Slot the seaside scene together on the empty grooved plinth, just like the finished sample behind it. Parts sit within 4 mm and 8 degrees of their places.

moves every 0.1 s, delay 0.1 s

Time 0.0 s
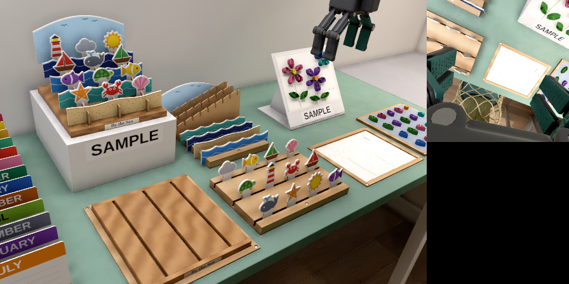C531 R570563454499600500573501569112e666436430

hold
B502500506
B505500521
R498501500 B509500538
R497501499 B511500547
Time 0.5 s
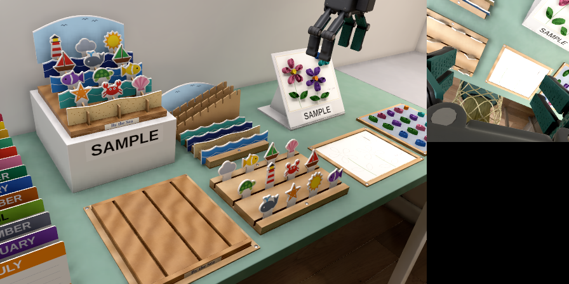C531 R565563450499600500570501572112e663436430

B510500543
B507500528
hold
R503499501
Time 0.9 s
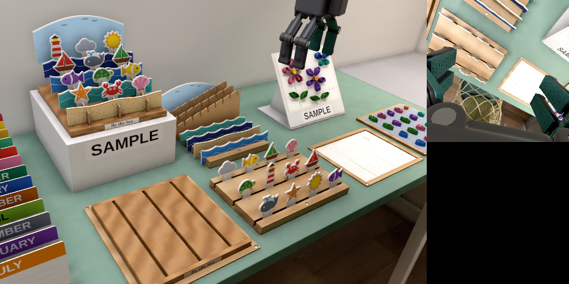C531 R550563440499600500562500579112e649436430

hold
hold
hold
R494504504500502500460
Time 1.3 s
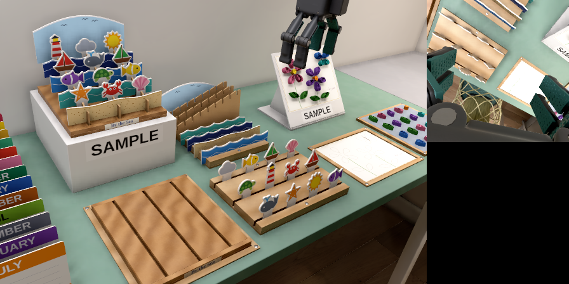C531 R551563440499600500562501579112e649436430

R488508509500506500460
R484510511500511499460
R484510511501516499460
R485510510501519500460
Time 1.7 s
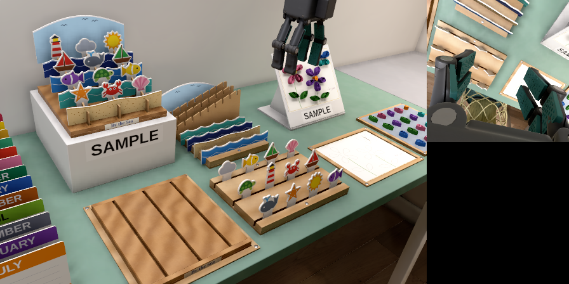C531 R546566444500600500571500571062e644439430

R485509510501519500460
R485509511501519499464
R486510511501519499500
R485510511501519499500
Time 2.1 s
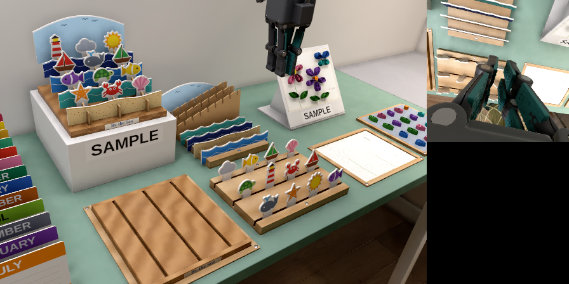C531 R539571449502600501588498547013e634442425

R485509510501518499500
R485510510501518499500
R485510510500519500500
R485510510500519500500e481513498
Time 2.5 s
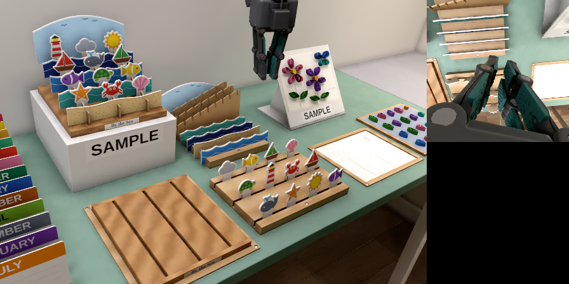C531 R533575453504600501598496521012e624447421

R485509511501519499500e481513498
R485509510501519499500e480514496
R485510510500518499500e484514504
R486510511500518499500e487515513
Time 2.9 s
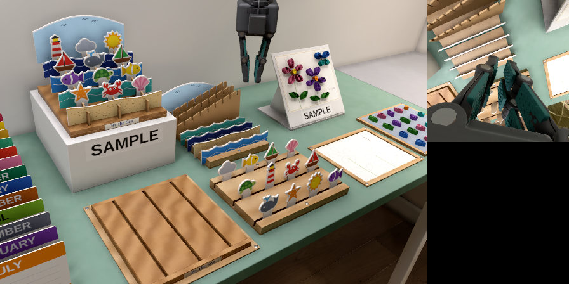C531 R526579458505600500600495492012e616453420

R485510511500519499500e486515509
R485510510500519499500e485515507
R485509509500519500500e489515513
R486510511500519500500e489515513
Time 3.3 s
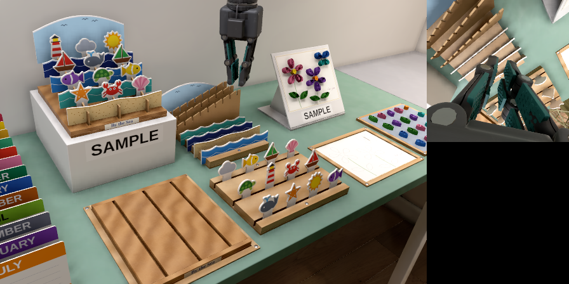C531 R519583462506600497593493465012e609460424

R486511511499518499500e486516508
R485510510499518499500e489516513
R485511509500519499500e490517515
R486511510500519500500
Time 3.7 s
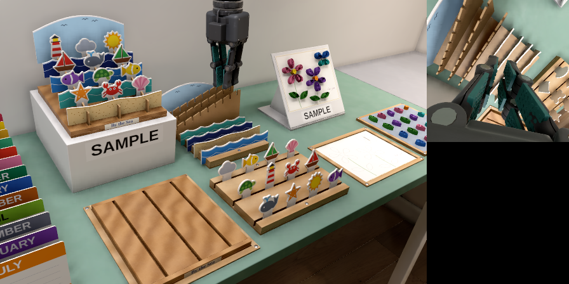C531 R513588467507600494580491440012e604467429

R486511510500518500500
R486513508499517500500
R488514507499514500500
R494514505500508500500
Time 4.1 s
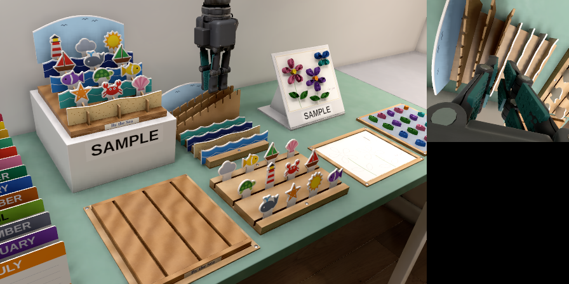C531 R507593471506599491561490422013e598474432

R499511501
R500506498
hold
hold
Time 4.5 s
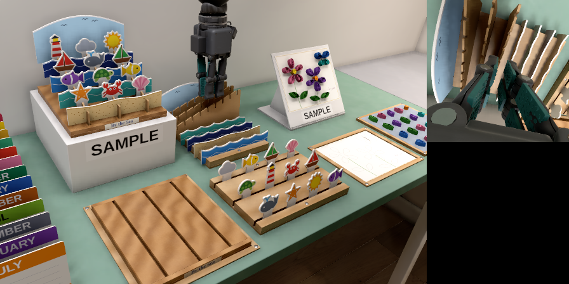C531 R506597471505599491558490419012e596478432

hold
R501505500
R502512501
R502518500
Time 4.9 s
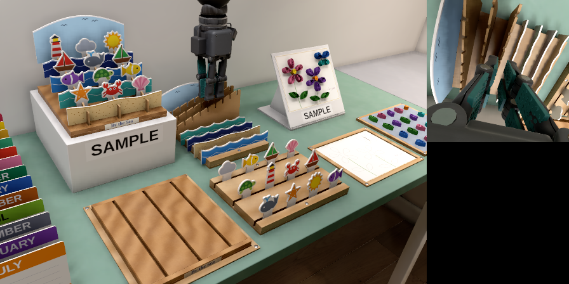C531 R506599472505599491558490419013e596478432

R501519499e498508510
R501516498e501507514
R502511500500501500500e502505512
R501505499e501502506
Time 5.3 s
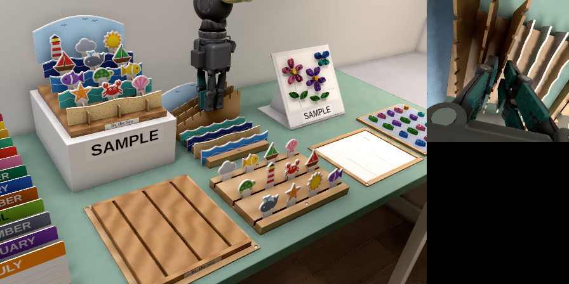C531 R507606471505599491558490419012e595481436

R500501499
hold
R501500500500500500487
R500500500
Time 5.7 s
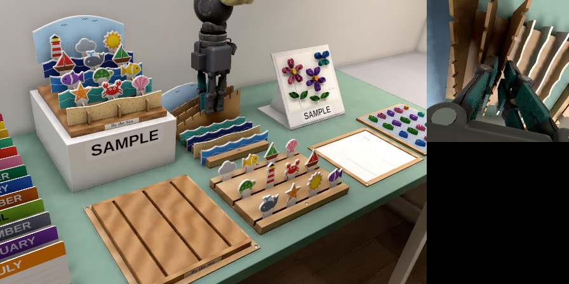C531 R507607471505599491557490419013e595482438

hold
hold
R500498500
R499486501
R499473501
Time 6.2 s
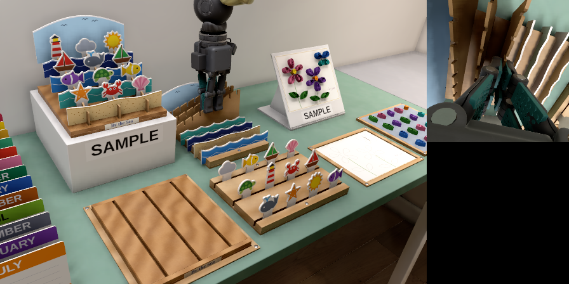C531 R507607471506599491557489419002e595482438

R504467491500496500500
R508470479501492500500
R509477468501487500500
R507483461501484500500
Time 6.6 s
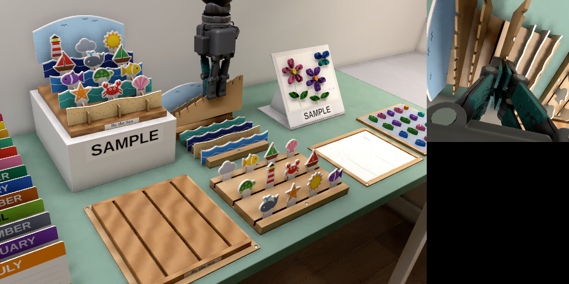C531 R508595468506600492562490422002e599474433

R503490459501482500500e508485484
R499493458501481500500e508490497
R495495458501481500500e505494497
R492498459501482500500e499497490
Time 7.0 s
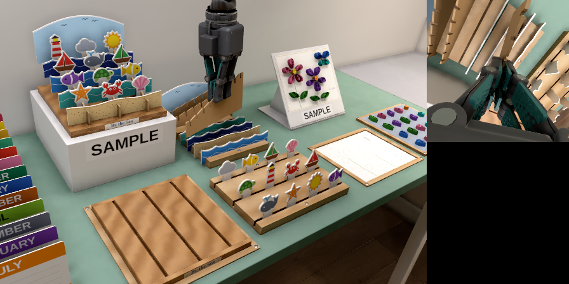C531 R510590450507600496580492441002e603466427

R488500457501482501500e497501493
R486500459500481501500e496504500
R485501460500481501500e493506496
R484503461500482501500e491509499
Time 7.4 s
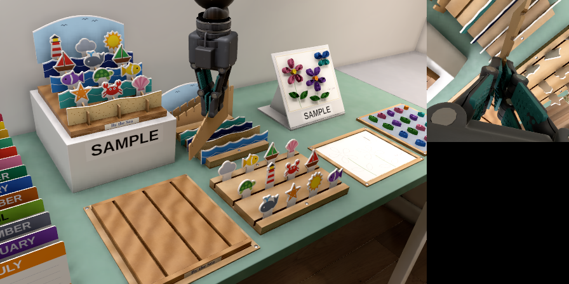C531 R506589432506600500594494465002e602466424

R482504460501482501500e490512502
R481504462501482502500e489513500
R480505462500481502500e487517503
R480505461500481501500e486518500
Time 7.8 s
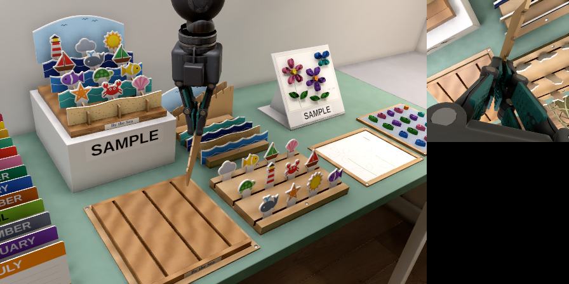C531 R498590415504600503600496492002e598471423

R480506462500482501500e485520501
R480506462500482502500e484522501
R479506463500481502500e484522498
R479507463500481502500e483526499
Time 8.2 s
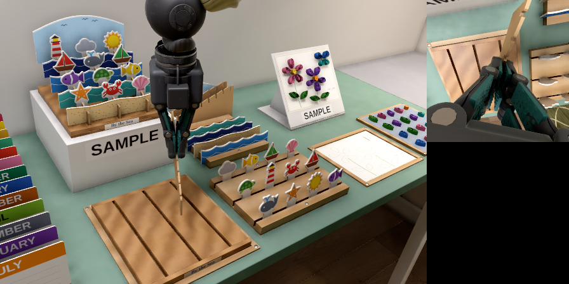C531 R489593398502600504598497520002e591480423

R480508462500482502500e483527499
R481509464500482502500e483530500
R483509468499483502500e484527497
R486511473499486501500e486526497
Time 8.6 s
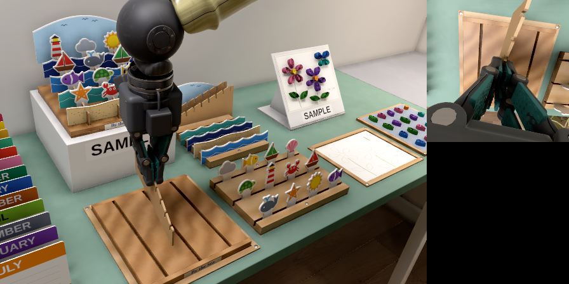C531 R481596382498600505589499546002e584492422

R492510484500492501500e491520502
R497510494e495514506
R500506500
hold
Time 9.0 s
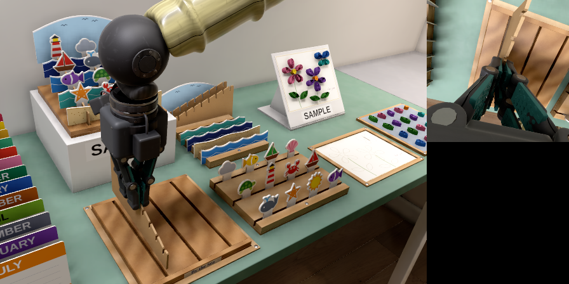C531 R477601375497600504582500558002e579501422

hold
hold
R500503500499500501500
R500507500
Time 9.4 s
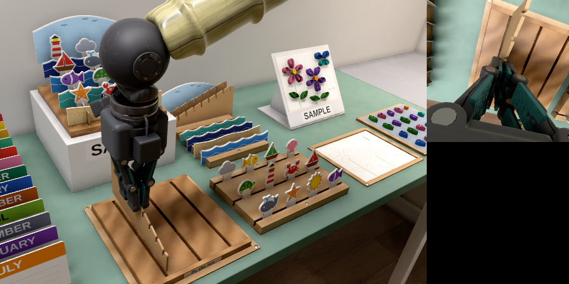C531 R477601375497600504582500558002e579501423

R501509499
R502508498
R501507499498500499500
R501506501496500499500
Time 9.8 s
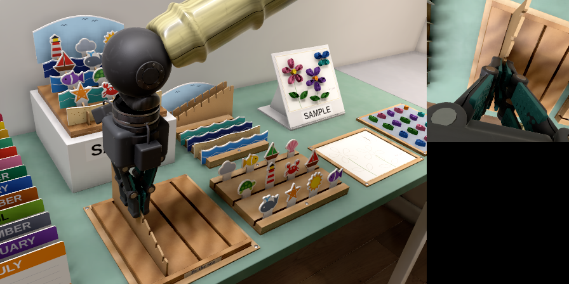C531 R477604374496600503582502558002e579502423

R502506503494500502500
R503504503493499505500
R502502501495499505500
R501501500
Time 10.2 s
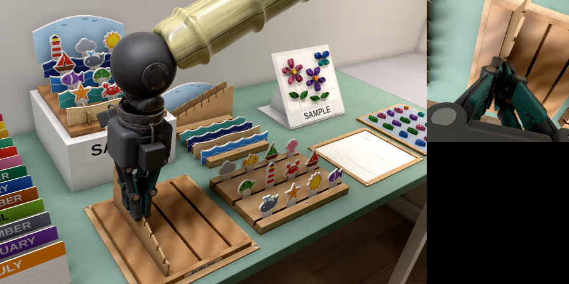C531 R477607376493600495581508558002e580503429

hold
hold
R500501500500500500510
R500501500500500500507
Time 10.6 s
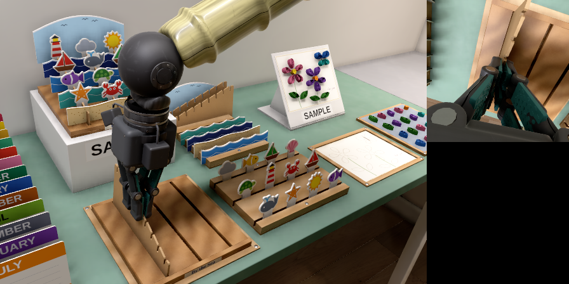C531 R478607376491599494581511558002e581503431

hold
hold
R501490501e502498504
R503475502e507489505
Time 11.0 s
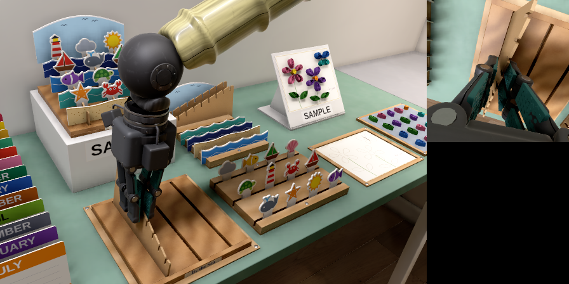C531 R478607376491599494581511558013e581503431

R506466509500502499500e512481508
R508467520500505499500e515479512
R509474530501510499500e516480515
R510482536501515498500
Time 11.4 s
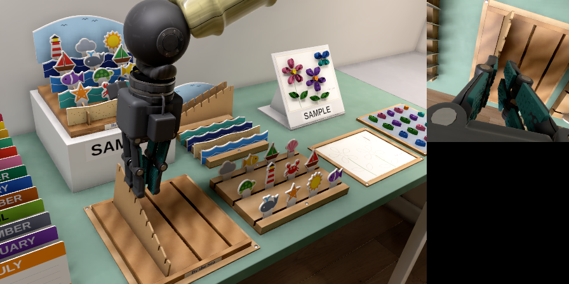C531 R480595380491599494583510555013e585496435

R510487538501517497500
R510490540501518497500
R510492540501519498500e514488514
R511493542501519498500e514490516
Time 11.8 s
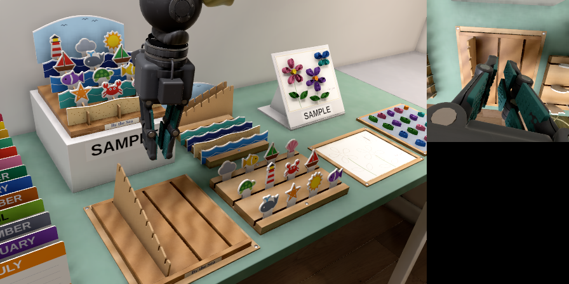C531 R484589396493600497594507533013e592489440

R511495542501518497500e513491514
R510495542500519497500e512492513
R510497540500519497500e511494513
R510498542500519497500e511496513
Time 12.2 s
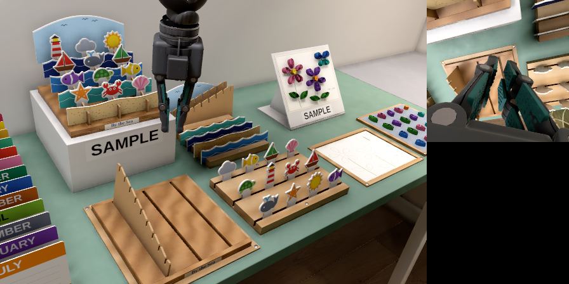C531 R489586414497600499600504506013e597485447

R510500542500518497500e510497513
R509500541500518498500e509498513
R509501541500519498500e509499513
R510502541500519497500e508501513
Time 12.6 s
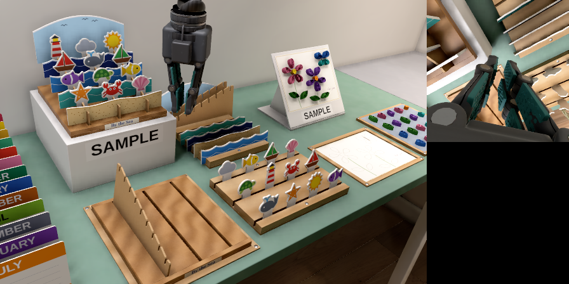C531 R493586432500600499598500478013e602483453

R509504541500518497500e507503514
R509505541499518498500e507504514
R509506540499518498500e507505514
R509506540499519498500e506506514
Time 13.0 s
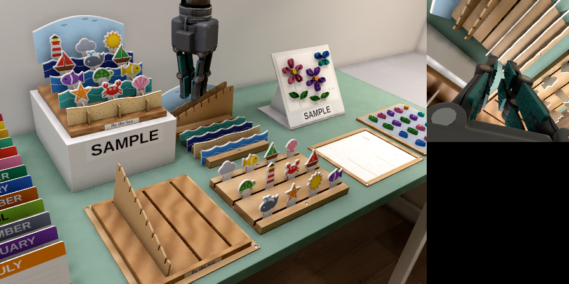C531 R496588450503600497587496452013e605484459

R508508540499519498500e505508515
R508509540499518498500e505509515
R508511538499517498500e504510514
R507512534499516499500e503510513
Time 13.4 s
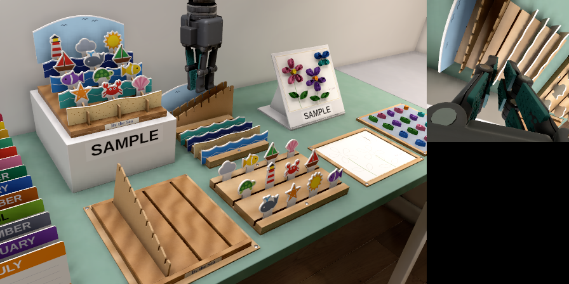C531 R500591468505600494570492429013e608488466

R505513523499511499500
R503512510
R501509501
hold
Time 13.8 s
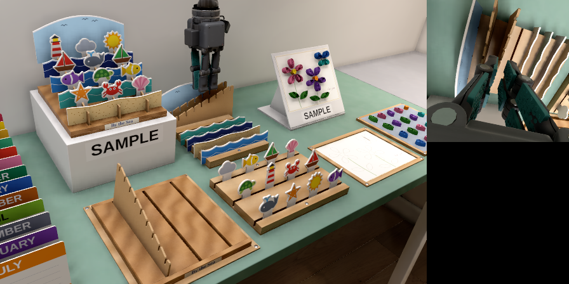C531 R502597478506599491558489419013e609492470

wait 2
R500500500
hold
R499500499
hold
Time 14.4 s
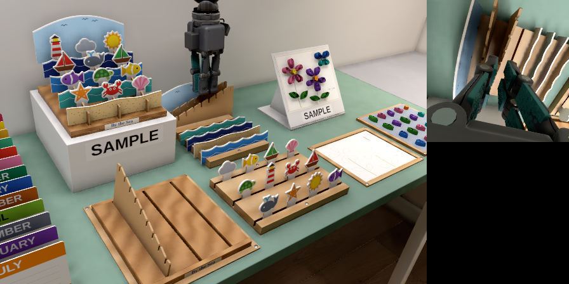C531 R502598478506599491558490419013e608492470

R499499498
hold
hold
R501506500500501500500
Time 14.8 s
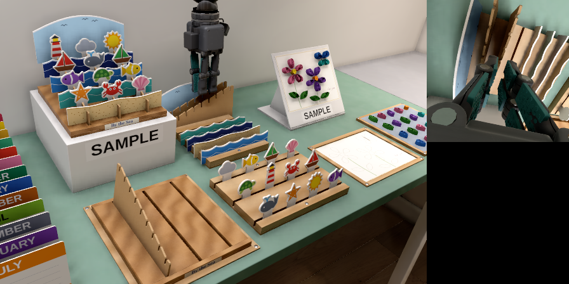C531 R502598478506599491558490419013e608492470

R502513499
R502517498
R501518498
R501515499e499508504
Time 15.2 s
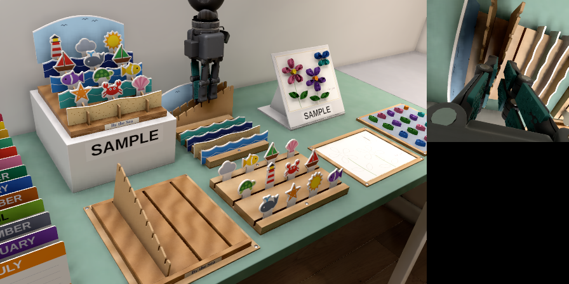C531 R503603477506599491557490419013e607494470

R502511500
hold
R500501499
R499499499500500500487
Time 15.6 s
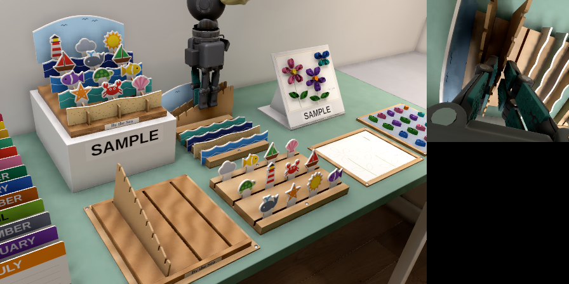C531 R503607477506599491557490419013e607496471

R500500500
hold
hold
R500498500
R499486501
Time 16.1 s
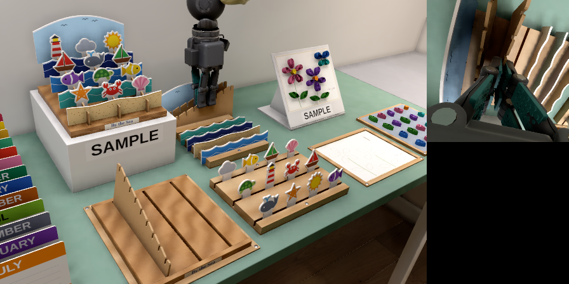C531 R503607477506599491557490419002e607496471

R500474500
R504469490501496500500
R509473479501490500500e512478495
R511481470501485500500e511480495
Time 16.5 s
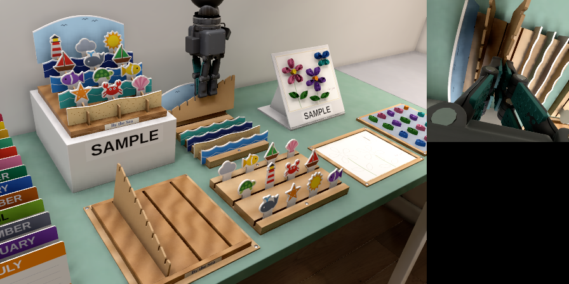C531 R503598476506599492559490420002e609491469

R512488465501483500500e508482493
R509493461501482500500
R506495461501482500500
R503497461501482500500
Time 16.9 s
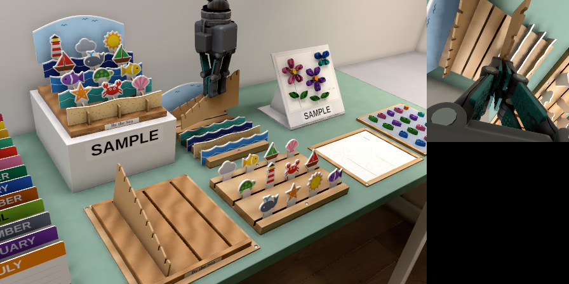C531 R508592462506600495577492436002e612482466

R501500461501482501500e496495490
R497501460500482501500
R494501461500482501500
R492502460501481501500
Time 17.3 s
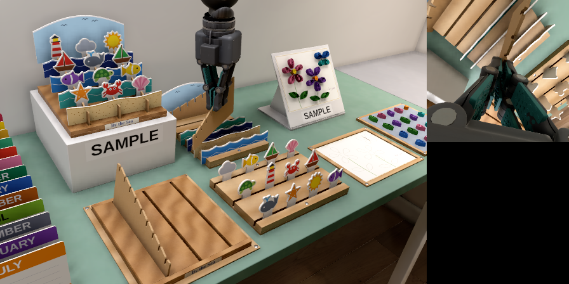C531 R509592445506600499591494459002e611479461

R491504461501482501500e487503486
R490503462500482501500e487506488
R489504463500482501500e486506487
R487503462500482501500e485507485
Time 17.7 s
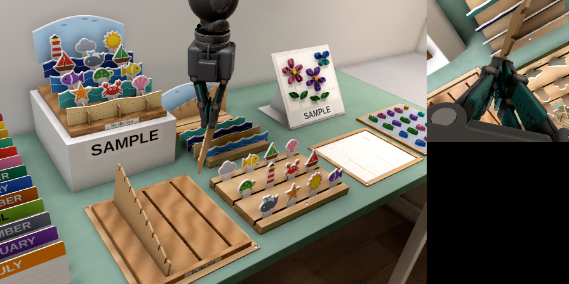C531 R505593428505600502599496486002e605480454

R487504461501482502500e485507484
R486504462501482502500e485508484
R486503463500482502500e485509484
R486503463500481501500e485510484
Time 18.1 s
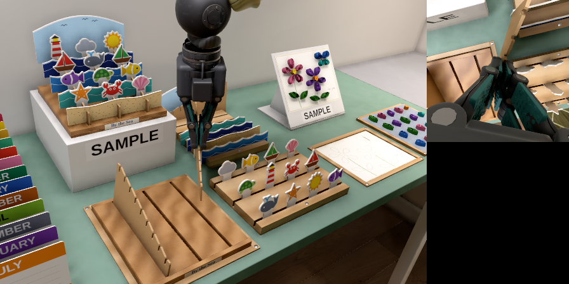C531 R499595411502600504599498513002e598483447

R487504463500481501500e485511484
R486504462500482502500e485511484
R486504463500483502500e486512484
R487507467500484502500
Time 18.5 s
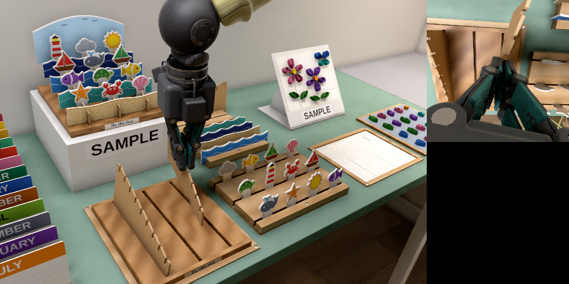C531 R493596395499600505592499540002e592488440

R489509473499486502500
R494509484499492501500
R498509494
R500506500
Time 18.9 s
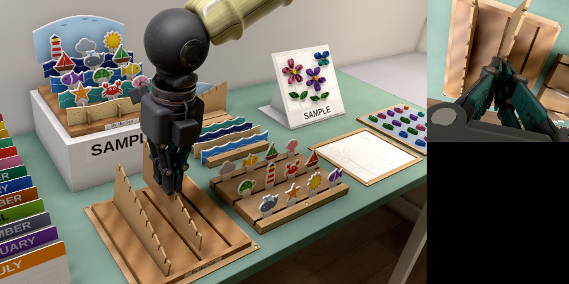C531 R489600383496600504582501557002e587493434

R501502501500500500500
hold
hold
hold
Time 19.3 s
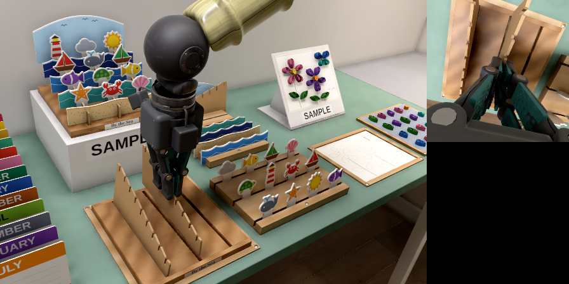C531 R489601383496600504582501557002e586493434

R500500501
hold
R500500501
hold
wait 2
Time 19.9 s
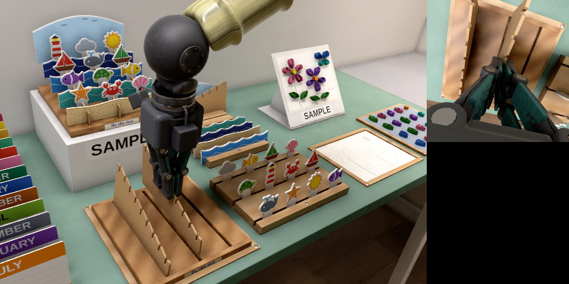C531 R489601384496600504582501557002e587493434

R501503499
R501506498500499501500
R501508497
R502507497499500500500e498505503
R502507499498500499500e498508508
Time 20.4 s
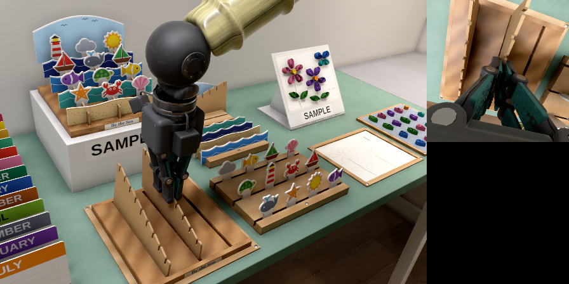C531 R489604383495600504581502558002e586494434

R501506502496500499500
R501505502494500502500
R503504503493500505500
R503502502
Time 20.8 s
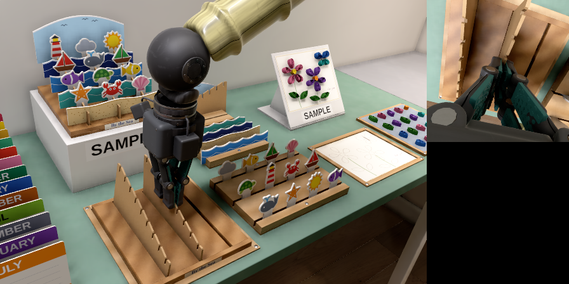C531 R490606383495600498582505558002e586497439

hold
hold
R500502500499500500510
R500502500499500500507
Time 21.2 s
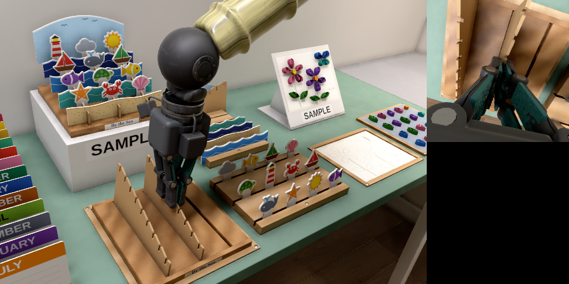C531 R490607384492600495581510557002e588496442

hold
R499500500500500500500
R500496500
R502482502
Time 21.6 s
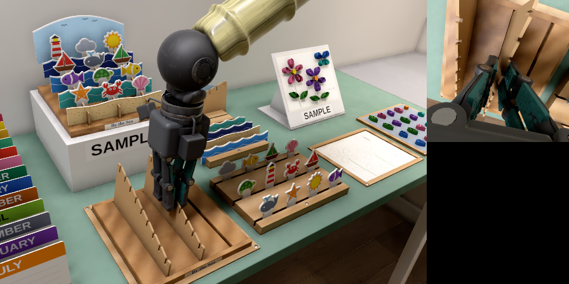C531 R490607384492599494581510557013e588497442

R504468505e512484506
R505466514500503500500e515483510
R505472523501507499500e515485511
R504480532501512498500
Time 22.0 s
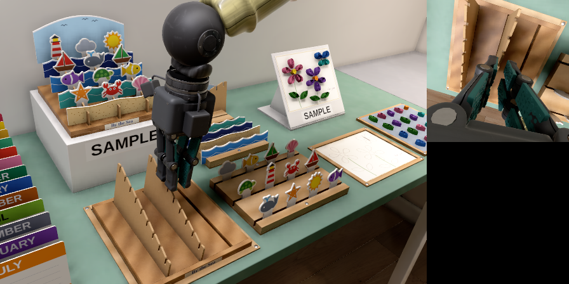C531 R492597387491599494582510556013e592491444

R504485536501516498500
R503489538501518498500
R503491539501519497500e510493509
R503493541501519497500e510495511
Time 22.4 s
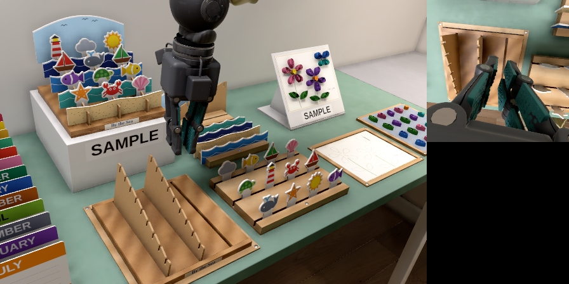C531 R493589402493600497593508537013e598485449

R503495541501519498500e510495510
R503496540501519498500e508496509
R503497539500519497500
R503498540500518497500
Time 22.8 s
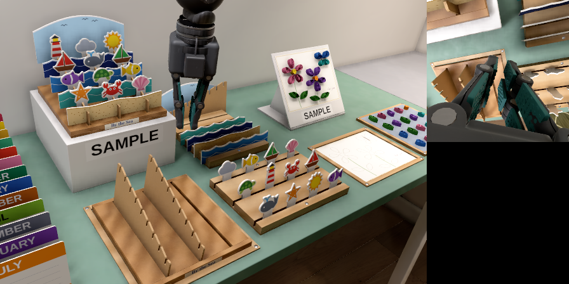C531 R494587420496600499600504509013e602483453

R503499540500518497500
R503500540500519498500e505503510
R503501540500519498500e505505512
R503502540500518498500e504505511
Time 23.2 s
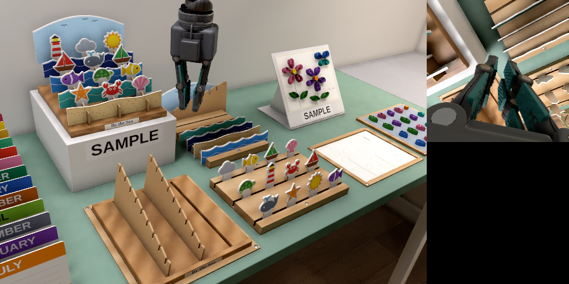C531 R496587437500600499598500481013e605484457

R503503539500518497500e502506509
R503504539500519497500e502507510
R502505540499519498500
R502505540499518498500
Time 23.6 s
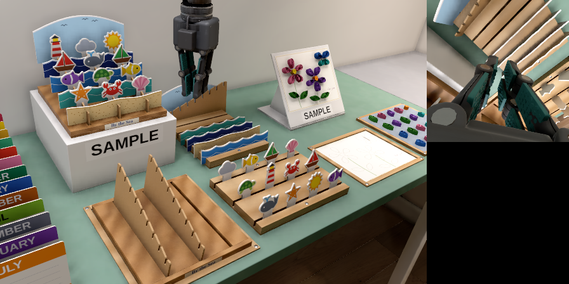C531 R497588454504600498589496454013e606486462

R502506539499518498500
R502507538499519498500e501513512
R502508538499518498500e502515513
R502510535499516499500
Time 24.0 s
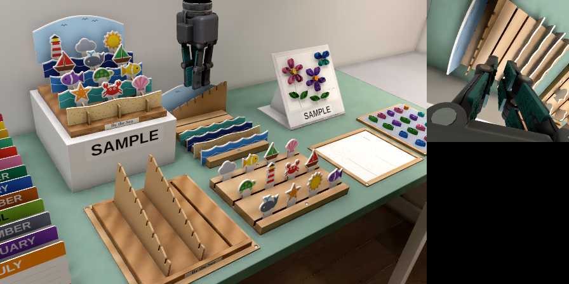C531 R497591471506600494573492432013e606491467

R502513529499514499500
R502512517500509499500
R501512505
R501507499
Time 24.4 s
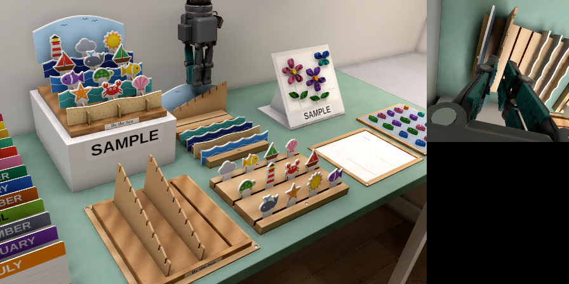C531 R498596484506599491557489419013e606497471

R500502499
hold
hold
hold
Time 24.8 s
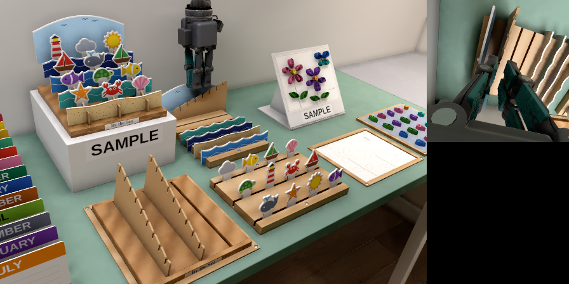C531 R498598484506599491557489419013e606497471

R500499499
R500499498
R500499498
hold
hold
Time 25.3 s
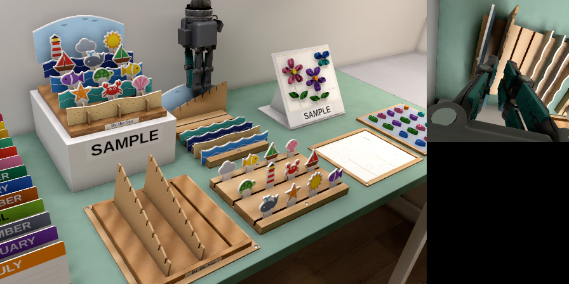C531 R498597483506599491557489419013e606497471

hold
R500506500500499501500
R500513500
R501518500
R501518500e499509505
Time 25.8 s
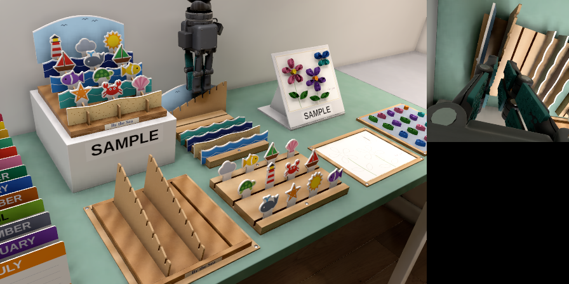C531 R498600483505599491558490419013e605498471

R501515499
R501511499
R501505499
hold
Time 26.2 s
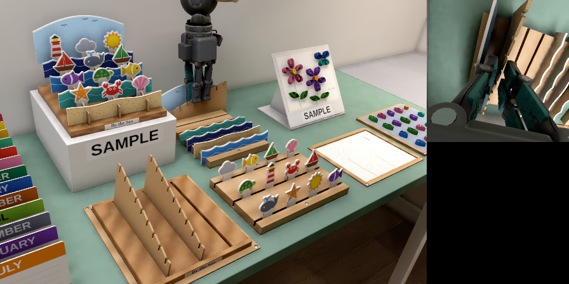C531 R499607483505599491558490419013e605501473

hold
R500500500500500500487
hold
hold
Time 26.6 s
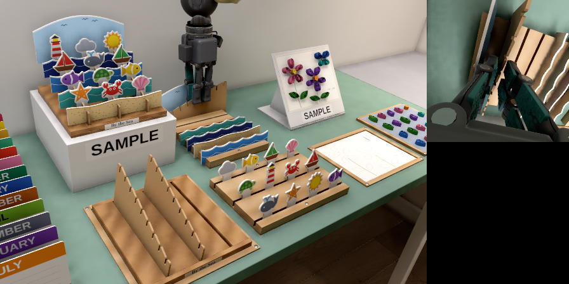C531 R499607483505599491558490419013e605501473

hold
R499497499
R499486500
R499474500
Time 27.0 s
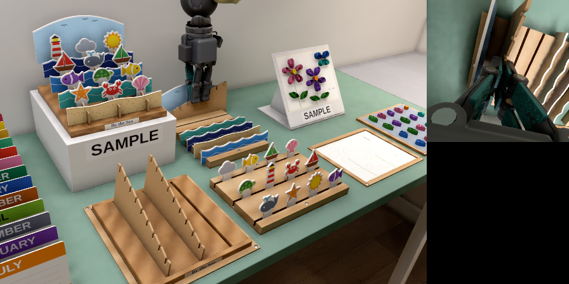C531 R499607483505599491558490419002e604501472

R505470492500496500500
R510475481500492500500e512479498
R512482472501487500500e512479497
R513488467501483500500
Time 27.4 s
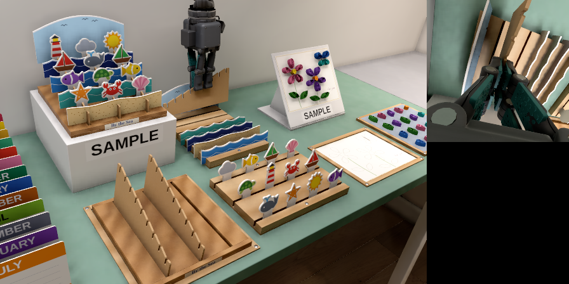C531 R500596479505600492563491423002e608494471

R511493465501482500500
R509494464501482500500
R507496463501481500500e502489493
R505498463501481500500
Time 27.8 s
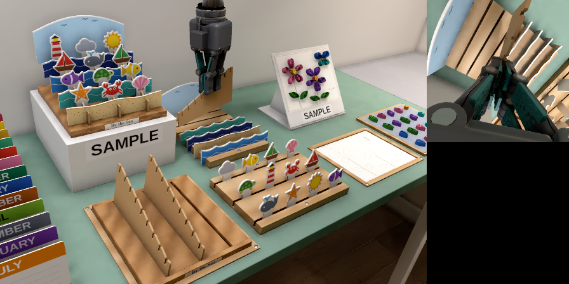C531 R505592465506600496581493441002e611485467

R504500463500482501500
R502500462500482501500
R500500462501482501500e495497490
R498502462501481501500
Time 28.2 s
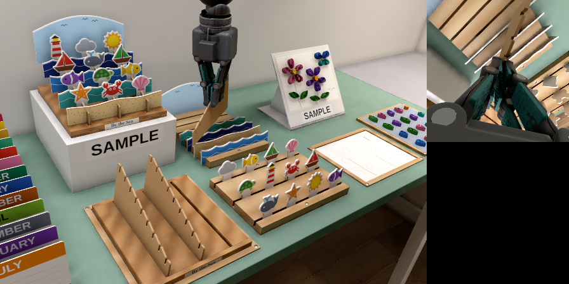C531 R507592449506600499594494466002e611481464

R497503463500481501500
R497502463500482501500
R496503462500482501500e491501489
R495504462501481501500e490503489
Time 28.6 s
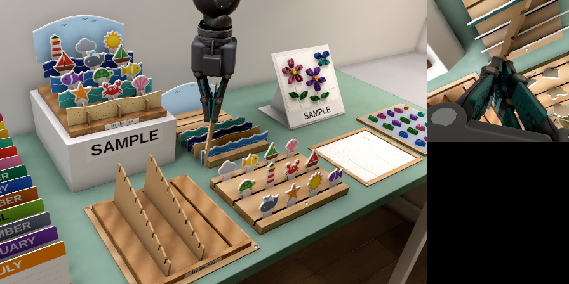C531 R506593432504600502600496493002e608481458

R495504462500481501500e489504489
R495504462500482502500e490503488
R495504464500482502500e490504489
R495505463500481502500e488506488
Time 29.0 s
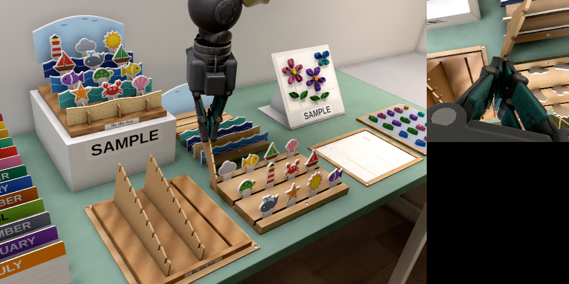C531 R504594416501600504598498521002e603482453

R494505463500481502500e488506488
R495506463500482501500e488507488
R496507466500484501500e488508489
R497509471499487501500
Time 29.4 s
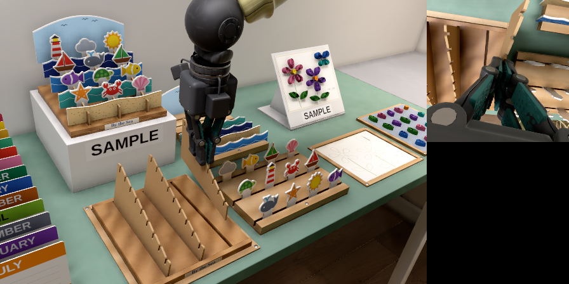C531 R502597400498600504588500547002e598485448

R498510484499492501500
R499509494
R500506499
hold
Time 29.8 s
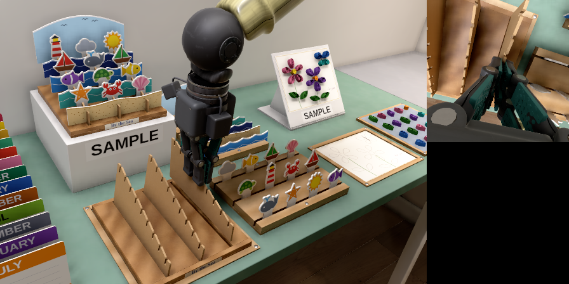C531 R501601392496600503581501558002e594487445

hold
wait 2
R500500501
R500500502
hold
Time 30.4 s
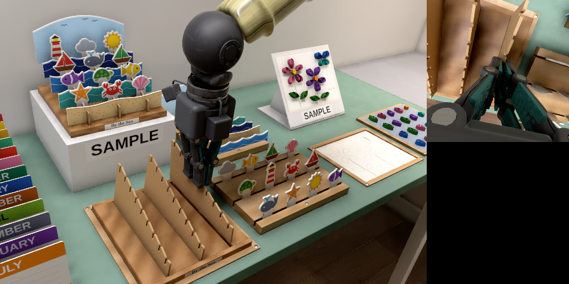C531 R501601392496600503581501558002e594488445

hold
hold
R501503499501500500500
R501506499
R501507498
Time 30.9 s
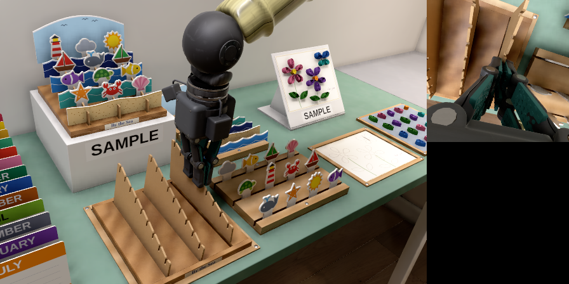C531 R501602392496600503581501558002e594488445

R502507497
R501507498499500499500
R501507500496500498500
R502508503493500501500e504514523
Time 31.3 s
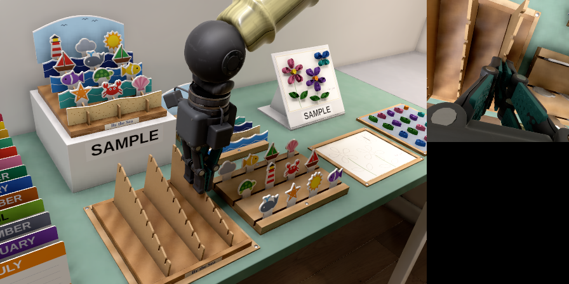C531 R502604392496600504582501558002e593488443

R503510504491499504500e508512528
Re505510520
R500510502496500500500
R499510501
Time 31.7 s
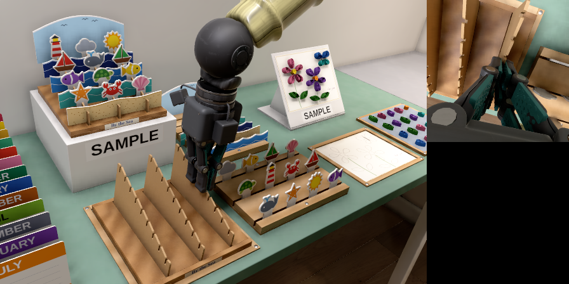C531 R503604393491600496581509558002e596490451

hold
R500509501
R500503500500500499500
R500495500501500500500
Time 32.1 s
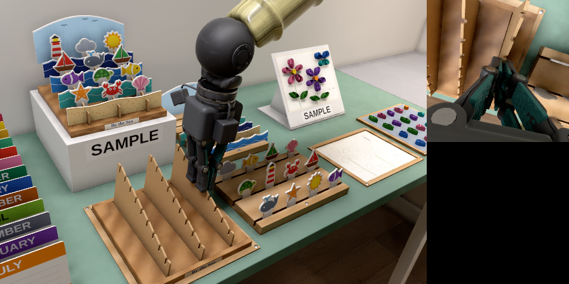C531 R503604393491599495581510558002e597490452

R501490500501500500500
R501487499501500500500
R497493498504500496500
R494498497507500494500
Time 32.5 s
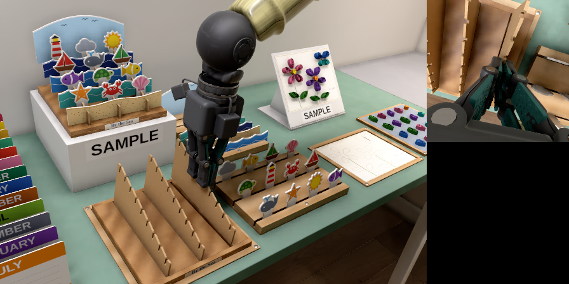C531 R503601393491600497581509558002e598487451

R495501497506500495500
hold
hold
hold
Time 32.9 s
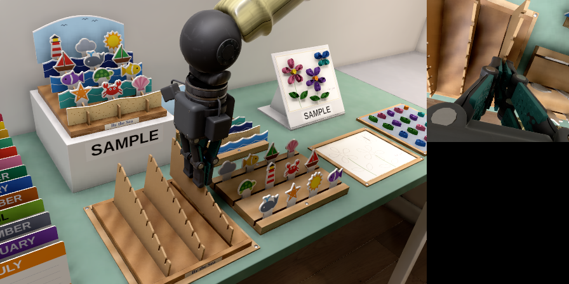C531 R501601392498600504581499558002e594487444

hold
hold
hold
hold
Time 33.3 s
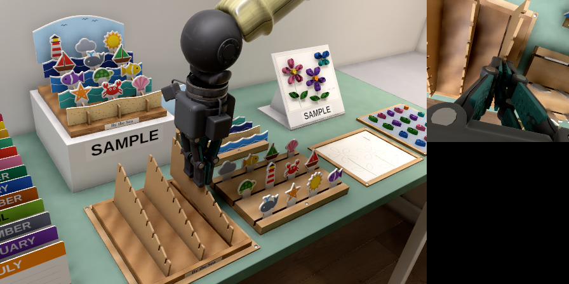C531 R501601392498600504581500558002e594487444

R499504500499501501500
R500507501e499506506
R501508500
R502508498499500500500
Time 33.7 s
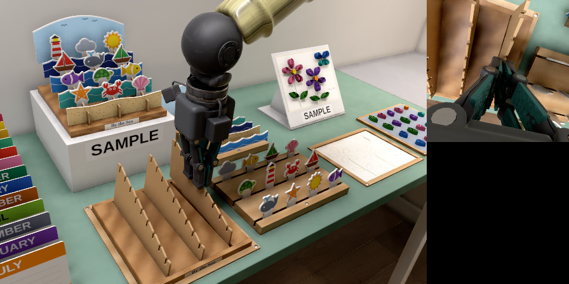C531 R501602392497600503582501558002e594488445

R501507498498500499500
R501507501496500499500
R501507503495500503500
R503507503494500506500
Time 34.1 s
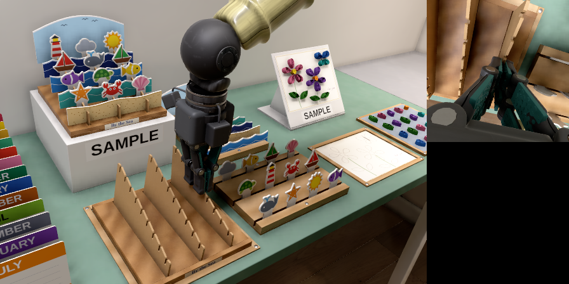C531 R502605392499600499582502557002e593492448

R503505502497500505500
hold
hold
R500505500500500500510
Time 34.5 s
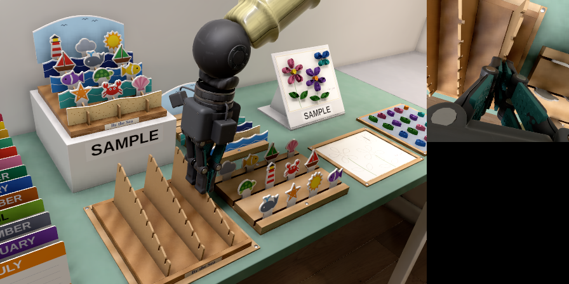C531 R502605393493599493581510557002e596491453

R500505500500500500507
hold
hold
R501496500
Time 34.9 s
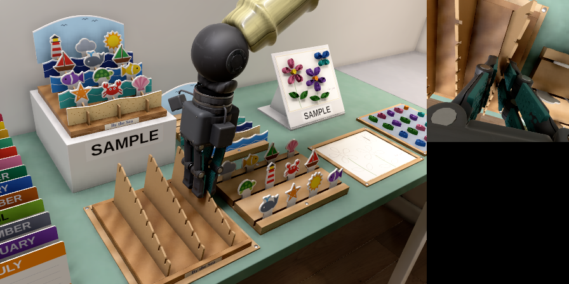C531 R502607393493600493581510557013e596492453

R502483502
R503470504e513487507
R505470508500497500500
R506480514500493500500
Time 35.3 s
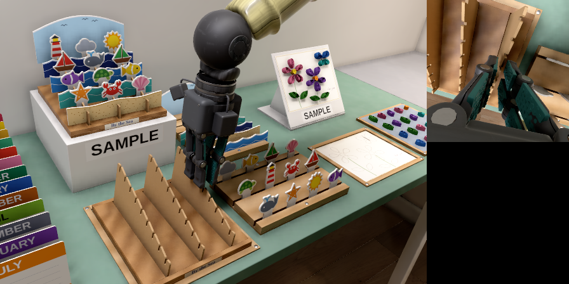C531 R503600394493600493581510557013e599489454

R505489519500488500500
R506494521500484500500
R506498522499481500500e511513526
R506500524500481500500e510515526
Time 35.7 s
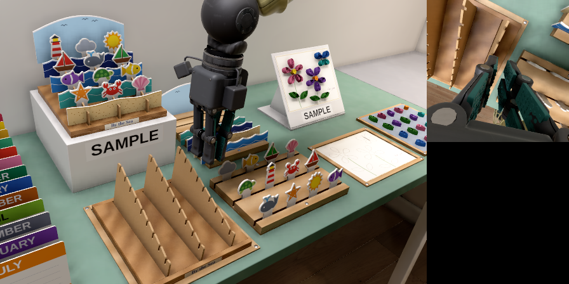C531 R506594401494599492571510570013e604488461

R506502525500482500500
R506502523500482500500
R506502523500481500500
R505504523500481500500e509515520
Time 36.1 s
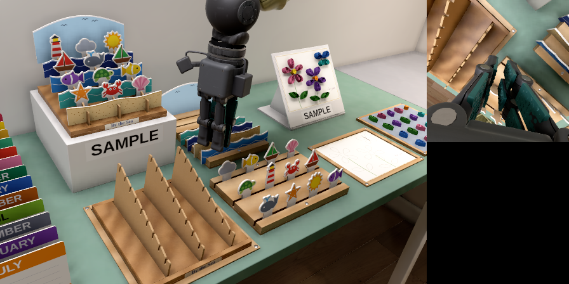C531 R508594412496599490548510587013e608494472

R505505523500482500500e509516520
R505505523500482500500
R506504522500481500500
R505505522500481500500
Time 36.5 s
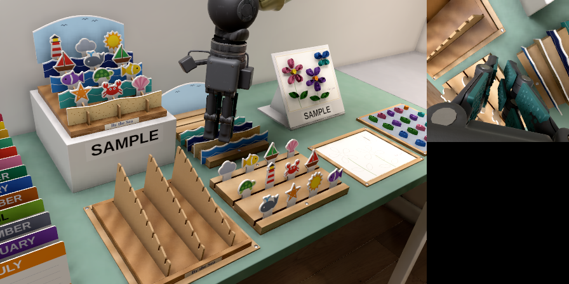C531 R510596422498599489522511597013e612500480

R505506523500481500500e509515516
R505506523500482500500e509516516
R505506523500482500500
R505506522500482500500
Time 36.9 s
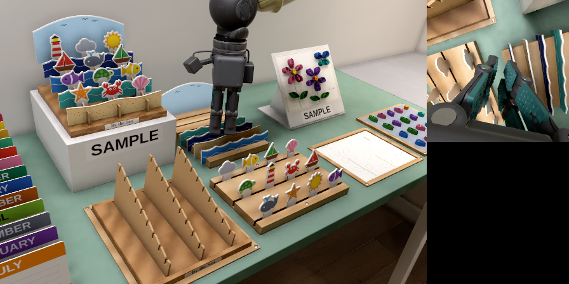C531 R513598432501599489494511599013e616506487

R505506522500481500500
R505507522499481500500
R506507523499481500500e509514513
R505507523500482500500e508514512
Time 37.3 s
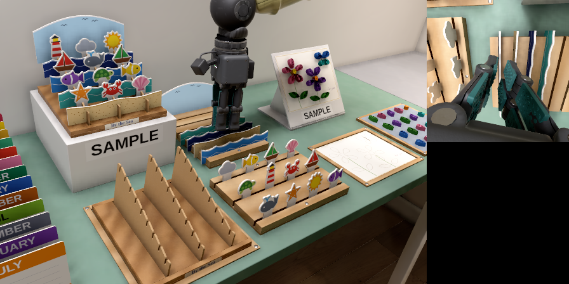C531 R515601442504599489467511594013e619511492

R504509521500484501500
R504511517500486500500
R504512510500492500500
R502511503
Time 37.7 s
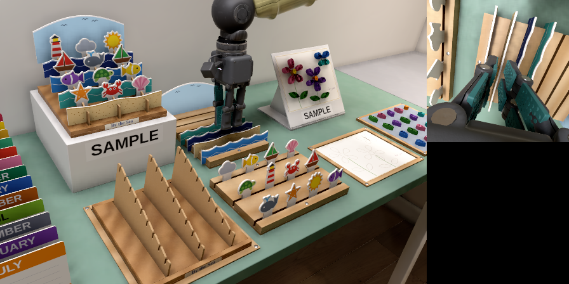C531 R517605451506599490445512583013e622516496

R501507499
hold
hold
hold
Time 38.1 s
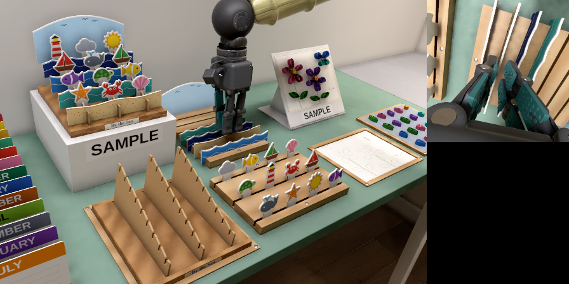C531 R517608452506599490443512581013e622518497

hold
hold
R499500498
hold
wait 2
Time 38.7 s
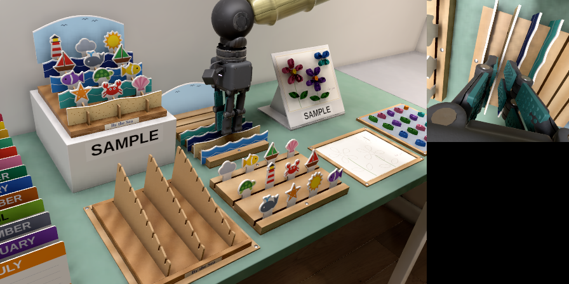C531 R517609451506599490443512581013e622517496

R501506500501499500500
R502514500e500507502
R502516500e500510503
R502514500
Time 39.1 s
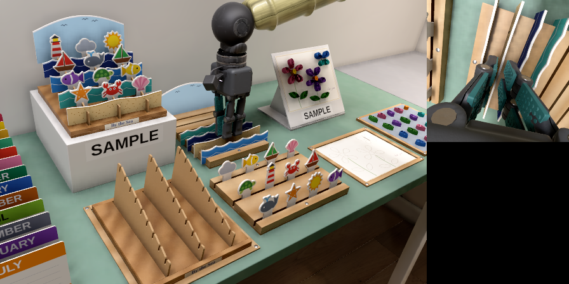C531 R518612451506599491443511581013e622519496

R501508499
R501502499
hold
R500500501500500501487
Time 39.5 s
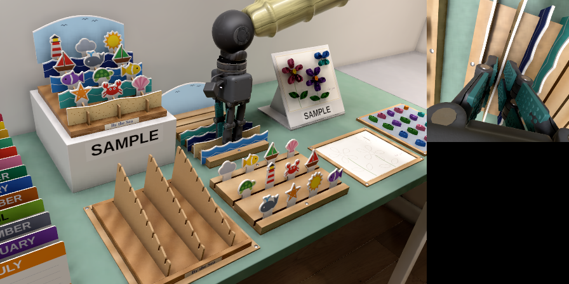C531 R518615451506599491442511581013e621521497

hold
hold
hold
R500497500
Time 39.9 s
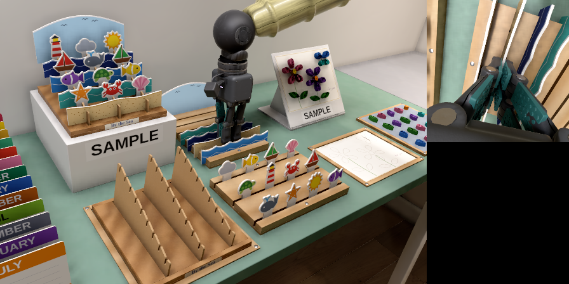C531 R518615451505599491443511581002e622521497

R499486501
R498472500e503488498
R499463488e502482495
R500462474e497479490
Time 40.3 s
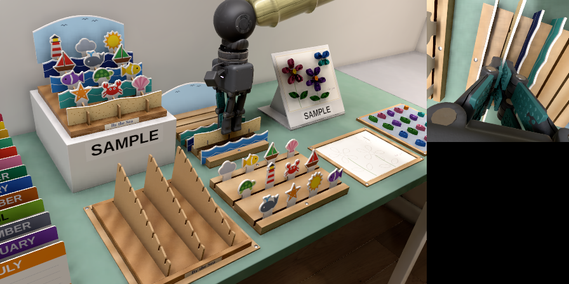C531 R518607451505599491443510581002e623518497

R500466462501500500500e493478486
R500472455e489481484
R500479452501500500500e486482481
R499484451501500501500e483484479
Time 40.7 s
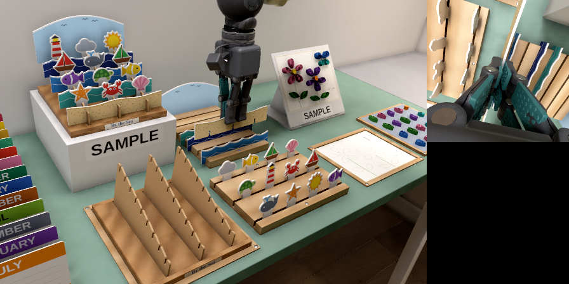C531 R518594434505600492442509581002e620509491

R496490449502500501500e481487477
R494494448e477490474
R492500448501500501500e474494472
R489503449501500502500e474496471
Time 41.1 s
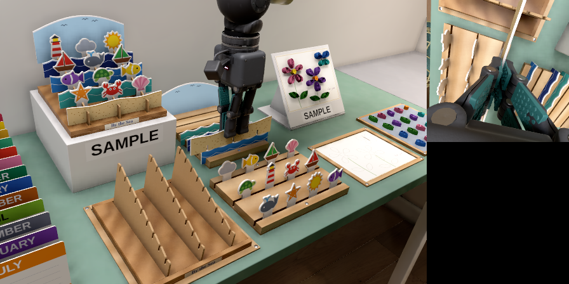C531 R516590412504600495442507581002e612503481

R488507449501500502500e472499469
R487510449501500501500e471501466
R487512451502500501500e472503465
R486513452502500502500e473505465
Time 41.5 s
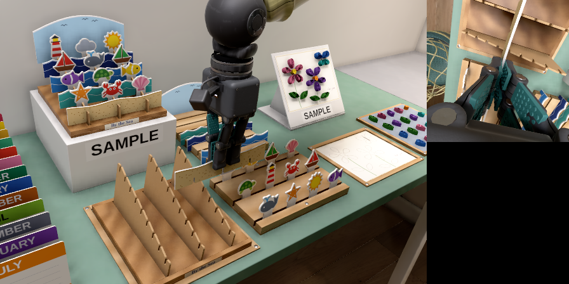C531 R511593390502600497442504582002e600502467

R486513452e474505464
R486513453501500502500e475506463
R489512459e480505467
R491510469501500501500e485506474
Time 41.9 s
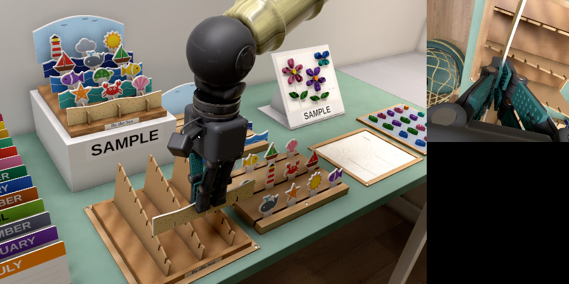C531 R505599370500600499442501582002e589504451

R495509484
R499510495
hold
hold
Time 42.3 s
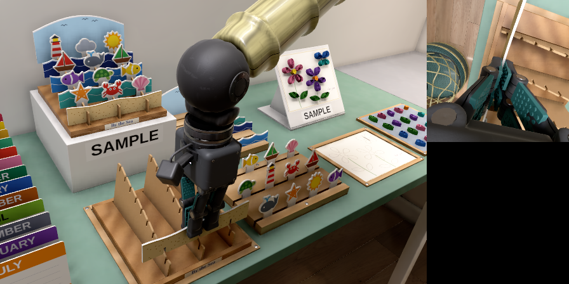C531 R503603364500600500442500582002e584506443

hold
R500500500
hold
R500500501
hold
R501500502
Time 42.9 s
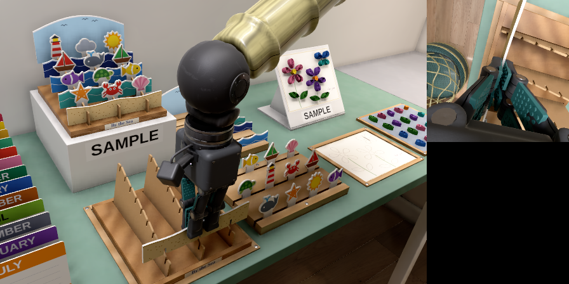C531 R503603364500600500442500582002e584507444

hold
hold
hold
R500505499500500501500
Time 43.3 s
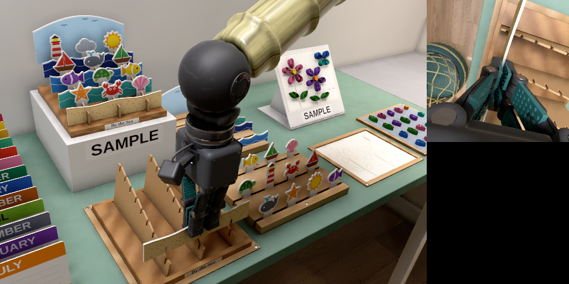C531 R504603364500600500442500582002e584506444

R501509498
R501512498
R501511499e497509502
R500511500e498508503
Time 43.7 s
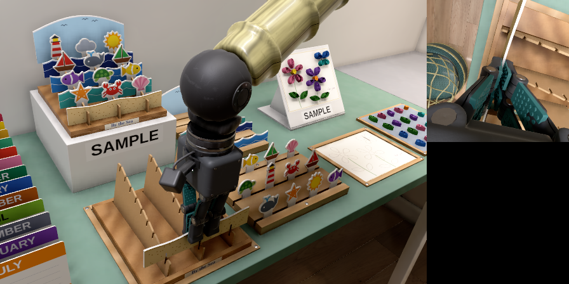C531 R504607364499600500442499582002e584507444

R499510500
R499508498
R498506497
R499505499
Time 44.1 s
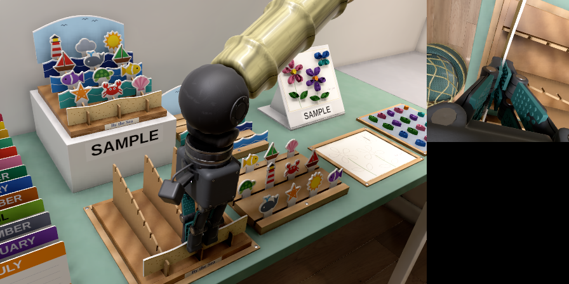C531 R504611363499600500442500582002e582510444

R500504500
R500503500
R500502499
hold
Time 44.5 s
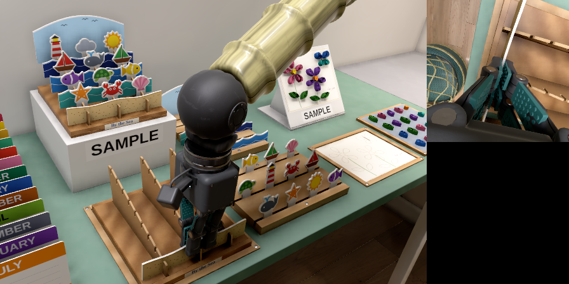C531 R503612363499600500442499582002e582511443

hold
R500502500499500500510
R500502500499500500507
hold
hold
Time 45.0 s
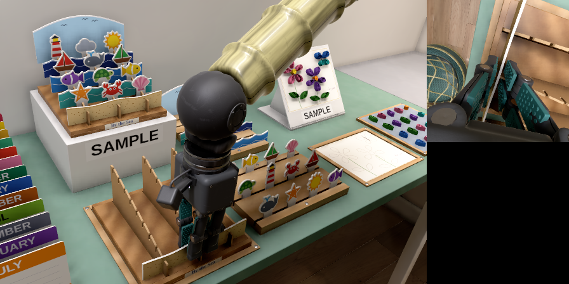C531 R503613363499600499442500582013e582511443

R501493500
R500481500
R501472509e509487508
R503469524e515486520
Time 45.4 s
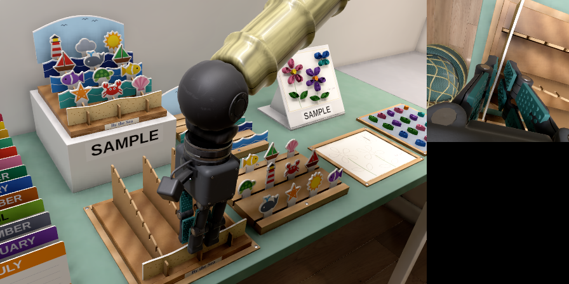C531 R503608363499600499442500582013e583509443

R505473540500500500500e520487529
R505481550e523490534
R505489554e523496535
R504494555e523499534
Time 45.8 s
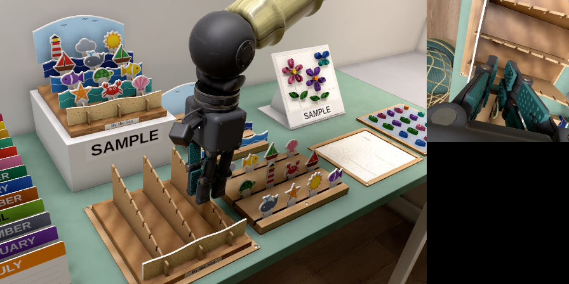C531 R505598381498600499442500582013e591504455

R504497556e522502533
R504498557499500499500e523505534
R503500557e522507532
R503503557499500498500e522509530
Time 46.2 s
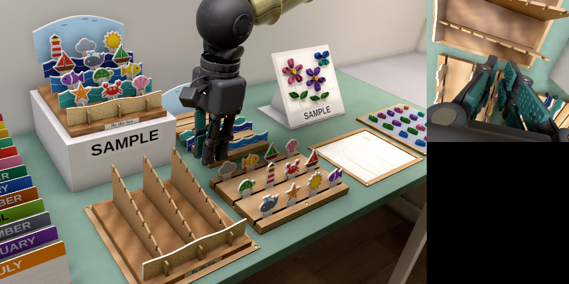C531 R507596406499600498442501582013e601504470

R503504556498500498500e520511527
R502505556498500498500e520512526
R502506556498500498500e518513524
R503508555498500498500e517513522
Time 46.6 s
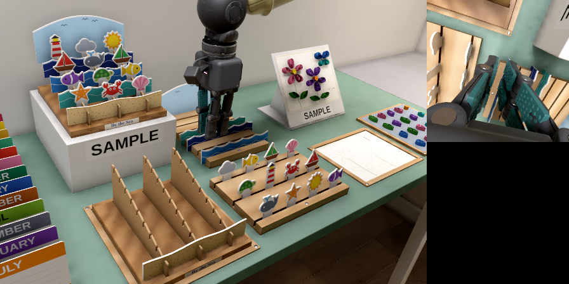C531 R508598431502600495442505581013e610509483

R502509556e517513520
R502510554499500499500e515515518
R503511549498500498500e512515515
R503510540e509513512
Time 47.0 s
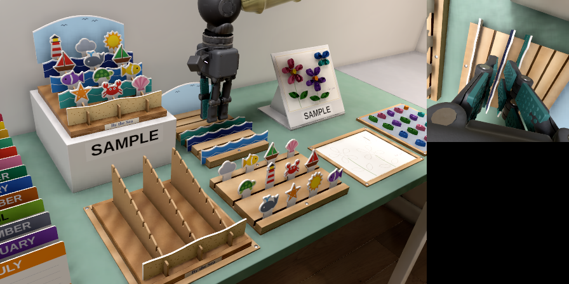C531 R508602455504600492442509581013e617515492

R502511526
R501511510500500500500
R500509501
hold
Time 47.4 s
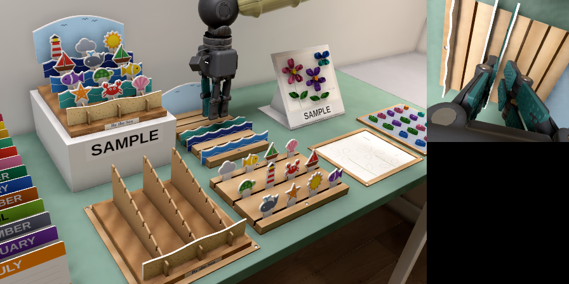C531 R509607464505599490442511581013e620520496

hold
hold
R500500499
R499500498
R499500498
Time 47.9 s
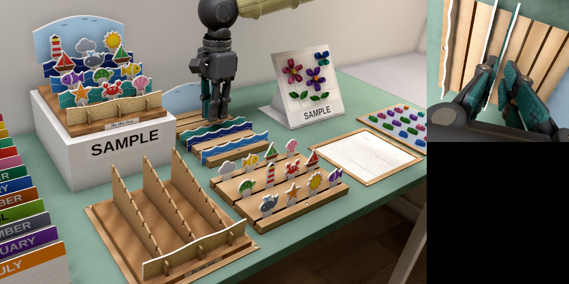C531 R509608464505599491442510581013e620521495

R500500498
R500500499
hold
hold
R501507500
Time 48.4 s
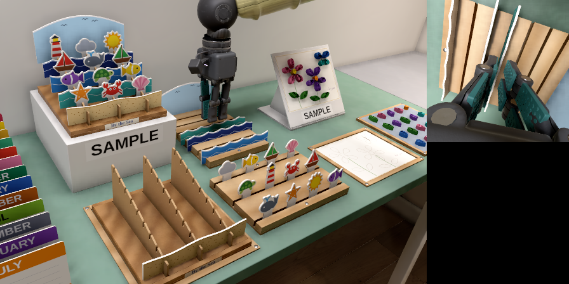C531 R509608463505599491442510581013e619520495

R502515500500500499500
R502518500
R501515499
R501507500
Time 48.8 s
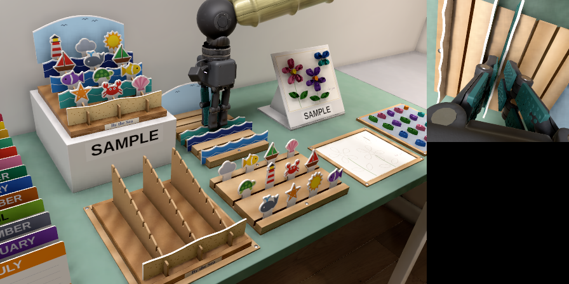C531 R510613463506599491443511581013e618523495

hold
hold
R500500499500500500487
Re502504502
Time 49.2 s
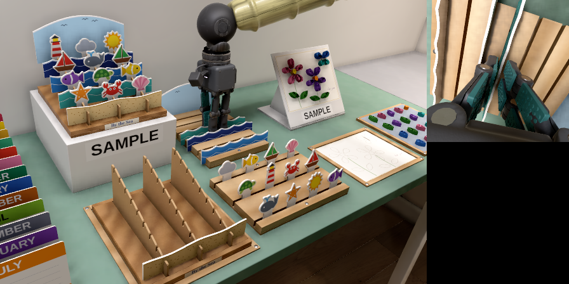C531 R510615463506599491443511581013e618523495

hold
hold
R499497500
R499486501
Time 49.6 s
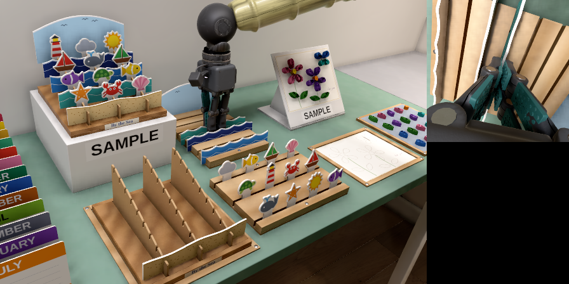C531 R510615463506599491443511581002e618524496

R499473500
R504464488e506480498
R508461473e505477496
R509466461501500500500e503476493
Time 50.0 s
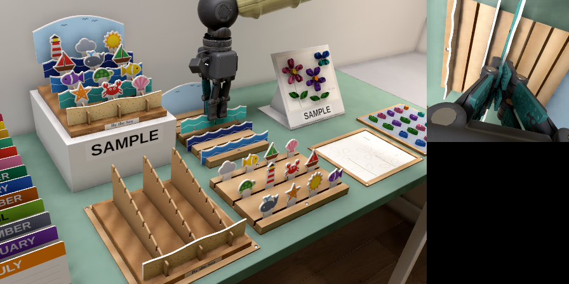C531 R510605462506599491443511581002e620519495

R508472454501500501500e499477490
R506480450e494480487
R502484448501500500500e488483483
R497488446501500501500e482486479
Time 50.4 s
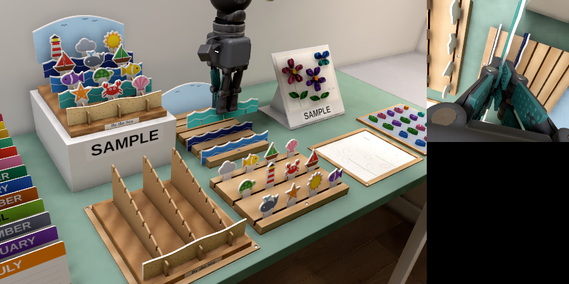C531 R514593443504600492442509581002e620509491

R493492446501500501500e479489476
R490497447501500501500e477492474
R488501448501500501500e473496471
R485504447501500501500e472498469
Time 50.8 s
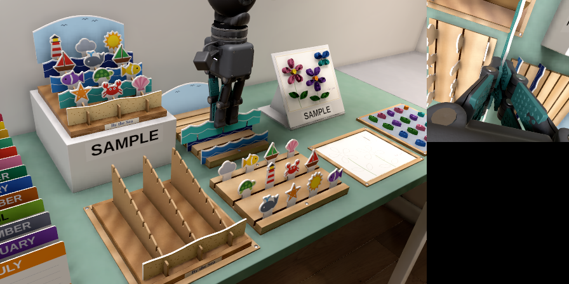C531 R511589420503600494442506581002e611503480

R484506448501500502500e471500467
R483508448502500502500e471502465
R483509449e472503464
R483511449501500501500e472505463
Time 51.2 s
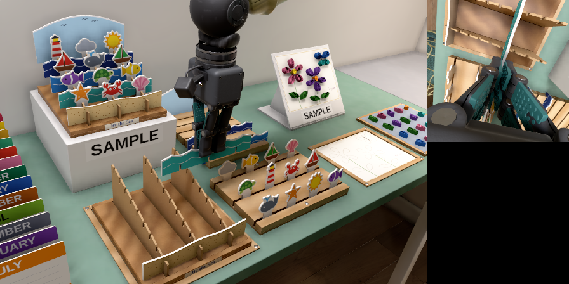C531 R505592397502600497442503582002e598503466

R484512451501500502500e474506463
R488512458501500502500e479506468
R492510469501500502500e485505476
R495509484
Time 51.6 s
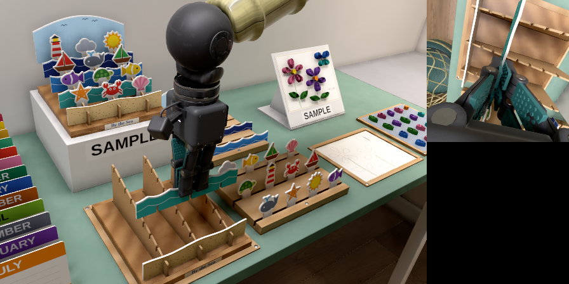C531 R498597376500600499442501582002e587506450

R499509495
R500506500
hold
hold
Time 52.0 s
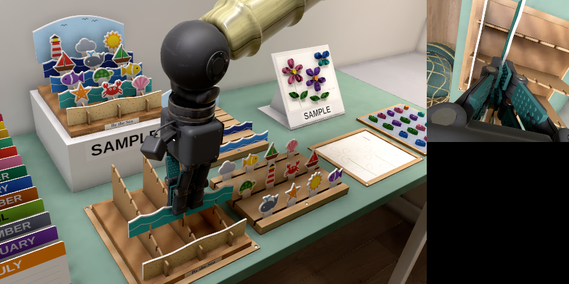C531 R497601372499600499442500582002e585507446

hold
hold
R501500501
R501502501
R501505501
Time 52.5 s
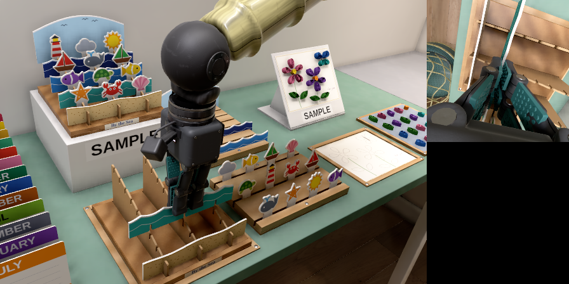C531 R497601372499600499442500582002e585507447

R501508501
R500511501
R500512500
R500512500e497508500
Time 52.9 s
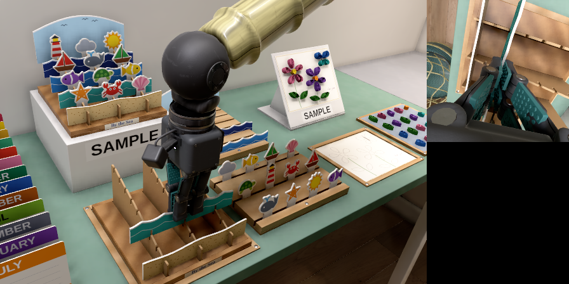C531 R497605373499600499442500582002e585508447

R500511500e497507500
R500509500e498505500
R500506499e498503499
Re499502499
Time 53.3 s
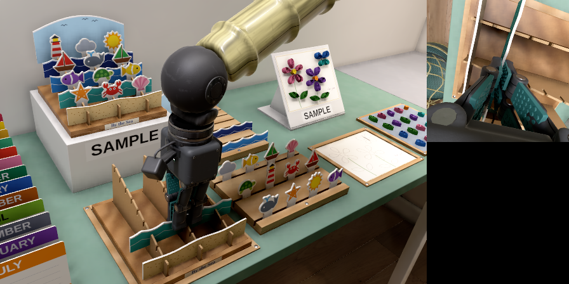C531 R497609373499600499442500582002e584511447

hold
hold
hold
R501502499500500500510
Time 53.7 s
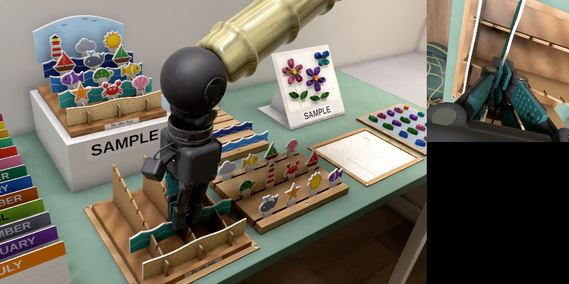C531 R497609373499600500442500582002e583511446

R501502499500500500507
hold
hold
R500492501
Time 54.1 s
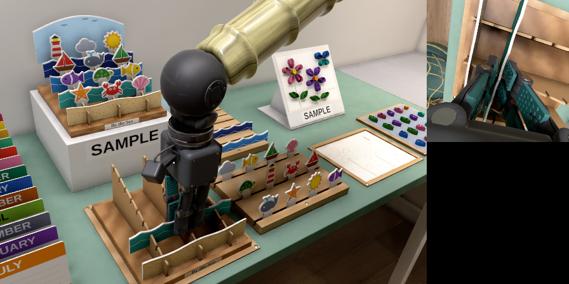C531 R497610372499600500442500582013e583511446

R500481501
R503473508e509487509
R508473522e516486520
R511480536e520488528
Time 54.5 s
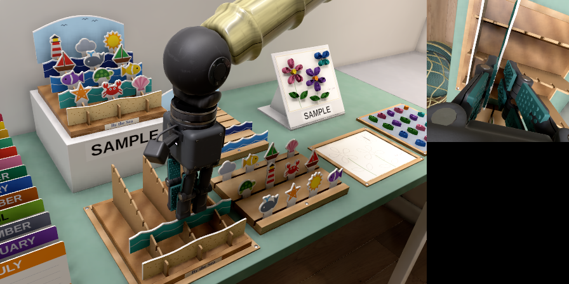C531 R498601375499600500442500582013e585508448

R513487543e523492533
R515494545499501499500e524497535
R516499545498500498500e524500535
R515501546498500498500e524502534
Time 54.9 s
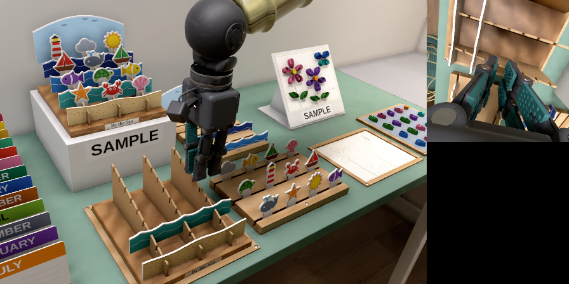C531 R504597393500600499443501582013e595504461

R515502546498500498500e524503532
R516504546e525506532
R516505546499500498500e525507531
R515506545498500498500e524507528
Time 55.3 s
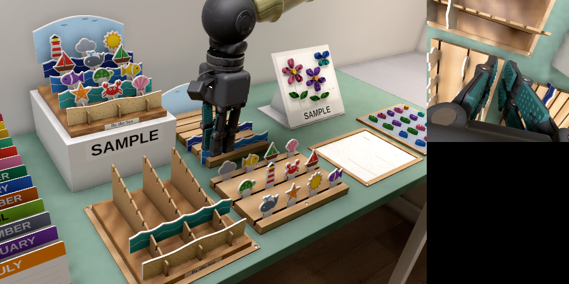C531 R511598414501600496442504582013e605505476

R515507545498500498500e525507527
R516509545498500498500e524509526
R516510545e524510525
R514511542499500499500e522510522
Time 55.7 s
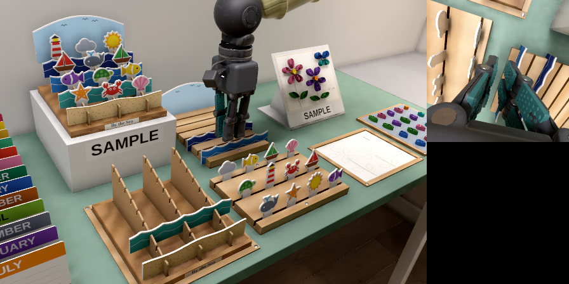C531 R517601433504600493443508582013e616509488

R512511536499500499500e519510518
R508510524499500499500
R504511509
R501509500
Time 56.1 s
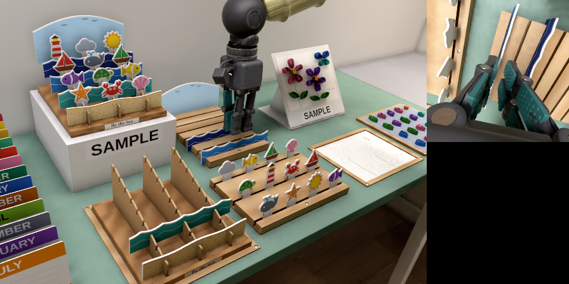C531 R522606447505599491443510581013e624513496

R500505498
hold
hold
hold
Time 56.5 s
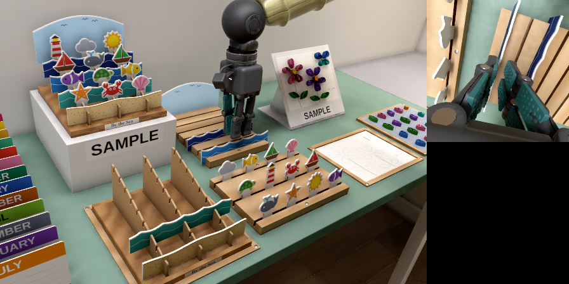C531 R522608446505599491443510581013e624514496

hold
R500504498
R500509497
R500513497
R500513498
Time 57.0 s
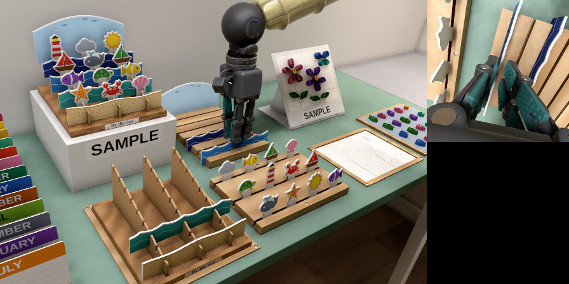C531 R522611446505599491443510581013e623515496

R501511499e498509502
R501508499e499508502
R500505500499500500500e499504501
R500501499e499501500
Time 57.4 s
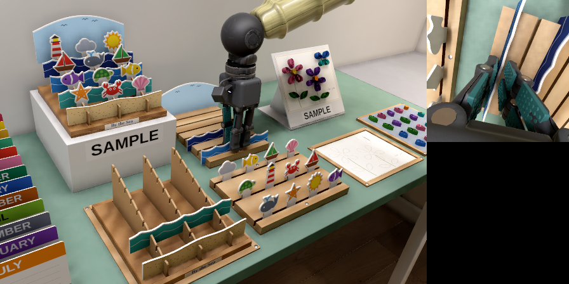C531 R522615445505599491443510581013e622518496

hold
R501500500500500500487
hold
hold
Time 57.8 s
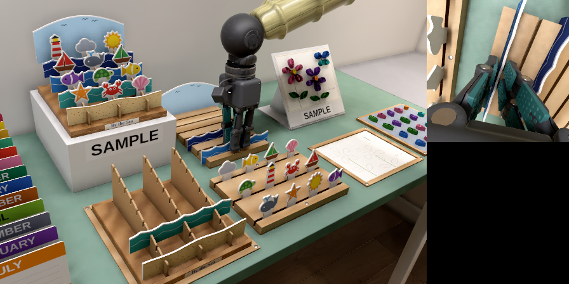C531 R522615445505599490443511581008e622518497

hold
R500497500
R499486501
R498472500
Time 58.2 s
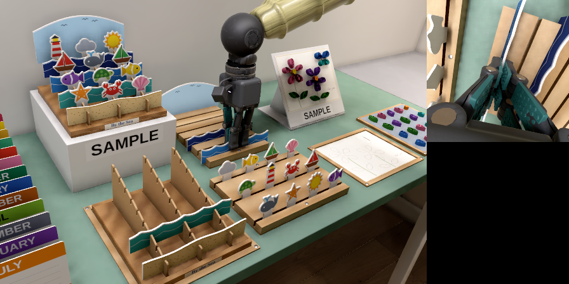C531 R522614445506599490443511581002e622518497

R493462489501500500500e499482492
R488458475e490481485
R484463463502500500500e483480478
R481468456502500501500e478480473
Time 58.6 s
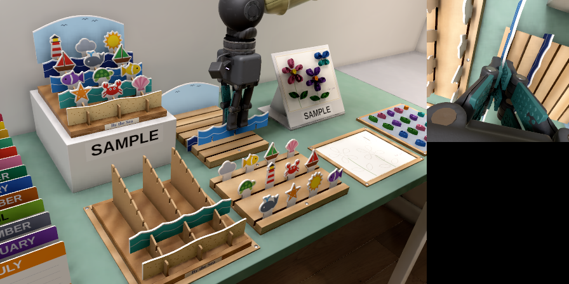C531 R518598439505599491443510581002e622510493

R480476453502500501500e475484471
R478481452502500502500e473487469
R476490451502500502500e470493467
R475497450e468498464
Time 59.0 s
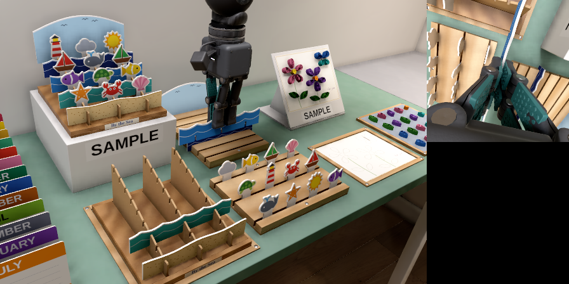C531 R510588418503600495443506582002e611503480

R473503449501500502500e467501462
R474507450502500502500e468504462
R475509451502500502500e469506461
R476511453502500502500e472507461
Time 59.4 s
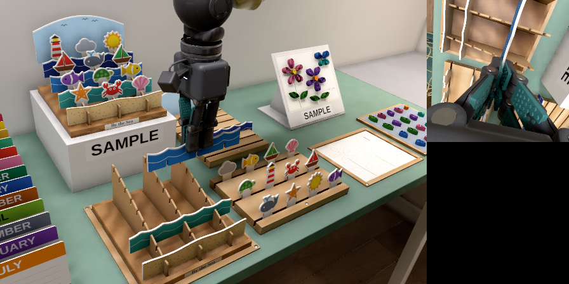C531 R499590397502600497443503582002e597503464

R480512462502500502500e478507467
R486511471501500502500e483507475
R493510485e491506488
R498509496e496505497
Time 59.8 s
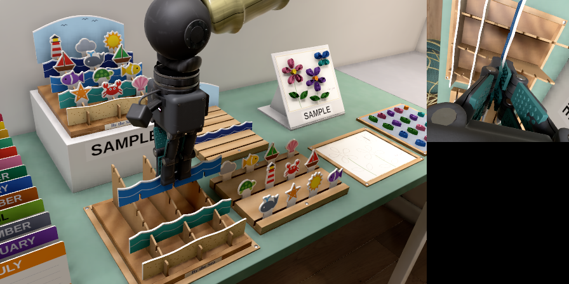C531 R491595381500600499442500582002e587506449

R500506501
R500502501
hold
hold
R500500501
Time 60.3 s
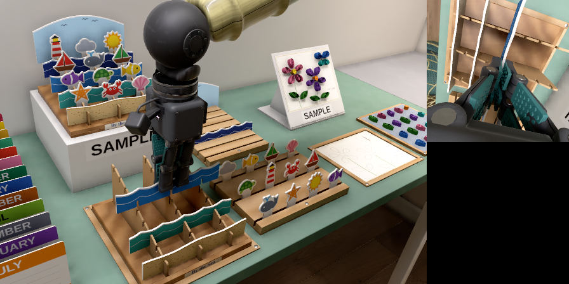C531 R491597381499600499442500582002e586508448

hold
R500499501
R500499501
hold
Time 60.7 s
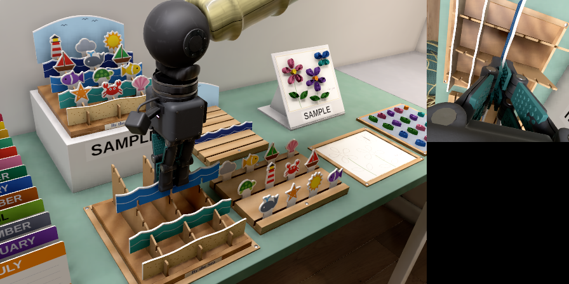C531 R491597382499600499443500582002e586508448

hold
hold
R500504500
R500508500
R500511500
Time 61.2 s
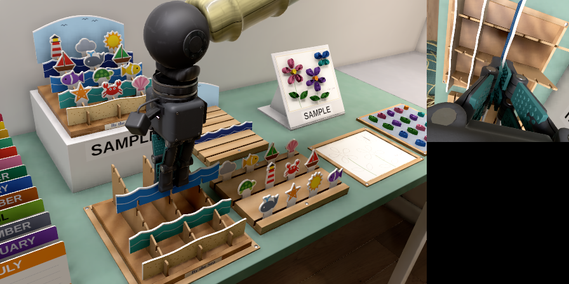C531 R491598382500600499443500582002e586508449

R500512500
R501512500
R500511499e498508501
R500509499
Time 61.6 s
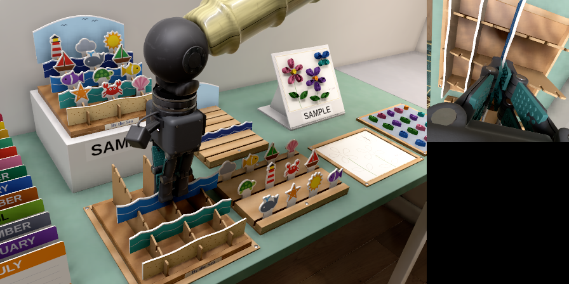C531 R491603382500600499442500582002e585510448

R500508500
R500505500
hold
R500502500
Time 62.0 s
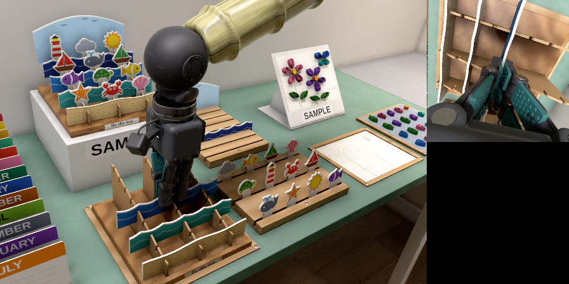C531 R491605382499600499443500582002e584512449

hold
R500502499500500500510
R500502499500500500507
R500501500
hold
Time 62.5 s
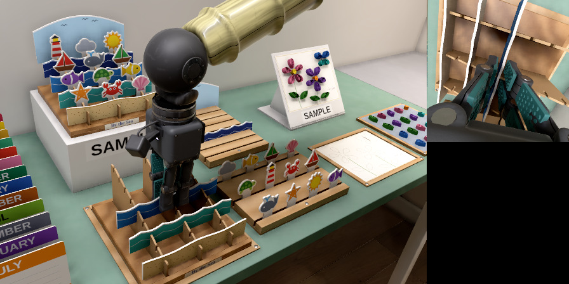C531 R490606381499600499443500582013e584512448

R501497501
R500487500
R501476502
R505472515e512485512
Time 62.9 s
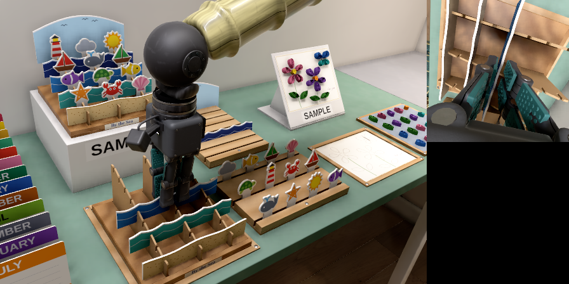C531 R490602382499600499442500582013e585511449

R510475531e518487524
R512485542e521492530
R513493546e522496532
R514499547e522500533
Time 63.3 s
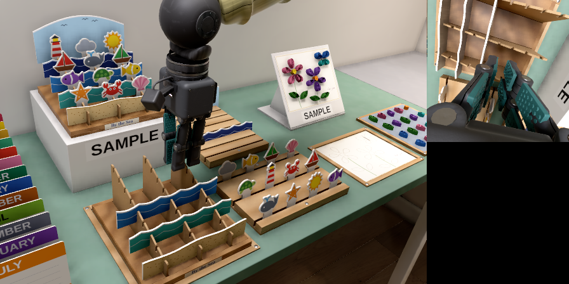C531 R495594396499600499443500582013e591505457

R514502548499500499500e522501532
R514505548498500498500e522505531
R514505549498500498500e522507531
R515507548498500498500e522508530
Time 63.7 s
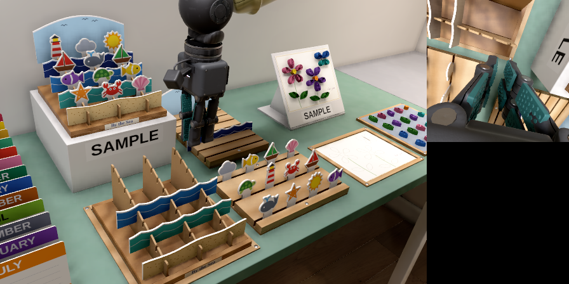C531 R500595416500600497442503582013e601506471

R515508547498500498500e522509528
R515510546e521511526
R514510546499500498500
R514511546498500498500
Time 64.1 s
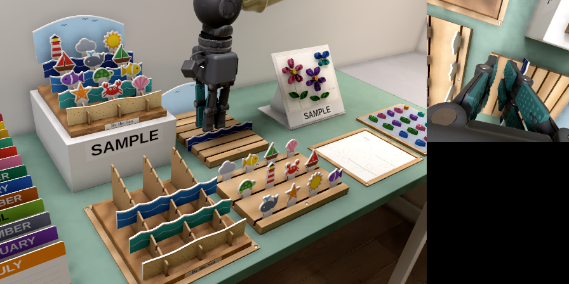C531 R507599437503600494443506582013e611510484

R514512545498500499500e520512522
R513513538498500499500e517513519
R511514531e513510514
R506513517500500499500e506507507
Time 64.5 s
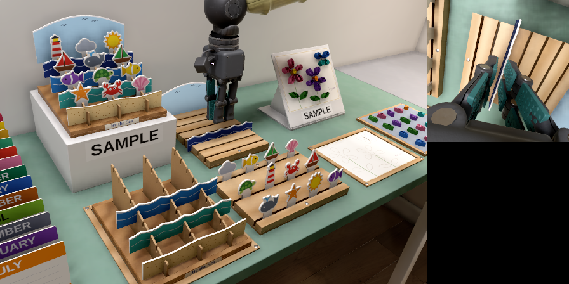C531 R513604455505599491443510581013e620515494

R502511504e499507502
R500507498
hold
hold
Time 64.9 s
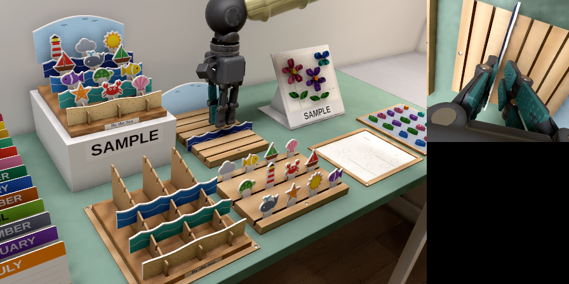C531 R514608458505599491443510581013e621518496

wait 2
R499499499
R499503498
R500511497499500500500
R500517498
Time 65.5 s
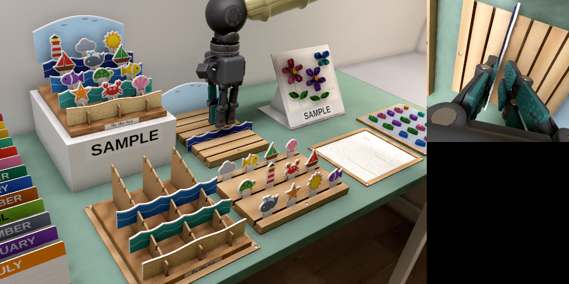C531 R513608458505599491443510581013e621517495

R501517499
R501511499
hold
R500501499
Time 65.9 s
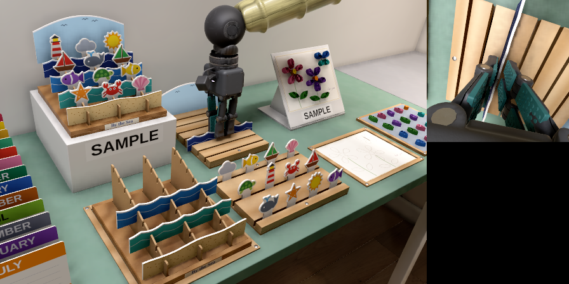C531 R514615457505599490443511581013e620520496

R500500499500500500487
R501500500
hold
hold
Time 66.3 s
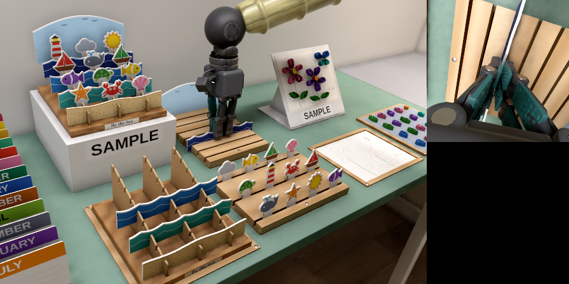C531 R514615457505599490443511581002e620520496

R500497500
R499486501e502496500
R499473500e503490499
R499465488e502483496
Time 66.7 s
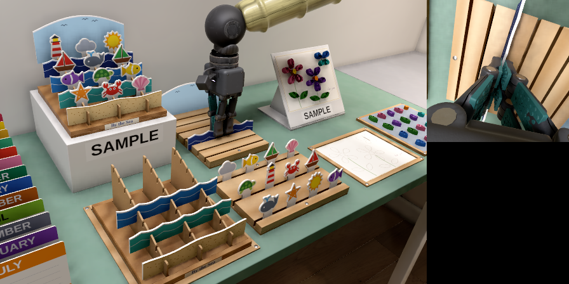C531 R514613457505599490443511581002e620520496

R500464474e497480491
R497468464e492480486
R494473460501500500500e488482483
R489477459502500501500e483485480
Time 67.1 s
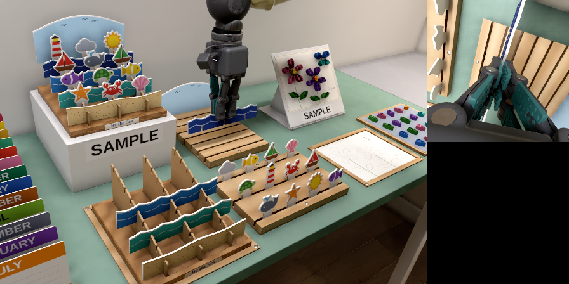C531 R513598448505599491443510581002e620512492

R485481458e480487477
R480486458501500501500e476491474
R477489458502500501500e474494472
R475493459502500502500e473496470
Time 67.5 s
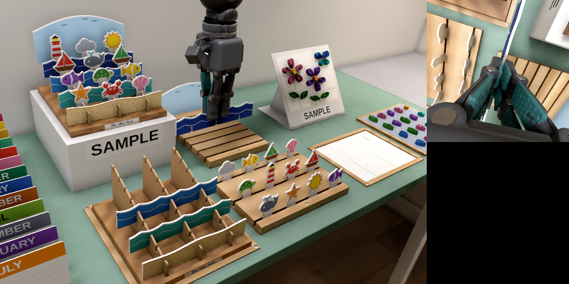C531 R507590430504600493443508581002e611506482

R474496458e472499468
R474499458502500502500e472501466
R474501458e472502465
R475503458502500502500e473504465
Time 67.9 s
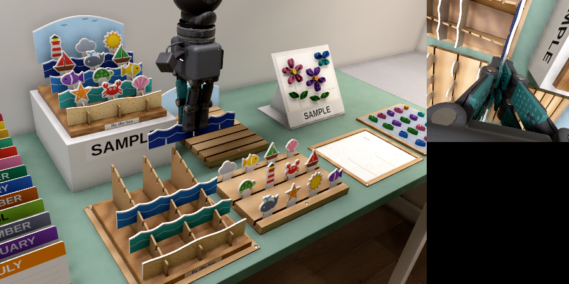C531 R496588412502600496442505582002e599505468

R476504459502500502500e475505465
R480507464e479505468
R485508471501500502500e484506476
R492509484
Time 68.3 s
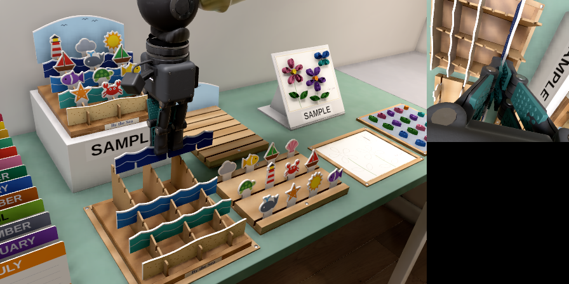C531 R486590395501600498442502582002e588507453

R498509495
hold
hold
R500500500
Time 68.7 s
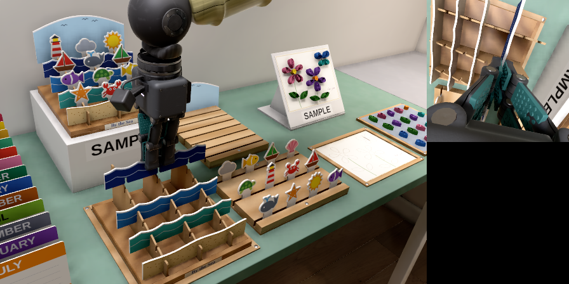C531 R484593390499600499442501582002e586509450

hold
hold
R500503501
R501507501
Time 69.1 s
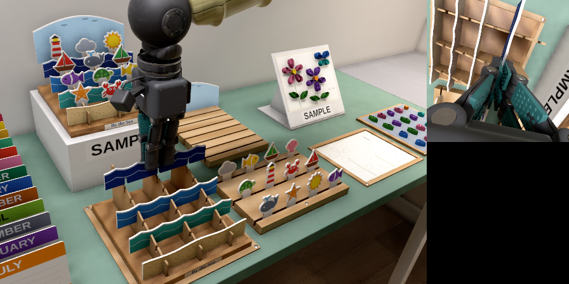C531 R484593390499600499442501582002e586509450

R501511500
R500512500
R500512500
R500511500
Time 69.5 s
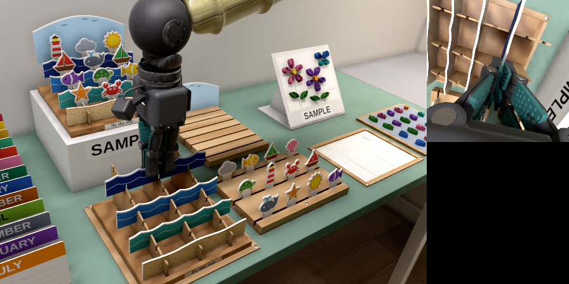C531 R484598391499600499442501582002e585511450

R500509500
R500508500
hold
hold
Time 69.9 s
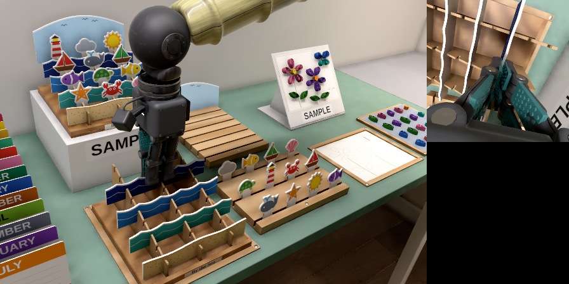C531 R484602391499600499442501582002e584512449

hold
R500502500500500499510
R500502499500500500507e499504501
hold
hold
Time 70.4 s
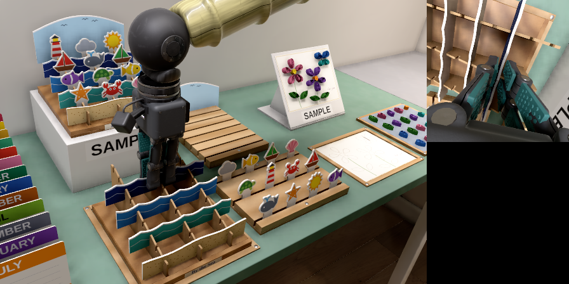C531 R484603390500600499442501582013e584513450

R500491500
R500480500
R509474501
R524475504e517479516
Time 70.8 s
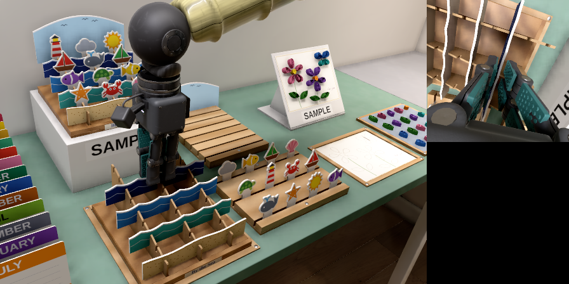C531 R484599390499600499442500582013e585511450

R538481507500500499500e524479526
R548491511e528480531
R553498511499500499500e531482533
R553500511498500498500e532486533
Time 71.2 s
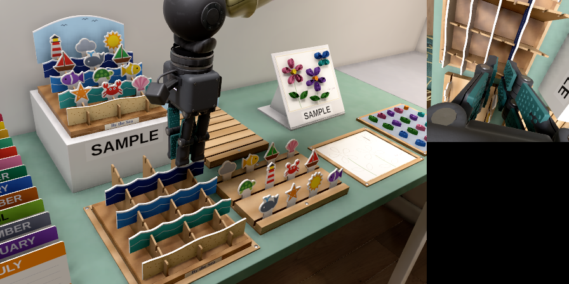C531 R498591393499600499442500582013e594502459

R553501512498500497517e531490532
R553502513497500497500e532492532
R553504513e534493532
R553506513498500498500e533495530
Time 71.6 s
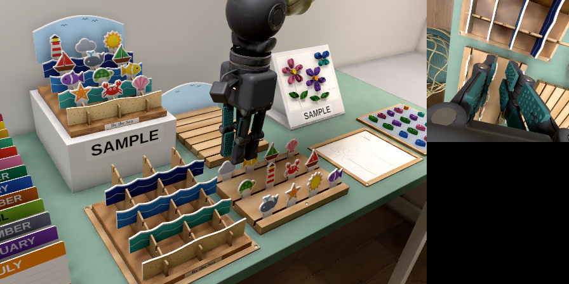C531 R521591398501600496442504582027e608496473

R553508512497500497500e533497528
R552510513497500497500e533499527
R547511512e530502524
R539511509498500498500
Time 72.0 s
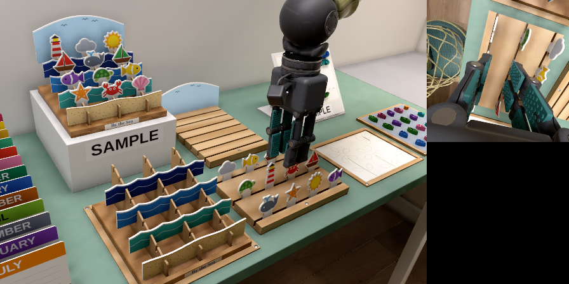C531 R544595404503600493443508582030e623494486

R527513505
R512513502
R503510500
R500505499
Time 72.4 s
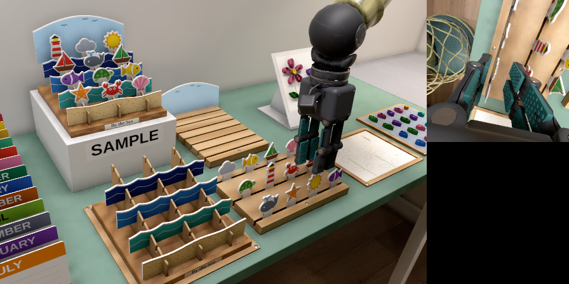C531 R556600407504599491443510581030e630496491

hold
hold
hold
hold
R499500499
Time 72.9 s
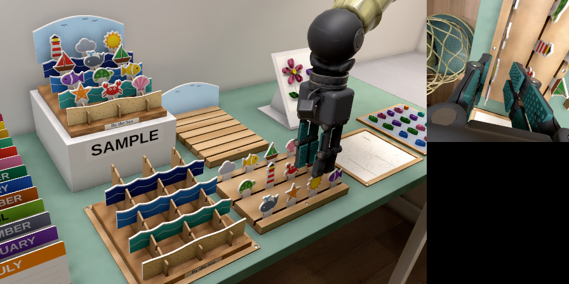C531 R556601407505599491443510581030e629496491

R499500498
hold
hold
hold
R501504499500499499483
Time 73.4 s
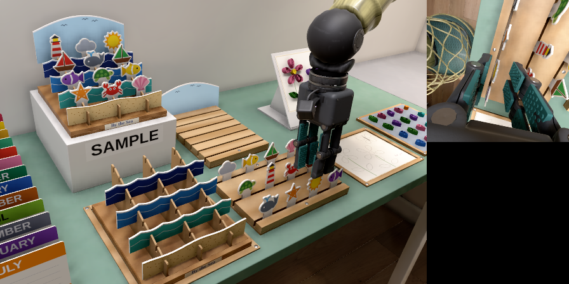C531 R555601406505599491443510581030e629496491

R501509498499499499500
R501513498e495509502
R501514499e495509502
R501512499e496506501
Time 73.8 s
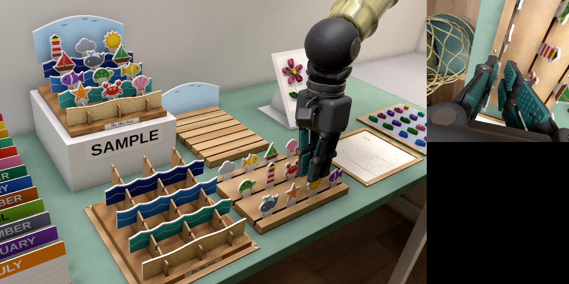C531 R556605406506599490442512581013e627498491

R501508499e497504500
R501504499e499502500
hold
hold
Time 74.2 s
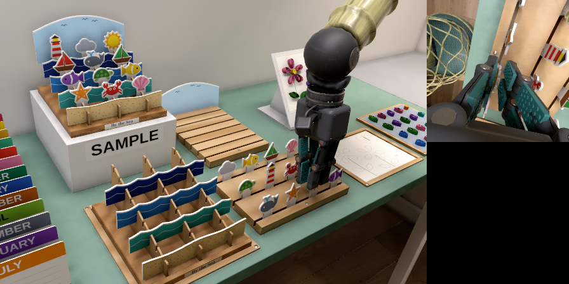C531 R556608406506599490442512581013e626500491

R499499500500500500487
hold
hold
hold
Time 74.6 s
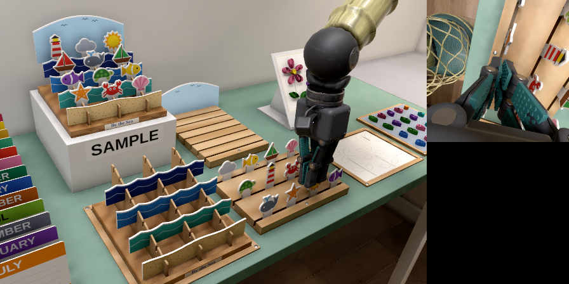C531 R556608406506599490442512581003e626500491

R500498500
R499486501
R496473502e509488500
R485468501e502490496
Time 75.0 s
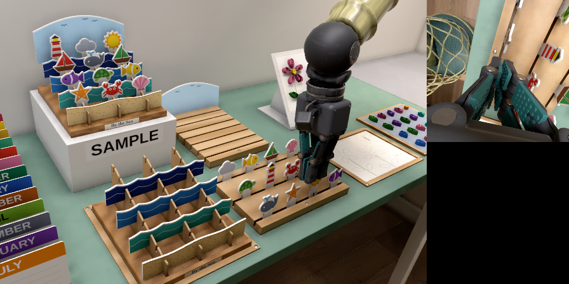C531 R555604406506599490442512581002e627499491

R471471500e492494491
R460476498501500500500e483497486
R457481498e479498483
R456483498502500502500e478498481
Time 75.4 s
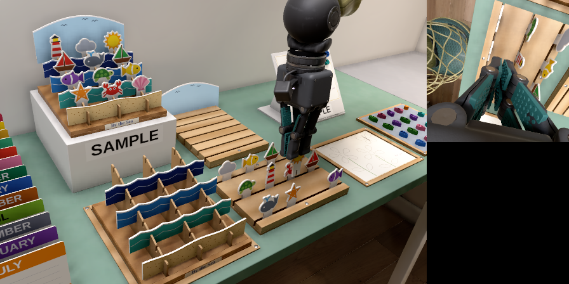C531 R542592406506599491442511581002e624496488

R456486497e477499480
R455489497502500502500e476501479
R454490497503500503500e475502478
R454491496503500503500e474504476
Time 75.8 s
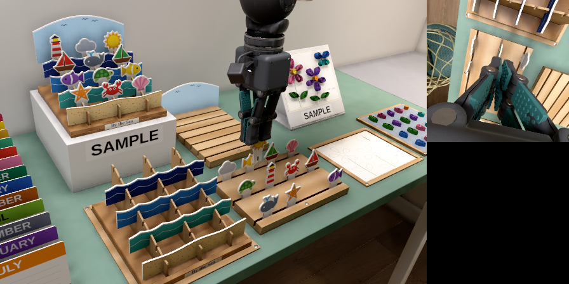C531 R523586405504600493442508581002e614496479

R454492496503500503500e474505475
R454495497e474507474
R454496497502500502500e474508473
R459497497503500503500e477508476
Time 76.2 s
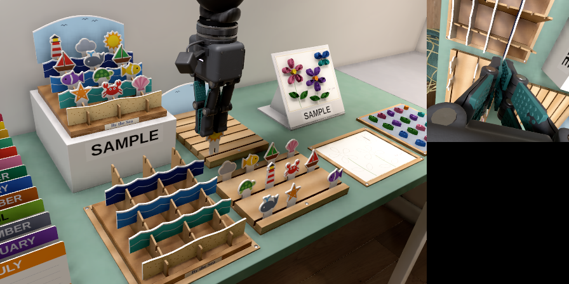C531 R503583403502600496442504581002e603498468

R467499497
R482505499
R494509500
R500506501
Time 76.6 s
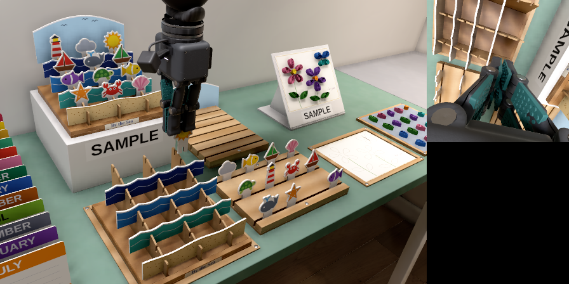C531 R491584402500600499442501581002e595502460

hold
hold
hold
hold
R500500501
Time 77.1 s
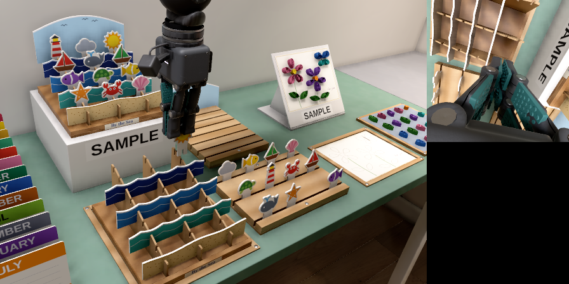C531 R491585402500600499442501581002e595502460

hold
R501500501
hold
hold
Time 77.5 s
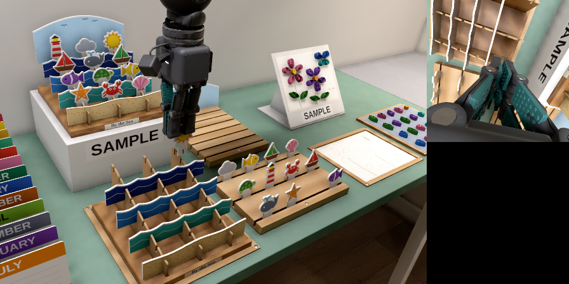C531 R492585403500600499442501581002e595502460

hold
R499503499501501500500
R498507499
R499511499
R500512499501500500500
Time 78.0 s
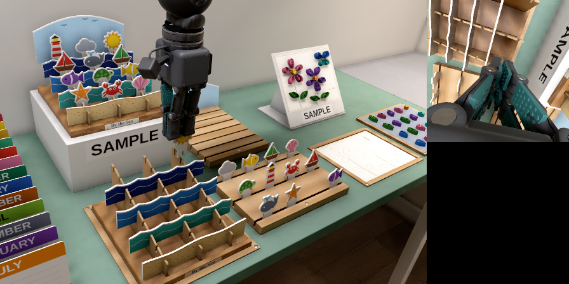C531 R491586403500600499442500582002e594503459

R500512500
R500511499e497508501
R500510499
R500509500
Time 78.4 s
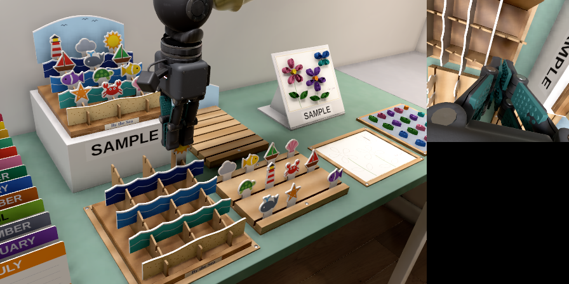C531 R491591402500600500443500582002e593505459

R500504500
hold
R500502500
R500502499
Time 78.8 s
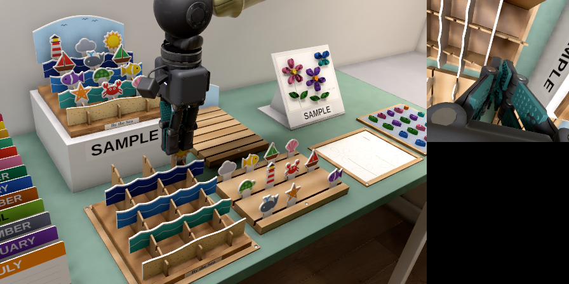C531 R491593402499600500443499582002e593506459

R500502499500500500510
R500502499500500500507
hold
hold
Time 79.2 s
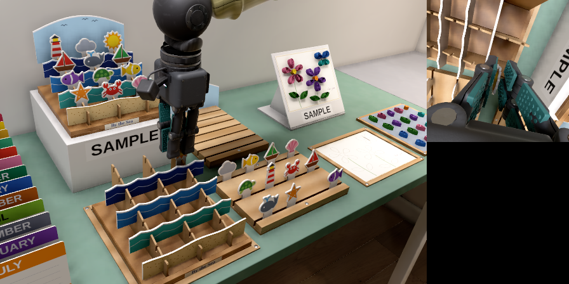C531 R491594402500600500443499582013e592506459

R501497501
R500485501
R502474502
R512474507e513487510
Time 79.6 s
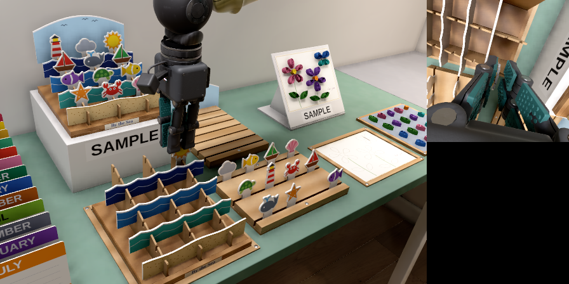C531 R491590403499600500443499582013e593505459

R524483514
R533495522499500499500
R539503525498500498500e530494534
R541508525497500498500e531500536
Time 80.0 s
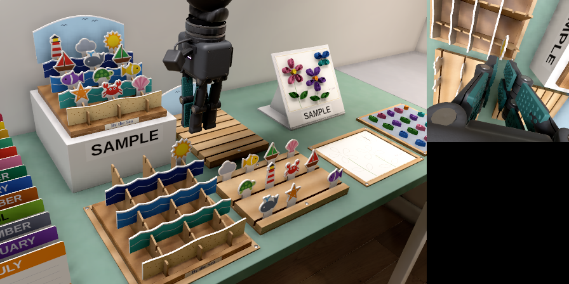C531 R502584410500600500442500582013e601498466

R540509526497500498517e532501535
R541512526497500497500e532502533
R541513526497500497500e532505532
R540516525497500498500e532507530
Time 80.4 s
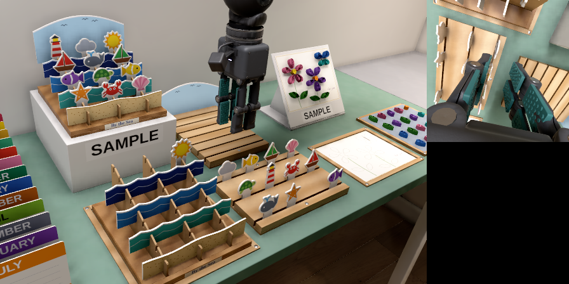C531 R520589421502600495442505582030e615498482

R538518524497500498500e530508527
R533518520498500498500e526508523
R526517515498500498500e520509518
R515515508e510508510
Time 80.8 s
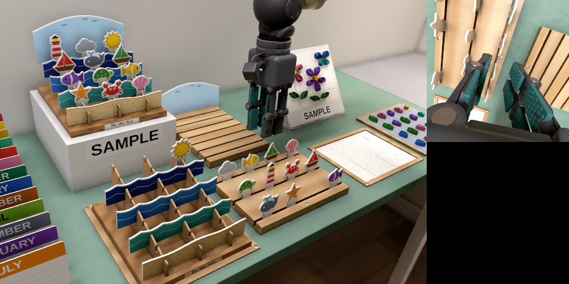C531 R535596430504600492443509581030e628501494

R506513502e502506504
R501508499
hold
hold
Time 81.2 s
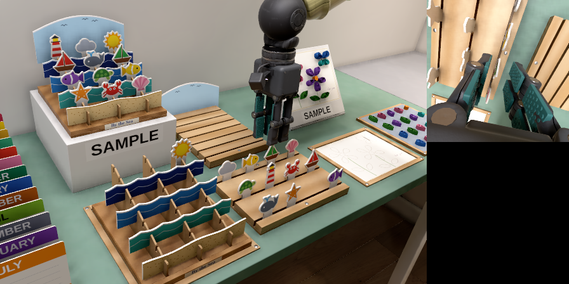C531 R538601432505599491443511581030e631504497

hold
hold
R499500498
R499499498
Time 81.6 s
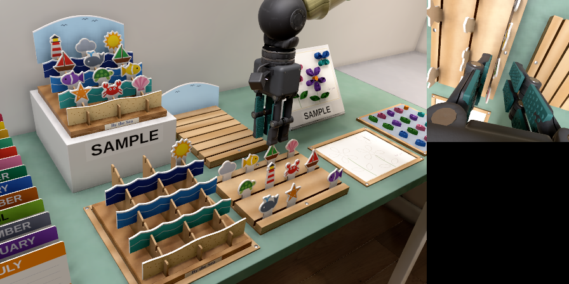C531 R538601432505599491443511581030e631504497

R499499498
hold
hold
hold
R501506501500500500483
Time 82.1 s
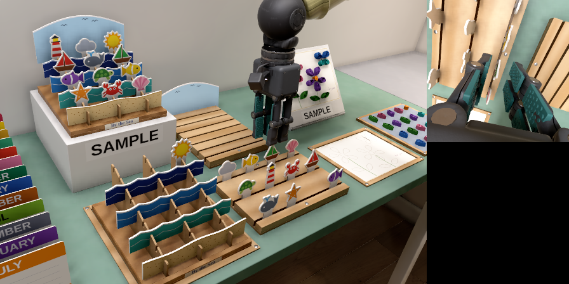C531 R537600431505599491443510581030e630504496

R502512501
R502515500
R501515499e497509502
R501513499
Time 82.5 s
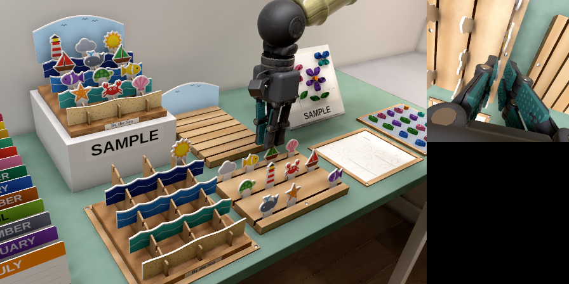C531 R538605431505599491443511581013e630505496

R501510499
hold
hold
R500500500500500500487
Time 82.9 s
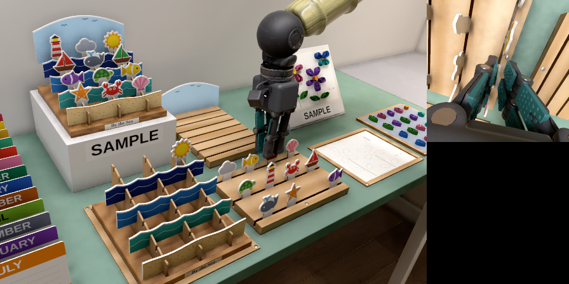C531 R538609431506599491443511581013e629508497

hold
hold
hold
R500497500
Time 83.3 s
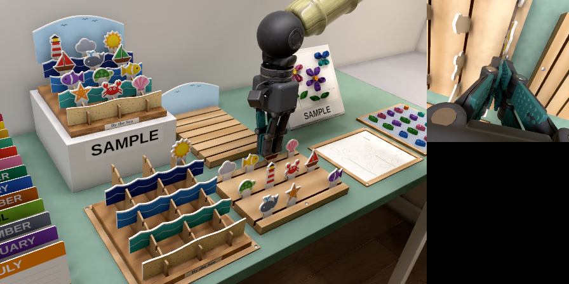C531 R538609431506599491443511581002e629508497

R499485501
R497473500e506489499
R490467491e498488493
R481467481e487486485
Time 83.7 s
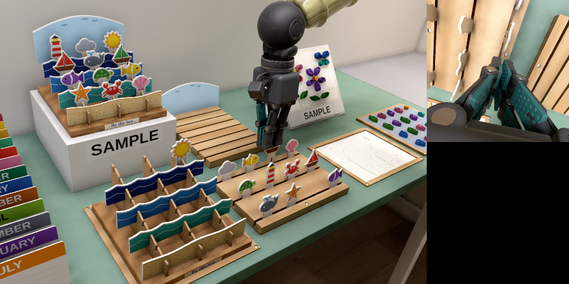C531 R538603431505599491443511581002e630505497

R473472472501500500500e477487478
R470478467501500501500e472490474
R468484467502500502500e469492471
R466488467502500502500e468494469
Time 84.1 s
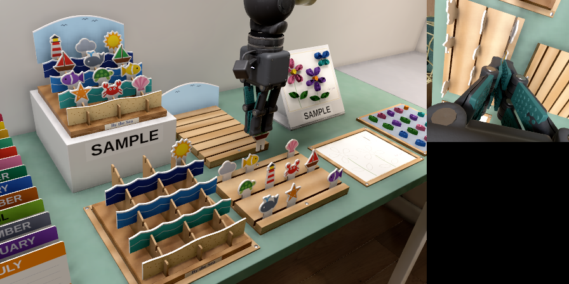C531 R528591421505600492443510581002e621500488

R464493467502500502500e467497467
R463495467503500503500e467499466
R462496467503500503500e468501465
R464497469503500503500e470502465
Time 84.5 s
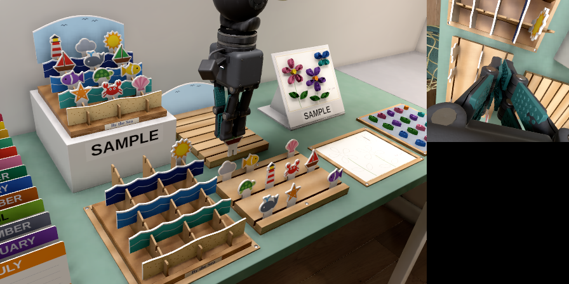C531 R512587406503600495443505582002e607498473

R469500472e475503469
R476502478502500502500e480504475
R486506488
R496508497
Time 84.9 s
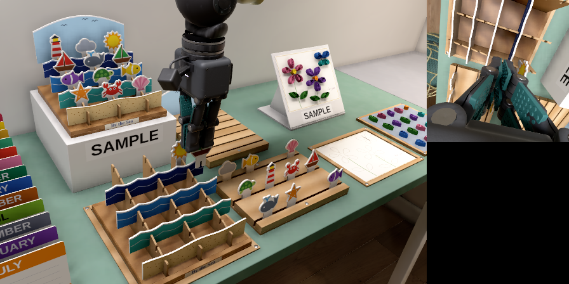C531 R499587394500600499443501582002e596500459

R500506500
hold
hold
hold
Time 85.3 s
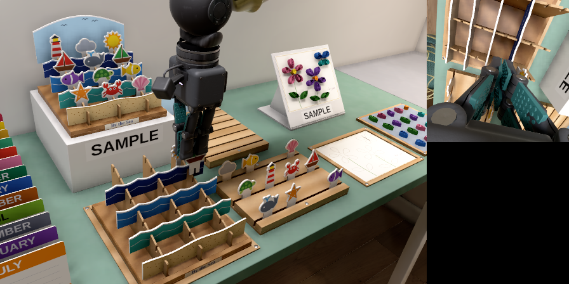C531 R498589393499600499443500582002e594501458

hold
R501500501
R501502501
R500505501501500500500
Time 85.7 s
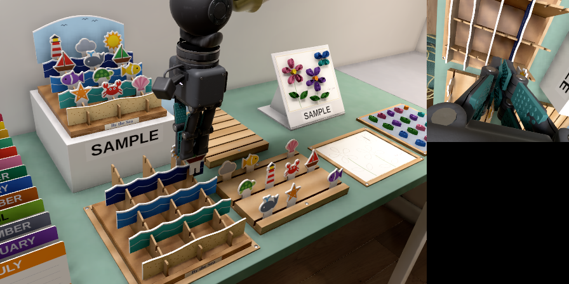C531 R498589393499600499442500582002e594501459

R499508500
R499511500
R500512500
R500512500
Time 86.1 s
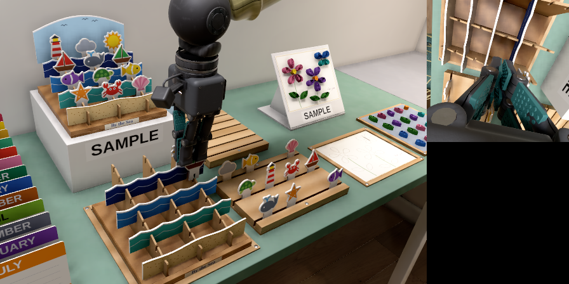C531 R498593394500600500442500582002e594502458

R500510500
R500509500e498507502
R500506500
R500503500
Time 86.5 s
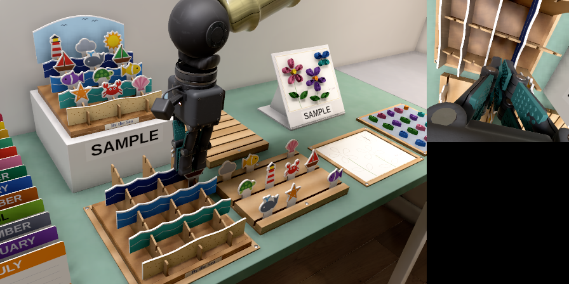C531 R498597394500600500443500582002e593504458

hold
R500501500
hold
hold
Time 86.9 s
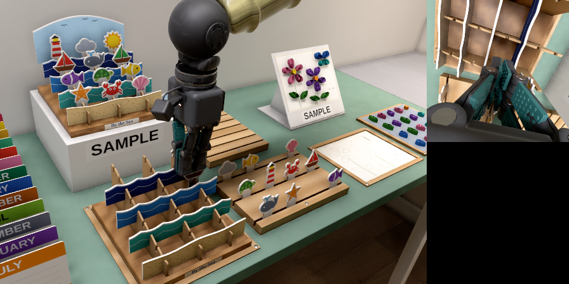C531 R498597394500600500443500582002e593505458

R500501500500500500510
R500501500500500500507
hold
R500490500
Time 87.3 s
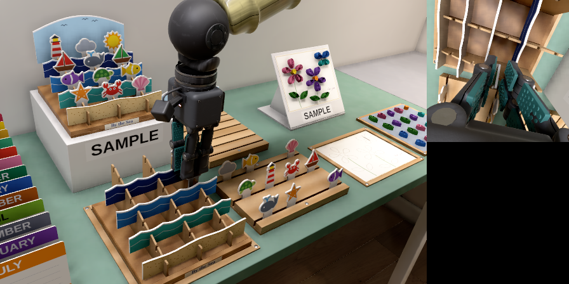C531 R498598394500600500443500582013e593505458

R500476499
R507470505e511485506
R518475515e519485517
R527487525e525487525
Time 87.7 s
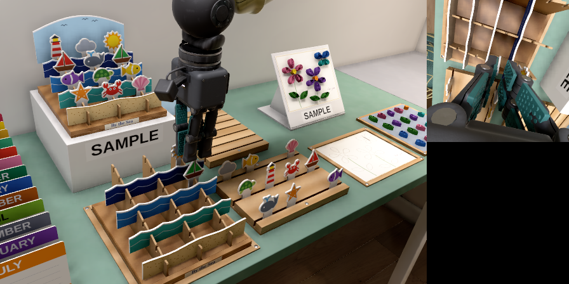C531 R500588395499600500443500582013e595501459

R531498529e527492529
R531507530500499499500e526497530
R529513531500499499517e525501529
R528518531498500498500e524507530
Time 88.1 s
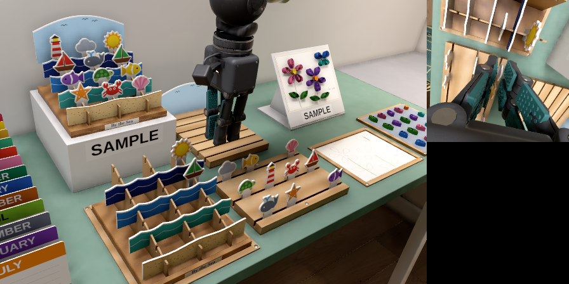C531 R512589408499600500442500581013e606496471

R527520531495501497500e523514532
R523521529494501496500e521517530
R520520524494500496500e517518525
R513518514496500497500e511515517
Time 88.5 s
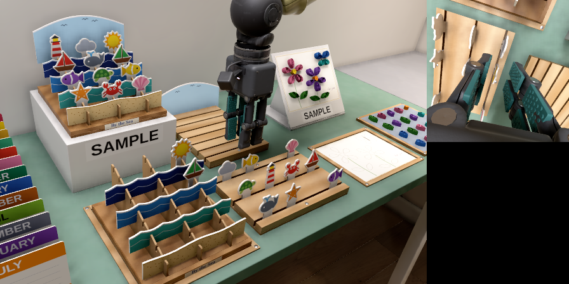C531 R523597421503600493443508582030e616501485

R506514505e503510507
R502510500
R500504499
hold
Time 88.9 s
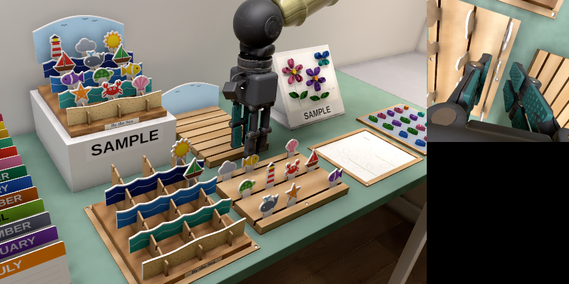C531 R526603423505599491443511581030e619506489

hold
R500507499500500500483
R499515497
R500518497
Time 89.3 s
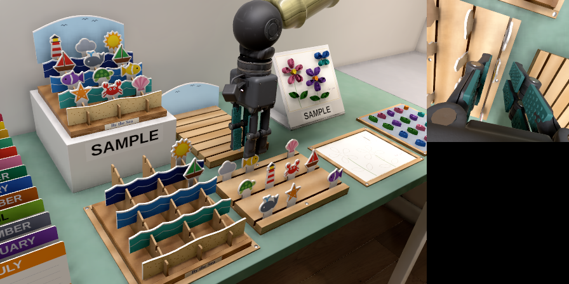C531 R526605423505599491443511581025e618507489

R500515498
R501508498
hold
hold
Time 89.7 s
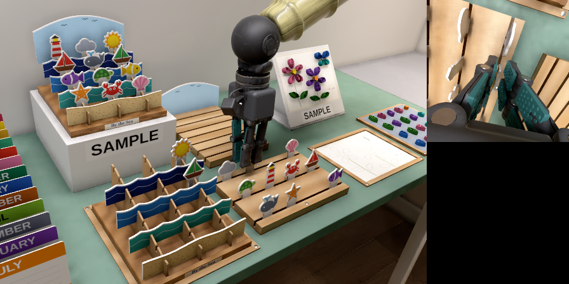C531 R526610422505599491443511581013e616509488

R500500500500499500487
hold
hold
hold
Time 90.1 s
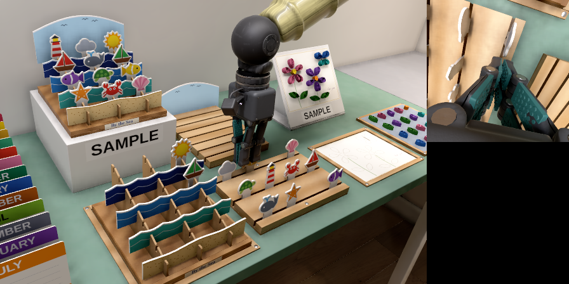C531 R526610422505599491442511581002e616509488

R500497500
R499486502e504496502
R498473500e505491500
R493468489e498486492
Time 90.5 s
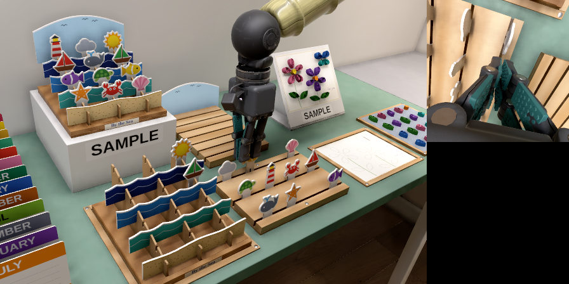C531 R525606423505599490442511581004e617508489

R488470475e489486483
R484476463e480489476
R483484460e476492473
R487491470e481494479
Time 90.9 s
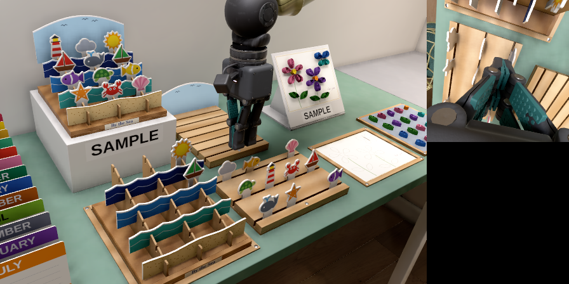C531 R520595411505599491442511581000e613503482

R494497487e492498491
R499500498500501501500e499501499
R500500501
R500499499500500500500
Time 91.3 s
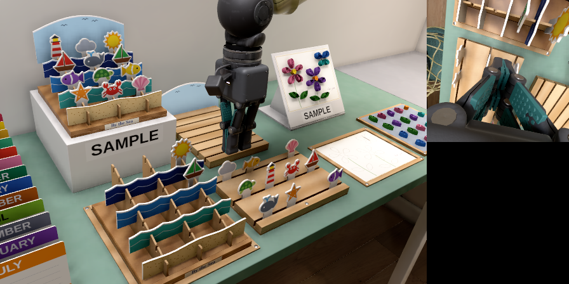C531 R518593406505599491443510581000e609501477

hold
R500500500
hold
R503501503501500501530
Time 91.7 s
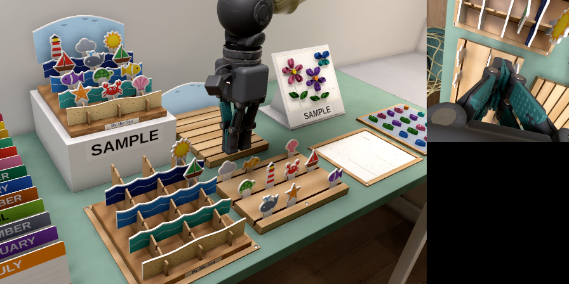C531 R518593405505599491443510581000e609501477

R508504510503500502500
R513507517505500503500
R516510521508500505500e516488508
R516511523509500507500e516486506
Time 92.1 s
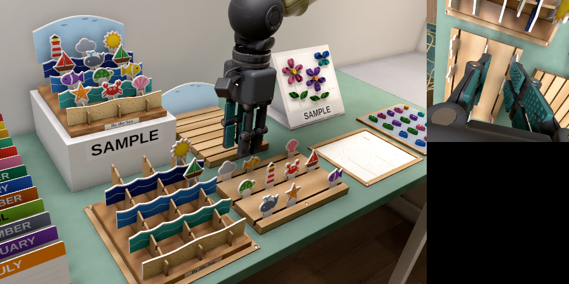C531 R522595410501600497442504582030e612499478

R516513522509500507500e515486505
R513513518507500505500e510491503
R506513510e503499501
R501510503e498503500
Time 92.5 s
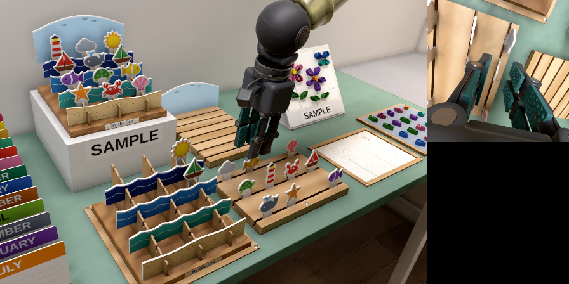C531 R528601419493599508443489581030e618494481

R499505500e497503499
R500501500e498501499
Re499500499
hold
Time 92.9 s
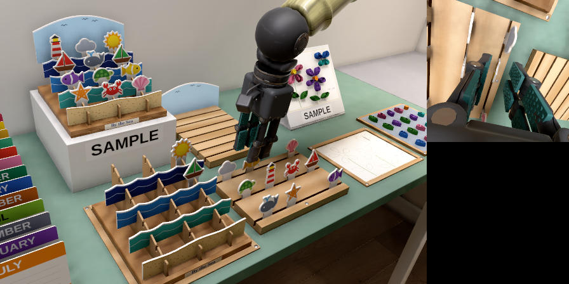C531 R527603419493599508443489581030e617495481

hold
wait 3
R500507500501500500483
R499515500e494507499
R499517500e493510500
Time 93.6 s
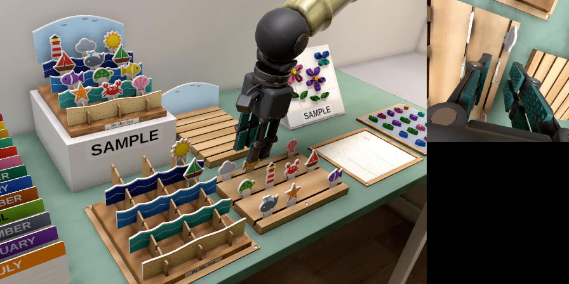C531 R527604419493599508443489581030e617494481

R499515501e495508501
R500508501e497504500
Re499501500
hold
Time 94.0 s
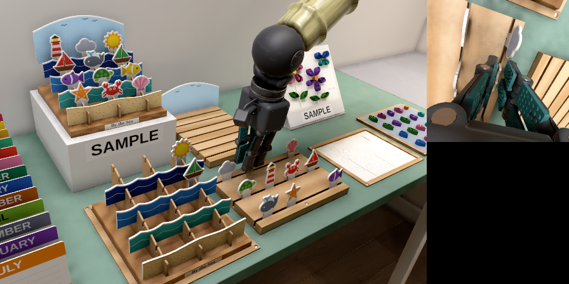C531 R527610420493599509443489581013e615498481

R500500500500500500487
hold
hold
hold
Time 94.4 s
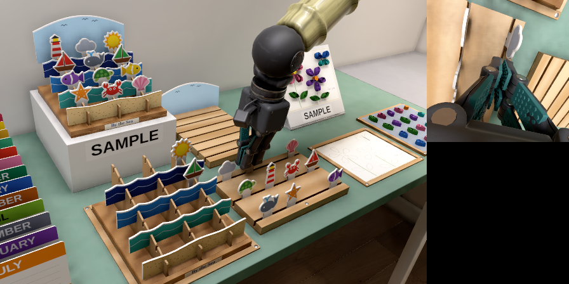C531 R527610420493599509443489581002e615498481

R500497499
R501485498
R501473495e507488498
R495470485e500489492
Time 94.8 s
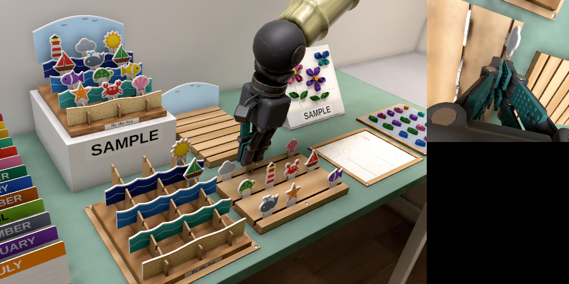C531 R527606419493599509443489581002e615496481

R488473474499500499500e490492485
R482480467498500498500e482496480
R480484464497500498500e479500478
R480488463497500498500e477503477
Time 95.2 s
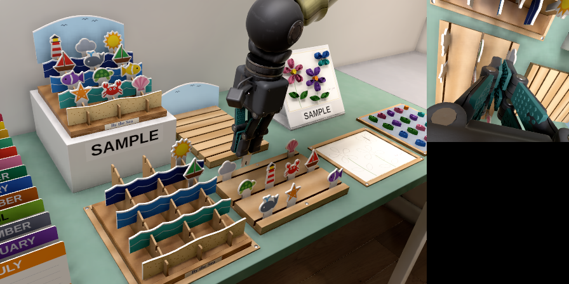C531 R522595408495600507442491581002e612492475

R479490463497500498500e477505477
R475493464497500499500e475508476
R473495467497500499500e475511476
R473497472497500499500e477512478
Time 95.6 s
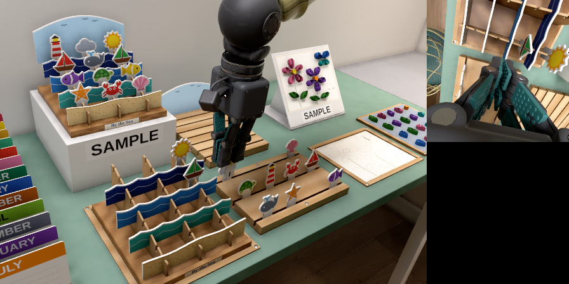C531 R512591392498600502442497582002e602495464

R477501479498500499500e481512482
R486505488
R495508496499500500500
hold
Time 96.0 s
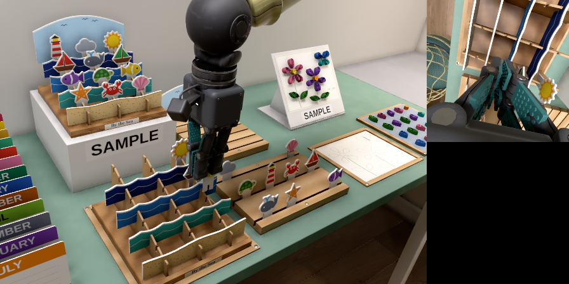C531 R504592384500600500442500582002e594499456

R501502501
hold
hold
R500504500
R501508500
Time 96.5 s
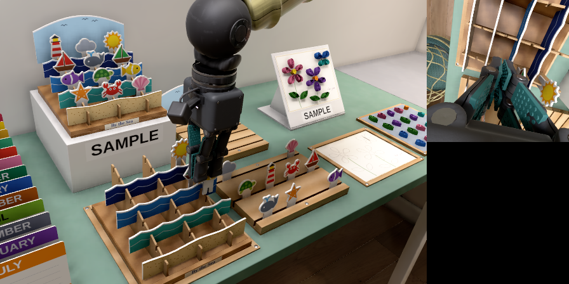C531 R504594384500600499442500582002e594500457

R501511500500500501500
R500512500
R500512500
R500511500
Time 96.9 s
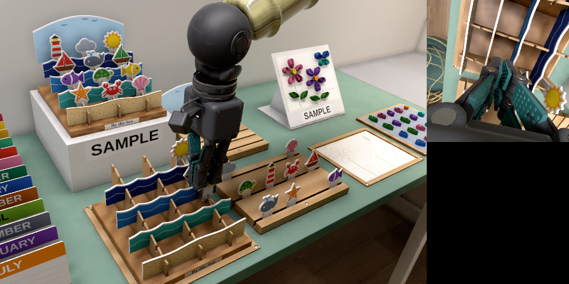C531 R504598385499600499442500582002e593502457

R500509500e498508502
R500507500e498507502
R500505500
hold
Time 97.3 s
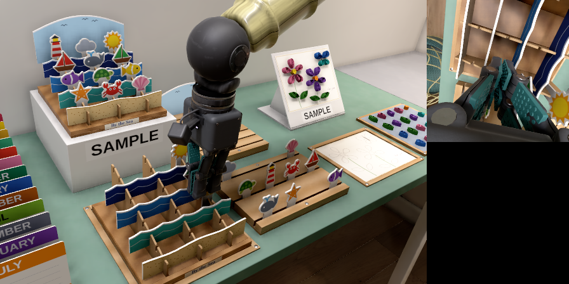C531 R504602385499600499442500582002e592504457

hold
hold
hold
R500502499500500500510
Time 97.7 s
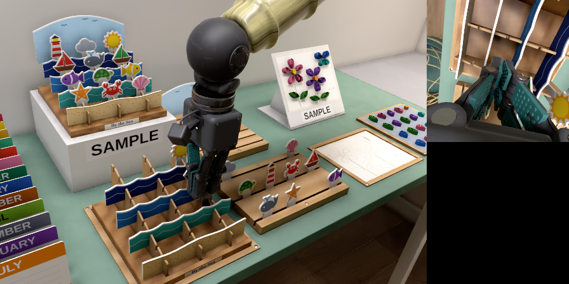C531 R504602385499600500442500582002e592504457

R500502499500500500507
hold
R500500500
R500496500
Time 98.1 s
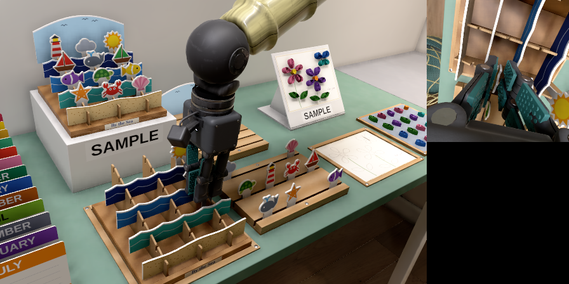C531 R504603384499600500442500582013e592504457

R500486500
R503475503
R512469514e518483514
R522470526e527484526
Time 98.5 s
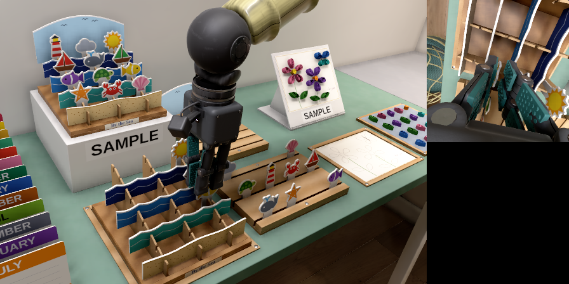C531 R504597385499600500442500582013e593501457

R529480536e532486533
R533489540499500499500e535489535
R534497540e536494536
R535501542499500498517e536499537
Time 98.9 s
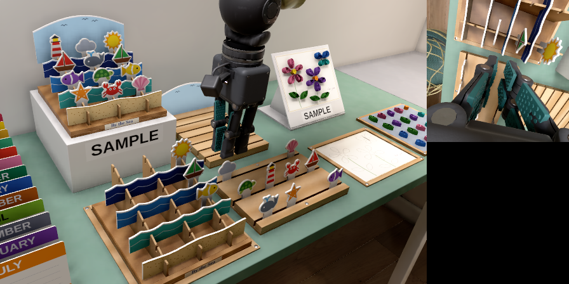C531 R516588399498600499442500582013e607495470

R535505542498500497500e536503536
R534509541497500497500e536506535
R534512540e536509533
R534514540498500498500e537510532
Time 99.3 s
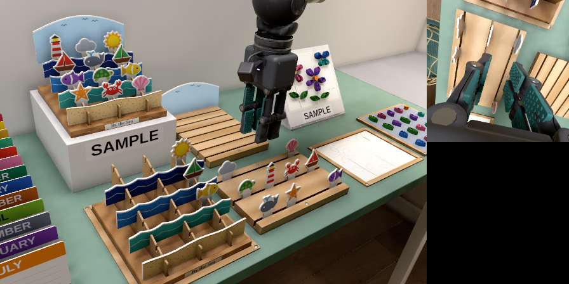C531 R530590417501600496442504582030e622495486

R533516540497500497500e536512530
R531516538497500497500e534513527
R526516531498500497500e529513522
R520515523e521510515
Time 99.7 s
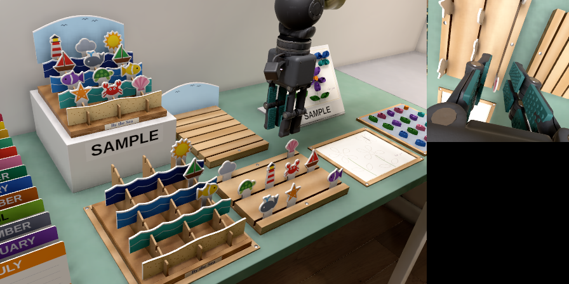C531 R545596434503600492442508581030e638500499

R511514511e509508508
R503511502500500499500e500505503
R499506499
R499502500
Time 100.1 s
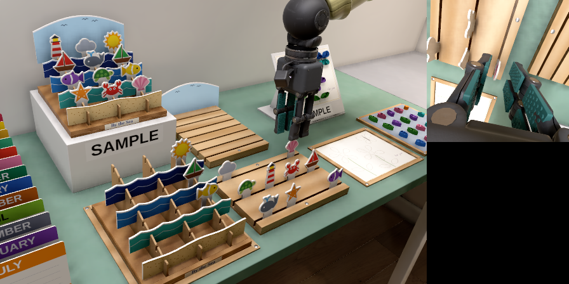C531 R550602440505599491443511581030e644504504

hold
hold
R500506499500500500483
R501513498
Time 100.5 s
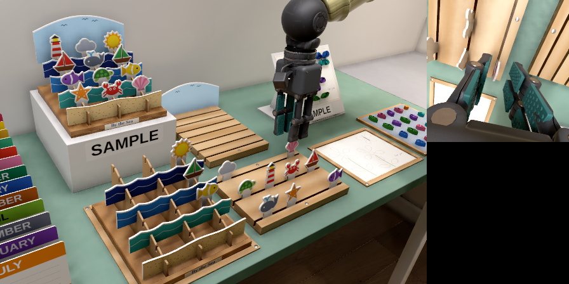C531 R550603440506599491443511581030e643504504

R501515498
R501513498
R501508499
R500502500500500501500
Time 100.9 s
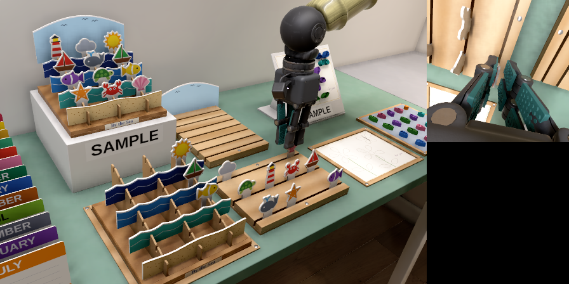C531 R550609440506599491443511581013e642506504

R500499500
R500499499500500500487
R500500499
hold
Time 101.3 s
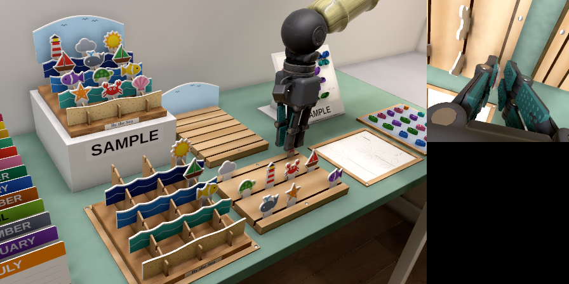C531 R551609440505599491443510581013e642506504

hold
R500498500
R499486501e505497501
R497473500e506491499
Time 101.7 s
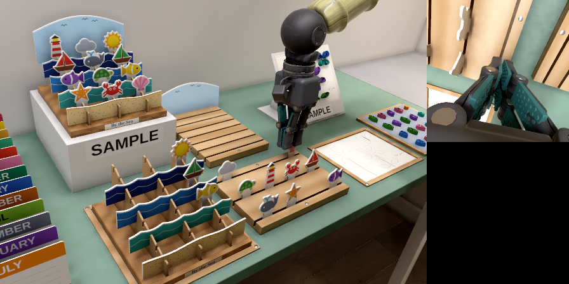C531 R551609440505599491443511581002e642506504

R490468490e497486492
R482469478e484485485
R476475468501499500500e474486479
R474481463502500501500e469487476
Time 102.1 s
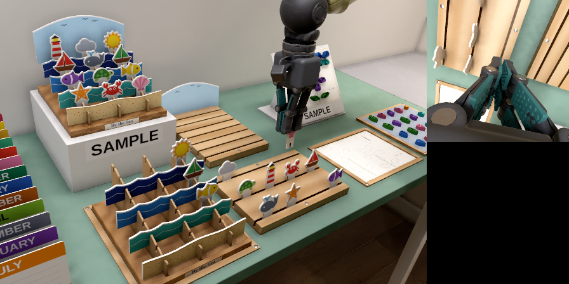C531 R546597435505599491443511581002e640501501

R474486461502500502500e468488474
R473488461e467491473
R474492460501500502500e467494472
R474495459502500502500e467495471
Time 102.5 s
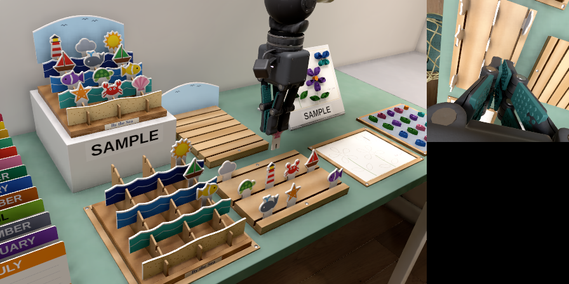C531 R535590419504600493442508581002e626496489

R475498458e467496469
R476500458501500502500e468498469
R476503458501500502500e469500468
R476505459502500502500e469501466
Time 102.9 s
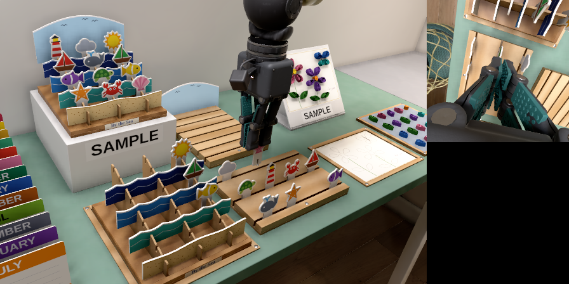C531 R524589401502600496442505581002e612494476

R476507458e469503465
R478508459501500502500e472504466
R481509464501500502500e476506470
R486510473e481506476
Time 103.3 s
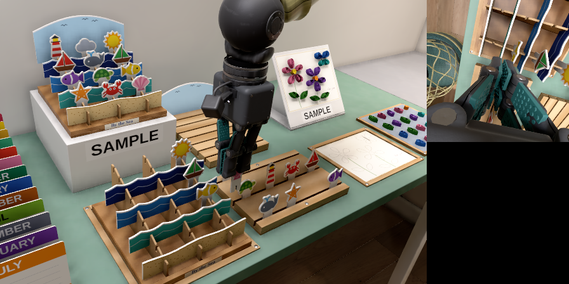C531 R514591383500600498442502581002e599496460

R492510485501500501500e489505486
R497510495
R500506500
hold
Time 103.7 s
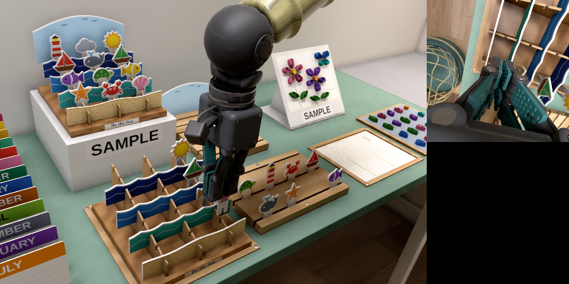C531 R510596375499600500442500581002e593498453

hold
hold
R500503500
R500507499499500500500
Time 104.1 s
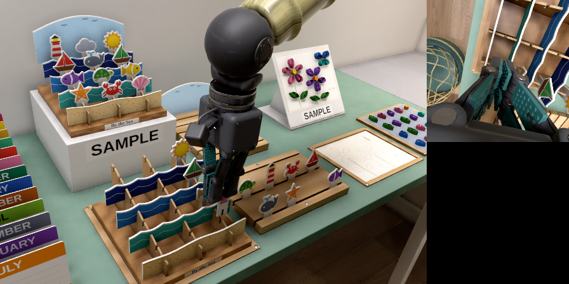C531 R510596375499600499442500581002e593498453

R500510499
R500511500
R500512500
R500512500
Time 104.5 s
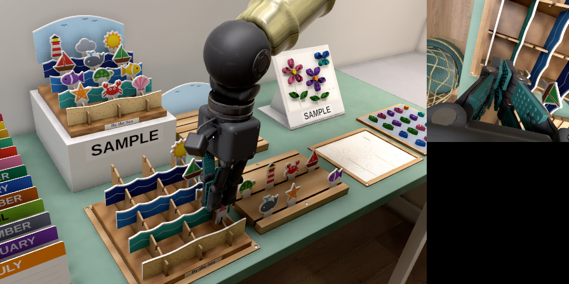C531 R510601375499600499442501581002e592500453

R500510500e497507501
R500508500e497506501
Re498503500
hold
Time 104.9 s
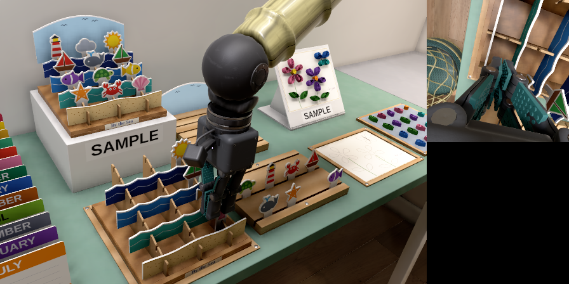C531 R510604375499600499442501581002e591502453

hold
hold
R500502500500500500510
R500502500500500500507
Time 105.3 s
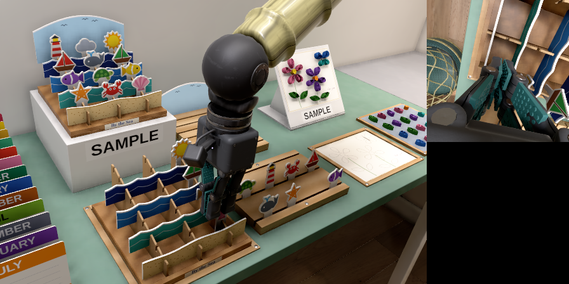C531 R510604375499600499442501581002e591502453

hold
hold
hold
R500492500
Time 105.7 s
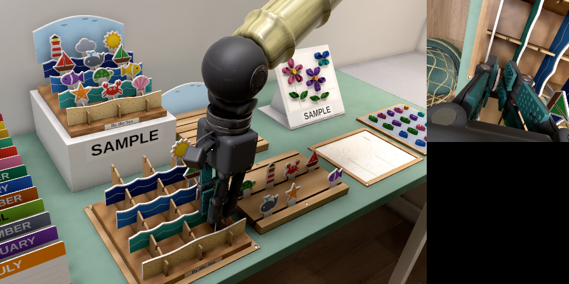C531 R510605375499600499442501581013e591503453

R500481500
R503475508e510488507
R507476521e516489517
R509483533e520493525
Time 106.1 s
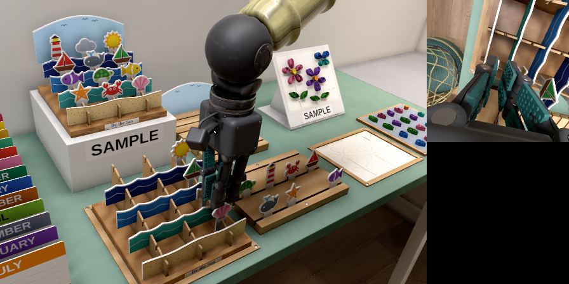C531 R511597378499600499442500581013e593499454

R510490538499500499500e521497528
R508497539498500498500e519503528
R505501540497500497517e517509528
R502506540497500497500e514514527
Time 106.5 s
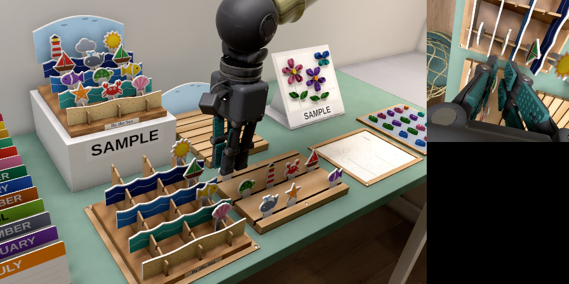C531 R514594394500600497442503581013e602497466

R499509540497501497500e512516524
R497511536497501497500e509517520
R496513531497500498500
R497514521498500499500
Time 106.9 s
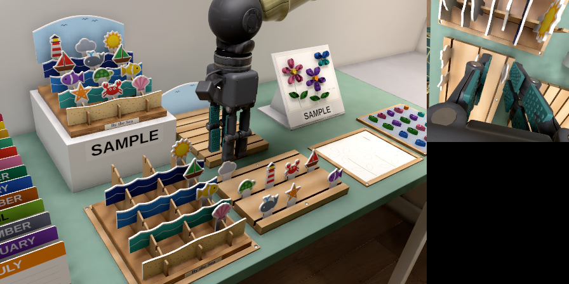C531 R514598411505600492443510581030e607504477

R499513509
R501509500
hold
hold
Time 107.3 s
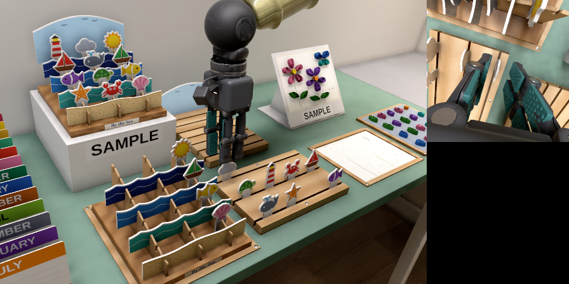C531 R513602414505599490443511581030e608508480

R500500499500500500483
R500505498
R500510498501499499500
R501514499e495509500
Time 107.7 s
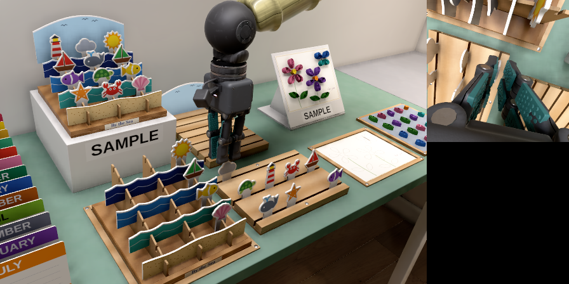C531 R514604414505599490443511581013e607508480

R501514499
R501512499
R500508499
R500504499
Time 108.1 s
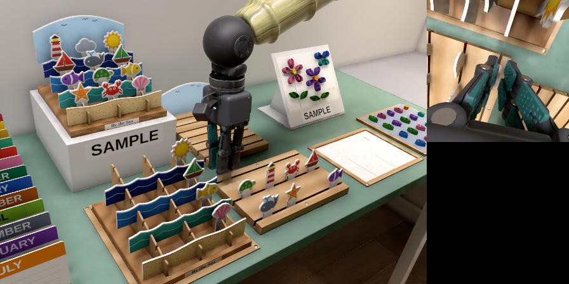C531 R514609414506599491442511581013e606511479

hold
R501500500500500500487
R500500500
hold
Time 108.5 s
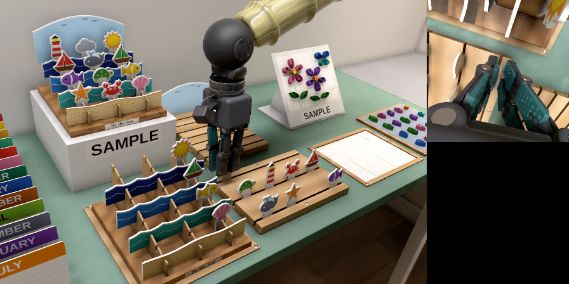C531 R514610414506599491442511581005e605512479

hold
R500498500
R499486501
R498472501e506488500
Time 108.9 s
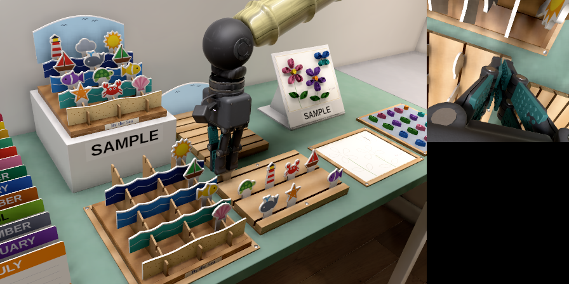C531 R514609414506599491442511581002e605512479

R495462498e505484497
R492459492e501482491
R488460486501500500500e497482486
R485462481501500501500e492483481
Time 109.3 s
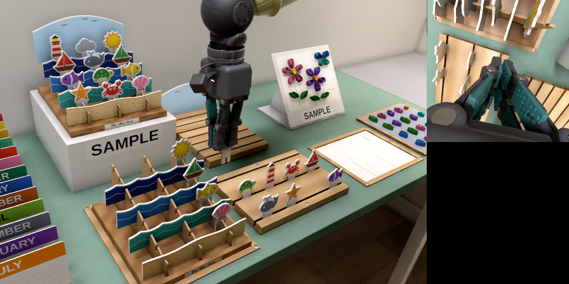C531 R511593412506599491442510581002e607505478

R480470476502500502500e486487476
R474477474503500502500e481491471
R468486475503500502500e476498467
R462493477502500502500e474503466
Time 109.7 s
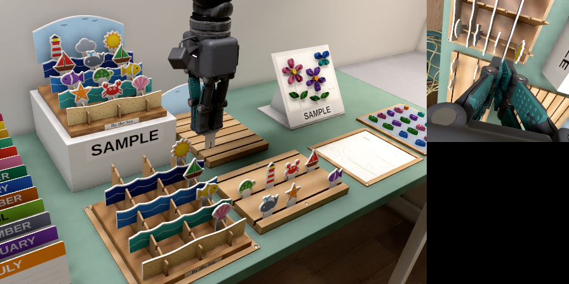C531 R502581402504600495442507581002e601500467

R459499482502500502500e473509466
R459504487502500503500e474513468
R464510491502500503500e478515473
R472513496502500502500e483514479
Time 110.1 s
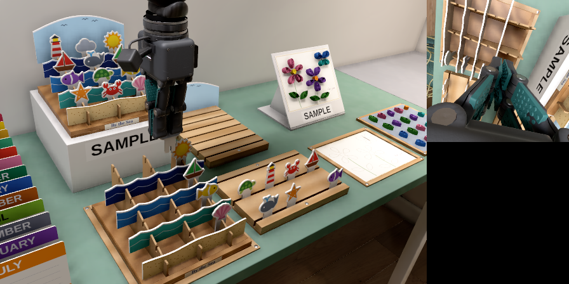C531 R484581394501600497442503581002e590503452

R485514499502500502500e490511490
R495512500e497506498
R500506501
hold
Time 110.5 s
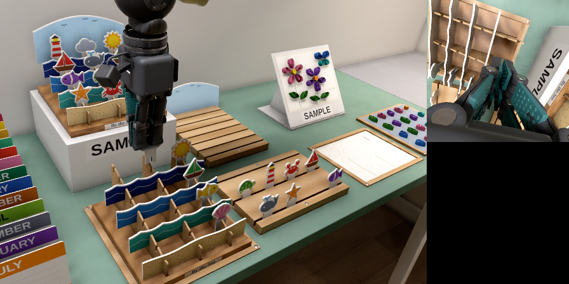C531 R479586394500600499442500581002e585508447

hold
R501504500500500499500
R501508501500501498500
R500511500
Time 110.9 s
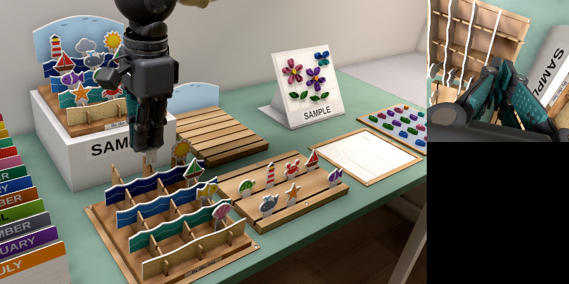C531 R479588394500600499442501581002e585508447

R500512500
R501512500
R501511500
R500510500
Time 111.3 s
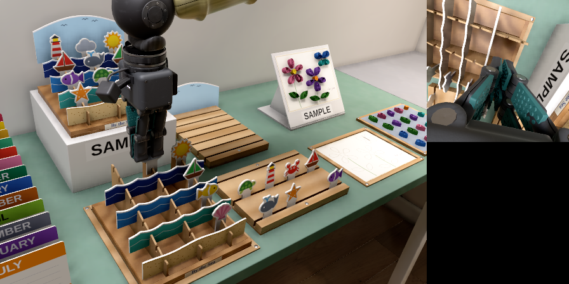C531 R479593394501600499443501582002e584510446

R500508499
R500504499
hold
R500502500
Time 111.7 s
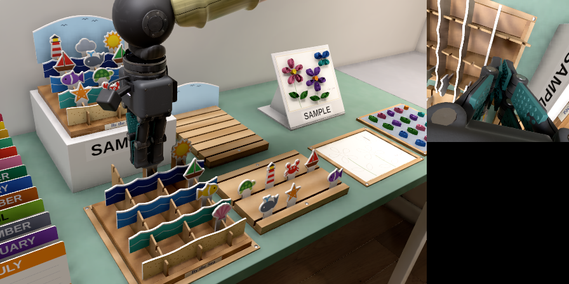C531 R479595394501600500443501582002e583512446

hold
R500502500500500500510
R500502500500500500507
hold
hold
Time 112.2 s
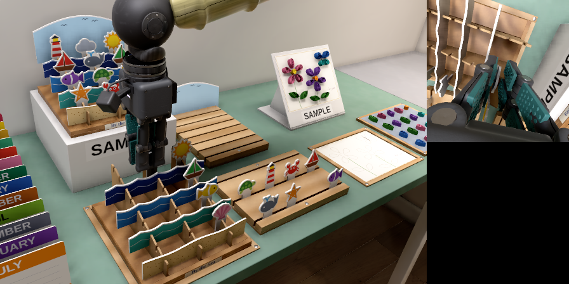C531 R479596394501600500442501582013e583512446

R500497500
R500486500e502496501
R503475499e505489502
R516473498e512481509
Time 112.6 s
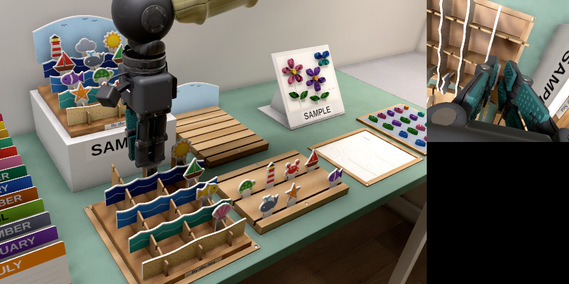C531 R479592394501600499443501582013e583511446

R531480496e518477517
R540491495e521480522
R544500494498500499500
R546507494497500498500
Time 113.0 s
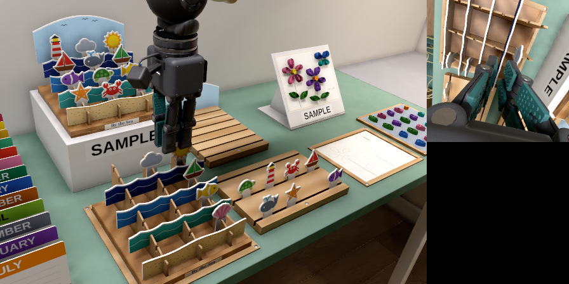C531 R492585392501600499443501582013e590502453

R546510496497500498517e520492525
R545513496497500498500e518496524
R544515497497500498500e517499523
R543517497497500498500
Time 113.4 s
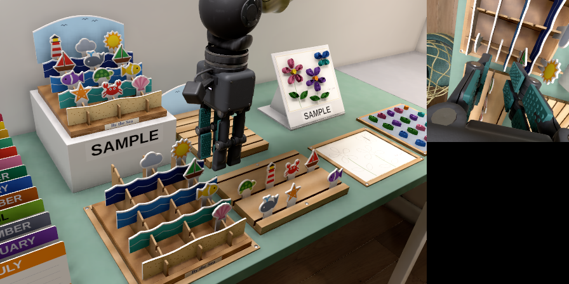C531 R512590390502600495442505582030e599498463

R542518497497500498500
R537518498497500498500
R530519498498500498500e508507514
R517517498
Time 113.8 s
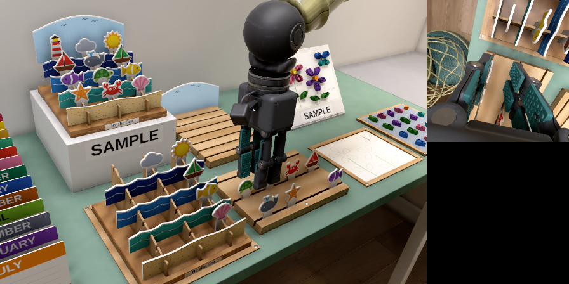C531 R528597389504600492443509581030e606497471

R506514499499500499500
R501507499
hold
R500500500
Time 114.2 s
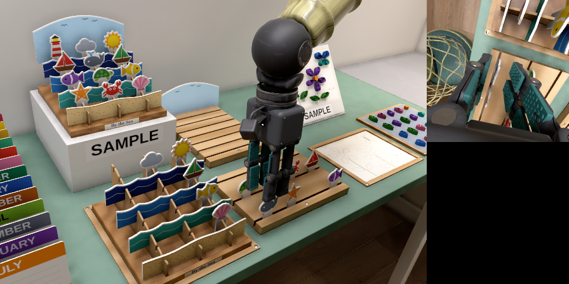C531 R531602389505599491443511581030e606500473

hold
R500501500500500500483
R500507499
R500514498500500499500
R500517498
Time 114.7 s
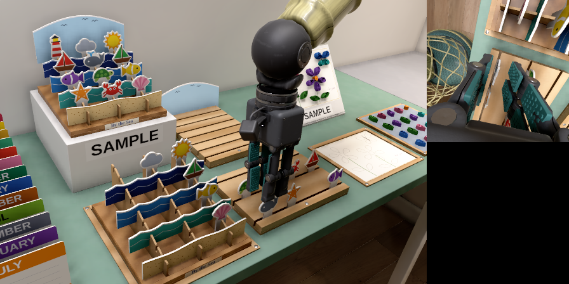C531 R531603389505599490443511581018e606500473

R500515499e495508500
R501508499e497507501
hold
R500500499
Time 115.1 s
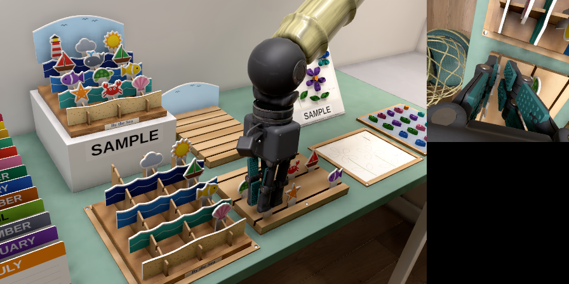C531 R531609388506599490443511581013e604503473

R500500500500500500487
hold
hold
hold
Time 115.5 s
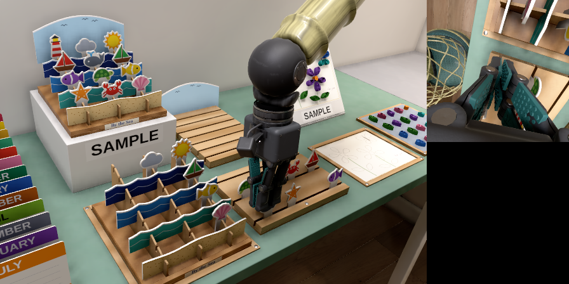C531 R531609388506599490443511581003e604504473

R500498500
R499486501
R496472502
R485463502501500501500e504486495
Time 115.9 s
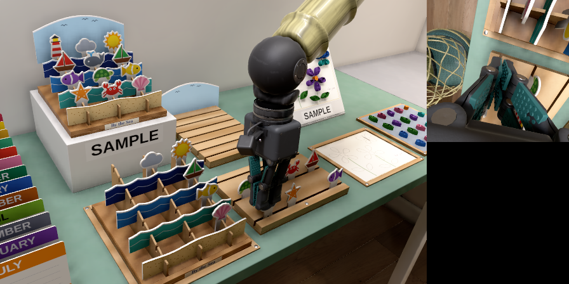C531 R531607388506599490443511581002e604502473

R472462502502500501500e497489489
R461465501503500501500e490492483
R457470500503500502500
R453477498503500502500
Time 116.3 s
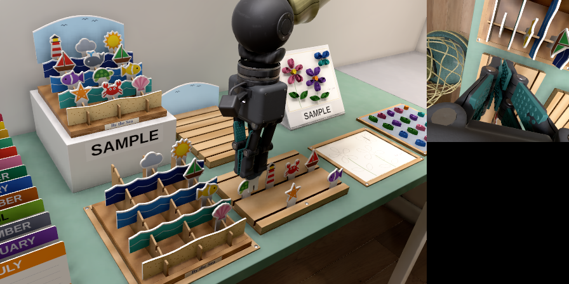C531 R521592389505600493443509581002e604497469

R450485495503500503500e477505471
R448495492503500503500
R449502492503500503500
R456507493
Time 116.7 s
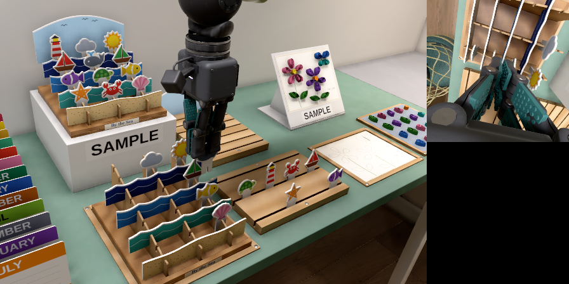C531 R500584388502600496443504582002e594499456

R468510494502500503500e481515478
R483511497e489511489
R495510499e496506498
R500507500
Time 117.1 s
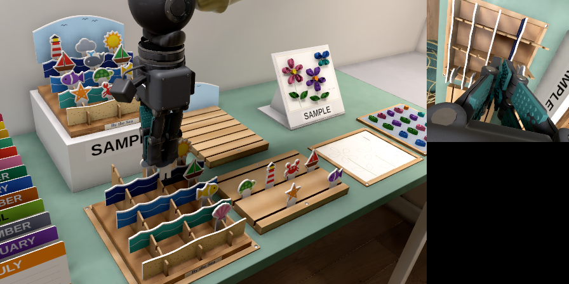C531 R485588385500600499442501582002e586505446

hold
hold
hold
R500503499501499499500
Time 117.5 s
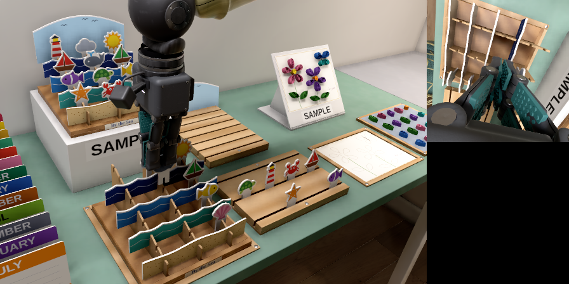C531 R485590385499600499442500582002e586506446

R500507499
R500511499
R500512500
R500512500
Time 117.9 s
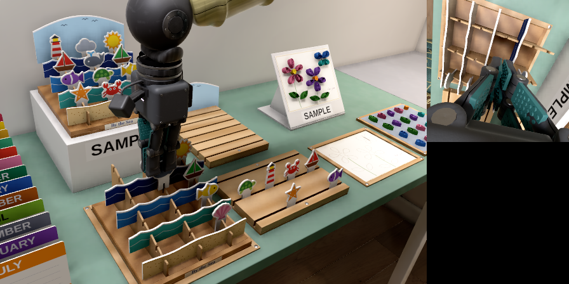C531 R485593385500600500442500581002e585507445

R500511500
R500510500
R500508500
hold
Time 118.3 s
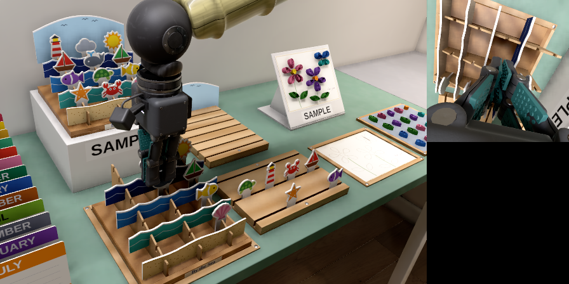C531 R485598385500600500442500581002e584509445

R500502500
Re499504502
hold
hold
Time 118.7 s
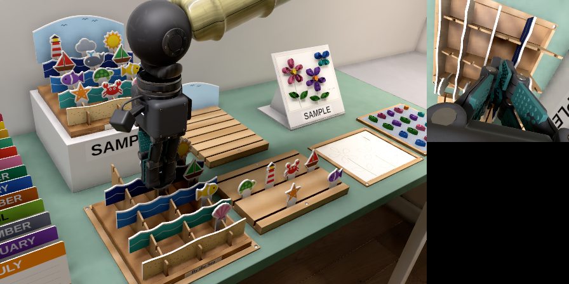C531 R485598385500600500442500581002e584509445

hold
hold
R501502500500500500510
R501502500500500500507
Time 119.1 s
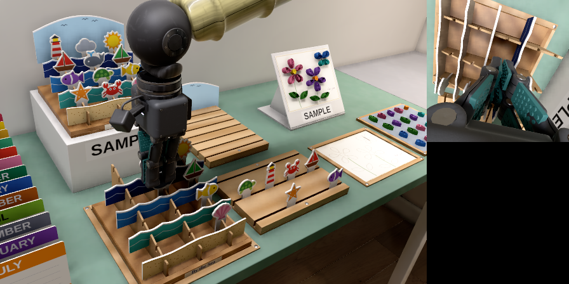C531 R485598385500600500442500581003e584510446

hold
hold
R500496499
R500485500
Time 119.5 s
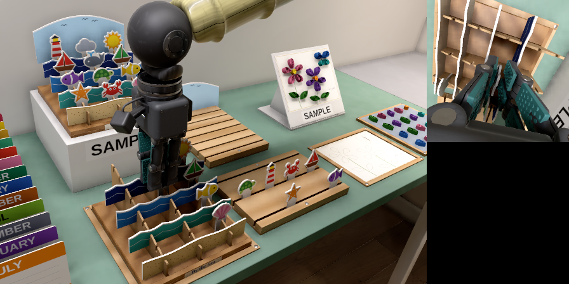C531 R485598385500600500442500581013e584510446

R503475501
R516474508e514482513
R529479514e521482525
R537488519e526482531
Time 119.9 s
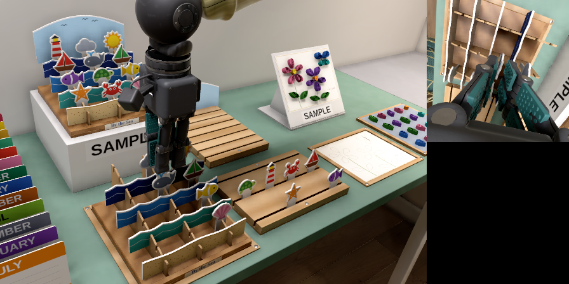C531 R490589387500600500442500581013e587504448

R541495520e528483532
R542503519499500498500e527489532
R541510519497500497517e525496532
R539519518496500497500e523504533
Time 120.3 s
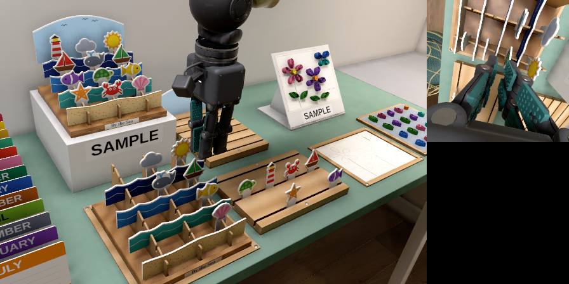C531 R507588395501600499442501581013e598497461

R536525516495501497500e519512532
R528528511495501496500e513516526
R519526507496500496500e507516518
R510521502
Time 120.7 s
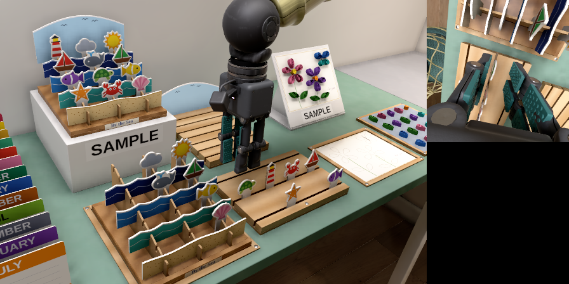C531 R520599401505600492443509581030e607501474

R504514500499500499500
R501506499
R500502500
hold
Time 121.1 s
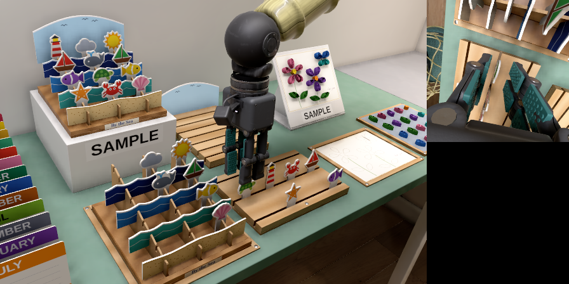C531 R522604401506599491443511581030e607504477

hold
R500507499500500501483
R501513499
R501515499
R501512499e497508501
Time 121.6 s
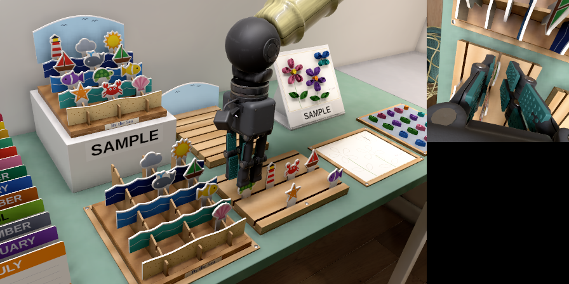C531 R522607401505599491443511581012e606505477

R501507499
R500502499
hold
R500500499500500500487
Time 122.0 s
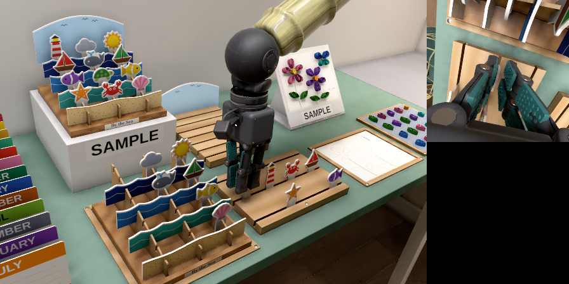C531 R522610401505599491442511581013e605507477

hold
hold
hold
R500498500
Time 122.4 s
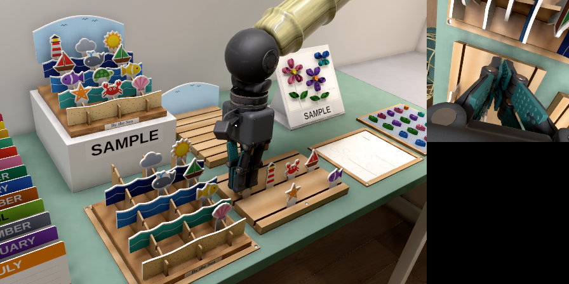C531 R522610401505599491443511581002e605507477

R499486501
R497472501
R490463495e502484493
R482462487501500501500e494486485
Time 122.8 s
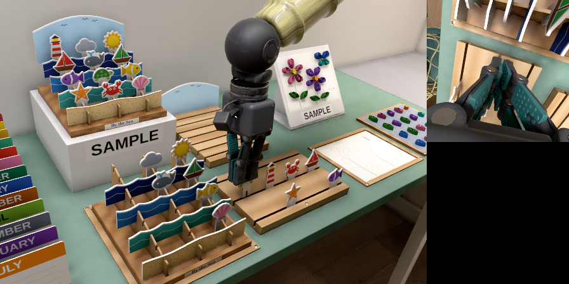C531 R522604401505599491443511581002e607504476

R475465479502500501500e486487476
R471468474503500502500e482488470
R468475471503500502500e478492466
R466484470503500502500e476497463
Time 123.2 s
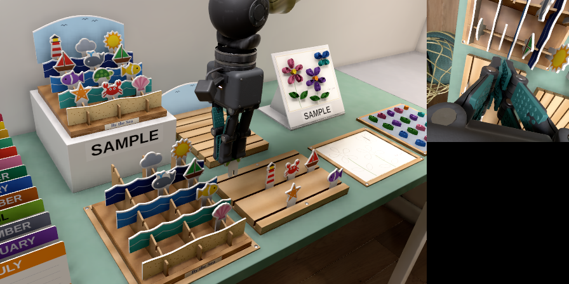C531 R512589393504600493442508581002e602498467

R464497469503500502500e473504461
R465508470503500503500e473509462
R470516476502500503500e477512469
R479519484502500503500e483511478
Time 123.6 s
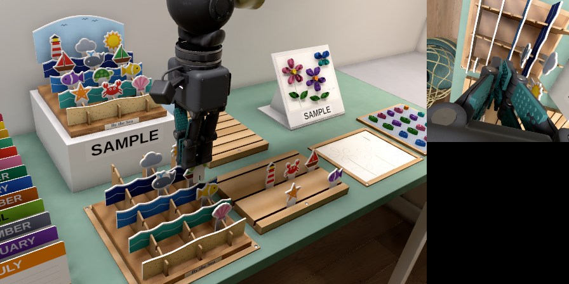C531 R497586380502600498442503582002e590500450

R489517493e490510490
R497512498
R500506500
hold
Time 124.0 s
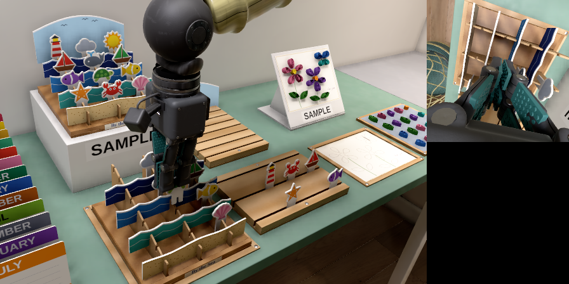C531 R491593376499600499442500582002e585504444

hold
R500504500
R500508500501500500500
R500511500
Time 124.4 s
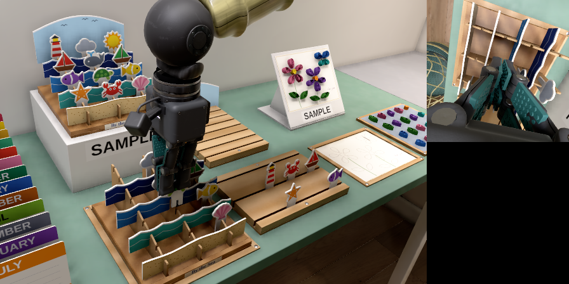C531 R491595376499600499442500582002e585504444

R500512500
R501512500
R501511500
R500510499
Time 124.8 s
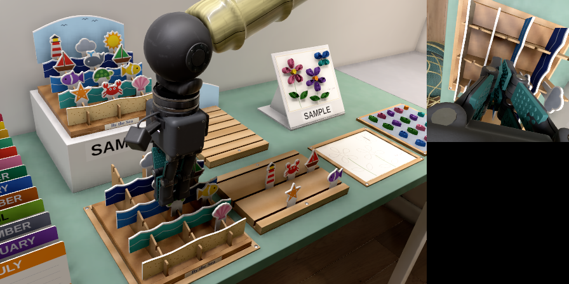C531 R491600376499600500442499582002e584506444

R500508499e498506501
R500504500e499505502
hold
hold
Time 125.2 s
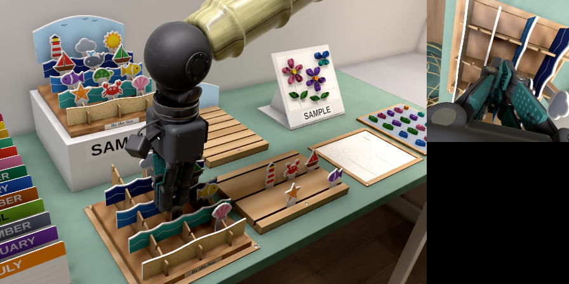C531 R491602376499600500442499582002e583508444

hold
hold
R500502500500500500510
R500502500500500500507
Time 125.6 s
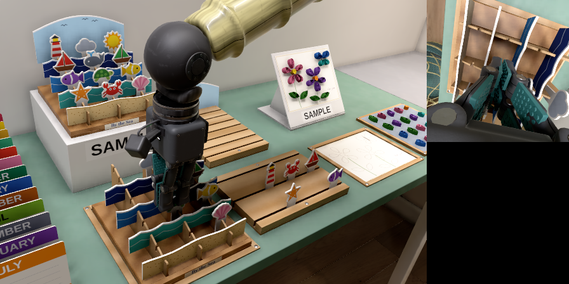C531 R491602376499600500442499582002e584508444

hold
hold
R500493500
R500483500
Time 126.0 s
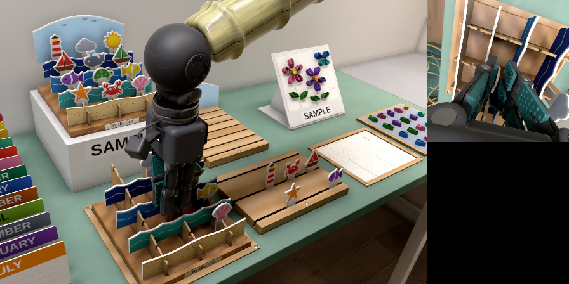C531 R491602376499600500442499582013e583508444

R507475505
R520473514e518480519
R532478522e525480531
R539487528e530481536
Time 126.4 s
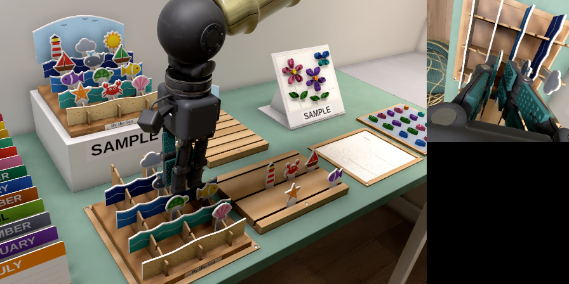C531 R497592379499600500442499582013e588502447

R542495529499500499500e531486537
R542499530498500498500e532491538
R542502532497500497517e532495539
R541505533497500497500e532498538
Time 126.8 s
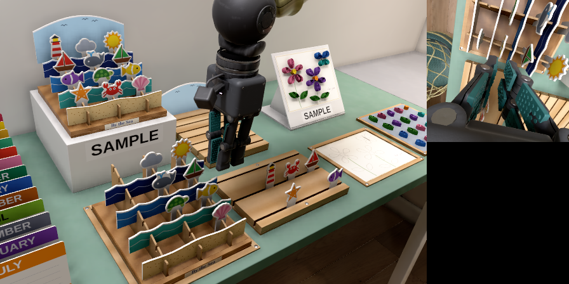C531 R514590392499600498442501581013e601495463

R540508533497500497500e533501537
R540510533498500497500e533503535
R540512533498500497500e534504534
R539514533498500498500e534507533
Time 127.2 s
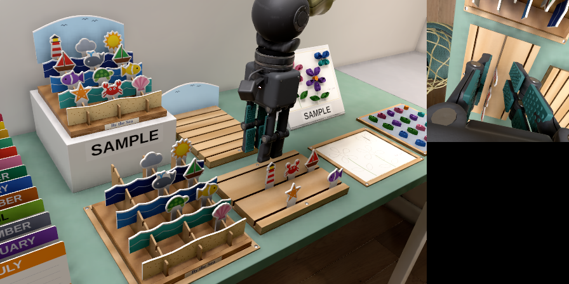C531 R532594406502600494442506581030e615495479

R535515530498500498500e531509529
R529514524498500498500e526509524
R520514516498500498500e516508515
R509513506e504506506
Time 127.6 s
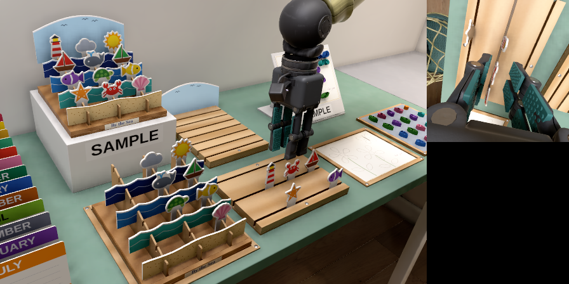C531 R545600418504600491442510581030e629498492

R502510500e498504501
Re497502499
hold
hold
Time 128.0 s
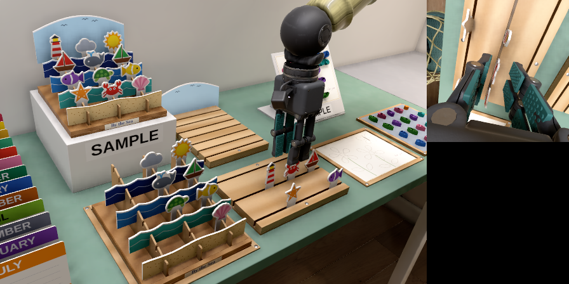C531 R547603419505599491442511581030e630500494

R501507498500500500483
R501515497
R501518497
R500514498e494507500
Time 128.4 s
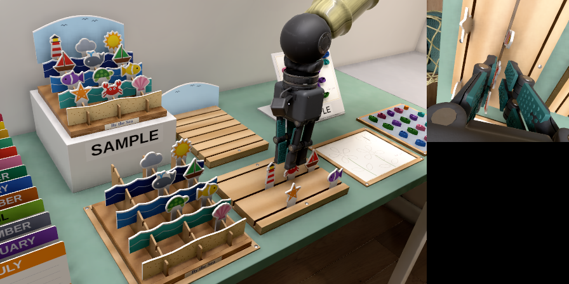C531 R547607418506599491442511581012e629501494

R500507499501501500500e497505501
Re499502500
R501500499500500500500
R500500499500500500487
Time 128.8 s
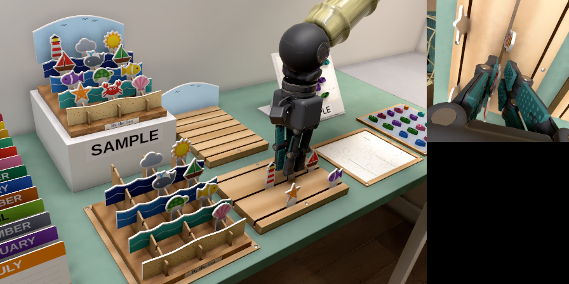C531 R547610418506599491443510582013e627503494

R500500500
hold
hold
R500498500
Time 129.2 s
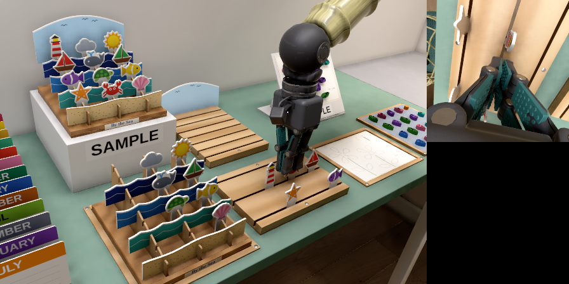C531 R547610418506599491443510582002e627503493

R499486501
R497473500
R490464488e499485492
R483464474e487486483
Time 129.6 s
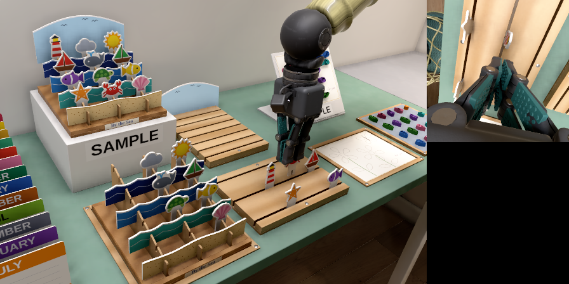C531 R546602418505599491443510582002e629500493

R475469464e476486474
R469475461e469490469
R465482461e466494467
R461487462501500502500e465497465
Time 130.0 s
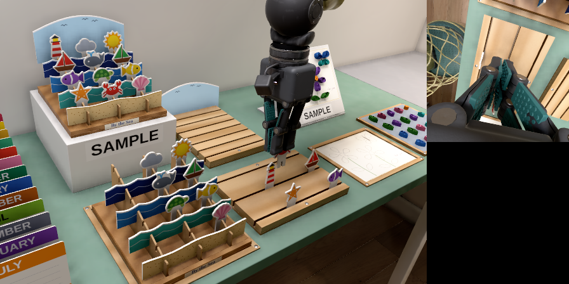C531 R535590403506599492443510582002e620494483

R458491464502500502500e464500463
R458495464503500502500e464502461
R458501464503500503500e465505459
R458505463502500503500e466507458
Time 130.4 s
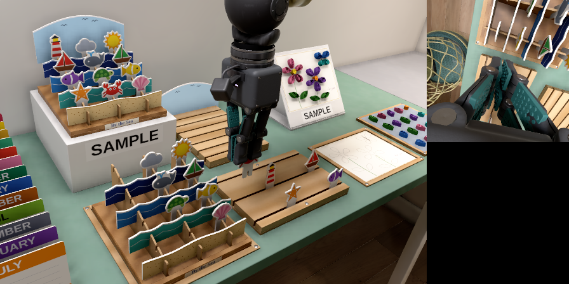C531 R517586387504600495443507582002e604494466

R460510463502500503500e467510458
R465514464503500503500e470512459
R474518470503500503500e476513466
R482518479
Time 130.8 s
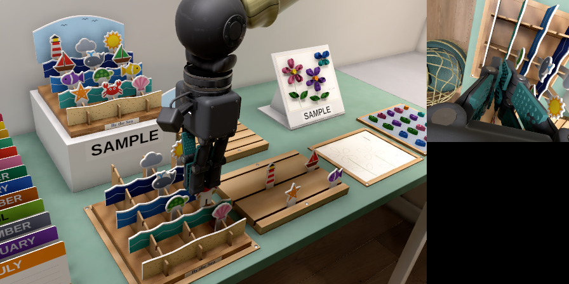C531 R501591371502600498443502582002e590498448

R491515490501500502500
R498512497
R500506500
hold
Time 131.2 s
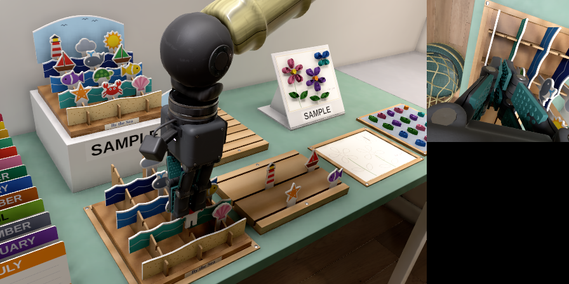C531 R498597367500600500443500582002e585502441

hold
hold
R501504500
R501508500499499499500
R500511500
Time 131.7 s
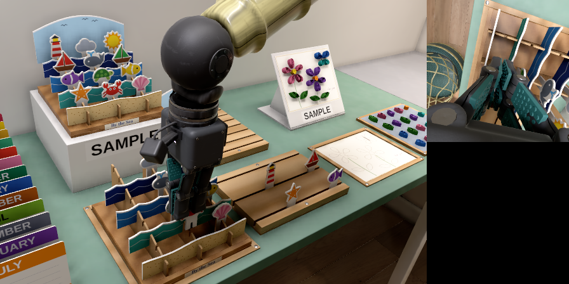C531 R498598367500600500442500582002e585502441

R500512500
R500512499
R500511499e497508501
R500509500
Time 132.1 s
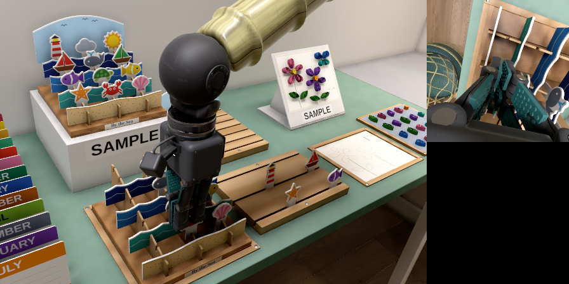C531 R498603367501600499442501581002e583505441

R500508501
R500504500
hold
hold
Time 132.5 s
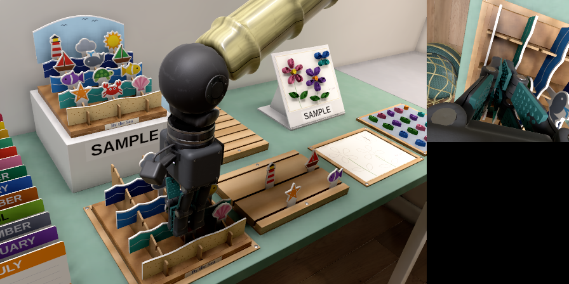C531 R498606367500600499442501581002e583507441

hold
hold
hold
R500497500
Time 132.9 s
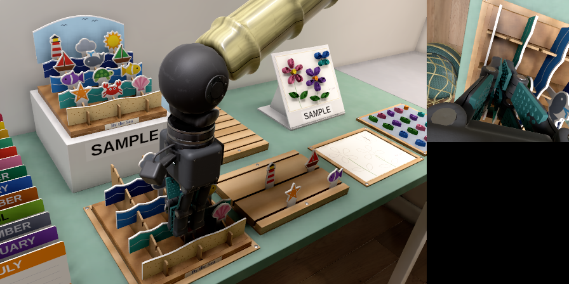C531 R498606367500600499442501581002e583507441

R500494500
R500491500
R501489500
R501485500498500503500
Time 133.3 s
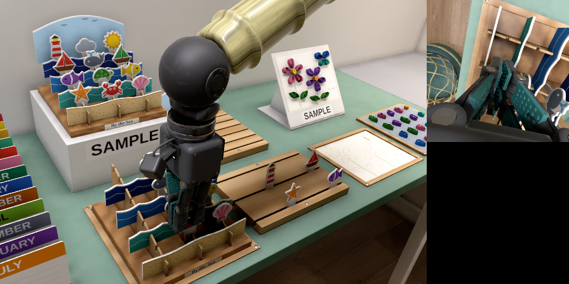C531 R498603367500600499442501581002e583506441

R502482501497500505500e510490513
R502486502498500504500
hold
hold
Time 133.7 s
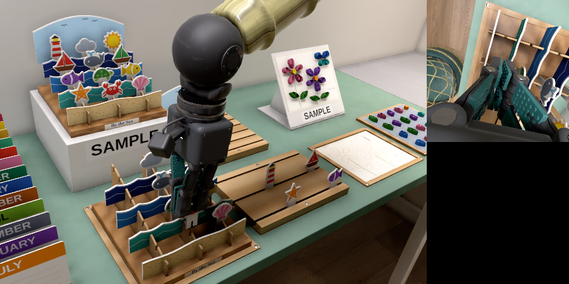C531 R499597367495600496442500581002e586502445

hold
hold
hold
hold
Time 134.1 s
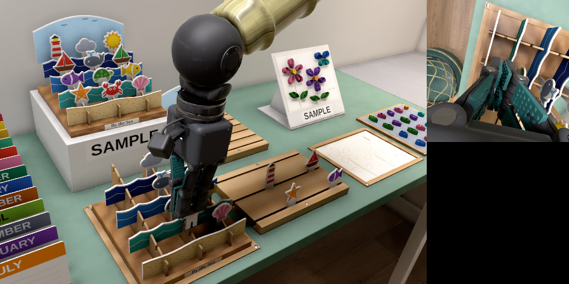C531 R498597367495600496442500581002e586502445

hold
hold
hold
hold
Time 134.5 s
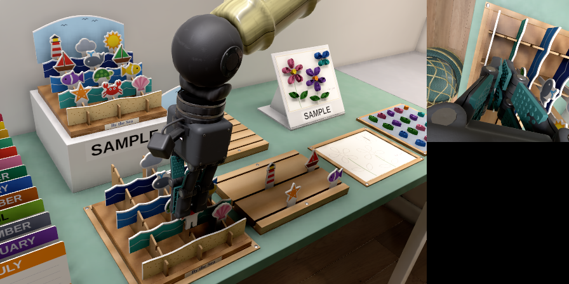C531 R498597367495600496442500581002e586502445

hold
R500503499
R500507499500501500500
R500511499
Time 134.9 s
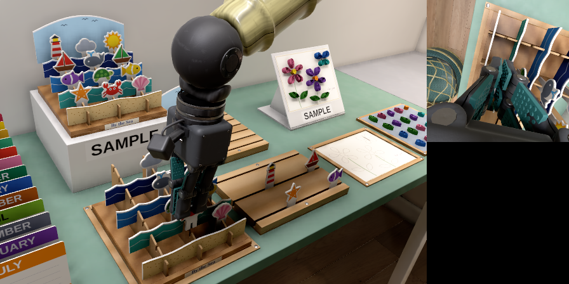C531 R498598367495600496442500581002e586502444

R500512500
R500512500
R500511500
R500509500e497507501
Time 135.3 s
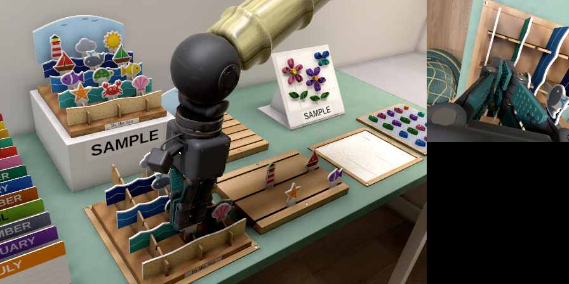C531 R498604367495600496443501582002e585504444

R500507500
R500505500
hold
hold
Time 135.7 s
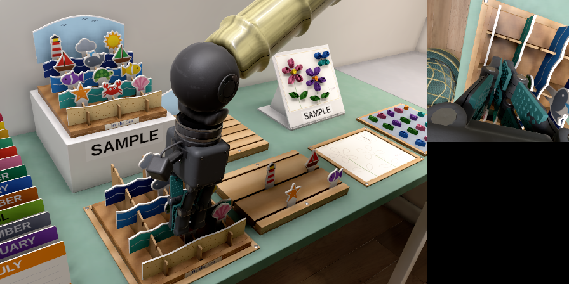C531 R498606367495600496443500582002e584506444

hold
hold
hold
hold
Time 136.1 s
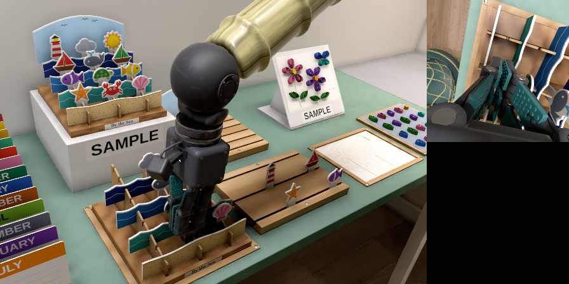C531 R498606367495600496443500582002e584506444

hold
hold
hold
hold
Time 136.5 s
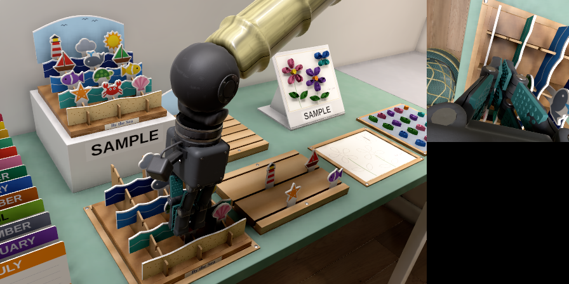C531 R498606367495600496443500582002e584506444

hold
hold
hold
hold
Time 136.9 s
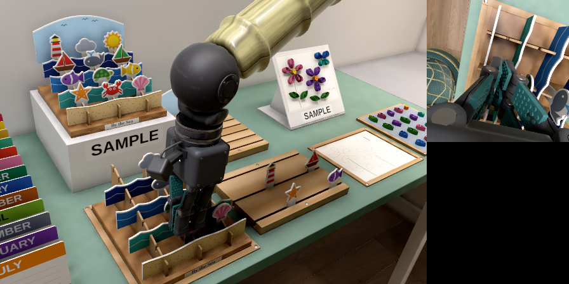C531 R498606367495600496443500582002e584506444

hold
hold
hold
hold
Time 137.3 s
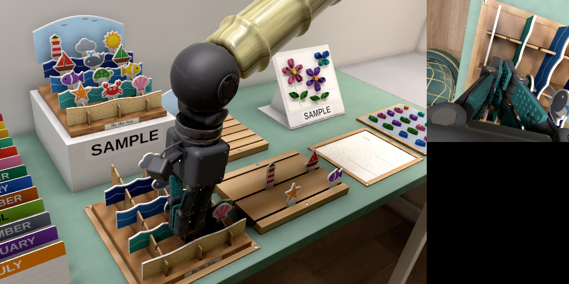C531 R498606367495600496443500582002e584506444

hold
hold
hold
hold
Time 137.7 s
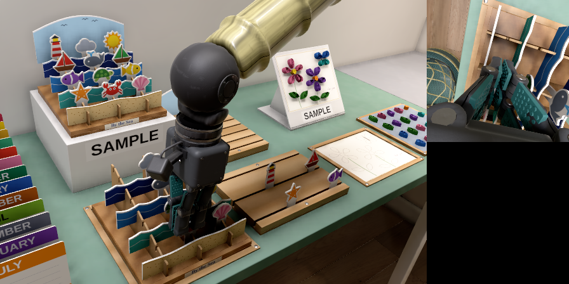C531 R498606367495600496443500582002e584506444

hold
hold
hold
hold
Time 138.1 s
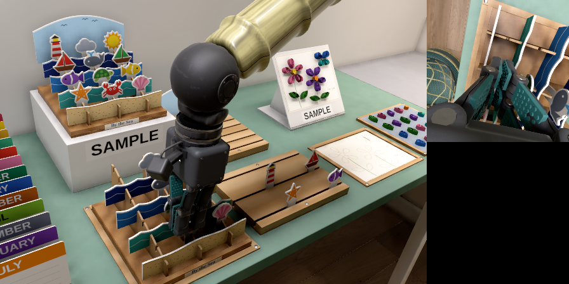C531 R498606367495600496443500582002e584506444

hold
hold
hold
hold
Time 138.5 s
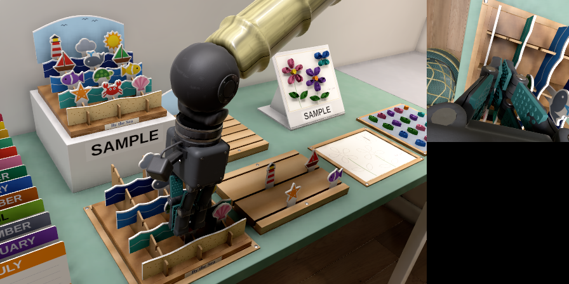C531 R498606367495600496443500582002e584506444

hold
hold
hold
hold
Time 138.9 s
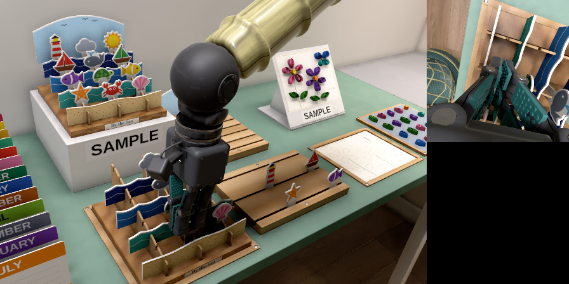C531 R498606367495600496443500582002e584506444

hold
hold
hold
hold
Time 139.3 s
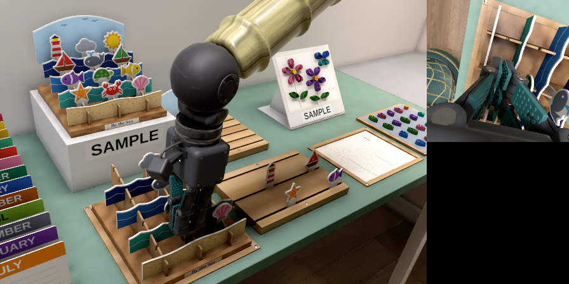C531 R498606367495600496443500582002e584506444

hold
hold
hold
hold
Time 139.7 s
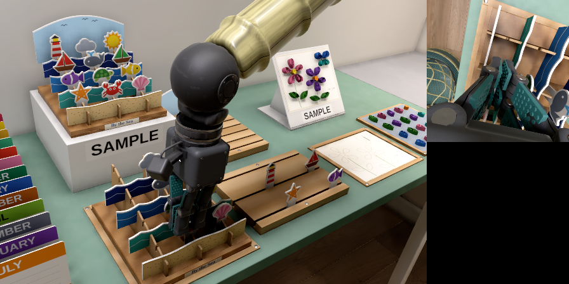C531 R498606367495600496443500582002e584506444

hold
hold
hold
hold
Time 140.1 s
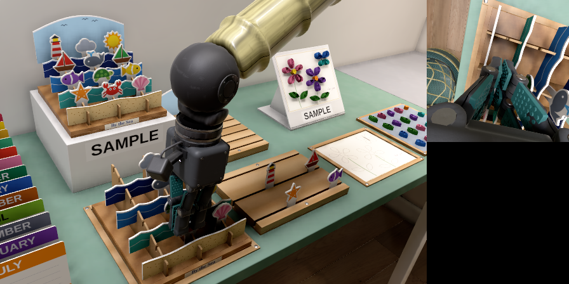C531 R498606367495600496443500582002e584506444

hold
hold
hold
R500502500500500500510
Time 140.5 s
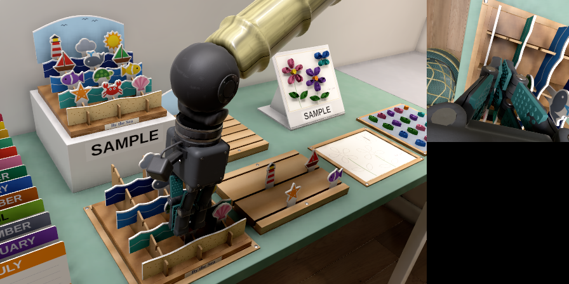C531 R498606367495600496443500582002e584506444

R500502500500500500507
hold
R501499500
R501497500
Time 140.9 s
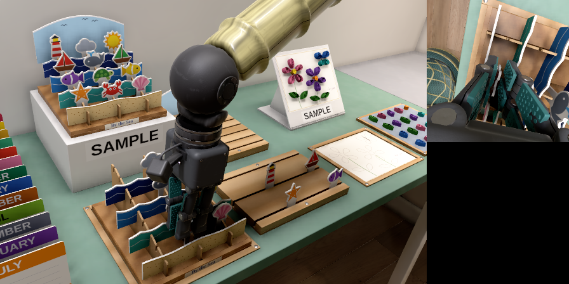C531 R498606367495600496443500582013e584506444

R500487500
R501476502
R510472512e514485514
R520475524e521484526
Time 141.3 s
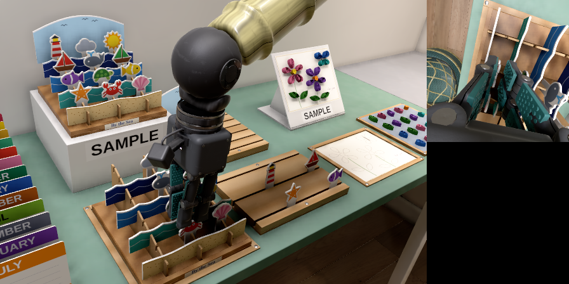C531 R499599368495600496443500582013e586503444

R526484533e525485532
R529490536500500499500e527487534
R530495536499500497500e527492535
R530498537498500496517e527496535
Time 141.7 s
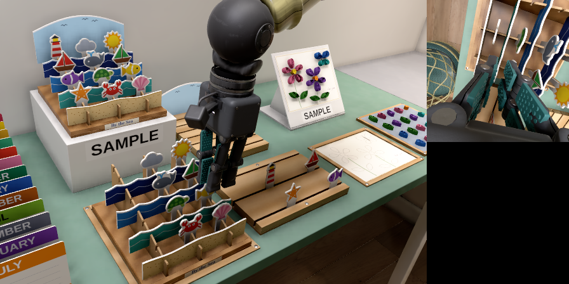C531 R510593382495600496443500582013e596496457

R530501538498500496500e527500535
R531503537498500496500e528502534
R531504536498500496500e528503533
R530505535498500496500e527505531
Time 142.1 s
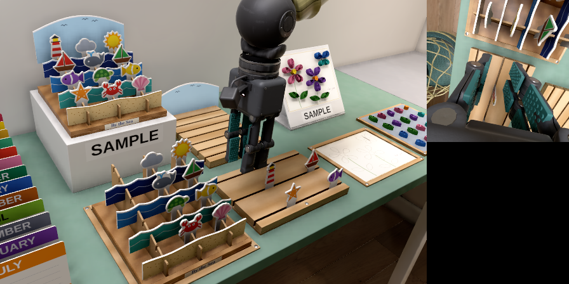C531 R523594398500600493443506582030e608495472

R527507532498500496500e524506527
R522510525499500496500e519507521
R513511514
R505511503
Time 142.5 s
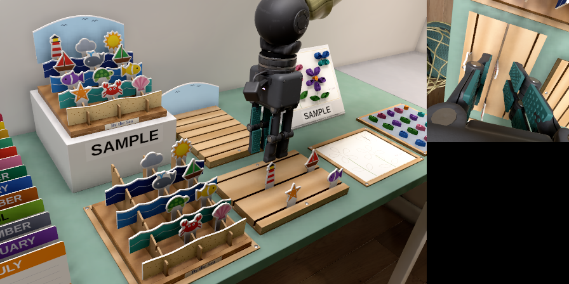C531 R534597410505599491443511582030e619497484

R500507498
hold
hold
hold
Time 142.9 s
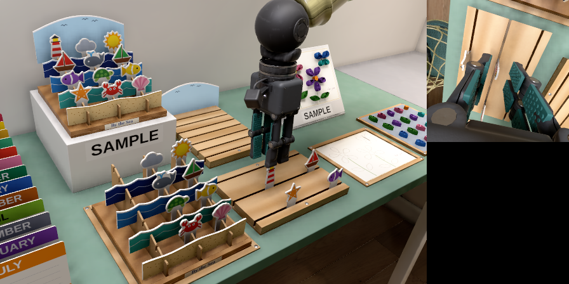C531 R534599410506599491443511582030e619499485

R500505500500499500483
R500511500499499500500
R501515499
R501515499
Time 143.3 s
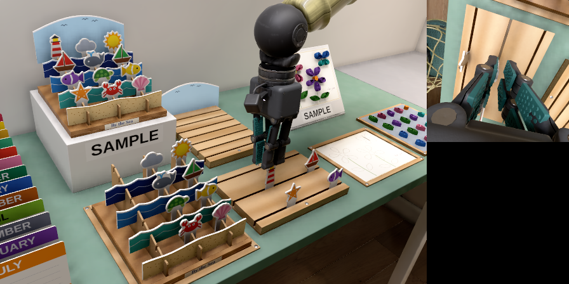C531 R534603410506599490442511581013e618500485

R501513498
R500509499e497506501
R500505500e498505501
Re500502501
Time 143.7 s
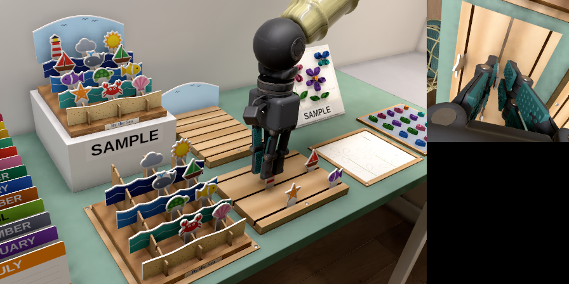C531 R535608410506599490443511581013e617502485

hold
R500499499500500500487
hold
hold
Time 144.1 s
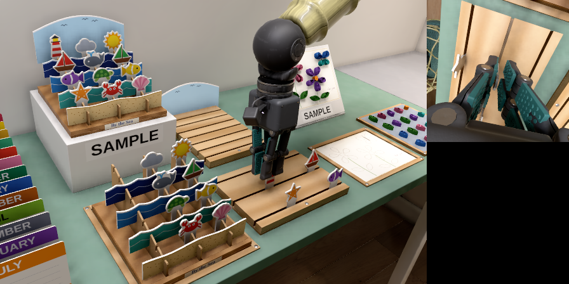C531 R535608410506599490443511581005e616503485

hold
R500492501
R499479502
R492468499e504488496
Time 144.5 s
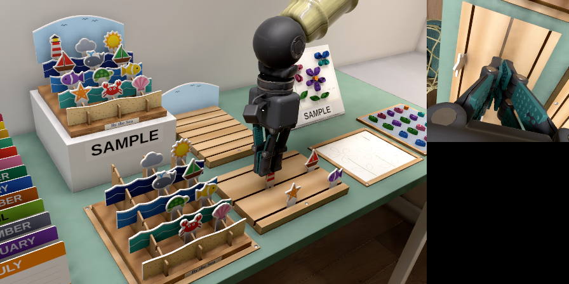C531 R534605410506599490443512581002e617502485

R481464494e495490490
R471466489501500500500e487491483
R465468485e481491477
R464471482502500501500e478493474
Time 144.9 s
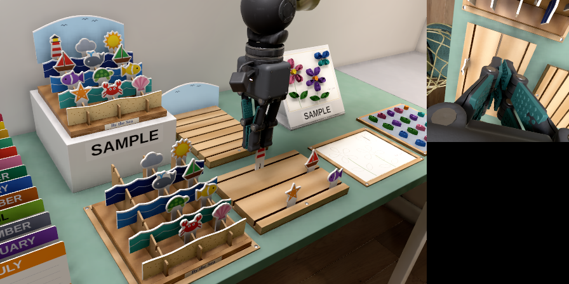C531 R525590407506599490442511581002e616497481

R464473481
R463477480502500502500
R460480479502500502500e475498468
R458486479502500502500e473504467
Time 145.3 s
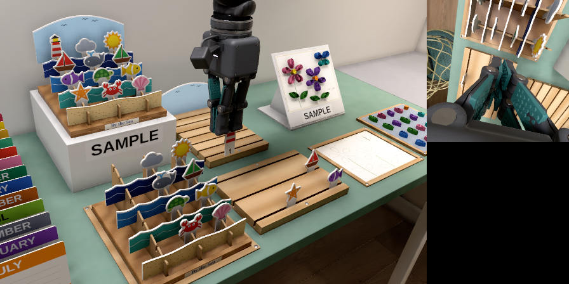C531 R509579399504600493442508581002e606494469

R456493481502500502500e471508466
R454498483502500502500e470512464
R453503485502500502500e470516463
R453507486502500502500e471519462
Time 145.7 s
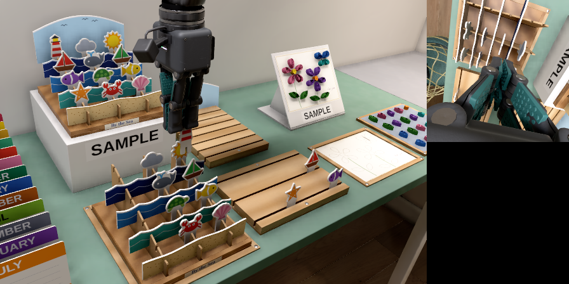C531 R490576391503600496442505581002e593498454

R453509488502500503500e472521461
R457511490502500503500e475523464
R464512493502500502500e479522468
R476512496502500502500e486516478
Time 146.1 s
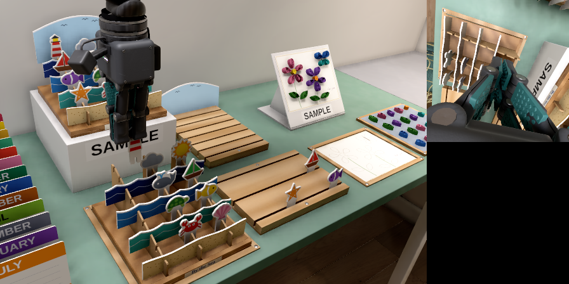C531 R471580386501600498442502581002e581507437

R489511498
R498508500
R501504501
hold
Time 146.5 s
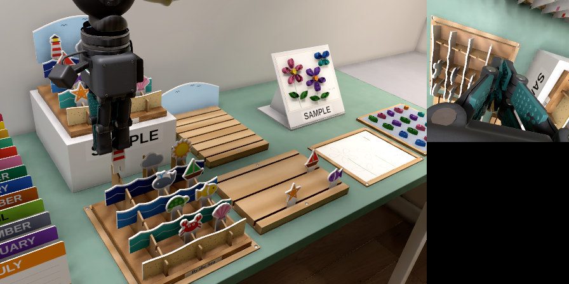C531 R467584385500600499442500582002e577512431

hold
hold
R500503501
R500508501
R500511500
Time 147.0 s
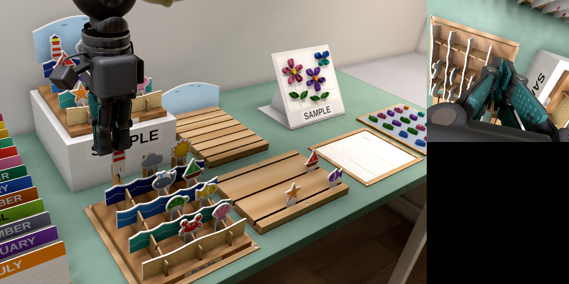C531 R467584385499600499442500581002e577512431

R500512500
R500512500
R500512500
R500510499
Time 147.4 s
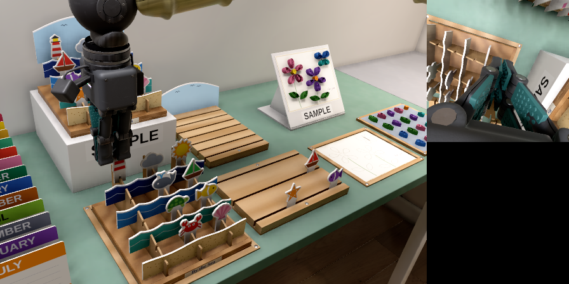C531 R467590385500600499442500582002e576514431

R501508499
R501504500
hold
hold
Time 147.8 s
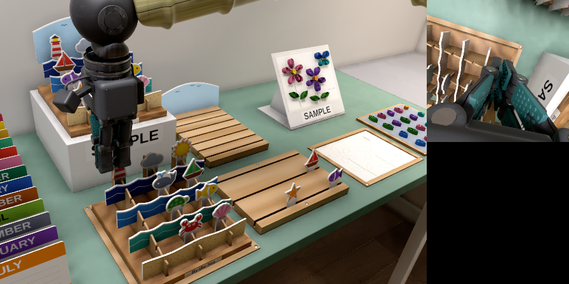C531 R467593385499600500442500582002e576516431

hold
R500502500500500500510
R500502500500500500507
hold
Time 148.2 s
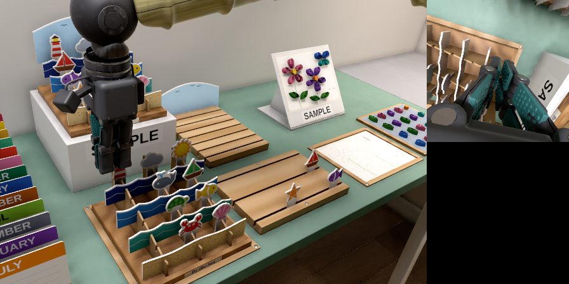C531 R467593385500600499442500582013e576516431

hold
hold
R500490500e502498502
R500476500e503492501
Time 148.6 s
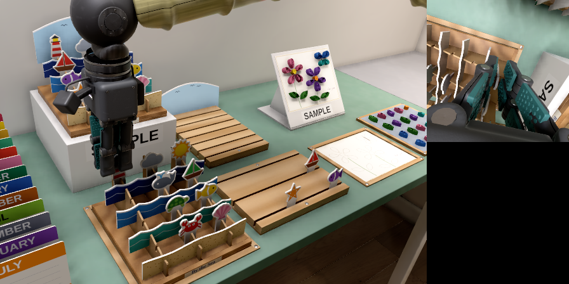C531 R467593385500600499442500582013e576516432

R509468504
R524469511
R536478517
R543487521e530475543
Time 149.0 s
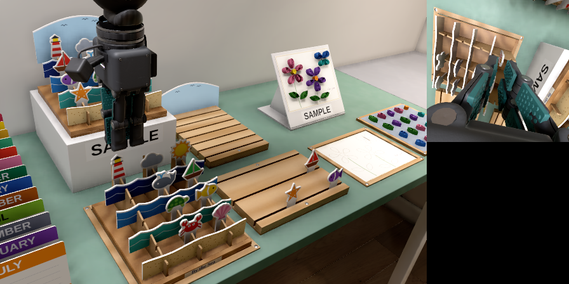C531 R473581388499600500442500582013e580508436

R546496521499500499500
R547501522498500498517
R548504522e531488541
R547505521498500498500
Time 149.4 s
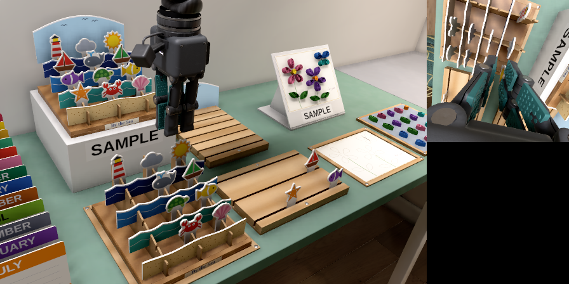C531 R493579397500600498442501581023e593498454

R546508521498500498500
R546509521498500498500e532494535
R547510522498500498500e533497535
R546511522e532498532
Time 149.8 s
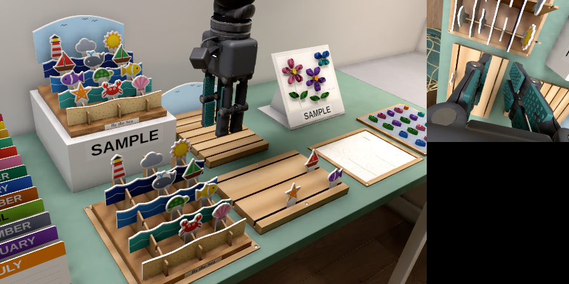C531 R512582406501600496442504581030e607494470

R546513521499500498500e532499530
R545513520498500498500e533500529
R545514521498500498500e533502528
R545514521499500498500e534503527
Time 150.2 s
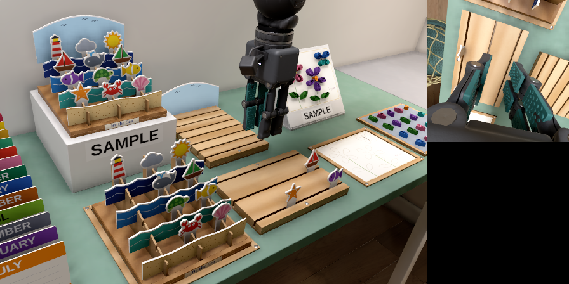C531 R532588416502600494442507581030e622493484

R545515520499500498500e534504525
R544515520498500498500e535505524
R540516518498500498500e532506522
R533515515e525507517
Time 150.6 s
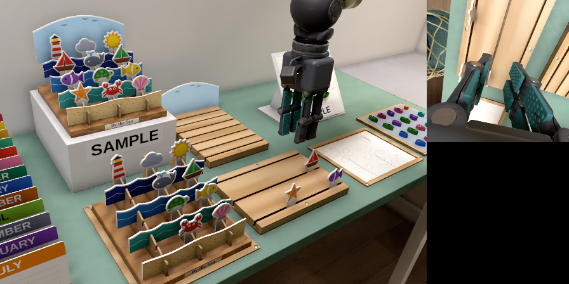C531 R551594425504600491442509581030e637494495

R522514509
R510513502500500499500
R502509499
hold
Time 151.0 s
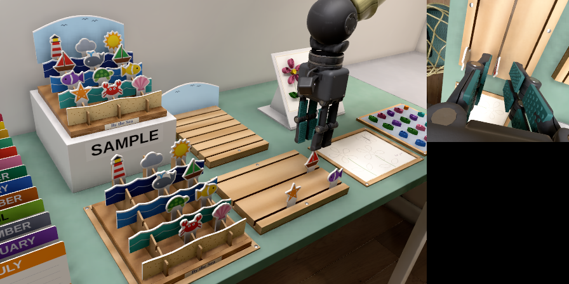C531 R559600428505599491442511581030e644497500

hold
hold
R500501499500500500483
R500506499
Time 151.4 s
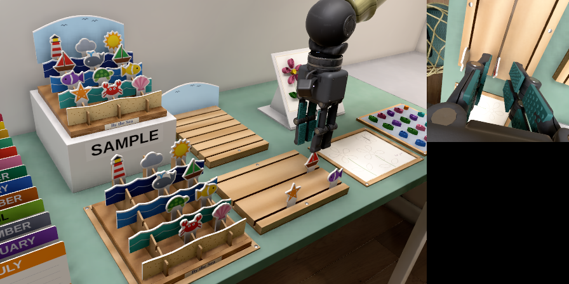C531 R559601428505599491442511581030e644497500

R500510498
R500514498
R501515498e495509502
R501513498
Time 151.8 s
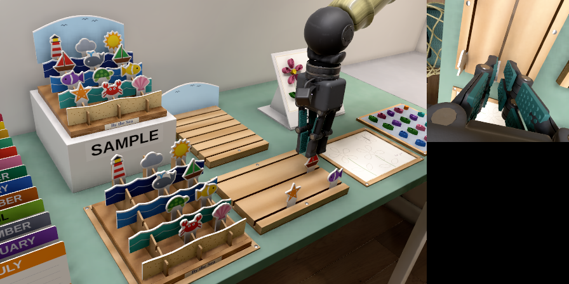C531 R559605427505599491442511581013e642498500

R500509499
R500504499
hold
R500500500
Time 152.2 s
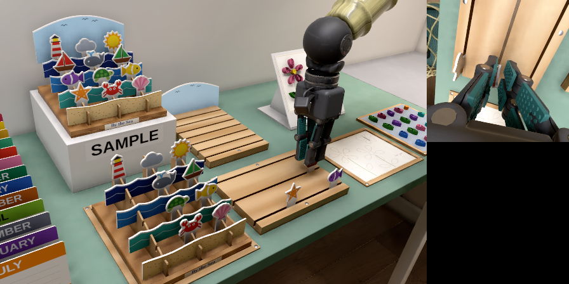C531 R559609427505599491443511581013e641501501

R500500500500501500487
R500500500
hold
hold
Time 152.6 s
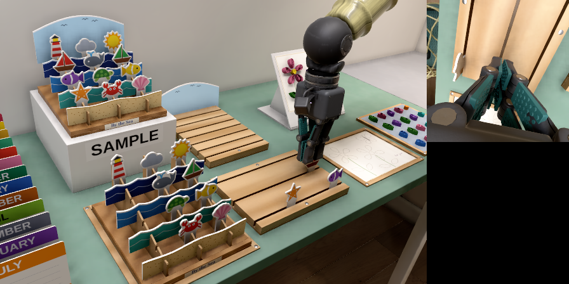C531 R559609427505599490443511582002e641500500

R500498500
R499486501
R496473501e507490498
R485467494e497489493
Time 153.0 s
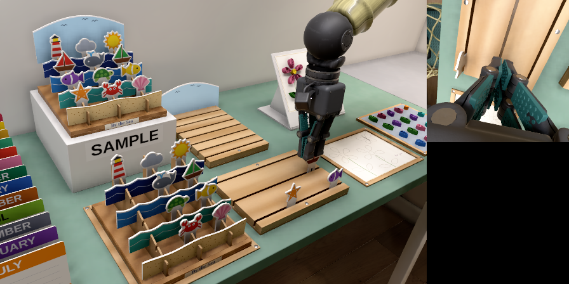C531 R559605427505599490443511582002e642499500

R473469486e482489485
R464475478e471491479
R461480474e467494476
R461484472501499501500e464495473
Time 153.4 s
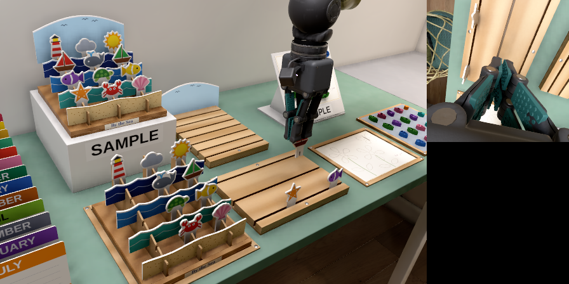C531 R547593420506599491443511582002e636495495

R461486472e465495472
R460488470501500502500e465497471
R460490470e465499470
R461492470502500502500e466500468
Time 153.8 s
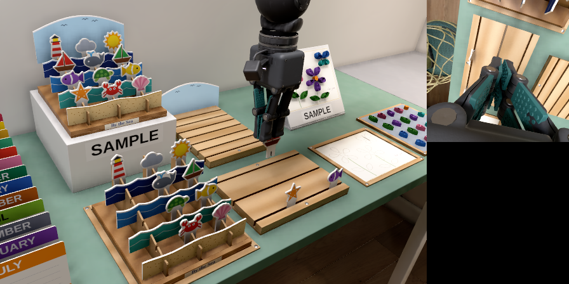C531 R530587408505600492443509581002e620493483

R460493469e466502467
R460495469502500502500e466504466
R459497470e467505465
R459499471501500502500e469507464
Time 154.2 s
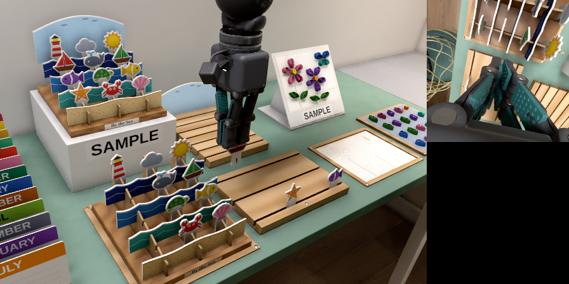C531 R513584395504600495442506581002e606494468

R458499472501500502500e469510463
R456501474502500502500e470513462
R455503477502500502500e470516462
R454504480502500502500e471519461
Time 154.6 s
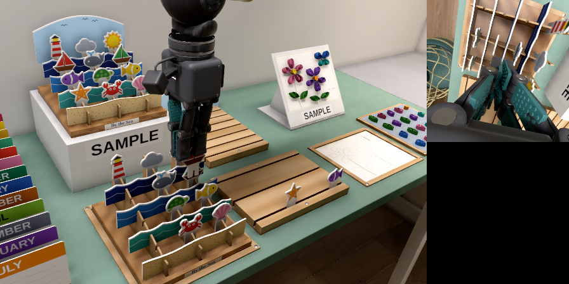C531 R494584383502600497442504582002e592498452

R454505484502501502500e474520462
R459507489
R467507494501500502500
R482509499
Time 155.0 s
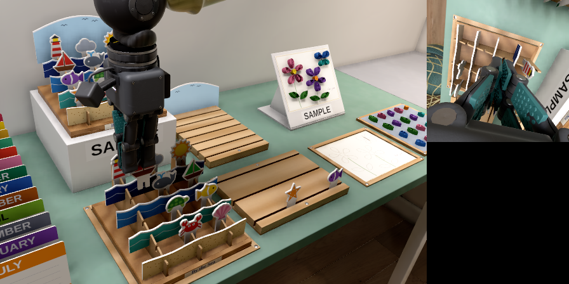C531 R476586376501600498443502582002e580507435

R495509501501500502500
R500506501
hold
hold
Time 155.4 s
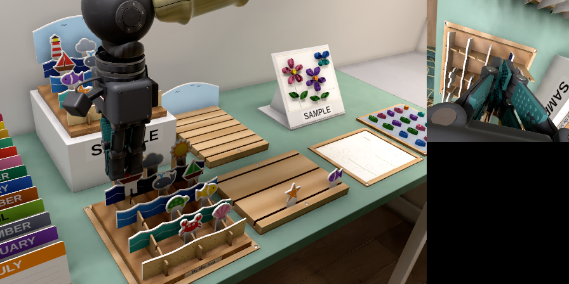C531 R473589376499600499443500582002e578510431

hold
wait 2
R500504500
R500508500
R501511500
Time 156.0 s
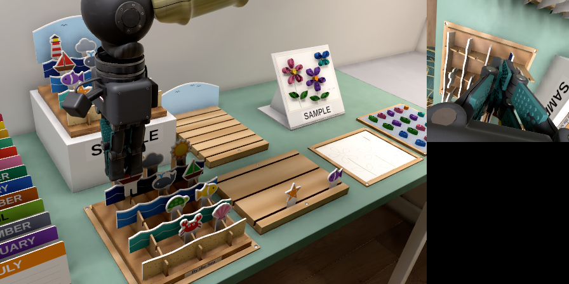C531 R473589376499600499443500582002e578510431

R501511500
R500511500e498508502
R499511500e497509501
R500510500e498506501
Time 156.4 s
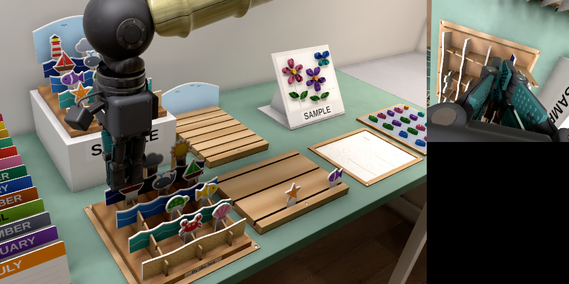C531 R473594376500600499443500582002e577513432

R500508500
hold
R500501500
hold
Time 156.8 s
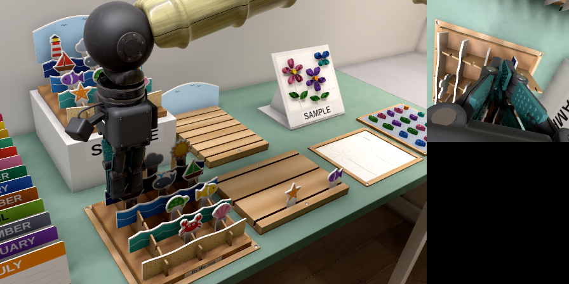C531 R473598376499600499443500582002e577515432

hold
hold
R500500500500500499510
R500500500500500499507
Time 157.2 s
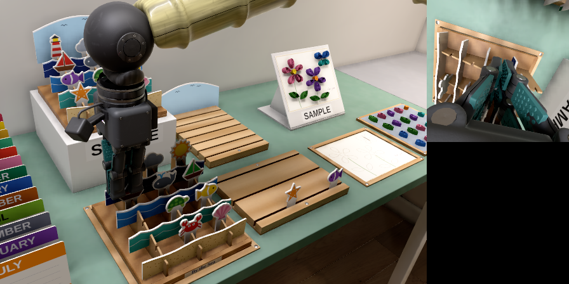C531 R473598376499600499443500582002e577515432

hold
hold
R501498500
R500487500
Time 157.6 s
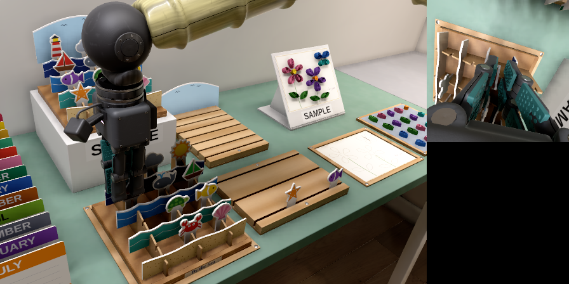C531 R473598376500600499443501582013e576515432

R501473500
R512467505e512479511
R527470511e520473525
R539479517e526471535
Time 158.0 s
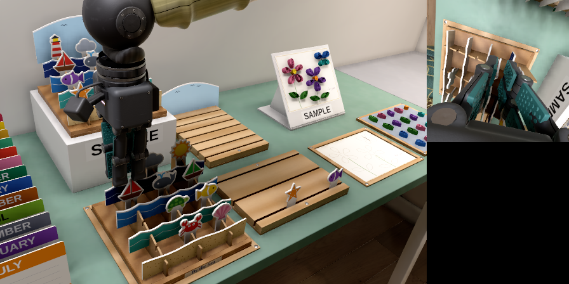C531 R475589377500600499443501582013e579509433

R546487519e529473539
R548495519499500499500e530479540
R548500520499500499517e530483539
R548503520498500498500e530486538
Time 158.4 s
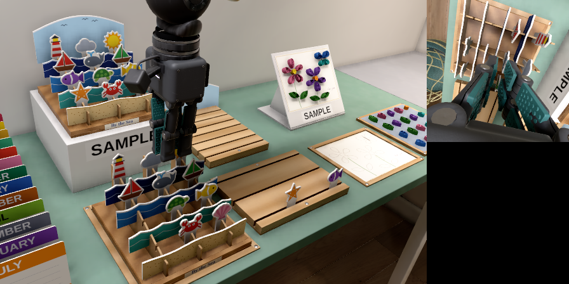C531 R493583384499600499443500582013e591498449

R549505520e530489536
R549506520498500498500e531491535
R549508520e531493533
R548509520498500498500e531495532
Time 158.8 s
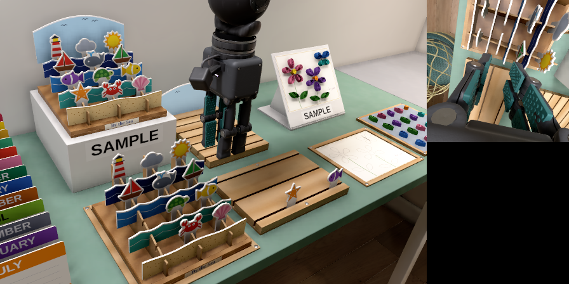C531 R513584393501600497443503582030e604492465

R547510519e531497530
R547511519498500498500e531498529
R548512519e532499528
R547513519498500498500e532501527
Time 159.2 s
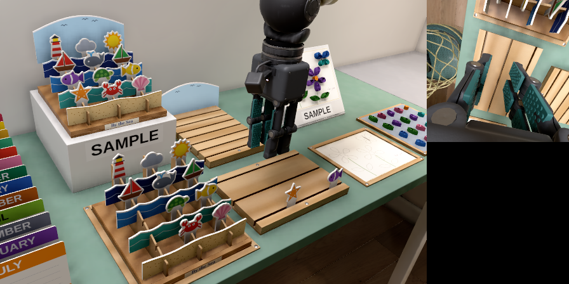C531 R534589401502600495443506582030e618490478

R547514519e532502526
R546514518499500498500e532503525
R546515518499500498500e532504524
R540515516498500498500e528505520
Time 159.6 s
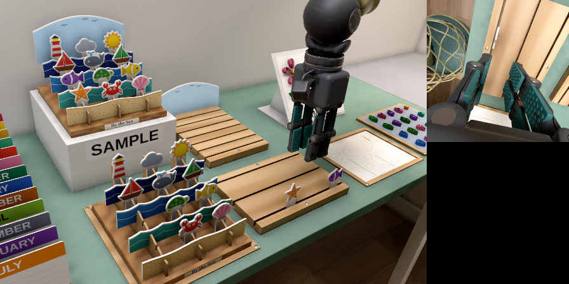C531 R554594410503600493443508582030e632490490

R533514512e523506516
R520514507
R508513501
R501508499500500499500
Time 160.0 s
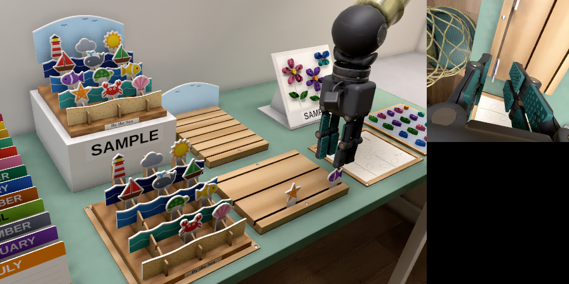C531 R568601415505599491443510581030e642492497

hold
hold
R500505499500500500483
R499510498
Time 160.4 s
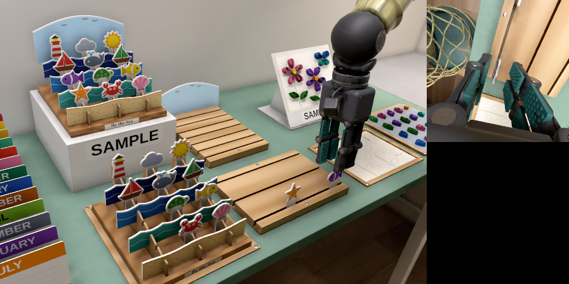C531 R568603415505599491443511581030e641493497

R499513498
R500513498
R501511498e494507500
R501508499e496506501
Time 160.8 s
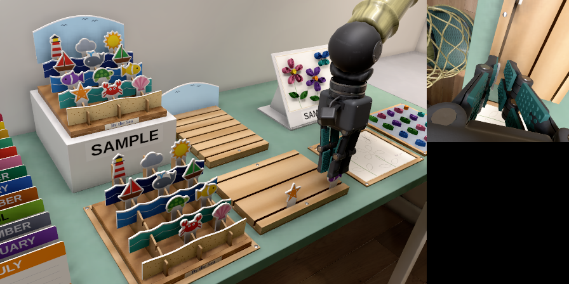C531 R568608414505599490443511581013e638495496

R501504499e498503501
hold
R500500500
R499500500500500500487
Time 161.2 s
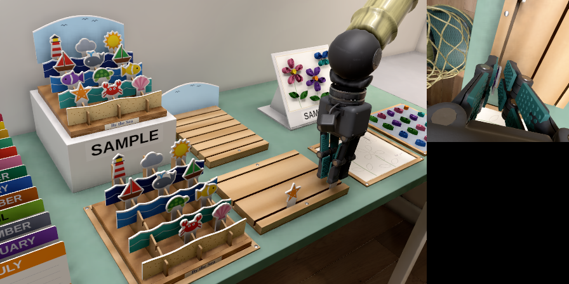C531 R568610414505599490443511581013e637496497

R500500500
hold
R500500500
R500498500
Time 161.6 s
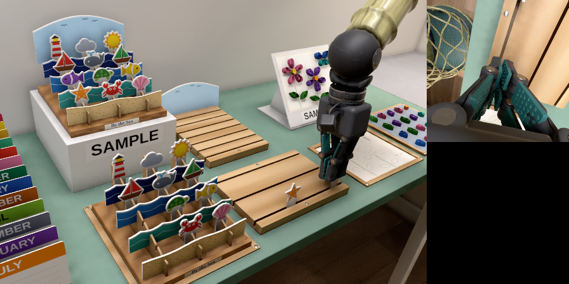C531 R568610414505599490443511581002e637496497

R499486501
R496473501e509489498
R485467495e501488493
R472468488e487490486
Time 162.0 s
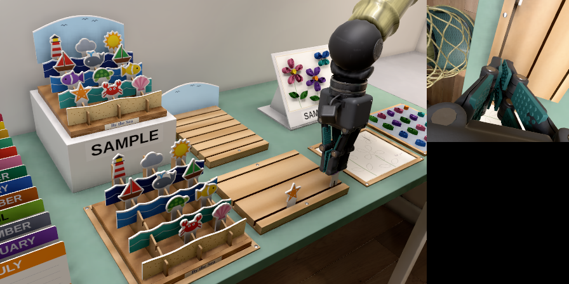C531 R568604414505599490443511581002e640494497

R461474482e475492480
R457480479501500500500e468494476
R457484477502500501500e466496474
R457486477e467497473
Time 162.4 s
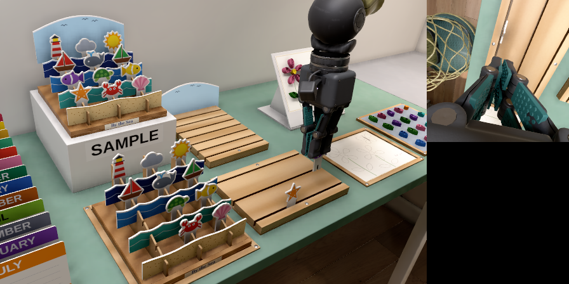C531 R553593408506599491443511581002e630490488

R456487477501500502500e468499473
R455488477501500502500e468500472
R455490476501500502500e468502470
R455491476502500502500e468503469
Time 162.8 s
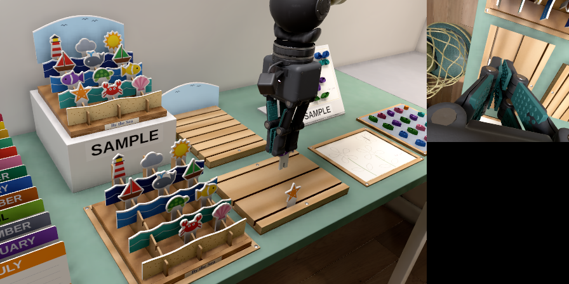C531 R534587398505600493443508581002e616489476

R455493476e468505468
R456495476501500502500e469507467
R455498475501500502500e469510465
R454500475502500502500e469512464
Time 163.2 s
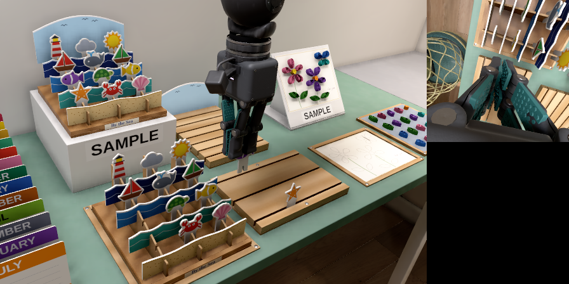C531 R515584387503600495442506582002e602492462

R455503475502500502500e469514463
R455505475e470516462
R456509476501500502500e471519461
R457512477502500502500e474521461
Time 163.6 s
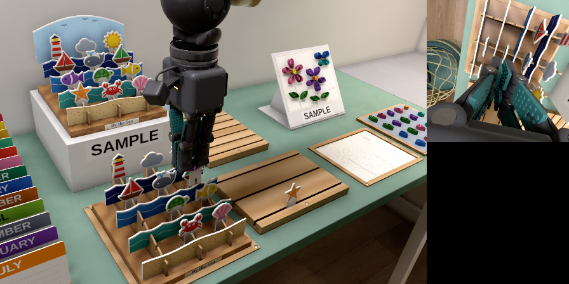C531 R495584376502600497442504582002e589498446

R465516481502500502500e478521466
R475518487e484518476
R488515494501500502500e492512489
R496511499
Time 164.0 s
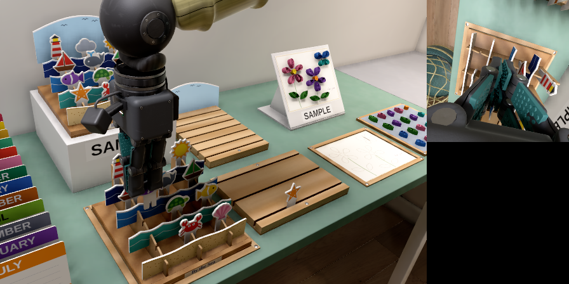C531 R480590368501600499442502582002e579507431

R500507501
hold
hold
hold
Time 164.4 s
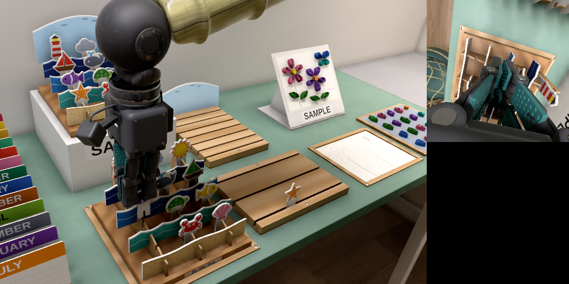C531 R479594367500600500442500582002e578509430

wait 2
R500503499
R500507499500501501500
R500510499
R500511500
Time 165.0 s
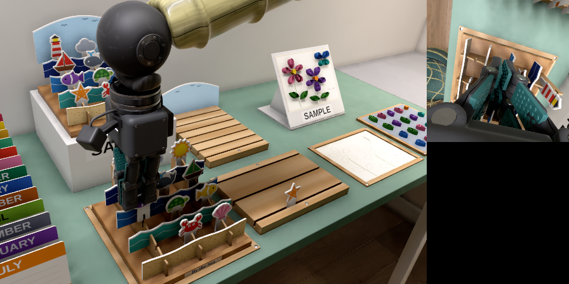C531 R479596367499600500443500582002e578509430

R500512500
R500512500
R500510500
R500508500
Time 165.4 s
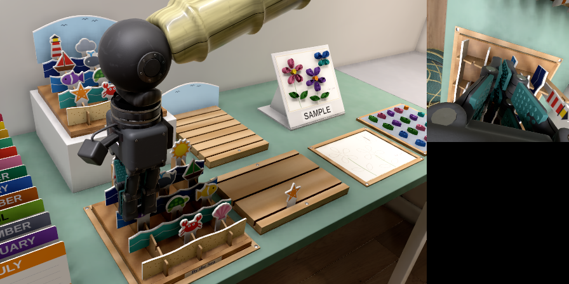C531 R479601367499600500443500582002e577511430

hold
hold
hold
hold
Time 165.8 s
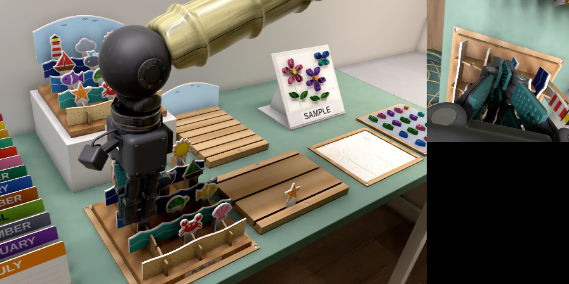C531 R479602367499600500443500582002e577512430

hold
R500501500500500500510
R500501500500500500507
hold
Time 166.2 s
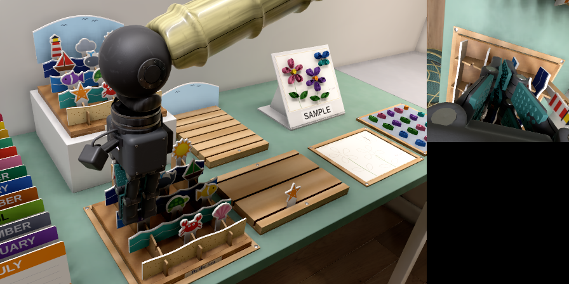C531 R479602367499600500443500582002e577512430

hold
hold
hold
hold
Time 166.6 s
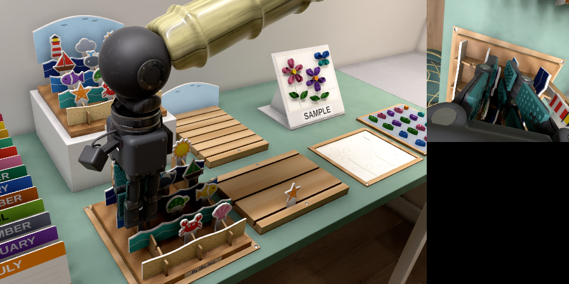C531 R479602367499600500443500582013e577512430

R501491500
R501480500e503493503
R509475504
R522478510
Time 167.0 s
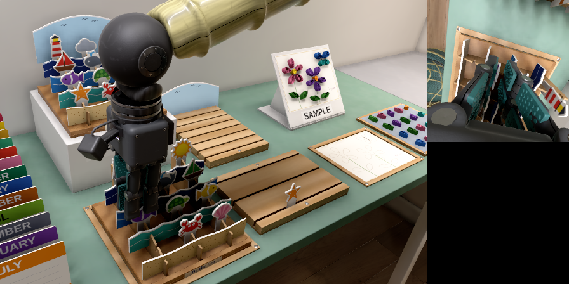C531 R480597367499600500443500582013e578511431

R535486516499500499500
R543494521498500499500e525480539
R546499523498500498500e526485542
R547501524498500498517e527487541
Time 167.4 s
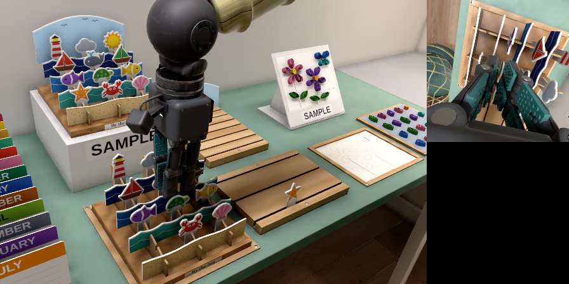C531 R495592375499600498443501582013e586501442

R547501523498500498500e528488538
R548502522498500497500e529490536
R548503522497500497500e529491535
R547505523e530493534
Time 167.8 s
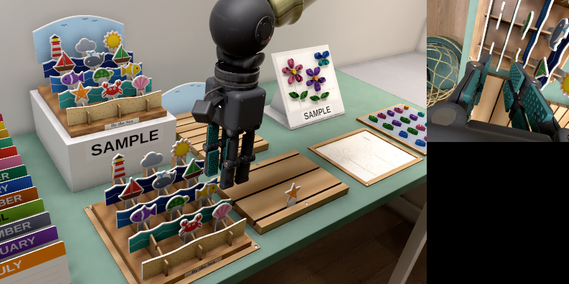C531 R515593384501600495443505582030e598495459

R547506523498500497500e530495533
R547508521498500497500e530498532
R543509519498500498500
R536511515498500498500
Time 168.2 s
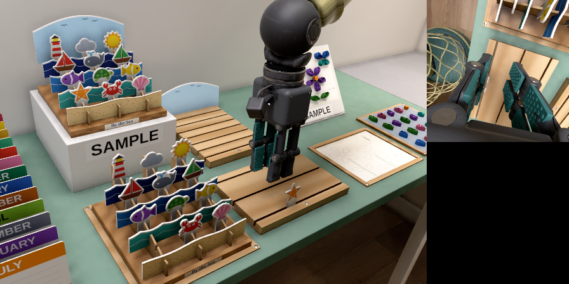C531 R535596394503600492443508582030e611492474

R523511509
R510512503
R502510500
R500505499500500499500
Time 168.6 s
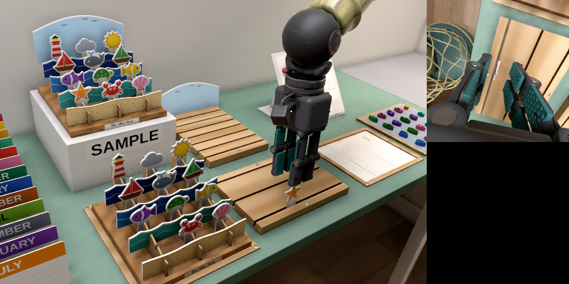C531 R543601397505599491443510582030e618492480

hold
hold
R501501500500500500483
R501505500500499500500e498507503
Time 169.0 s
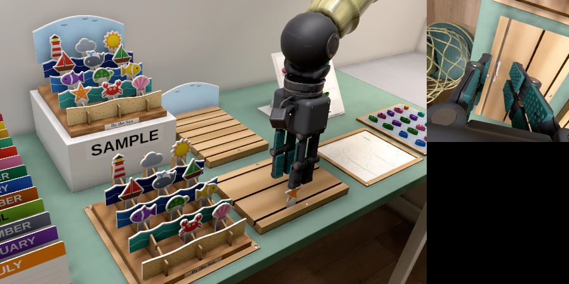C531 R543601397505599491443511582030e617493480

R501510499
R501514499
R501515498
R500512498
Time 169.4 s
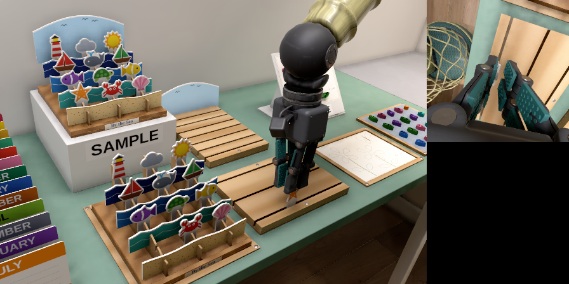C531 R544606397506599491442511581013e616496480

R500509499
hold
hold
R500500500500500500487
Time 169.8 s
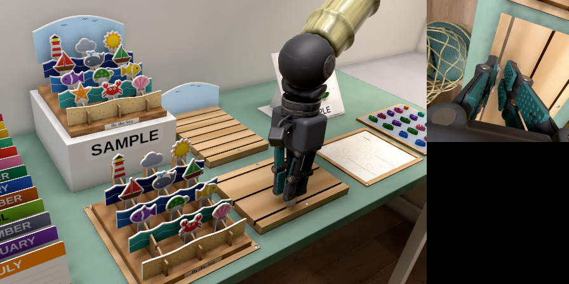C531 R544609397506599491442511581013e614497480

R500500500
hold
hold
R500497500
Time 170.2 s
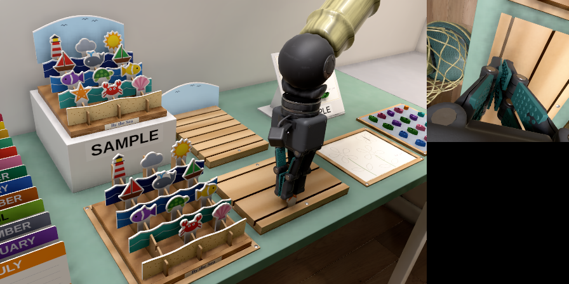C531 R544609397506599491443511581002e614497480

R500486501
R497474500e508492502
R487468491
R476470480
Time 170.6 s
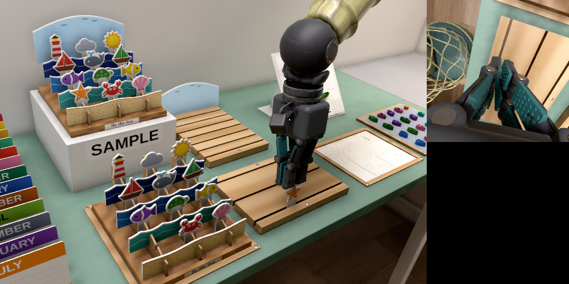C531 R543602397505599491442511581003e616495480

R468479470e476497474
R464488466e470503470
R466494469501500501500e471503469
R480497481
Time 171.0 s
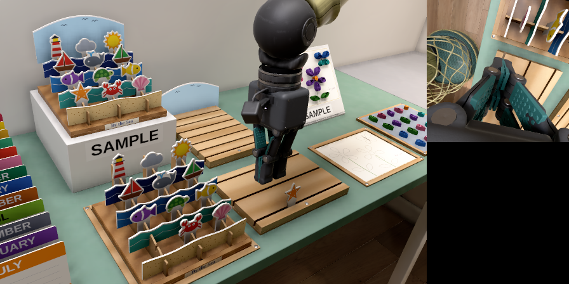C531 R529593384506599491442511581000e607493470

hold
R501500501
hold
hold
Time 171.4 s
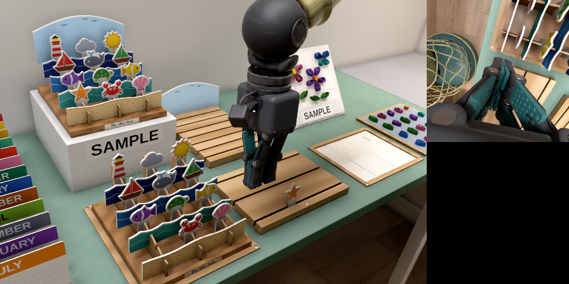C531 R526593381505600492442510581000e603493465

hold
hold
R507501507500500500530
R515503514
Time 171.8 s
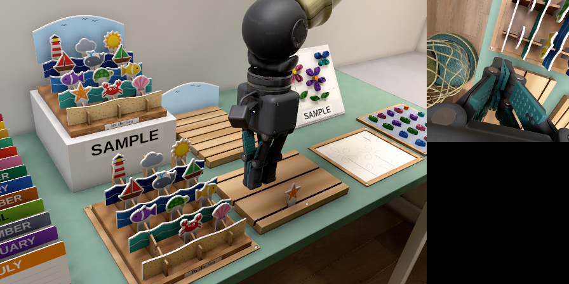C531 R526593381505600492442510581000e603493465

R520504519e517499519
R521504520
R521505520499500499500
R521505520
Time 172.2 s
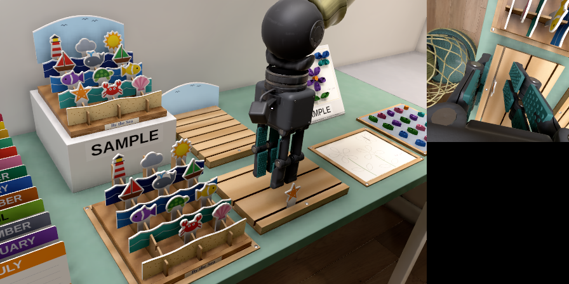C531 R534595390505600491442510581030e610492472

R521508520e518502520
R520510518e516504519
R512511510
R504511502
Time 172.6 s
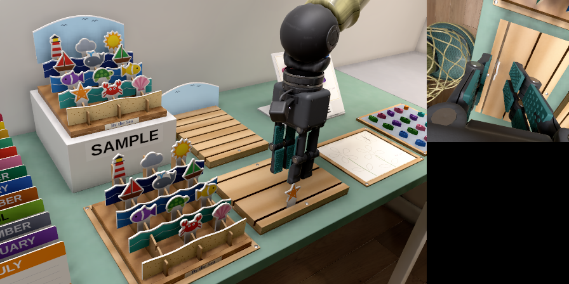C531 R543599398505599491442511581030e617493480

hold
R500503499
hold
hold
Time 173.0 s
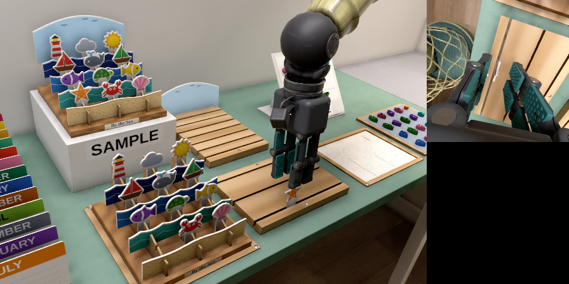C531 R543601398505599491442511581030e617494480

R500505500500501500483
R500511499
R501514499499500500500
R501514498
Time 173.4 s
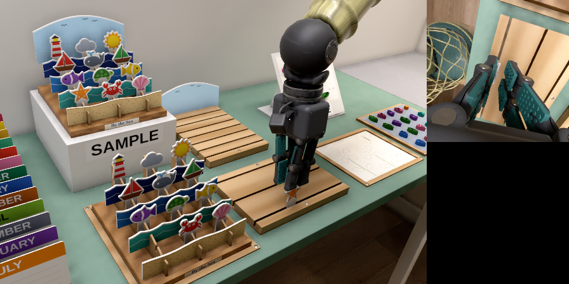C531 R543604397506599490443511582013e616495480

R501512498e496507501
R500509498e496506500
R500505499e498503500
Re499501500
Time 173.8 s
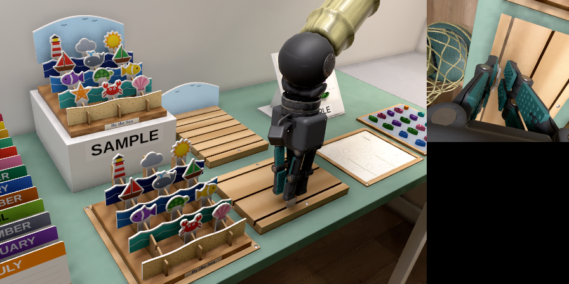C531 R544609397506599490443511581013e614497480

hold
R500500500500500500487
hold
hold
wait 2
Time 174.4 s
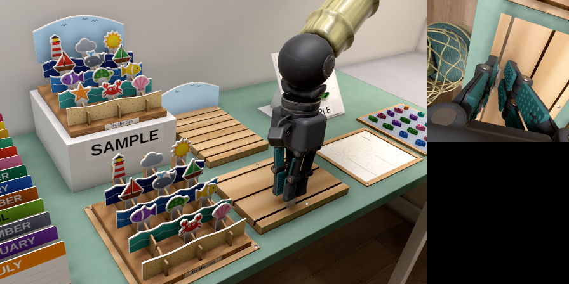C531 R544609397506599490443512581013e614498480

hold
hold
hold
R500498500
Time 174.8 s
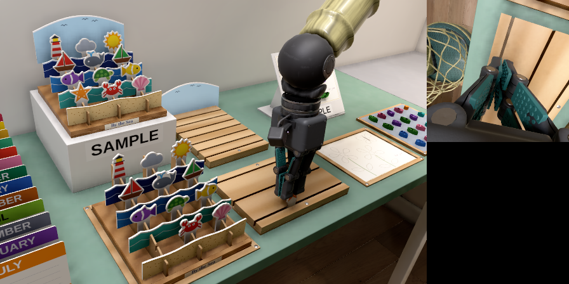C531 R544609397506599490443512581002e614498480

R499486501
R497473501e508488499
R487468492e500489492
R476471481501500500500e487492482
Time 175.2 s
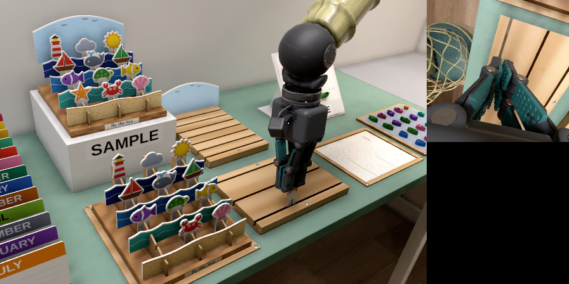C531 R543604397505599490443512581002e616495480

R467481471502500500500e475495472
R464489465502500501500e470498466
R463493464502500502500e469501464
R462494465e470502463
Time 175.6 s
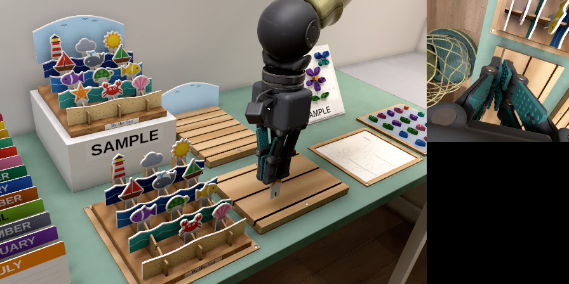C531 R531594386506600492443510581002e607493469

R461496466502500502500e471504462
R460497467502500503500e472506462
R458498469502500503500e473509461
R457499472502500502500e474511461
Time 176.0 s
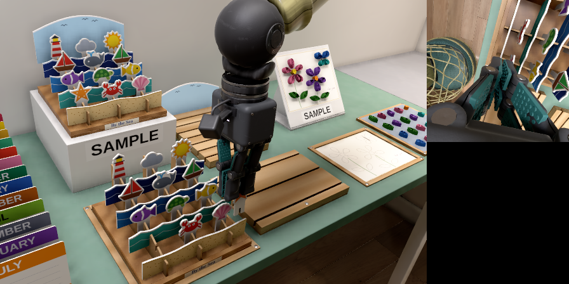C531 R514592371503600495443506582002e594495452

R454501475502500502500e474515460
R453502480502501503500e477517463
R459504487502500503500
R468506493502500502500
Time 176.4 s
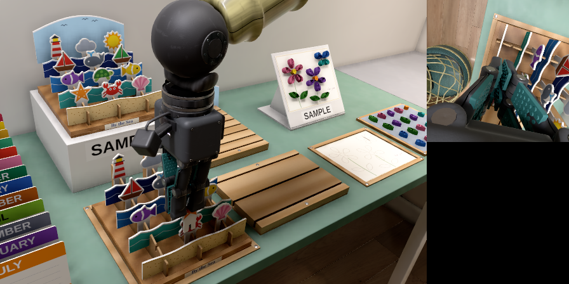C531 R494592360501600497443503582002e583502435

R482508498501500502500
R494509500
R499505502
hold
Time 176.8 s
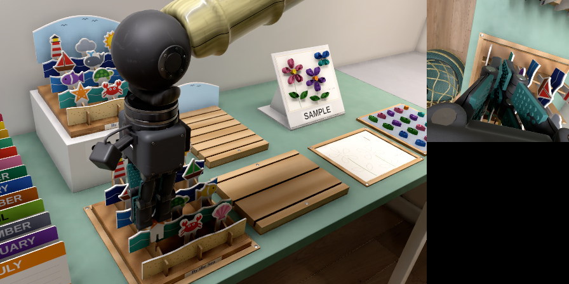C531 R486595358500600499443500582002e579506428

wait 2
R501500500
hold
R501500501
R501500501
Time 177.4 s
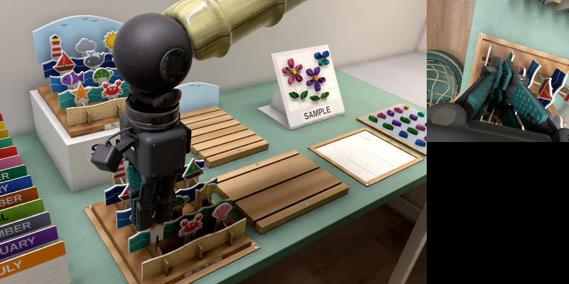C531 R486596358499600499443500582002e579506428

hold
hold
R500504499
R500508499501500499500
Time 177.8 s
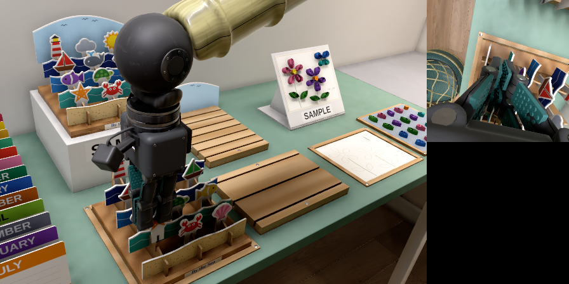C531 R486596358499600499443500582002e579506428

R500511499
R500512499e497508500
R500512499e497509502
R500511500
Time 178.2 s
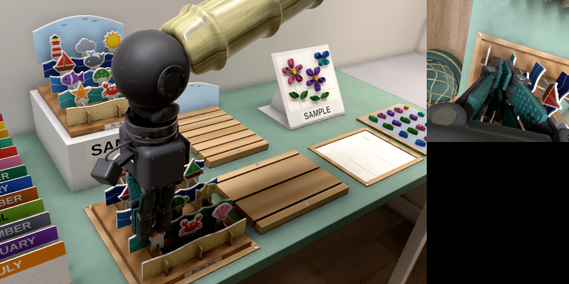C531 R486601358500600500443500582002e578508427

R500509500
R500508499
hold
R500502500
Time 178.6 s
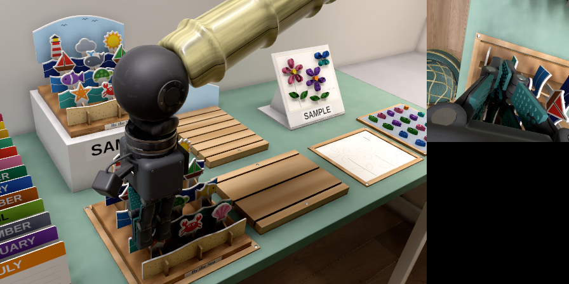C531 R486605358500600500443500582002e577511427

hold
hold
hold
R500501500500500500510
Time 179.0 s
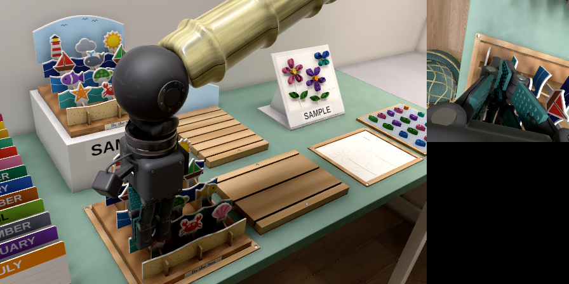C531 R486605358500600500443500582002e577511427

R500501500500500500507
hold
hold
hold
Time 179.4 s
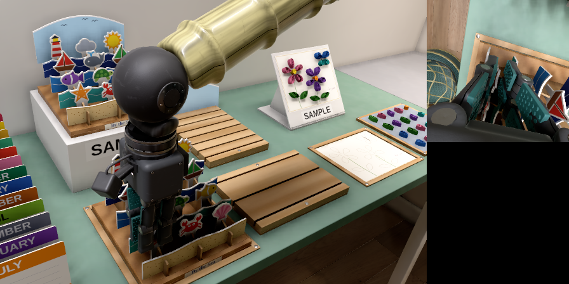C531 R486605358500600500443500582013e577511427

R500491500
R500478501
R502468510e509484509
R505465525e513483521
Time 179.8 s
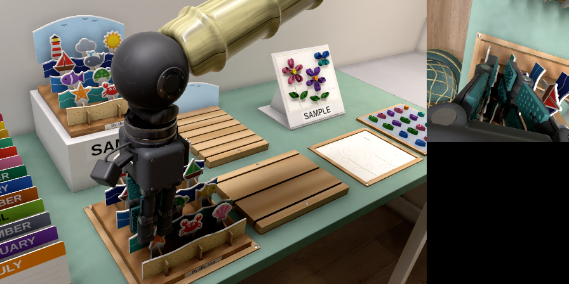C531 R486599359500600500443500582013e577508427

R506470540e517484530
R507478548e519487534
R509484551499500499500e520491537
R509488552e520494537
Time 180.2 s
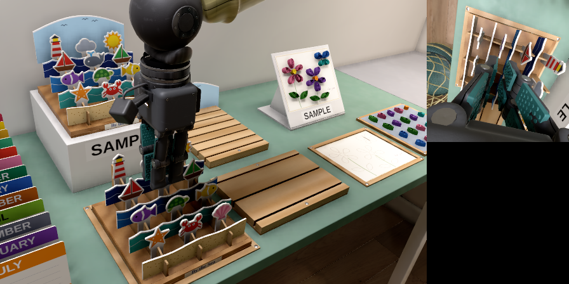C531 R488587376500600500443500582013e584501439

R508491553499500499500e520497536
R508494553499500499500e519499534
R508495553499500499500e519501533
R508497553499500499500e519503532
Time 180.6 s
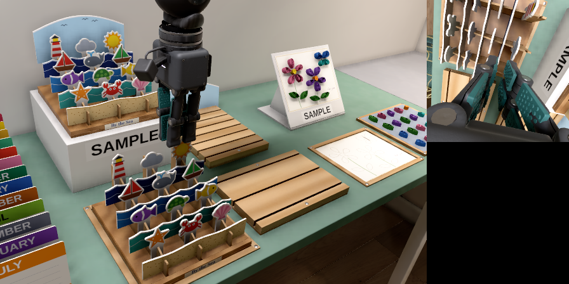C531 R492584399501600498443502582013e593500455

R506498554499500499500e518504529
R505499554499500499500e517505527
R504500554499500499500e516507525
R504501553499500499500e515508523
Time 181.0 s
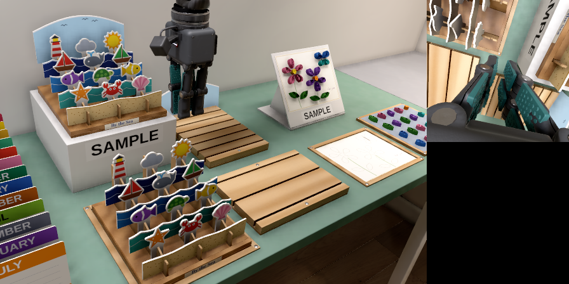C531 R494583422502600496443504582013e601501468

R503502553499500499500e514509521
R502503553499500499500e512510519
R501505554e510512518
R500505554499500499500e508513516
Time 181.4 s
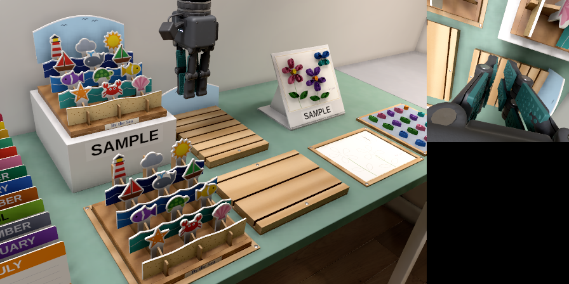C531 R495584446503600494442507581013e607505478

R498506552e506514513
R497507552e503514510
R496508552500500499500e500516507
R495508552499500499500e497518505
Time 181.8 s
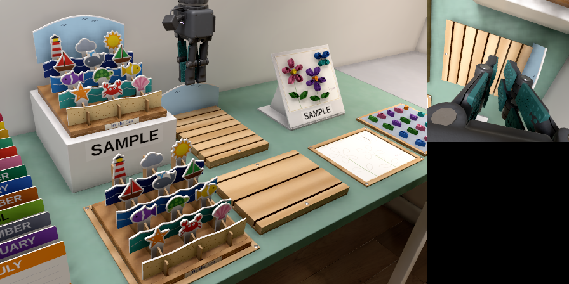C531 R494587469504600492443509581013e610512484

R494510547e495518503
R494510539500500500500e494517501
R496511523500500500500
R498511508
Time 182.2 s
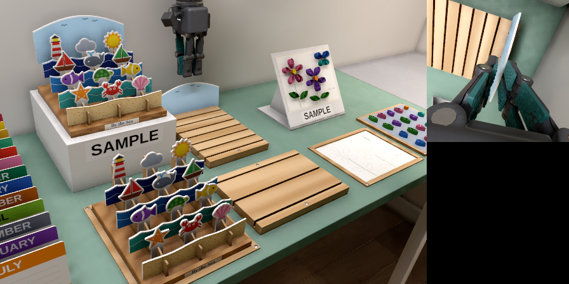C531 R492591488505599491443511581013e608520486

R500508500
R500503498
hold
hold
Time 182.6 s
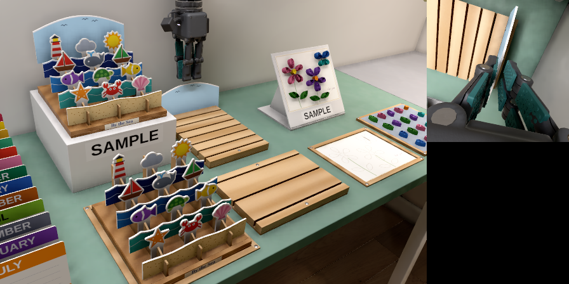C531 R492594489505599491443511581013e608522486

hold
hold
hold
R499499499
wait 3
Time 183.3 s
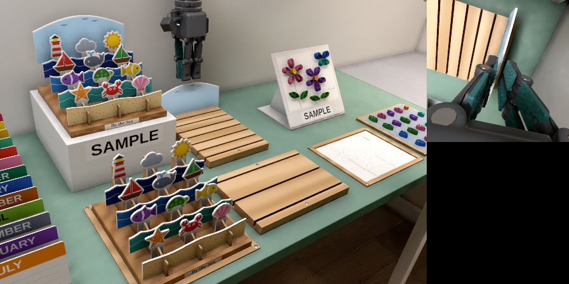C531 R492594488505599491443510581013e607522486

R501505500
R502511500
R502515500
R501516499
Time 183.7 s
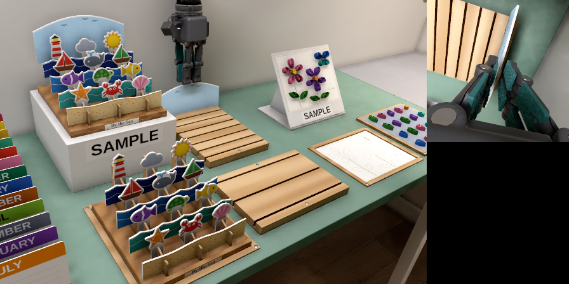C531 R492597489505599491443510581013e608523486

R500513498
R500510498
hold
hold
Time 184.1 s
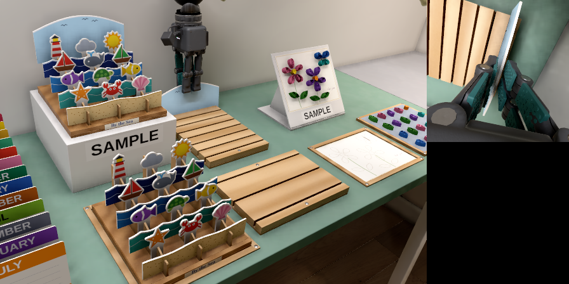C531 R492602488505599491443510581013e607525486

R500499500500500500487
hold
hold
hold
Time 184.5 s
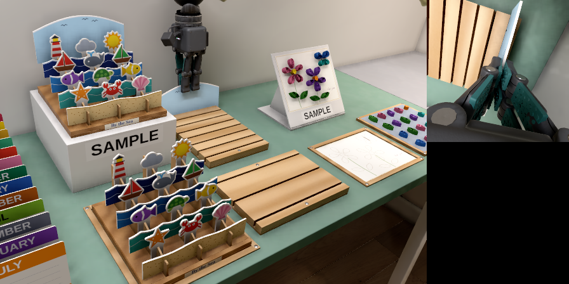C531 R492602488505599491443511581002e607525486

R500498500
R500486501
R500472500e502490499
R507462491e509480502
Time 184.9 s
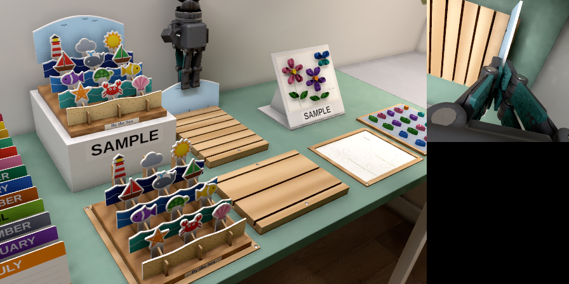C531 R492599488505599491443511581002e607524486

R516460480e516472506
R521461471e521469507
R522465465e520471505
R520470461e518473502
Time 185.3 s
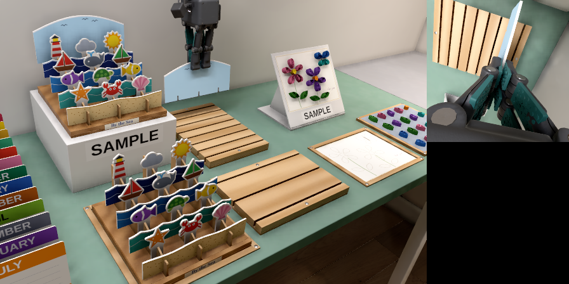C531 R499582479505600491443510581002e614513488

R518472457500500499500e513474498
R514475453501500500500e508476494
R509479451e503479491
R502485449501500501500e495483486
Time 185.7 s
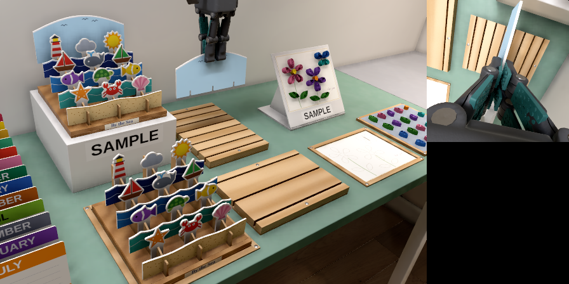C531 R506571460504600493443508581002e620501488

R495490448e488487482
R487495447501500501500e480491476
R481498450501500501500e475495473
R477502451501500501500e471499470
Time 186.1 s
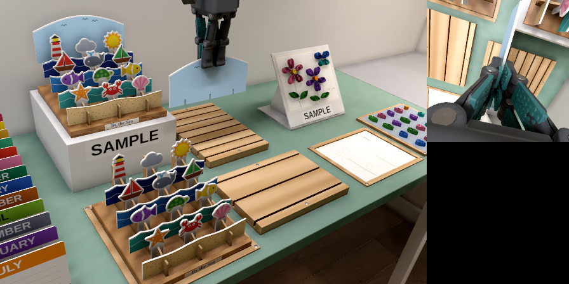C531 R503567438503600495443506582002e616495480

R473505454501500501500e470502469
R471507455502500502500e468505467
R470508456e469507465
R470509457502500502500e469509463
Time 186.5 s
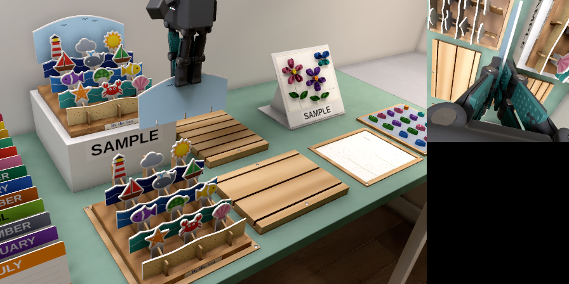C531 R491569418502600497442504582002e602496466

R470510459e471510463
R475511466501500502500e476510469
R481511474501500502500e483509477
R491511487
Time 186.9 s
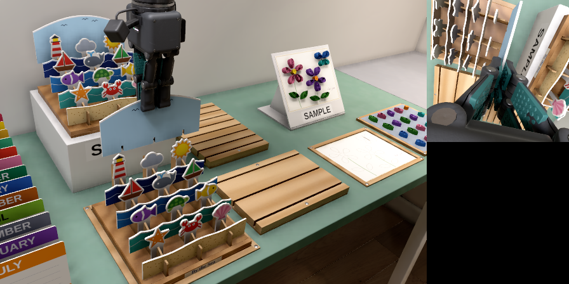C531 R479574402500600499443501582002e590500450

R498510496
R500506501
R500501501
hold
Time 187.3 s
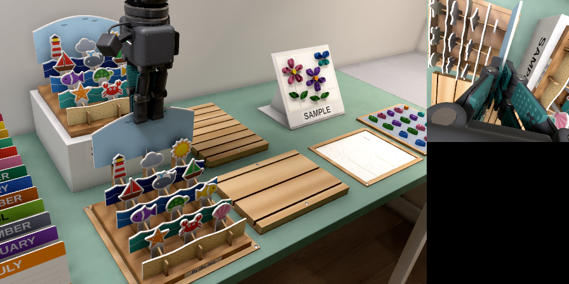C531 R478577400499600499443500582002e588502447

hold
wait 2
R500500501
hold
hold
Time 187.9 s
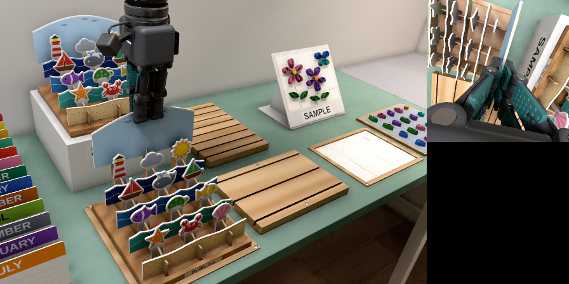C531 R478577400499600499443500582002e588502447

hold
R500503499
R500507499
R500510499
R500511499
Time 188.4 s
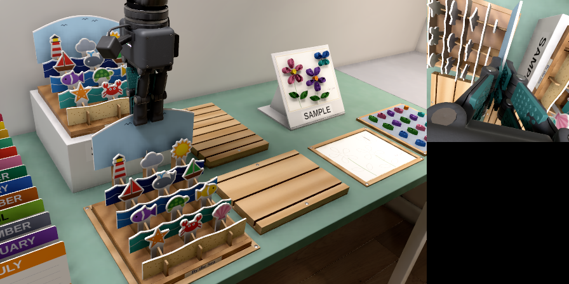C531 R478579400499600499443500582002e587503447

R500512499
R500511500
R500510500
R501508500e499506503
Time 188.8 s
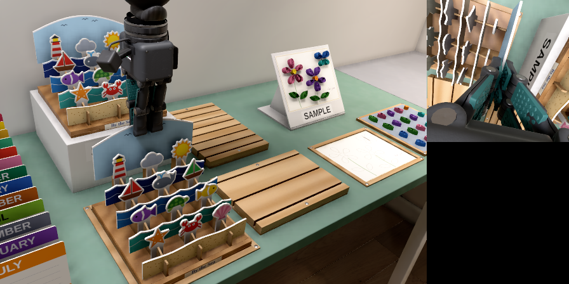C531 R478584400499600499443500582002e586505447

R501505500
hold
hold
hold
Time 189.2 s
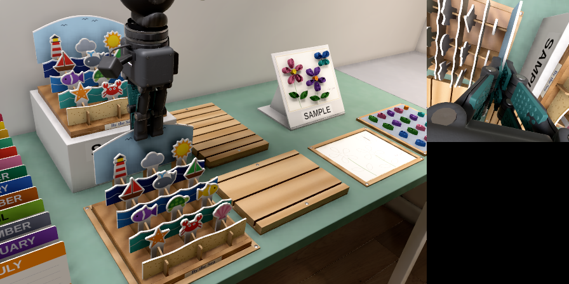C531 R478585400499600499443500582002e586506448

hold
R500502500500500500510
R500502499500500500507
hold
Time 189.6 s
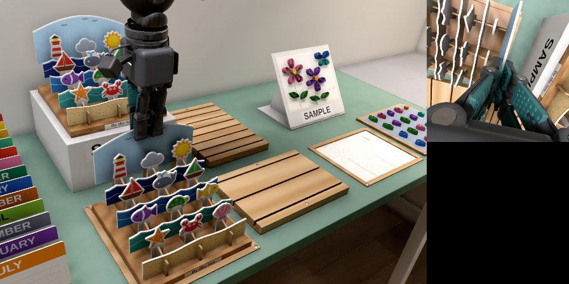C531 R478586400499600499443500582007e586506448

hold
R500497500
R500485501
R503472500
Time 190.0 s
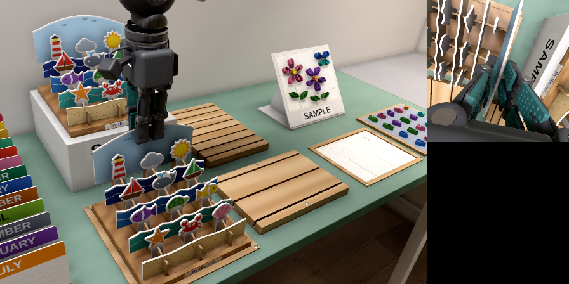C531 R478586400499600499443500582013e586506448

R514465499e513479506
R527467497501500500540e520475514
R536471498500500500540
R540475497500500500540
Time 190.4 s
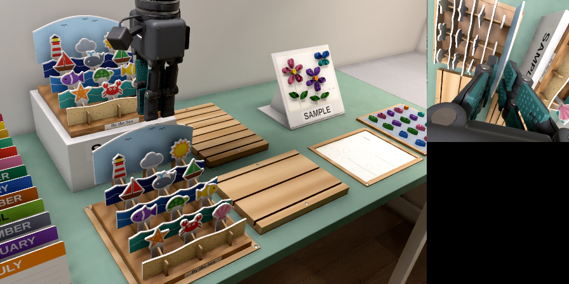C531 R484573399499600500443500582015e592497450

R542478497500500499540
R543481497500500499540e528478518
R543483497500500499540e528481519
R540485497500500499520
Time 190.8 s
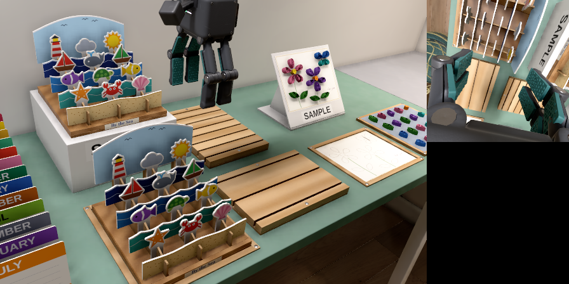C531 R501563398498600500443499582092e604485459

R533488497
R524492498
R512496499
hold
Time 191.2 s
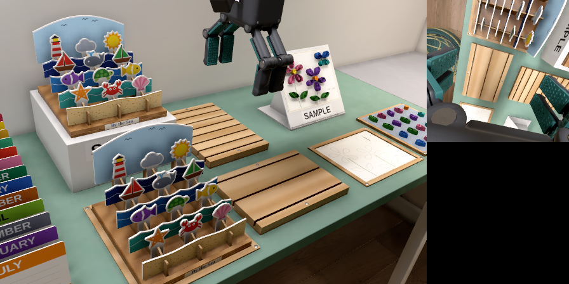C531 R516558397498600500442499582112e614478464

hold
hold
hold
hold
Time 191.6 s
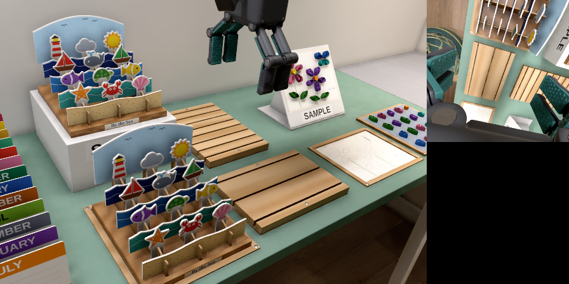C531 R517558397499600500442500582112e614478464

R500500500
hold
hold
hold
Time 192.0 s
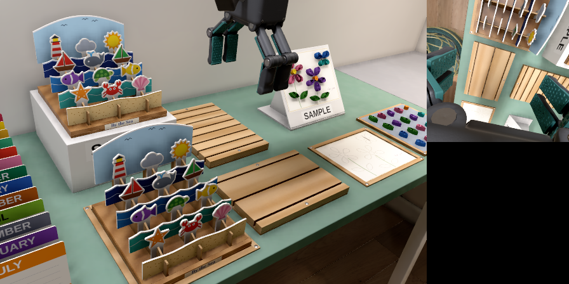C531 R517558397499600500442500582112e614478464

hold
hold
hold
hold
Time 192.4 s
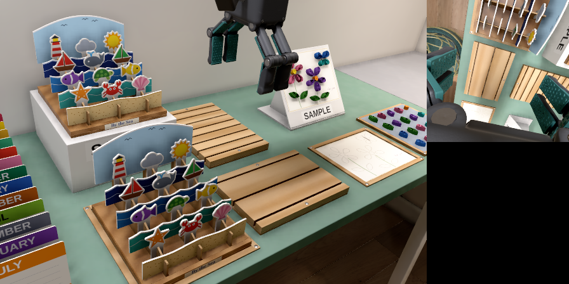C531 R517558397499600500443500582112e614478464

done
